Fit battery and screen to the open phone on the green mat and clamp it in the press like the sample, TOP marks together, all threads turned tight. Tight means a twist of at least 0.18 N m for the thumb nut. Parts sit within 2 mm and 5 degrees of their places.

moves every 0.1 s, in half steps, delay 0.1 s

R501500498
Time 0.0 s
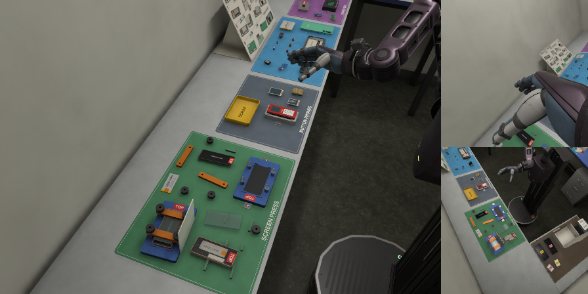C546 R552634447409540488487499599081t513490603i518589604m503590605r489590602l476588586e641597470

R501496498
R501488498e500488500
R500476500e500474500
R501462498e498460499
R499452497e500454500
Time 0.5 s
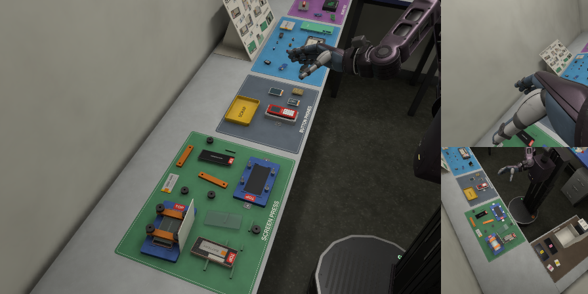C546 R552631447409540489487499599081t513490603i518589604m503590605r489590602l476588586e642593470

R499442497e502452501
R501444498e503452502
R501448498e502452501
R501452498e500452500
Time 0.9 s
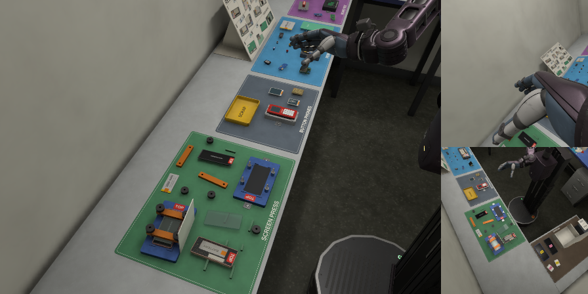C546 R552620447409540489487499599081t513490603i518589604m503590605r489590602l476588586e642584471

R499452497e500452500
R498452499e500454500
R498456499e500456500
R501456498e500456500
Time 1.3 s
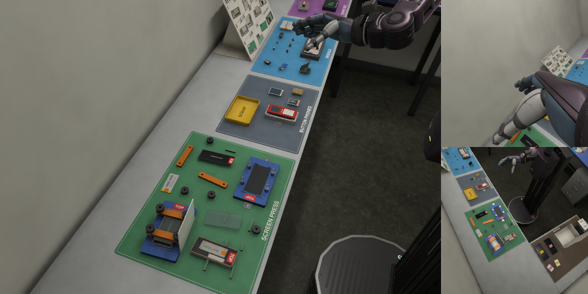C546 R552610447409540488487499599081t513490603i518589604m503590605r489590602l476588586e642575471

R501456498e500454500
R501454498e500454500
R501454498e500454500
R501454498e500454500
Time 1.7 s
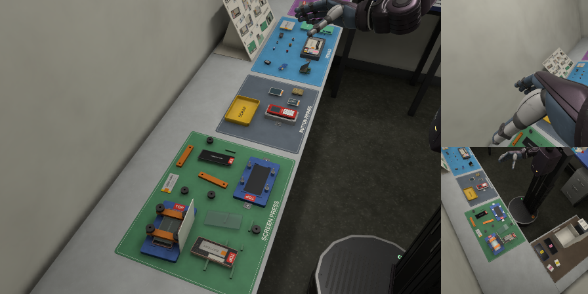C546 R552601447409540489487499599081t513490603i518589604m503590605r489590602l476588586e642566471

R501456498e498454499
R499454497e500454500
R499456497e498454499
R499464497e497456498
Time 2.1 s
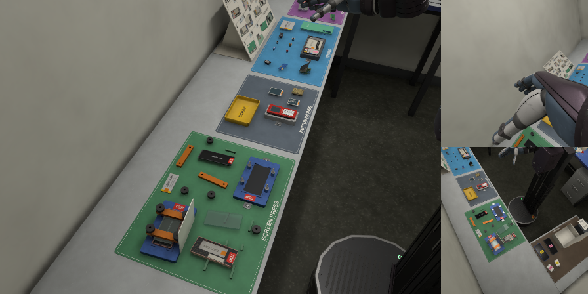C546 R552593447409540489487499599081t513490603i518589604m503590605r489590602l476588586e642557471

R501478498e497466498
hold
hold
hold
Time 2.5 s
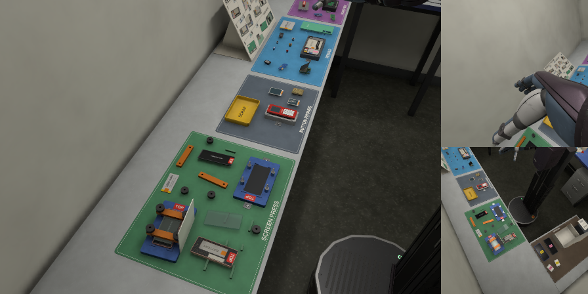C546 R552590447409540488487499599081t513490603i518589604m503590605r489590602l476588586e641552470

hold
hold
R499500497
R497508496497498498500
R498524492491496492500
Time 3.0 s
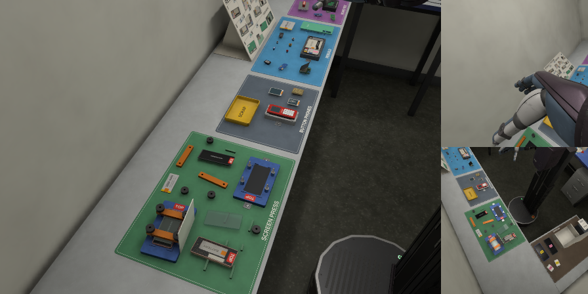C546 R552590447409540488487500599081t513490603i518589604m503590605r489590602l476588586e641553470

R496542486483492486500
R496560479477488480500
R497574473468486475500
R501588466459484470500
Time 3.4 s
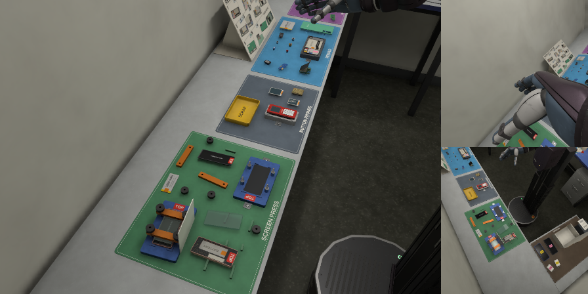C546 R552603442417549472480521596081t513490603i518589604m503590605r489590602l476588586e636556476

R506596457451482468500
R515602449444482464500
R525604439436482459500
R535598430431482456500
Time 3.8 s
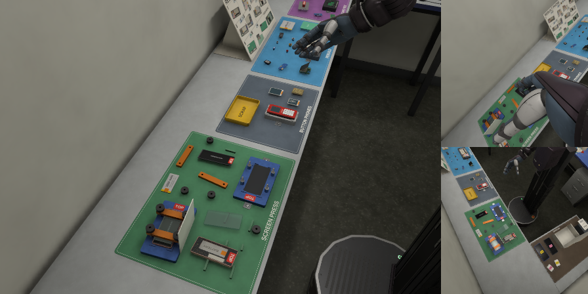C546 R554621433432552448479554581081t513490603i518589604m503590605r489590602l476588586e627566486

R544588426423484454500
R551572426417488451500
R555554427411492450500
R552536433408496451500
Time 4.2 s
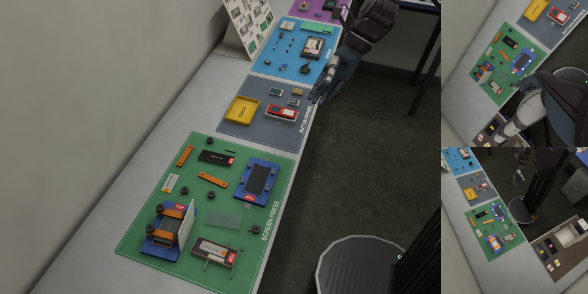C546 R564635418452533419498592538081t513490603i518589604m503590605r489590602l476588586e618584499

R547518441404502450500
R541502456400508449500
R527488476399516448500
R513482498401524447500
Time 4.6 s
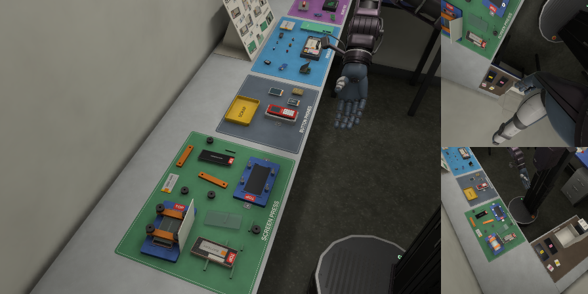C546 R572635409451491413531591474081t513490603i518589604m503590605r489590602l476588586e616610511

R498484520406530447500
R486494541408536448500
R478508559412542448500
R473526577418548447500e570632523
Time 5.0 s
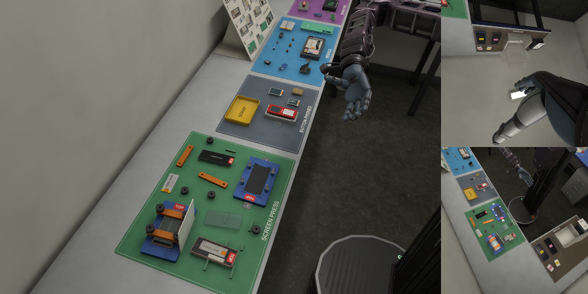C546 R568633419422466447542535416081t513490603i518589604m503590605r489590602l476588586e623636519

R474544591426550447500
R474568603435554445500
R484586606442556444500e595598507
R496604605449558444500e598586502
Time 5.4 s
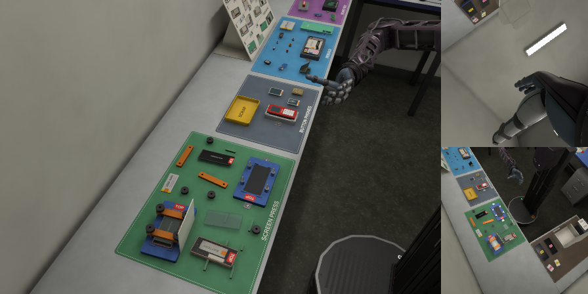C546 R563645438402483486516489402081t513490603i518589604m503590605r489590602l476588586e640658522

R512616601458556444500e597572499
R526622597464552445500e595556498
R539622589470548447500e593544497
R550620579477546448500e588534494
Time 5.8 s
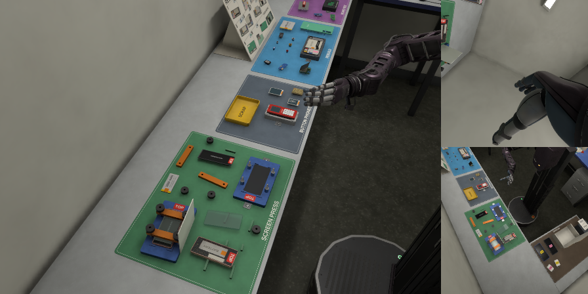C546 R567669459404520521473466410081t513490603i518589604m503590605r489590602l476588586e658669522

R560614568483542449500e582524493
R563604559487536454500e572516495
R565590548491532458500e564510497
R563578540493528464500e553506495
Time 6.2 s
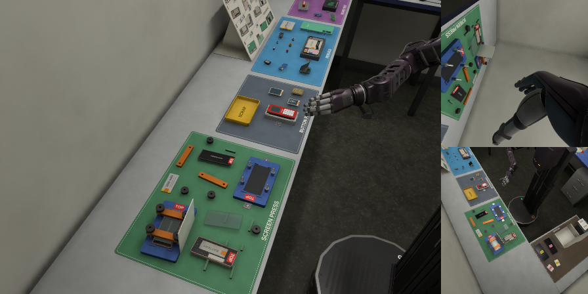C546 R582693473426554541439473426081t513490603i518589604m503590605r489590602l476588586e673673521

R557564530494522469500e546502496
R549552523496518475500e536500497
R537538516497512480500e526500499
R525524509499508486500e517500498
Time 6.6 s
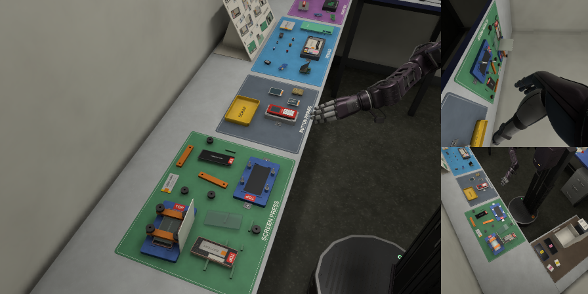C546 R591703478440565546428481434081t513490603i518589604m503590605r489590602l476588586e681673520

R511512504499504493500
R504504500
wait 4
R497498496
hold
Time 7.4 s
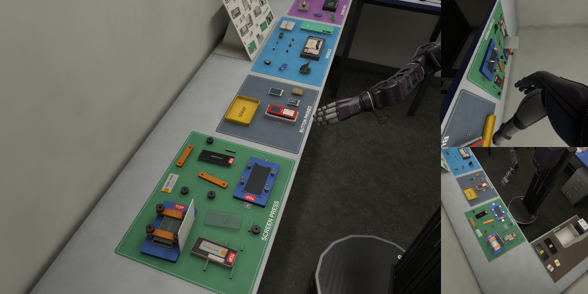C546 R592704479443567547426483435081t513490603i518589604m503590605r489590602l476588586e682673520

hold
R499500497
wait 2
B502501503
B508505511
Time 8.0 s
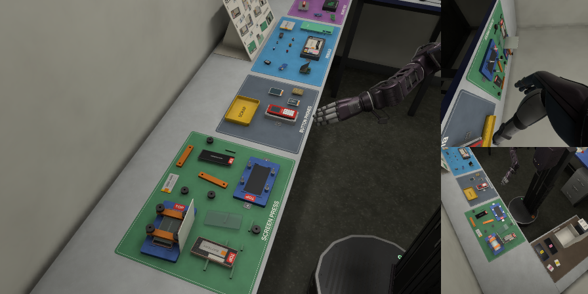C546 R592704478442567547427483434081t513490603i518589604m503590605r489590602l476588586e681674520

B517511524
B526517538
B535523550
B541528560
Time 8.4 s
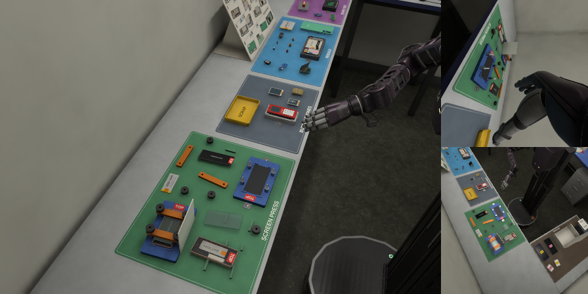C546 R575704467438567541433483427081t513490603i518589604m503590605r489590602l476588586e659674518

B546532568
B550535573
B552537576
B552537577
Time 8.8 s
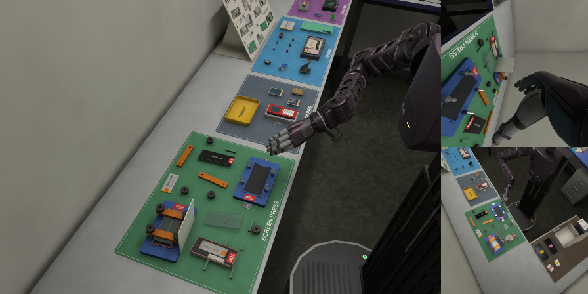C546 R538704435430567525453483414081t513490603i518589604m503590605r489590602l476588586e614674506

B550535574
B546532569
B541528561
B535524552
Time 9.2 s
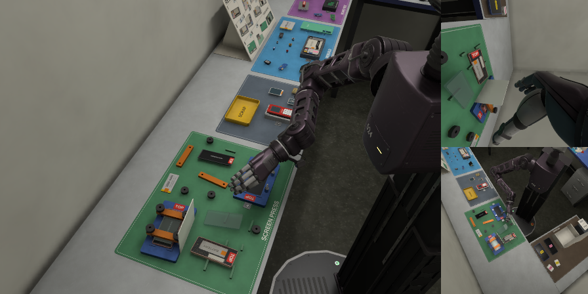C546 R514704401427567511471483406081t513490603i518589604m503590605r489590602l476588586e573674486

B527518539
B518512526
B509506513
hold
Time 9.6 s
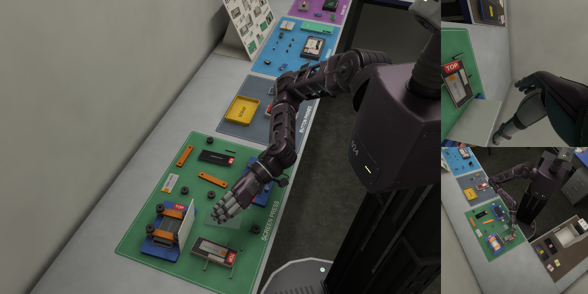C546 R508704389426567506477483404081t513490603i518589604m503590605r489590602l476588586e558673475

hold
hold
hold
hold
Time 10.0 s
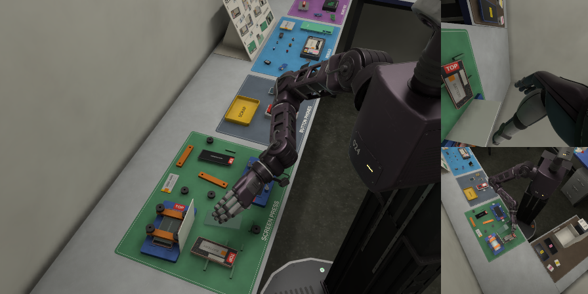C546 R509704390426567506477483404081t513490603i518589604m503590605r489590602l476588586e558674475

hold
hold
hold
hold
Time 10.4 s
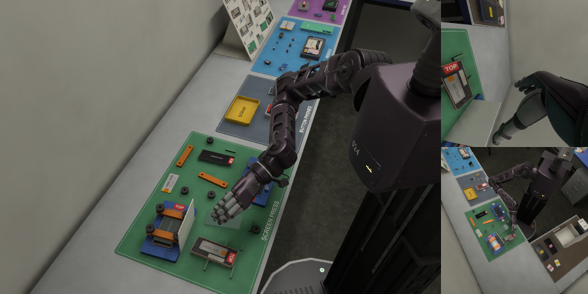C546 R508704390426567506477483404081t513490603i518589604m503590605r489590602l476588586e558674475

Ri499500500m500492500r500497501
Ri497500500m500471494r500480500l501490505
Ri496500500m501454476r501451484l504464503
Ri496500500m502459464r502450462l506447484
Rm502477468r502468457l505458462
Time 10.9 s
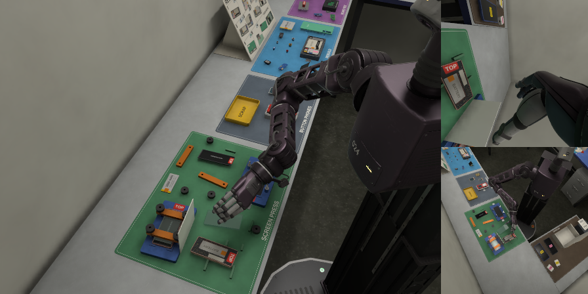C546 R508704390426567506477483404067t513490603i514589604m503550591r490552595l479562592e558674475

Rr501491473l502482463
hold
Rm500500495r500500498l500501495
R499504497500500496500t500507501i500494500r500501496l500501497
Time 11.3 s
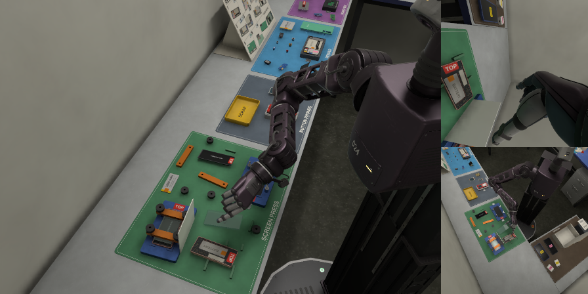C546 R508704390426567506477483404060t513489603i513588604m505536566r491533559l482532552e558674475

R497514494497500485500t500510498i500488494
R492524489492500473500t500512494i500487491
R490532485491498463500i500495494r500500499
R488534484490498460500t500505494i500499496
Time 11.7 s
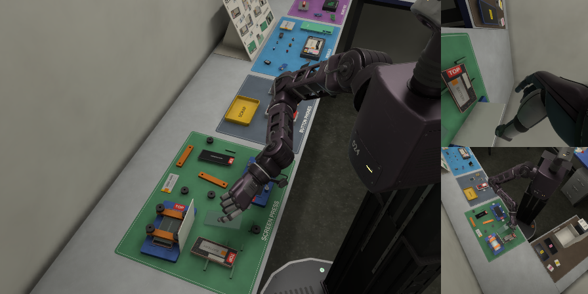C546 R508709388437578503474483405040t513503599i513574597m505537562r491534556l482533550e554673474

R490534485490498460500t500504500i500496499
R490534485489498462500t500499500i500499499
R489534487489498462500t500500498
R489536487489498459500
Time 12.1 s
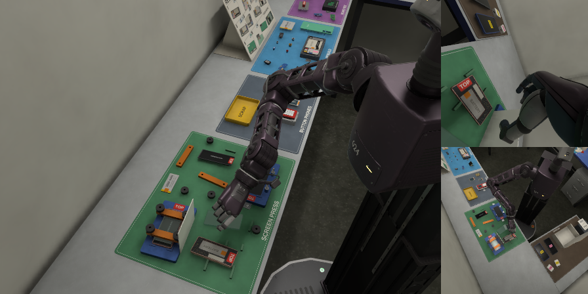C546 R506716385460592496471484406038t513504597i513572596m505537562r491534556l482533550e548670472

R489536487488498461500
R490536485488498461500i500501500
R489536487488498461500
R489536487488498461500
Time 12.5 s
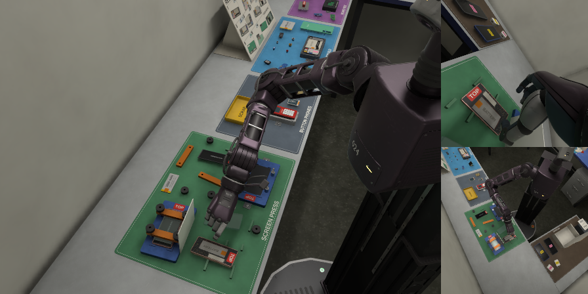C546 R505723383482598489469484406038t513505595i513573596m505537562r491534556l482533550e541667470

R489538487486500460500
R490538485488500461500
R490536490488500464500
R492528489487500470500
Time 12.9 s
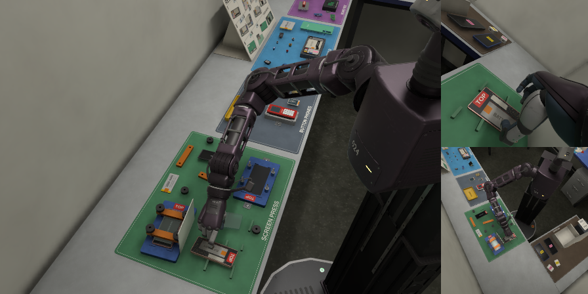C546 R503730381508598481465485407038t513505595i513574596m505537562r491534556l482533550e533664464

R496516491e492508482
R500504496497500494500
hold
hold
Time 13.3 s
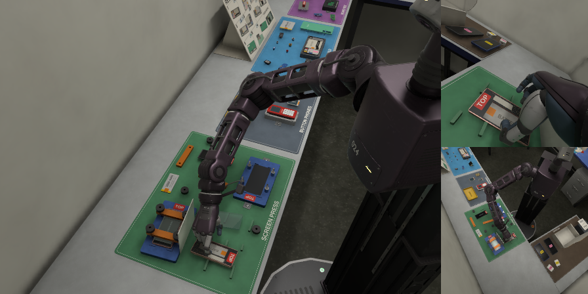C546 R502733379518595476464484408038t513505595i513574596m505537562r491534556l482533550e532665461

R504500497
hold
R504506497
R504520497
R503536495
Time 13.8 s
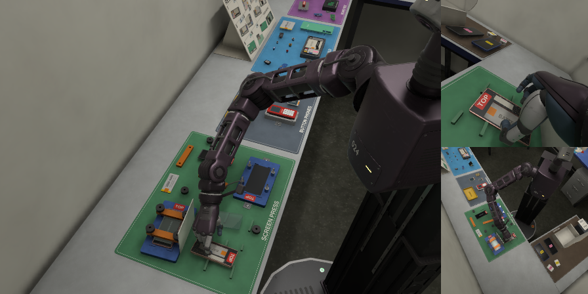C546 R503735379519595476464484408038t513505595i513574596m505537562r491534556l482533550e533666461

R502540497
R502536497
R501524498500500500500
R502518497
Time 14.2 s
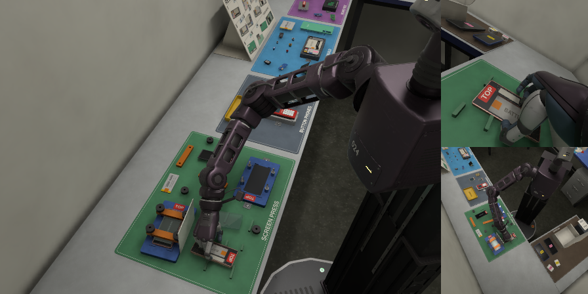C546 R503742379519595476464484408038t513505595i513574596m505537562r491534556l482533550e535671457

hold
hold
hold
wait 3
R503500499t499500500
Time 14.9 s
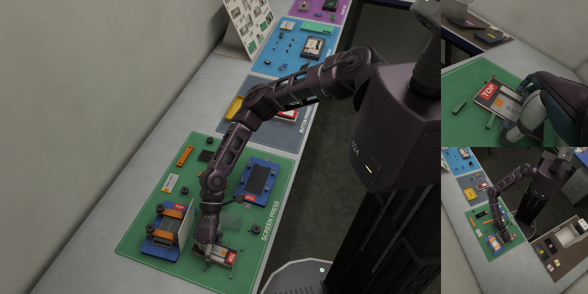C546 R503743379519595476464484408038t512505595i513574595m505537562r491534556l482533550e535671457

hold
Ri500499499
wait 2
Rt500504496i500499500
Rt500505495
hold
Rt500501500i500497500
Rt500503501i500492500m500500499r500500499
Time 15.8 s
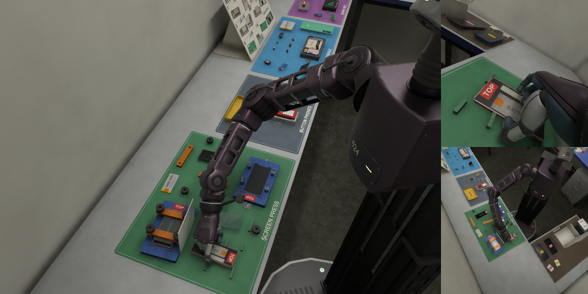C546 R503743379519595476464484408034t513509592i512574595m505537562r491534556l482533550e535671457

R501500498t500505500i501490499m500500497r500500497l500500498
Rt500506500l501500498
R501498498t500505499i501495499m500500497
R501496498m500500497r500500498l501500498
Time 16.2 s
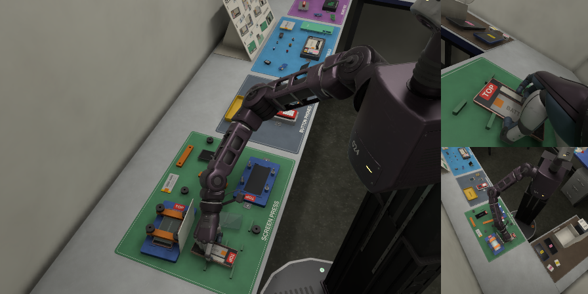C546 R503742379519595476464484408033t513509592i513571595m505537559r491534553l482533548e535671457

R501486498t500506499i500495499r500500498
R502476501501504498500t500507499i500493499m500500498r500500498l500500498
R506462510503514499500
R513454519504524500500t501508499i501491499m501500498r500501498l500501498
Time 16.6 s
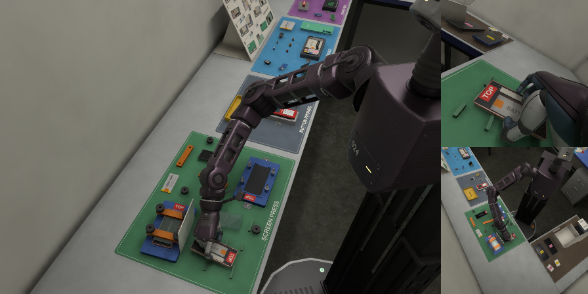C546 R503738380519595476460485409033t513509592i512571595m505537557r492534551l482533546e534668460

R524456532503532499500t500509499m501500498e518466558
R531466543504536497500i501490498m500500498r500501498e553494564
R534478554505540496500
R534486558506542497500t501509499m500501498r500501498l500501499
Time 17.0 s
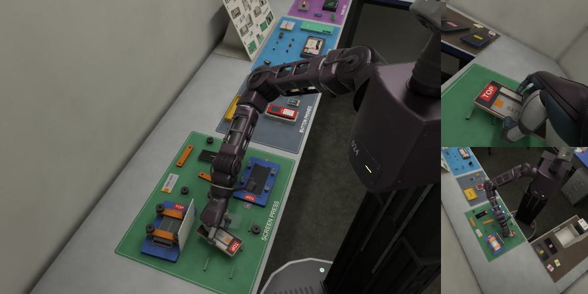C546 R508732388514596475440488421033t512509592i512571595m505537554r492535549l482534544e542665472

R535492561505542498500
R535496561505542498500
R535498561506542497500
R533498560506542497500
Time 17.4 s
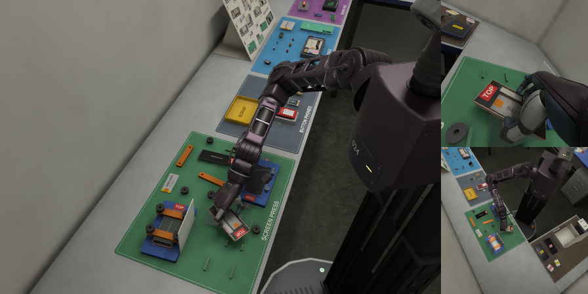C546 R515730401508597476418493443033t513509592i512571595m506538553r492536548l482535543e558667481

R533500560505542496500
R535500561505542496500
R535500561505542496500
R535498561505540496500
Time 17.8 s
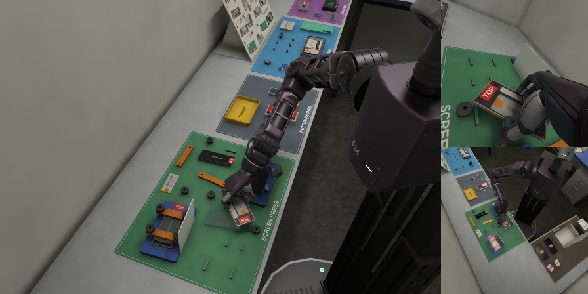C546 R521730412505597477406496465033t513509592i512571595m506538553r492536548l482535543e571666486

R534498558503540495500
R534498558504542493500
R533500560504542493500
R535500561504542493500e538472519
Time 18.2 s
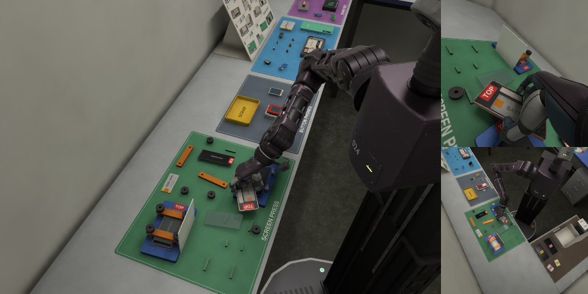C546 R527730424502597478400501492033t513509592i512571595m506538553r492536548l482535543e582662490

R535500561503542495500
R533500560501542494500
R533502560501540494500
R532506557501538494500
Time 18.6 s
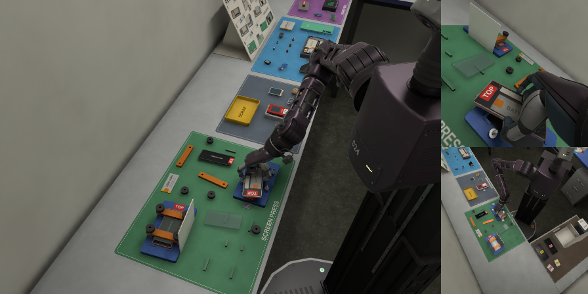C546 R535730438500598478403505523033t513509592i512571595m506538553r492536548l482535543e589656494

R525518542501532494500
R517528528502524497500
R507530513
R501526503
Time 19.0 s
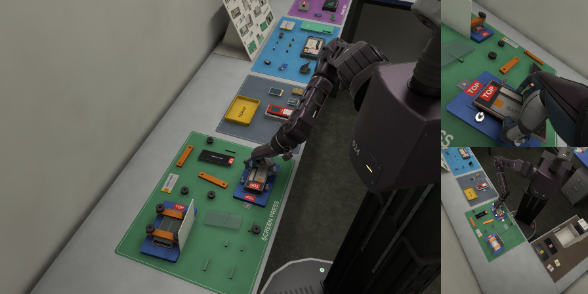C546 R538735444499598479407507536033t513509592i512571595m506538553r492536548l482535543e594657493

R499516497t500510499i502490498r500501499l500500499
hold
hold
hold
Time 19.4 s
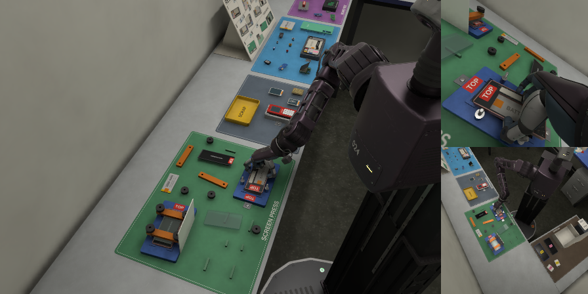C546 R538736444499598479407507536033t513509592i513572595m506538553r492536547l482535542e595658492

hold
hold
R497498498
hold
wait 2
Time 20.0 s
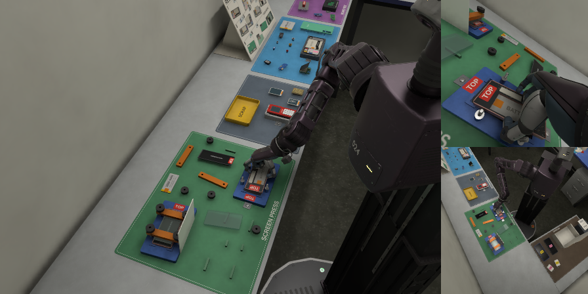C546 R538736444499598479407507536033t512509592i513572595m506538553r492536547l482535542e595658492

R497502496489502508500
R497504496479504513500e526494499
R499510497481504513500
R501512498
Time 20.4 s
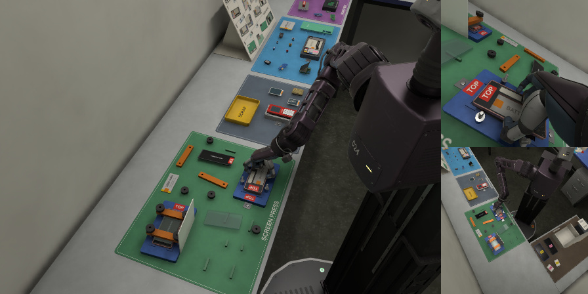C546 R537737443493595471407505537033t512509592i513572595m506538553r492536547l482535542e598658491

R498510499500500504500
R497506498502500505500
R497504496502500508500
R500504496502500508500
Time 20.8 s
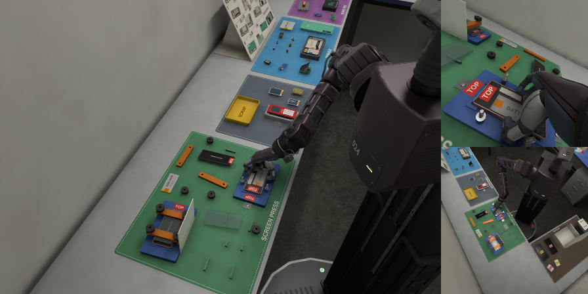C546 R537739443489595470407501537033t512509592i514571595m506538553r492536547l482535542e601660489

R500504496501500507500
R498504495499500506500
R499504497495500504500
R501504498494500503500
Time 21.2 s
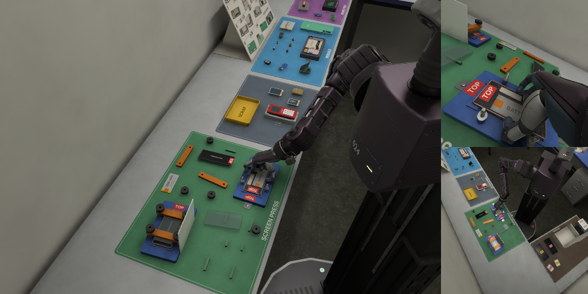C546 R537740443485594469407497537033t512509592i513571595m506538553r492536547l482535542e604662487

R500504500495500502500
hold
hold
R499502497t501507499i500492499
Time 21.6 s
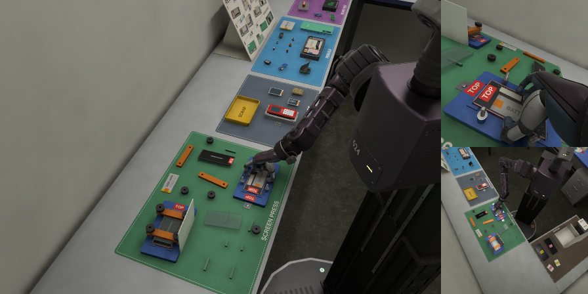C546 R537740443484593467407497537033t513509593i514572595m506538553r492536547l482535542e605662487

Rt500502500i500497500
Rt501499501i500501501
Rt500497503i500503504
Ri500504505
Rt499497503
R499498497
R499490497
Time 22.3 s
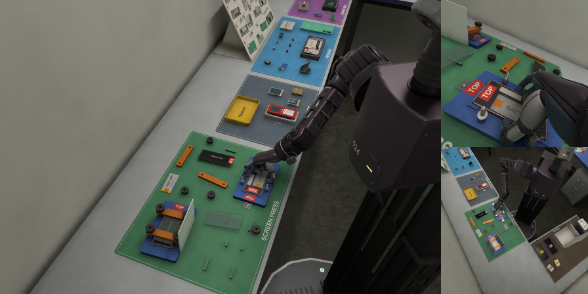C546 R537740443484593467407497537039t512506596i514576600m506538553r492536547l482535542e606662487

R499480497e490482513
R498470499t500499501i500499499m500500501r500500501l500500501
R498466499t500498501m500499504r500499504l500499503
R498476499i499500499m500500505r500499503l501497503
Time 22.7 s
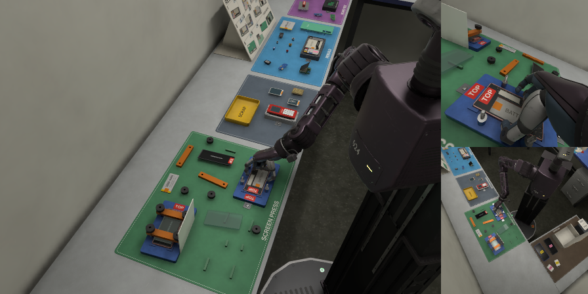C546 R537736443484593466407498537039t512505597i514575600m506538553r492536547l481535543e604658490

Ri499501499m500500505r500498505l500499503
Rm500500505r500500503
Rm500499504r500501503l500500501
Rr500500502l500500501
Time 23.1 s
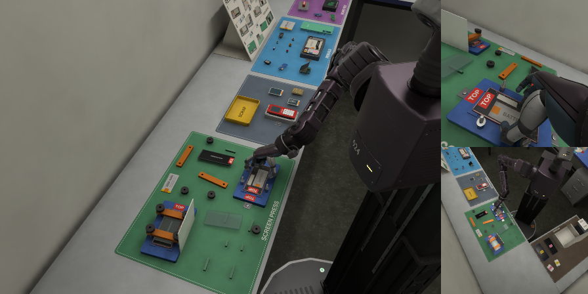C546 R537734443484593467407497537040t512504598i513576598m506537561r492535553l481534546e604657490

R499490497m500500502l500500501
R499474497l500500501
R499458497r500499502l501499503
R498448499
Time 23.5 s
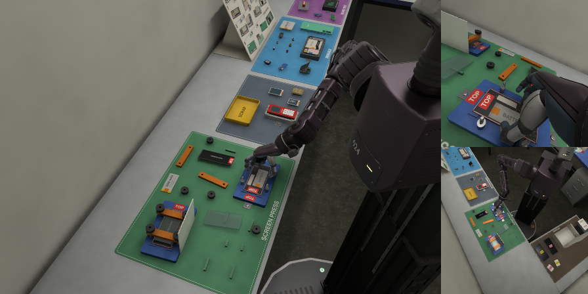C546 R537729443484593467407498537040t512504598i513576598m506537563r492534554l482533548e603654492

R497456498e486464520
R497476496e488478514
hold
hold
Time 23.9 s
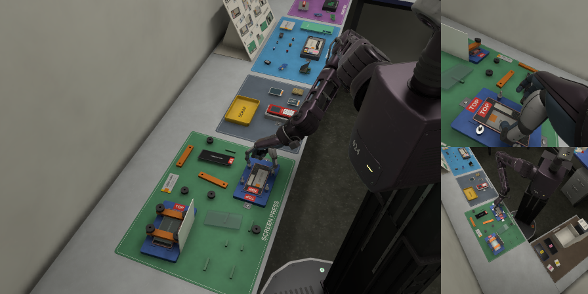C546 R537724443484593466407498537040t512504598i513576598m506537563r492534556l482532550e601649495

hold
B502503499
B509511497
B516520495
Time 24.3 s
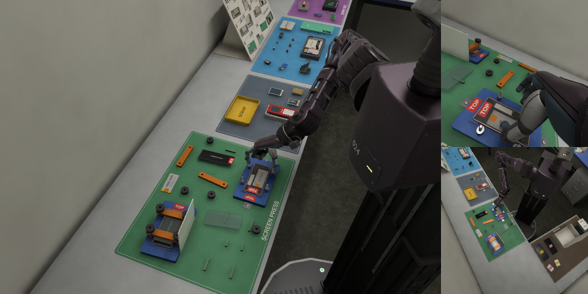C546 R536724442484593466407497538040t512504598i513576598m506537563r492534556l482532550e600649493

R496500491500500500500 B517521495
B510513497
hold
hold
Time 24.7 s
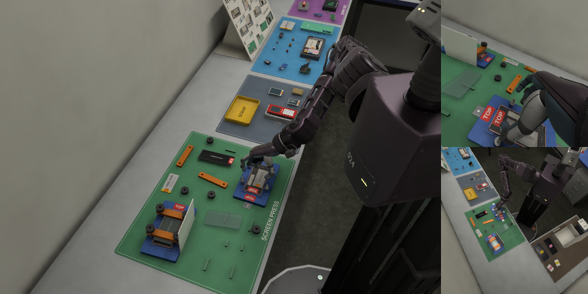C546 R532723433484593467408498539040t512504598i513576598m506537563r492534556l482532550e598649486

hold
hold
hold
hold
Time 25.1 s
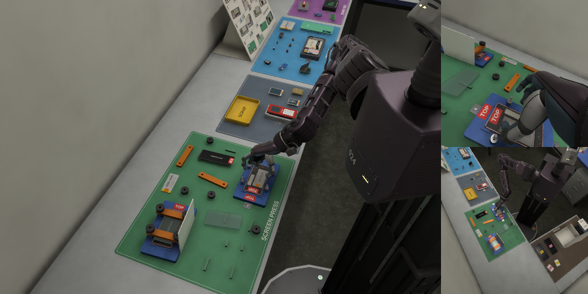C546 R533724435483593466408497539040t512504598i513576598m506537563r492534556l482532550e598649486

hold
hold
hold
hold
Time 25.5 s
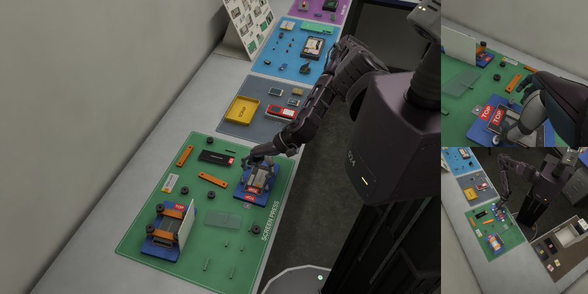C546 R533724435483593466408497539040t512504598i513576598m506537563r492534556l482532550e598649486

R485502498503500499500t500501498i500497496
R466506499505498498500t501504494i500495494
R441510503509498496500i500495494
R421512506511498492500t500504496i500495497
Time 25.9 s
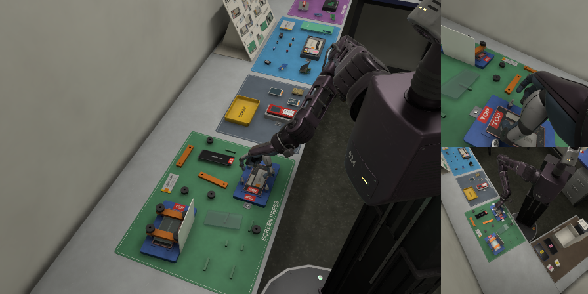C546 R528725436484594469407497538034t513507593i513571593m506537563r492534556l482532550e593652486

R402514507514496492500i500499500
R390516507516496493500t500508499i501494500m500500499r500500499l500501499
R384518506517496494500t500502499i500499499m499500500l500501500
R384516506518496492500t501507500i501494498m500500499l500500499
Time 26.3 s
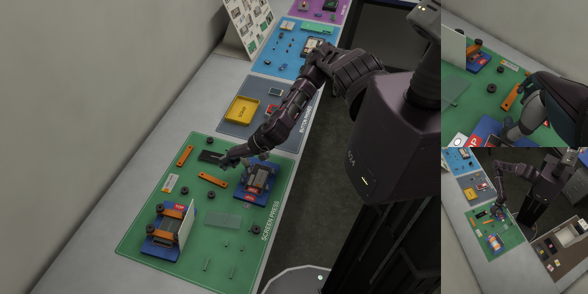C546 R511728438489597477407498536027t513512591i513566592m506537562r492534555l482533549e577659484

R383516508518496492500t500498499i500502499m500500501l500500501
R383516508517496494500t500498500i500502500r500500501
R383516508517496494500
R389516506517496494500e417530448
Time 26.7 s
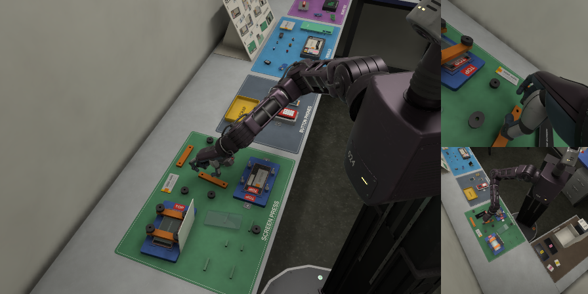C546 R488732440495599488406500533028t513512591i513567591m505537563r492534555l482533550e562668475

R400514506515496494500m500500499
R415510505514496496500
R436508503510498499500
R457506503507498499500
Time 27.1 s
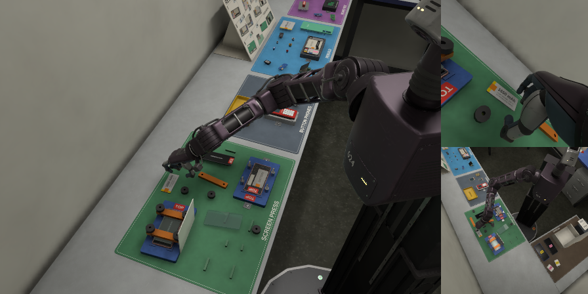C546 R469735442500600498405501530029t513511591i513567591m505537562r492534556l482533550e549672466

R477502501504500500500
hold
hold
hold
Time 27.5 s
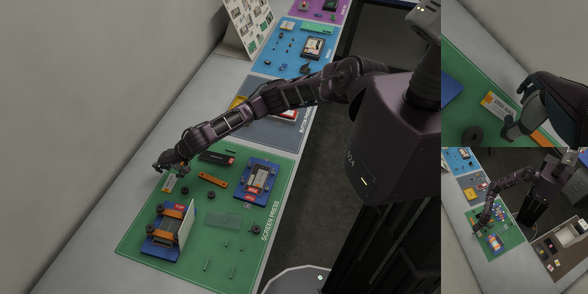C546 R465735442500600500405500530029t513511591i513567591m505537562r492534556l482533550e546672463

hold
hold
R503498499
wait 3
R503518499
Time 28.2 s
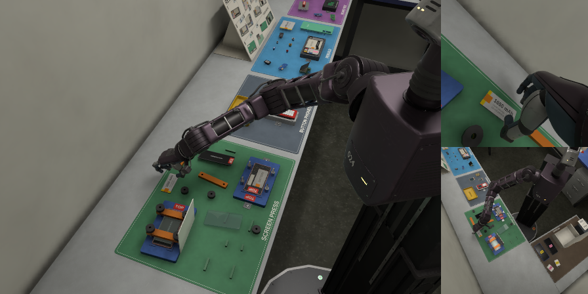C546 R465735442500600500405500530029t513511591i513567591m505537562r492534556l482533550e547672464

R504538500
R504544500
R503538499500498500500
R501528498
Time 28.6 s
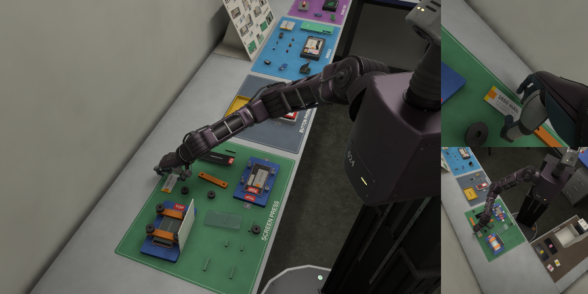C546 R466743442500600500405500530029t513511591i513567591m505537562r492534556l482533550e547675461

R501520498
hold
R501502498
hold
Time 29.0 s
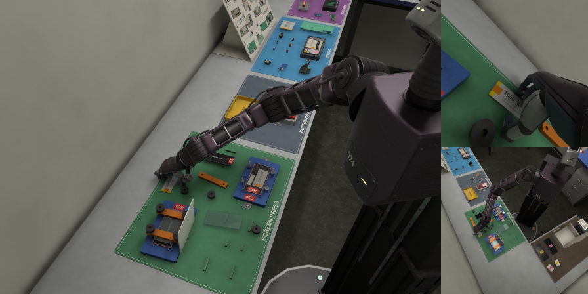C546 R466745442500600500404500529029t513511591i513567591m505537562r492534556l482533550e547676459

hold
Rt501506499i501495500
hold
Ri500495500
Rt500502500i500495500
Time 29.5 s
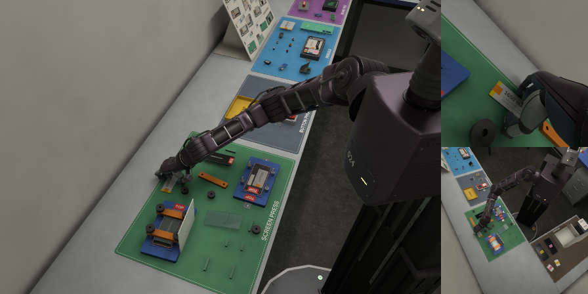C546 R466745442500600500404500529021t514517590i514563591m505537562r492534556l482533550e547676459

Ri500495500
Ri501495500
Rt500497500i500499500
Rt500501500i500498499r500500499l500500499
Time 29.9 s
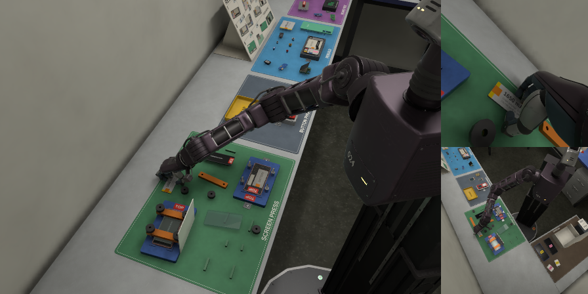C546 R466745442500600500404500530019t514516590i514558591m505537562r492534556l482533550e547676459

Rt500503500i500497499m500500497r500500497l500500498
Rt500505499i500496499
R501492498l501500498
R500478500i501495499m500500497r500500498l501500498
R505456498501502498500t500504499i501494498r500500498
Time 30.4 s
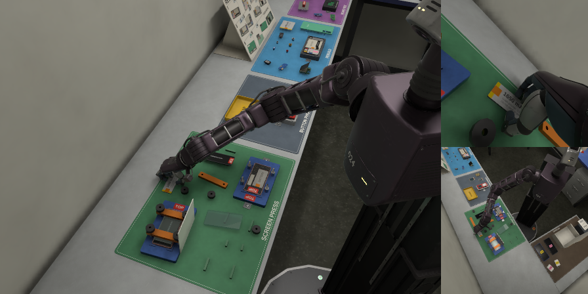C546 R466744442500600500404500530018t514518591i514559592m505537559r492534553l482533548e547676460

R516434500503502495500m500500497r500500498l500500498
R541426500504502493500m500500497r500500498l500500498
R572432502507502492500e533458560
R599452503505504491500m500500498r500500498l500500498e545456562
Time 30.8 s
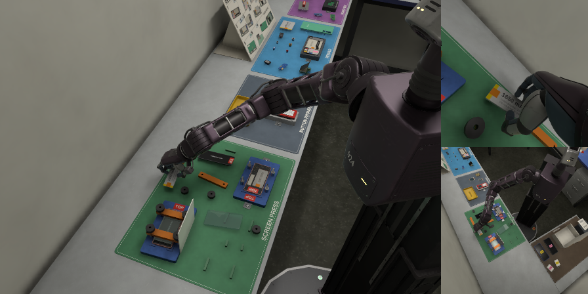C546 R471733443503600502405502531017t514518591i514559592m505537555r492534550l482533546e550670469

R615474503506504490500
R622490504506504490500
R624498503506504490500m500501499r499501499l500501499
R623500505506504490500
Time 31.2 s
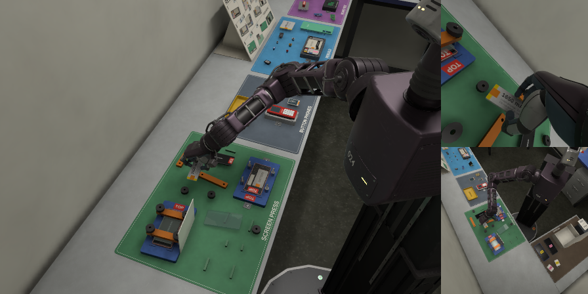C546 R493728444509599506406506533018t514518591i514559592m505537554r492534549l482533544e561662479

R624502503507504488500
R622502504507504488500
R624502503504504489500r500501499l500501499
R622504504504502489500e525454525
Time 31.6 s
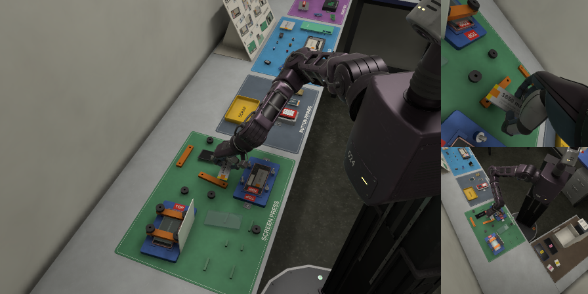C546 R517728445516598510407511536018t514518591i514559592m505538553r491534548l482534543e569655485

R617510504506502490500
R595518503506504490500
R566530501
R537534500503502495500
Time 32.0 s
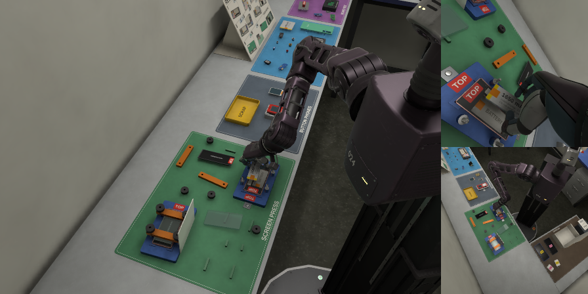C546 R539731446522597512409516539018t514518591i514559592m505538553r491535547l482535543e573652487

R514532499
R503522499
R499512497
hold
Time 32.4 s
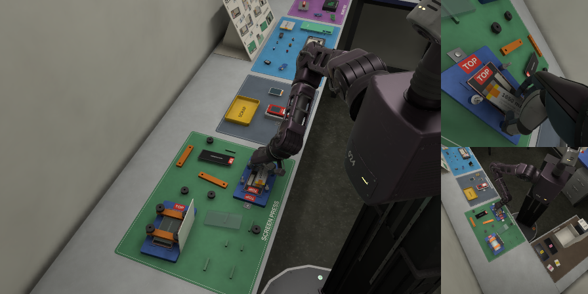C546 R541736446524596513410517539018t514518591i514559592m505538553r491535547l482535543e575655485

R499500497
hold
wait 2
R497500498
hold
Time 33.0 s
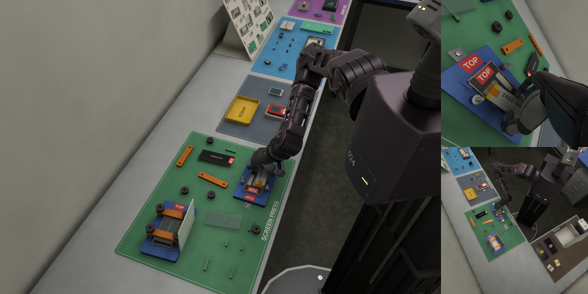C546 R541736446524596513410517539018t514518591i514559592m505538553r491535547l482535543e575655485

hold
hold
R498498499489502503500
R500498500480502507500
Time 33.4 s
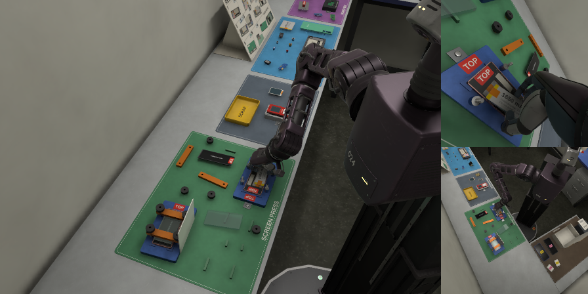C546 R541736446524596513410517539018t514518591i514559592m505538553r491535547l482535543e575654486

R499498502476504510500
R502502501477504508500
R500506500484502505500
R498510499494500503500
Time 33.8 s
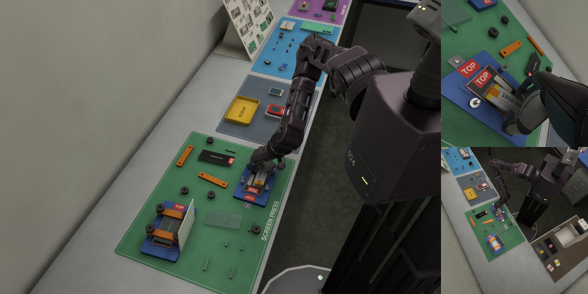C546 R541736446519598497410518538018t514518591i514559592m505538553r491535547l482535543e575648489

R498510499
R499510497
R497504498
R494502499
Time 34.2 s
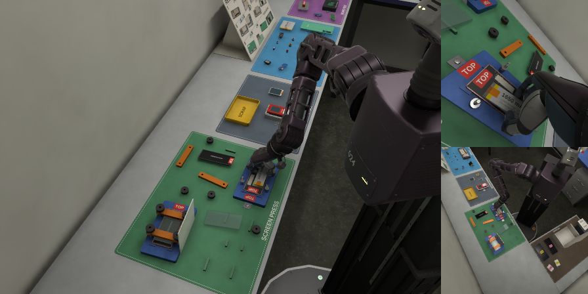C546 R540738446517598496409518538018t514518591i514559592m505538553r491535547l482535543e575649488

R494500499501500503500
R495500497502498508500
R499502497505496519500
R502504497506494526500
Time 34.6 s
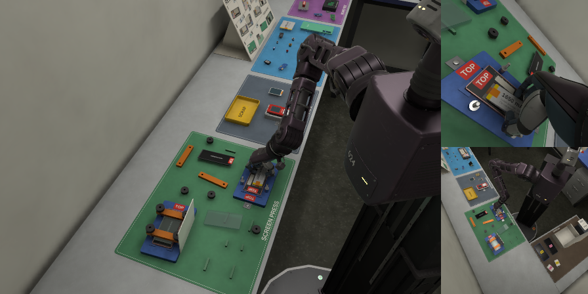C546 R539739446512599497408512537018t513518591i514558592m505538553r491535547l482535543e577650488

R503504495505496524500
R502504492501498514500
R499504493496500507500
R499504493491500504500
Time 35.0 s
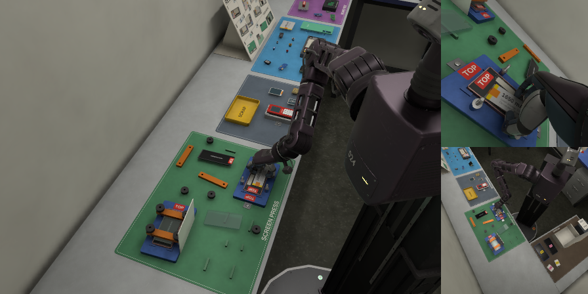C546 R539739446501600499406501535018t514518591i514558592m505538553r491535547l482535543e581653487

R500504496489500503500
R501502498489500503500
R501502498494500503500
hold
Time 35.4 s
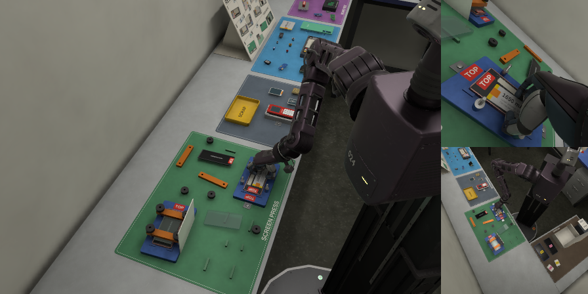C546 R539740445498600492407501535018t514518591i514558592m505538553r491535547l482535543e581651487

hold
hold
Rt500502499i500497499
Rt499500500i500499500
Rt500498500i500502500
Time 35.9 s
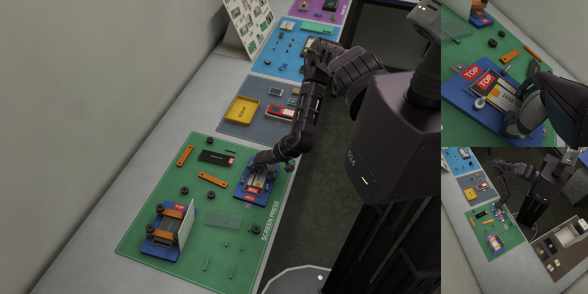C546 R539740445498600492406501535018t513518591i514559592m505538553r491535547l482535543e581651487

Rt500495500i500505500
hold
Rt500497500
hold
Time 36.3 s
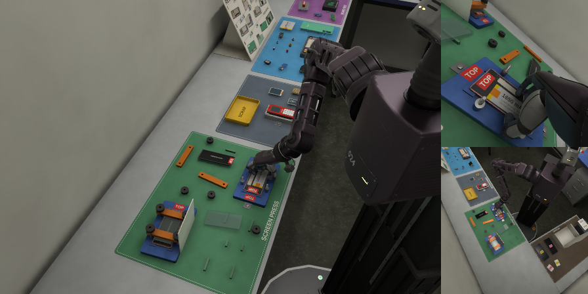C546 R539740445498600492406501535025t513513591i514564592m505538553r491535547l482535543e581651487

Rt500501500m500499504r500500501l500499501
R498494499m500499506r500499505l500498505
R498486499m500499506r500500504l500499503
R498484499t500501499m500500505r500499503l501498503
R499490497r500500502l501499503
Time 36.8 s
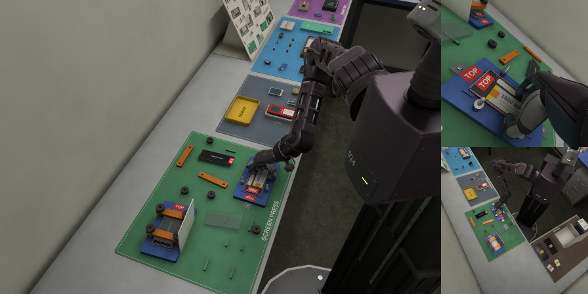C546 R539739445497600492406501535024t513514591i514564592m505537559r492535551l482534546e580650488

Rm500500502l501500503
Rr500500502
Rm500500501r500500502l500500501
Rt500504500i500494499r500499502l500500501
R499500493509500496500
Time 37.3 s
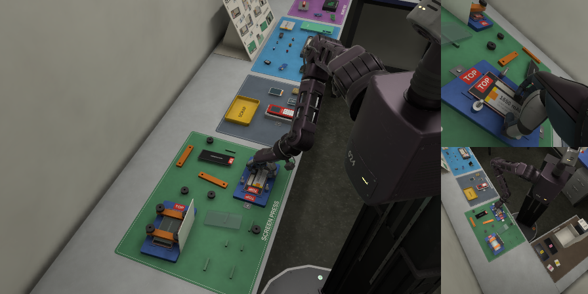C546 R539738445498600492406501535022t513516590i514562592m505537562r492534555l482533550e580649488

R499500490517500494500i500495500
R499500490t501503500i501495500
Ri501495500
R501500498503500499500t501503500i501495500
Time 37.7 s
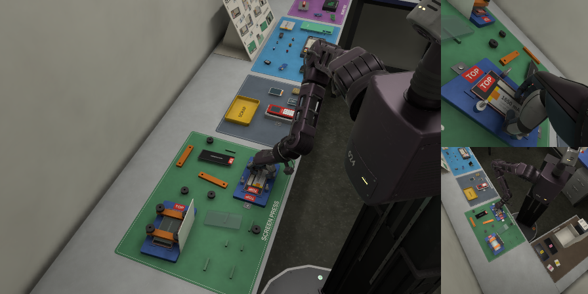C546 R539738444500600499406501535013t514520590i515555591m505537562r492533555l482533550e581653487

Rt500503500i500495500
R499504497t500504500i500495500
R499510497t500504500i500496500
R499512497t500504500
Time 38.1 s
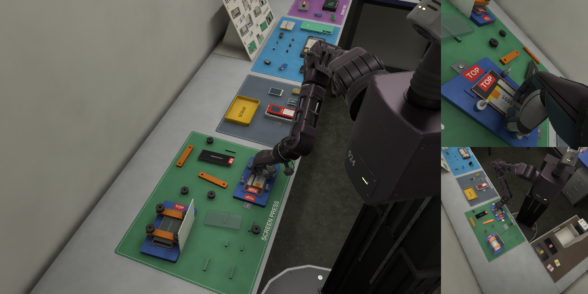C546 R539739444500600500406500535006t514525590i515549592m505537562r492533555l482533550e581654486

R498510499t500504500
R498508499t500503500
R499508497t500503500
R499508497t500499500i500499500
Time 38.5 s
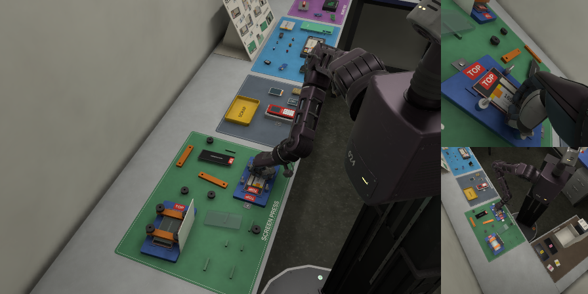C546 R539741444500600500407500536002t514528591i515548591m505537562r492533555l482533550e582655486

R499508497t501504498i501495498m500500499r500500499l500500499
R501510498t501510495i502490495m500500497r500500498l500500498
R501512498500500500500t502515492i503486492r500500497
Rt502511494i502491495m500500497l501500498
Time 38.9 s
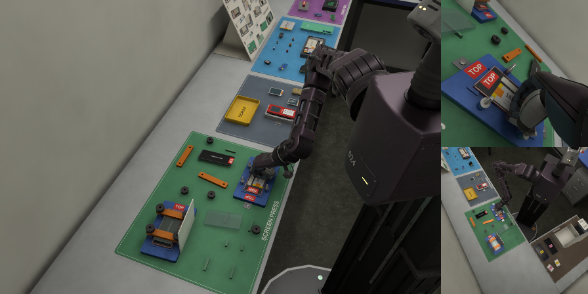C546 R539742444500600500406500535000t515533588i517542588m505537560r492533553l482533548e582656485

Rt501507497i501495498m500500497r500500498l501501498
Rt500502500i500499501r500500498
Rt500497502i499503503m500500497r500500498l500500498
Rt500496502i499505503r500501498l500500498
R498500499500500500500m500500501r500501500l500500501
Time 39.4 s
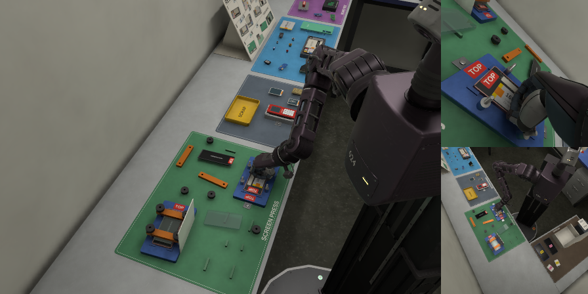C546 R539742444500600500406500535000t515533588i517543588m506537556r492534550l482533545e583656485

Rm500500503r500501502
Rm500500504r500500503l500500503
Rm500500503r500500503
Rm500500502l500499502
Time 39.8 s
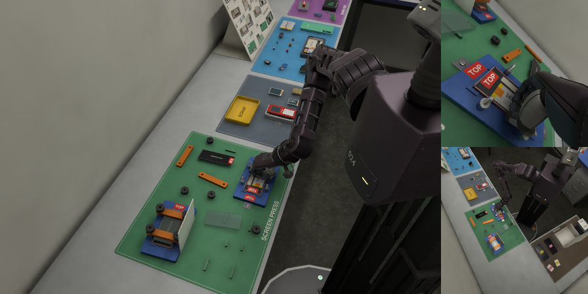C546 R539741444499600500406500535000t515531589i516545590m506537559r492534553l482534548e582656485

R499500497
Rm500500501
hold
hold
R499500497
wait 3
Rr500500501
Rt499498501i499503501
Rt499492502i498510502m500500501
Rt499487501i498515501r500500501l500500501
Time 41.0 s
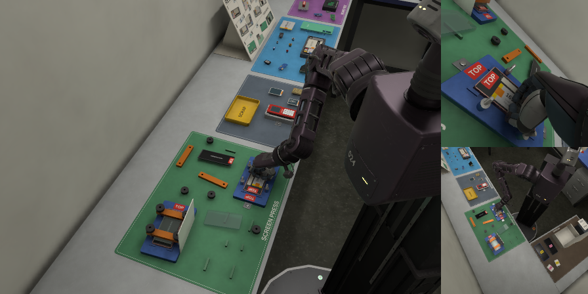C546 R539741444499600500406500535002t515528590i515549591m506537561r492534555l482533549e582656485

Rt499487501i498515500
Rt499487502i499512500
Rt499489501i499508500m500500501
Rt499490501
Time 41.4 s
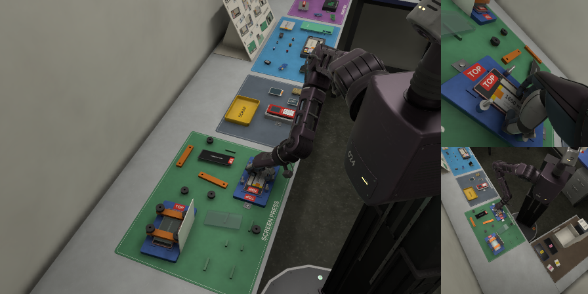C546 R539741444500600500407500535021t513517590i513565591m506537562r492534555l482533550e582656485

Ri499500500
R503502499t501503500i501493499m500500499r500500499l501500499
R504498500t501513497i502485496m500500497r500500497l501500498
R504488500t503522493i504479491
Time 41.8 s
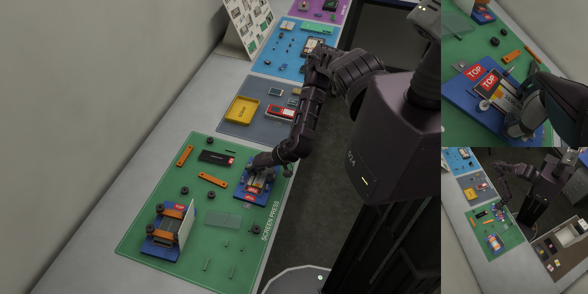C546 R539740444500600500407500535017t513519590i514559590m506537561r492534554l482533549e582655486

R501474498t500496501i499504502m499500500r499500500
R499476497m500500502r500500502l500500501
R499486497m500500502
R498496499i499505501
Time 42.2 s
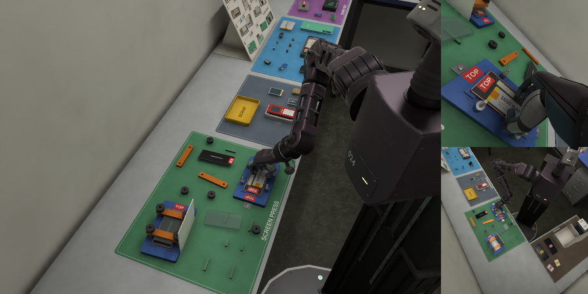C546 R539737444500600500406500535020t514517590i514562592m505537562r492534555l482533549e581652487

Rl500500501
hold
R499496497
R499480497
R499462497
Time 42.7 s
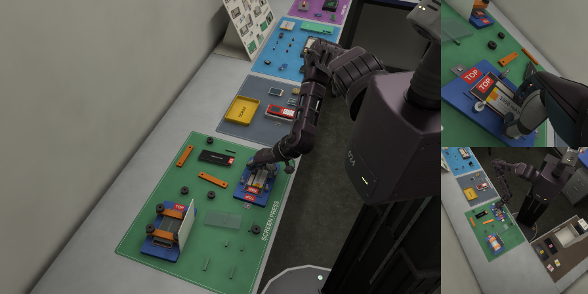C546 R539735444500600500406500535023t513515591i513563592m505537562r492534555l482533550e580651487

R499450497501500498500
R499452497
R499470497
hold
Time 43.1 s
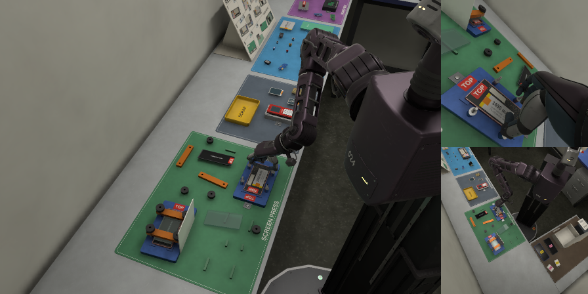C546 R539727444500600500406500535023t513515591i513563592m505537562r492534555l482533550e576644490

hold
hold
B499499502
B497496512
B492490528
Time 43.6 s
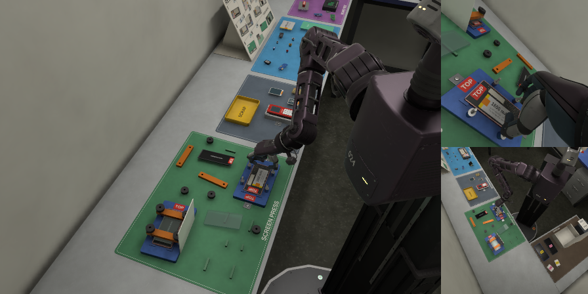C546 R539727444500600500406500534023t513515591i513563592m505537562r492534555l482533550e575644490

B488484544
B485479557
B483477565
B482476568
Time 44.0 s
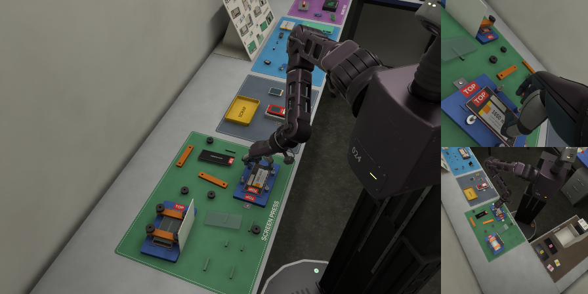C546 R534727442500600500402500519023t513515591i513563592m505537562r492534555l482533550e562644493

B483476565
B485479556
B488484544
B492490529
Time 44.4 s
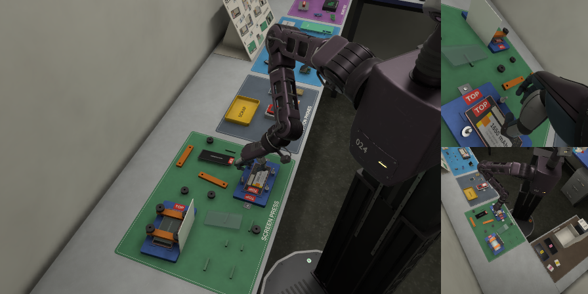C546 R528727439500600500400500502023t513515591i513563592m505537562r492534555l482533550e548644494

hold
hold
hold
hold
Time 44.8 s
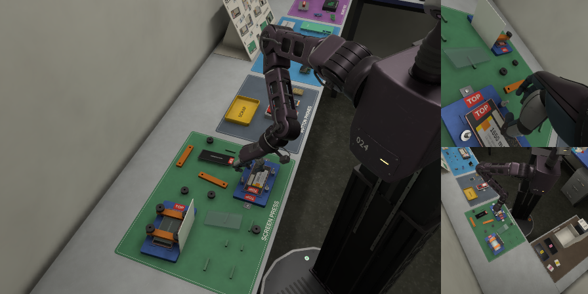C546 R528726438500600500400500500023t513515591i513563592m505537562r492534555l482533550e547644494

hold
hold
hold
hold
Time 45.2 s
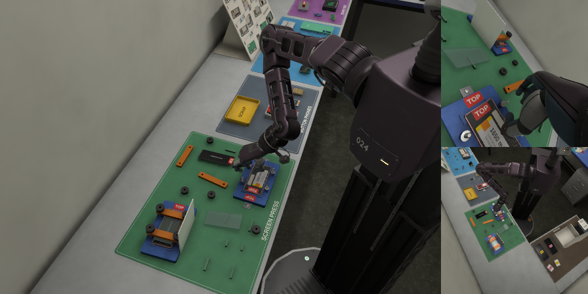C546 R528727439500600500400500500023t513515591i513563592m505537562r492534555l482533550e546644494

hold
Re521506507
Re548516513
R501500498e569524516
Re581528516
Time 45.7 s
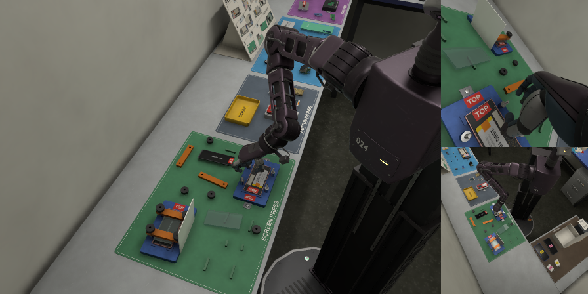C546 R528727438501600500400501500023t513515591i513563592m505537562r492534555l482533550e554647496

Re593534511
Re602540502
Re606544491
Re609548481
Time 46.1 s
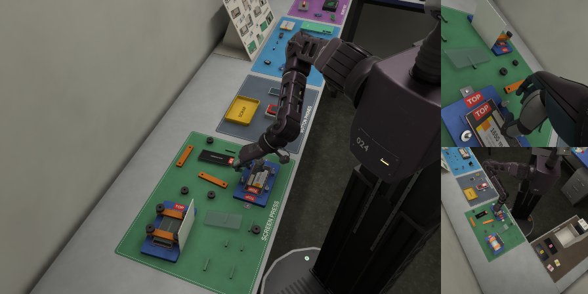C546 R528727439501600500400501500023t513515591i513563592m505537562r492534555l482533550e573655497

Re605548472
Re599550462
Re594550452
R499500497e591550441
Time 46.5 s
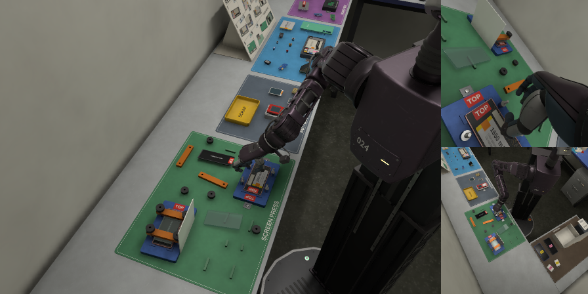C546 R528727439500600500400500500023t513515591i513563592m505537562r492534555l482533550e593665489

Re582548432
Re571544432
hold
hold
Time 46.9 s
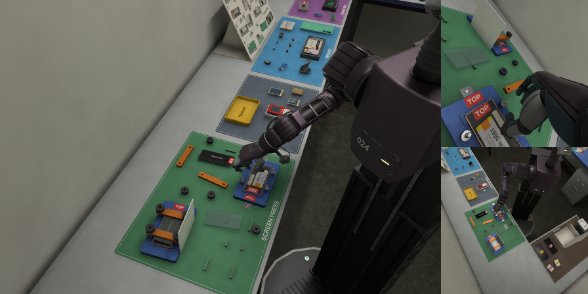C546 R528727439500600500400500500023t513515591i513563592m505537562r492534555l482533550e606672478

hold
R490502510501488503500t499496500i499506500
R481504521500476504500t499492503i499509503
R474506529499466506500
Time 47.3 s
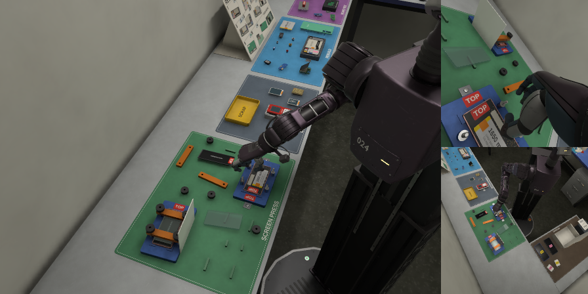C546 R526727441498600500401498490032t513510592i512570594m505537562r492534555l482533550e603669482

R473508531499462506500t500495502
R473508531499460506500
R474506529499462506500
R474506529499462506500
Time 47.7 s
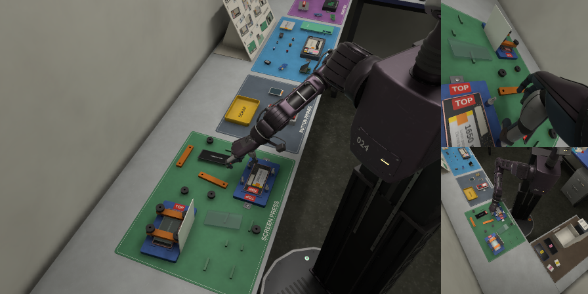C546 R521729447495600498406494467036t513506593i512572595m505537562r492534555l482533550e593658493

R475506532499462506500
R477506528498464503500e432446531
R481506526496468503500e453466517
R481504521498472503500e470482508
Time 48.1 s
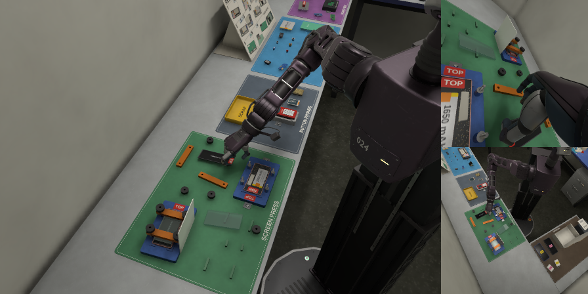C546 R517730453493600495417491446036t513506593i512572595m505537562r492534555l482533550e581648500

R484502521498476503500e479490504
R486504517498478503500e481496501
R484504516498480503500e484500500
R480502519498476503500e503526490
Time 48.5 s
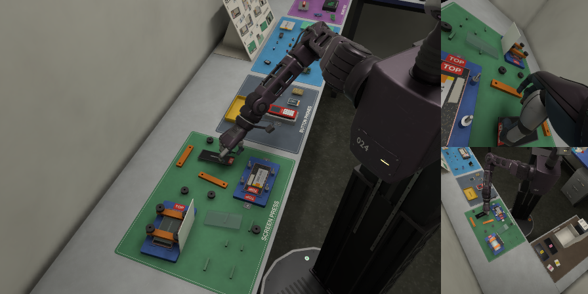C546 R513731458491599492427488432036t513506593i512572595m505537562r492534555l482533550e578646500

R476504523497468505500e522558478
R476504526494462506500
R474506529493460505500
R473506531494460503500
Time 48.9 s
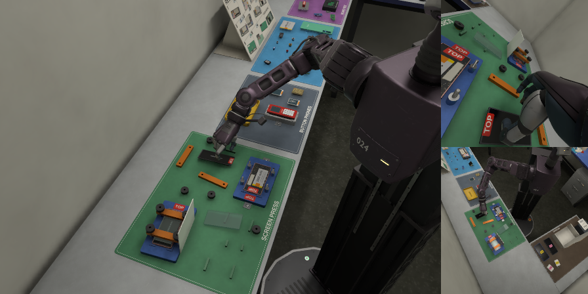C546 R509732463491599487443484419036t513506593i512572595m505537562r492534555l482533550e579657496

R472506530496460503500
R474506529496462503500
R477506528496466503500
R482502520496476503500
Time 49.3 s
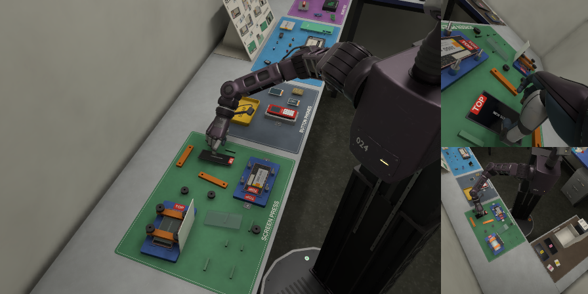C546 R504733469492598481466480408036t513506593i512572595m505537562r492534555l482533550e569662492

R491500508500488500500
hold
hold
R502498497500500500500
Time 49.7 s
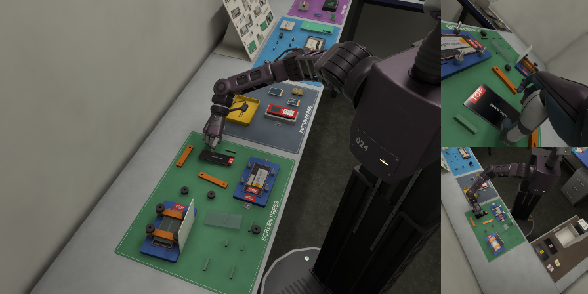C546 R502733470493598481471479407036t513506593i512572595m505537562r492534555l482533550e566663492

hold
R501504498
R502518497
R502532492
R502534492
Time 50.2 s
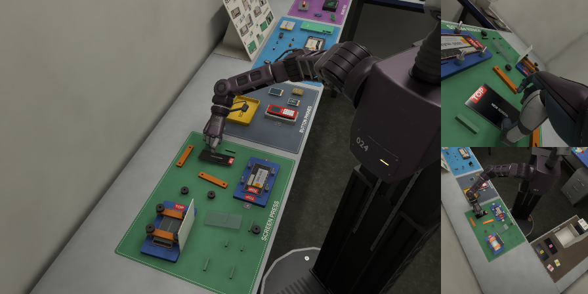C546 R503735470493598480471479407036t513506593i512572595m505537562r492534555l482533550e565665490

R501528494
hold
hold
R499500497
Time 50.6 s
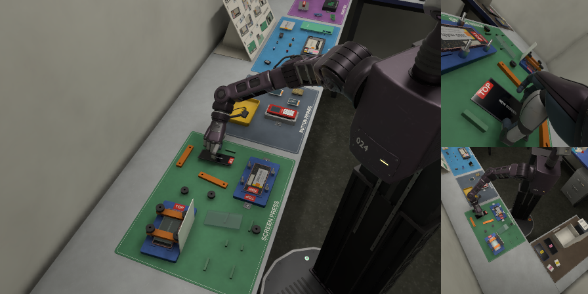C546 R503740469493598480471479407036t513506593i512572595m505537562r492534555l482533550e564667488

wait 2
R501502498
R501506498
R500510496
R500512496
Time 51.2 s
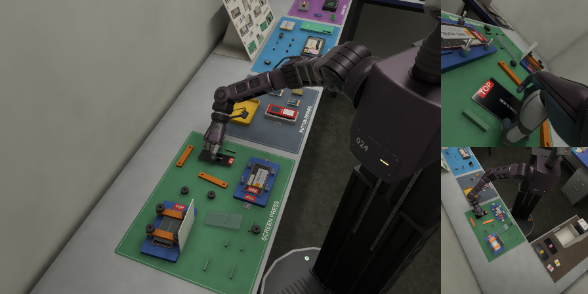C546 R503741469493598480471479407036t513506593i512572595m505537562r492534555l482533550e564668487

R500512496
hold
hold
hold
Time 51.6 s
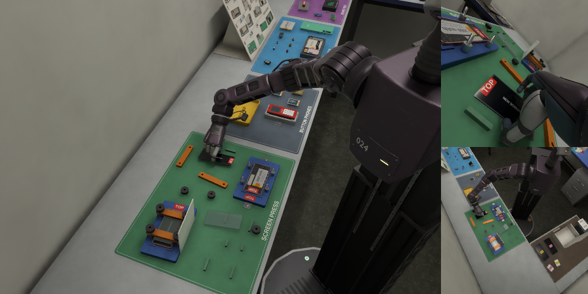C546 R503743469493598480471479407036t513506593i512572595m505537562r492534555l482533550e563669486

R499502497t500505497i500495497
R499504497
Rt500505497
R501502498t499500500i501500500
Rt500502500i501496500m500500499r500500499l500500499
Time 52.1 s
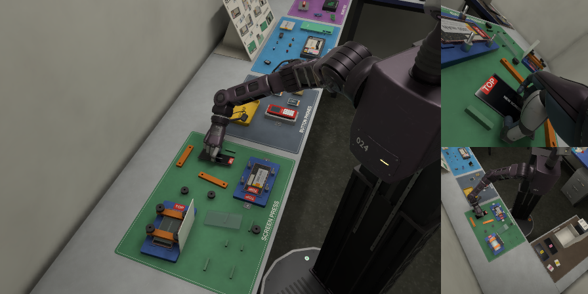C546 R503744469493598480471479407031t513510591i512571592m505537562r492534555l482533550e563670486

R500500496t500504500i501493499m500500497r500500497l501500498
R500492496i500494500
R501480498i500494499m500500497l501500498e502484513
R500464500t500505499m500500497r500500498l500500498e507472520
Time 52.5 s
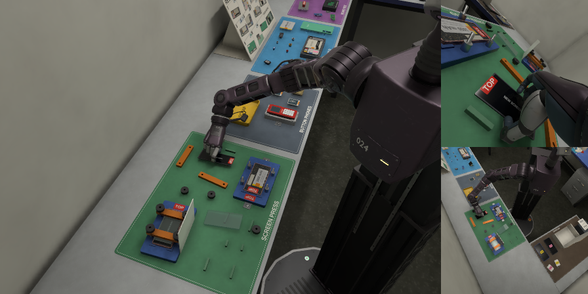C546 R503743469493598480471479407031t513509592i513570593m505537559r492534553l483533548e563668487

R501448498r500500498l500500498
R500432496m500500497r500500498l500500498
R500422496
R499430497i501494499m500500498r500500498l500501498
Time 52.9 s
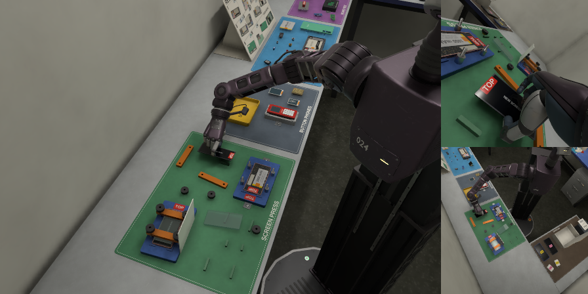C546 R503732469493598481471479407031t513510592i512570593m505537556r492534550l483533546e567660493

R501448498
R499472497m500501498r499501498
R499488497
hold
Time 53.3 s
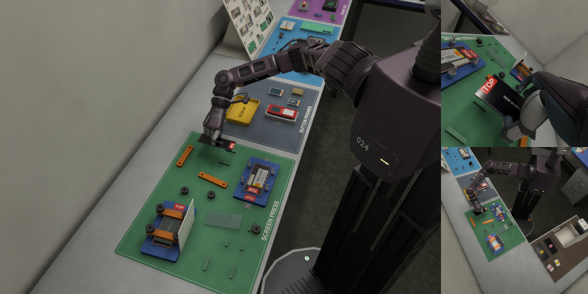C546 R503723469493598480471479407032t513510592i513570593m505538553r492535548l482534544e569657495

hold
Rr500501499l500501499
hold
Re508528486
Re515550474
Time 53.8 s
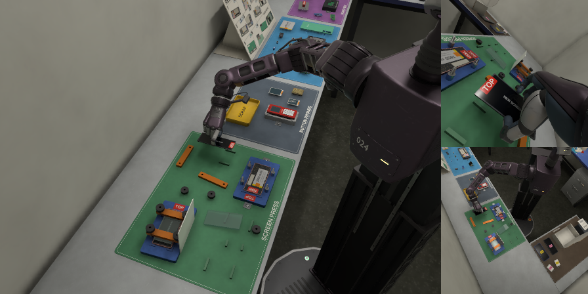C546 R503723469493598480471479407032t513510592i513570593m505538553r491536547l482535543e569658495

Re518562464
Re512558463
hold
Re499518486
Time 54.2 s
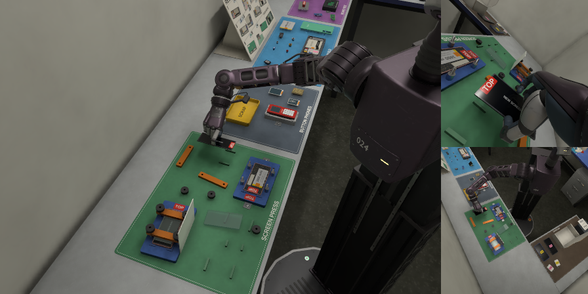C546 R503723469493598480471479407032t513510592i513570593m505538553r491536547l482535543e572668488

hold
hold
hold
hold
Re496480516
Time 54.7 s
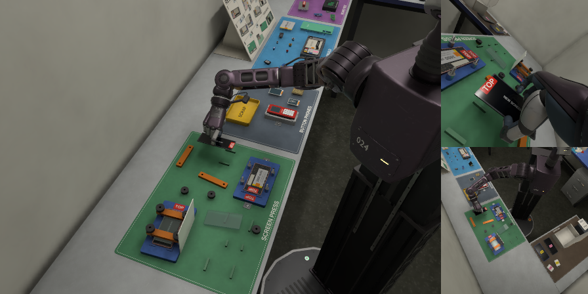C546 R503723469493598480471479407032t513510592i513570593m505538553r491536547l482535543e572669488

Re491460529
Re486450533
R505500496500506500500e497460526
R512500491500514500500
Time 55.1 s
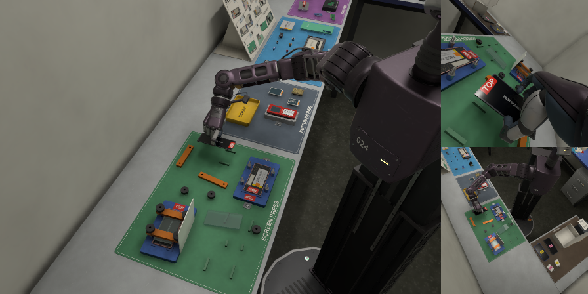C546 R503723469493598480470479407032t513510592i513570593m505538553r491536547l482535543e571661493

R520502484503524499500
R526504478504532497500
R530506476505538498500
R531506474505540498500
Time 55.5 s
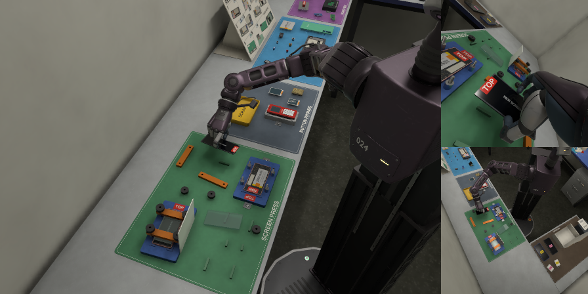C546 R508725465490598485449482416032t513510592i513570593m505538553r491536547l482535543e581660494

R530506476504540497500
R530506476504538497500e553492495
R530506476504538497500e548490497
R530506476504538497500e540488498
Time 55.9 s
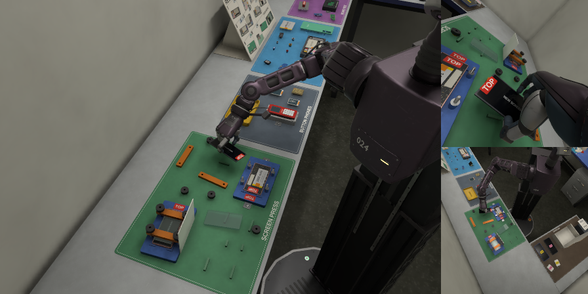C546 R513726462489599490431485429032t513510592i513570593m505538553r491536547l482535543e592658494

R531506474502540497500
R529506473501540498500
R529506473502540497500
R528506475504540497500
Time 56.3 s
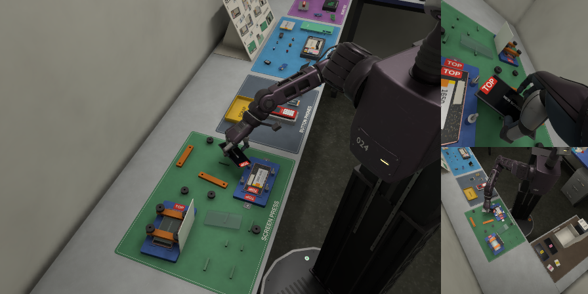C546 R520727457489599495413488453032t513510592i513570593m505538553r491536547l482535543e603662488

R527506476505540496500
R527506476503540495500
R527506476503540495500
R527508476503538495500
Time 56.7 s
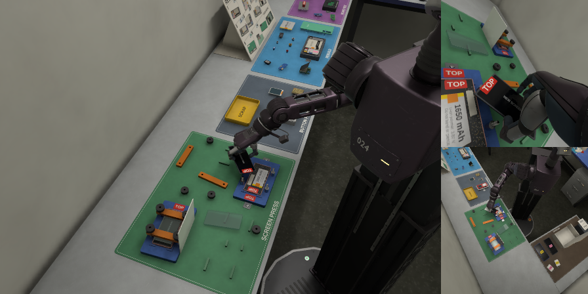C546 R526728453491600499403491478032t513510592i513570593m505538553r491536547l482535543e616674469

R522506481502530497500e532528426
R511502488501518498500e515510465
R503500495
hold
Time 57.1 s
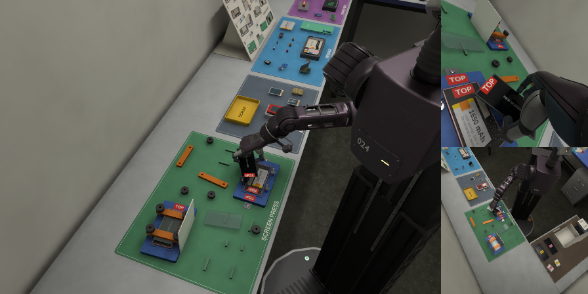C546 R528729451492600501401492489032t513510592i513570593m505538553r491536547l482535543e620678459

hold
Re496490523
Re487472555
Re478458580
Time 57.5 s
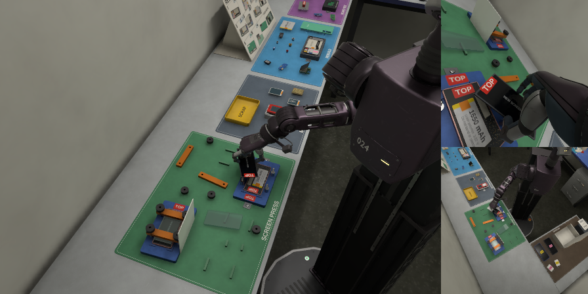C546 R528729451492600501401492489032t513510592i513570593m505538553r491536547l482535543e619676464

Re471452585
Re464452581
Re458452575
Re452452569
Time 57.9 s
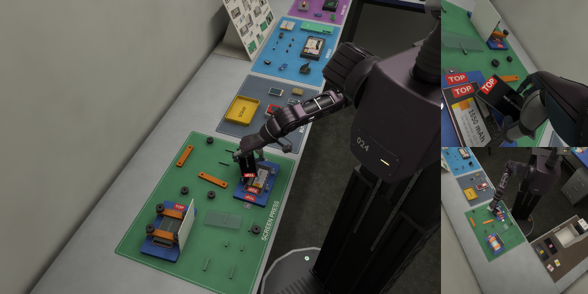C546 R528729451492600501401492489032t513510592i513570593m505538553r491536547l482535543e613666479

R503500495498504499500e462464547
R509502492499512497500e491494508
R518504485500524496500e522524469
R524506477500534496500e542544438
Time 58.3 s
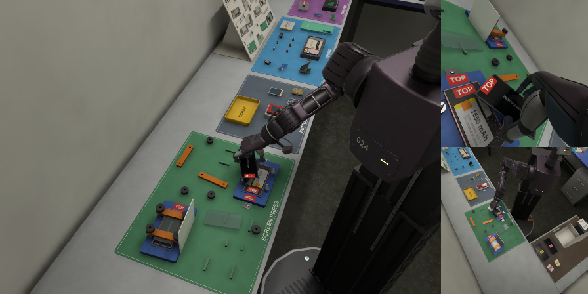C546 R530729450494600501400494497032t513510592i513570593m505538553r491536547l482535543e611664482

R529510473501538494500e542546430
R529512473501540494500e531538437
R527516476501540494500e517530454
R521522482500536496500e504524468
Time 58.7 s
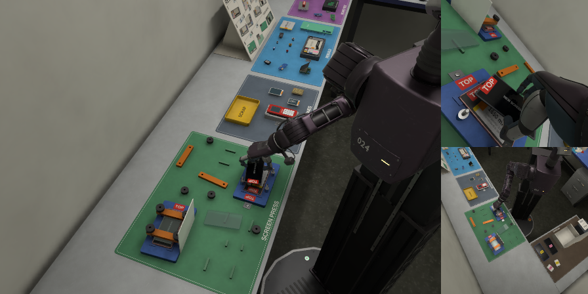C546 R535732445498600502403497523032t513510592i513570593m505538553r491536547l482535543e617672470

R512528486499526497500e496520482
R507530492e491510495
R502524497501504498500e489504503
Re493500505
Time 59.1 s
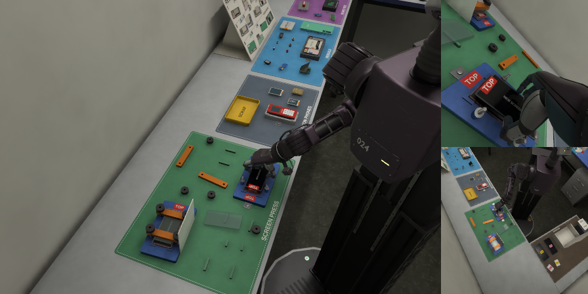C546 R537737444500600503406499534032t513510592i513570593m505538553r491536547l482535543e616674468

hold
R499500497
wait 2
R499504497
R497508496499502502500e492500509
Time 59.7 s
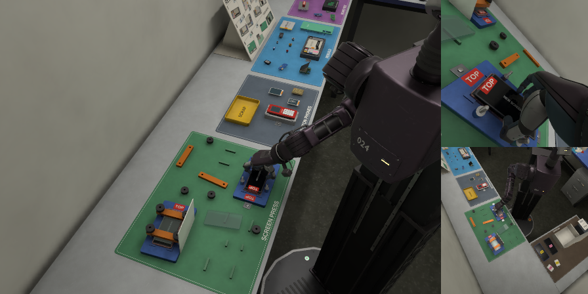C546 R537738444500600503406499534032t513510592i513570593m505538553r491536547l482535543e616675468

R497508496e488498514
R497506496e486498517
R497504496
R498502495497500501500
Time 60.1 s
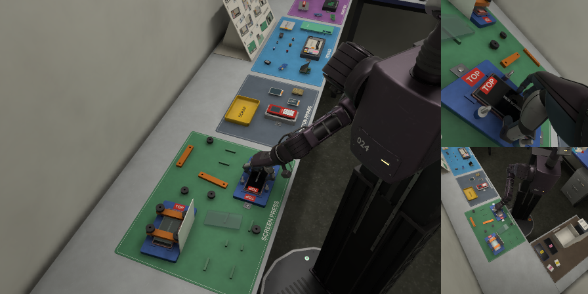C546 R537739444499600502406498535032t513510592i513570593m505538553r491536547l482535543e613675471

R498502495495500502500
R499502497494500503500
hold
R501500498497500501500
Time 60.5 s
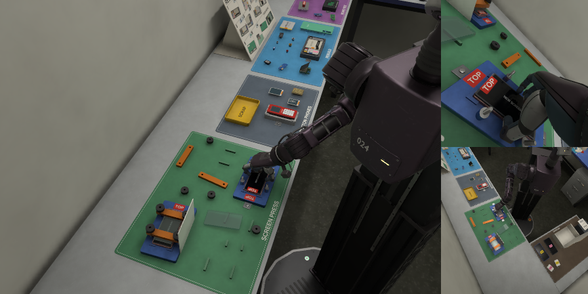C546 R537740443498600499406498535032t513510592i513570593m505538553r491536547l482535543e614674471

hold
hold
hold
Rt499503500i500496499
Rt500501500i500499500
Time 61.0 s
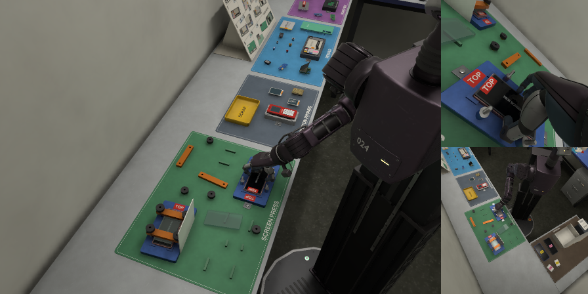C546 R537740443498600498406498535032t513510592i513570593m505538553r491536547l482535543e614674471

Rt500498502i500502502
Rt501497503i500504504
Rt500496504m500500501r500500501l500500501
hold
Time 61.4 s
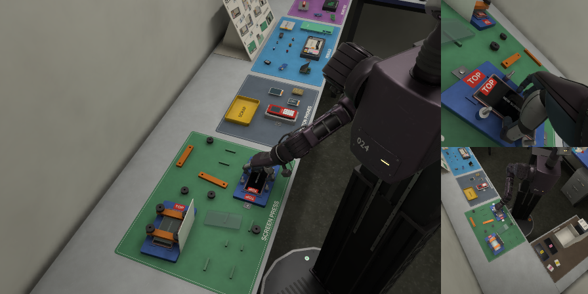C546 R537740443498600498406499535037t513506595i512574596m505538553r492536548l482535544e614674471

Rm500499504r500500501
Rt500499500m500500505r500497503l501498503
R499496497m500500505r500498505
R499486497m500500505l500499502
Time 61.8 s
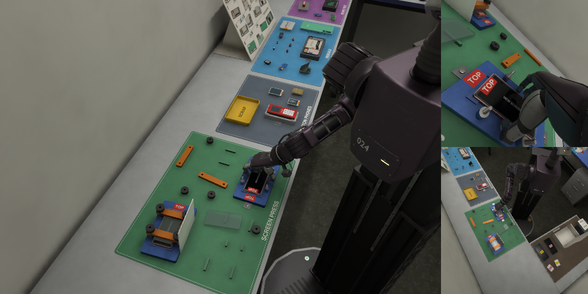C546 R537739443498600498406499535038t513505596i513574597m505537559r492533552l482533546e614674471

R499476497l500500501
R499468497r500501503l500500501
R499468497m500500501r500500502l500500501
Rl500500501
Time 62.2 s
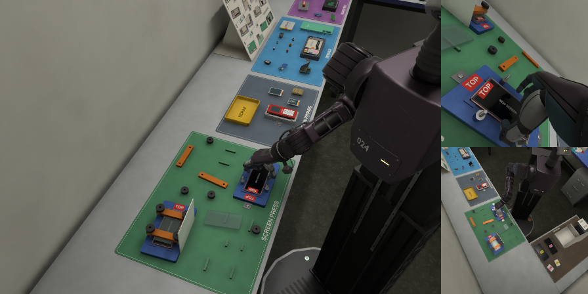C546 R537733443497600498406498535038t513505596i513574597m505537562r492534555l482533548e614672473

Rr500500501l500500501
Rl501500501
R499498497l501500501
Rl500500501
Rl500500501
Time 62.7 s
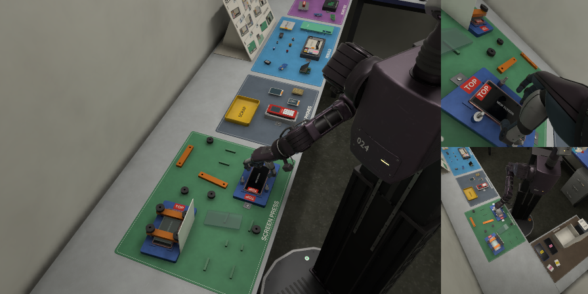C546 R537733443498600498406498535038t513505596i513574597m505537562r492534556l482533549e614672473

R501494498l500500501
R501486498
R498478499
R499474497
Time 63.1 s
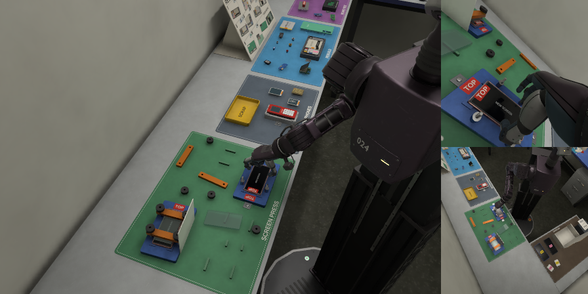C546 R537731443498600498406498535038t513505596i513574597m505537562r492534556l482533550e615671473

R499480497
R499490497
hold
hold
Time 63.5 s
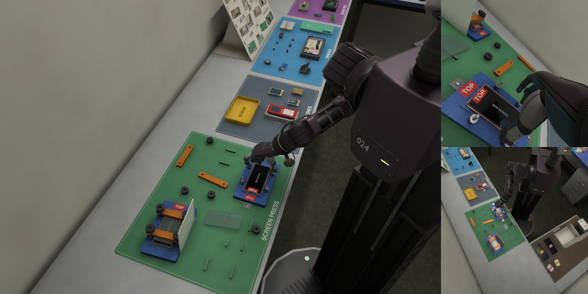C546 R537728443498600498406499535038t513505596i513574597m505537562r492534556l482533550e615670474

B500503500
B501512499
B501527499
B501542498
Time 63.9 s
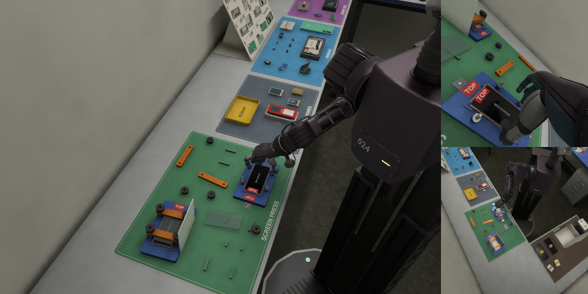C546 R539729440498600497406499535038t513505596i513574597m505537562r492534556l482533550e618670469

B502553498
B502557497
B502555497
B502546498
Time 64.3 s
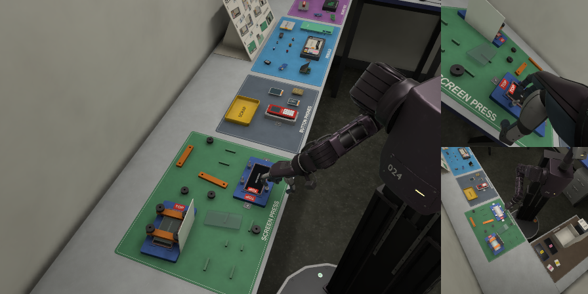C546 R553728416497600498407498536038t513505596i513574597m505537562r492534556l482533550e630670449

B501533499
B500517499
hold
hold
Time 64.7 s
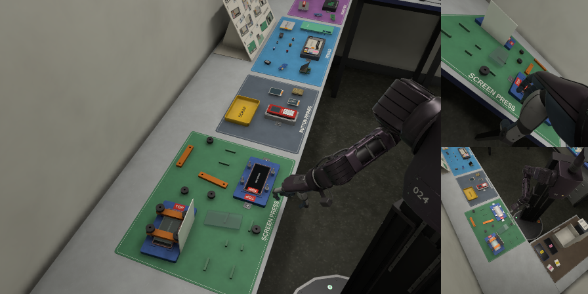C546 R556728411497600498407498536038t513505596i513574597m505537562r492534556l482533550e634670441

hold
hold
hold
hold
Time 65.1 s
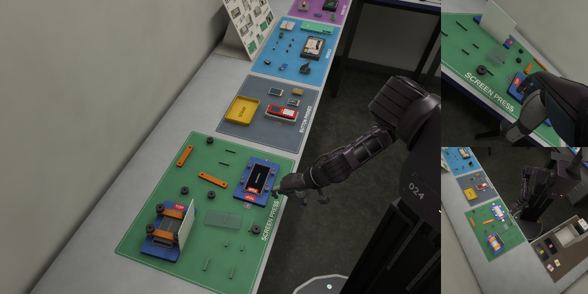C546 R556728412498600498407498536038t513505596i513574597m505537562r492534556l482533550e634670441

R498498499e500504504
Re499512506
Re500518509
R500500496e500520509
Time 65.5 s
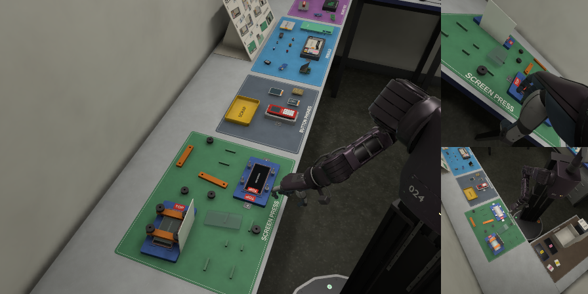C546 R556728412498600498407498536038t513505596i513574597m505537562r492534556l482533550e634672442

Re498518508
hold
hold
hold
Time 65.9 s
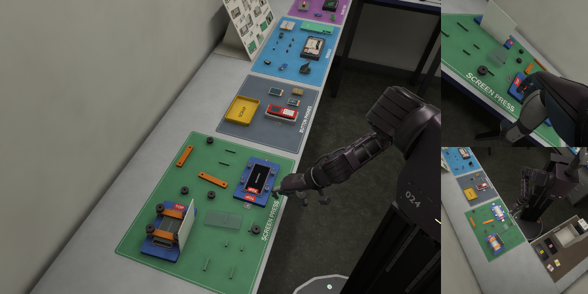C546 R556728411498600498407498536038t513505596i513574597m505537562r492534556l482533550e634675443

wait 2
R499496497
R499480497e500482500
R499462497e500462500
R501450498e500448500
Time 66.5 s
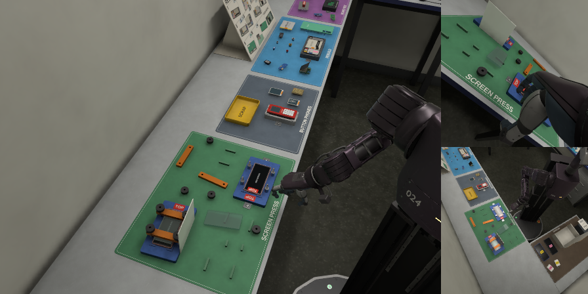C546 R556723411498600498407498536038t513505596i513574597m505537562r492534556l482533550e634671443

R499450497e499450502
R499454497e500452500
R498468499e500464500
hold
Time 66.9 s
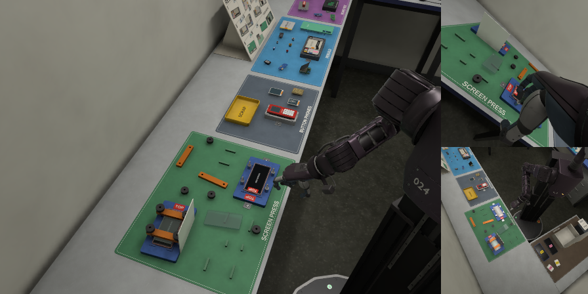C546 R556716412498600498407498536038t513505596i513574597m505537562r492534556l482533550e634662443

hold
hold
hold
hold
B502499497
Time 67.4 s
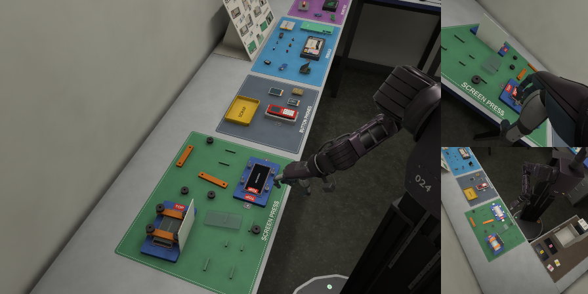C546 R556715412498600498407498536038t513505596i513574597m505537562r492534556l482533550e634662443

B508496487
B517492470
B526488453
B533485441
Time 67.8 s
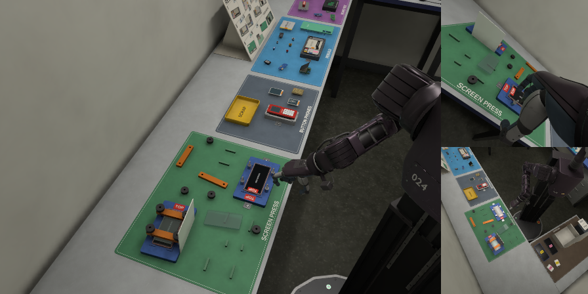C546 R553715417497600498410498544038t513505596i513574597m505537562r492534556l482533550e632662442

B536483435
B536483434
B534484438
B529487448
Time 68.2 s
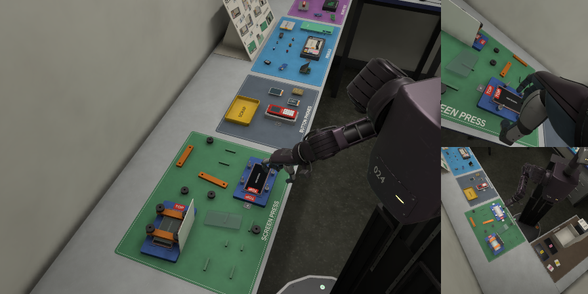C546 R546715429497600499419499558038t513505596i513574597m505537562r492534556l482533550e630662440

B521491462
B511495480
hold
hold
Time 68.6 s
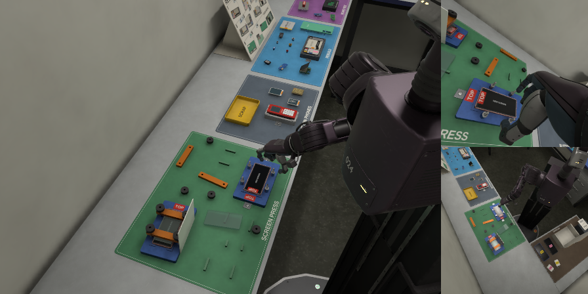C546 R544715436497600499425499566038t513505596i513574597m505537562r492534556l482533550e629662439

hold
hold
hold
B499501500
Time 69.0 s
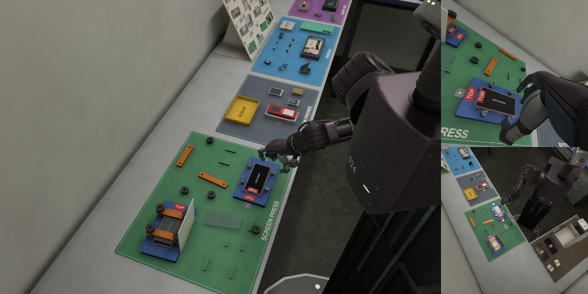C546 R545715435497600499425498566038t513505596i513574597m505537562r492534556l482533550e629662439

B490505500
B477513500
B467519500
B465521501
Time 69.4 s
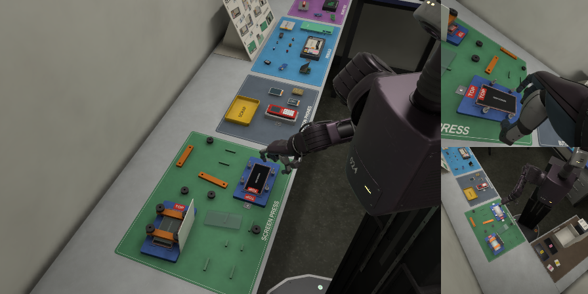C546 R553716433497600499425499566038t513505596i513574597m505537562r492534556l482533550e638662435

B471517501
B485509500
hold
hold
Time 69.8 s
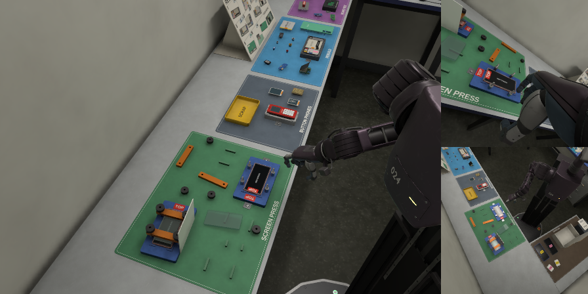C546 R564715429496600499425498566038t513505596i513574597m505537562r492534556l482533550e646662433

hold
hold
hold
hold
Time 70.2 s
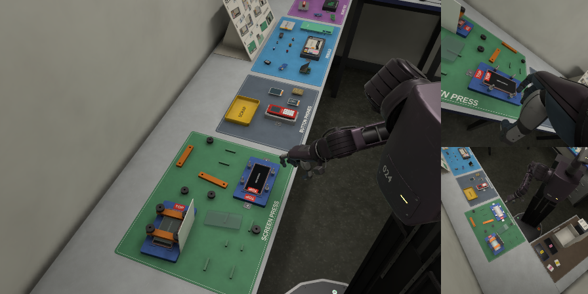C546 R562715429497600499425498566038t513505596i513574597m505537562r492534556l482533550e646662433

hold
hold
B500500503
B498502514
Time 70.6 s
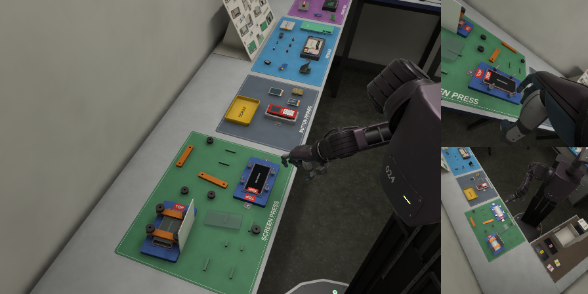C546 R562715429497600499424499565038t513505596i513574597m505537562r492534556l482533550e646662433

B496504531
B493506547
B492508558
R499500497 B491509566
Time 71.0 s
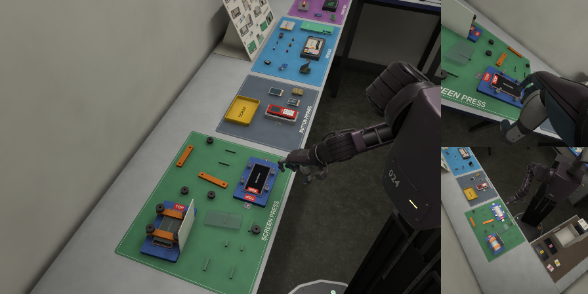C546 R557715420497600498417499555038t513505596i513574597m505537562r492534556l482533550e640662434

B491509566
B491508559
B493506549
B495504533
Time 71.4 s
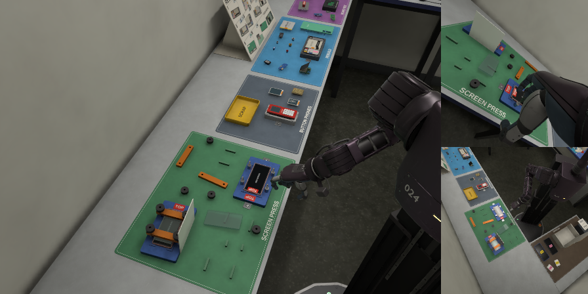C546 R552715405497600498408498540038t513505596i513574597m505537562r492534556l482533550e632662434

B498502515
hold
hold
hold
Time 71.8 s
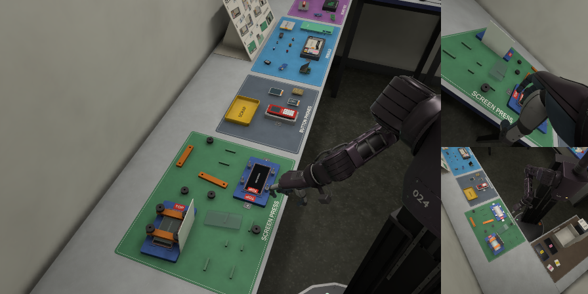C546 R552715403498600498407499537038t513505596i513574597m505537562r492534556l482533550e630662434

hold
hold
R499504497
R499516497e499516502
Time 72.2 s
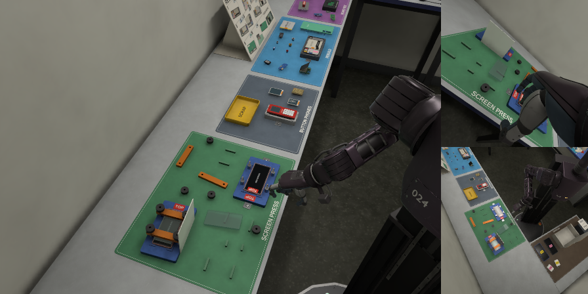C546 R552715403498600498407498538038t513505596i513574597m505537562r492534556l482533550e630662434

R499534497e499534502
R499548497e500548500
R499554497e501550498
R499552497e501550498
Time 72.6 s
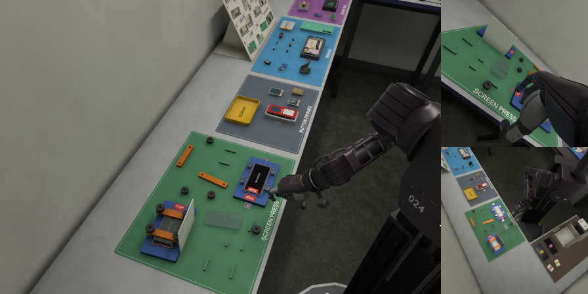C546 R552724403498600498407499538038t513505596i513574597m505537562r492534556l482533550e630670434

R499544497e499546502
R499526497e498534503
hold
hold
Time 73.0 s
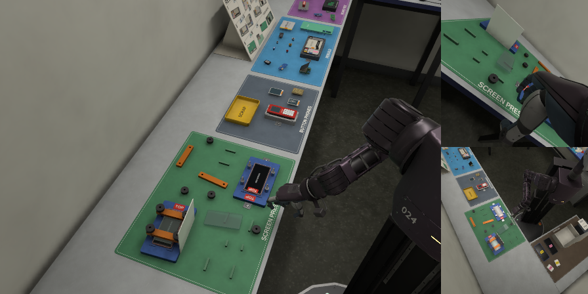C546 R552730403497600498407498537038t513505596i513574597m505537562r492534556l482533550e630677434

hold
R499502497
hold
R499500497
R499490497e499490502
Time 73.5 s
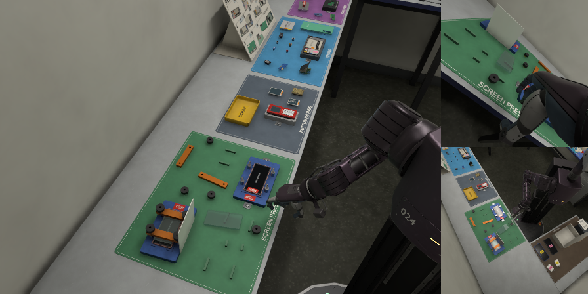C546 R552730403498600498407498537038t513505596i513574597m505537562r492534556l482533550e630677434

R499474497e499472502
R499456497e499456502
R499446497e500450500
R499444497e501450503
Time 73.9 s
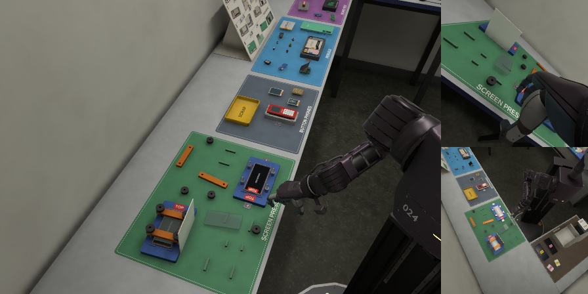C546 R552723403498600498407498537038t513505596i513574597m505537562r492534556l482533550e630670434

R499450497e500452500
R499466497e501456498
R499484497
hold
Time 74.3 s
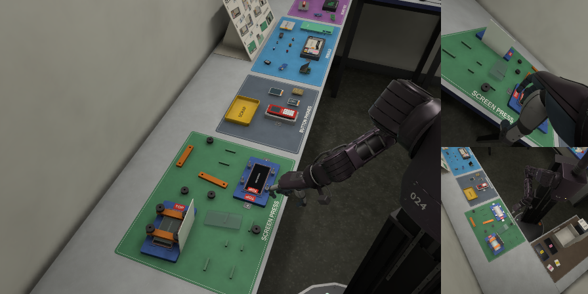C546 R552715403498600498407498537038t513505596i513574597m505537562r492534556l482533550e630662434

hold
hold
hold
B500500498
B502499489
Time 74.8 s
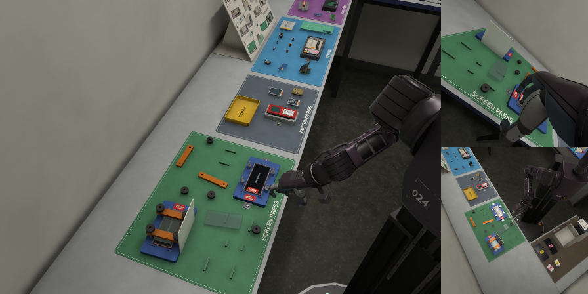C546 R552715403498600498407498538038t513505596i513574597m505537562r492534556l482533550e630662434

B504497473
B507494456
B509493443
B510492436
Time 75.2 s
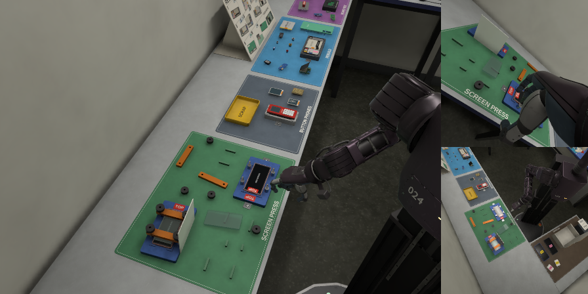C546 R554715411497600498411498546038t513505596i513574597m505537562r492534556l482533550e636662434

B510492434
B510492437
B508494446
B506496461
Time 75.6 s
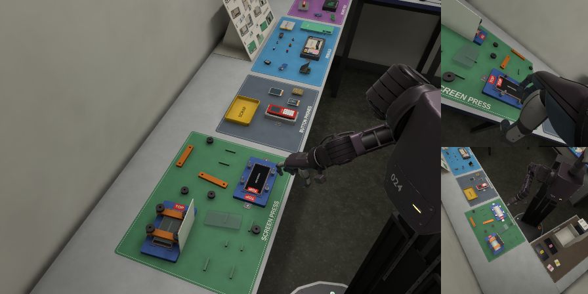C546 R559715425497600499422499562038t513505596i513574597m505537562r492534556l482533550e644662431

B503498479
hold
hold
hold
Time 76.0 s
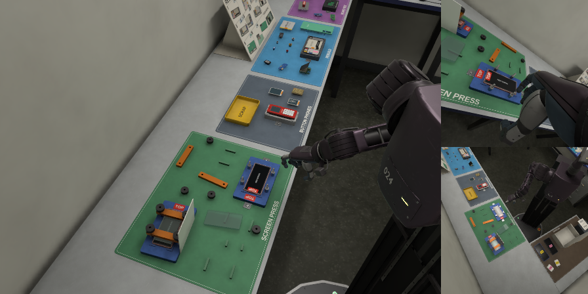C546 R562715428497600499425498566038t513505596i513574597m505537562r492534556l482533550e646662431

hold
hold
B499501504
B498502516
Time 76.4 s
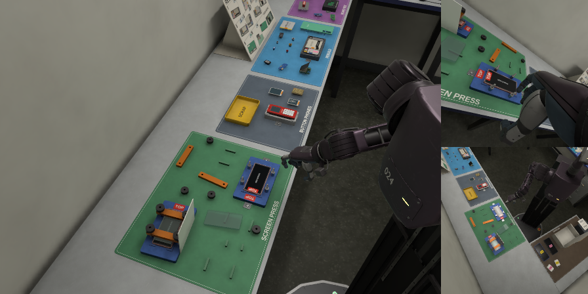C546 R562715428497600499425499566038t513505596i513574597m505537562r492534556l482533550e646662431

B495504533
B492506549
B490508560
B489508566
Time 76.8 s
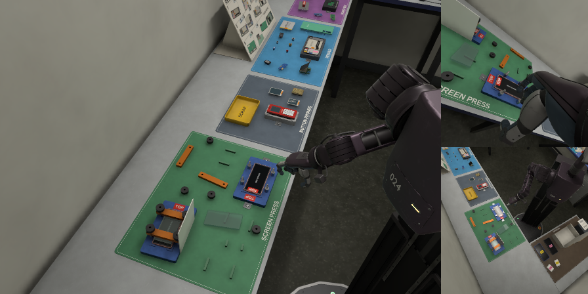C546 R557715418497600498417499556038t513505596i513574597m505537562r492534556l482533550e640662432

B490508566
B490508562
B492507553
B494505539
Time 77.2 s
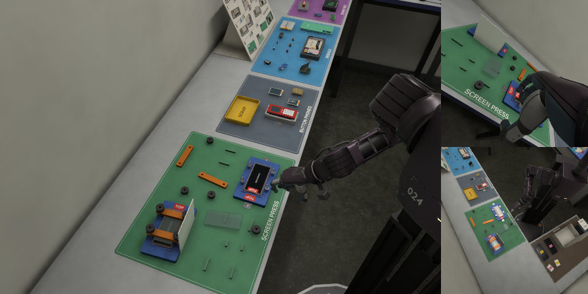C546 R552715404498600498408498540038t513505596i513574597m505537562r492534556l482533550e631662433

B497502522
hold
hold
hold
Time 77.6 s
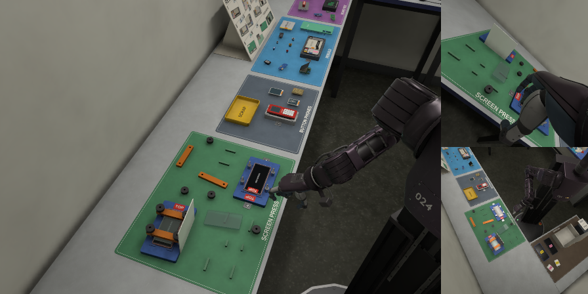C546 R551715401498600498407499536038t513505596i513574597m505537562r492534556l482533550e629662433

hold
hold
R499504497
R498518499e499518502
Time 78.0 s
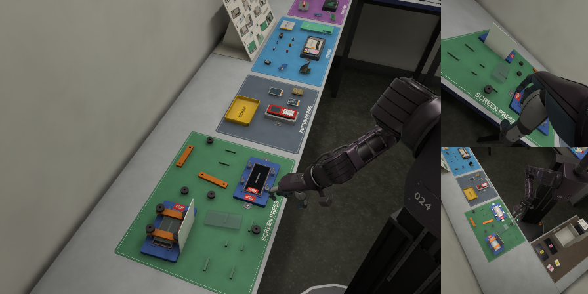C546 R552715401498600498407498536038t513505596i513574597m505537562r492534556l482533550e629662433

R499536497e499536502
R499548497e500548500
R499552497e501548498
R499554497e501548498
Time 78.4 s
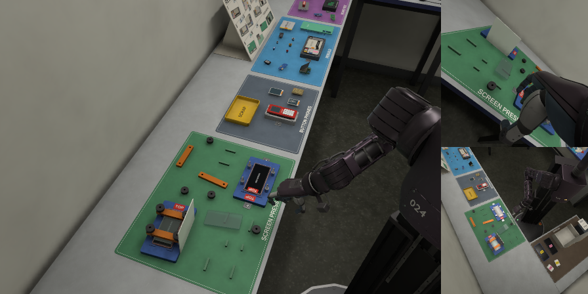C546 R551724401498600498407499536038t513505596i513574597m505537562r492534556l482533550e630670432

R499544497e499546502
R499526497e498536503
R499510497
hold
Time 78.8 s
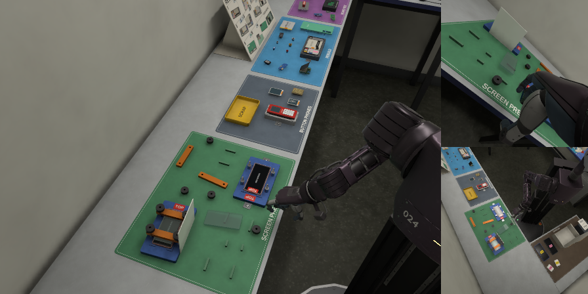C546 R551730401497600498407498536038t513505596i513574597m505537562r492534556l482533550e630677433

hold
hold
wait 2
R499490497e499488502
R499474497e499472502
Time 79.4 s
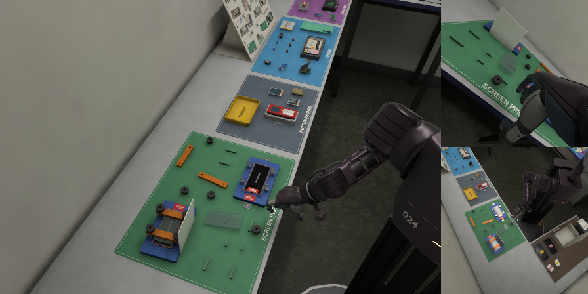C546 R551730401498600498407498536038t513505596i513574597m505537562r492534556l482533550e629676433

R499456497e499456502
R499448497e499450502
R499444497e501448503
R499450497e500452500
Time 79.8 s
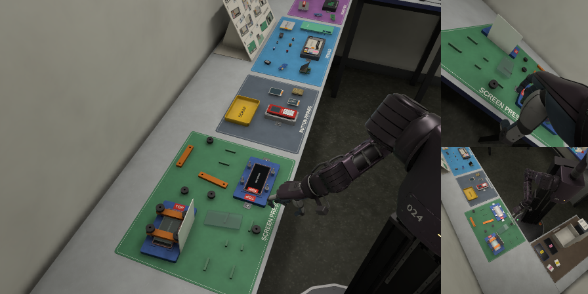C546 R551720401498600498407498536038t513505596i513574597m505537562r492534556l482533550e629667433

R499462497e501456498
hold
hold
hold
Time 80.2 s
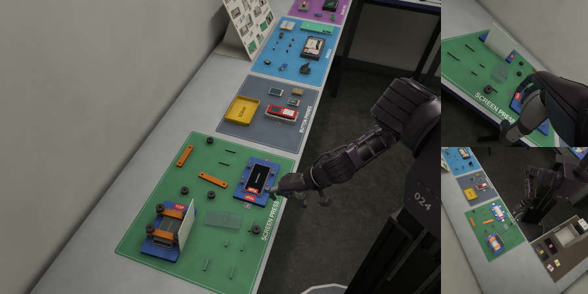C546 R551715401498600498407499536038t513505596i513574597m505537562r492534556l482533550e629662433

hold
hold
B500500499
B501498491
B504496475
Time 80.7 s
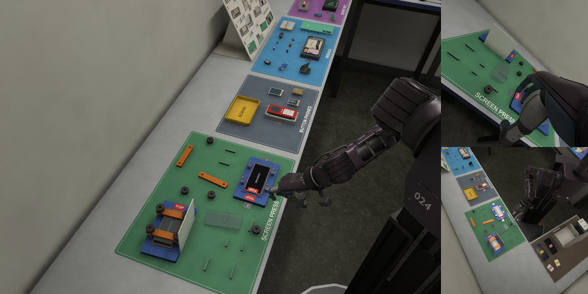C546 R552715402497600498407498537038t513505596i513574597m505537562r492534556l482533550e630662433

B506493458
B508491444
B509490436
B509490433
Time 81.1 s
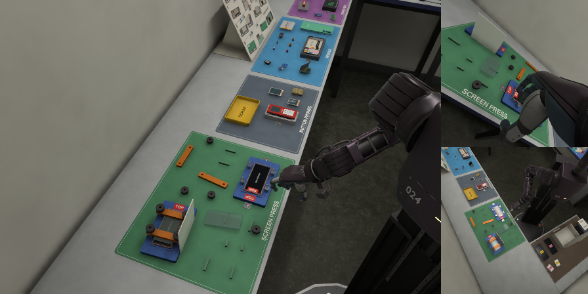C546 R554715412497600498412498548038t513505596i513574597m505537562r492534556l482533550e637662433

B509490436
B508491446
B506493458
B503496475
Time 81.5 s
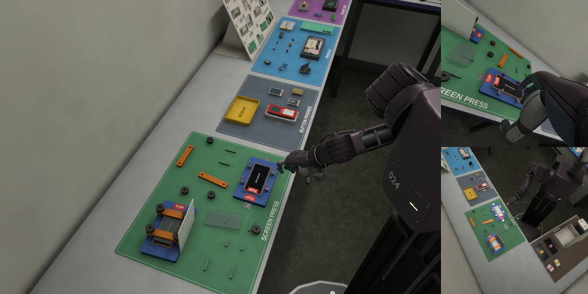C546 R560715427497600499423499564038t513505596i513574597m505537562r492534556l482533550e644662432

hold
hold
hold
hold
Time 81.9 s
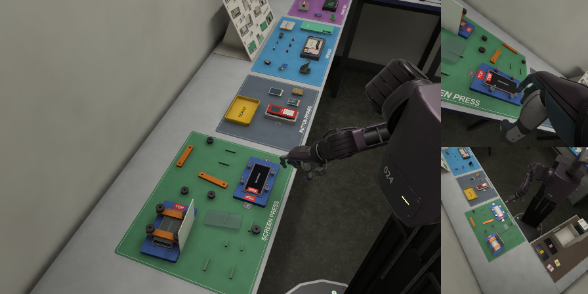C546 R561715428497600499424498565038t513505596i513574597m505537562r492534556l482533550e645662432

hold
hold
hold
hold
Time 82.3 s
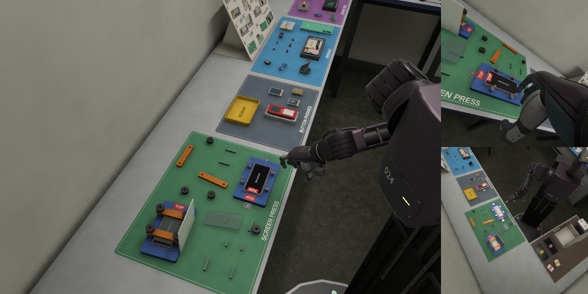C546 R561715428497600499424498565038t513505596i513574597m505537562r492534556l482533550e645662432

B499501507
B497503522
B494505539
B492507553
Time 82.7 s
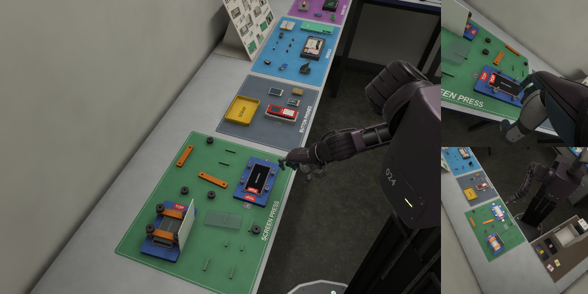C546 R558715424497600499420499561038t513505596i513574597m505537562r492534556l482533550e642662433

B490508563
B489508567
B490508566
B491507558
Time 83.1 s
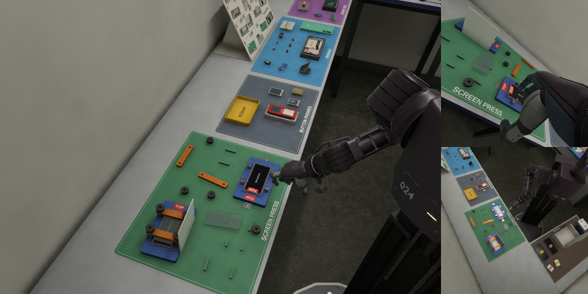C546 R553715409497600498410498544038t513505596i513574597m505537562r492534556l482533550e633662434

B493506546
B495504531
B498501513
hold
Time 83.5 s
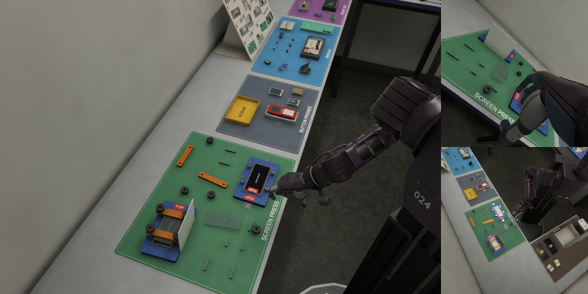C546 R551715401498600498406498535038t513505596i513574597m505537562r492534556l482533550e629662434

hold
hold
hold
hold
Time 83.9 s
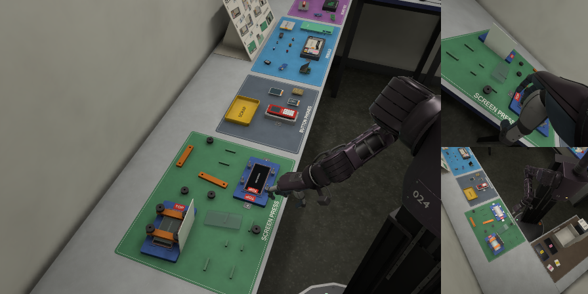C546 R551715402498600498407498536038t513505596i513574597m505537562r492534556l482533550e629662434

hold
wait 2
R499510497e500510500
R499526497e500526500
R499544497e500542500
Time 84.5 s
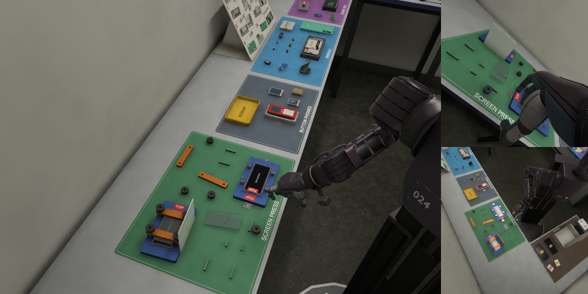C546 R551718402498600498407499536038t513505596i513574597m505537562r492534556l482533550e629664434

R499552497e500548500
R499554497e501550498
R499550497e500548500
R499536497e498544503
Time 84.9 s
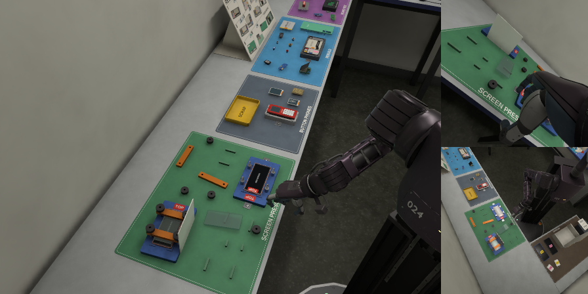C546 R551728402498600498407498536038t513505596i513574597m505537562r492534556l482533550e629674433

R499518497
hold
hold
hold
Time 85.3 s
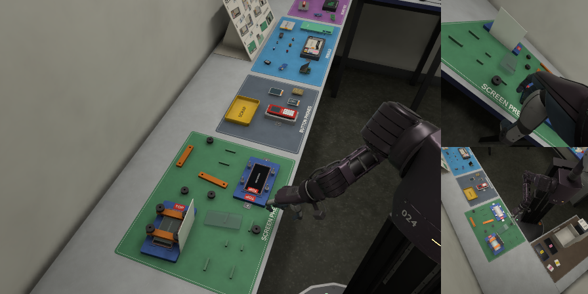C546 R551730402498600498407498535038t513505596i513574597m505537562r492534556l482533550e629677434

hold
R499498497
R499490497e499490502
R499474497e499474502
R499458497e499458502
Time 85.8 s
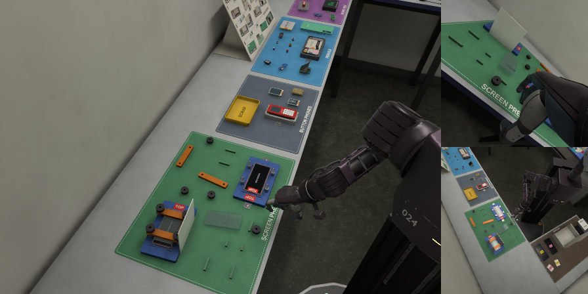C546 R551728402498600498407498536038t513505596i513574597m505537562r492534556l482533550e629675434

R499446497e501450503
R499444497e501450503
R499448497e502452501
R499464497e501456498
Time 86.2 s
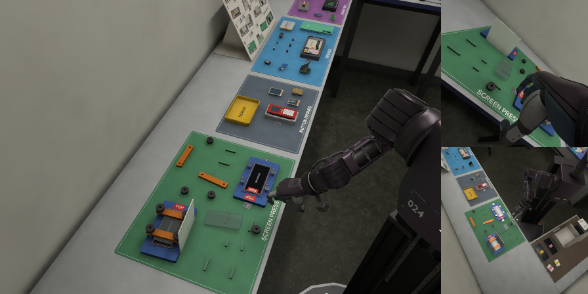C546 R551718402498600498407498536038t513505596i513574597m505537562r492534556l482533550e629665434

R499482497e501470498
hold
hold
hold
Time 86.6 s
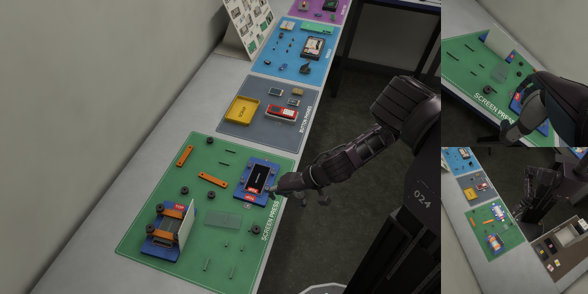C546 R551715402498600498407499536038t513505596i513574597m505537562r492534556l482533550e629662434

hold
hold
B501499496
B503497486
R499500497 B506494472
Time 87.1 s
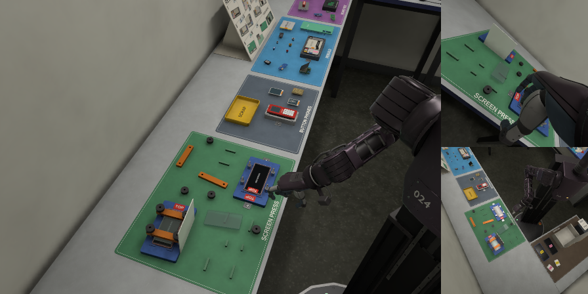C546 R551715403497600498407498537038t513505596i513574597m505537562r492534556l482533550e629662434

B509491458
B512488445
B514485436
B516484430
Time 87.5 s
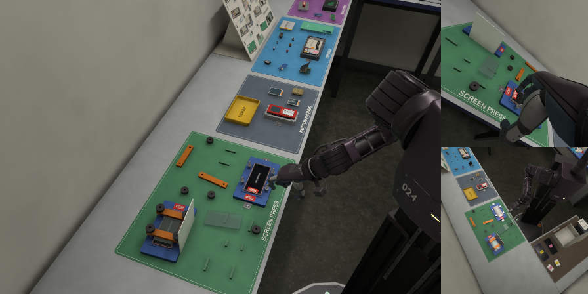C546 R552715414497600498413498549038t513505596i513574597m505537562r492534556l482533550e634662435

B516483427
B516483426
B515484430
B514486435
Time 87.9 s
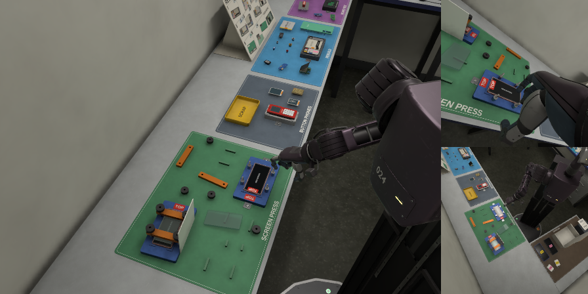C546 R556715432497600499425499566038t513505596i513574597m505537562r492534556l482533550e641662434

B511488445
B509490457
B507493471
B504497485
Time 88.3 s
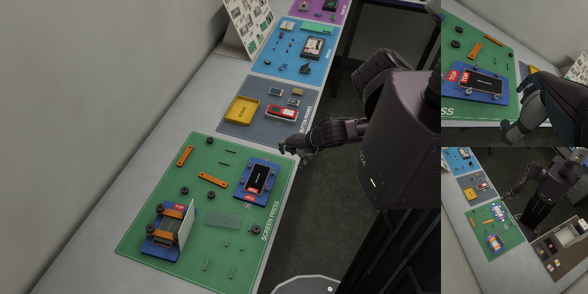C546 R561715444497600499436499577038t513505596i513574597m505537562r492534556l482533550e645662433

hold
hold
hold
hold
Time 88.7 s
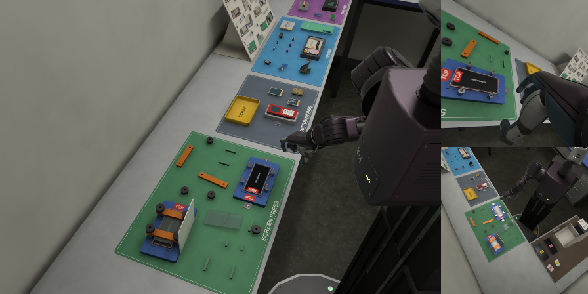C546 R562715444497600499437498578038t513505596i513574597m505537562r492534556l482533550e645662433

hold
hold
hold
hold
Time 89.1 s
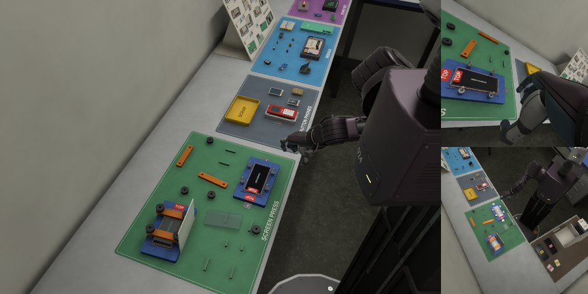C546 R562715445497600499437498578038t513505596i513574597m505537562r492534556l482533550e645662433

R499506497e500506500
R498522499e500520500
R498538499e500536500
R497550498e498546499
R497554498e499548497
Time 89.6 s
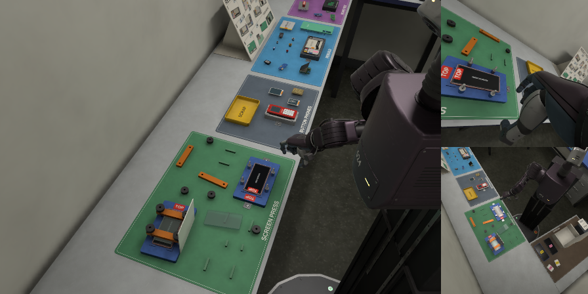C546 R562722445497600499437499578038t513505596i513574597m505537562r492534556l482533550e645668433

R499550497e500546500
R499538497e503544504
R499520497e502530505
hold
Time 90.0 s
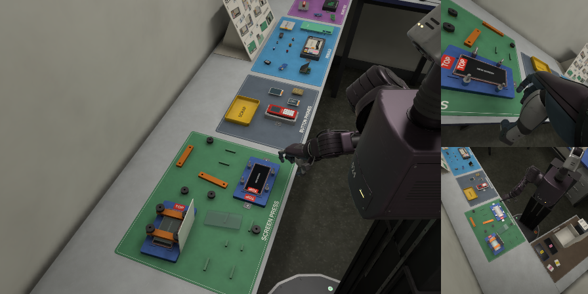C546 R562730444497600499437499578038t513505596i513574597m505537562r492534556l482533550e645676433

hold
hold
hold
hold
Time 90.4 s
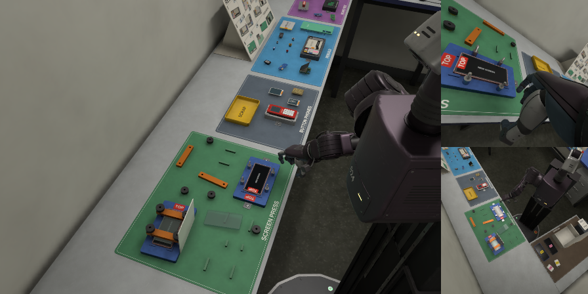C546 R562730444497600499437498578038t513505596i513574597m505537562r492534556l482533550e645676433

R487500490499486502500t499501500i500499500
R476502482498472503500t500506500i501494500r500500499l500500499
R466502474495462504500t500501498i500498498r499500500l501500500
R465502473495458504500t500505500i500495500r500500499
R465502473495458504500t500511499i501489498m500500497r500500498l500501498
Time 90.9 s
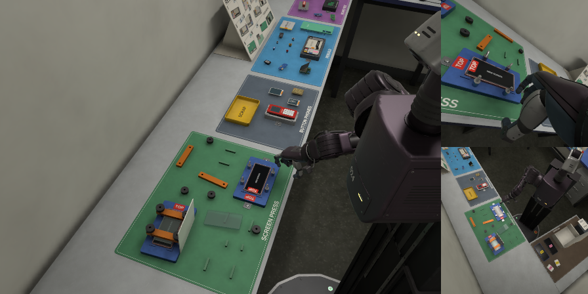C546 R556730440495600496422498562033t513508595i513570596m505537562r491534555l482533550e643674441

R465502473494458503500t500501500i500500499m500499500r501500500l500500501
R463502472494458503500t500503499i500497498m500500499r500500499l500500499
R462502474494458503500t500492498i499508499m500500502r500500501l500500501e454482573
R464502475495458502500t500494499l500500501e447480574
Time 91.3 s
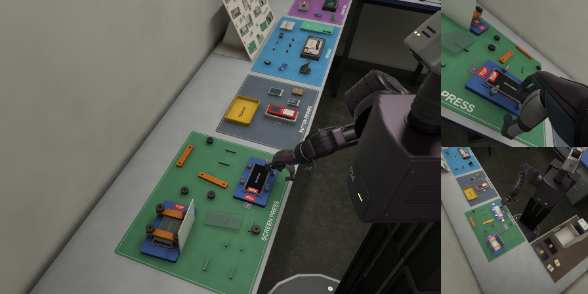C546 R550730436494599492409498541026t513513594i513566594m505537561r492534554l482533549e636672454

R465504473495458502500r500500501e441478572
R465502473495458502500e435480567
R465502473493458501500
R462502474493458501500
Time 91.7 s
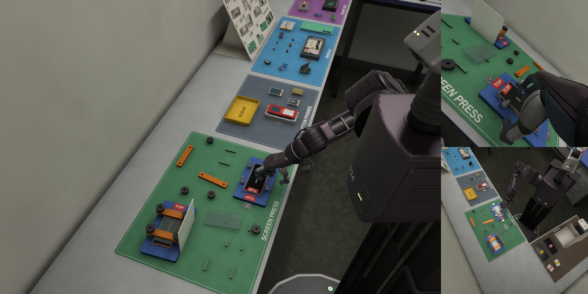C546 R544731431496599487401498513035t513507594i512572594m505537562r492534555l482533550e623668467

R462502474493458501500
R463502472493458501500
R463502472494458499500
R463502472494458499500
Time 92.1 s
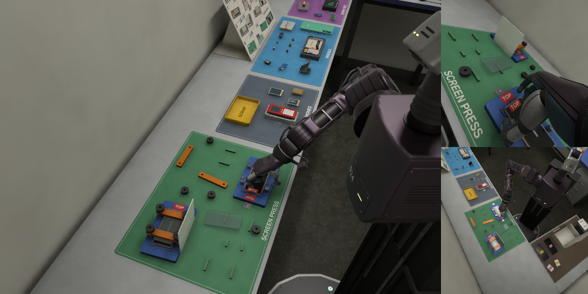C546 R537731426501598482401498485035t513507594i512572594m505537562r492534555l482533550e607663477

R463502472492458498500
R465502473492458498500
R464502475495460497500
R464502475495460497500
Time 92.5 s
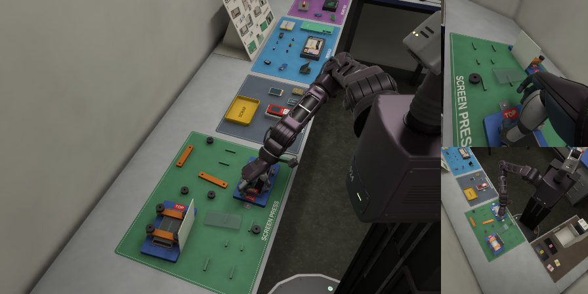C546 R530732421508597479409498458035t513507594i512572594m505537562r492534555l482533550e588659481

R462502474495460497500
R463500472495458497500
R464500470493458496500
R464500470494456494500
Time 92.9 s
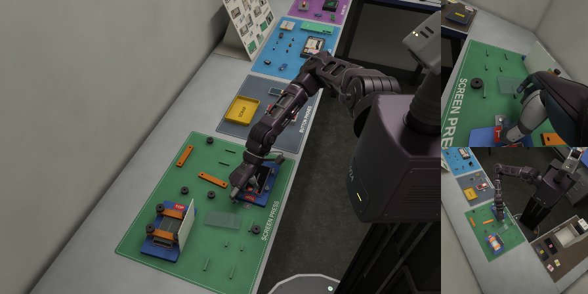C546 R523733416516597479424498435035t513507594i512572594m505537562r492534555l482533550e576661480

R462500469494456494500
R463500468496456495500
R465502469496458495500
R465502469496458495500
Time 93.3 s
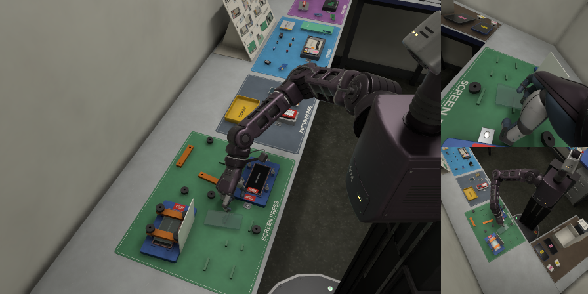C546 R516733411525595481446498416035t513507594i512572594m505537562r492534555l482533550e566669473

R464502470497458496500
R466502471498460495500
R470500476498464495500
R482500483499478497500
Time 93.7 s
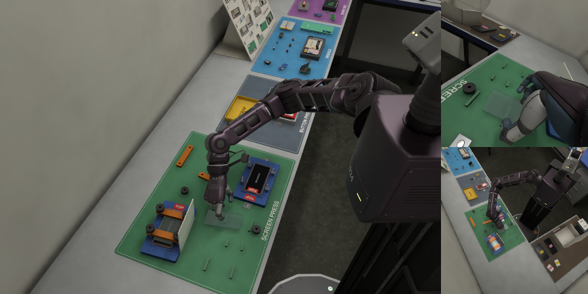C546 R510733406533594487471497404035t513507594i512572594m505537562r492534555l482533550e554675463

hold
hold
hold
hold
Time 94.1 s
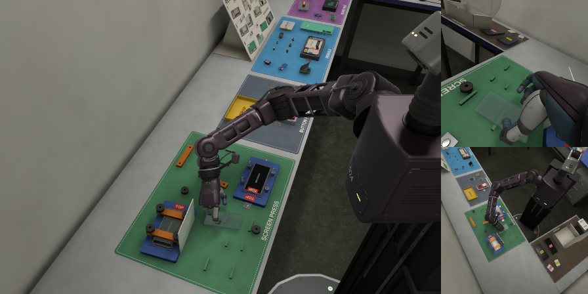C546 R508733405534593489477497403035t513507594i512572594m505537562r492534555l482533550e552675461

hold
hold
hold
R505516498504500500500
R507532499506502501500
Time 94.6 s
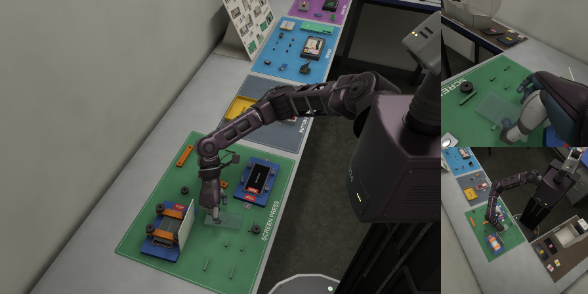C546 R508734405534593490477498403035t513507594i512572594m505537562r492534555l482533550e552675461

R506538497
R504534497504502500500
R504526497
R504520497
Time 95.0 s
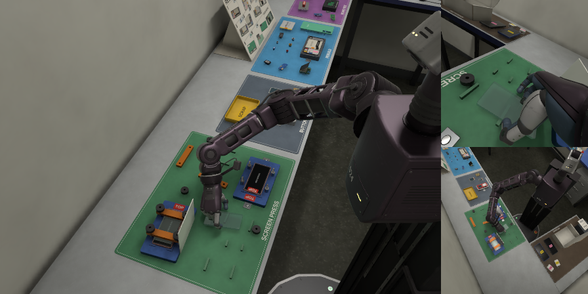C546 R509741405534594492476501403035t513507594i512572594m505537562r492534555l482533550e552678459

hold
hold
R500500500
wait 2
Rt500504497
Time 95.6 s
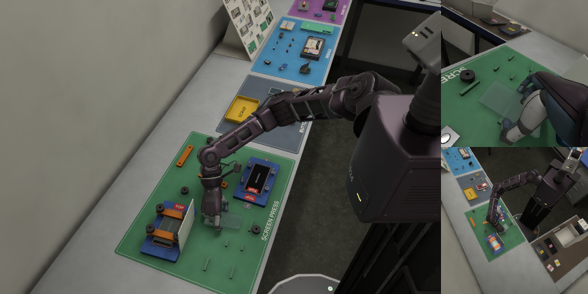C546 R509742405534594492476501403035t513507594i512572594m505537562r492534555l482533550e552678458

hold
Rt500502499
Rt500502500i501494499m500500499l500500499
Rt500506500i501490498m500500497r500500498l500500498
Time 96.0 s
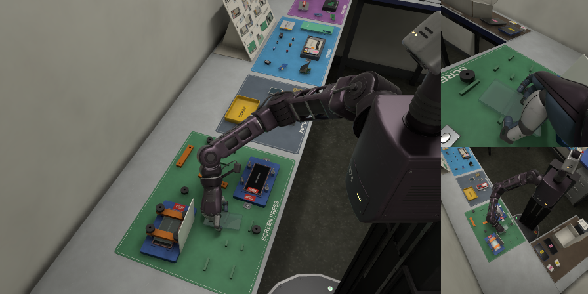C546 R509742405534594492476501403033t513509592i512572594m505537562r492534555l482533550e552678458

Rt500509499i501488498l501500498
R501498498m500500497r500500497l501500498
R501496498m500500497l501500498
R501492498r500500498
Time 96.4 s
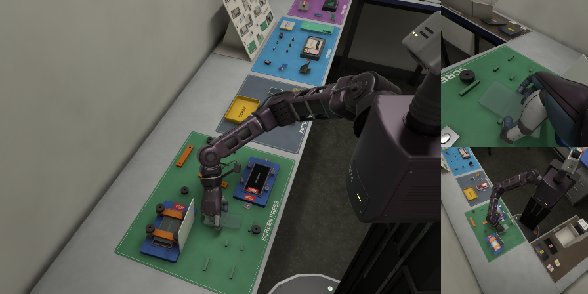C546 R509742405534594492476501403032t513509592i512569593m505537558r492534552l483533547e552678459

R501484498t501510499m500500497r500500498l500500498
R501472498499506502500r500500498
R503462502499516502500
R508460507499528502500m500500498r500500498l500501498
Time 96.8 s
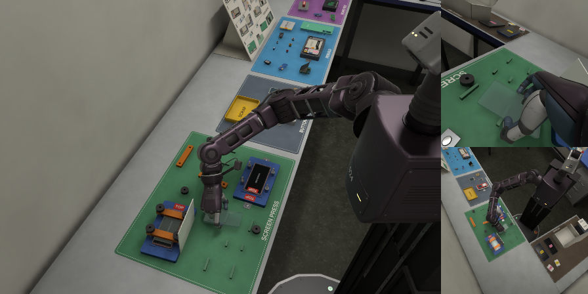C546 R509737405533594491472500404031t513509592i512569593m505537555r492533550l482533545e554676462

R513460514501536503500
R518464521501540503500
R522470526501540503500m500501499r500501499l500501499
R524476530502540501500
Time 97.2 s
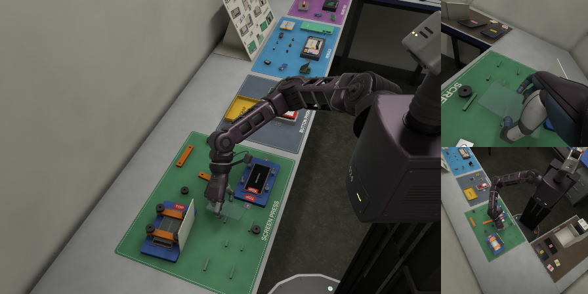C546 R512730409527595483446500416032t513509592i512569593m505537553r492534548l482534544e563670471

R526482531502540501500
R527488534502540501500
R529492535503542502500r499501499
R529496535503540502500
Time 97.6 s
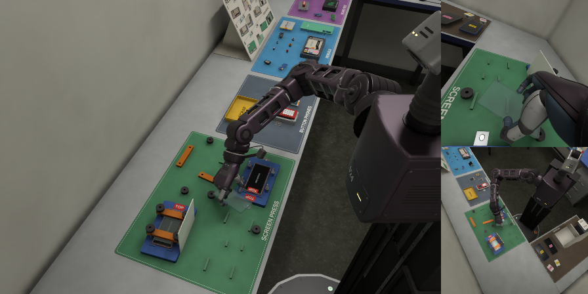C546 R517728415522595478427501432032t513509592i512569593m505538553r492535548l482535543e572662478

R529498535503540504500
R528500536502540501500
R529498535502540501500
R527498534502540501500
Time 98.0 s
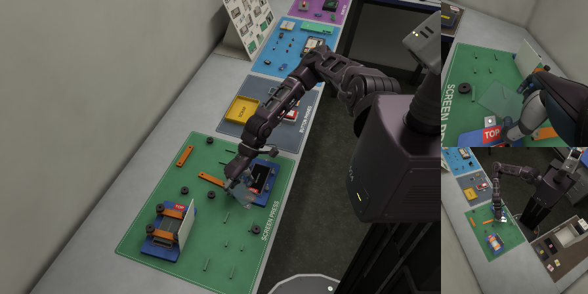C546 R523728424513596475410500457032t513509592i512569593m505538553r491535547l482535543e580653483

R528500532502540501500
R527500534503542499500
R527500534504542500500
R527500534504542500500
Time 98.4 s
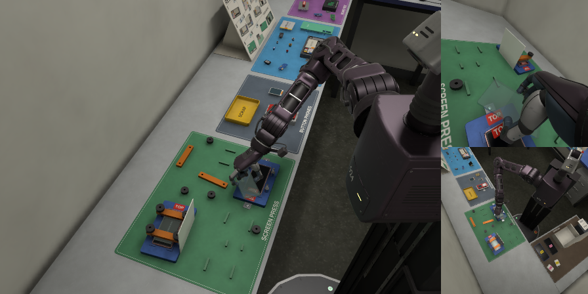C546 R527728429506596474402501479032t513509592i512569593m505538553r491535547l482535543e588649485

R529502535503542502500
R527502534503542499500
R529504535503542499500e555506492
R527506534504540500500e558514487
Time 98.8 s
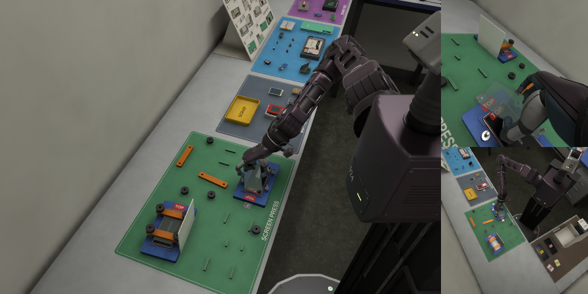C546 R532728436499597475400501507032t513509592i512569593m505538553r491535547l482535543e598649484

R526510535504540500500e563520482
R523516529503536499500
R517526519503532499500
R508532509503522499500
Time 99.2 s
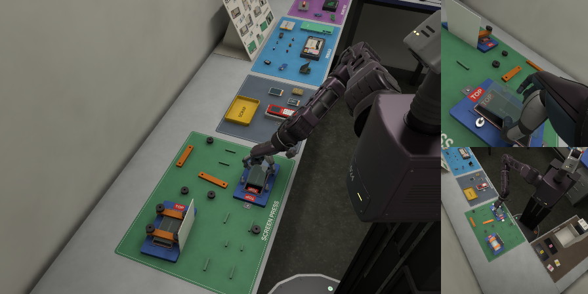C546 R537731443493597478405500531032t513509592i512569593m505538553r491535547l482535543e609654480

R503530502
R500522500
hold
hold
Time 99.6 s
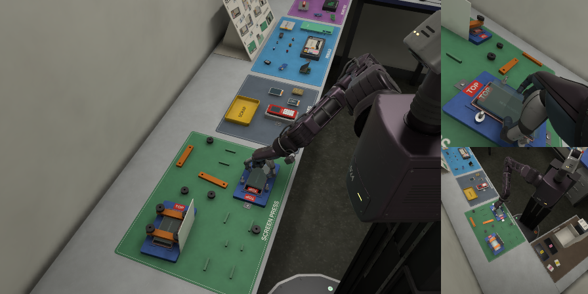C546 R537736443492597479407500536032t513509592i512569593m505538553r491535547l482535543e611659477

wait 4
R497500498
hold
hold
hold
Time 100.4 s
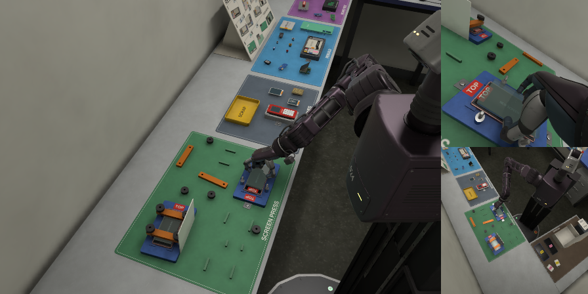C546 R537736443492597479407500536032t513509592i512569593m505538553r491535547l482535543e611659477

R495502497498502492500
R493508496494502485500
R495512497495502488500
R497514498
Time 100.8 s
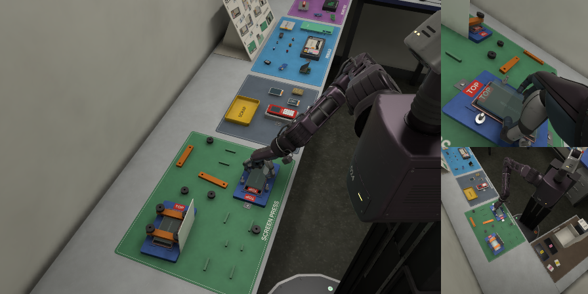C546 R536737443497597476407506536032t513509592i512569593m505538553r491535547l482535543e606659479

R499512497498500499500
R499508497
hold
hold
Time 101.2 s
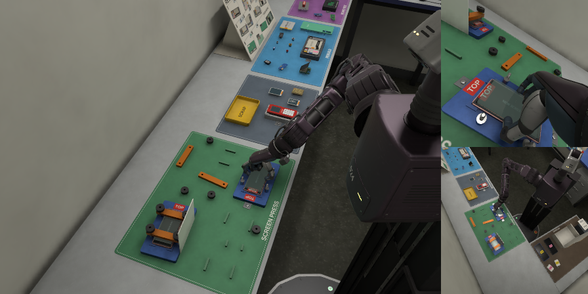C546 R536739443498597475407508536032t513509592i512569593m505538553r491535547l482535543e606660478

R500498500
R500496500
hold
R500498500
R500500500
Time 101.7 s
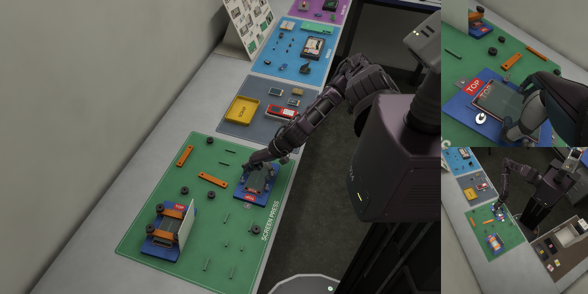C546 R536738443498597475407508536032t513509592i512569593m505538553r491535547l482535543e606659479

R498502499
R498504499
hold
hold
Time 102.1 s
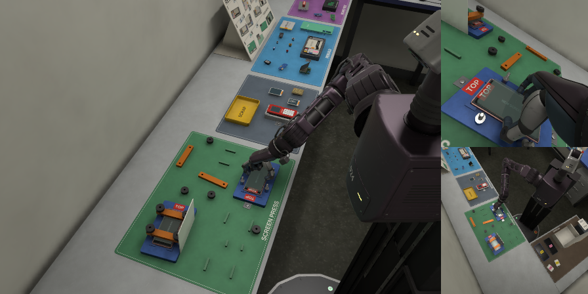C546 R536739443498597475407508536032t513509592i513569593m505538553r491536547l482535543e606660479

Rt501507499i501494499r500501499
Rt500502500i500498500r500501500
R499500497t500499501i500501502r500499500
R499490497r500499500
R499480497i500500501
R499470497500498500500e488468516
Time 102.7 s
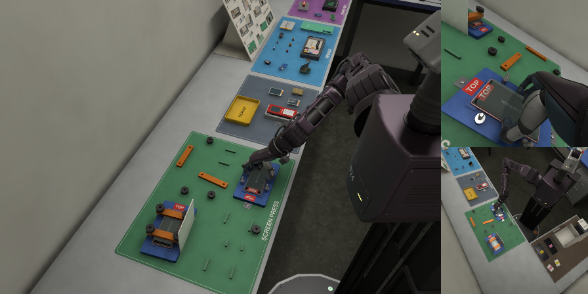C546 R536737443498597475407508537034t513508593i512570595m505538553r491535547l482535543e606658479

R499466497t500499500i500500499m500499503r500500502l500499502
R499476497i500501499m500500505r500499503l500499503
Rm500500505r500501504l500499502
R499498497i500501500m500500505r500500505l501499504
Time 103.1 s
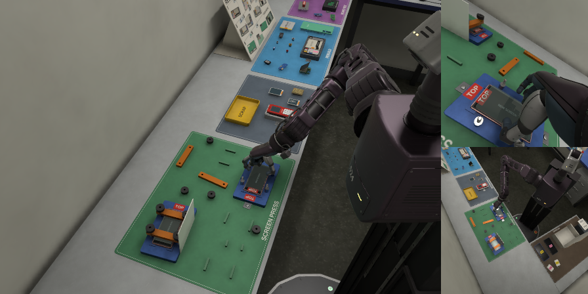C546 R536732443499597475407508536034t513507593i512571594m505537558r491534550l482534546e605654481

Ri500501500m500499504
Rm500499503r500499503l501499503
Rt500499501i500501501
Rt500496505i499505506l500500501
Rt501491509i500511509
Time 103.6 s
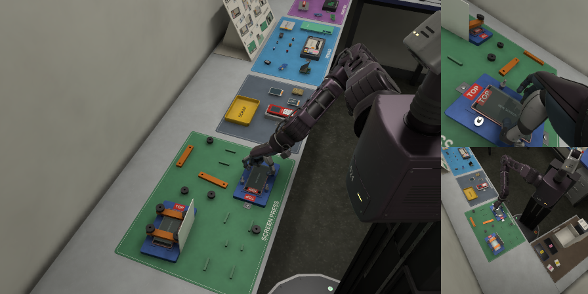C546 R536732443499597475407508536035t513507594i512572595m505536562r492534555l482532549e605654481

Rt502486509i500514508
Rt501488505i501511503r500500501
Rt499492501
hold
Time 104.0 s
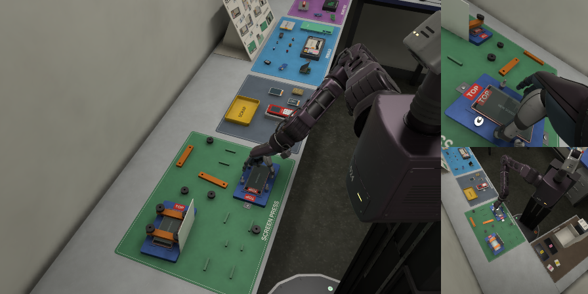C546 R536732443499597475407508536058t514492604i512589604m505536562r492534555l482533550e605654481

hold
Rt499499500
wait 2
R485500498503486499500t500502501i500499501
R473500499506472501500t500512501i500488500
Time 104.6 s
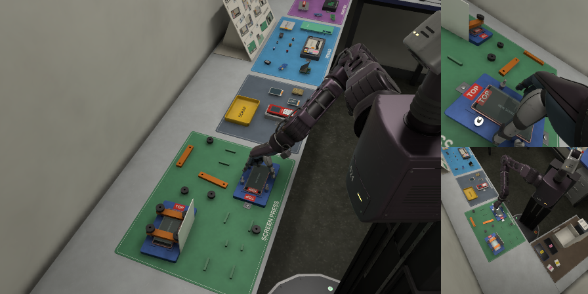C546 R536732443499597475407508535059t512490603i513586605m505536562r492534556l482533550e603653482

R464498498507464499500t500511501
R464500498507462499500t500513500i500490499
R464498498506462501500t500511500i500488500
R464498498506462501500t500512500i500494500
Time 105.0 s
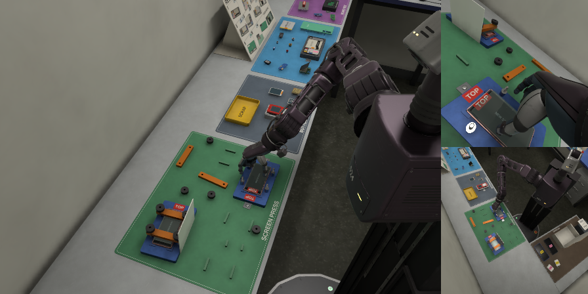C546 R530732443504598480401507512039t513503604i513572605m505536562r492534556l482533550e593649485

R464498498506462501500t500511500i500494500
R464498498507460504500t500503500i500496500
R464498498507460504500t500502500
R467498497505460503500t500499500i500500501
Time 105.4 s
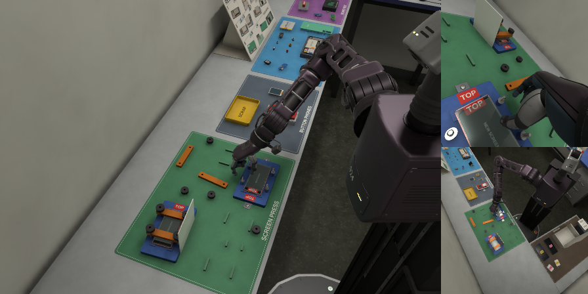C546 R523732443507599486401505486024t512513605i513564605m505536562r492534556l482533550e586648485

R465498496505462503500t501510499i501490499r500500499
R464498498506462506500t500502500i500499500r501500500
R465498496506460506500t500501500r500500501
R467498497504460505500r500500501
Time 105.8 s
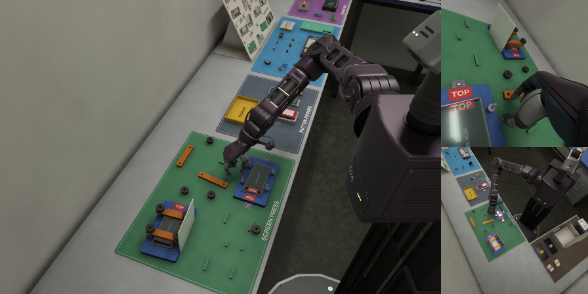C546 R516732444507599492409503458019t513517604i513561605m505536562r492534556l482533550e580649484

R467498497504460505500
R467498497504460505500
R468498496504460505500
R467498497503460506500
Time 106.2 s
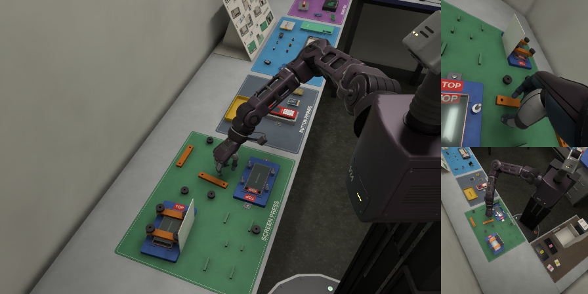C546 R509732444506600497423502436021t513516604i513562605m505536562r492534556l482533550e575653482

R465498496503460506500
R467498497503460506500
R467498497503462506500
R470498499502466508500
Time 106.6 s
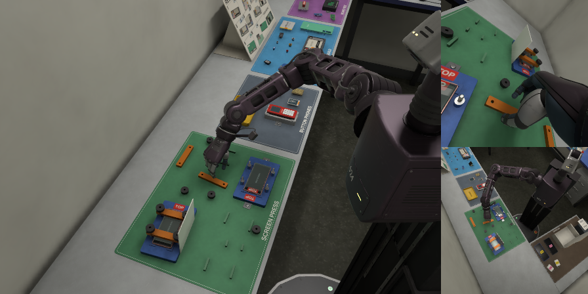C546 R502732444502600499443501418021t513516604i513562605m505536562r492534556l482533550e570659479

R480500498502478505500
R492500498501490503500
hold
hold
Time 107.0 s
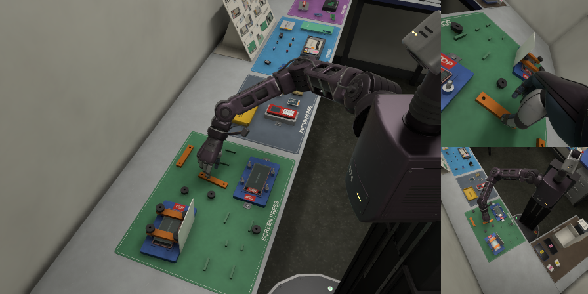C546 R499732444500600500451500413021t513516604i513562605m505536562r492534556l482533550e568661477

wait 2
R503500499
hold
R503498499
hold
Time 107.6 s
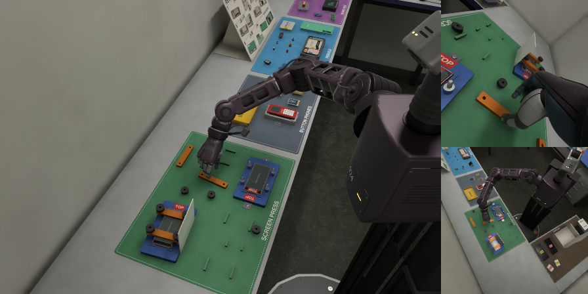C546 R500732444500600500451500413021t513516604i513562605m505536562r492534556l482533550e568661478

hold
hold
R501520498
R501538498501498498500
R501544498
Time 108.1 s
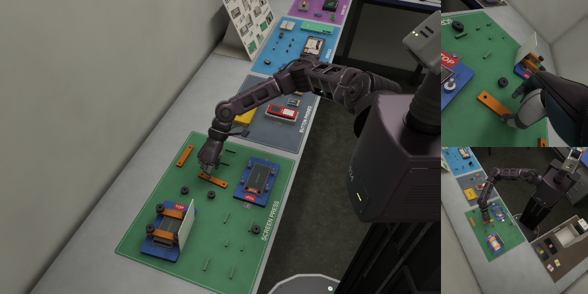C546 R500736444500600500452500412021t513516604i513562605m505536562r492534556l482533550e568663477

R499538497
R499528497
R501518498
R502510497
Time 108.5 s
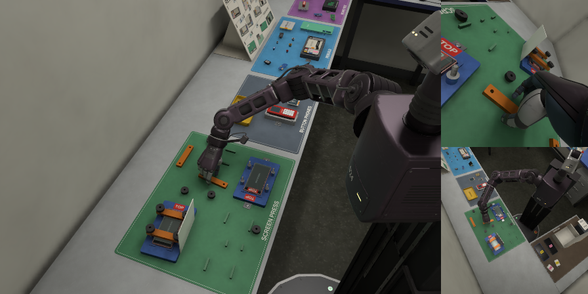C546 R500741444501600500452500412021t513516604i513562605m505536562r492534556l482533550e566667474

R501504498
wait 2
Rt500506500i500495500
hold
Ri500494500
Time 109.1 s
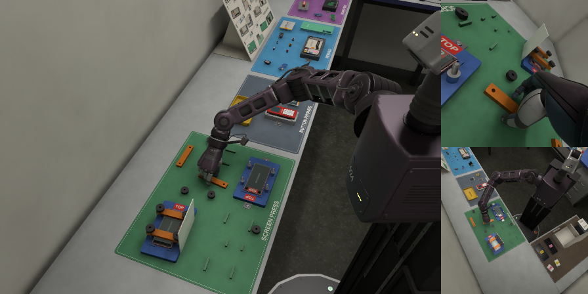C546 R500742444500600500452500412018t513519605i513561606m505536562r492534556l482533550e566667474

Rt500504500i500493500
Rt500504500i500493500
Rt500504500i501492499
Rt500504500i501491499
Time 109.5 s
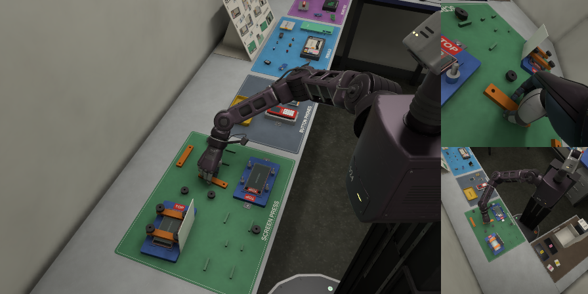C546 R500742444500600500452500412010t513524605i512557606m505536562r492534556l482533550e566667474

Rt500502500i501495499
Rt500506498i501491497r500500499
Rt501513496i502485495m500500498r500500497l500500498
Rt501518493i503481493m500500497l501500498
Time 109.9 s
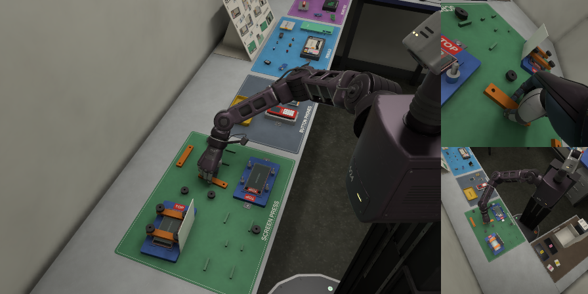C546 R500742444500600500452500412007t513525604i513553605m505536561r492534555l482533549e566667474

hold
R501492498m500500497r500500498l501500498
R501478498t502517494i503481493r500500498
R509458496500498500500m500500497r500500498l500500498
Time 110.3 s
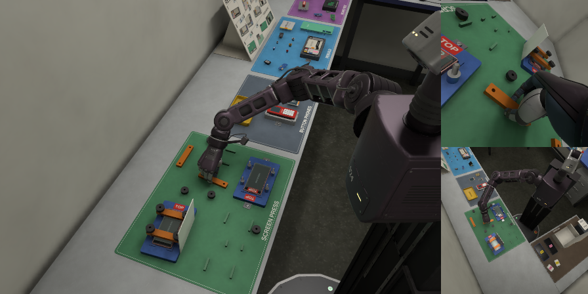C546 R500740444500600500452501412006t513526604i513553605m506537557r492534552l483533547e567666475

R524438490500496500500e517450530
R553434484500492500500m500500497r500500498l500500498
R583446475500488500500
R604468471500488500500
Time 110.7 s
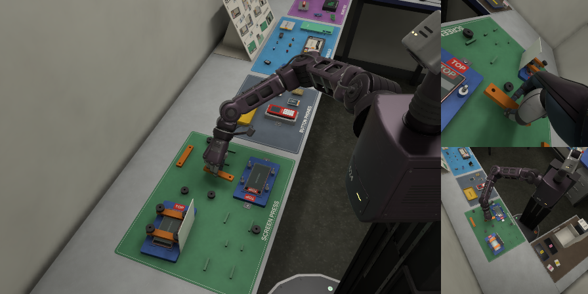C546 R511729441500600501457501410006t513526604i513553605m506537554r492533550l482533545e573655481

R612484469500488500500m500501498r500501498l500501499
R602496470498490499500
R578500475499492497500
R554504482499494497500
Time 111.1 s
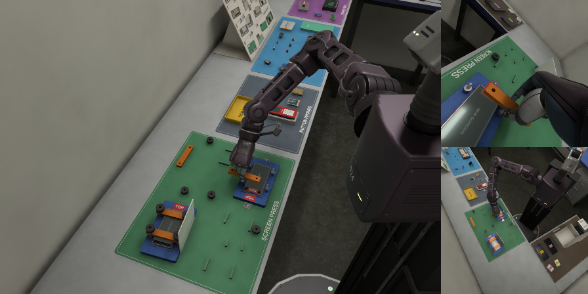C546 R530727436500600501463501407007t513526604i513553605m506538553r492534548l482534544e580644485

R535506487r499501499l500501499
R520506493500498500500
hold
hold
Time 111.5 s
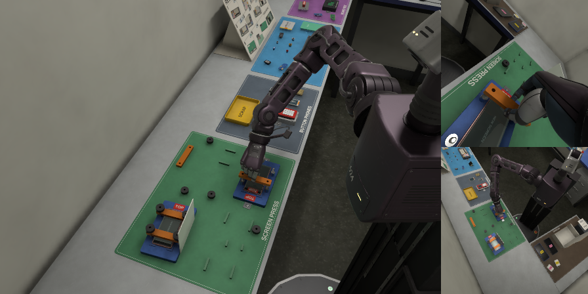C546 R533729435500600501464501407007t513526604i513553605m506538553r491535547l482535543e581642486

R499500497
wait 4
R497500496
hold
hold
hold
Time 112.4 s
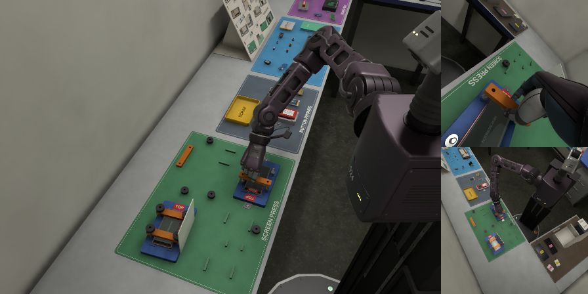C546 R533729435500600501464501407007t513526604i513553605m506538553r491535547l482535543e581642486

hold
R501502498498498499500
R503506499
R503508499498498499500
R501510498
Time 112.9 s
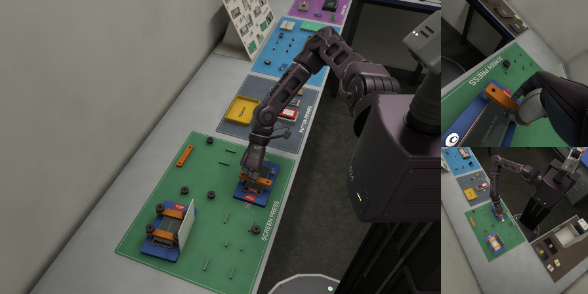C546 R533730435501600499465500406007t513526604i513553605m506538553r491535547l482535543e581643486

R501512498
R502512497
R502512497
R499512497
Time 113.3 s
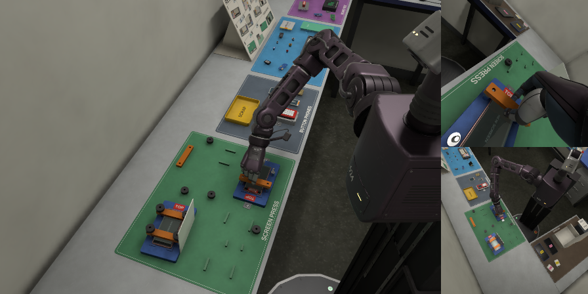C546 R533732435501600499465500406007t513526604i513553605m506538553r491535547l482535543e581645485

R499512497
R499510497
hold
hold
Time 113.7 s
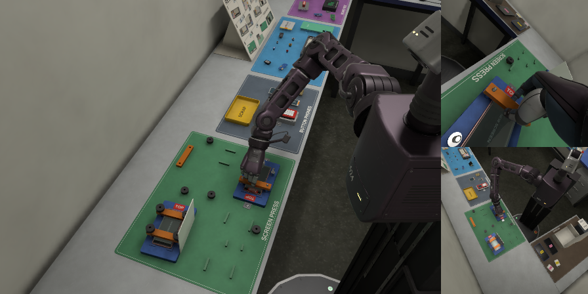C546 R533734435501600499465500406007t513526604i513553605m506538553r491535547l482535543e581647485

hold
Rt501510497i502490497
Rt500501500i500499500
Rt500498500i500502500
Rt500496500i500504500
Rt500491500i500508500m500500502r500500501l500500501
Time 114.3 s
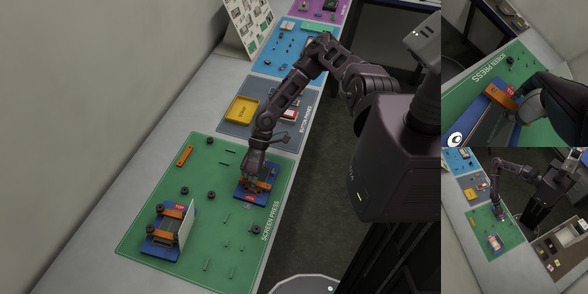C546 R533734435501600499465500406011t513523604i513556606m506538553r491535547l482535543e581647485

Ri500508500m500500505r500498503l500499503
Rt500495500i500505500m500498506r500499505
Rm500499506l501499504
Rm500500505r500500502l500500503
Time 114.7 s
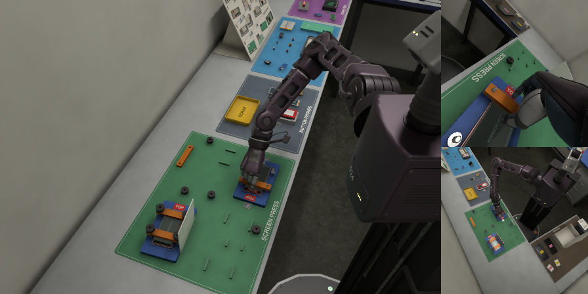C546 R533734435501600499465500406021t513516604i513563606m506536560r491534552l482533547e581647485

Rr500500502
Rl500500501
R501498498r500500502l500500501
Rr500500502
R501496498
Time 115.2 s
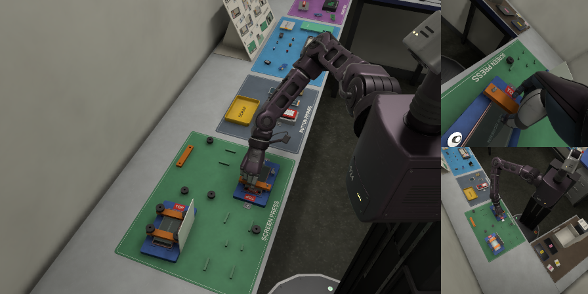C546 R533734435501600500465500406021t513516604i513563606m506537562r491534554l481534549e581647485

R499494497l501500501
R499488497
R499480497
R499470497l500499501
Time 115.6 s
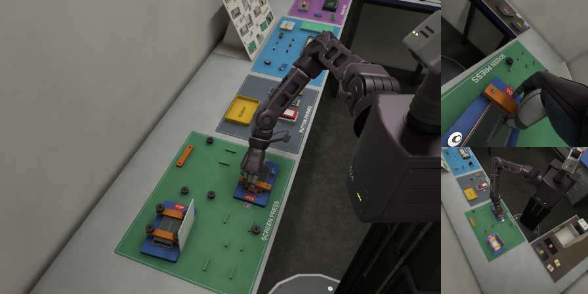C546 R533732435501600499465500406021t513516604i513563606m506537562r491534555l482534550e581645485

R499472497
hold
R501494498
hold
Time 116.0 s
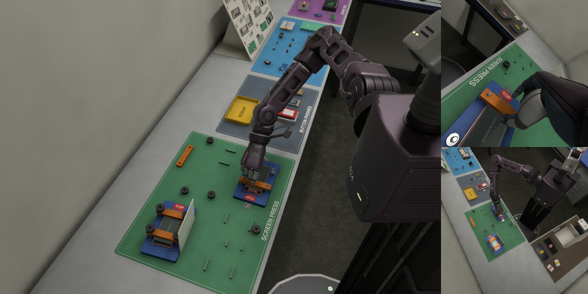C546 R533728435501600500465500406021t513516604i513563606m506537562r491534555l482533550e581642486

hold
R489494503500504500500
R476490510500508500500
R464490519500520500500
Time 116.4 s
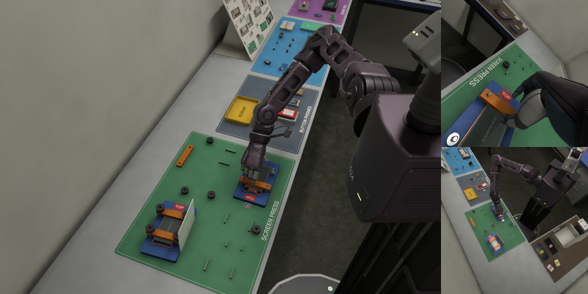C546 R532727436501600499463500407021t513516604i513563606m506537562r491534555l482533550e581642486

R454494525500532500500
R450500527500540500500
R450502527500540500500
R452504528502540501500
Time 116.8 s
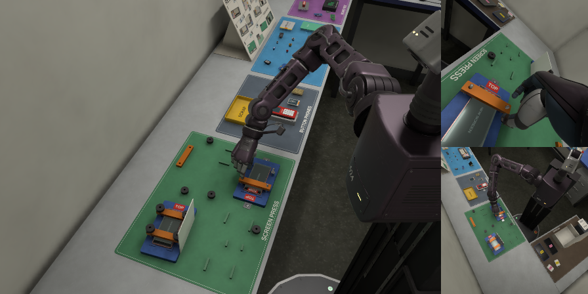C546 R523727442501600499442500418021t513516604i513563606m506537562r491534555l482533550e580642486

R452504528502540501500
R453504526502540501500
R450504527499540502500
R450504527501540503500
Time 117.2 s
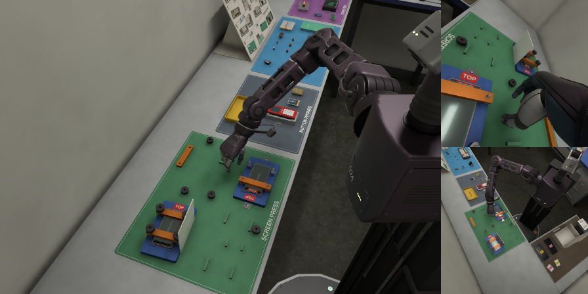C546 R514728447501600499425500434021t513516604i513563606m506537562r491534555l482533550e579645485

R450504527502540501500
R450504527502540501500
R451504530500540500500
R452506528500540500500
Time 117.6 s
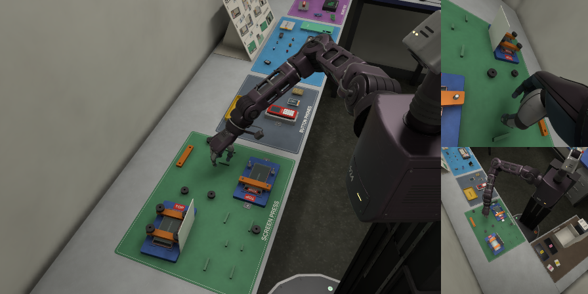C546 R503729454500600499409500459021t513516604i513563606m506537562r491534555l482533550e577650484

R452504528500540500500
R452504528502540501500
R452504528502540501500e481532485
R452504528500540500500
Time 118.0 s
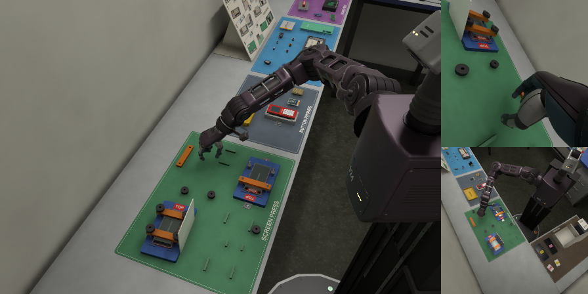C546 R494730459500600499401500485021t513516604i513563606m506537562r491534555l482533550e574657481

R450504527500540500500
R450504527503540499500
R452506528503540499500
R452504528502540501500
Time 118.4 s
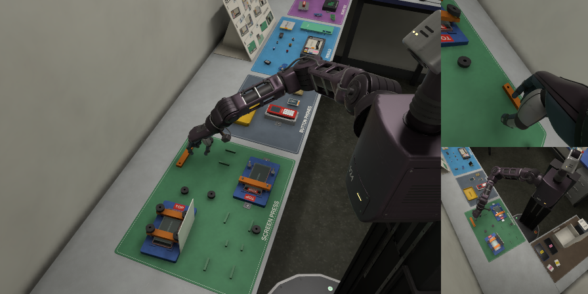C546 R484731465500600500401500512021t513516604i513563606m506537562r491534555l482533550e569664476

R453504526502538501500
R458502522502534501500
R467502518500526500500
R483500509500516500500
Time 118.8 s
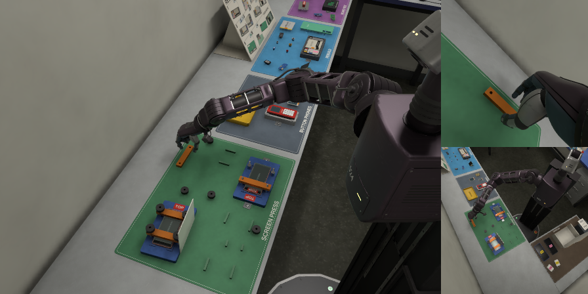C546 R476732470500600499406500535021t513516604i513563606m506537562r491534555l482533550e563670471

R494500503
hold
R501498498
hold
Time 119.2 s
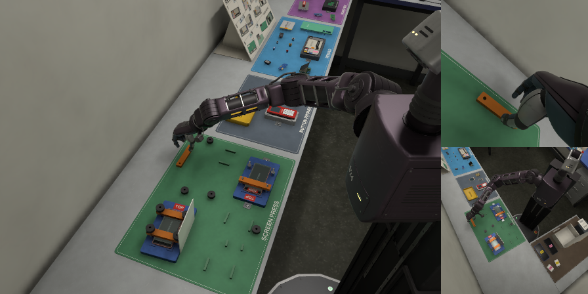C546 R475732471500600500407500537021t513516604i513563606m506537562r491534555l482533550e562670470

hold
Re507522488
Re511538476
Re512546470
R501498498502500501500e509542468
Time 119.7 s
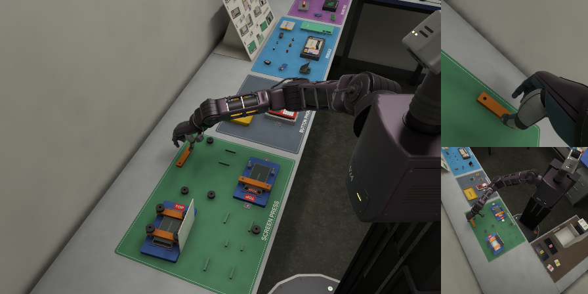C546 R475732471500600499407500537021t513516604i513563606m506537562r491534555l482533550e563676467

Re506542464
R501500498e504536468
Re502522480
hold
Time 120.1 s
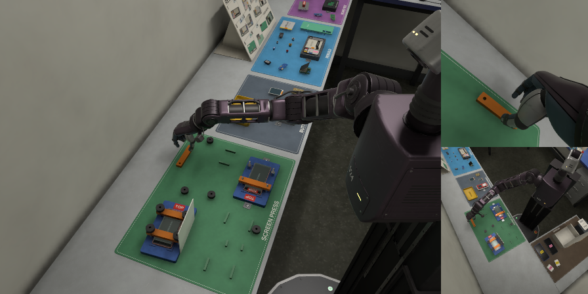C546 R475732471500600500407500537021t513516604i513563606m506537562r491534555l482533550e564683461

hold
R496512500
R492524502
R492528502
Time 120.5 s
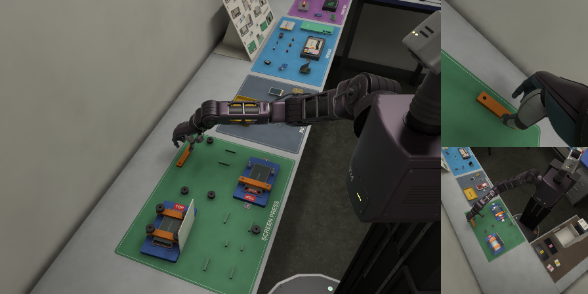C546 R474734471500600500407500537021t513516604i513563606m506537562r491534555l482533550e563683460

R495522502
R499514497
hold
hold
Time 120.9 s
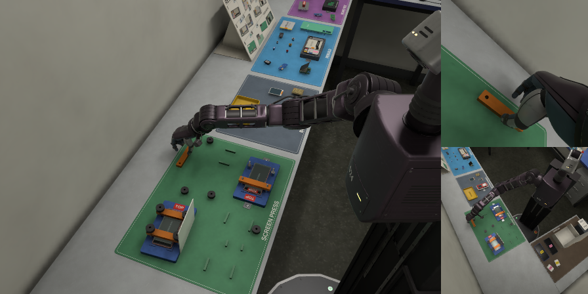C546 R474738471500600500407500537021t513516604i513563606m506537562r491534555l482533550e562684458

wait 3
R502498501
hold
hold
R501498498
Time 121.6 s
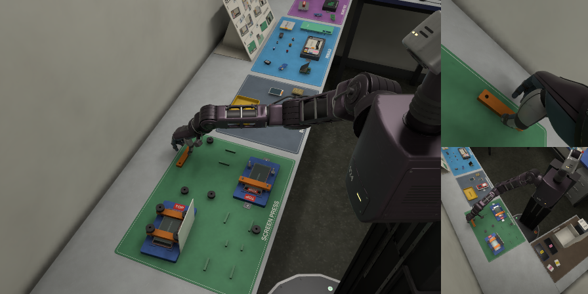C546 R474738472500600500407500537021t513516604i513563606m506537562r491534555l482533550e562684459

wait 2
R501500498
R501506498
R502510497
R502512497
R501512498
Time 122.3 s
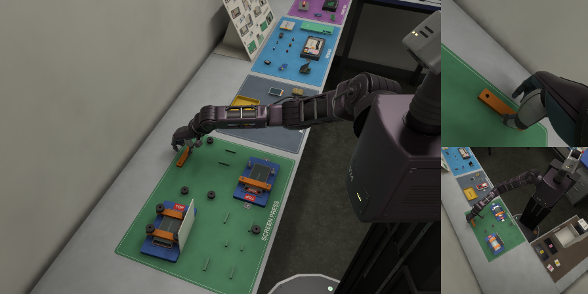C546 R474739472500600500407500537021t513516604i513563606m506537562r491534555l482533550e562684458

R498508499
R496504500
R495504502
R493506501
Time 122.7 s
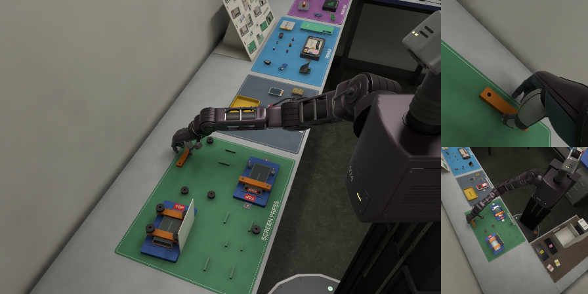C546 R473741472500600500407500537022t513515604i513563606m506537562r491534555l482533550e561684457

hold
hold
hold
Ri500497500
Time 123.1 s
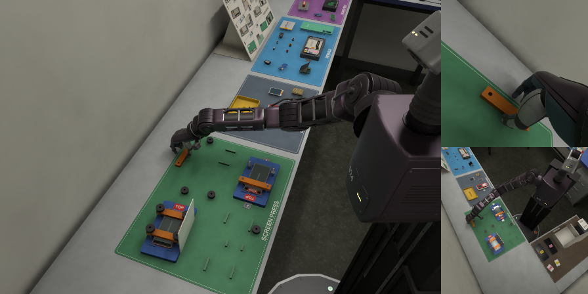C546 R472742472500600500407500537022t513515604i513563606m506537562r491534555l482533550e560684457

Rt500499500i500494500
Ri500494500
Ri500494500
Ri500494500
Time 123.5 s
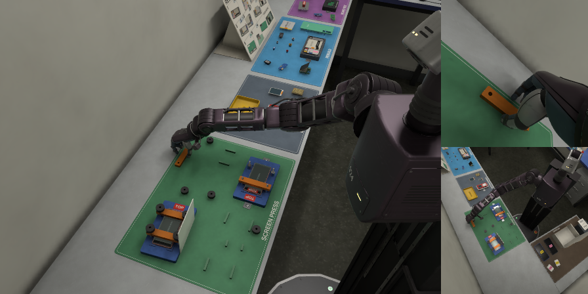C546 R472742472500600500407500537019t513515604i513556606m506537562r491534555l482533550e560684457

Ri500494500
Rt500501500i501493500
Ri501493500
Ri501493500
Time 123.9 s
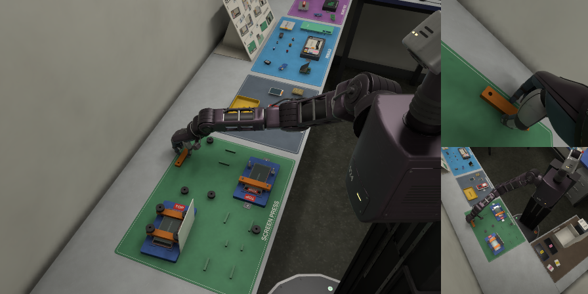C546 R472742472500600500407500537015t513515604i513548606m506537562r491534555l482533550e560684457

Ri501493499
Rt500506500i501494498l501500499
Rt501513498i502489495m500500498r500500498l501500498
Rt502521495i503485492m500500497
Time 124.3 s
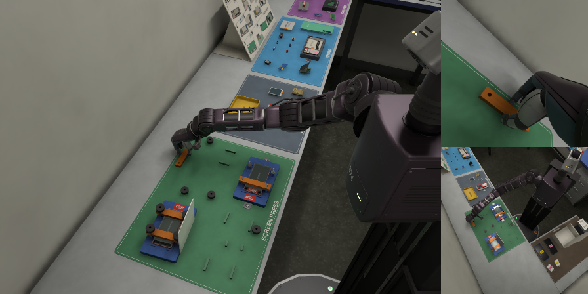C546 R472742472500600500407500537012t513517605i514544605m506537561r491534554l482533549e560684457

R501490498i503484492r500500497l501500498
R504476497t501520495i503482492m500500497l501500498
R516464495500488500500r500500498
R534460489500472500500m500500497r500500498l500500498
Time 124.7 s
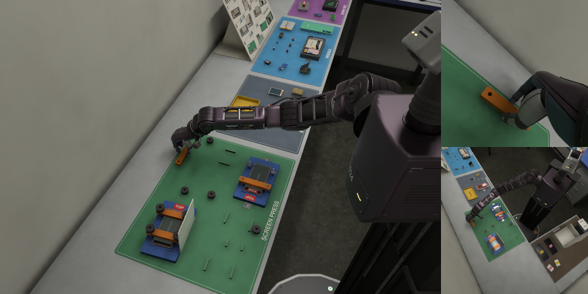C546 R473738472500600500406500535011t512518604i515545606m506537558r492534552l483533547e562684459

R550464485500462500500t503519495r500500498l500500498
R559474481500458500500
R562482480500458500500m500500498r500500498l500500498
R563488478500456500500
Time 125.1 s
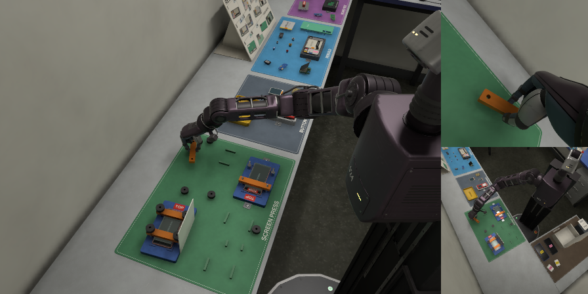C546 R485732469500600501400500506010t511518604i515545606m506537555r492533550l482533545e573678468

R563490478498456499500
R565492479498456499500t505519495m500501498r500501499l500501499
R564492481500458500500
R564492481500458500500
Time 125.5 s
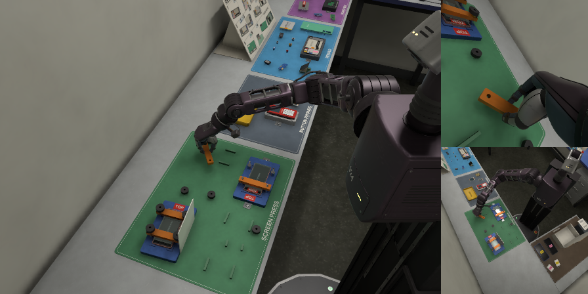C546 R496731465500600500402500480011t513518604i515545606m506538553r492534548l482534544e582669476

R565492479500458500500
R562492480498458499500r500501499l500501499
R562494480499458497500
R562494480501458498500
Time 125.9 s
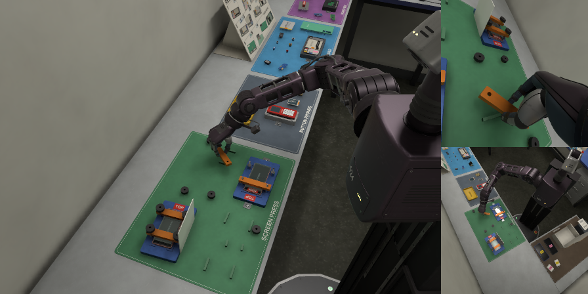C546 R508730462500600500412500453011t514518604i515545606m506538553r492535548l482534543e588659481

R563494478500458500500
R563492478500456500500r499501499
R562492480500456500500
R563492478500456500500
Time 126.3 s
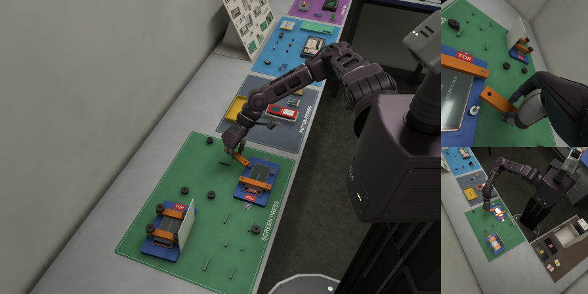C546 R520729458499600501429500430011t514518604i515545606m506538553r491536547l482535543e592652484

R565494479498458499500
R565494479499458497500
R561496482501460498500
R554498482500462500500
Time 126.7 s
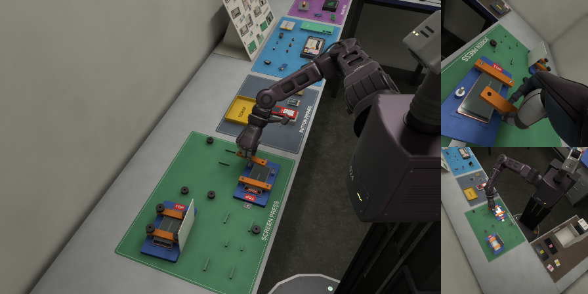C546 R533728454500600500451500413011t514518604i515545606m506538553r491536547l482535543e598650484

R543500485500472500500
R532502488500482500500
R518504492
hold
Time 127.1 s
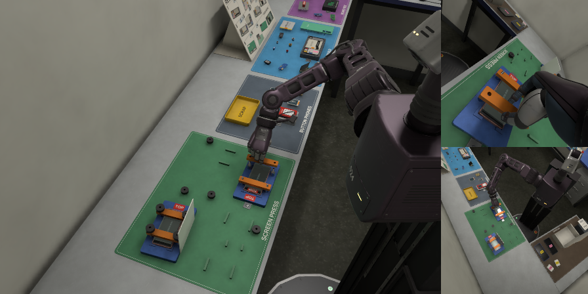C546 R540728452499600500464500407011t514518604i515545606m506538553r491536547l482535543e602651483

R501500498501500498500
hold
hold
hold
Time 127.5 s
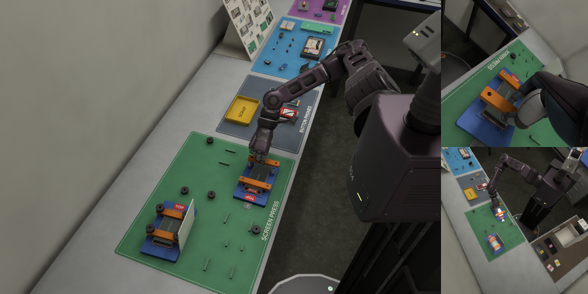C546 R540728452500600500464500407011t514518604i515545606m506538553r491536547l482535543e602651483

hold
R497500496
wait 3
R495500493500504500500
R491502488497506501500
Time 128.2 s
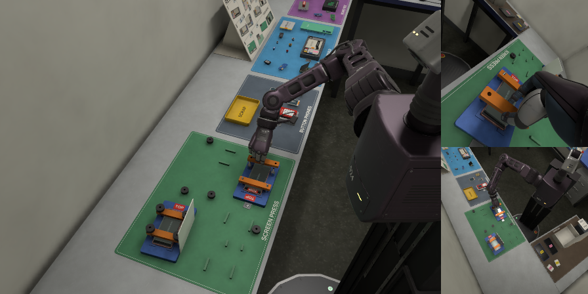C546 R540728452500600500463500407011t514518604i515545606m506538553r491536547l482535543e601651483

R491500488
Rt504519495i502482492
R499500497500502500500
hold
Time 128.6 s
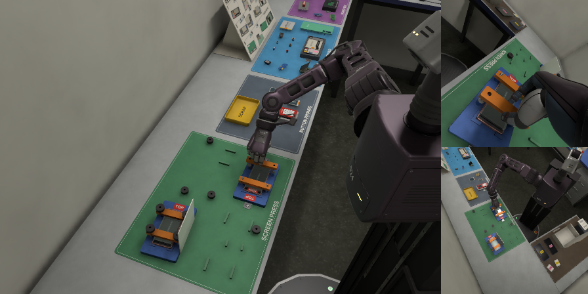C546 R538728450500600499461499408011t515518604i514545606m506538553r491536547l482535543e601651483

hold
hold
R499498497500494500500t499519495
R499498497502486501500
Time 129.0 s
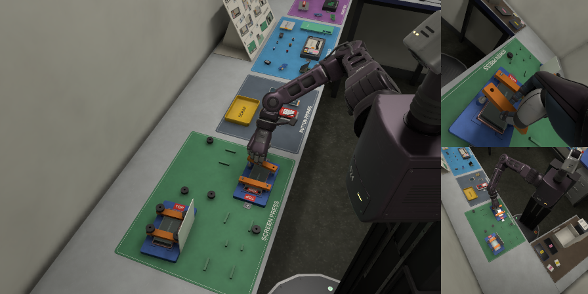C546 R539729450500600499462499408011t517518604i514545606m506538553r491536547l482535543e601651483

R501498498502478501500
R501498498502476501500
R501500498502480501500
R499502497
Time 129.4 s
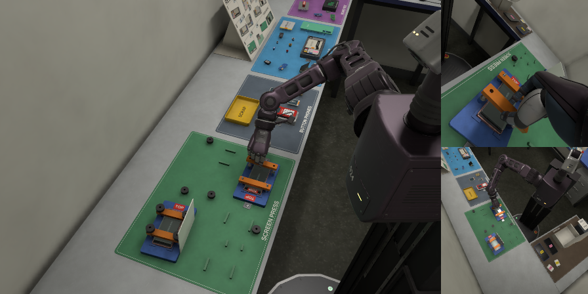C546 R539729450499600500474499403011t515518604i514545606m506538553r491536547l482535543e598651483

R499508497
R499510497
R499512497t499518495
R499512497
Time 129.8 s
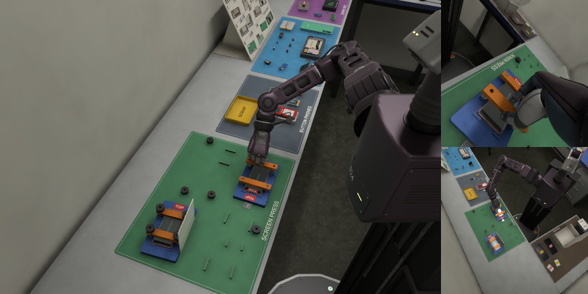C546 R539730450499600500477500403011t515518604i514545606m506538553r491536547l482535543e598653483

R499512497
R499512497
R499512497
R498512499
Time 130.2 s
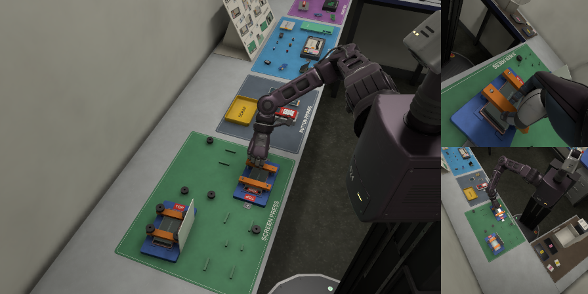C546 R539733450499600500476500403011t515518604i514545606m506538553r491536547l482535543e597655482

hold
hold
Rt498518495
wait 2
Rt499510498i502489496
Rt500501500i500499500
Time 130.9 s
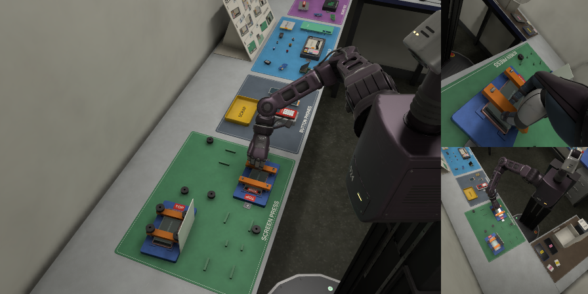C546 R539734450499600500476500403011t515518604i514546606m506538553r491536547l482535543e597656482

Rt500498500i500502500
Rt500496500i500503500
Rt499492500i499512499m500500502r500500501l500500501
R501500498t498488499i499521498m500498503r500499503l500499503
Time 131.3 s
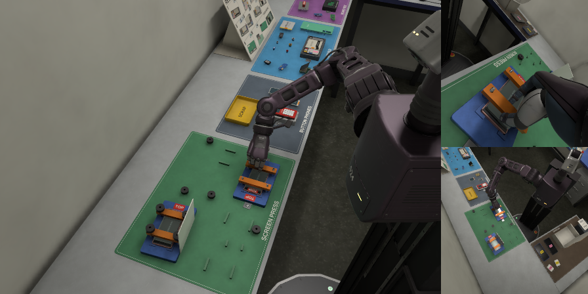C546 R539734450499600500477500403018t515514604i513550606m506538553r491536547l481535543e597656482

Rt498494500i499516499m500499506l501499505
Rt499502500r500499505l500499503
Rt499506500i500501500m499500505
R500500500m499500504r500500503l500500501
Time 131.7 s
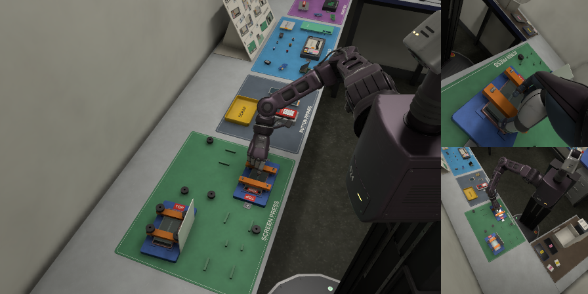C546 R539734450499600500477500403028t513511604i512566605m506537559r491534552l481533547e597656482

hold
R501498503r500500502l501500501
Rl501500501
R501496503l500500501
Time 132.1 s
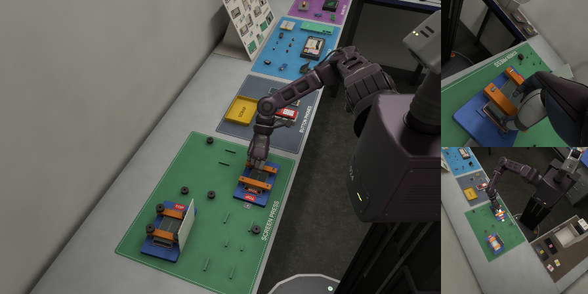C546 R539734451499600500477500403026t513513604i512566605m505537562r491534554l482533548e598655482

R500490500l500500501e497486505
R498478499r500499501l500500501
R485472489502496505500
R464476475505490516500
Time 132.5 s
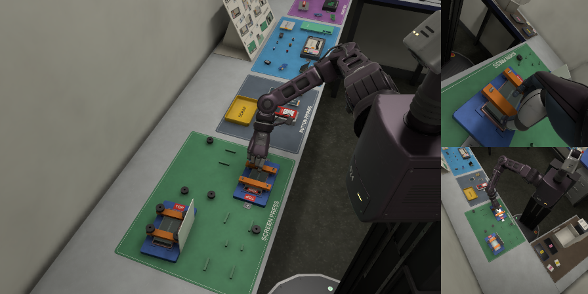C546 R538731451498600500477500403026t513513604i512566605m505537562r491534555l482533549e597652483

R441482462506484526500l501500501
R426490452505482532500
R423498450504480534500
R421500449504480534500
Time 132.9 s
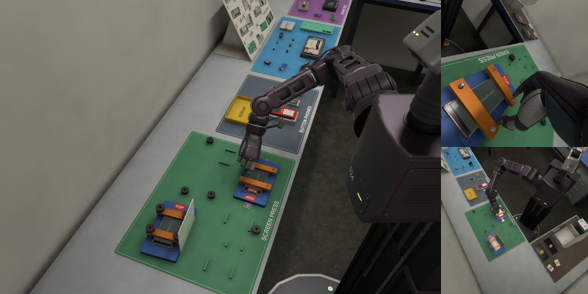C546 R525728443478598502489500401026t513513604i512566605m505537562r491533556l482533550e592658482

R421502449504480534500
R423502450501480535500
R426506452499480534500
R431510456498482531500
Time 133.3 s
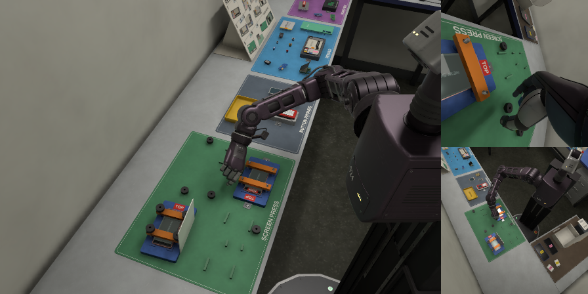C546 R509729434456590499503500400026t513513604i512566605m505537562r491533556l482533550e586671475

R443516463499486527500
R460520473500488521500
R478518485499492513500
R492510493
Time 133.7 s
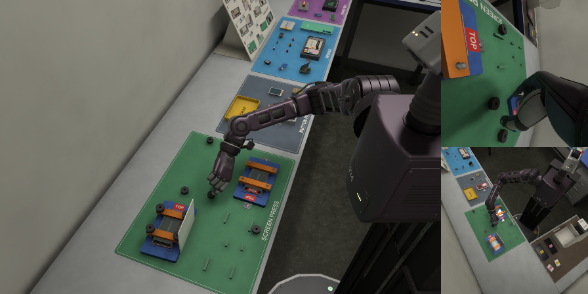C546 R500732428444583494511500401026t513513604i512566605m505537562r491533556l482533550e581679469

hold
hold
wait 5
R500516500501500503500
R500532500
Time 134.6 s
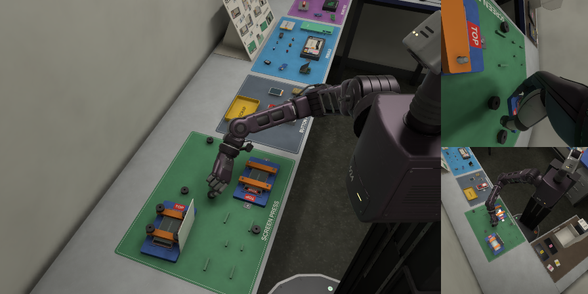C546 R499733428443582494512500401026t513513604i512566605m505537562r491533556l482533550e581680468

R501540498
R501534498
R501524498
R499518497
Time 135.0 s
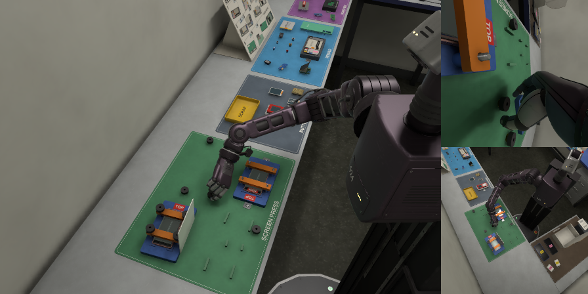C546 R500740428443582494512500401026t513513604i512566605m505537562r491533556l482533550e581683465

hold
hold
R501500498
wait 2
Rt500505500i500495500
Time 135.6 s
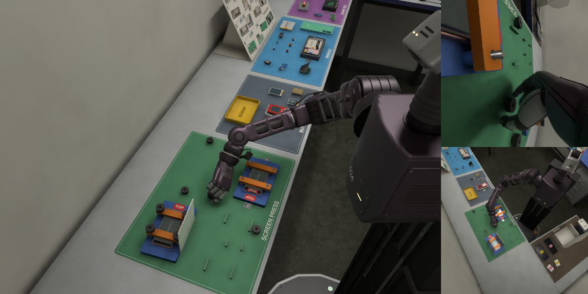C546 R500741428443582494512500401026t513513604i512566605m505537562r491533556l482533550e581684465

hold
hold
Rt500504500i500496500
hold
Rt500503500i500496500
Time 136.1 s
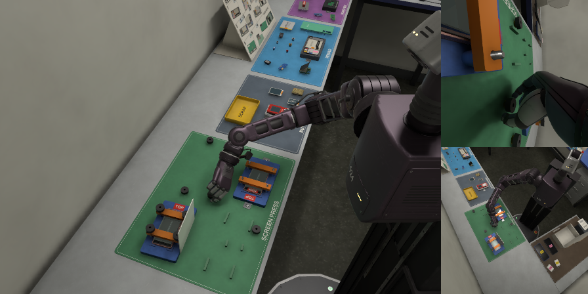C546 R500741428443582494512500401017t513519604i513560605m505537562r491533556l482533550e581684465

Rt500503500i500496500
Rt500503500i500496500
Rt500503500i500496500
Rt499500500i500499500
Rt500505499i500495499m500500499r500500499l500500499
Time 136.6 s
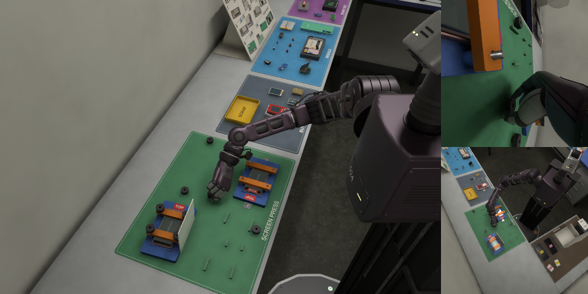C546 R500741428443582494512500401013t513521604i513557605m505537562r491533556l482533550e581684465

Rt501509498i501491498m500500497r500500497l500500498
Rt502511497i502489497
Rm500500497l501500498
R501494498t501512497i501489497m500500497r500500498l501500498
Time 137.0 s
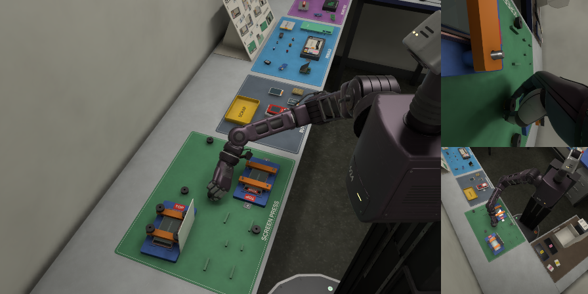C546 R500741428443582494512500401011t513522604i513556605m505537559r491533553l482533548e581684465

R501482498r500500498
R510472503500504500500i501489497m500500497r500500498l500500498
R526464510500512500500
R549462519500522500500m500500498r500500498l500500498
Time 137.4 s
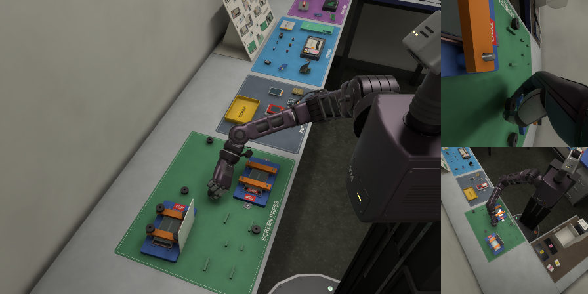C546 R502737429442582496508501400011t513523604i513556605m505537555r492533551l482534546e584681468

R569462525500530500500m500500498r500500498
R577464527500532500500
R575468526500530500500
R563474522500526500500m500501499r500501499l500501499
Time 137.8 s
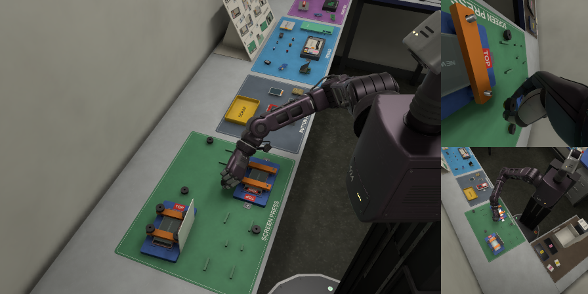C546 R514731434443582506490501400011t513523604i513556605m505537554r492533549l482533544e599669476

R548484516500520500500
R535492511500514500500
R525498509500508500500
R515500506r500501499l500501499
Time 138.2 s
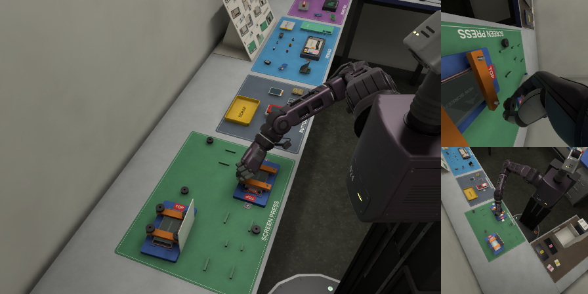C546 R524727438444582513477500403012t513523604i513556605m505538553r492534548l482534543e608663476

R506502501
R501502498
hold
hold
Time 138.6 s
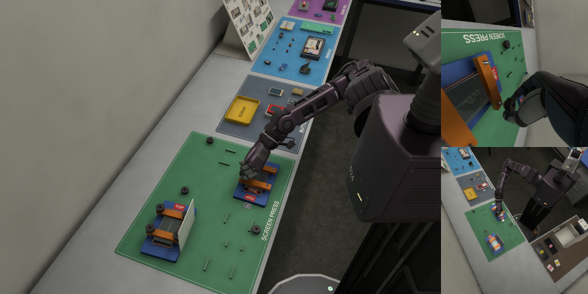C546 R525728439444582513477500403012t513523604i513556605m505538553r492536547l482535542e609663476

Rr500501499
hold
hold
R497500496
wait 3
R499504497
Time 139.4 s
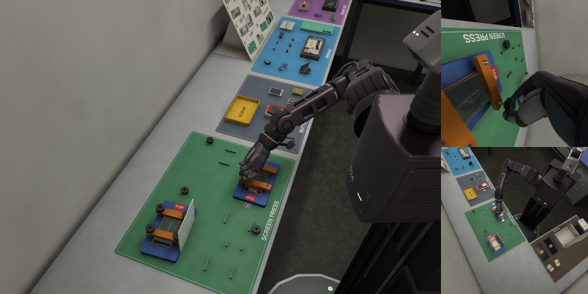C546 R524728439444582513477500403012t513523604i513556605m505538553r492536547l482535542e608663476

R497508496
R497510496501502498500
R497510496
R499510497
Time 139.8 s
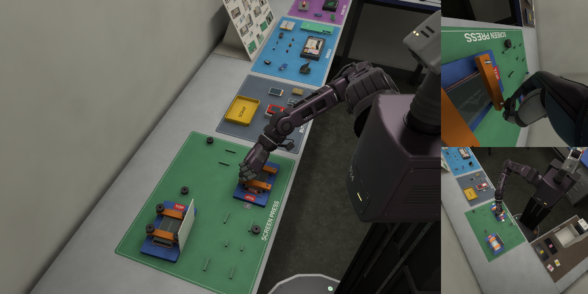C546 R524730439445582514476501403012t513523604i513556605m505538553r492536547l482535542e608665476

R499508497
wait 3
Rt500506499i501494499
Rt500501500i500501500
Rt500498500i500502500
Rt500496500i500504500
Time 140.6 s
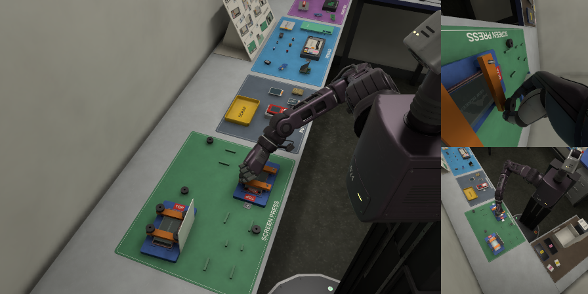C546 R524731439445582514476501403013t513521604i513556605m505538553r492536547l482535542e608665475

Rt500492500i500509500m500499502r500500501l500500501
Rt500492500m500500505r500499503l501498503
Rt500495500i500505500m500500505r500498506l500499503
Rm500500505r500500504l500498505
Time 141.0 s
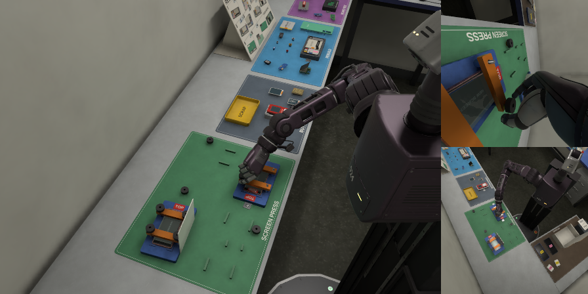C546 R524731439445582514476501403026t513513604i513565605m505537557r492534550l482534545e608665475

Rm500500504r500500502l500500503
Rm500499504r500500502l500500502
R499492497l500500501
R499478497l500500501
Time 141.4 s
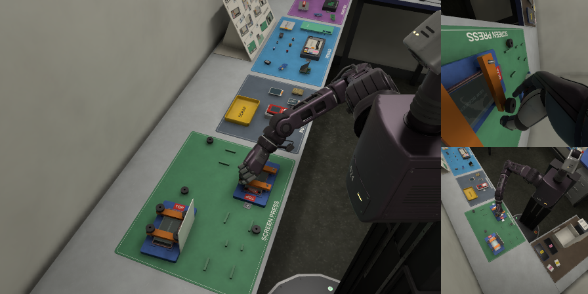C546 R524731439445582514476501403026t513513604i513565605m505536561r492534553l482534548e608665475

R505474480501500503500r500500502l501499502
R513482445502502505500
R519496414503504511500
R523508394504504514500e561594399
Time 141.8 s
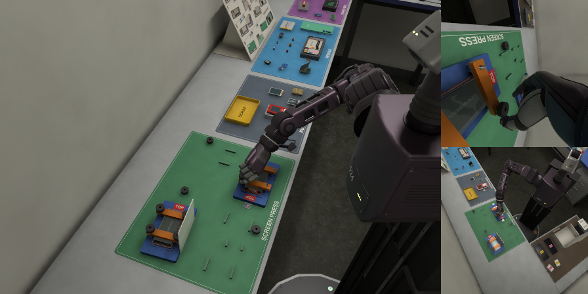C546 R526727430442580516475501403026t513513604i513565605m505536562r492534555l482533550e614671470

R525516386504506514500e561594380
R525520383502506513500e557580371
R522520391503504511500e549560376
R519516405503504511500e541540390
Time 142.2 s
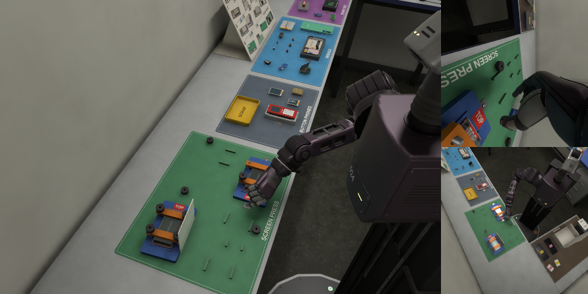C546 R531730408436574519471500404026t513513604i513565605m505536562r492534555l482533550e625687445

R515512424502504508500e530524414
R512510442502502505500e523514435
R506508464503500504500e513506461
R503504483
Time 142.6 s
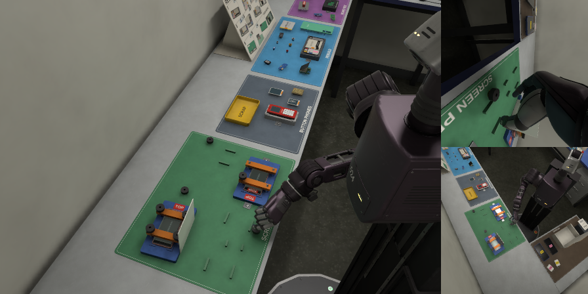C546 R533732397433571522470500405026t513513604i513565605m505536562r492534555l482533550e630691431

R501502494500500500500
hold
R498500499
hold
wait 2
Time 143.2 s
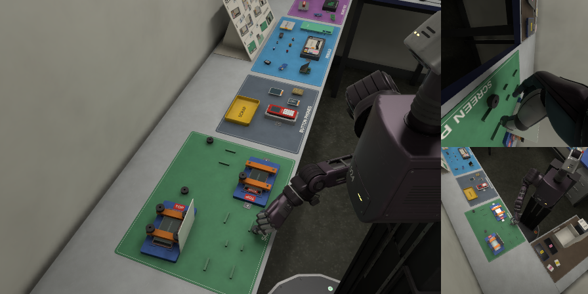C546 R534732396433571522470500405026t513513604i513565605m505536562r492534555l482533550e630691430

R497500501
hold
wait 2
R496516495500516500500e510504462
R497530494500530500500e518506427
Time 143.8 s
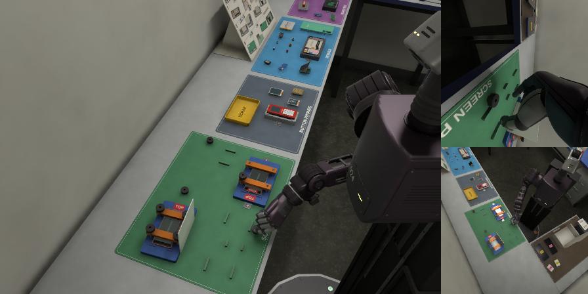C546 R533732397433571522469501405026t513513604i513565605m505536562r492534555l482533550e630691429

R499538490500532500500e517506425
R499536493500524500500e509504448
R499530497500514500500e501504473
R497522501
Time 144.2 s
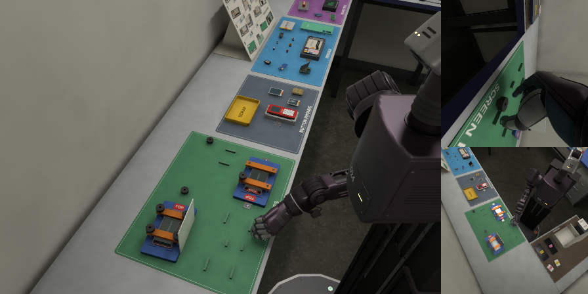C546 R533739396438571534452500412026t513513604i513565605m505536562r492534555l482533550e633692418

R498512499
hold
hold
hold
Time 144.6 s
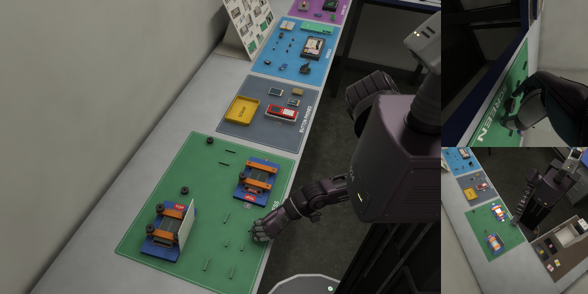C546 R533742396438571535451500413026t513513604i513565605m505536562r492534555l482533550e632693417

hold
Rt500505500i500495500
hold
Rt500505500i500495500
Rt500504500i500495500
Rt500504500i500495500
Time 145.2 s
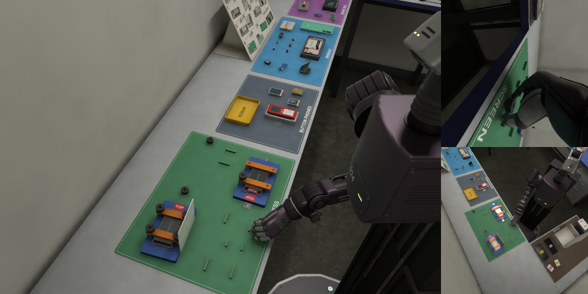C546 R533741396438571535451500413018t513517604i513560605m505536562r492534555l482533550e632692418

Rt500504500i500495500
Rt500504500i500495500
Rt500504500i500495500
Rt500503499i500496499
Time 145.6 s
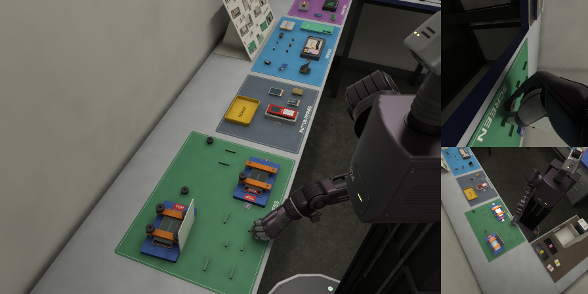C546 R533741396438571535451500413013t513521605i513556606m505536562r492534555l482533550e632692418

Rt500508498i501492497m500500498r500500499l500500498
R498498499t501512497i502488496m500500497r500500497
R498488499t501512497i502489497l501500498
R498472499t501513497m500500497l501500498
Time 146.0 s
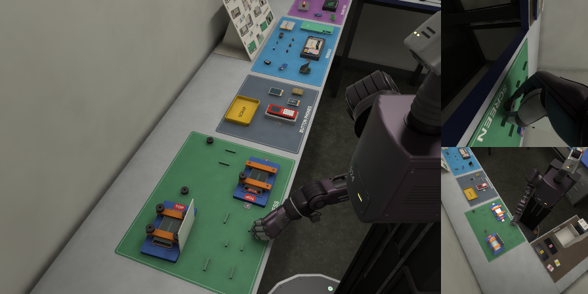C546 R533741396438571535451500413012t513521604i513554605m505536560r492534553l482533548e632692418

R494452503i501489497m500500497r500500498e503496511
R489436512500502500500r500500498l500500498e494498531
R471432534500504500500m500500497r500500498l500500498e475506557
R455438560500506500500e458512570
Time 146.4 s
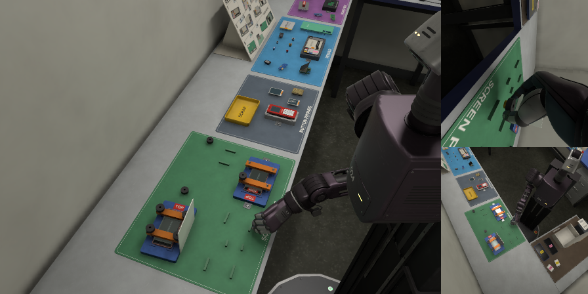C546 R532731398439571535450500413011t513522604i513555605m505536557r492534551l483533546e631692423

R440458579500506500500m500500498r499500498l500500498
R435480587500506500500
R434494593502506501500m500501498r500501498l500501499
R439498596502508501500
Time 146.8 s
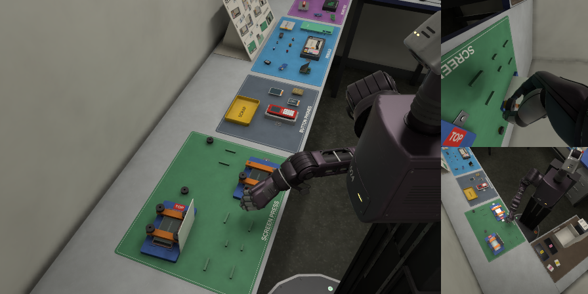C546 R521724414440571538447500415011t513522604i513555605m505536554r492534549l482533544e620694439

R457500600500508500500
R482500605500506500500
R516500603500506500500m500501500r499501499l500501499e522440572
R543500595500506500500e544430557
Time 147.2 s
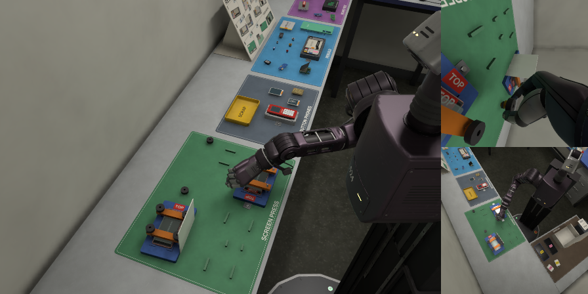C546 R515724436442571540443500418012t513522604i513555605m505537553r492535548l482534544e617686454

R561502583502506501500e559428538
R567504572502506501500e558428531
R556508555e544442520
R541514541
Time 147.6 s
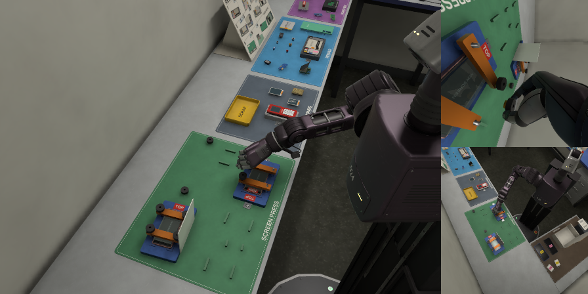C546 R527725451443571542440499420012t513522604i513555605m505538553r491535547l482535543e627672461

R521516523501502498500
R512518511
R503512502
hold
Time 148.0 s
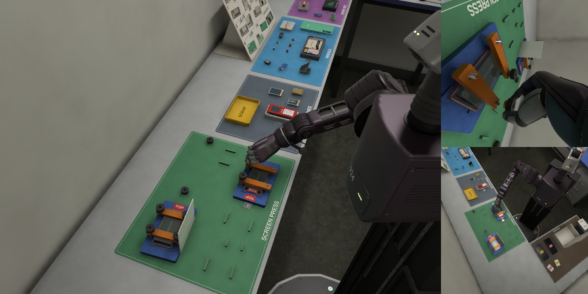C546 R531728455444571543439500421012t513522604i513555605m505538553r491535547l482535543e629669462

hold
hold
R497500498
hold
R497504498
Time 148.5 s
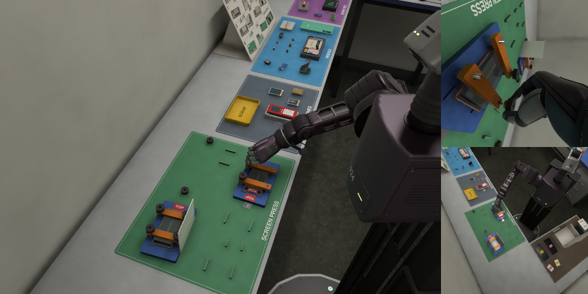C546 R531728455444571543439500421012t513522604i513555605m505538553r491535547l482535543e628670462

R497506498502500501500
R498510499
R499510497
R499510497
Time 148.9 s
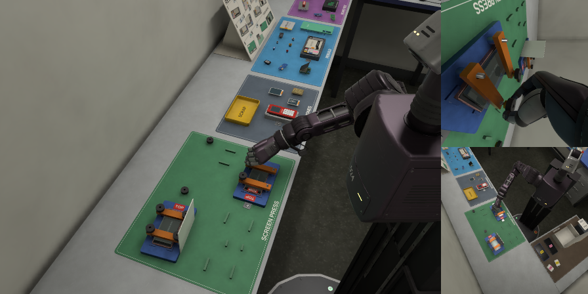C546 R530730455443570543439500420012t512522604i513555605m505538553r491535547l482535543e628671462

R499510497
hold
hold
hold
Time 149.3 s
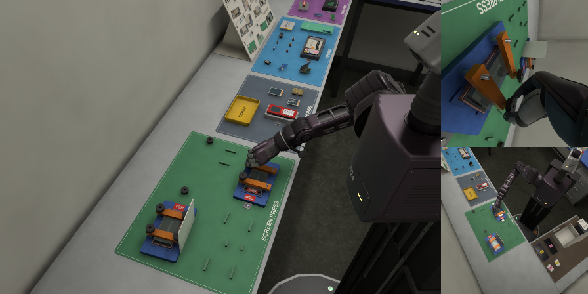C546 R530731455444570543439500421012t511522604i513555605m505538553r491535547l482535543e628671462

Rt503510497i502490497r500501500
Rt502509498i501492498
Rt501505499i501496499
Rt500501500i499500500r500499500
Rt500498500i500502500
Rt500496500i500504500
Rt500491500i500510500m500500502r500500501l500500501
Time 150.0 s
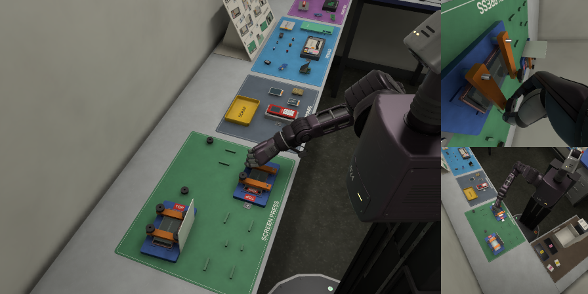C546 R530731455444570543439500421018t512518605i513558605m505538553r491535547l482535543e628671462

Rt501492500m500499505r500500503l501498502
Rt501496500m500500505r500499503l500499504
Rm500500505r500499506l500499503
Rm500499504r500499504
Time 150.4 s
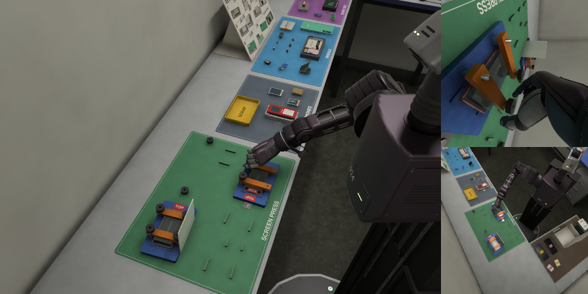C546 R530731455444570543439500421027t512512605i512565605m505538558r492534551l482533546e628671461

Rt500501500m500499504r500500504l500500501
R498492499l500500501
R497476498
R479470488496504495500r500500501l501500501
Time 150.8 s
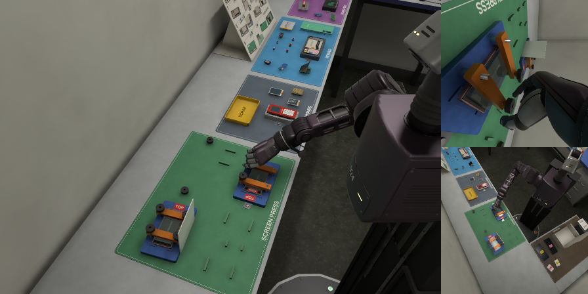C546 R530728455444571543439500421026t512513605i512566605m505537562r492534555l482533548e628670462

R448478475492508489500l501500501
R414492461490514485500l500500501
R393504454486516483500l500500502
R386510450484516484500
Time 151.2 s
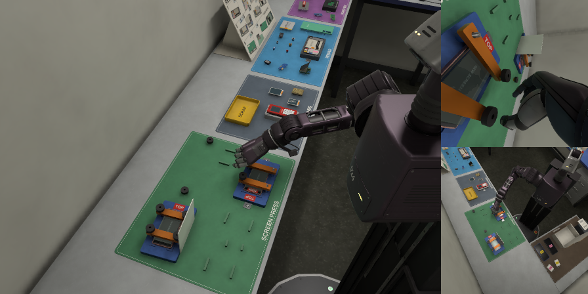C546 R517727449453578543433501426026t513513605i512566605m505537562r492534556l482533549e616684457

R386512450482516483500
R386512450482516483500e366562452
R386510450482516483500
R392510451483516486500
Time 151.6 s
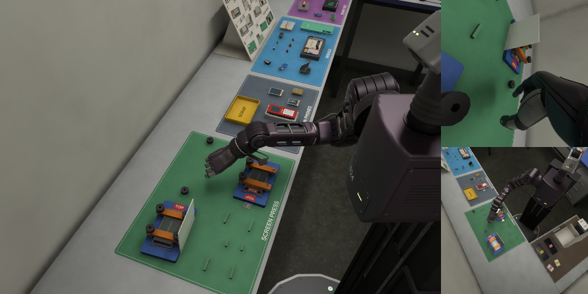C546 R495730439468587537425501433026t512513605i512566605m505537562r492534556l482533550e590696449

R404508458486514488500
R425506467489510491500
R446504474490508494500
R466502483493506496500
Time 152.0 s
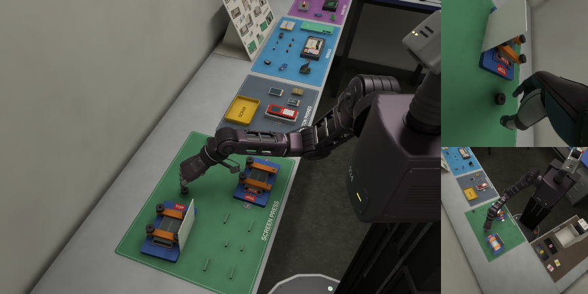C546 R479732433477592531420501440026t512513605i512566605m505537562r492534556l482533550e572698441

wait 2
R501500498
hold
R501502498
R501516498
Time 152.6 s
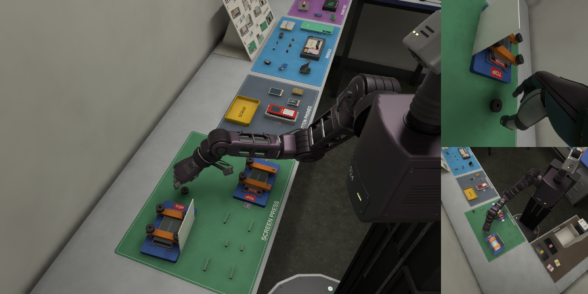C546 R477732432478593531420501441026t512513605i512566605m505537562r492534556l482533550e570698440

R503532499
R503536499
R503532499
R501524498499500502500
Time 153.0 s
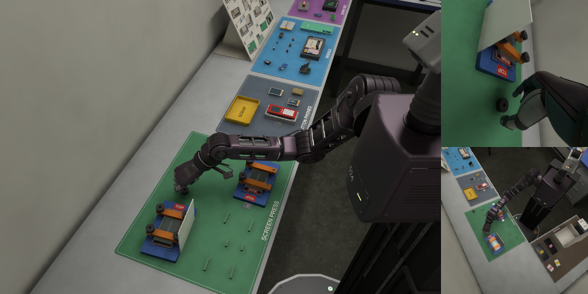C546 R478739432478593531420501441026t512513605i512566605m505537562r492534556l482533550e571699439

R501518498
R501510498
hold
R501500498
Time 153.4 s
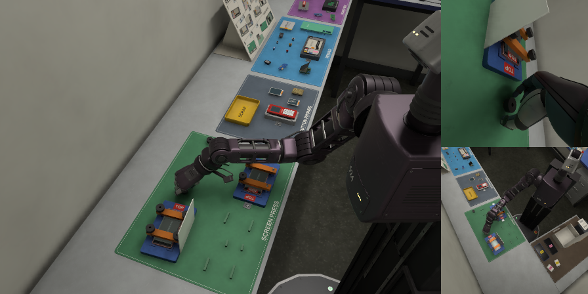C546 R478741432477593530420500441026t512513605i512566605m505537562r492534556l482533550e571699439

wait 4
R504498497
hold
hold
hold
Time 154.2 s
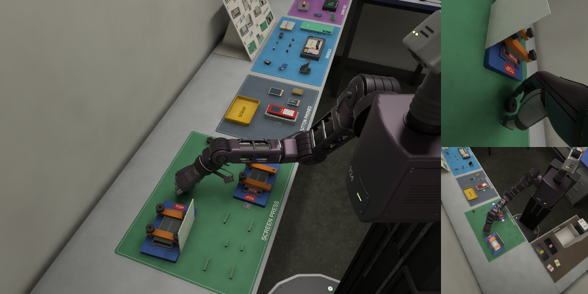C546 R478741432477593530420500441026t512513605i512566605m505537562r492534556l482533550e572699439

Rt500505500i500495500
hold
Rt500505500i500495500
Rt500505500i500495500
Rt500504500i500495500
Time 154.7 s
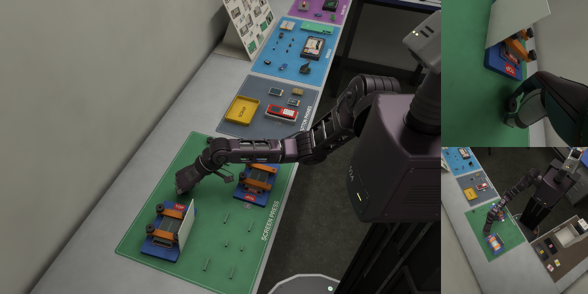C546 R478741432477593530420500441017t513519605i513560605m505537562r492534556l482533550e571699439

Rt500504500i500494500
Rt500505500i500494500
Rt500502499i500497499
Rt500507498i501494498m500500499r500500499l500500499
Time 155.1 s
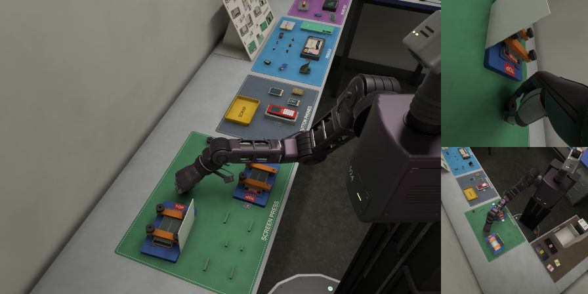C546 R478741432477593530420500441013t512521605i512556606m505537562r492534556l482533550e571699439

Rt501512497i502489497m500500497r500500497l500500498
R501496498t501513497i502489497l501500498
R501484498i502488497m500500497l501501498
R501470498500498500500m500500497r500500498l501501498
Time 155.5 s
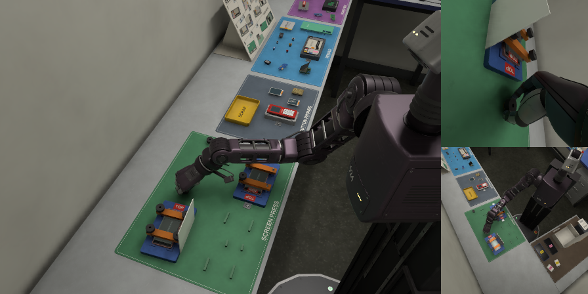C546 R478741432477593530420500441012t512522604i513555605m505537560r492534553l482533548e572699439

R510446499500488500500r500500498l500500498e503492523
R523430499500478500500t502513497m500500497r500500498l500500498
R557428500500470500500
R586440498500466500500m500500498r500500498l500500498
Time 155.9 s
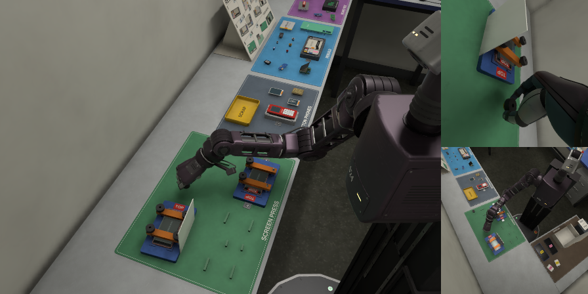C546 R483729432474593527427500431012t512522604i513555605m505537556r492534551l482534545e574697446

R611462498500462500500m500500498r500500498
R620482499500462500500e601464561
R625496499501462498500t502512497m500501498r500501498l500501499e607456555
R626500497501462498500e605448550
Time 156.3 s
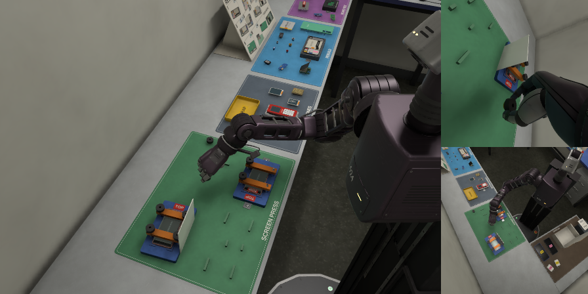C546 R502723432468592521444500417012t513522605i513555605m505537554r492534549l482534544e593690458

R623500498498462499500e602436546
R623500498498462499500e599430540
R617502500500464500500e591428530
R611506498501466498500e581432520
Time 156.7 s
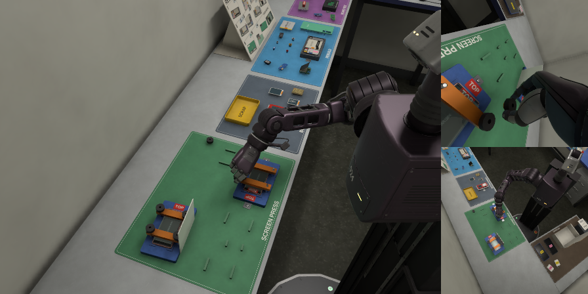C546 R525723431464592513466500406012t513522605i513555605m505538553r492535548l482535543e612677465

R590510500501472498500e562446512
R567514499500478500500
R539518499500486500500
R522518498
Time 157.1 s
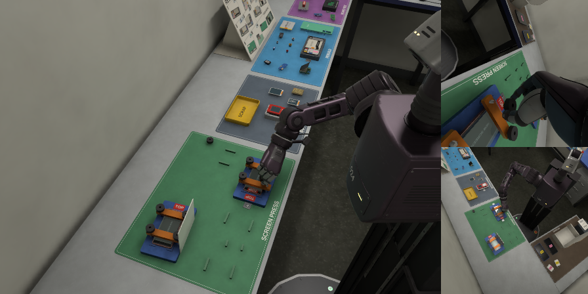C546 R542725431462592506484500401012t513522605i513555605m505538553r492535548l482535543e622669467

R508514498499498497500
hold
hold
hold
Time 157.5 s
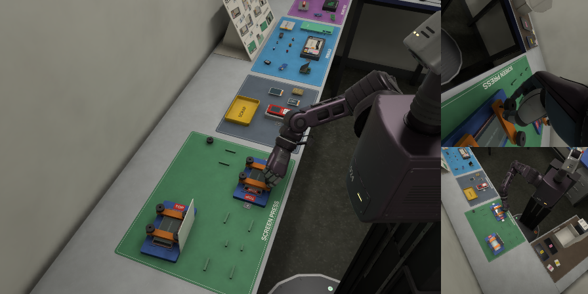C546 R544728431463593505485500401012t513522605i513555605m505538553r492535548l482535543e623669466

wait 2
R497500498
hold
R497500498
hold
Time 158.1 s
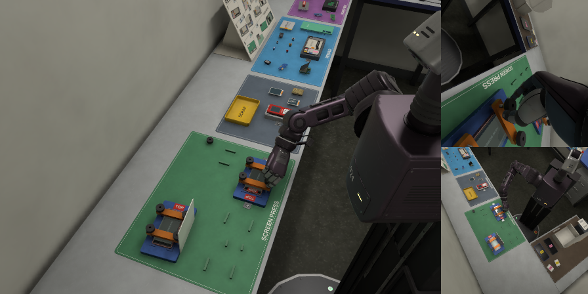C546 R543728431463593505485500401012t513522605i513555605m505538553r492535548l482535543e622669467

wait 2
R497504496
R497508498503500499500
R497510498
R498510499
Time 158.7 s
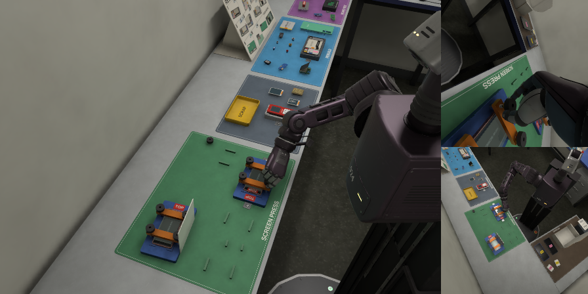C546 R543729431463593506485500401012t513522605i513555605m505538553r492535548l482535543e622670466

R499510497
R499510497
hold
hold
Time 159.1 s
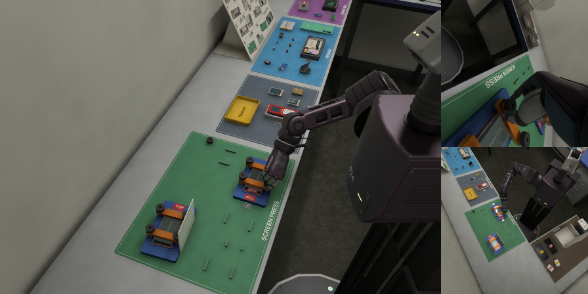C546 R543731431463593506485501401012t513522605i513555605m505538553r492535548l482535543e622671466

hold
Rt501506499i501494499
Rt500501500i500500501
Rt500498500i500502500
Rt500496500i500504500
Rt500491499i500510499m500499502r500500502l500500501
Rm500499506r500499503l500499503
Rt500496500m500498506
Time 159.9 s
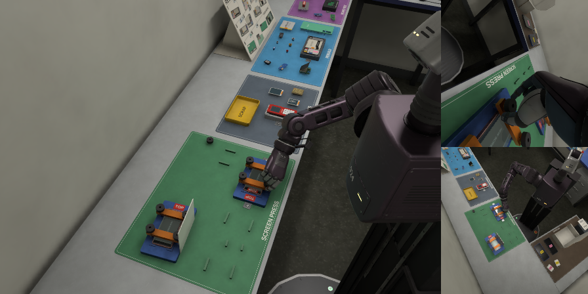C546 R543731431463593506485501401025t513513604i513564605m505537555r492534549l482534545e622671466

Rm500499506r500499505l501498503
R498492499m500500504l501499503
R498478499l501499502
R487470511501504503500i499499500r500500502
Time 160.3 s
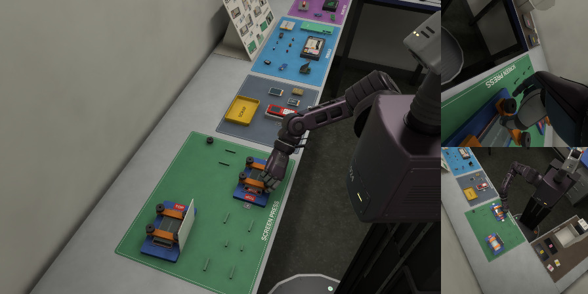C546 R543729431463593506485501401026t513513605i513566605m505536561r492533554l482533548e622670466

R470474533501512507500m500500501l500500501
R451484559502518513500
R436494577505522516500l500500501
R430500584505524516500
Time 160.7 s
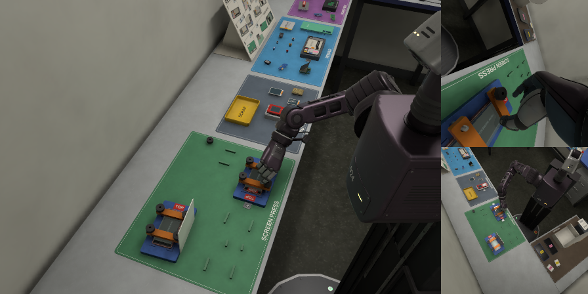C546 R537725439458590510477500403026t513513605i512565605m505536562r492533555l482532549e620670468

R428504588506526517500
R429506586506526517500
R429506586509526517500
R429504586509524517500
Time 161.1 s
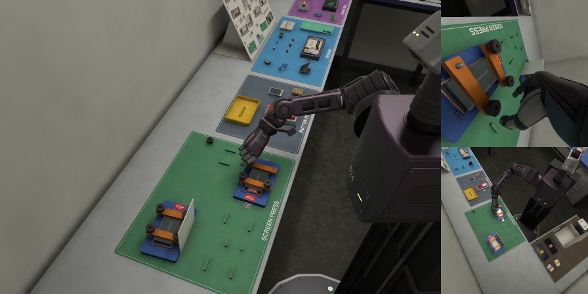C546 R523726457451585521461500408026t513513605i512565605m505536562r492533555l482532550e614674468

R426504587510524515500
R427506585510526515500
R427508585510526515500
R433512577510524515500
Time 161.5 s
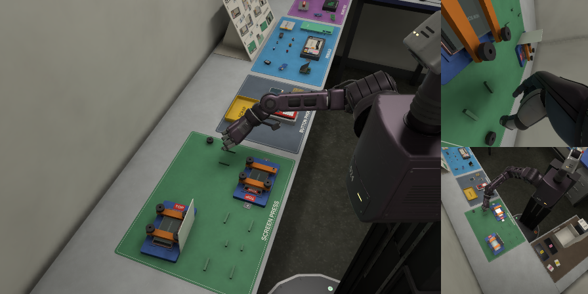C546 R508727475447578534446501416026t513513605i512565605m505536562r492533555l482532550e604678468

R442516566509520512500
R459522548508516509500
R474526529506512506500
R486522513505508503500
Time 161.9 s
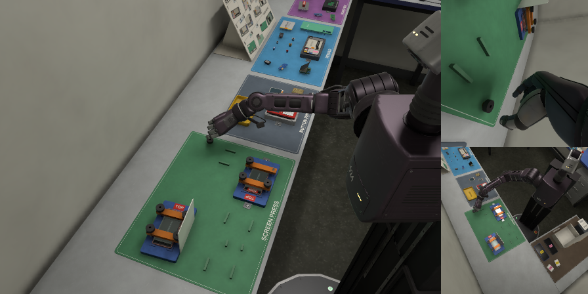C546 R498730487447572545436500423026t513513605i512565605m505536562r492533555l482532550e595682466

hold
R499504497502502501500
hold
hold
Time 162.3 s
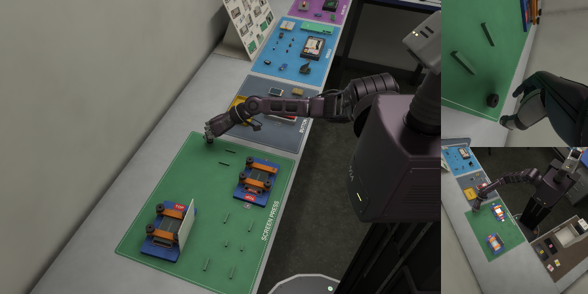C546 R497733489447571547434501425026t513513605i512565605m505536562r492533555l482532550e594683465

hold
hold
R501498498
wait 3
R499516497
R499532497498500499500
R499538497
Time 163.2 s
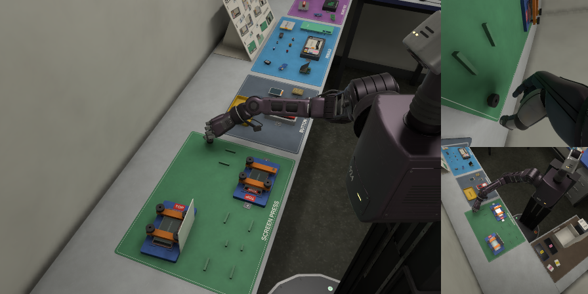C546 R497734489447571547434501425026t513513605i512565605m505536562r492533555l482532550e593685464

R501532498
R501524498
R501518498
hold
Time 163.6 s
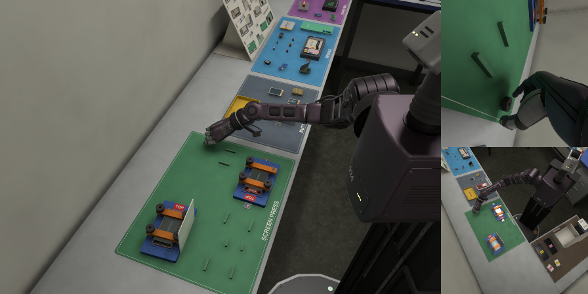C546 R497740489447571547434500425026t513513605i512565605m505536562r492533555l482532550e592687462

hold
R499498497
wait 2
Rt499505500i500495500
hold
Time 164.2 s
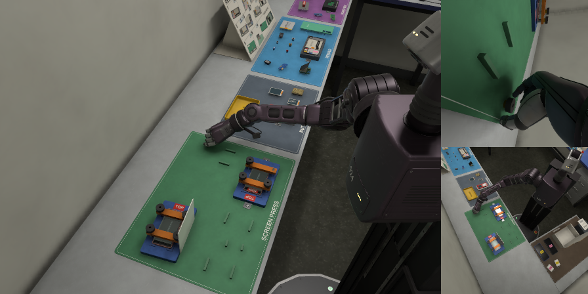C546 R497741489447571547434500425025t513513605i512565605m505536562r492533555l482532550e591687461

Rt500505500i500495500
Rt500505500i500495500
Rt500505500i500495500
Rt500505500i500495500
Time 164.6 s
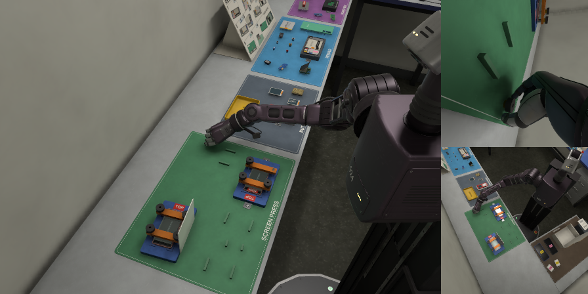C546 R497741489447571547434500425015t512520605i512558605m506536562r492533555l482532550e591687461

Rt500505500i500495500
Rt500502499i500498499
Rt500507498i501493498m500500499r500501499
Rt501511497i502489497m500500497r500500497l500500498
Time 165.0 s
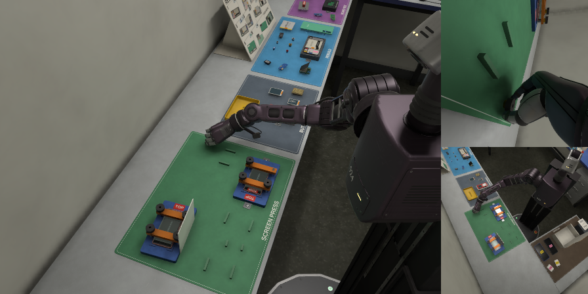C546 R497741489447571547434500425013t512521605i512556605m506536562r492533555l482532550e591687461

R499492497t501512497i502488497l501500498
R499478497t501512497m500500497
R505456496499498502500m500500497r500500498l501500498
R515434490499492502500r500500498
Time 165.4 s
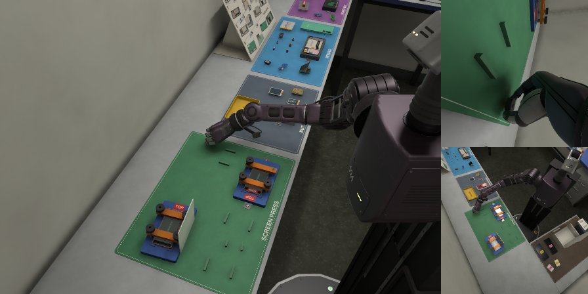C546 R497739489447571547434500425011t512522604i513555605m506536559r492533553l483532548e593685463

R534426473500488500500m500500497r500500498l500500498
R559432453500484500500e577466514
R579452437500484500500m500500497r500500498l500500498
R593474428500484500500
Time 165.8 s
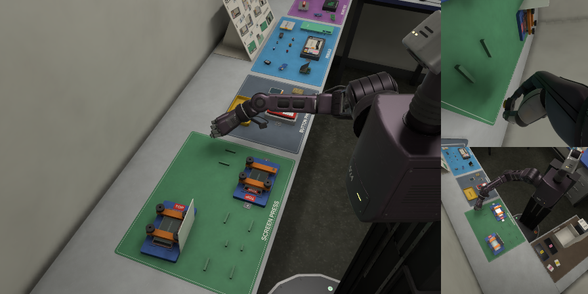C546 R505726483443571542440500420011t512522604i513555605m506536555r492533550l483532545e607679466

R597490426500484500500
R598498424500482500500m500501499r499501499l500501499
R595502425500482500500
R598502424500482500500
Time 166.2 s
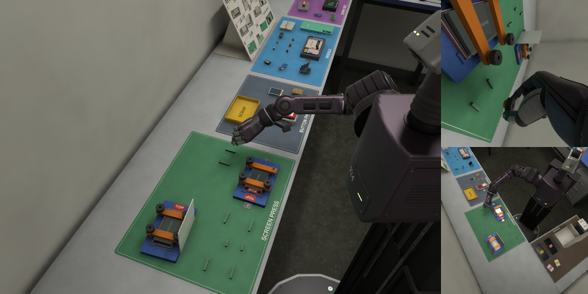C546 R526723466439571535451500413011t512522604i513555605m506537553r492534549l482533544e625675460

R595502425500484500500
R592504426500484500500r500501499l500501499e578484431
R580508435500486500500e565502417
R560512451500490500500e545514420
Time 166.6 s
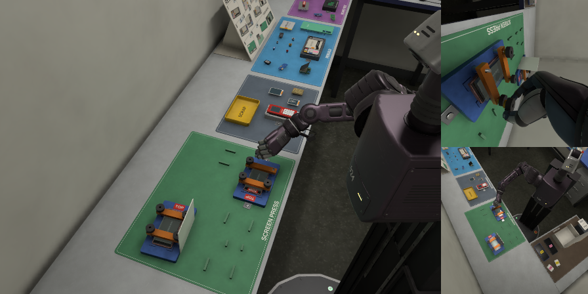C546 R544724453435571528460500408012t512522604i513555605m506537553r492535548l482534543e641672447

R540516465500492500500e527514440
R523520479e511510465
R510516490e504506484
Re500504496
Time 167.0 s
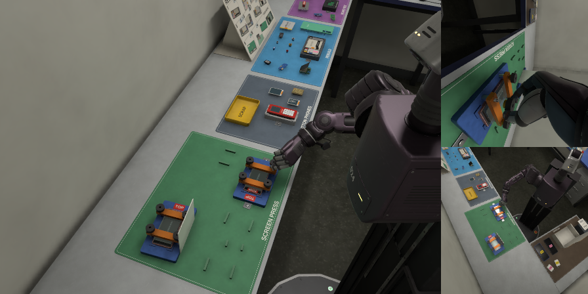C546 R550727448434570526463500407012t512522604i513555605m506537553r492535548l482534543e645674438

R499502497
hold
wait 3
R497502498
hold
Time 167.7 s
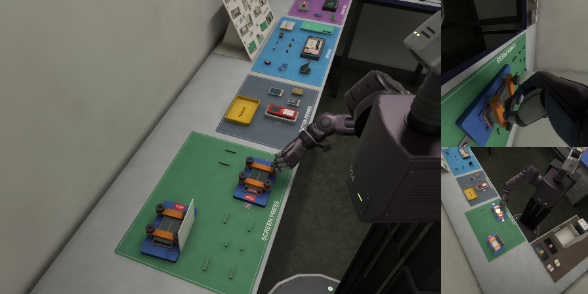C546 R550728448434571526463500407012t512522604i513555605m506537553r492535548l482534543e645674438

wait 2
R496498500
hold
R496502500
R497506498
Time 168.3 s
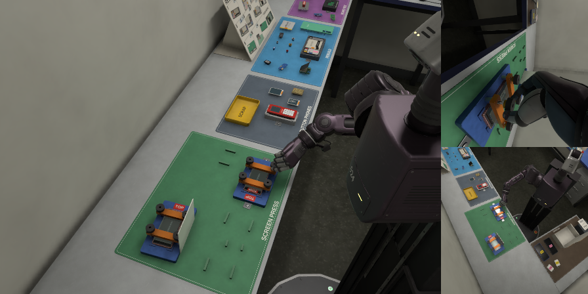C546 R550728448434571526463500407012t512522604i513555605m506537553r492535548l482534543e644674438

R498510499
R498512499
R498510499
R499508497
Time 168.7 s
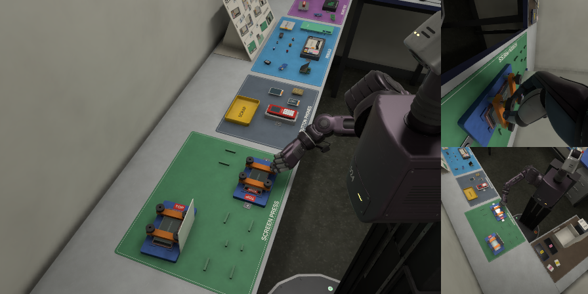C546 R550730448434571526463500407012t513522604i513555605m506537553r492535548l482534543e644675438

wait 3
Rt501506499i501494499
Rt500499500i500499500
Rt500498500i500502500
Rt500496500i500504500
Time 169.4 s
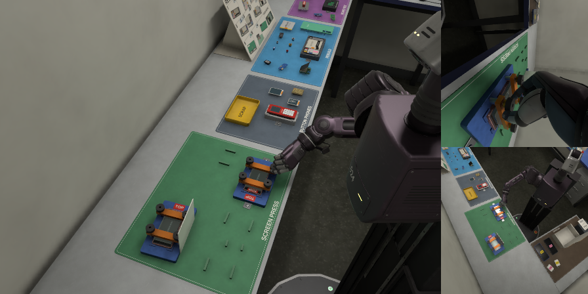C546 R550730448434571526463500407014t513521605i513557605m506537553r492535548l482534543e644676438

Rt500492500i500509500m500500502r500500502l500500501
Rm500500505l500499504
R497500498r500499505
Rm500500505r500499503
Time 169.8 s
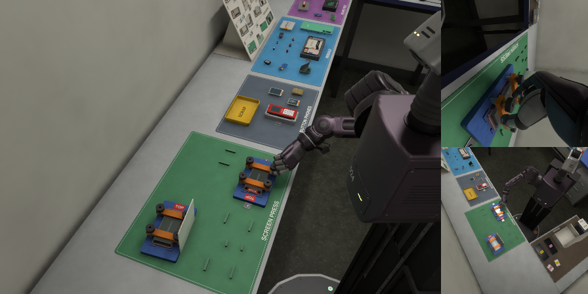C546 R550731448434571526463500407026t513513605i513565606m506537558r492534551l482533546e643676438

Rm500500504l501499502
Rm500499504r500500502l501499502
R498494499
R499486497r500500502
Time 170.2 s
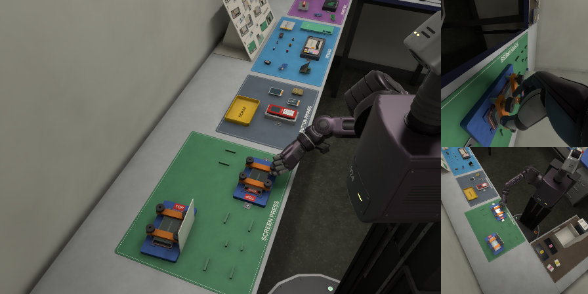C546 R550730448434571526463500407026t513513605i513566606m506536562r492534554l482532548e643676438

R499476497r500500502l500500501
R498468499e505490503
R498472499e504496497
Rl500501501e500500496
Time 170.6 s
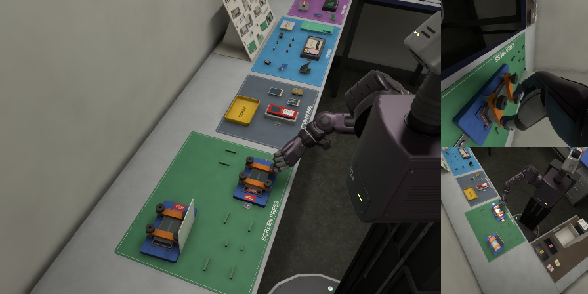C546 R550725448434571526463500407026t513513605i513566606m506536562r492534555l482532549e645674438

hold
hold
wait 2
Rt513505500i500508500m499500505r500500501
Rt535524494i502529495m498508526r500500514l500499505
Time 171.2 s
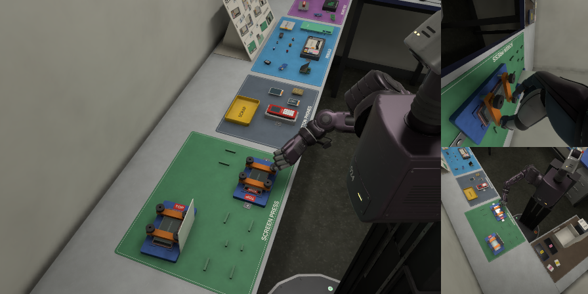C546 R550725448434571526463500407026t516514605i513567606m505536563r492534555l482533550e645674438

Rt544542481i505541486m497544542r497522541l497506525
Rt530555467i507538482m498581525r494566539l489535537
Rt504553462i508527482m500579499r494582513l483564519
Rt488536475i505514488l485559499
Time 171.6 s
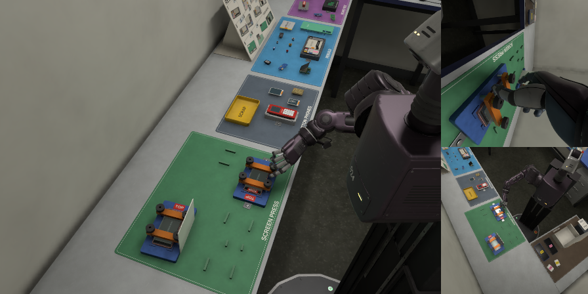C546 R550725448434571526463500407030t561560581i518610591m502596606r487574603l474550585e645674438

Rt492515488i502504496l496536485
Rt496501500i498491508m500501499r500508493l500511491
Rt497488509i493467522m499465515r501486508l501498502
Rt490477512i492440522m500426502r503442510l505466513
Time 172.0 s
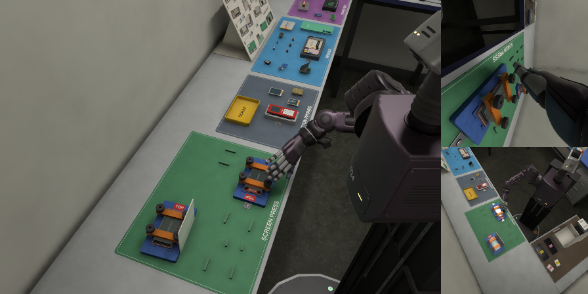C546 R550725448434571526463500407022t551583564i520613589m503622592r485616587l466600575e645674438

Rt480467507i496435511m502421471r506421482l513438497
Rt473465497i499457501m503451461r505439461l514443474
Rt479474495r503475461l504467466
Rt488487495i500494498
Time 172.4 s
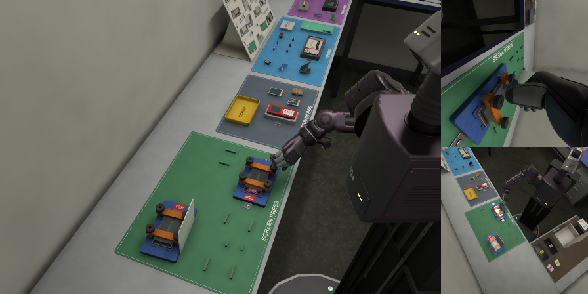C546 R550725448434571526463500407000t525543572i514542605m505537568r491534563l479533560e645674438

Rt495495497m500499495r500500493l503499493
R497500498499500497500t497498497m500500496l502500496
R495498502491502488500t498499498l501501497e489510508
R492498507482506479500t498500498e479516513
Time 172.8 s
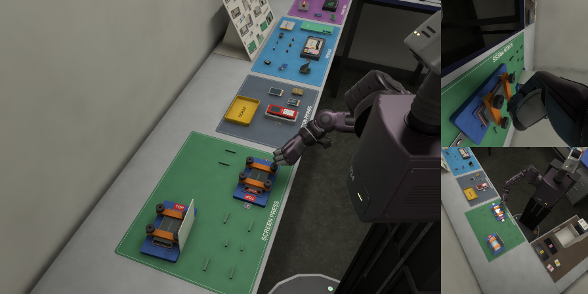C546 R550725448435572526463500407000t519537569i515539604m505536563r491534556l481532552e644674439

R491498511477510476500m500500499e474512526
R490498513475510475500i500501501e475502541
R491500511474510474500e472498546
R491500511474510474500
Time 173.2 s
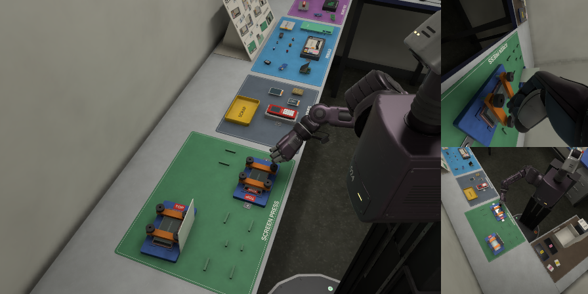C546 R549725450451586515456491411000t518537568i515539604m505537562r491534556l481533551e639676445

R490500510473510475500i500501500
R490502510472508477500
R491502511471508479500
R491504511471510479500
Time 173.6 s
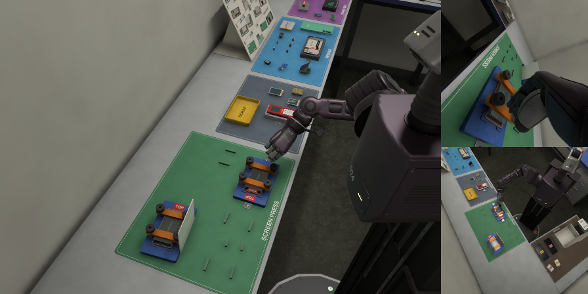C546 R548725452466594500449481416000t518537568i515540604m505537562r491534556l481533551e633675453

R491504511471510479500
R492506509470510481500
R493508508470510481500e470496529
R493510508470508483500e471498527
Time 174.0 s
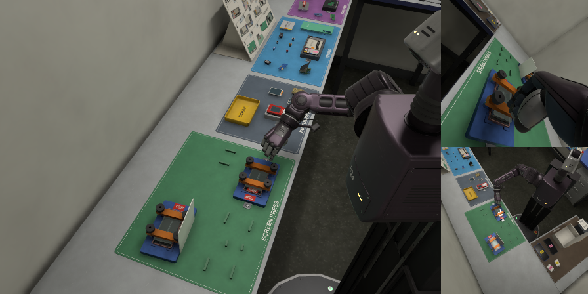C546 R547727454477596484441473424000t518537568i515540604m505537562r491534556l481533551e628675458

R494516506476506486500
R495520504483506490500
R497514501490504494500
hold
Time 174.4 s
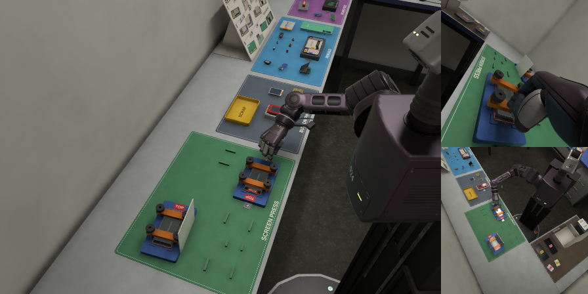C546 R546730455484594470435467431000t518537568i515540604m505537562r491534556l481533551e623677460

R498500499
hold
hold
R520500486
R539500471502500501500
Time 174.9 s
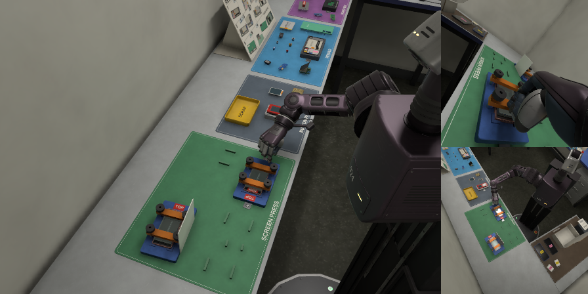C546 R547730454484594469435467432000t518537568i515540604m505537562r491534556l481533551e624677460

R544500442
R532500424i499504502
R490500448500500500500i499506503
R451500502
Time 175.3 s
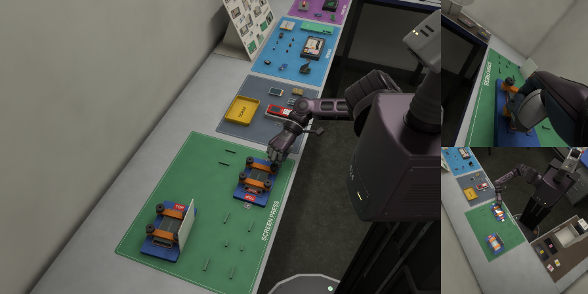C546 R554730445484594470435467431000t518537568i515540604m505537562r491534556l481533551e631676454

R442500554
R463500573
R508500546i500496499
R548500493i500497499e537484487
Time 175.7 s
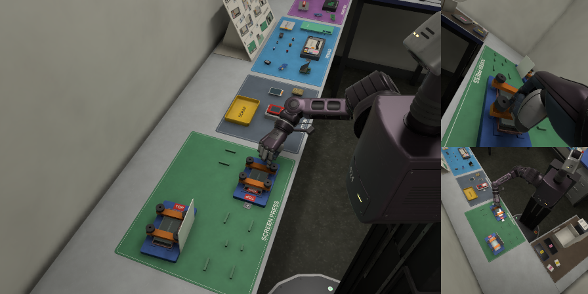C546 R546730455484594470435467432000t518537568i514541605m505537562r491534556l481533551e623677459

R554500441i500499500
R534498423
R490498448i499504502
R452500500i500503501
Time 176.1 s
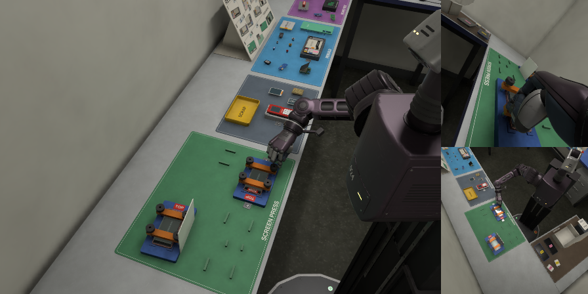C546 R554730445484594470435467432000t518537568i515539604m505537562r491534556l481533551e631676454

R442502554
R462502575i500501500
R507500548
R548498493
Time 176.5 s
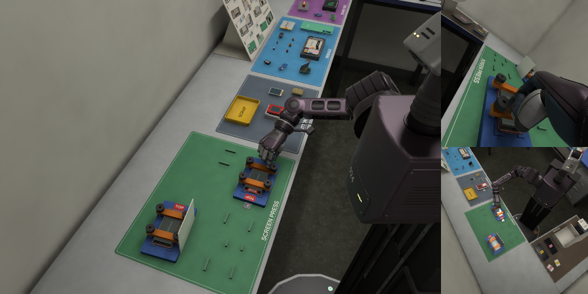C546 R545730454484594470435467431000t518537568i515541605m505537562r491534556l481533551e623677459

R554498441
R534498423i499503501
R489500450i499506503
R451500502
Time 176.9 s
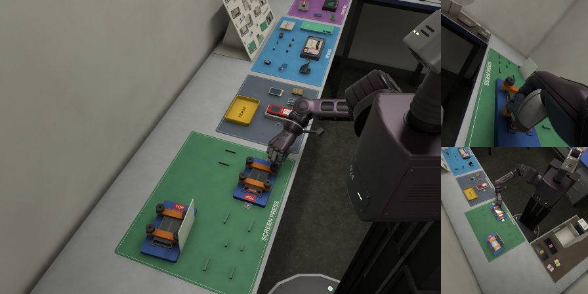C546 R554730445484594470435467432000t518537568i515540604m505537562r491534556l481533551e631677453

R444502555i500499500
R463500573
R509500544i500496499e494488515
R546498492i500498499
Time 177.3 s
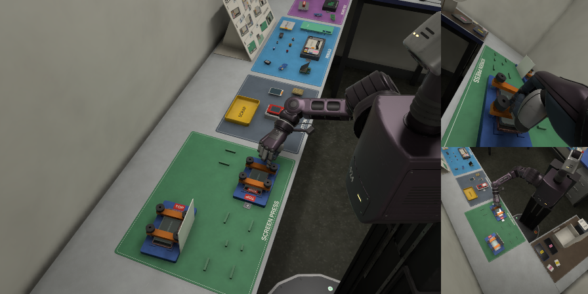C546 R546730455484594470435467432000t518537568i514541605m505536562r491534556l481533551e623678459

R554500441
R534500423
R490500448i499504502
R451500502
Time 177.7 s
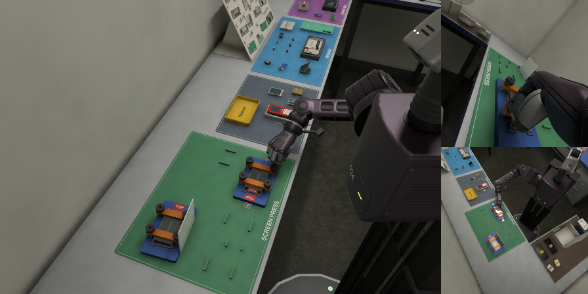C546 R553730444484594470435467431000t518537568i515539604m505536562r491534556l481533550e631677453

R444500555i500501500
R464500576i500501500
R507500548i500497499
R545500493i500498500
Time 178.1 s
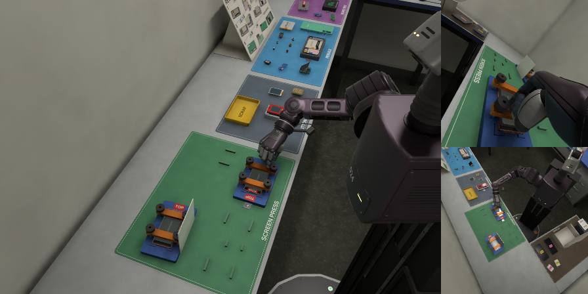C546 R545731454484594470435467431000t518537568i514541605m505536562r491534556l481533551e623678459

R555498439
R535498421
R490498448i499506502e507502492
R451500502i500502501
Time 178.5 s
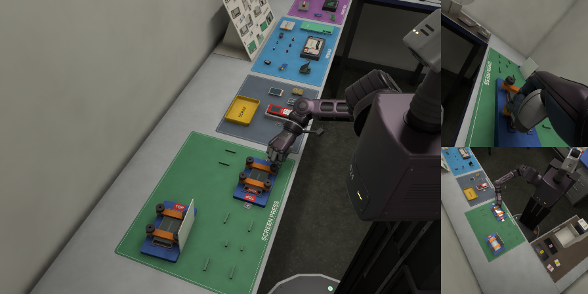C546 R554730445484594470435467432000t518537568i515538604m505537562r491534556l481533550e631677453

R444502555i500502501
R459502578
R481500563i500496499
R492498526i500498499
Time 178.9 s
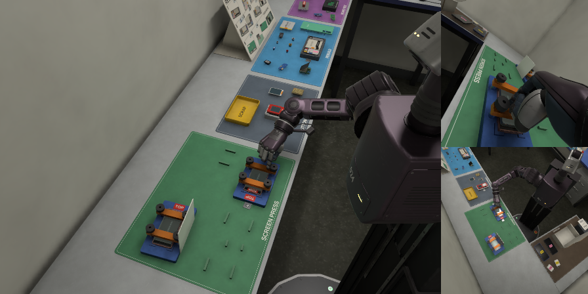C546 R544731456484594470435467432000t518537568i515541605m505536562r491534556l481533550e621678460

hold
hold
R499500497i500499500
Ri500498500
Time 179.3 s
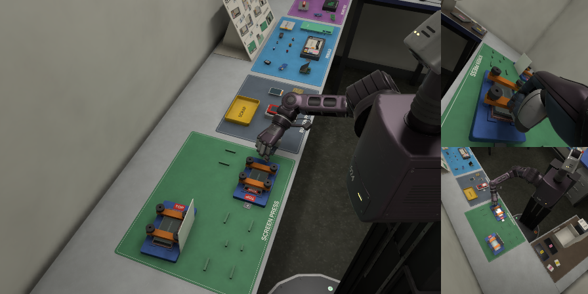C546 R544730456484594470435467431000t518537568i515540604m505536562r491534556l481533550e621678460

Ri500499500
R501500498i500501500
R501500498
hold
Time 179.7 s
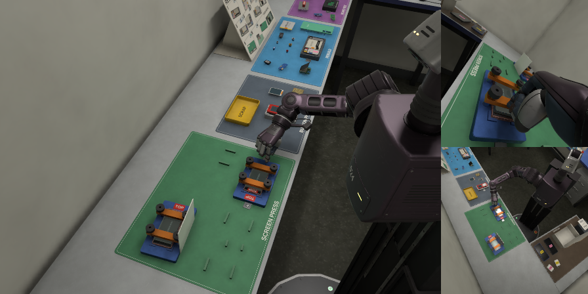C546 R545731456484594470435467432000t518537568i515539604m505536562r491534556l481533550e621678460

hold
R528500483i500501501
R552500465
R556500437
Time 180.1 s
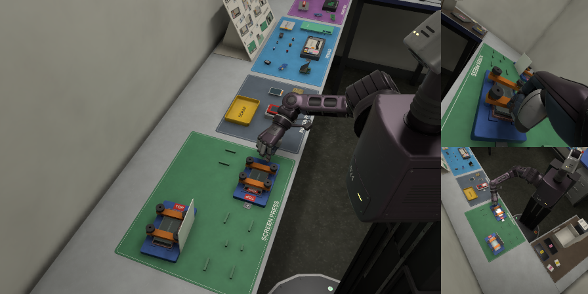C546 R548731454484594470435467432000t518537568i515539604m505537562r491534556l481533550e626677457

R533500425
R491500451i499506502
R451500502
R442500554i500501500
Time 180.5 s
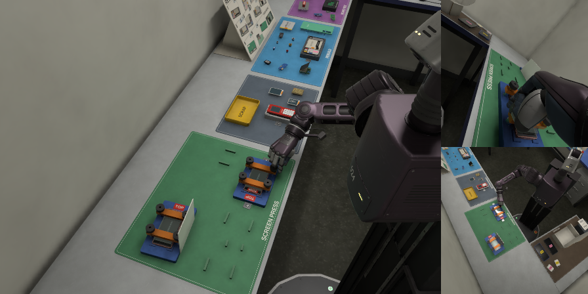C546 R552731444484594470435467431000t518537568i515540604m505536562r491534556l481533551e628678454

R459500578i499503501
R496500564i500497499
R526498524i500496499
R534498480e531488490
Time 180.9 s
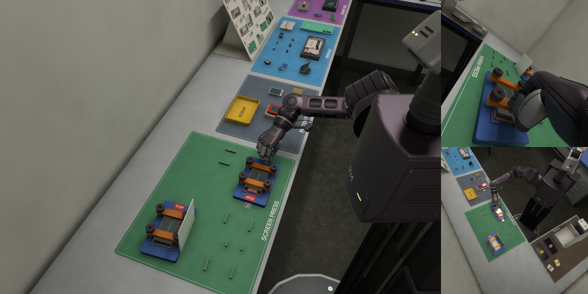C546 R547731456484594470435467432000t518537568i514542605m505536562r491534556l481533550e623678459

R529498457
R532500460i500499500
R542500475
R525500505
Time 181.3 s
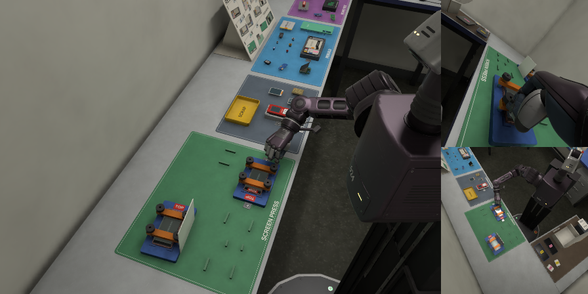C546 R554731450484594470435467432000t518537568i515539604m505537562r491534556l481533550e631676455

R498500531i500502501
R468500537i500501500
R455500523
R470500488
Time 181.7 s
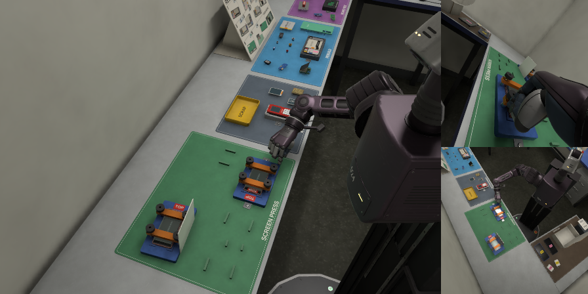C546 R552731455484594470435467432000t518537568i515540604m505537562r491534556l481533550e626677458

R498500462
R530500459
R546498471i499504502
R529498502i499506503
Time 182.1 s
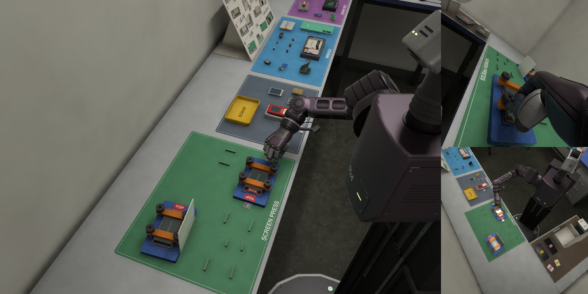C546 R553731451484594470435467432000t518537568i515537603m505536562r491534556l481533550e631676454

R498500531i500501501
R467502539
R452500524
R470498488
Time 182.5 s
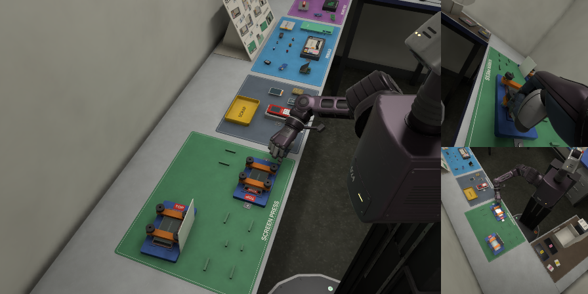C546 R552731455484594470435467432000t518537568i515540605m505537562r491534556l481533551e626677458

R501498462e514496492
R532500459
R546500471i500501501
R527500501
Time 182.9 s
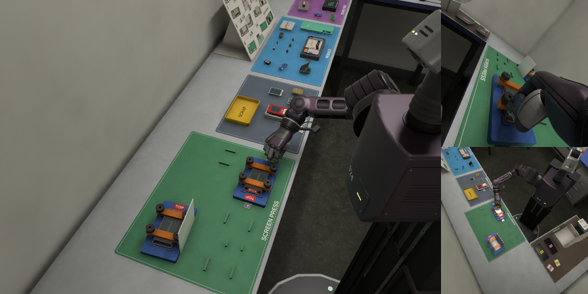C546 R553731451484594470435467431000t518537568i515538604m505536562r491534556l481533550e631676455

R497500530i499502501
R467500539i499501500
R455500523i500502501
R472498489i500501500
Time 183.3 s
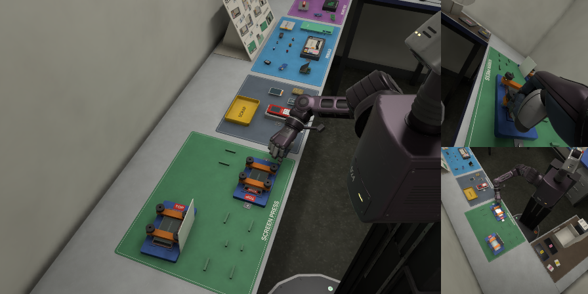C546 R551731456484594470435467432000t518537568i515540604m505536562r491534556l481533551e626676458

R501498462
R530500459
R543500472i500501501
R528500504i499502501
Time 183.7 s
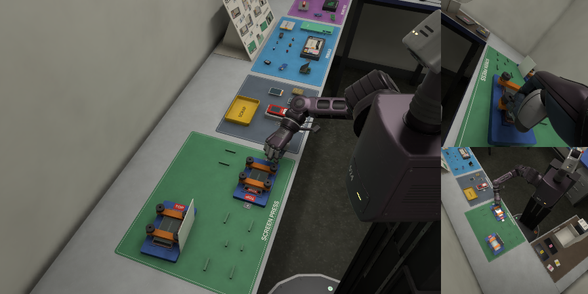C546 R554731450484594470435467431000t518537568i515539604m505536562r491534556l481533550e631676455

R498500531i500501500
R467500539i500501501
R452500524
R472498489e484502512
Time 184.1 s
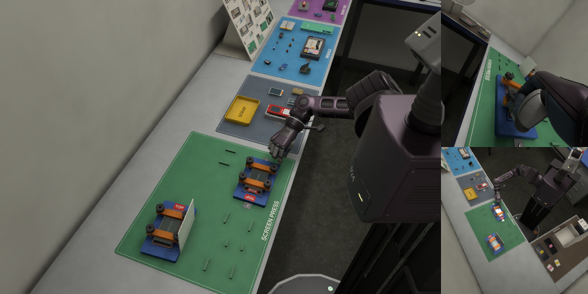C546 R551731456484594470435467432000t518537568i515540604m505536562r491534556l481533551e626677458

R501498462
R530498459
R543500472i500501500
R530500501
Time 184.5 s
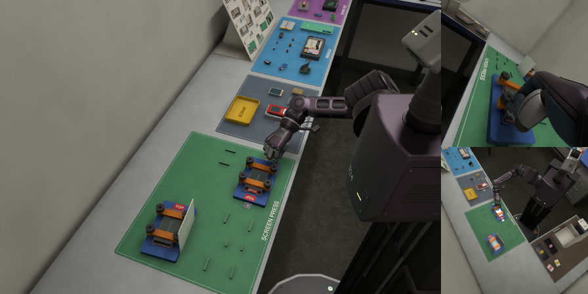C546 R553731451484594470435467431000t518537568i515537603m505536562r491534556l481533551e631676455

R499500530i500501501
R467500539i500500501
R454500525i500499500
R471500491i500501500
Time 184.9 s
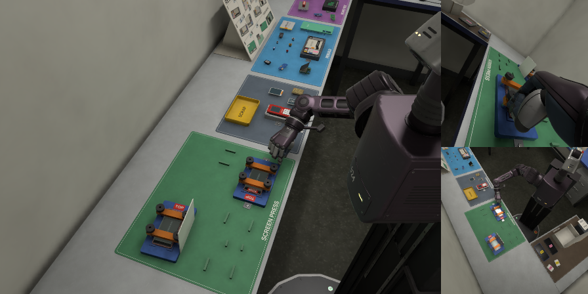C546 R552731455484594470435467432000t518537568i515540604m505536562r491534556l481533550e626676458

R501500462
R531498458i500501500
R543498473i500501501
R528498504i499503501
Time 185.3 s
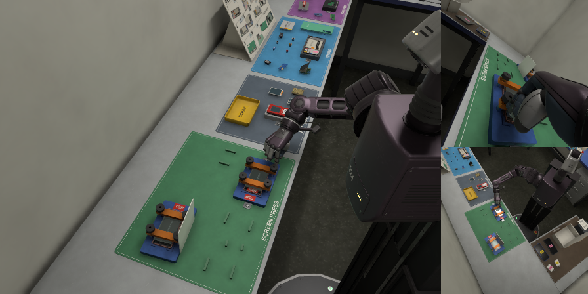C546 R553731451484594470435467431000t518536568i515537603m505536562r491534556l481533550e631676455

R498500531
R467500539i499502501
R453502526e457504531
R463500509
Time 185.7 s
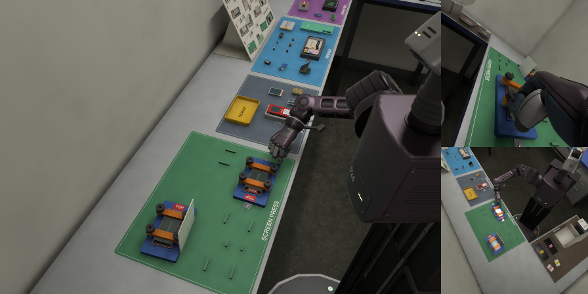C546 R552731456484594470435467432000t518537568i514540605m505536562r491534556l481533551e626676458

hold
R497498498
hold
hold
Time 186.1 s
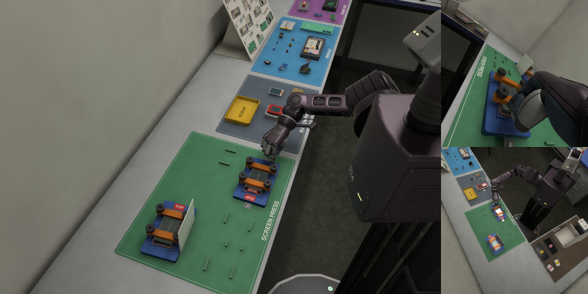C546 R549731456484594470435467432000t518537568i515539604m505536562r491534556l481533550e624676459

hold
hold
R497498496
hold
hold
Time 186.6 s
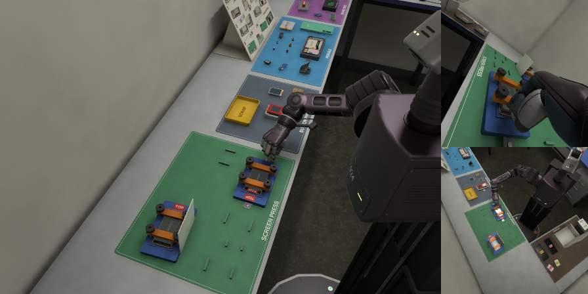C546 R549731456484594470435467432000t518537568i515539604m505536562r491534556l481533551e624676459

hold
R497482494
R493464484
R480458459
R468466431
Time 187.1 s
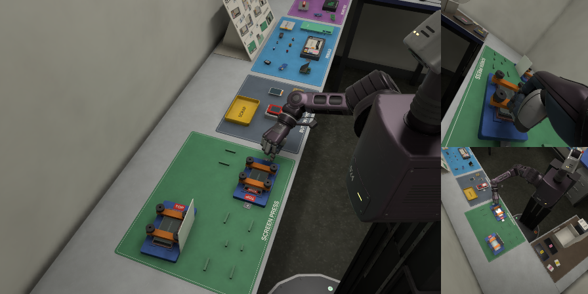C546 R548726455484594470435467431000t518537568i515539604m505536562r491534556l481533550e626675460

R461490418
R463514424
R472532448
R484538471
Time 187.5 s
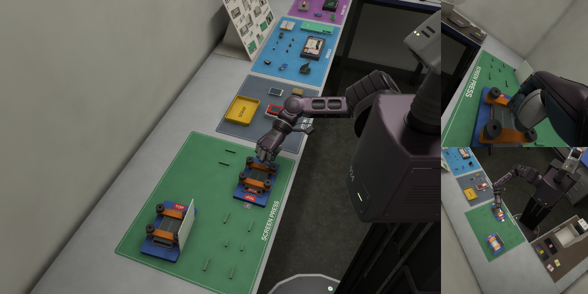C546 R541726440484594470435467431000t518537568i515539604m505537562r491534556l481533550e623678458

R494526490
hold
R501502498
hold
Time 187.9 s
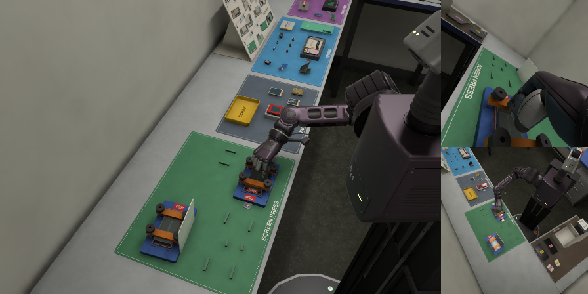C546 R540730438484594470435467432000t518537568i515539604m505536562r491534556l481533550e623680457

hold
hold
R519498487
R536498470501500498500
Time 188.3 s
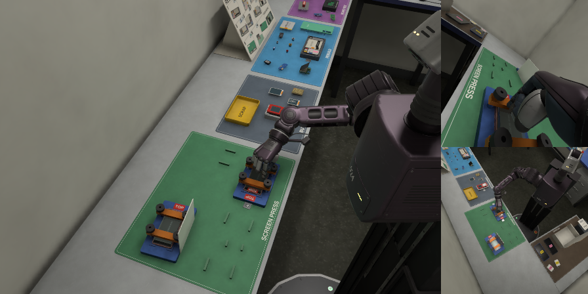C546 R542730437484594470435467431000t518537568i515539604m505536562r491534556l481533550e624680456

R542498441
R529500424
R489498450i499503501
R451500502i500502501
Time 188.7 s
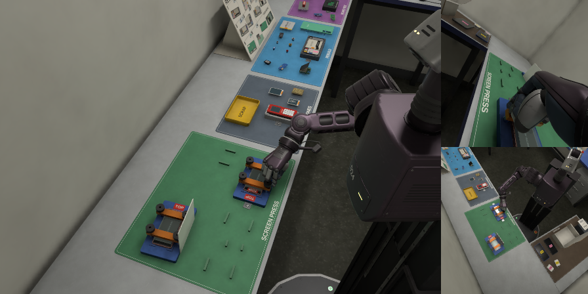C546 R545730427484594471435468431000t518537568i515538604m505536562r491534556l481533550e629679452

R443502553
R462500575
R507500548i500496499
R547500494i500498499
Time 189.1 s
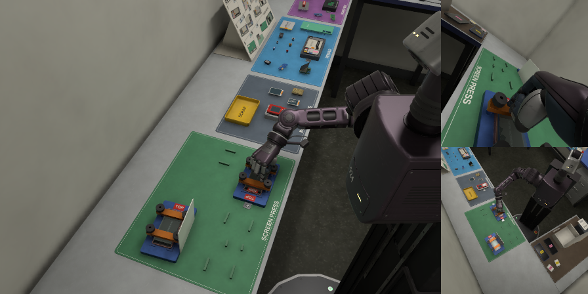C546 R539730438485594470435468432000t518537568i515540605m505536562r491534556l481533550e622680457

R554500441
R534498423
R490498448i499504502
R451500502
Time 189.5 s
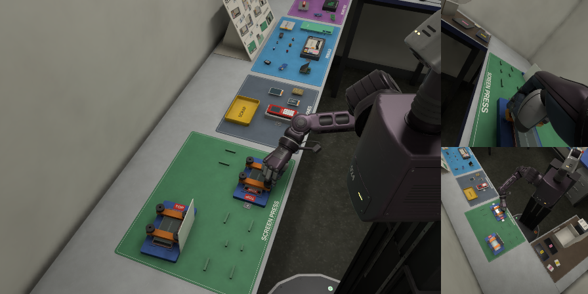C546 R546730427484594470435468431000t518537568i515539604m505536562r491534556l481533550e629680452

R444502555i500501500
R462500575
R508500546i501496499
R547500494i500499500
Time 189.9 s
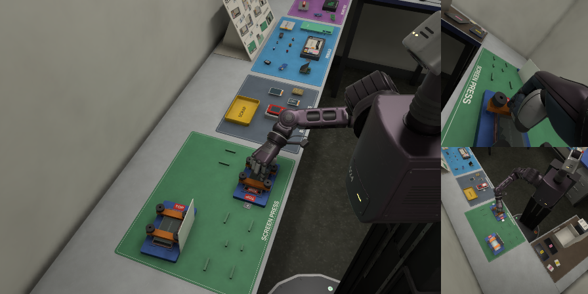C546 R539730438485594470435468432000t518537568i515539604m505536562r491534556l481533550e622680457

R556500442i500501500
R534498423i500501500
R490498448i499504502
R451500502
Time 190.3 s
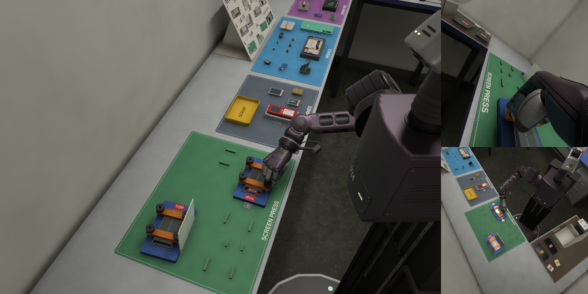C546 R546730427484594470435468431000t518537568i515539604m505536562r491534556l481533550e629680452

R444502555
R462502575i500501500
R508500546500502500500i500497499
R546498492i500498500
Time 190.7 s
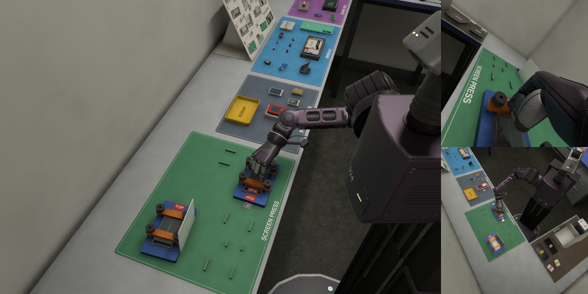C546 R541730437485594470434467432000t518537568i514541605m505536562r491534556l481533550e622681456

R554498441
R535500421i500499500
R491498447i499503501
R452500500i500502501
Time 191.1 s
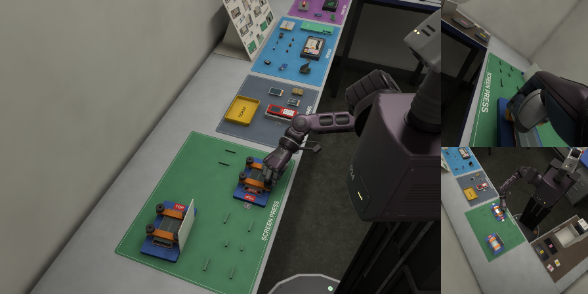C546 R546730427484594470434467432000t518537568i515539604m505537562r491534556l481533550e629680451

R444502555i500502501
R462502575i500502501
R507500548i500496499
R545498493i500498499
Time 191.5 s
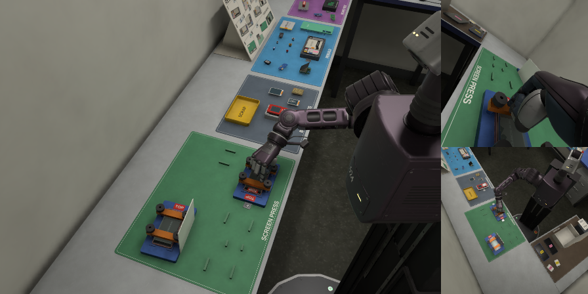C546 R539730438485594470434467432000t518537568i515541605m505536562r491534556l481533550e622681456

R554498441
R534500423
R490500448i499504502
R451500502i500502501
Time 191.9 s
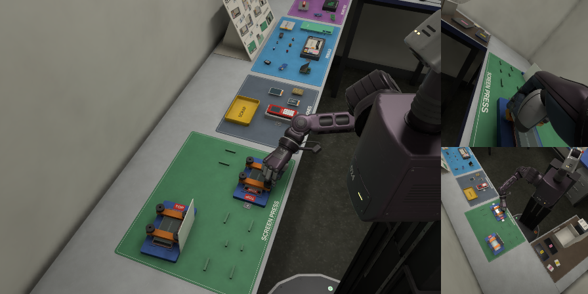C546 R546730427484594470434467432000t518537568i515539604m505536562r491534556l481533550e629680451

R444502555
R459502578i500501500
R481500563i500497499
Ri500498499
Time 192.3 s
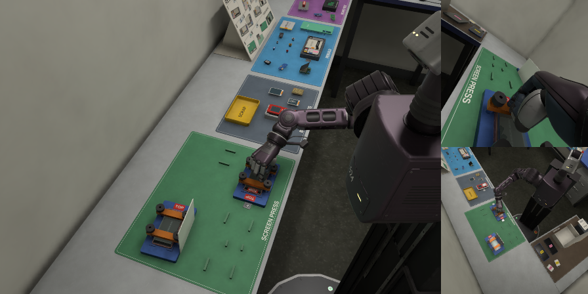C546 R538731439485594470434467432000t518537568i515541605m505536562r491534556l481533550e621681457

R500498500i500499500
hold
hold
R527500485
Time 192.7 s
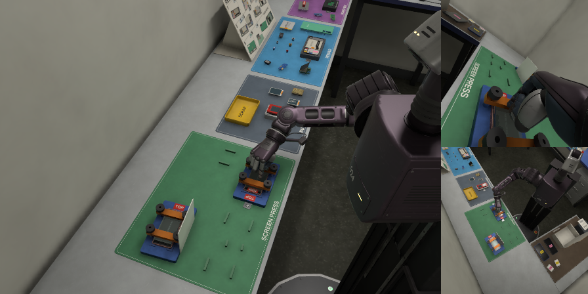C546 R538730439484594470434467432000t518537568i515540605m505536562r491534556l481533550e621681457

R554500466
R559500437
R534500423i500501500
R490500448i499504502
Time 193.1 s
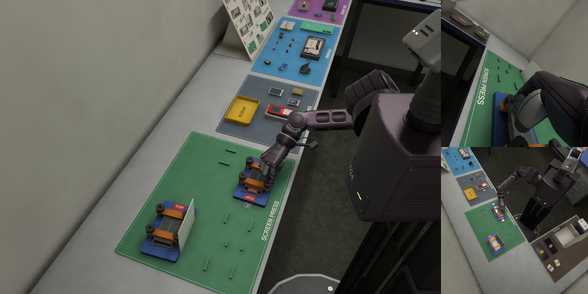C546 R547730428484594470434468432000t518537568i515538604m505537562r491534556l481533550e630680451

R451500502i500502501
R442502554
R460500579i500502500
R496500564i500496499
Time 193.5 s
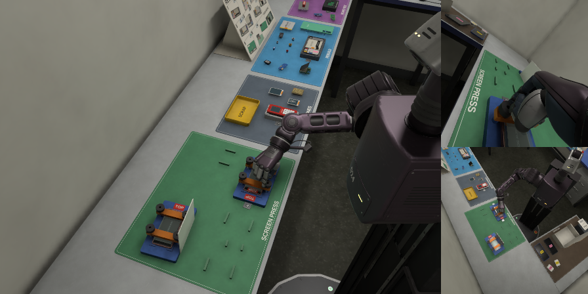C546 R539731435485594470434468432000t518537568i515542605m505537562r491534556l481533550e622682455

R525498525i500498499
R534500480i500501500
R529498457
R532500459i499500500
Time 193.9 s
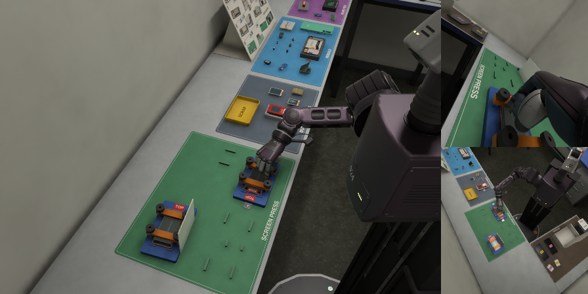C546 R544730435484594471434468432000t518537568i516534602m505536562r491534556l481533550e626680454

R541500472i499502501
R526500503i499504502
R498500531i500502501
R468500537
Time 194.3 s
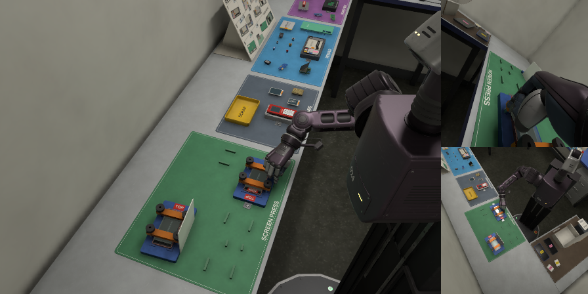C546 R548730437484594470434467432000t518537568i515540605m505536562r491534556l481533550e630679452

R453500522
R469500490
R500500463
R531500458
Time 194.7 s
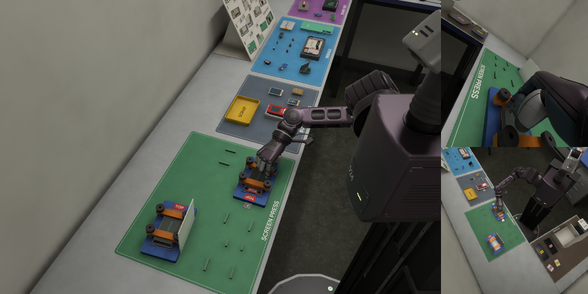C546 R544731436484594471434468432000t518537568i515535603m505536562r491534556l481533550e626680454

R546500471
R527498501i499504502
R497500530i499502501
R467502539
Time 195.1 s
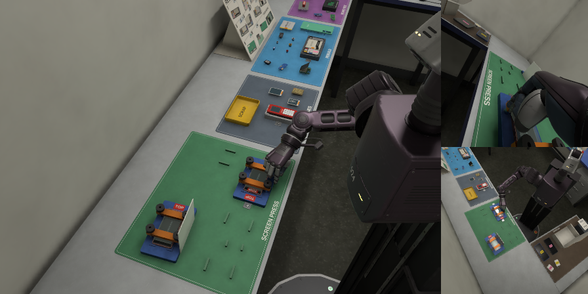C546 R549730436484594470434467432000t518537568i515540604m505536562r491534556l481533550e630679452

R455502523
R472498489
R501498462
R531498458
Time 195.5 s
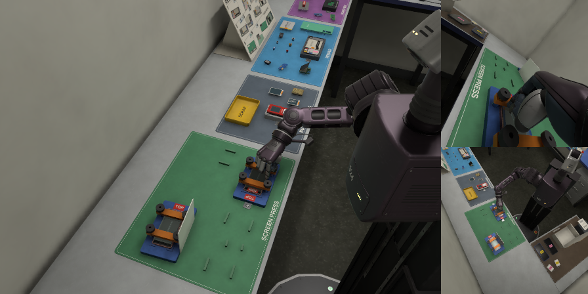C546 R544730436484594471434468432000t518537568i515536603m505536562r491534556l481533550e626680454

R547500469i500502501
R530500496i499505502
R499500530
R467500539
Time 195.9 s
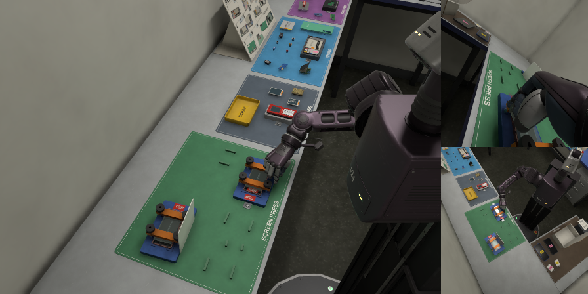C546 R549730435484594470434467432000t518537568i514540605m505537562r491534556l481533550e630679452

R454502525e458506529
R469500490
R500498463
R531498458
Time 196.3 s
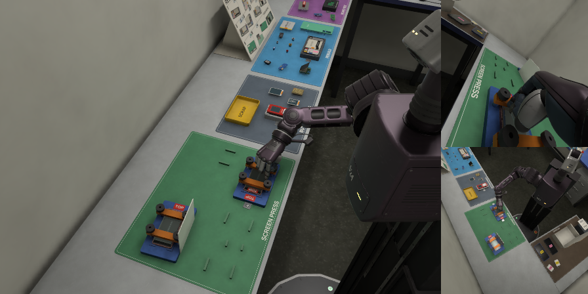C546 R543731437483594471434468432000t518537568i515539604m505536562r491534556l481533550e626679455

R547498469i500501500
R542498487
R519498506
R477498528i500499500
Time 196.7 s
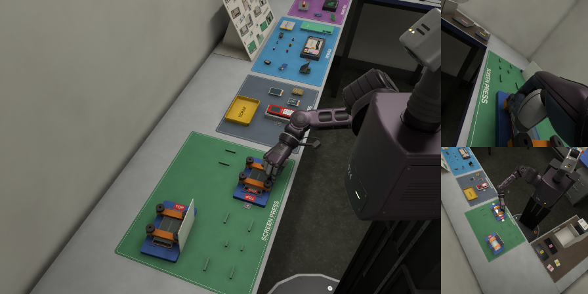C546 R549730435484594470434468432000t518537568i515540604m505537562r491534556l481533550e630678453

R453502526i500498500
R465504496i500499500
R499500465i500501500
R533498457
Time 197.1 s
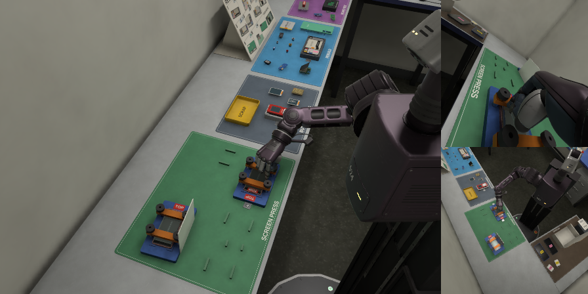C546 R543731437484594471434468432000t518537568i515539604m505536562r491534556l481533550e626679455

R547498469
R542498487
R527496501i500501500
R500496509i500498500
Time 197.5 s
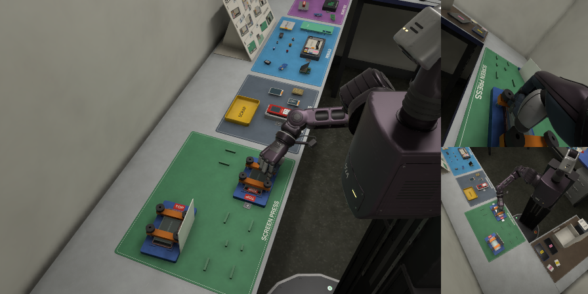C546 R547731436484594470434468432000t518537568i515539604m505536562r491534556l481533550e630678453

R462498518i500501500
R466504499
R493504471
R529500461i500498500
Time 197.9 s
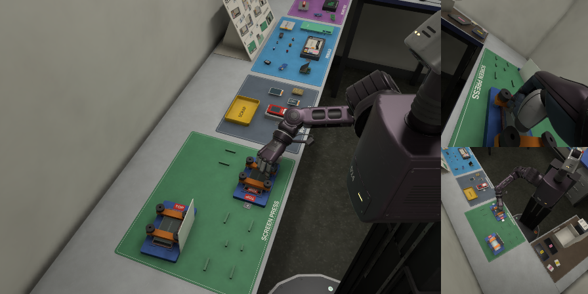C546 R543731437484594470434468432000t518537568i515539604m505536562r491534556l481533550e626679455

R547498469i500501501
R542498487i500501501
R515496511i500502501
R475498532i500501500
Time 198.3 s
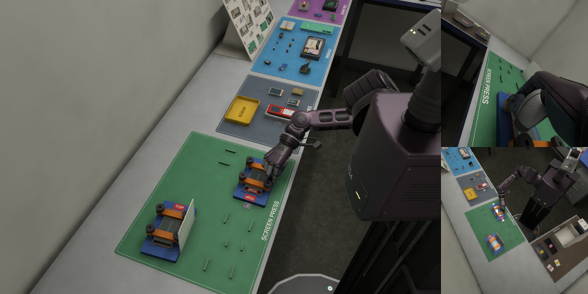C546 R549730435484594471434468432000t518537568i515540604m505537562r491534556l481533550e630678453

R450502532
R459502516
Ri500499500
Ri500498500
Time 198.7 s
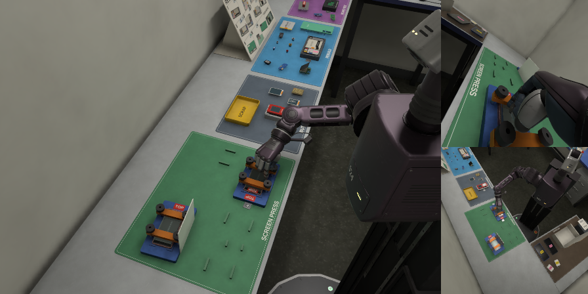C546 R542731439485594470434467432000t518537568i515540605m505537562r491534556l481533550e624679456

Ri500499500
Ri500501500
R495490502
R490472501
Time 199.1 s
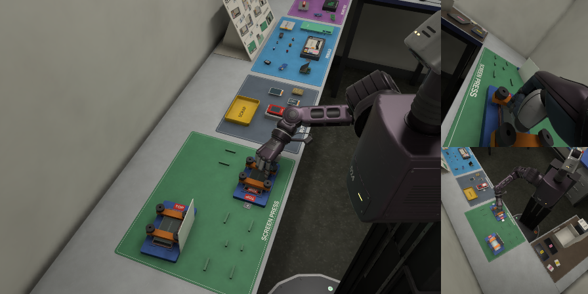C546 R542730439484594470434467432000t518537568i515539604m505537562r491534556l481533550e624679457

R468460507
R436460517i500501501
R410478525
R403504526
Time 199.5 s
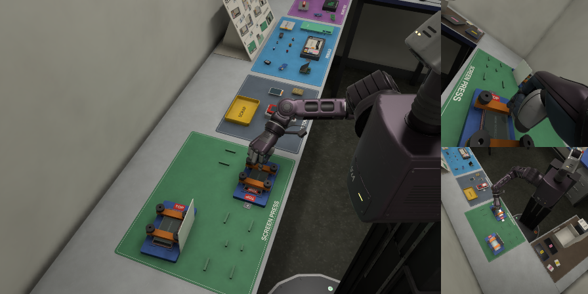C546 R530724443485594470434468432000t518537568i515539604m505537562r491534556l481533550e616679462

R422524520i499501500
R452536512
R480532503
R497518498i500499500
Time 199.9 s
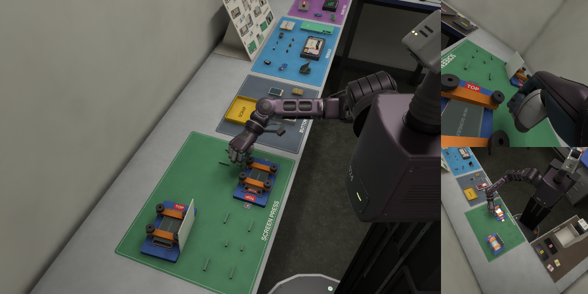C546 R521729446485594470434467432000t518537568i515540604m505537562r491534556l481533550e604683463

hold
Ri500500501
hold
R502500497
R520500486e518494501
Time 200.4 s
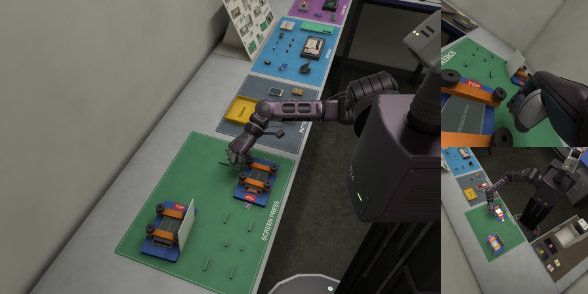C546 R521730446484594470434467432000t518537568i515539604m505537562r491534556l481533550e604683463

R537500470500498500500
R541500443
R530500423i500502501
R487498449i499506502
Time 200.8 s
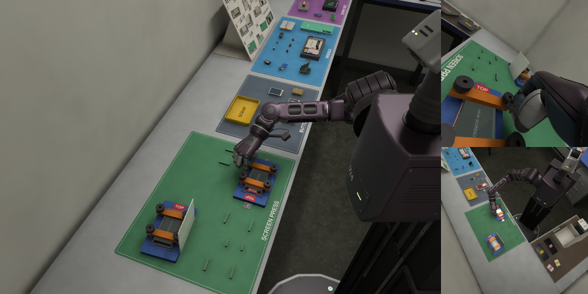C546 R528730437485594470435467431000t518536568i515537604m505537562r491534556l481533550e612682461

R450500499i499502501
R444502555i500501500
R465502574
R510500547
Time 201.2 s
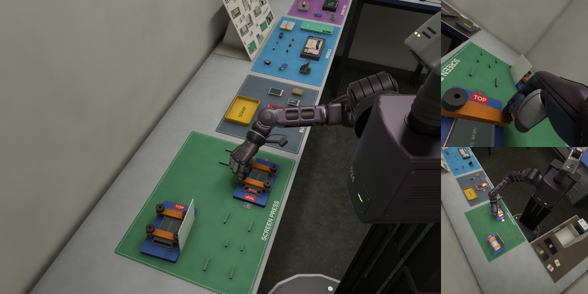C546 R520730440485594470435467431000t518537568i514543605m505537562r491534556l481533550e603683463

R547498494
R554498441i499500500
R534498423i499500500
R489498450i499507502
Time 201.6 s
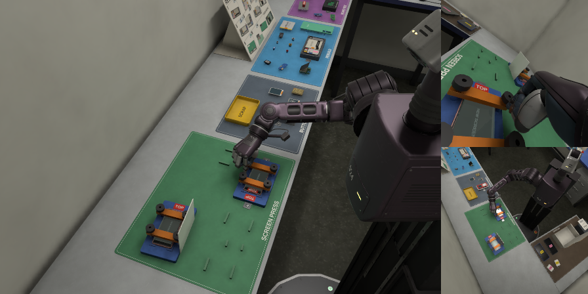C546 R528730437484594470435467431000t518536568i515537603m505537562r491534556l481533550e611683461

R451500502i500502501
R444502555i500501501
R465502574i500502501
R509500549i500497499
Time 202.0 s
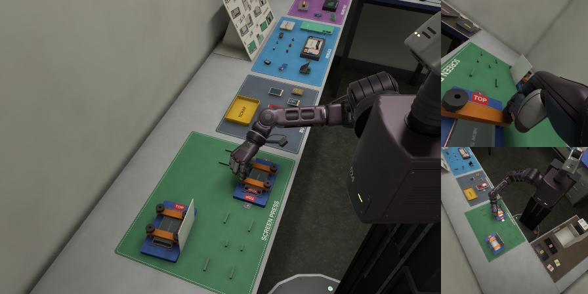C546 R520730442485594470435468431000t518537568i515541605m505537562r491534556l481533550e603684463

R547498494i500499500
R556498442
R535498421
R490498448
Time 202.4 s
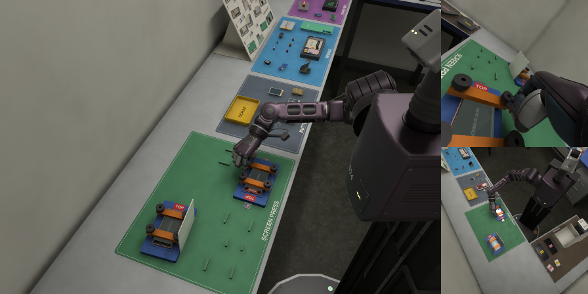C546 R527730439485594470435467431000t518537568i515535603m505537562r491534556l481533550e612683461

R452500500
R444502555
R462502575
R507500548i500496499
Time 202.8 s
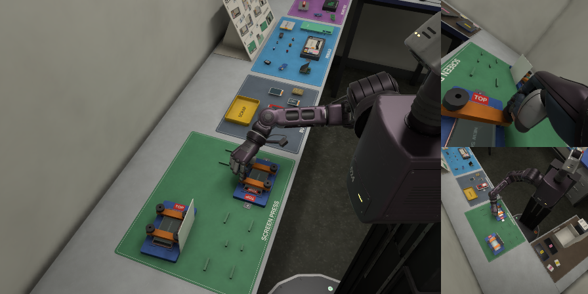C546 R520730440485594470435467431000t518537568i514544606m505537562r491534556l481533550e603684463

R547500494i500498499
R556498442
R535498421i500501500
R490498448i499505502
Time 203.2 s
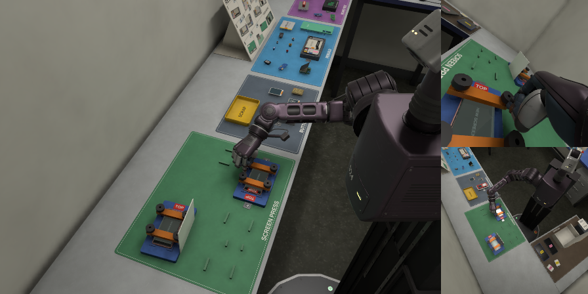C546 R528730437484594470435467431000t518537568i515537603m505537562r491534556l481533550e611683460

R451500502
R444502555
R465502574i500501501
R508500546i501495499
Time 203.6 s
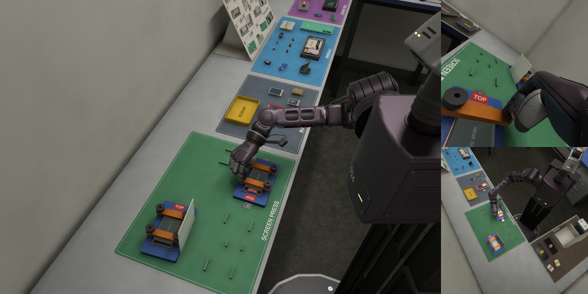C546 R520731440485594470435467431000t518537568i514544605m505537562r491534556l481533550e603684462

R546498492
R556498442i500499500e559492485
R537498422e544498483
R492498449i499504502e498508495
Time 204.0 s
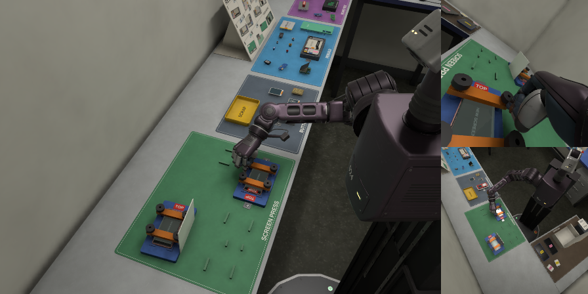C546 R527731439485594470435468431000t518537568i516534602m505536562r491534556l481533550e611683461

R452500500i499504501e457512508
R442502554e442504518
R457502577i500502501e452494519
R479500566i500498500
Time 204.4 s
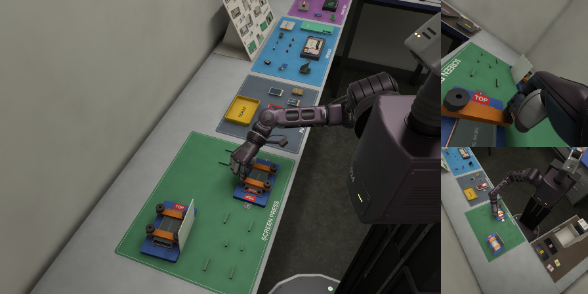C546 R520730440485594470435467431000t518537568i514543605m505537562r491534556l481533550e603684463

Ri500499500
hold
hold
hold
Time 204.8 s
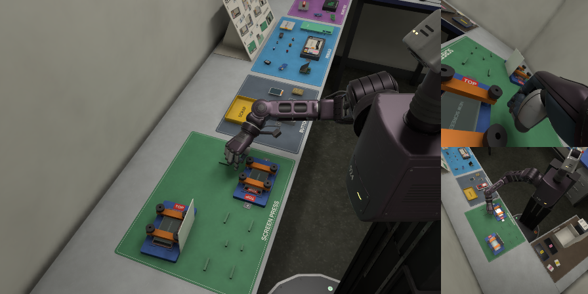C546 R519730446485594470435467431000t518537568i515540604m505537562r491534556l481533550e601683464

hold
R528502483
R555500464
R558500438
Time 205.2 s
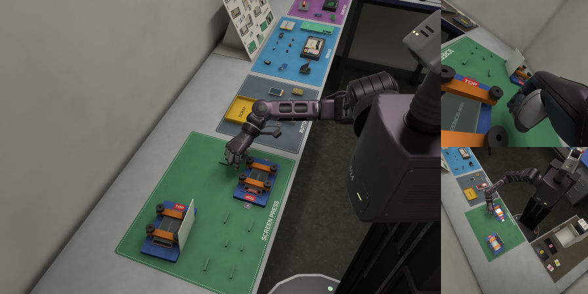C546 R522731445485594470435468431000t518537568i515539604m505536562r491534556l481533550e607683463

R536500424
R490498448i499507502
R450500499i500503501
R442500554
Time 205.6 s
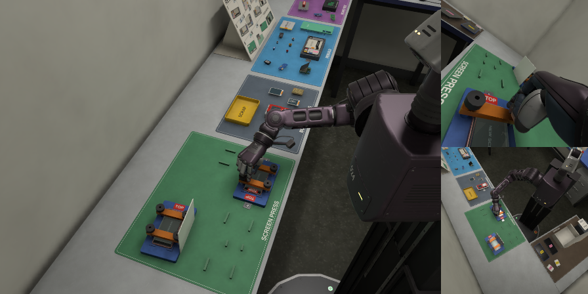C546 R524730435485594470435468431000t518537568i515539604m505537562r491534556l481533550e608684461

R461502577
R498500565i500497499
R526500526i500499500
R535498483
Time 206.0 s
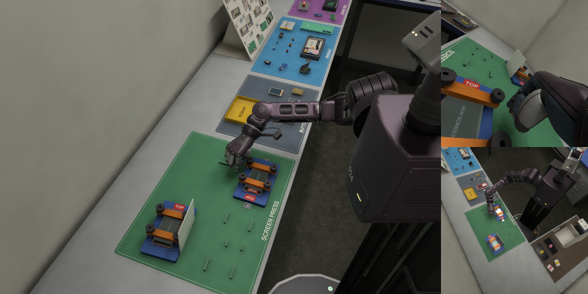C546 R522731447485594469435467432000t518537568i515539604m505537562r491534556l481533550e604683463

R529498457
R532498459
R541500472
R526500503i499504502
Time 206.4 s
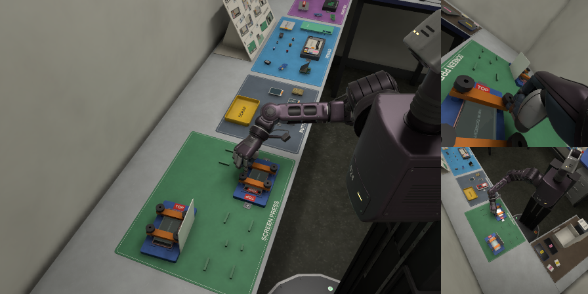C546 R527731441485594470435467431000t518537568i515537603m505537562r491534556l481533550e612682461

R498500531i499503501
R469502538i500501500
R456502521i500501500
R470500488
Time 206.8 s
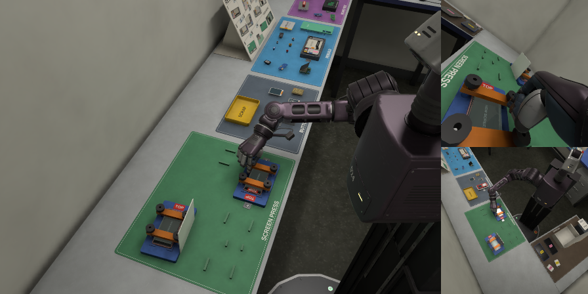C546 R525731446485594470435467431000t518537568i515540604m505537562r491534556l481533550e607682463

R500498463i500499500
R532498460i500498500
R546498471
R530498501
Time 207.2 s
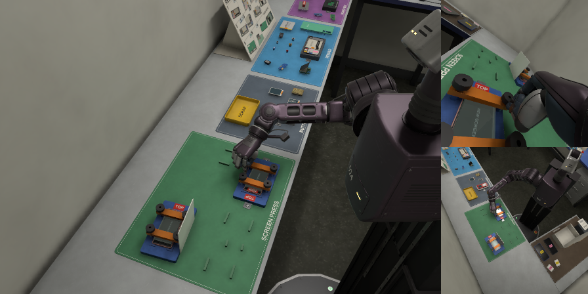C546 R527731441485594470435468431000t518537568i515536603m505537562r491534556l481533550e612682461

R499500530i499503501
R467502539
R455502523
R472500489e477502508
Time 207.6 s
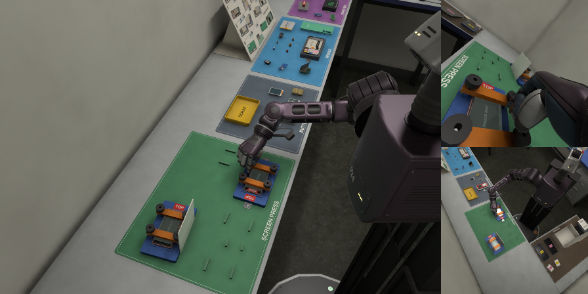C546 R525731446485594470435467431000t518537568i514540605m505537562r491534556l481533550e607683463

R501498462e508500498
R532498459e535496490
R547498469i500501500e545494486
R531498499e525492496
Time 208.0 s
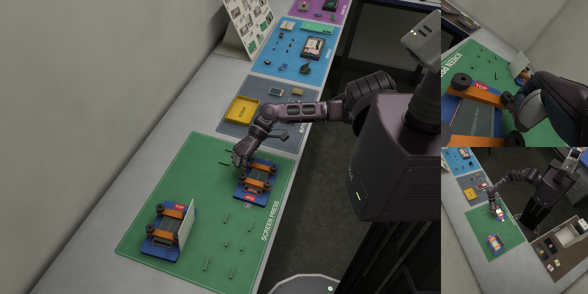C546 R527731441485594470435467431000t518537568i515537603m505537562r491534556l481533550e612682462

R499500530i500503501e493496508
R467502539i500502501e464502514
R455502523e456506512
R472498489i500499500e477506503
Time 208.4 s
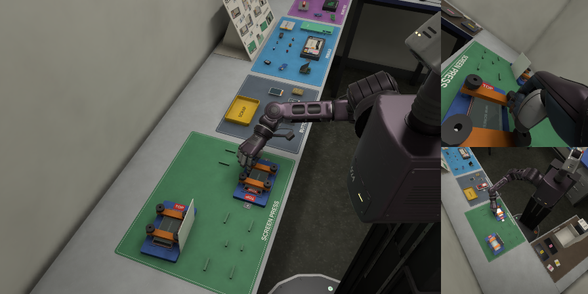C546 R526731446485594470435467431000t518537568i515541605m505537562r491534556l481533550e607682463

R501498462i500499500e508504493
R530498459e535498487
R548500467e545494486
R542500487498498499500e529492493
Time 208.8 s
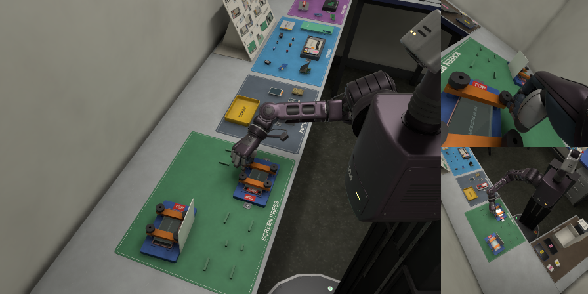C546 R526731444483594471434467432000t518537568i515539604m505537562r491534556l481533550e611682462

R518498508i500502501
R475498532
R455502527
R469502494
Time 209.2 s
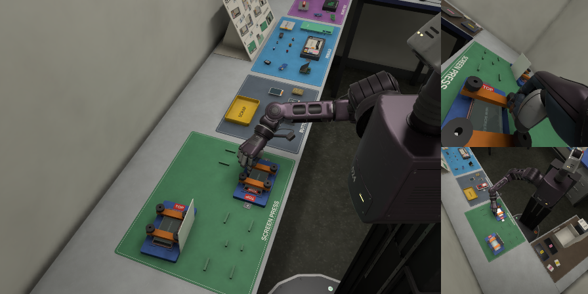C546 R525731446484594470435467432000t518537568i515540605m505537562r491534556l481533550e608682463

R499500465
R531498458
R548498467i500501500
R545498486
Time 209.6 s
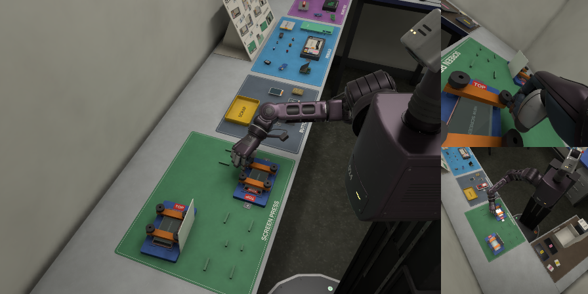C546 R525731444482594471434467432000t518537568i514542605m505537562r491534556l481533550e610682462

R527498501i500499500
R485494522
R455500527i500501501
R457504519i500501500
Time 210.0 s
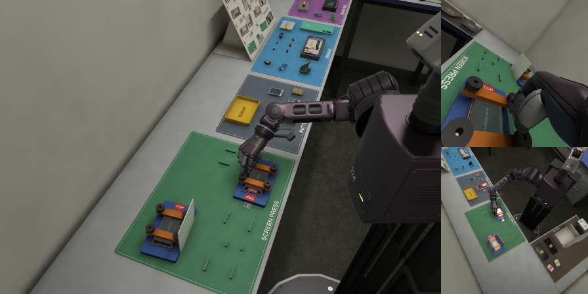C546 R527730445484594470435467431000t518537568i515539604m505537562r491534556l481533550e608682463

hold
hold
Ri500499500
hold
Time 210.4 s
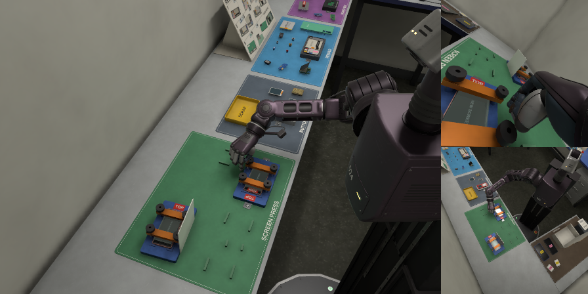C546 R523731446484594470435467431000t518537568i515540604m505537562r491534556l481533550e605682464

Ri500499500
R499498502i500501500
R500486504
R503474511
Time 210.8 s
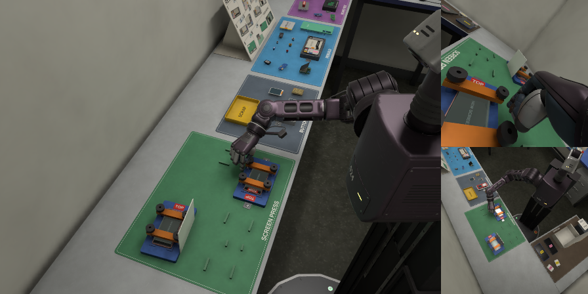C546 R523730447484594470435467432000t518537568i515539604m505537562r491534556l481533550e606682464

R509474533i500501501
R515482554
R517494564
R517506560
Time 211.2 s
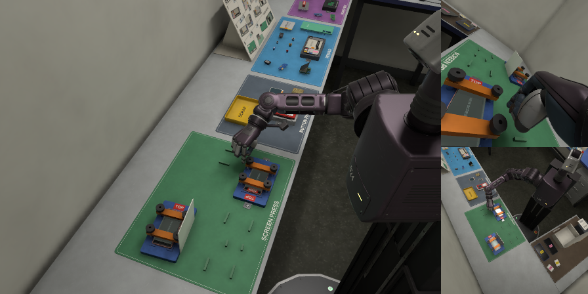C546 R525726455484594470435467432000t518537568i515539604m505537562r491534556l481533550e606678467

R511518541
R506524522
R502518508
hold
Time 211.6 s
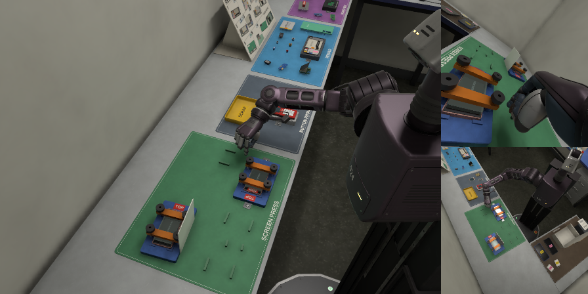C546 R527730462484594470435467432000t518537568i515540604m505537562r491534556l481533550e605679466

hold
R499500497
hold
R510500490
R531500478
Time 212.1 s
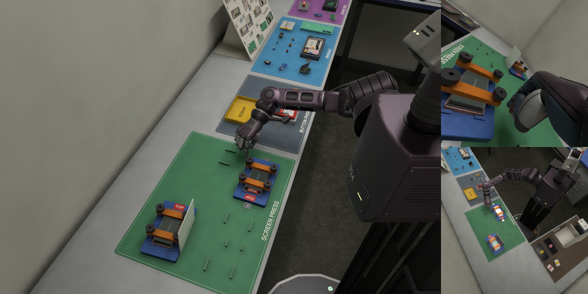C546 R529730462484594470435467431000t518537568i515540604m505537562r491534556l481533550e605679466

R541500456e551494487
R538498429i500499500
R511498431
R469498473
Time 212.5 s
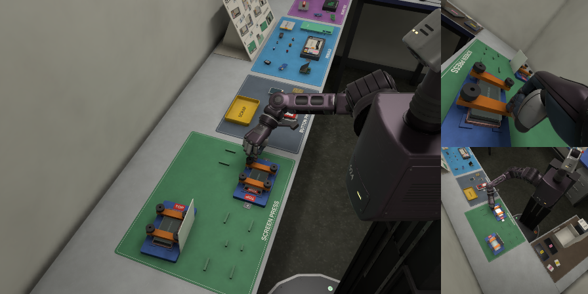C546 R534730452484594470435467431000t518537568i515538604m505537562r491534556l481533550e614679463

R444500530i499503501
R449502570
R483500566
R531500522i501496499
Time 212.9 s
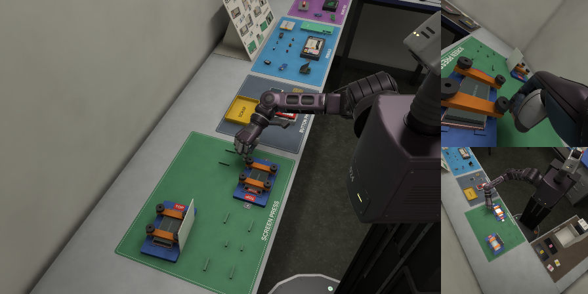C546 R526730461484594470435467432000t518537568i514542605m505537562r491534556l481533550e604679467

R555498464
R549498425
R515498428i499504501
R467498472
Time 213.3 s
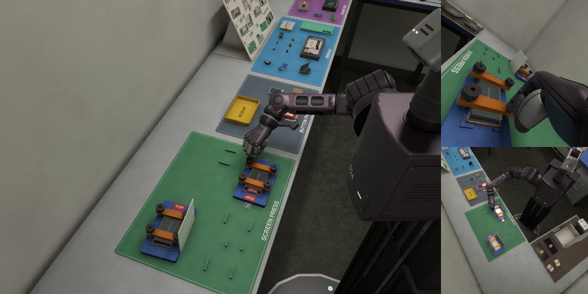C546 R535730452484594470435467431000t518537568i515538604m505537562r491534556l481533550e614679463

R444500530i499502501
R450502573
R483500566500502500500i500502501
R530500519i500498500e520488505
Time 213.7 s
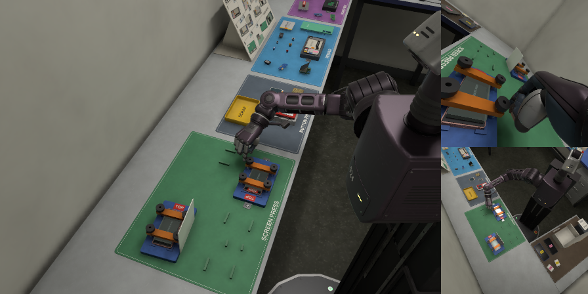C546 R527730462484594469435467432000t518537568i514543605m505537562r491534556l481533550e604680466

R555498464i500498499
R551498426
R521500422i500499500
R470498467i499505503
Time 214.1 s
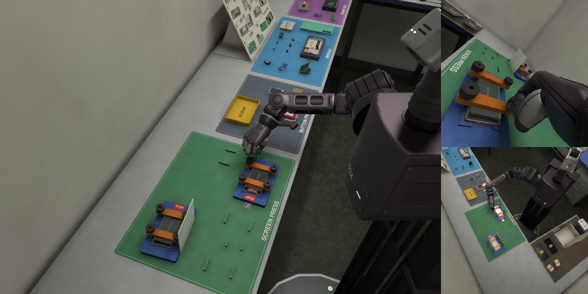C546 R534730451484594470435467432000t518537568i515539604m505537562r491534556l481533550e614679463

R445500529i500501501
R448502572i500502501
R482500568i500499500
R531500522
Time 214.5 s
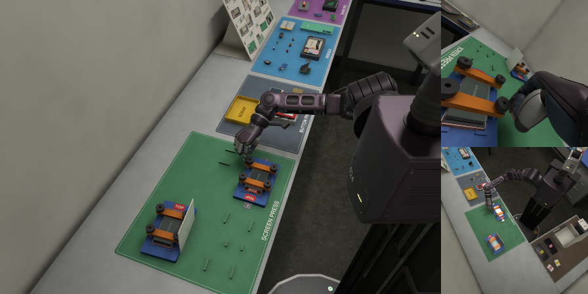C546 R526730461484594469435467432000t518537568i515541605m505537562r491534556l481533550e604680466

R555498464
R549498425
R515498428e531500485
R467498472
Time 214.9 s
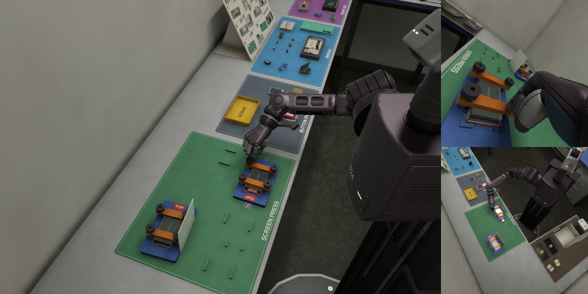C546 R534730452484594470434467432000t518537568i515539604m505537562r491534556l481533550e614679463

R444500530
R449502570
R484500565
R532500520i500497499
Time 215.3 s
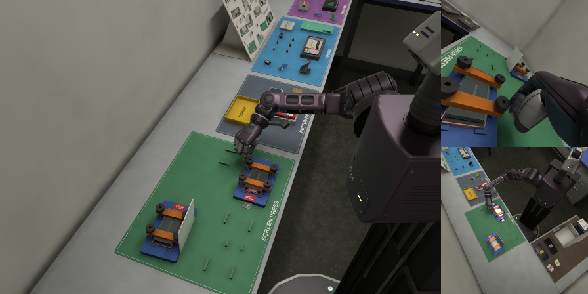C546 R526730461484594469435467432000t518537568i514541605m505537562r491534556l481533550e604679467

R555500464i500499500
R549498425
R516498426i499503501
R468498471i499504502
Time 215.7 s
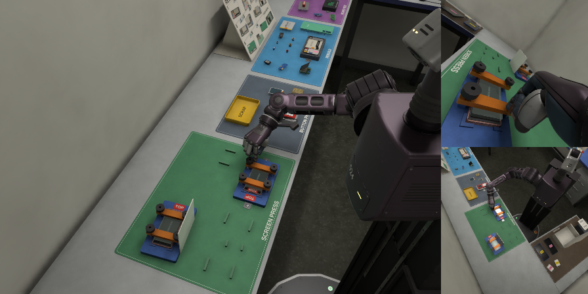C546 R534730451484594470435467432000t518537568i515538604m505537562r491534556l481533550e614679463

R444500530i500502501
R450502573i500502501
R469500575
R489500544i500496499
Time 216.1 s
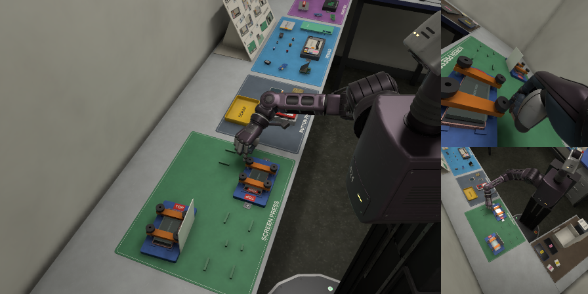C546 R525731463484594469435467432000t518537568i515541605m505537562r491534556l481533550e604680466

hold
hold
hold
R528500483
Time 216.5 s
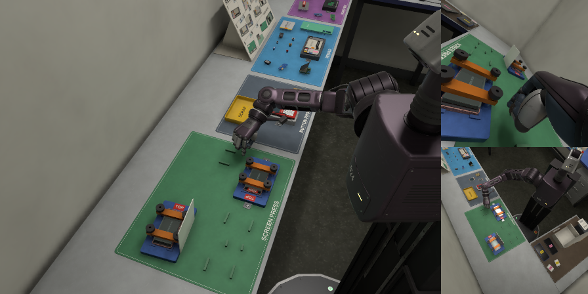C546 R525730463484594470435467432000t518537568i514540605m505537562r491534556l481533550e603680467

R554500466e560492488
R559500437e571494480
R537498422
R491498447i499504502
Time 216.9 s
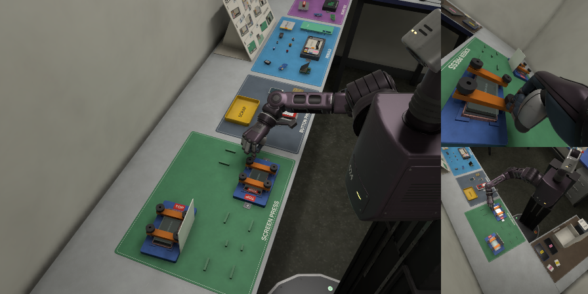C546 R535731452484594470434467432000t518537568i515539604m505537562r491534556l481533550e614679464

R452500500i499503501
R442502554
R461502577
R497500563i501497499
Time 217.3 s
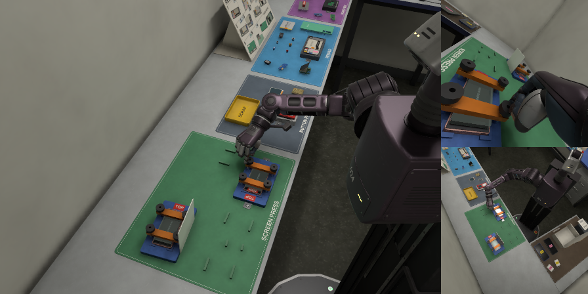C546 R526731461484594470435467432000t518537568i514541605m505537562r491534556l481533550e605680466

R525498525i500498499
R534498480
R531498458i500499500
R534498460
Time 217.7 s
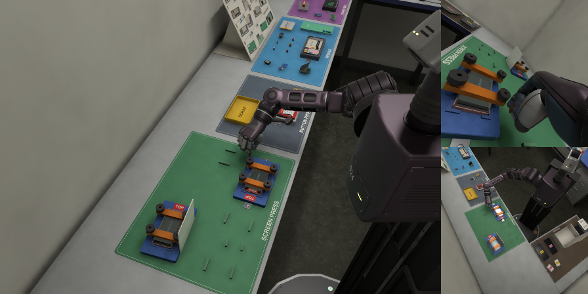C546 R532731459484594470434467432000t518537568i516534602m505537562r491534556l481533550e609679465

R543500472i499504502
R527500501
R498500531i500503501
R467500539i500501500e457494524
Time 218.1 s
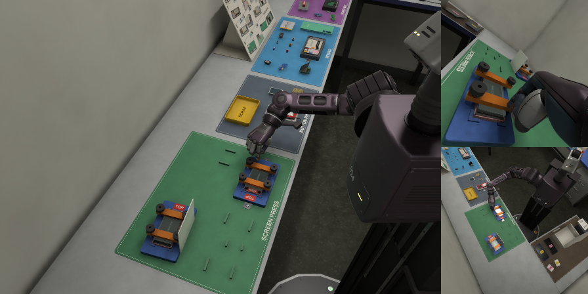C546 R536731460484594470435467432000t518537568i515540605m505537562r491534556l481533550e613679464

R452500524
R470500488
R501498462
R532498459i500501501
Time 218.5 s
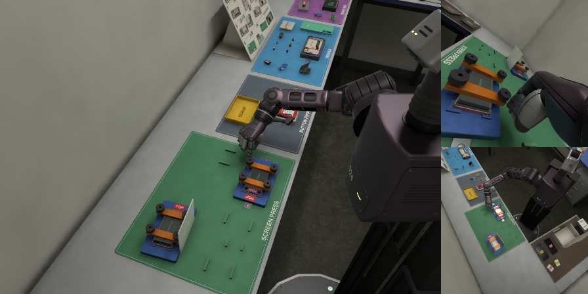C546 R531731460484594470434467432000t518536568i515536603m505537562r491534556l481533550e609678466

R546498471i499505502
R527498501i499506502
R497500530
R467502539
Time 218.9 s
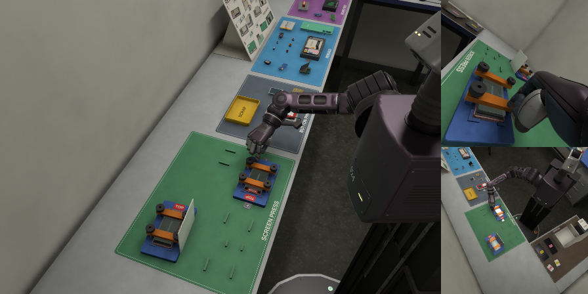C546 R535731461484594470435467432000t518537568i515539604m505537562r491534556l481533550e613678465

R455502523
R472498489i500501500
R501498462
R532498459
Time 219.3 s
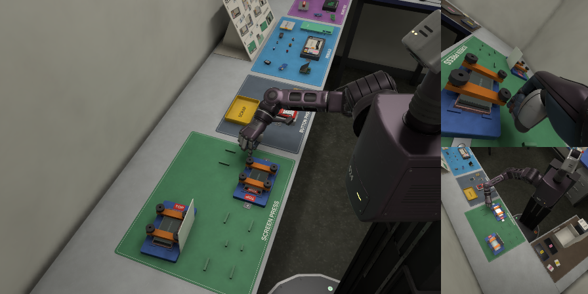C546 R531731459484594470434467432000t518536568i516534602m505537562r491534556l481533550e609679466

R546498471i499505502
R527498501i499507502
R497500530i500502501
R467502539i500501500
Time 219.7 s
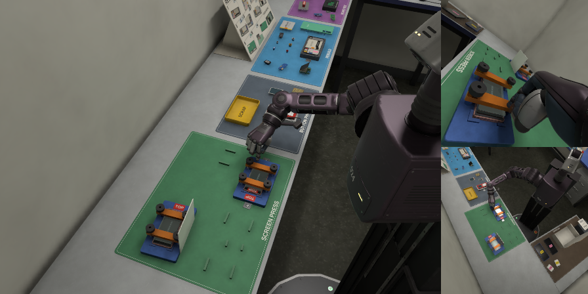C546 R536730460484594470435467432000t518537568i515539604m505537562r491534556l481533550e613678464

R455502523e452498519
R472498489
R501498462i500499500
R532498459
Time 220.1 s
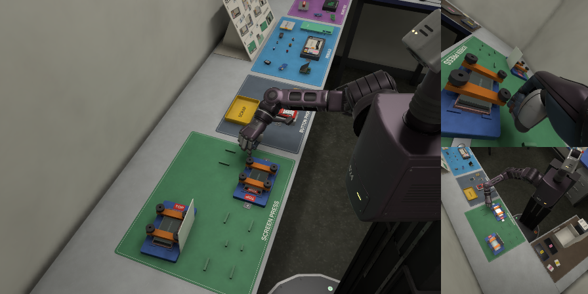C546 R531731459484594470434467432000t518537568i516534602m505537562r491534556l481533550e609678466

R547500469
R529498502
R498500531i499503501
R467500539
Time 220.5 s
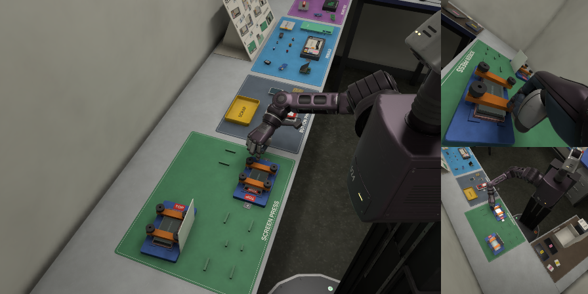C546 R536730460484594470435467432000t518537568i515539604m505537562r491534556l481533550e613678465

R453502522
R472500489
R501498462
R532498459
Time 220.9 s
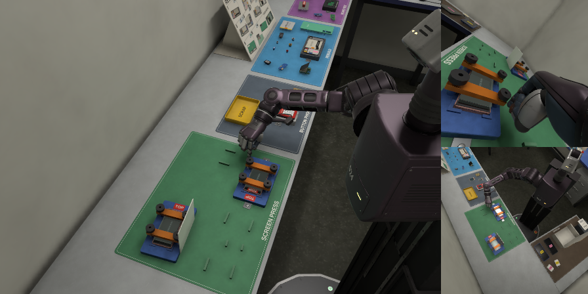C546 R530731461484594470434467432000t518537568i515537603m505537562r491534556l481533550e609678466

R547498469
R531498499i499504502
R499498530i500502501
R467502539e458496522
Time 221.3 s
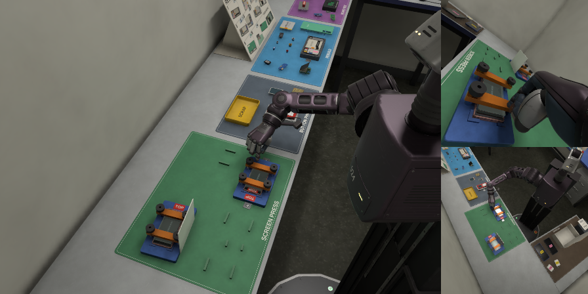C546 R536730460484594470435467432000t518537568i515540604m505537562r491534556l481533550e613678464

R452502524i500501500
R471500491
R501498462
R533498457
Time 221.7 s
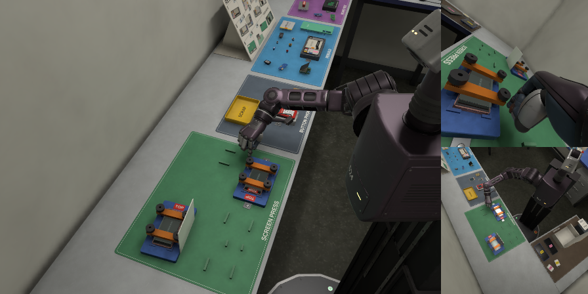C546 R530731460483594471434467432000t518536568i515536603m505537562r491534556l481533550e609678466

R547498469i500502501
R538498489i499503501
R501498526i500502501
R468502540i500502501
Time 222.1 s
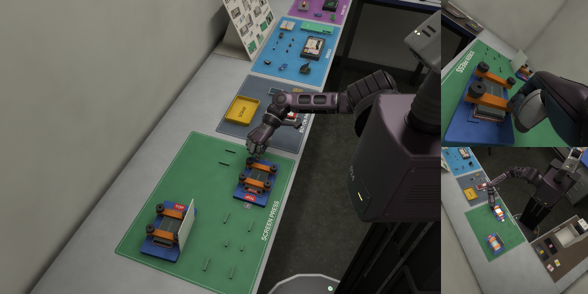C546 R536730459484594470435467432000t518537568i515539604m505537562r491534556l481533550e613677465

R451502530
R464500512
hold
hold
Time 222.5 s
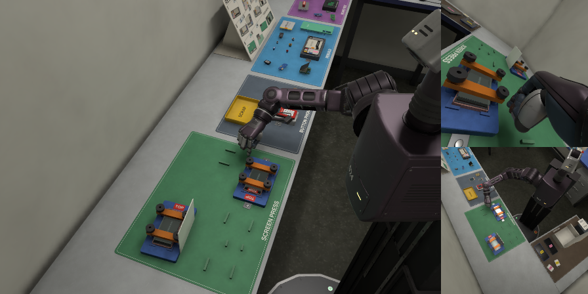C546 R529731463484594470435467432000t518537568i515540605m505537562r491534556l481533550e606678467

hold
hold
R498500499
R498498499
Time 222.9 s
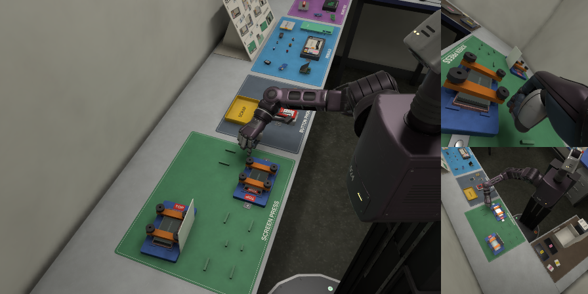C546 R530731463484594470435467432000t518537568i515540605m505537562r491534556l481533550e606678467

R499488497
R499476497
R499468497
R499466497
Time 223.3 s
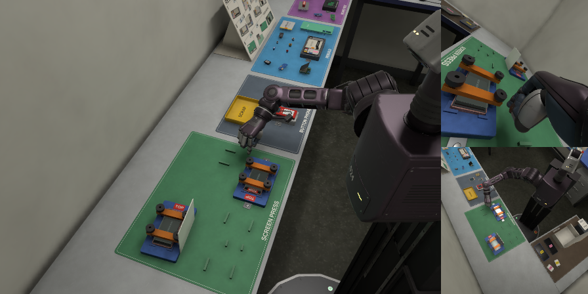C546 R530727463484594470435467432000t518537568i515540605m505537562r491534556l481533550e608677468

R499476497
hold
hold
hold
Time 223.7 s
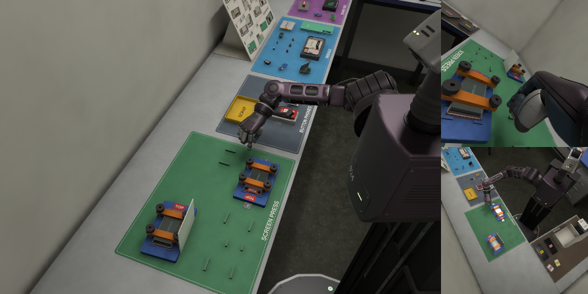C546 R530724463484594470435467432000t518537568i515540605m505537562r491534556l481533550e608675468

Rt500500502i499503501m500500501
Rt499499514i499515503m499501510
Rt497484531i501527503m499511528
Rt496465533i503539500m499537539
Rt496456521i504536498m501548531l501500500
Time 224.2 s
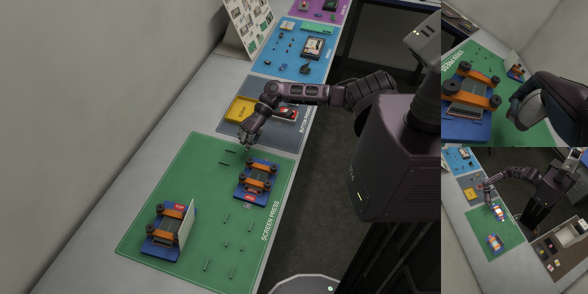C546 R530724463484594470435467432037t514515602i516570608m504558599r491534556l481533550e608675468

Rt498468506i504524496m501539514
Rt499484499i503513497m501522502
Rt500494498
hold
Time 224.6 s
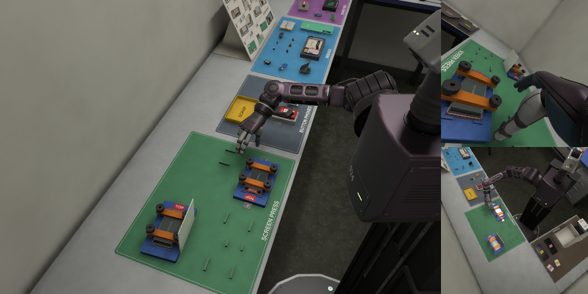C546 R530724463484594470435467432081t513491604i519589604m505589606r491534556l482533551e608675468

hold
hold
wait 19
R500492491504498497500t500506501i500496501m500497499
R501488482510496494500t500517501i500485501m500488499e508478514
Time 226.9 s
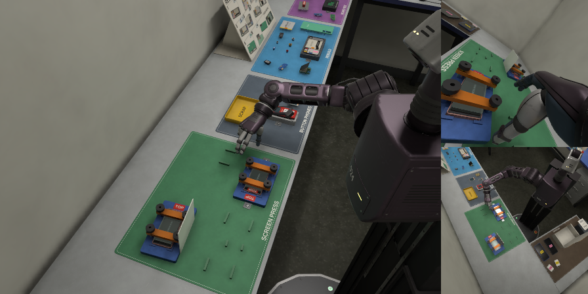C546 R530724463484594470435467432081t513490603i520589604m505589606r491534556l482533551e608675469

R501498473522494489500t500517501
R501516466531492485500t500514500i500489499m500487500
R499528465537490484500i500489500m500487501
R500532468536490486500t499508500i501493500m500488500
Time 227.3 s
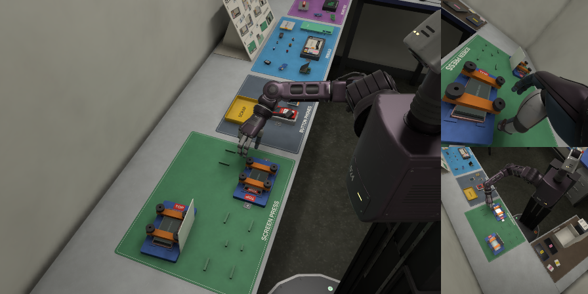C546 R530725459493599485436484425053t513508604i519573605m505575605r491534556l482533551e608670473

R498532478526494490500i500495500m500495500
R500530488516496493500t500501500i500499500m500498500
R500520496t501510499i500495500m500496499r500500499l500500499
Rt500502500i500497500m500497500r500499500
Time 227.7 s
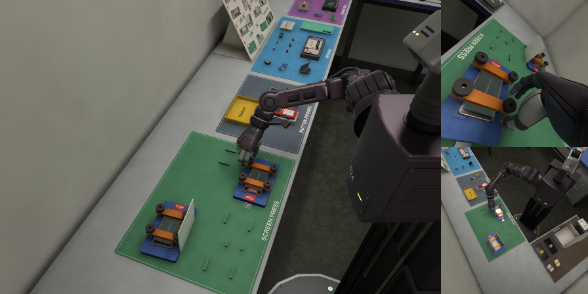C546 R531732456500600500439501421039t513515604i520566605m505565605r491534555l482533550e606669474

R499500497t501514498i500493499m500493499r500500499
Rt500497501i500500501m500500501r500500501
Ri500501501
Rt499493501
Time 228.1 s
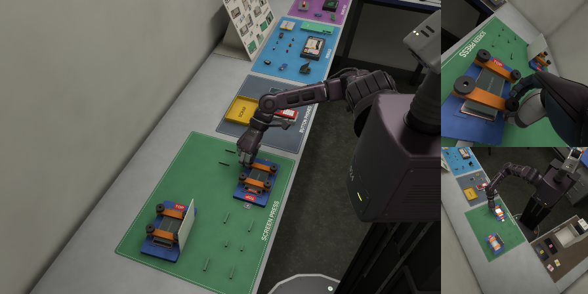C546 R531732456500600500439500421030t513520604i520562606m505562605r491534555l482533550e606669474

Rt500505500i500493500m500494500
Rt500511500m500488500
Rt500509500i500492500
Ri500493500
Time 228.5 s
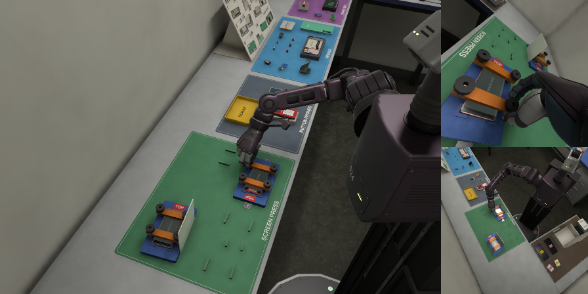C546 R531732456500600500439500421022t513522605i520557606m505556606r491534556l482533550e606669474

R499500497500506500500t501512496i499492498m500494497r500500499
R499500497500534500500t503526489i498487495m499488493r500500497l501500498
R501500498500566500500t503529487i498487494m499487492
R499498497500586500500t504525490i498489496m500489495
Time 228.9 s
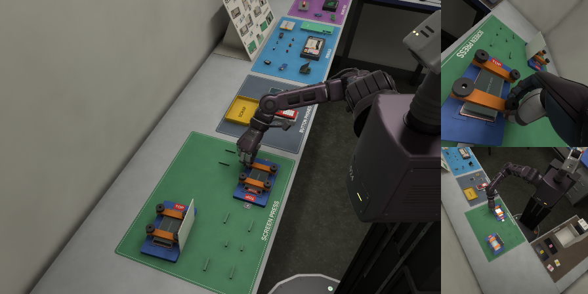C546 R531732455501600500424501435018t510524604i520553605m505556605r491534554l482533548e610670472

R498498499501586503500t508531486i497486495m500483493r500500498l501500498e556546442
R496498500501558503500t512535482i497484493m499479490r500500498
R496498503500528500500t514537479i497482492m497477488r500500498l500500498
Rt513536481i497483493r500500498l500500498
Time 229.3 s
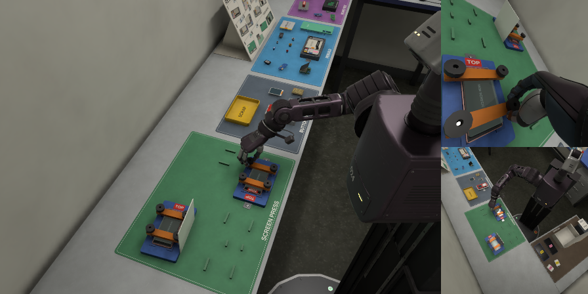C546 R531732455499600500405499470017t507525603i521552605m510557605r492534552l483533546e618676464

Rt513534482i496485494m494478489r500500498
Rt513532484i496486495m495479490r500500498l500501498
R497498501502512501500t514529486i497488495m495481491r500501498
R497498501502534501500t514528487
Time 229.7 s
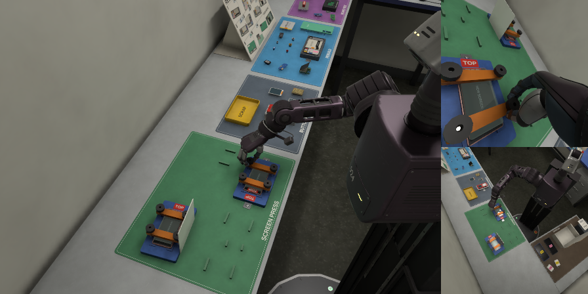C546 R531732455500600500404500472017t508525604i520553605m511556605r492533550l482533544e618677463

R497498501500552500500t514527488i498488495r500501498l500501499
R497498501501560498500t513527488i498489496m494482491
R497498501501552498500m495481491r500501499
R498498503t507526488l500501500
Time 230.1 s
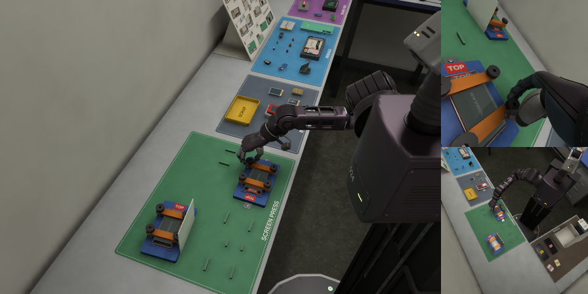C546 R530732454500600499400500508006t523534601i520550604m505555605r492535547l482535543e620687450

Rt495522488i497488495m499483492r500501499
R506500506501502498500t493510495m498486493
Rt493510496i498487496m499485494
Rt493507497i499488496m500487494
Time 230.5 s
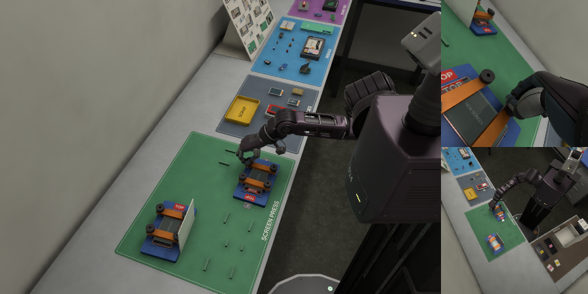C546 R529732454499600500401499512000t524545597i518548604m505551604r492536547l482535543e620689448

R508498507t492503499i500490497m500488496
R510492506t491498502i500494498m499492497
R510484506t490494503i500496499m499494498
R510474506t490491504i499498499m499495498
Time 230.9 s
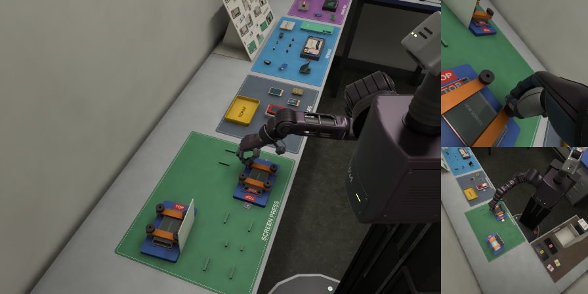C546 R529731455500600500401500513000t524544598i520548605m506552606r492536547l482535543e620688449

R509468505t489490504i500498499m499496498
R508476502t490490504i500499499r500500501l500499501
Rt496491503i501503501m500501500r500498508l501498506
Rm500503501l501498506
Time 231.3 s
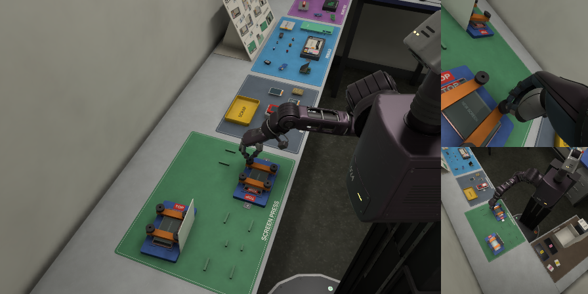C546 R531726456500600500401500513004t513532603i520548604m505549604r492535549l482534545e620687450

Ri500503501
Rl500499502
Rr500500501l500500501
Rt500491500i500509500m500508500l500500501
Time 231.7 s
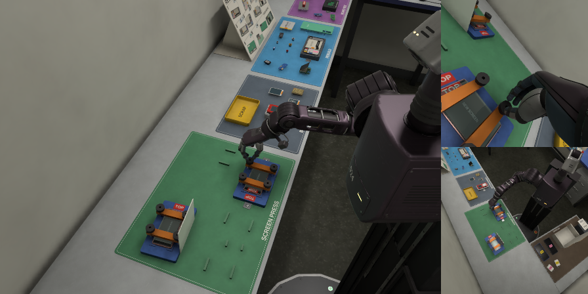C546 R531726455500600500401500513011t513528604i520551605m505551605r492534555l482533549e620687450

Rt500487500i500513500m500512500
Ri500511500
hold
hold
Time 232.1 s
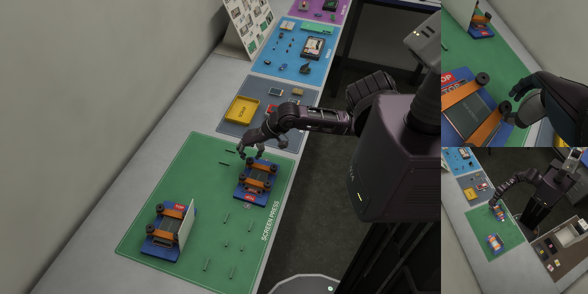C546 R531726455500600500401500513034t513517604i520563605m505562605r492534555l482533550e620687450

hold
R499498497
hold
R498494499500498500500
R498482499500494500500
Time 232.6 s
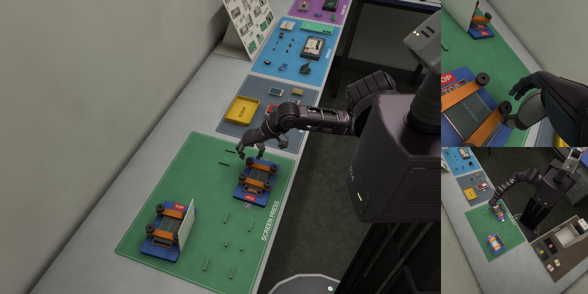C546 R531726455500600500401500512036t513515604i520564605m505563605r492534555l482533550e620687451

R498474499500486500500
R499488497500474500500
R499508497500464500500
R498522499500458500500
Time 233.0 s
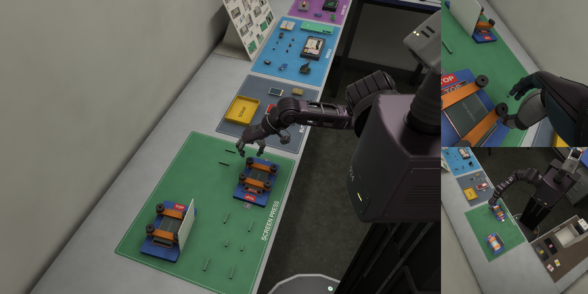C546 R531723455500600500400500500036t513515604i520564605m505563605r492534555l482533550e620682457

R498524499500458500500
R498524499500458500500
R499524497500462500500
R499524497500474500500
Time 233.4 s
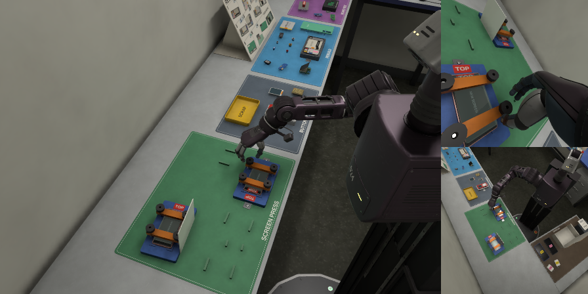C546 R530729456500600500405500469036t513515604i520564605m505563605r492534555l482533550e617675465

R499524497500486500500
R499516497500494500500
hold
hold
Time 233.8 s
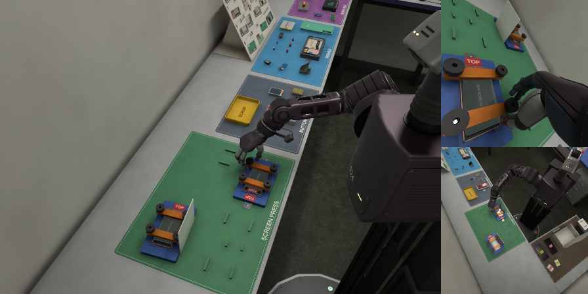C546 R530732455500600500407500463036t513515604i520564605m505563605r492534555l482533550e616674466

Rt500502500i500498500m500498500
Rt500512500i500488500m500489500
Rm500489500
R498498499500506500500t500504499i500498499m500498499
R498498499500534500500t502517494i499494497m500493496r500500499l500500499
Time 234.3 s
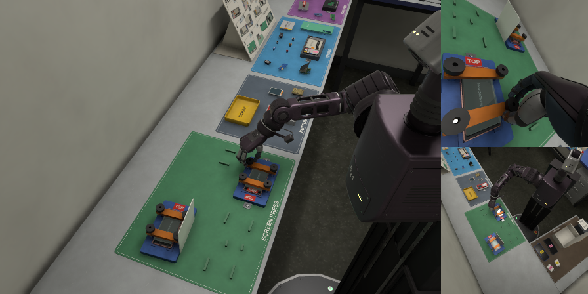C546 R530732455500600500407500464021t513522605i520555605m505556605r492534555l482533550e616674466

R499500497500564500500t504532486i498486495m499486493r500500497l500500498e528566422
R499498497500584500500t505538480i497481493m499482492l501500498
R497498498500586500500m499482492l501500498
R497498501502560501500t510537479i497481492m500479490r500500498l501500498
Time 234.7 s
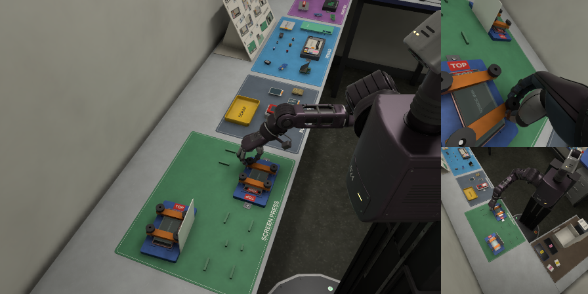C546 R531732455500600499400500504017t507526603i520554604m505556604r492534553l482533548e620688448

Rt514537480i497482493r500500498
R498498503t517537479r500500498l500500498
Rt516536480m505484492r500500498l500500498
R497498498500500500500t514534482i495480492m505489495r500500498
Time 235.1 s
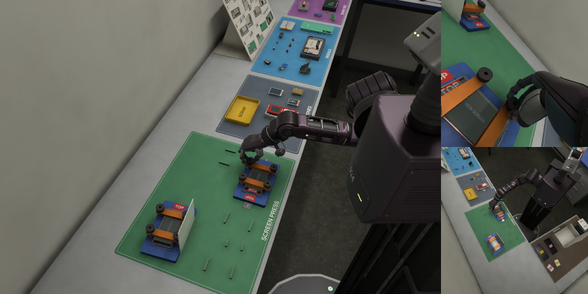C546 R531732456500600500403500523012t507527603i521555605m500549602r492533550l483533546e620691444

Rt507518494i497489497m503495498r500500499
Rt498500500i501498500m499500500r500500501l500500501
R496498491t497498500i502500500m497502500
Rt498497499i502502499m498505500
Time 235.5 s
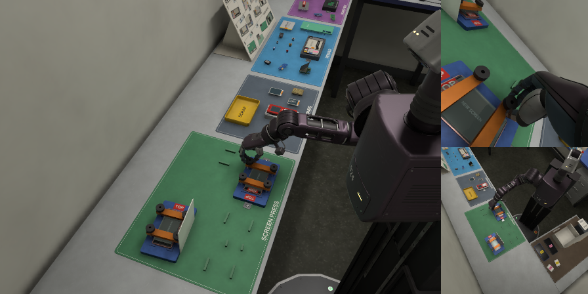C546 R531732456500600500403500523016t508525604i521557606m501550603r492533550l482533545e620691444

Rt501490500i501508499m498512501r500500501l500500501
Rt505489500i500508499m501514501r500500503l500500501
Rt506492501i499505500m503510501l500499502
Rt504498501m503503501r499501503
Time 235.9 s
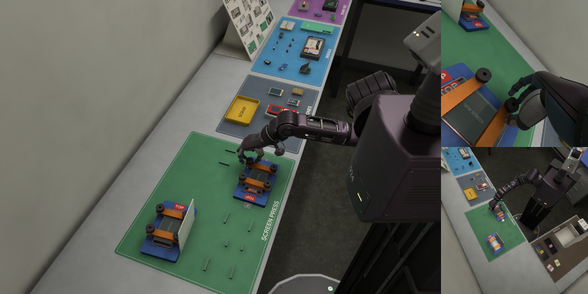C546 R530732455500600500403500523038t510514604i521564605m501564604r492533553l482533547e620691444

Rm503499501r499501503
Ri499499500m503499500r500500502l500500501
R500490496500498500500m502499500r500500501
R501472494500494500500l501500501
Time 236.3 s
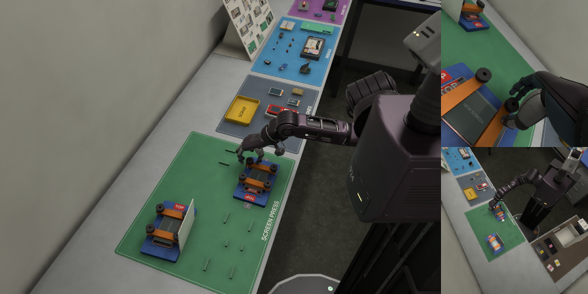C546 R530731455500600500403500522037t512515605i520564605m505564605r492534555l482532548e620691444

R505462487500486500500m501500500
R512466475500474500500
R518476464500464500500t501500500l500501501
R522484457500462500500
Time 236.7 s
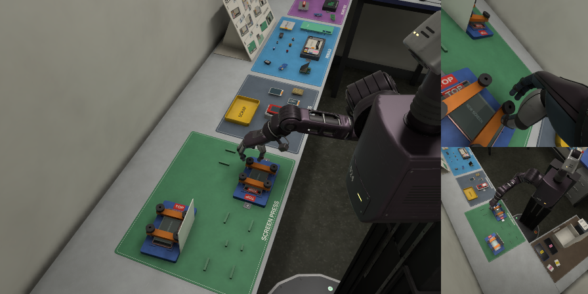C546 R533725451500600500400500507037t512515605i520564605m505563605r492534555l482532549e623686449

R521492454500462500500
R521496454500462500500
R521498454500460500500
R524502454499460497500
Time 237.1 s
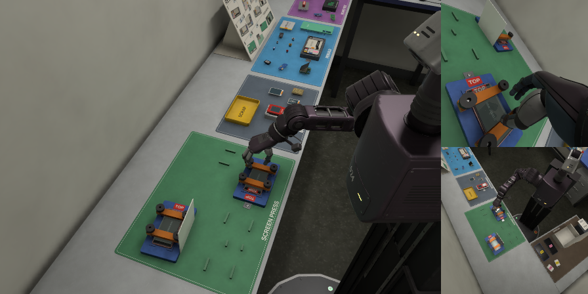C546 R537724444499600500401499485037t513515605i520564605m506564605r492534555l482533550e626680455

R524504454498462499500
R521508454500462500500e502478522
R518516460500462500500e495480520
R515526465500462500500
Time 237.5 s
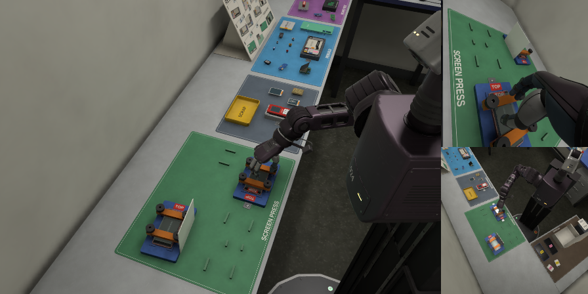C546 R542725434500600500410500456037t513515605i520564605m506564605r492534555l482533550e626675459

R512532475500468500500
R505532487500480500500
R501524494
hold
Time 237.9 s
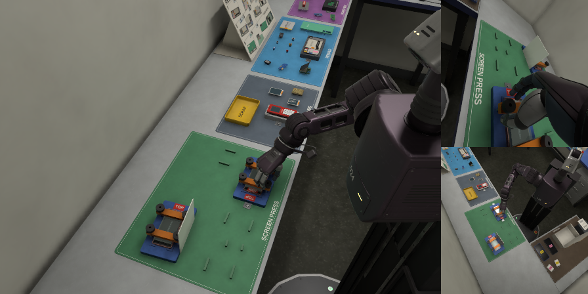C546 R543731431499600500418500443037t513515605i520564605m506564605r492534555l482533550e624674462

R499504497
hold
hold
Rt500506500i500495500m500495500
R497500498499500497500t500512500i500489500m500489500
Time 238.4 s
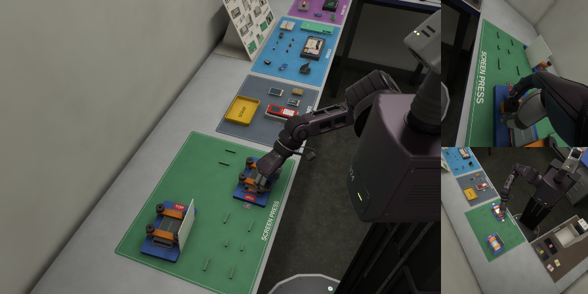C546 R543732431500600500418500443034t513516605i520562605m506563605r492534555l482533550e624674462

Rt500512500i500489500m500489500
R497500498501506498500t501510498i500496499m500496499
R498500499500534500500t502524491i498491497m499491496r500500498l500500498
R499500497500564500500t505537480i497484493m499484491
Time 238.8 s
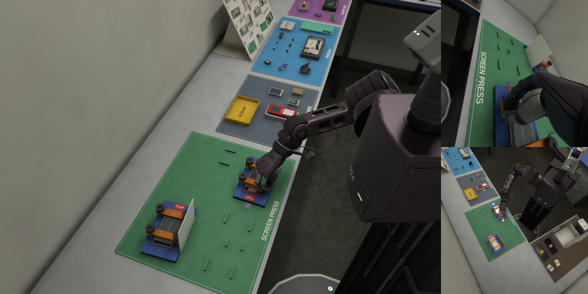C546 R543732432501600500414501450020t512523605i520555605m505556605r492534555l482533549e625676459

R499500497500584500500t506538478i497481492m499482490r500500497l501500498
R497498498502586501500t509538478i497479491m499479489l501500498e536574339
R497498498502560501500r500500498
Rt514537479i498479492m500480491r500500498l500500498
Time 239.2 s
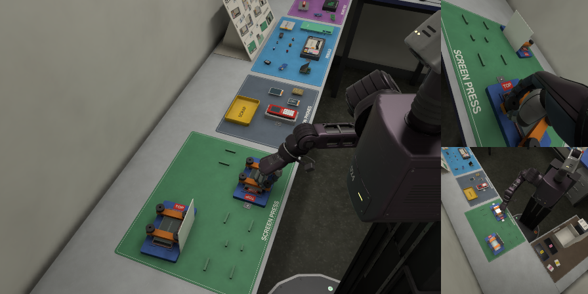C546 R543732431500600499400500497014t503527603i518555605m500552603r492534552l483533547e633688433

Rt517537479i499478491m504484493r500500498l500500498
R497498496500502500500t517536480m504489495r500500498
Rt515531483i493481492m503495498r500500498l500501498
Rt514525488i489483494m502501501r500501498
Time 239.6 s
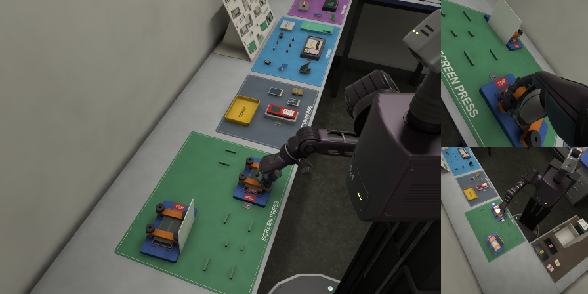C546 R543732433500600500400500501007t507531602i527555605m503545601r492533550l482533545e633689431

R497500494t514522490i490483494m501501501
Rt514522490i496483494r500501499l500501499
R498500492m501501500r500501499
hold
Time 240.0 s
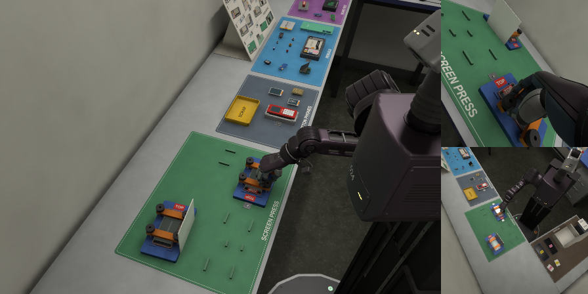C546 R543732433500600500400500501010t509529603i520557605m504546602r492535548l482534543e633688432

Rt508514495i498489497
Rt501502499i499498499m499500500
Rt500498500i499502500m500501500r500499501
Rt500497500i499504500m500504501
Rt501491500i500508500m500510501l500500501
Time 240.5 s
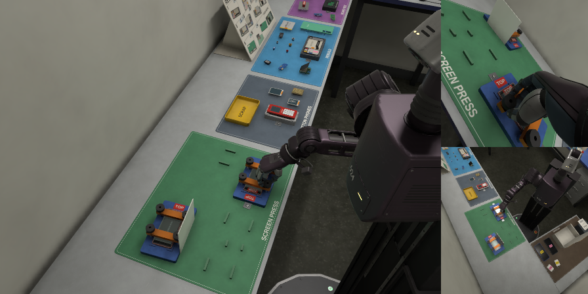C546 R543732433500600500400500501014t508527603i520559605m504546602r492534548l482535543e633688432

Rt504486501i500511500m501518503r500500503l500498502
Ri500509500m501520503l500498505
Rt503495501i500500499m501511502r500500502l500500503
R498500499500484500500i500495500m501502501r499501503l500500502
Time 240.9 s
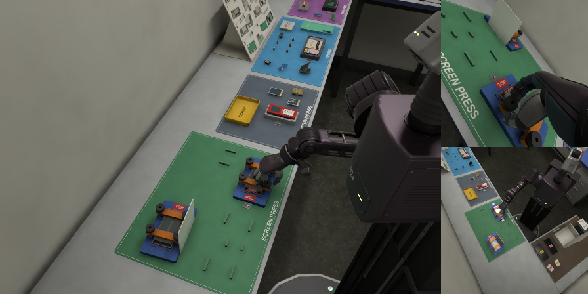C546 R543732432500600500400500501040t511514604i520569605m505565605r492534551l482533546e633689432

R498500495500446500500m500498500l500500501
R498500492501410498500r500500503
R498500495499392497500l501500501e427404686
R499500497498388499500m500499500l501500501
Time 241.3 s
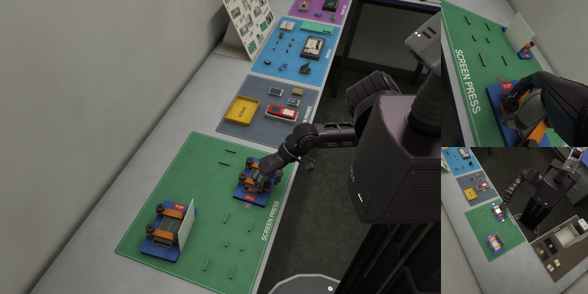C546 R543732431501600501412501453037t512515604i520564605m505564605r492534554l482533548e626677457

R497498496498386499500r500499501l500500501e380402639
R497500498500388500500l500500501
R497498498500390500500l500500501e385458557
R498498499498404499500
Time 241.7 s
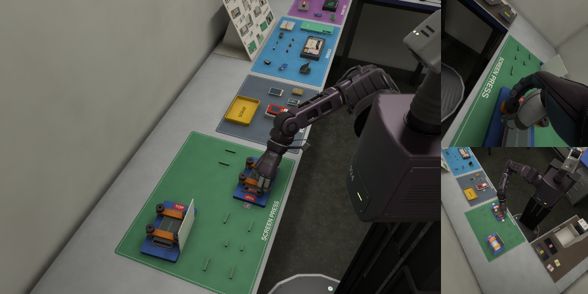C546 R543732431500600501459501409037t512515604i520564605m505564605r492534555l482533549e603662478

R498496499497442501500
hold
hold
R501500498
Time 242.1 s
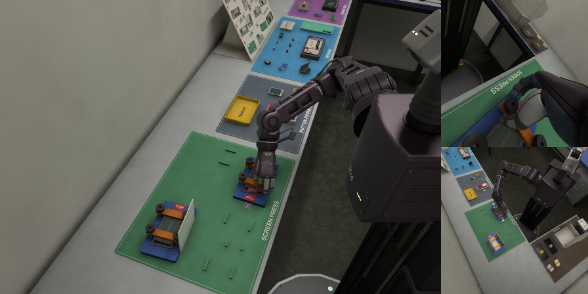C546 R543732431500600500493500400037t512515604i520564605m505564605r492533555l482533550e597662479

hold
hold
R501500498501500498500t500509500i500490500m500491500
R504500497t500512500i500488500m500489500
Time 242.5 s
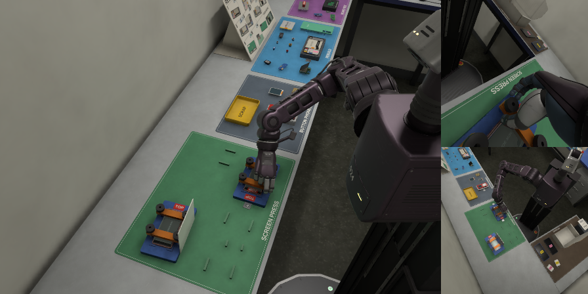C546 R543732431500600500493500400028t512519604i520559606m505559605r492533555l482533550e597662479

Rt500511500i500491500m500489500
R499500497500506500500t501509498i500495499m500496499
R499500497500534500500t503524491i498489496m500490495r500500498l500500498
R499500497500566500500t505537480i497482492m499483490l501500498
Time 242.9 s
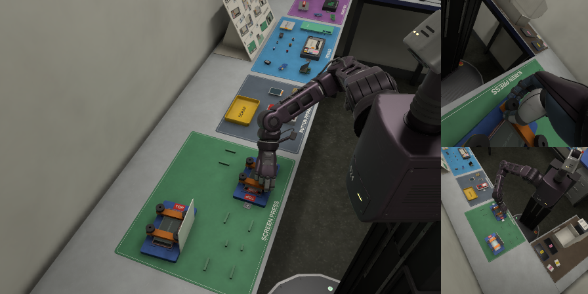C546 R543732431501600500479500402018t511524604i520553605m506556605r492533554l482533549e599662479

R501500498500584500500t506538479i497481492m499482490r500500497e575506480
R499498497500584500500t508539478i497480491m499478489l501501498
R497498498502558501500r500500498
Rt514538479r500500498l500500498
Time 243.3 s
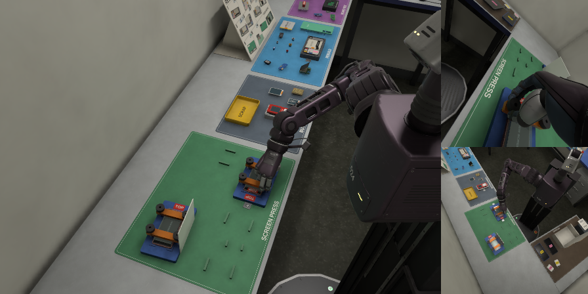C546 R545732431501600500439500421016t502526603i515552604m503556605r492533552l483534547e613664474

Rt519537479i502481492r500500498l500500498
Rt520537481i502483494m502479490r500500498
R493498505500502500500t520534483i501486495m502481491r500500498l500500498
Rt517531486i497486495m503484493r500501498
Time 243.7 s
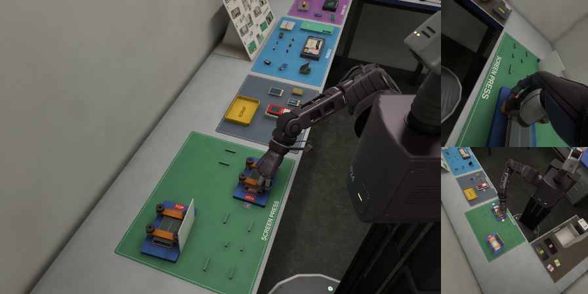C546 R544732431501600500437500422014t506526603i521553605m500554604r492533550l482534544e613665474

Rt515527489i497486495m504488495l500501499
Rt507514496i497492498m500493498
Rt498500500i499499500m499499500r500499501l500500501
R500500496t498498500i499502500m498501500r500499501
Rt499497499i499504499m499503499
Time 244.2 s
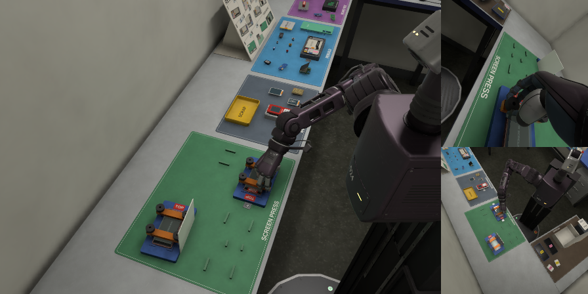C546 R543732431501600500437500422018t506524604i522554606m502555605r492534549l482534544e613665474

Rt502490499i499510499m499510499r500500502l500500501
Rt506489500i499510499m501513499r500500503l501499502
Rt506493501i499506500m503507500l501498503
Rt504498501m503500501
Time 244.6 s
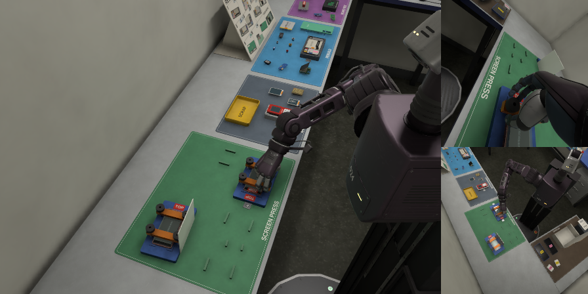C546 R544732431501600500437500423039t510514604i520564605m502567604r492533552l482533546e613665474

Rt502501501m503497501r500500502
R499498497i500499500l500500501
R498486499500502500500t501501500r500500502l500500501
R500466500500506500500l500500501
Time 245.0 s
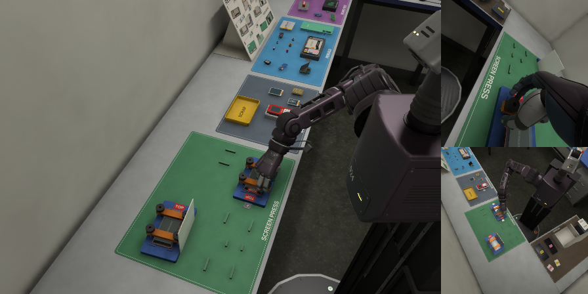C546 R544732431501600500437500423037t512514604i520564605m505564605r492533554l482532548e613664474

R506452515500514500500l500500501
R513448535500526500500r500501501e553476488
R520462555500536500500e576496463
R524486567502542501500l500501501e583520439
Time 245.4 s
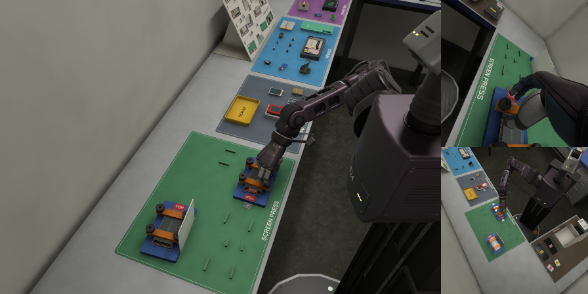C546 R545723436501600499428500431036t512515604i520564605m505564605r492534555l482532549e623661472

R524516567503540499500e573544424
R518542549501536498500e549560422
R509552525500528500500e524554438
R501546510500518500500
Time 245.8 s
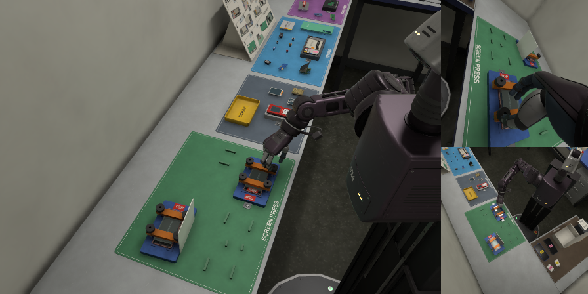C546 R550728448501600499411500454036t512515604i520564605m505564605r492534555l482533550e633670458

R497530501
R499514497
hold
hold
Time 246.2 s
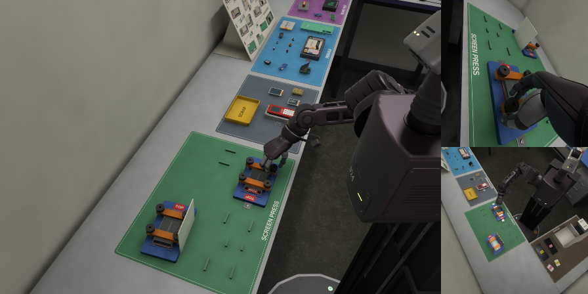C546 R550732448501600499410500457036t512515604i520564605m505564605r492534555l482533550e633672456

R498500499
Rt500506500i500495500m500494500
R497500498502500501500t500512500i500489500m500488500
Ri500489500m500500499
Rt501502499i499501500m500497498
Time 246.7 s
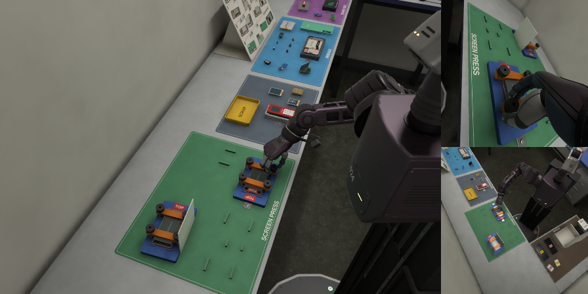C546 R549732448500600500410500457025t512521605i520556605m506561607r492534555l482533550e633672455

R498500499501506498500t501504498i499503499m499496497r499500499l500500499
R498500499501534498500t501510497i499497498m499491498r499500498l500500498
R497500498500566500500t501511498i500494499m500492499r500500497e525556402
R497500496502586501500t501511498l500500498
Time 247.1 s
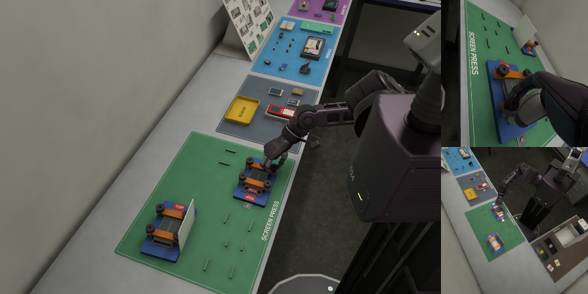C546 R550732448501600500403501476020t512524604i520556604m505556604r491534553l482533548e636677447

R497498496502584501500t502512497i499494499m500495499r500500498l501500498
R497500498500558500500t505514496m499494498r500501498e498542414
Rt508515495i498493498m499492497l500501499
R498500499500506500500t509517495l500501499
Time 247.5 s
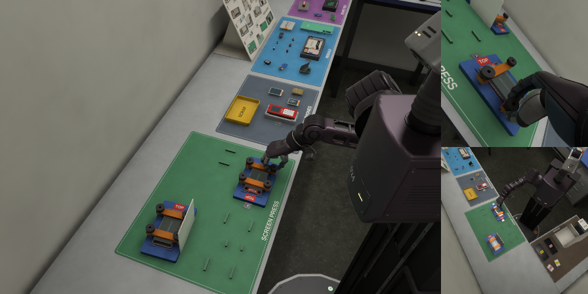C546 R550732448500600500401500515018t508524604i520555605m505555604r492535551l482533546e637686429

Rt510518495i499492498m500493498
R497500496t510519494
R497500496501514498500t510520493i498490497m500492497e497506489
R497500496501536498500t511521493e494516467
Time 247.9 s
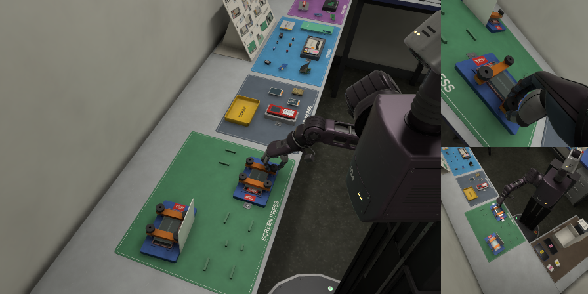C546 R550732448500600500402500518018t509525604i521555605m505554605r492535551l482534546e637686429

R496500495500554500500t511522492i497489497m500491496e489522450
R496500495500560500500e485526446
R497500496500550500500t512524490i498488496m499490496r500500499e483522456
R497500496500528500500t513525490i498487496l500500499
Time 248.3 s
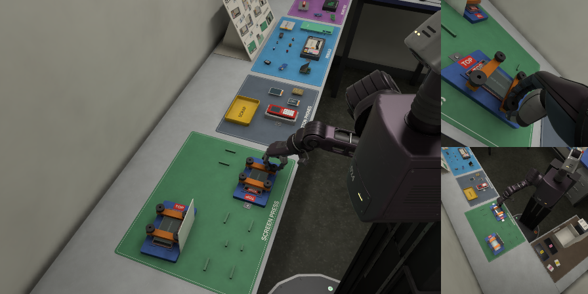C546 R550732448500600500414500551018t508525604i520555605m505554604r492535551l482534546e634691419

Rt514527489i498487495m499489495
hold
Rt509529487i497487495m500487494
hold
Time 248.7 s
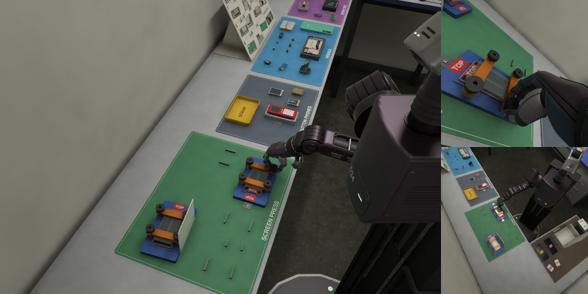C546 R550732448500600500416500554018t513524604i521554605m504554604r492535550l482534545e634691418

Rt508531486i497486495m500487494r500501499
Rt505516495i499492498m500493498r500500499e500498504
Rt501500500i501500500m501500500r500499500e502496513
Rt500498500i501502500m500502500r500500501
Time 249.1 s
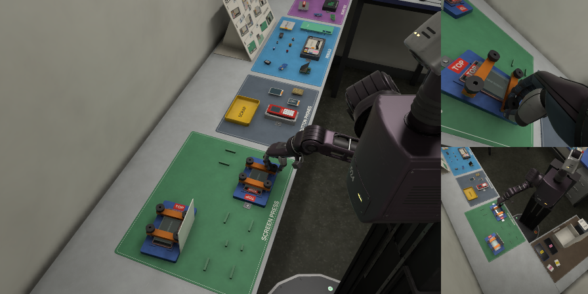C546 R550732448500600500416500554018t513524604i520555605m504555605r492535549l482534545e634691419

Rt500496500i500504500m500504500
Rt501492500i500508500m500508500r500500502l500500501
Rt501492500i499508500l500500502
Rt500495500i499505500m501504500l500500503
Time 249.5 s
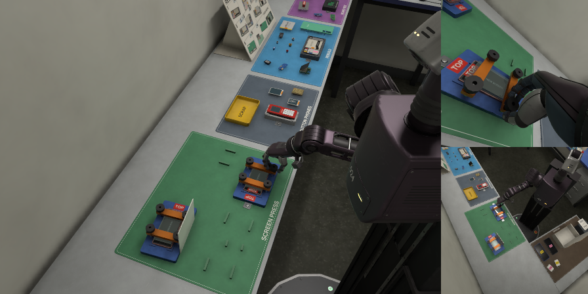C546 R550732448500600500416500555031t513518604i521561605m504561605r492535551l482534545e634691420

Rr500500502
Re500496509
R497498498t500501500l500500501e503494515
R497488498500498500500r500500502l500500501e506488531
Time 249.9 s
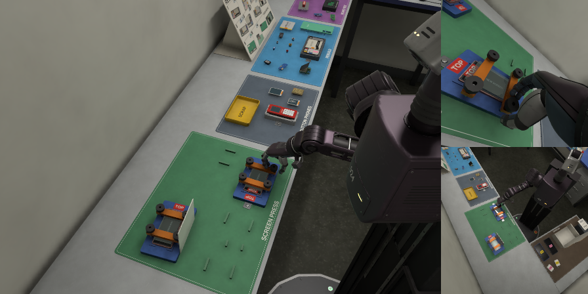C546 R549732448500600500416500555037t513514604i520564605m505563605r492535553l482534548e635690421

R495474497500494500500e508482551
R488466493500484500500r500499502l501499502e503478568
R478468490500472500500e495478575
R468476487500462500500
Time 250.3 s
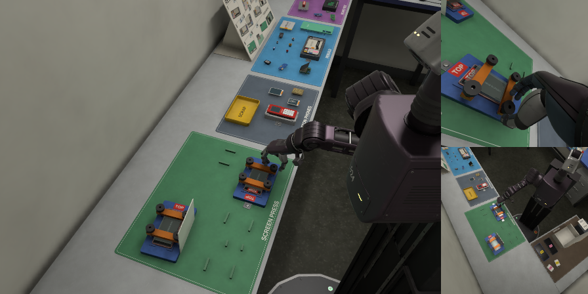C546 R547726447500600500411500546036t513515604i520564605m505563605r492534555l482533550e635686432

R462484486501460498500
R459492484500460500500
R459494484500460500500
R459496484500458500500
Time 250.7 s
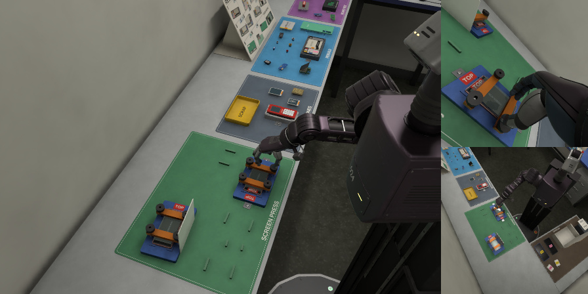C546 R541724445500600500403500524036t513515604i520564605m505563605r492534555l482533550e629684446

R459498484500460500500
R459502484500460500500
R459502484500460500500
R460506482500458500500
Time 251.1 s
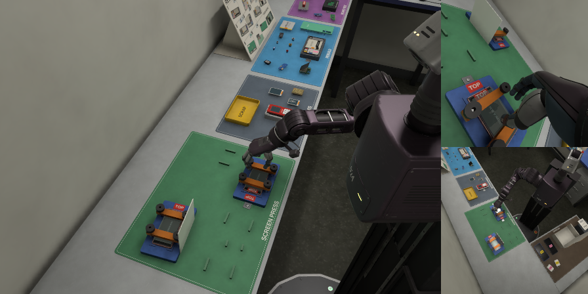C546 R533724442501600501400501496036t513515604i520564605m505563605r492534555l483533550e620680458

R460508482498460499500
R462514486497460501500
R468522487499460502500
R478528490500466500500
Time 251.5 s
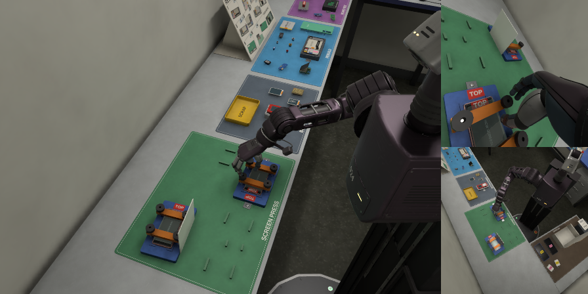C546 R525727439500600500406500466036t513515604i520564605m505563605r492534555l482533550e609676468

R490530494500478500500
R497524498500490500500
R501514498
R499504497
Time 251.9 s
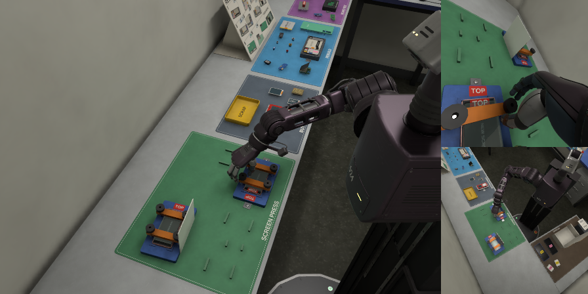C546 R524732439500600501410501456036t513515604i520564605m505563605r492534555l482533550e606675470

hold
hold
Rt500506500i500495500m500495500
R501498498t500512500i500489500m500489500
Ri500489500m500489500
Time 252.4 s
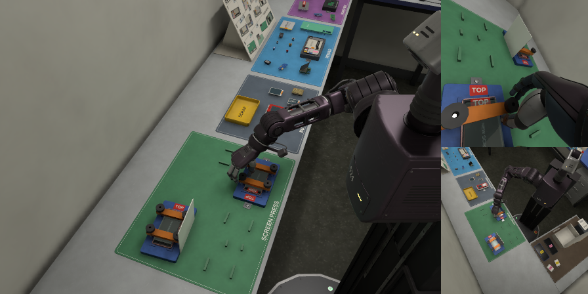C546 R524732439500600501410500456030t513518604i520561605m505561605r492534555l482533550e606675470

R501500498500506500500t500504499i500499500m500499500
R499500497500534500500t501517494i499495498m500495497r500500498l500500498
R499500497500566500500t504531486i498487495m499487493
R499498497500586500500t505538480i498482493m499482491r500500497l500500498
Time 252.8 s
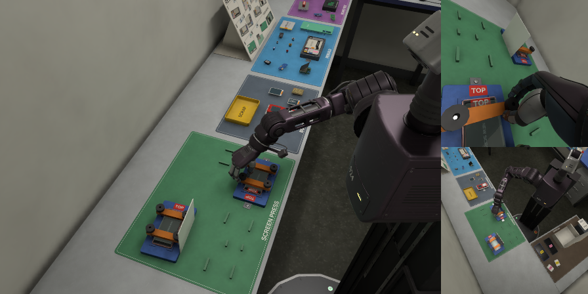C546 R524732439501600500405501469020t512524604i520556605m505556605r492534554l482533549e610681463

R497498498500586500500t506535481m499482491l500500498
R497498498502560501500t509537480i497481493m499479490r500500498
Rt512536480i496482493r500500498l501500498
Rt514537479m497478489r500500498
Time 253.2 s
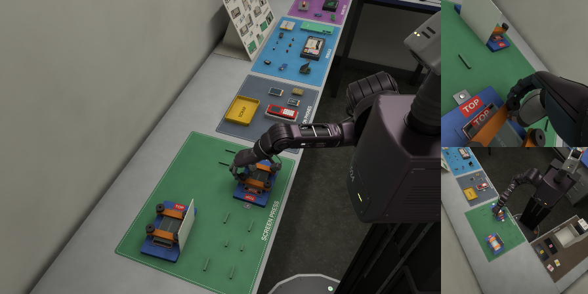C546 R524732438500600500401500515016t506526603i522552604m510556604r492533552l482533547e613693446

Rt515537480i496484494m494479490r500500498l500500498
R498498499500500500500t515535481i496485494m494480490r499500498l500500498
R498498499t516533483i496486494m497481491r499501498
Rt516532484m502485493l500501499
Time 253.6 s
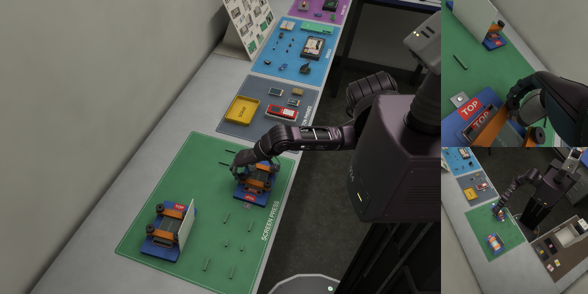C546 R524732439500600500401500516015t507526603i522553605m502553604r492533549l482533545e613693446

Rt508517494i497492497m500492497
Rt497501500i500498500m497500500r500499501l500500501
Rt496498499i501500499m498503500
Rt498497499i501502499m499505500
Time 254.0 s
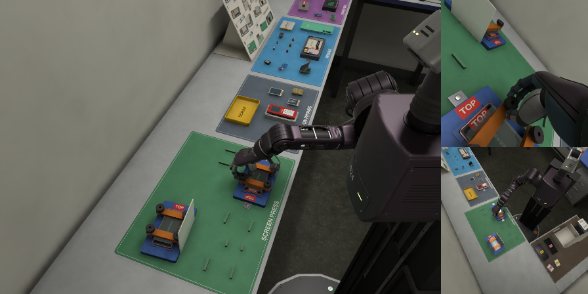C546 R524732439500600500401500516018t507524604i522555605m504554604r492533549l482534545e613693446

Rt502490500i500509500m499511500r500500501l500500501
Rt505490501i498509501m500511501r500500503l500500501
Rt505493501i498506501m502504501l500500501
Rt504499500i498501500l500500501
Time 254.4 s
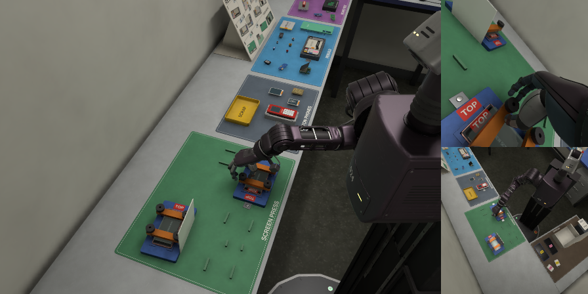C546 R524732439500600500401500516038t510514604i521564605m504566605r492533552l482533546e613693446

R498500499500478500500t502501500i499500500r500500502l500500501
R499500497500438500500l500500501
R500500500500406500500l500500501e470404630
R500500500500394500500r500500501l500500501
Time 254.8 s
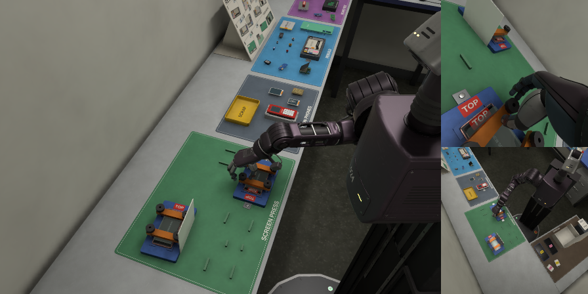C546 R524732438500600500400500490036t512515604i520564605m505563605r492533554l481533547e611684460

R499500497500392500500r500501502l501499503
R499500497500392500500e401392594
R499500502500392500500l501500501
R499498502498392499500l500500501e425484515
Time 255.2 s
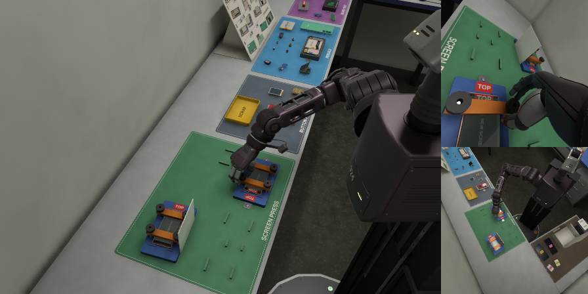C546 R524732438500600501432501427036t512515604i520564605m505563605r492534555l482532550e594664479

R500496500498392499500
R500496496498390499500
R499498497498412499500e435522484
R497498496500450500500
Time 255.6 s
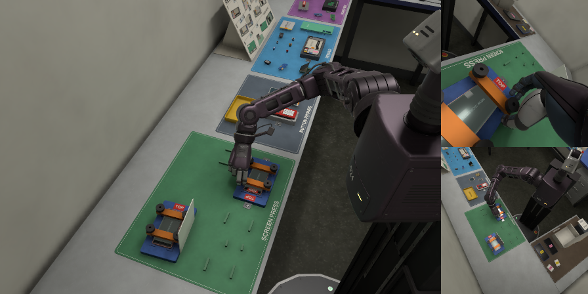C546 R524732439500600500497500400036t512515604i520564605m505563605r492534556l482532550e581668477

R498500499500484500500
R503500499
hold
Rt501505500i500494500m500494500
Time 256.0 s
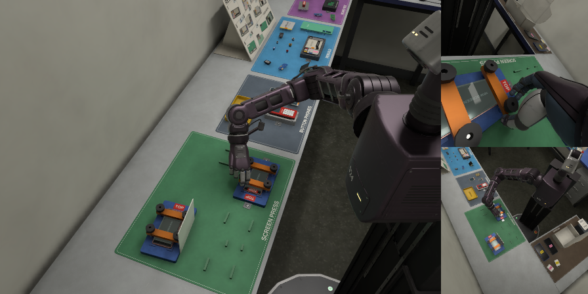C546 R524732439500600500510500401036t512515604i520564605m505563605r492534556l482532550e579668476

R501500498t501511500i500488500m500488500
R503500499t500511500i500489500e499488506
Rt500508500i500495500m500494500
R503498499502506501500t501506498i499497499m500496498l500500499
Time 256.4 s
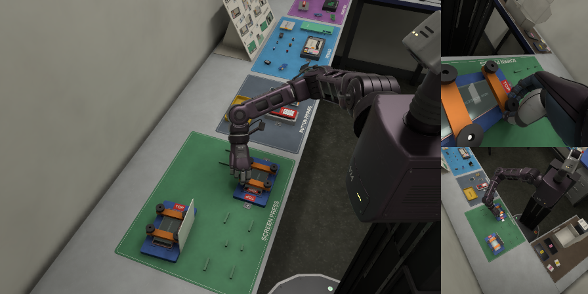C546 R524732439500600500510500401020t512522605i520554606m505555606r492534556l482532550e579667477

R503500499501536498500t503521492i498490496m500488494r500500498l500500498
R503500499501570498500t504529488i498486495m500484492l501500498
R503500499500590500500t505532485i498485494m499483491r500500497l501501498
R501498498502590501500t507534483i497484493m498480489l501501498
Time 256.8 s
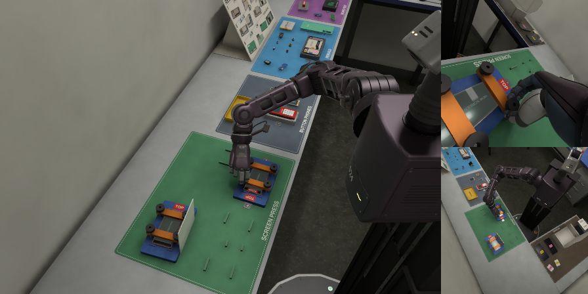C546 R525732439501600501480501402017t511524604i521552605m506556606r492534554l482533549e586662480

R498498499499560502500t507536480i496485493m498476487r500500498
R494496499499528502500t510534481m500474486r500500498l500500498
Rt513536480i496484493m502472485r500500498l500500498
Rt514535481r500500498
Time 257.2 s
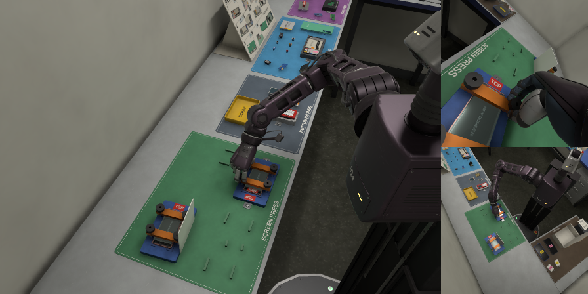C546 R526732439501600500449501414014t506527602i520550604m505557607r492534551l482533546e589658482

Rt514533483i498485495m499475487r500500498l500500498
R496498500500500500500t513531484i500485495m499478488r500500498
Rt502528485i500485494m499480489r500501498l500501498
hold
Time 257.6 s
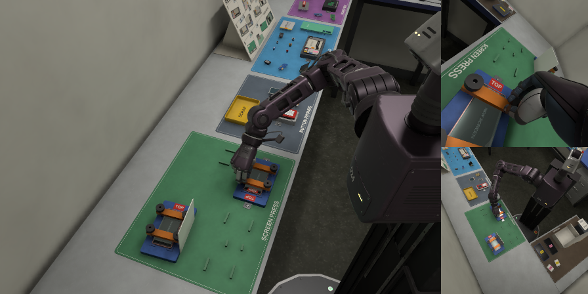C546 R526733438502600500449501414009t517530603i520548604m505554606r492534549l482534544e589658482

hold
R501500498500500500500
Rt500528485r499501499l500501500
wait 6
Rt500523489i498489495m499484492
R496496503501500503500t500509497i499496499m500493498
R493494505502502505500t500499500i500501500m500501500
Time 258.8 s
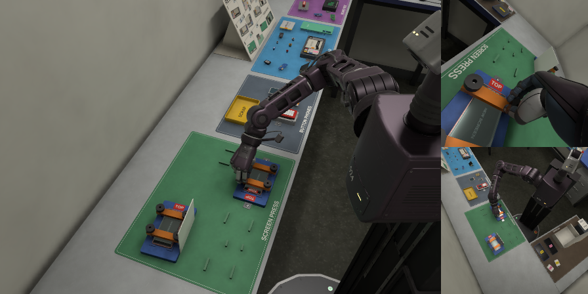C546 R526733438503600500449501414009t517530603i520548604m506554607r491535547l482535543e589658482

R491492504t500497500i500503500m499503500
Rt499495500i500505500m499504499
Rt497486501i500513500m499508497r500499503l500500502
Rt495484501i500515500m499507497l500498504
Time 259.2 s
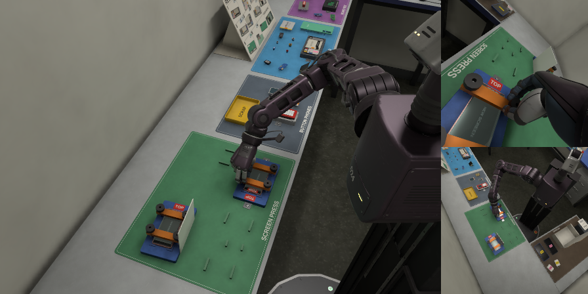C546 R525732439501600500448500414022t517524603i520556605m506561606r491535548l482535543e589658482

Rt496489501i499512500m500504498r501498504l500499503
Rt498497501i500503501m501500500r500499505l501498504
Ri500498501m500498501
hold
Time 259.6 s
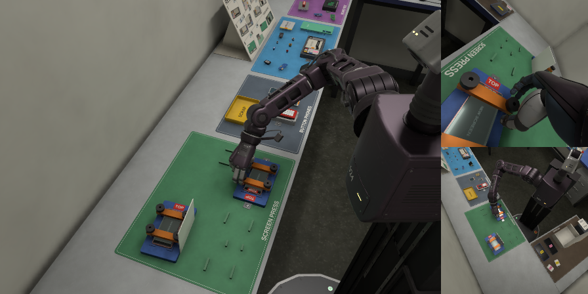C546 R525732439500600500448500415040t513514604i520566605m506565605r492533553l482533548e589657482

Rr500500501l500500502
R501498498r500500501
R500482500
R501464503500496500500
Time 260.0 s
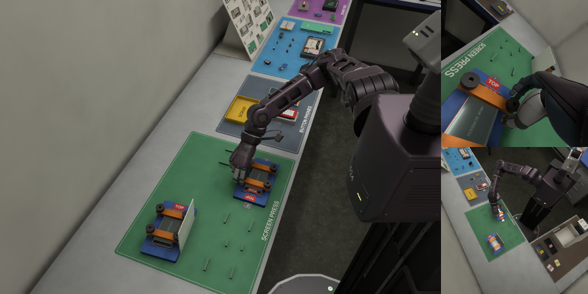C546 R525730439500600500448500414037t513515605i520564606m505564606r491533555l482533550e589656482

R509450521500490500500
R518448542500484500500
R523468561500478500500
R524500571500476500500
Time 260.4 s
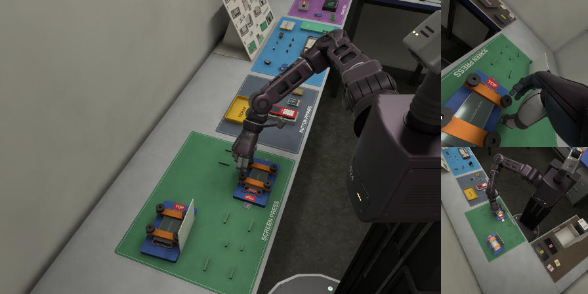C546 R528722448500600500459500409037t513515605i520564606m505564606r491533555l482533550e586641486

R524528564500478500500e518520496
R518542542500482500500e508536493
R508544518503488499500e500542491
R501538503e501544489
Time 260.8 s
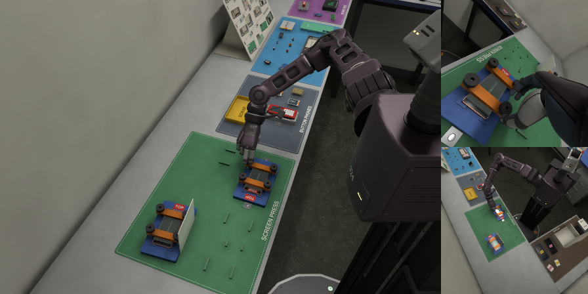C546 R531729456500600500468500405037t513515605i520564606m505564606r491533555l482533550e589647485

R499524497501498498500e502530492
hold
hold
hold
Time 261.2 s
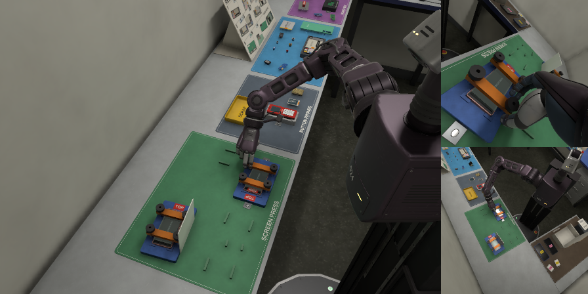C546 R531732456501600500469500405037t513515605i520564606m505564606r491533555l482533550e589650484

hold
R500500496t499503500i500497500m500497500
R499500493499500502500t499512500i500487500m500488500
Rt500512500
R499500497500504500500t501512498i499494499m500494498l500500499
R501500498500534500500t503525490i498490496m500489494r500500498l500500498
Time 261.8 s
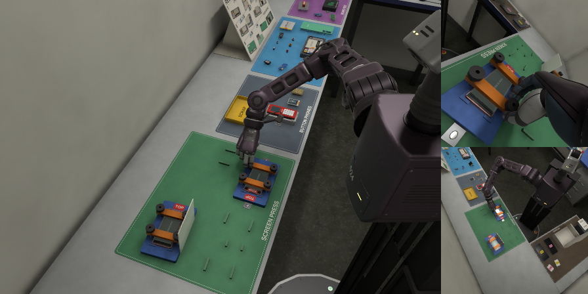C546 R531732455500600500469500405020t512522605i520554606m505555606r491533555l482533550e589650484

R501500498502566501500t505538480i497484492m499483490l501500498
R499498497500566500500t505534483i498484493m499484492r500500497l501501498
R497498496500548500500t507529487i498487495m499484493l501501498
R494498499500536500500t507531485i498487495m499481491r500500498
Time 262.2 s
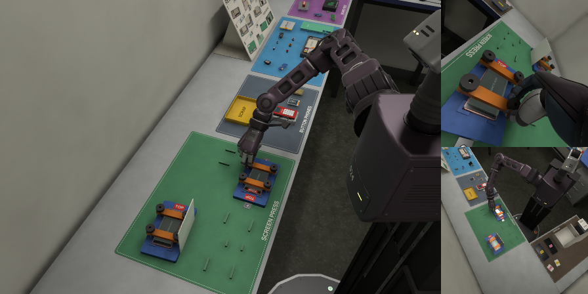C546 R531732455500600500436500424016t509525604i521552604m505557605r491533552l482534547e590642486

R496498500502532501500t509535481i497486494m499478489r500500498l500500498e491476504
R495498502502532501500t510536480i497486494r500500498e491478504
R495498502502530501500t511535481r500500498l500500498e494484503
R493498501500522500500t512533482r500501498
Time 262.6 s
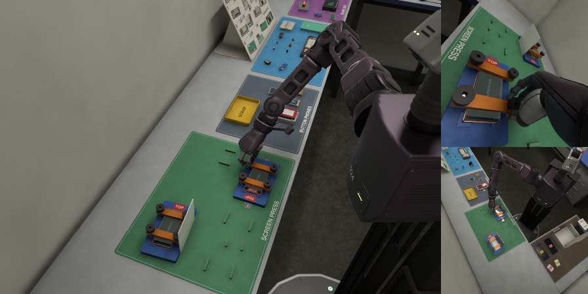C546 R532732455500600500423500437015t507527603i521551604m499556605r492533550l482534546e588638487

Rt512532483r500501498l500501498
Rt512530484m506481490
R495496497502502501500t512530485m505484492r500501499
Rt510529486m503485493r500501499
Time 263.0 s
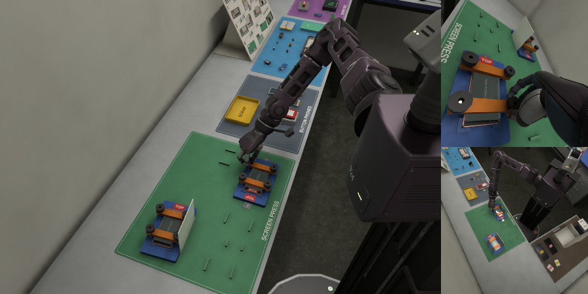C546 R530732456500600500418500442016t510525604i522553605m506554605r492534548l482535543e587637487

Ri495485494m498485493
R500498496t510529486r500501499
hold
Rt510530486
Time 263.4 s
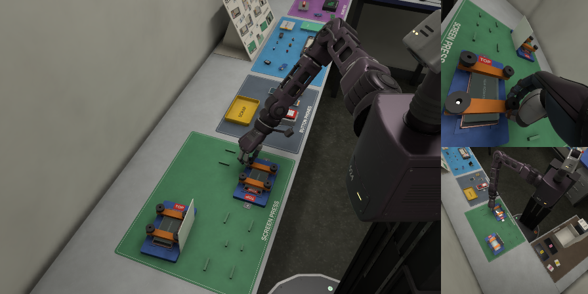C546 R531732456500600500418500442017t510525604i521554605m504555605r492535547l482535543e587637487

Rt511532485i497484494
R500498496500502500500
R500498496500510500500e517512498
R500498496500520500500e544530495
R499498497502526501500
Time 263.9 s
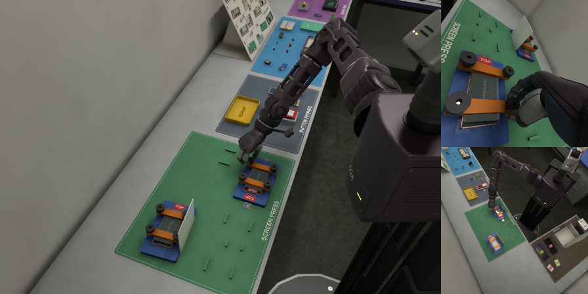C546 R531732456500600500415500447017t509525604i521553605m504555605r492536547l482535543e591639487

R499498497502526501500
R500498496500526500500t513530486
R499498497500524500500
R497498496500516500500
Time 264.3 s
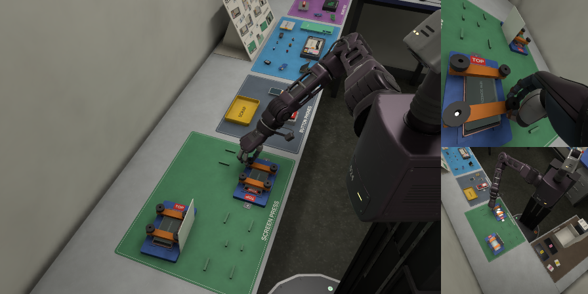C546 R531732456500600500408500461016t508525603i522553605m504555605r492536547l482535543e603650483

Rt515528487m501485493
hold
Rt516528487m501486493
Rt515527488i496485494m500487494
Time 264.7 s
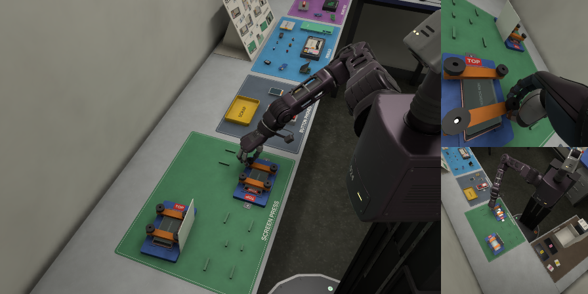C546 R531732456500600500407500463017t508525603i522553605m505555605r492536547l482535543e605652482

Rt507514496i498493498m499494498
Rt499500500i501500500m499501501
R503498495t499498500i501502500m499503501
Rt500497500i501504500m500505500
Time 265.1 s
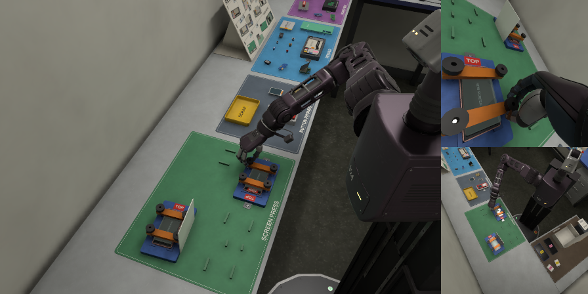C546 R530732455500600500407500464021t507522604i522555605m505556605r492536547l482535543e605652482

Rt503489500i500511500m500512500r500500501l500500501
Rt504475500i499522500m501525499r500499503
Rt504469499i499528500m501530500r500497504l500498504
Rt503477499i498521500m501521500r500499505l500499503
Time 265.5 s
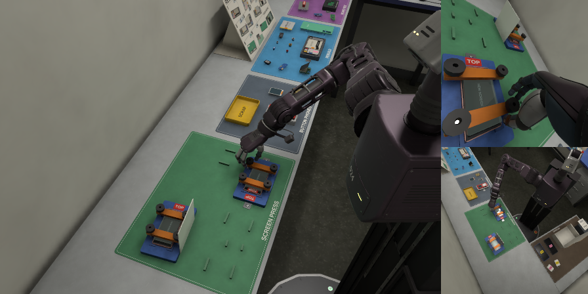C546 R531732455500600500407500464066t510500605i522577606m505580606r492534550l482534545e605652482

hold
Ri499504499r500500502l501500501
Rr500500502l500500501
Rl500500501
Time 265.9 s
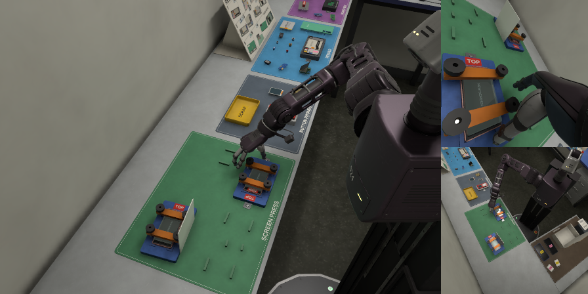C546 R531732455500600500407500464081t512489603i520587605m506589606r492534553l482533547e605652482

Rr500500502l500500501
Rl501499502
hold
Rl500500501
Rl500500501
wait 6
R499498497
R499490497
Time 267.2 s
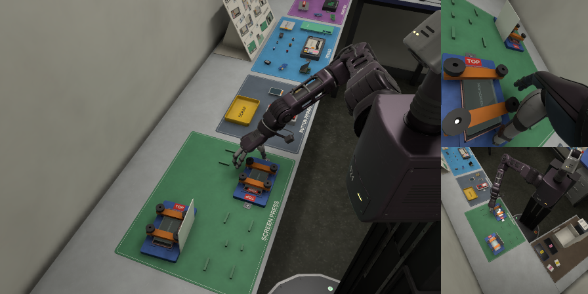C546 R531732455500600500407500464081t512489603i520589604m506590606r492534555l482533550e605652482

R499476497
R506466497508494502500e526496494
R523466497519488506500e556508481
R537468496528482511500e575518469
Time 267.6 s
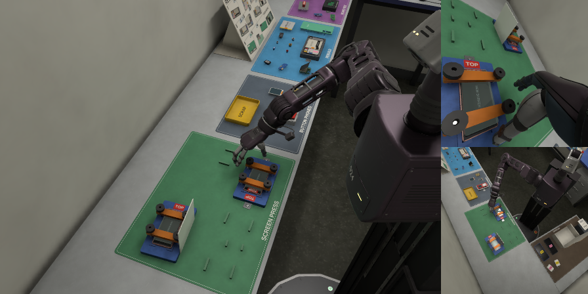C546 R531727455499600503408500462081t512489603i520589604m506590606r492534555l482533550e611652480

R545472498531480515500e582516461
R547476499531480518500e586514454
R548480500531480518500e584510449
R549482498530480517500e587516434
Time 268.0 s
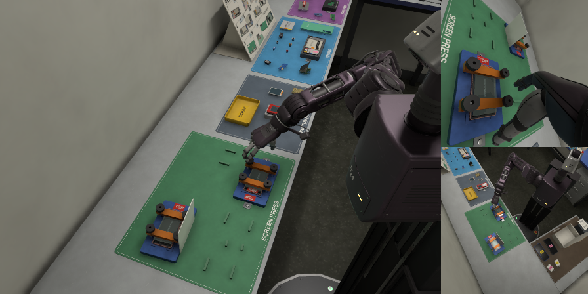C546 R540722456487597522413500450081t512489603i520589604m506590606r492534555l482533550e627655471

R549482498530480517500e592526414
R549482498528480520500e591532395
R551484499528480520500e585532382
R550484501527480522500e571528377
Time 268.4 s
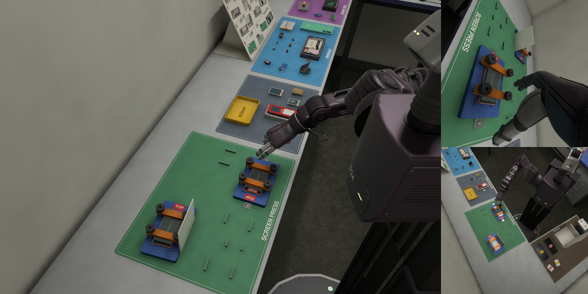C546 R551717457469587539422500438081t512489603i520589604m506590606r492534555l482533550e645660452

R547484501527480522500e558524377
R543486501525480521500e544516389
R538488501523482520500e531510405
R527492501517488514500e518506435
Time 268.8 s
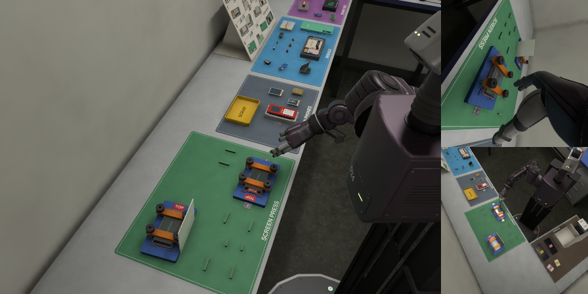C546 R559714457453575546429500429081t512489603i520589604m506590606r492534555l482533550e654664430

R512494500e507504467
hold
R498500499500498500500
hold
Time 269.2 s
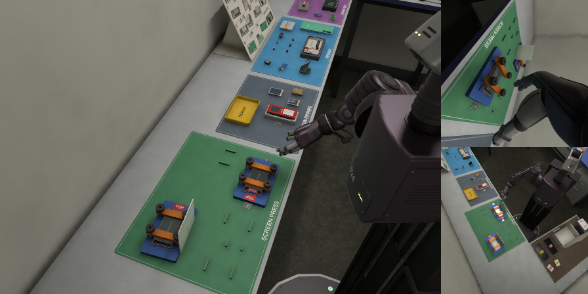C546 R561713458448570548432500427081t512489603i520589604m506590606r492534555l482533550e655664426

R499500497500500500500
hold
hold
R497500498
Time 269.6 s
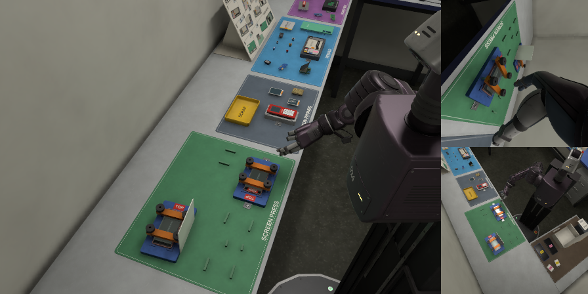C546 R561713458448570548432500426081t512489603i520589604m506590606r492534555l482533550e655664426

hold
hold
hold
hold
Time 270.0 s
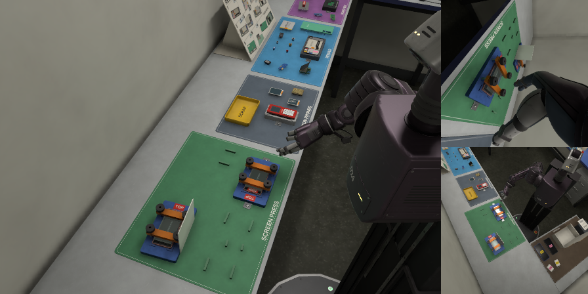C546 R561713458448570548432500426081t512489603i520589604m506590606r492534555l482533550e655664426

hold
hold
hold
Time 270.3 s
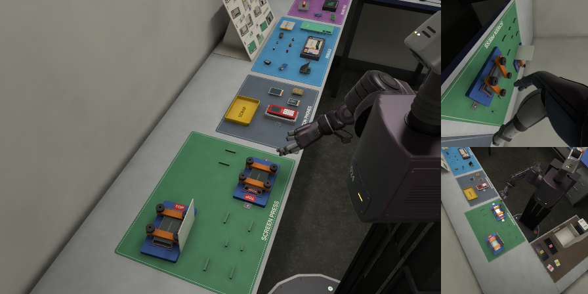C546 R561713458448570548432500426081t512489603i520589604m506590606r492534555l482533550e655664426

hold
hold
hold
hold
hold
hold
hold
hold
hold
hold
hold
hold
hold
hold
Rt500501500
done
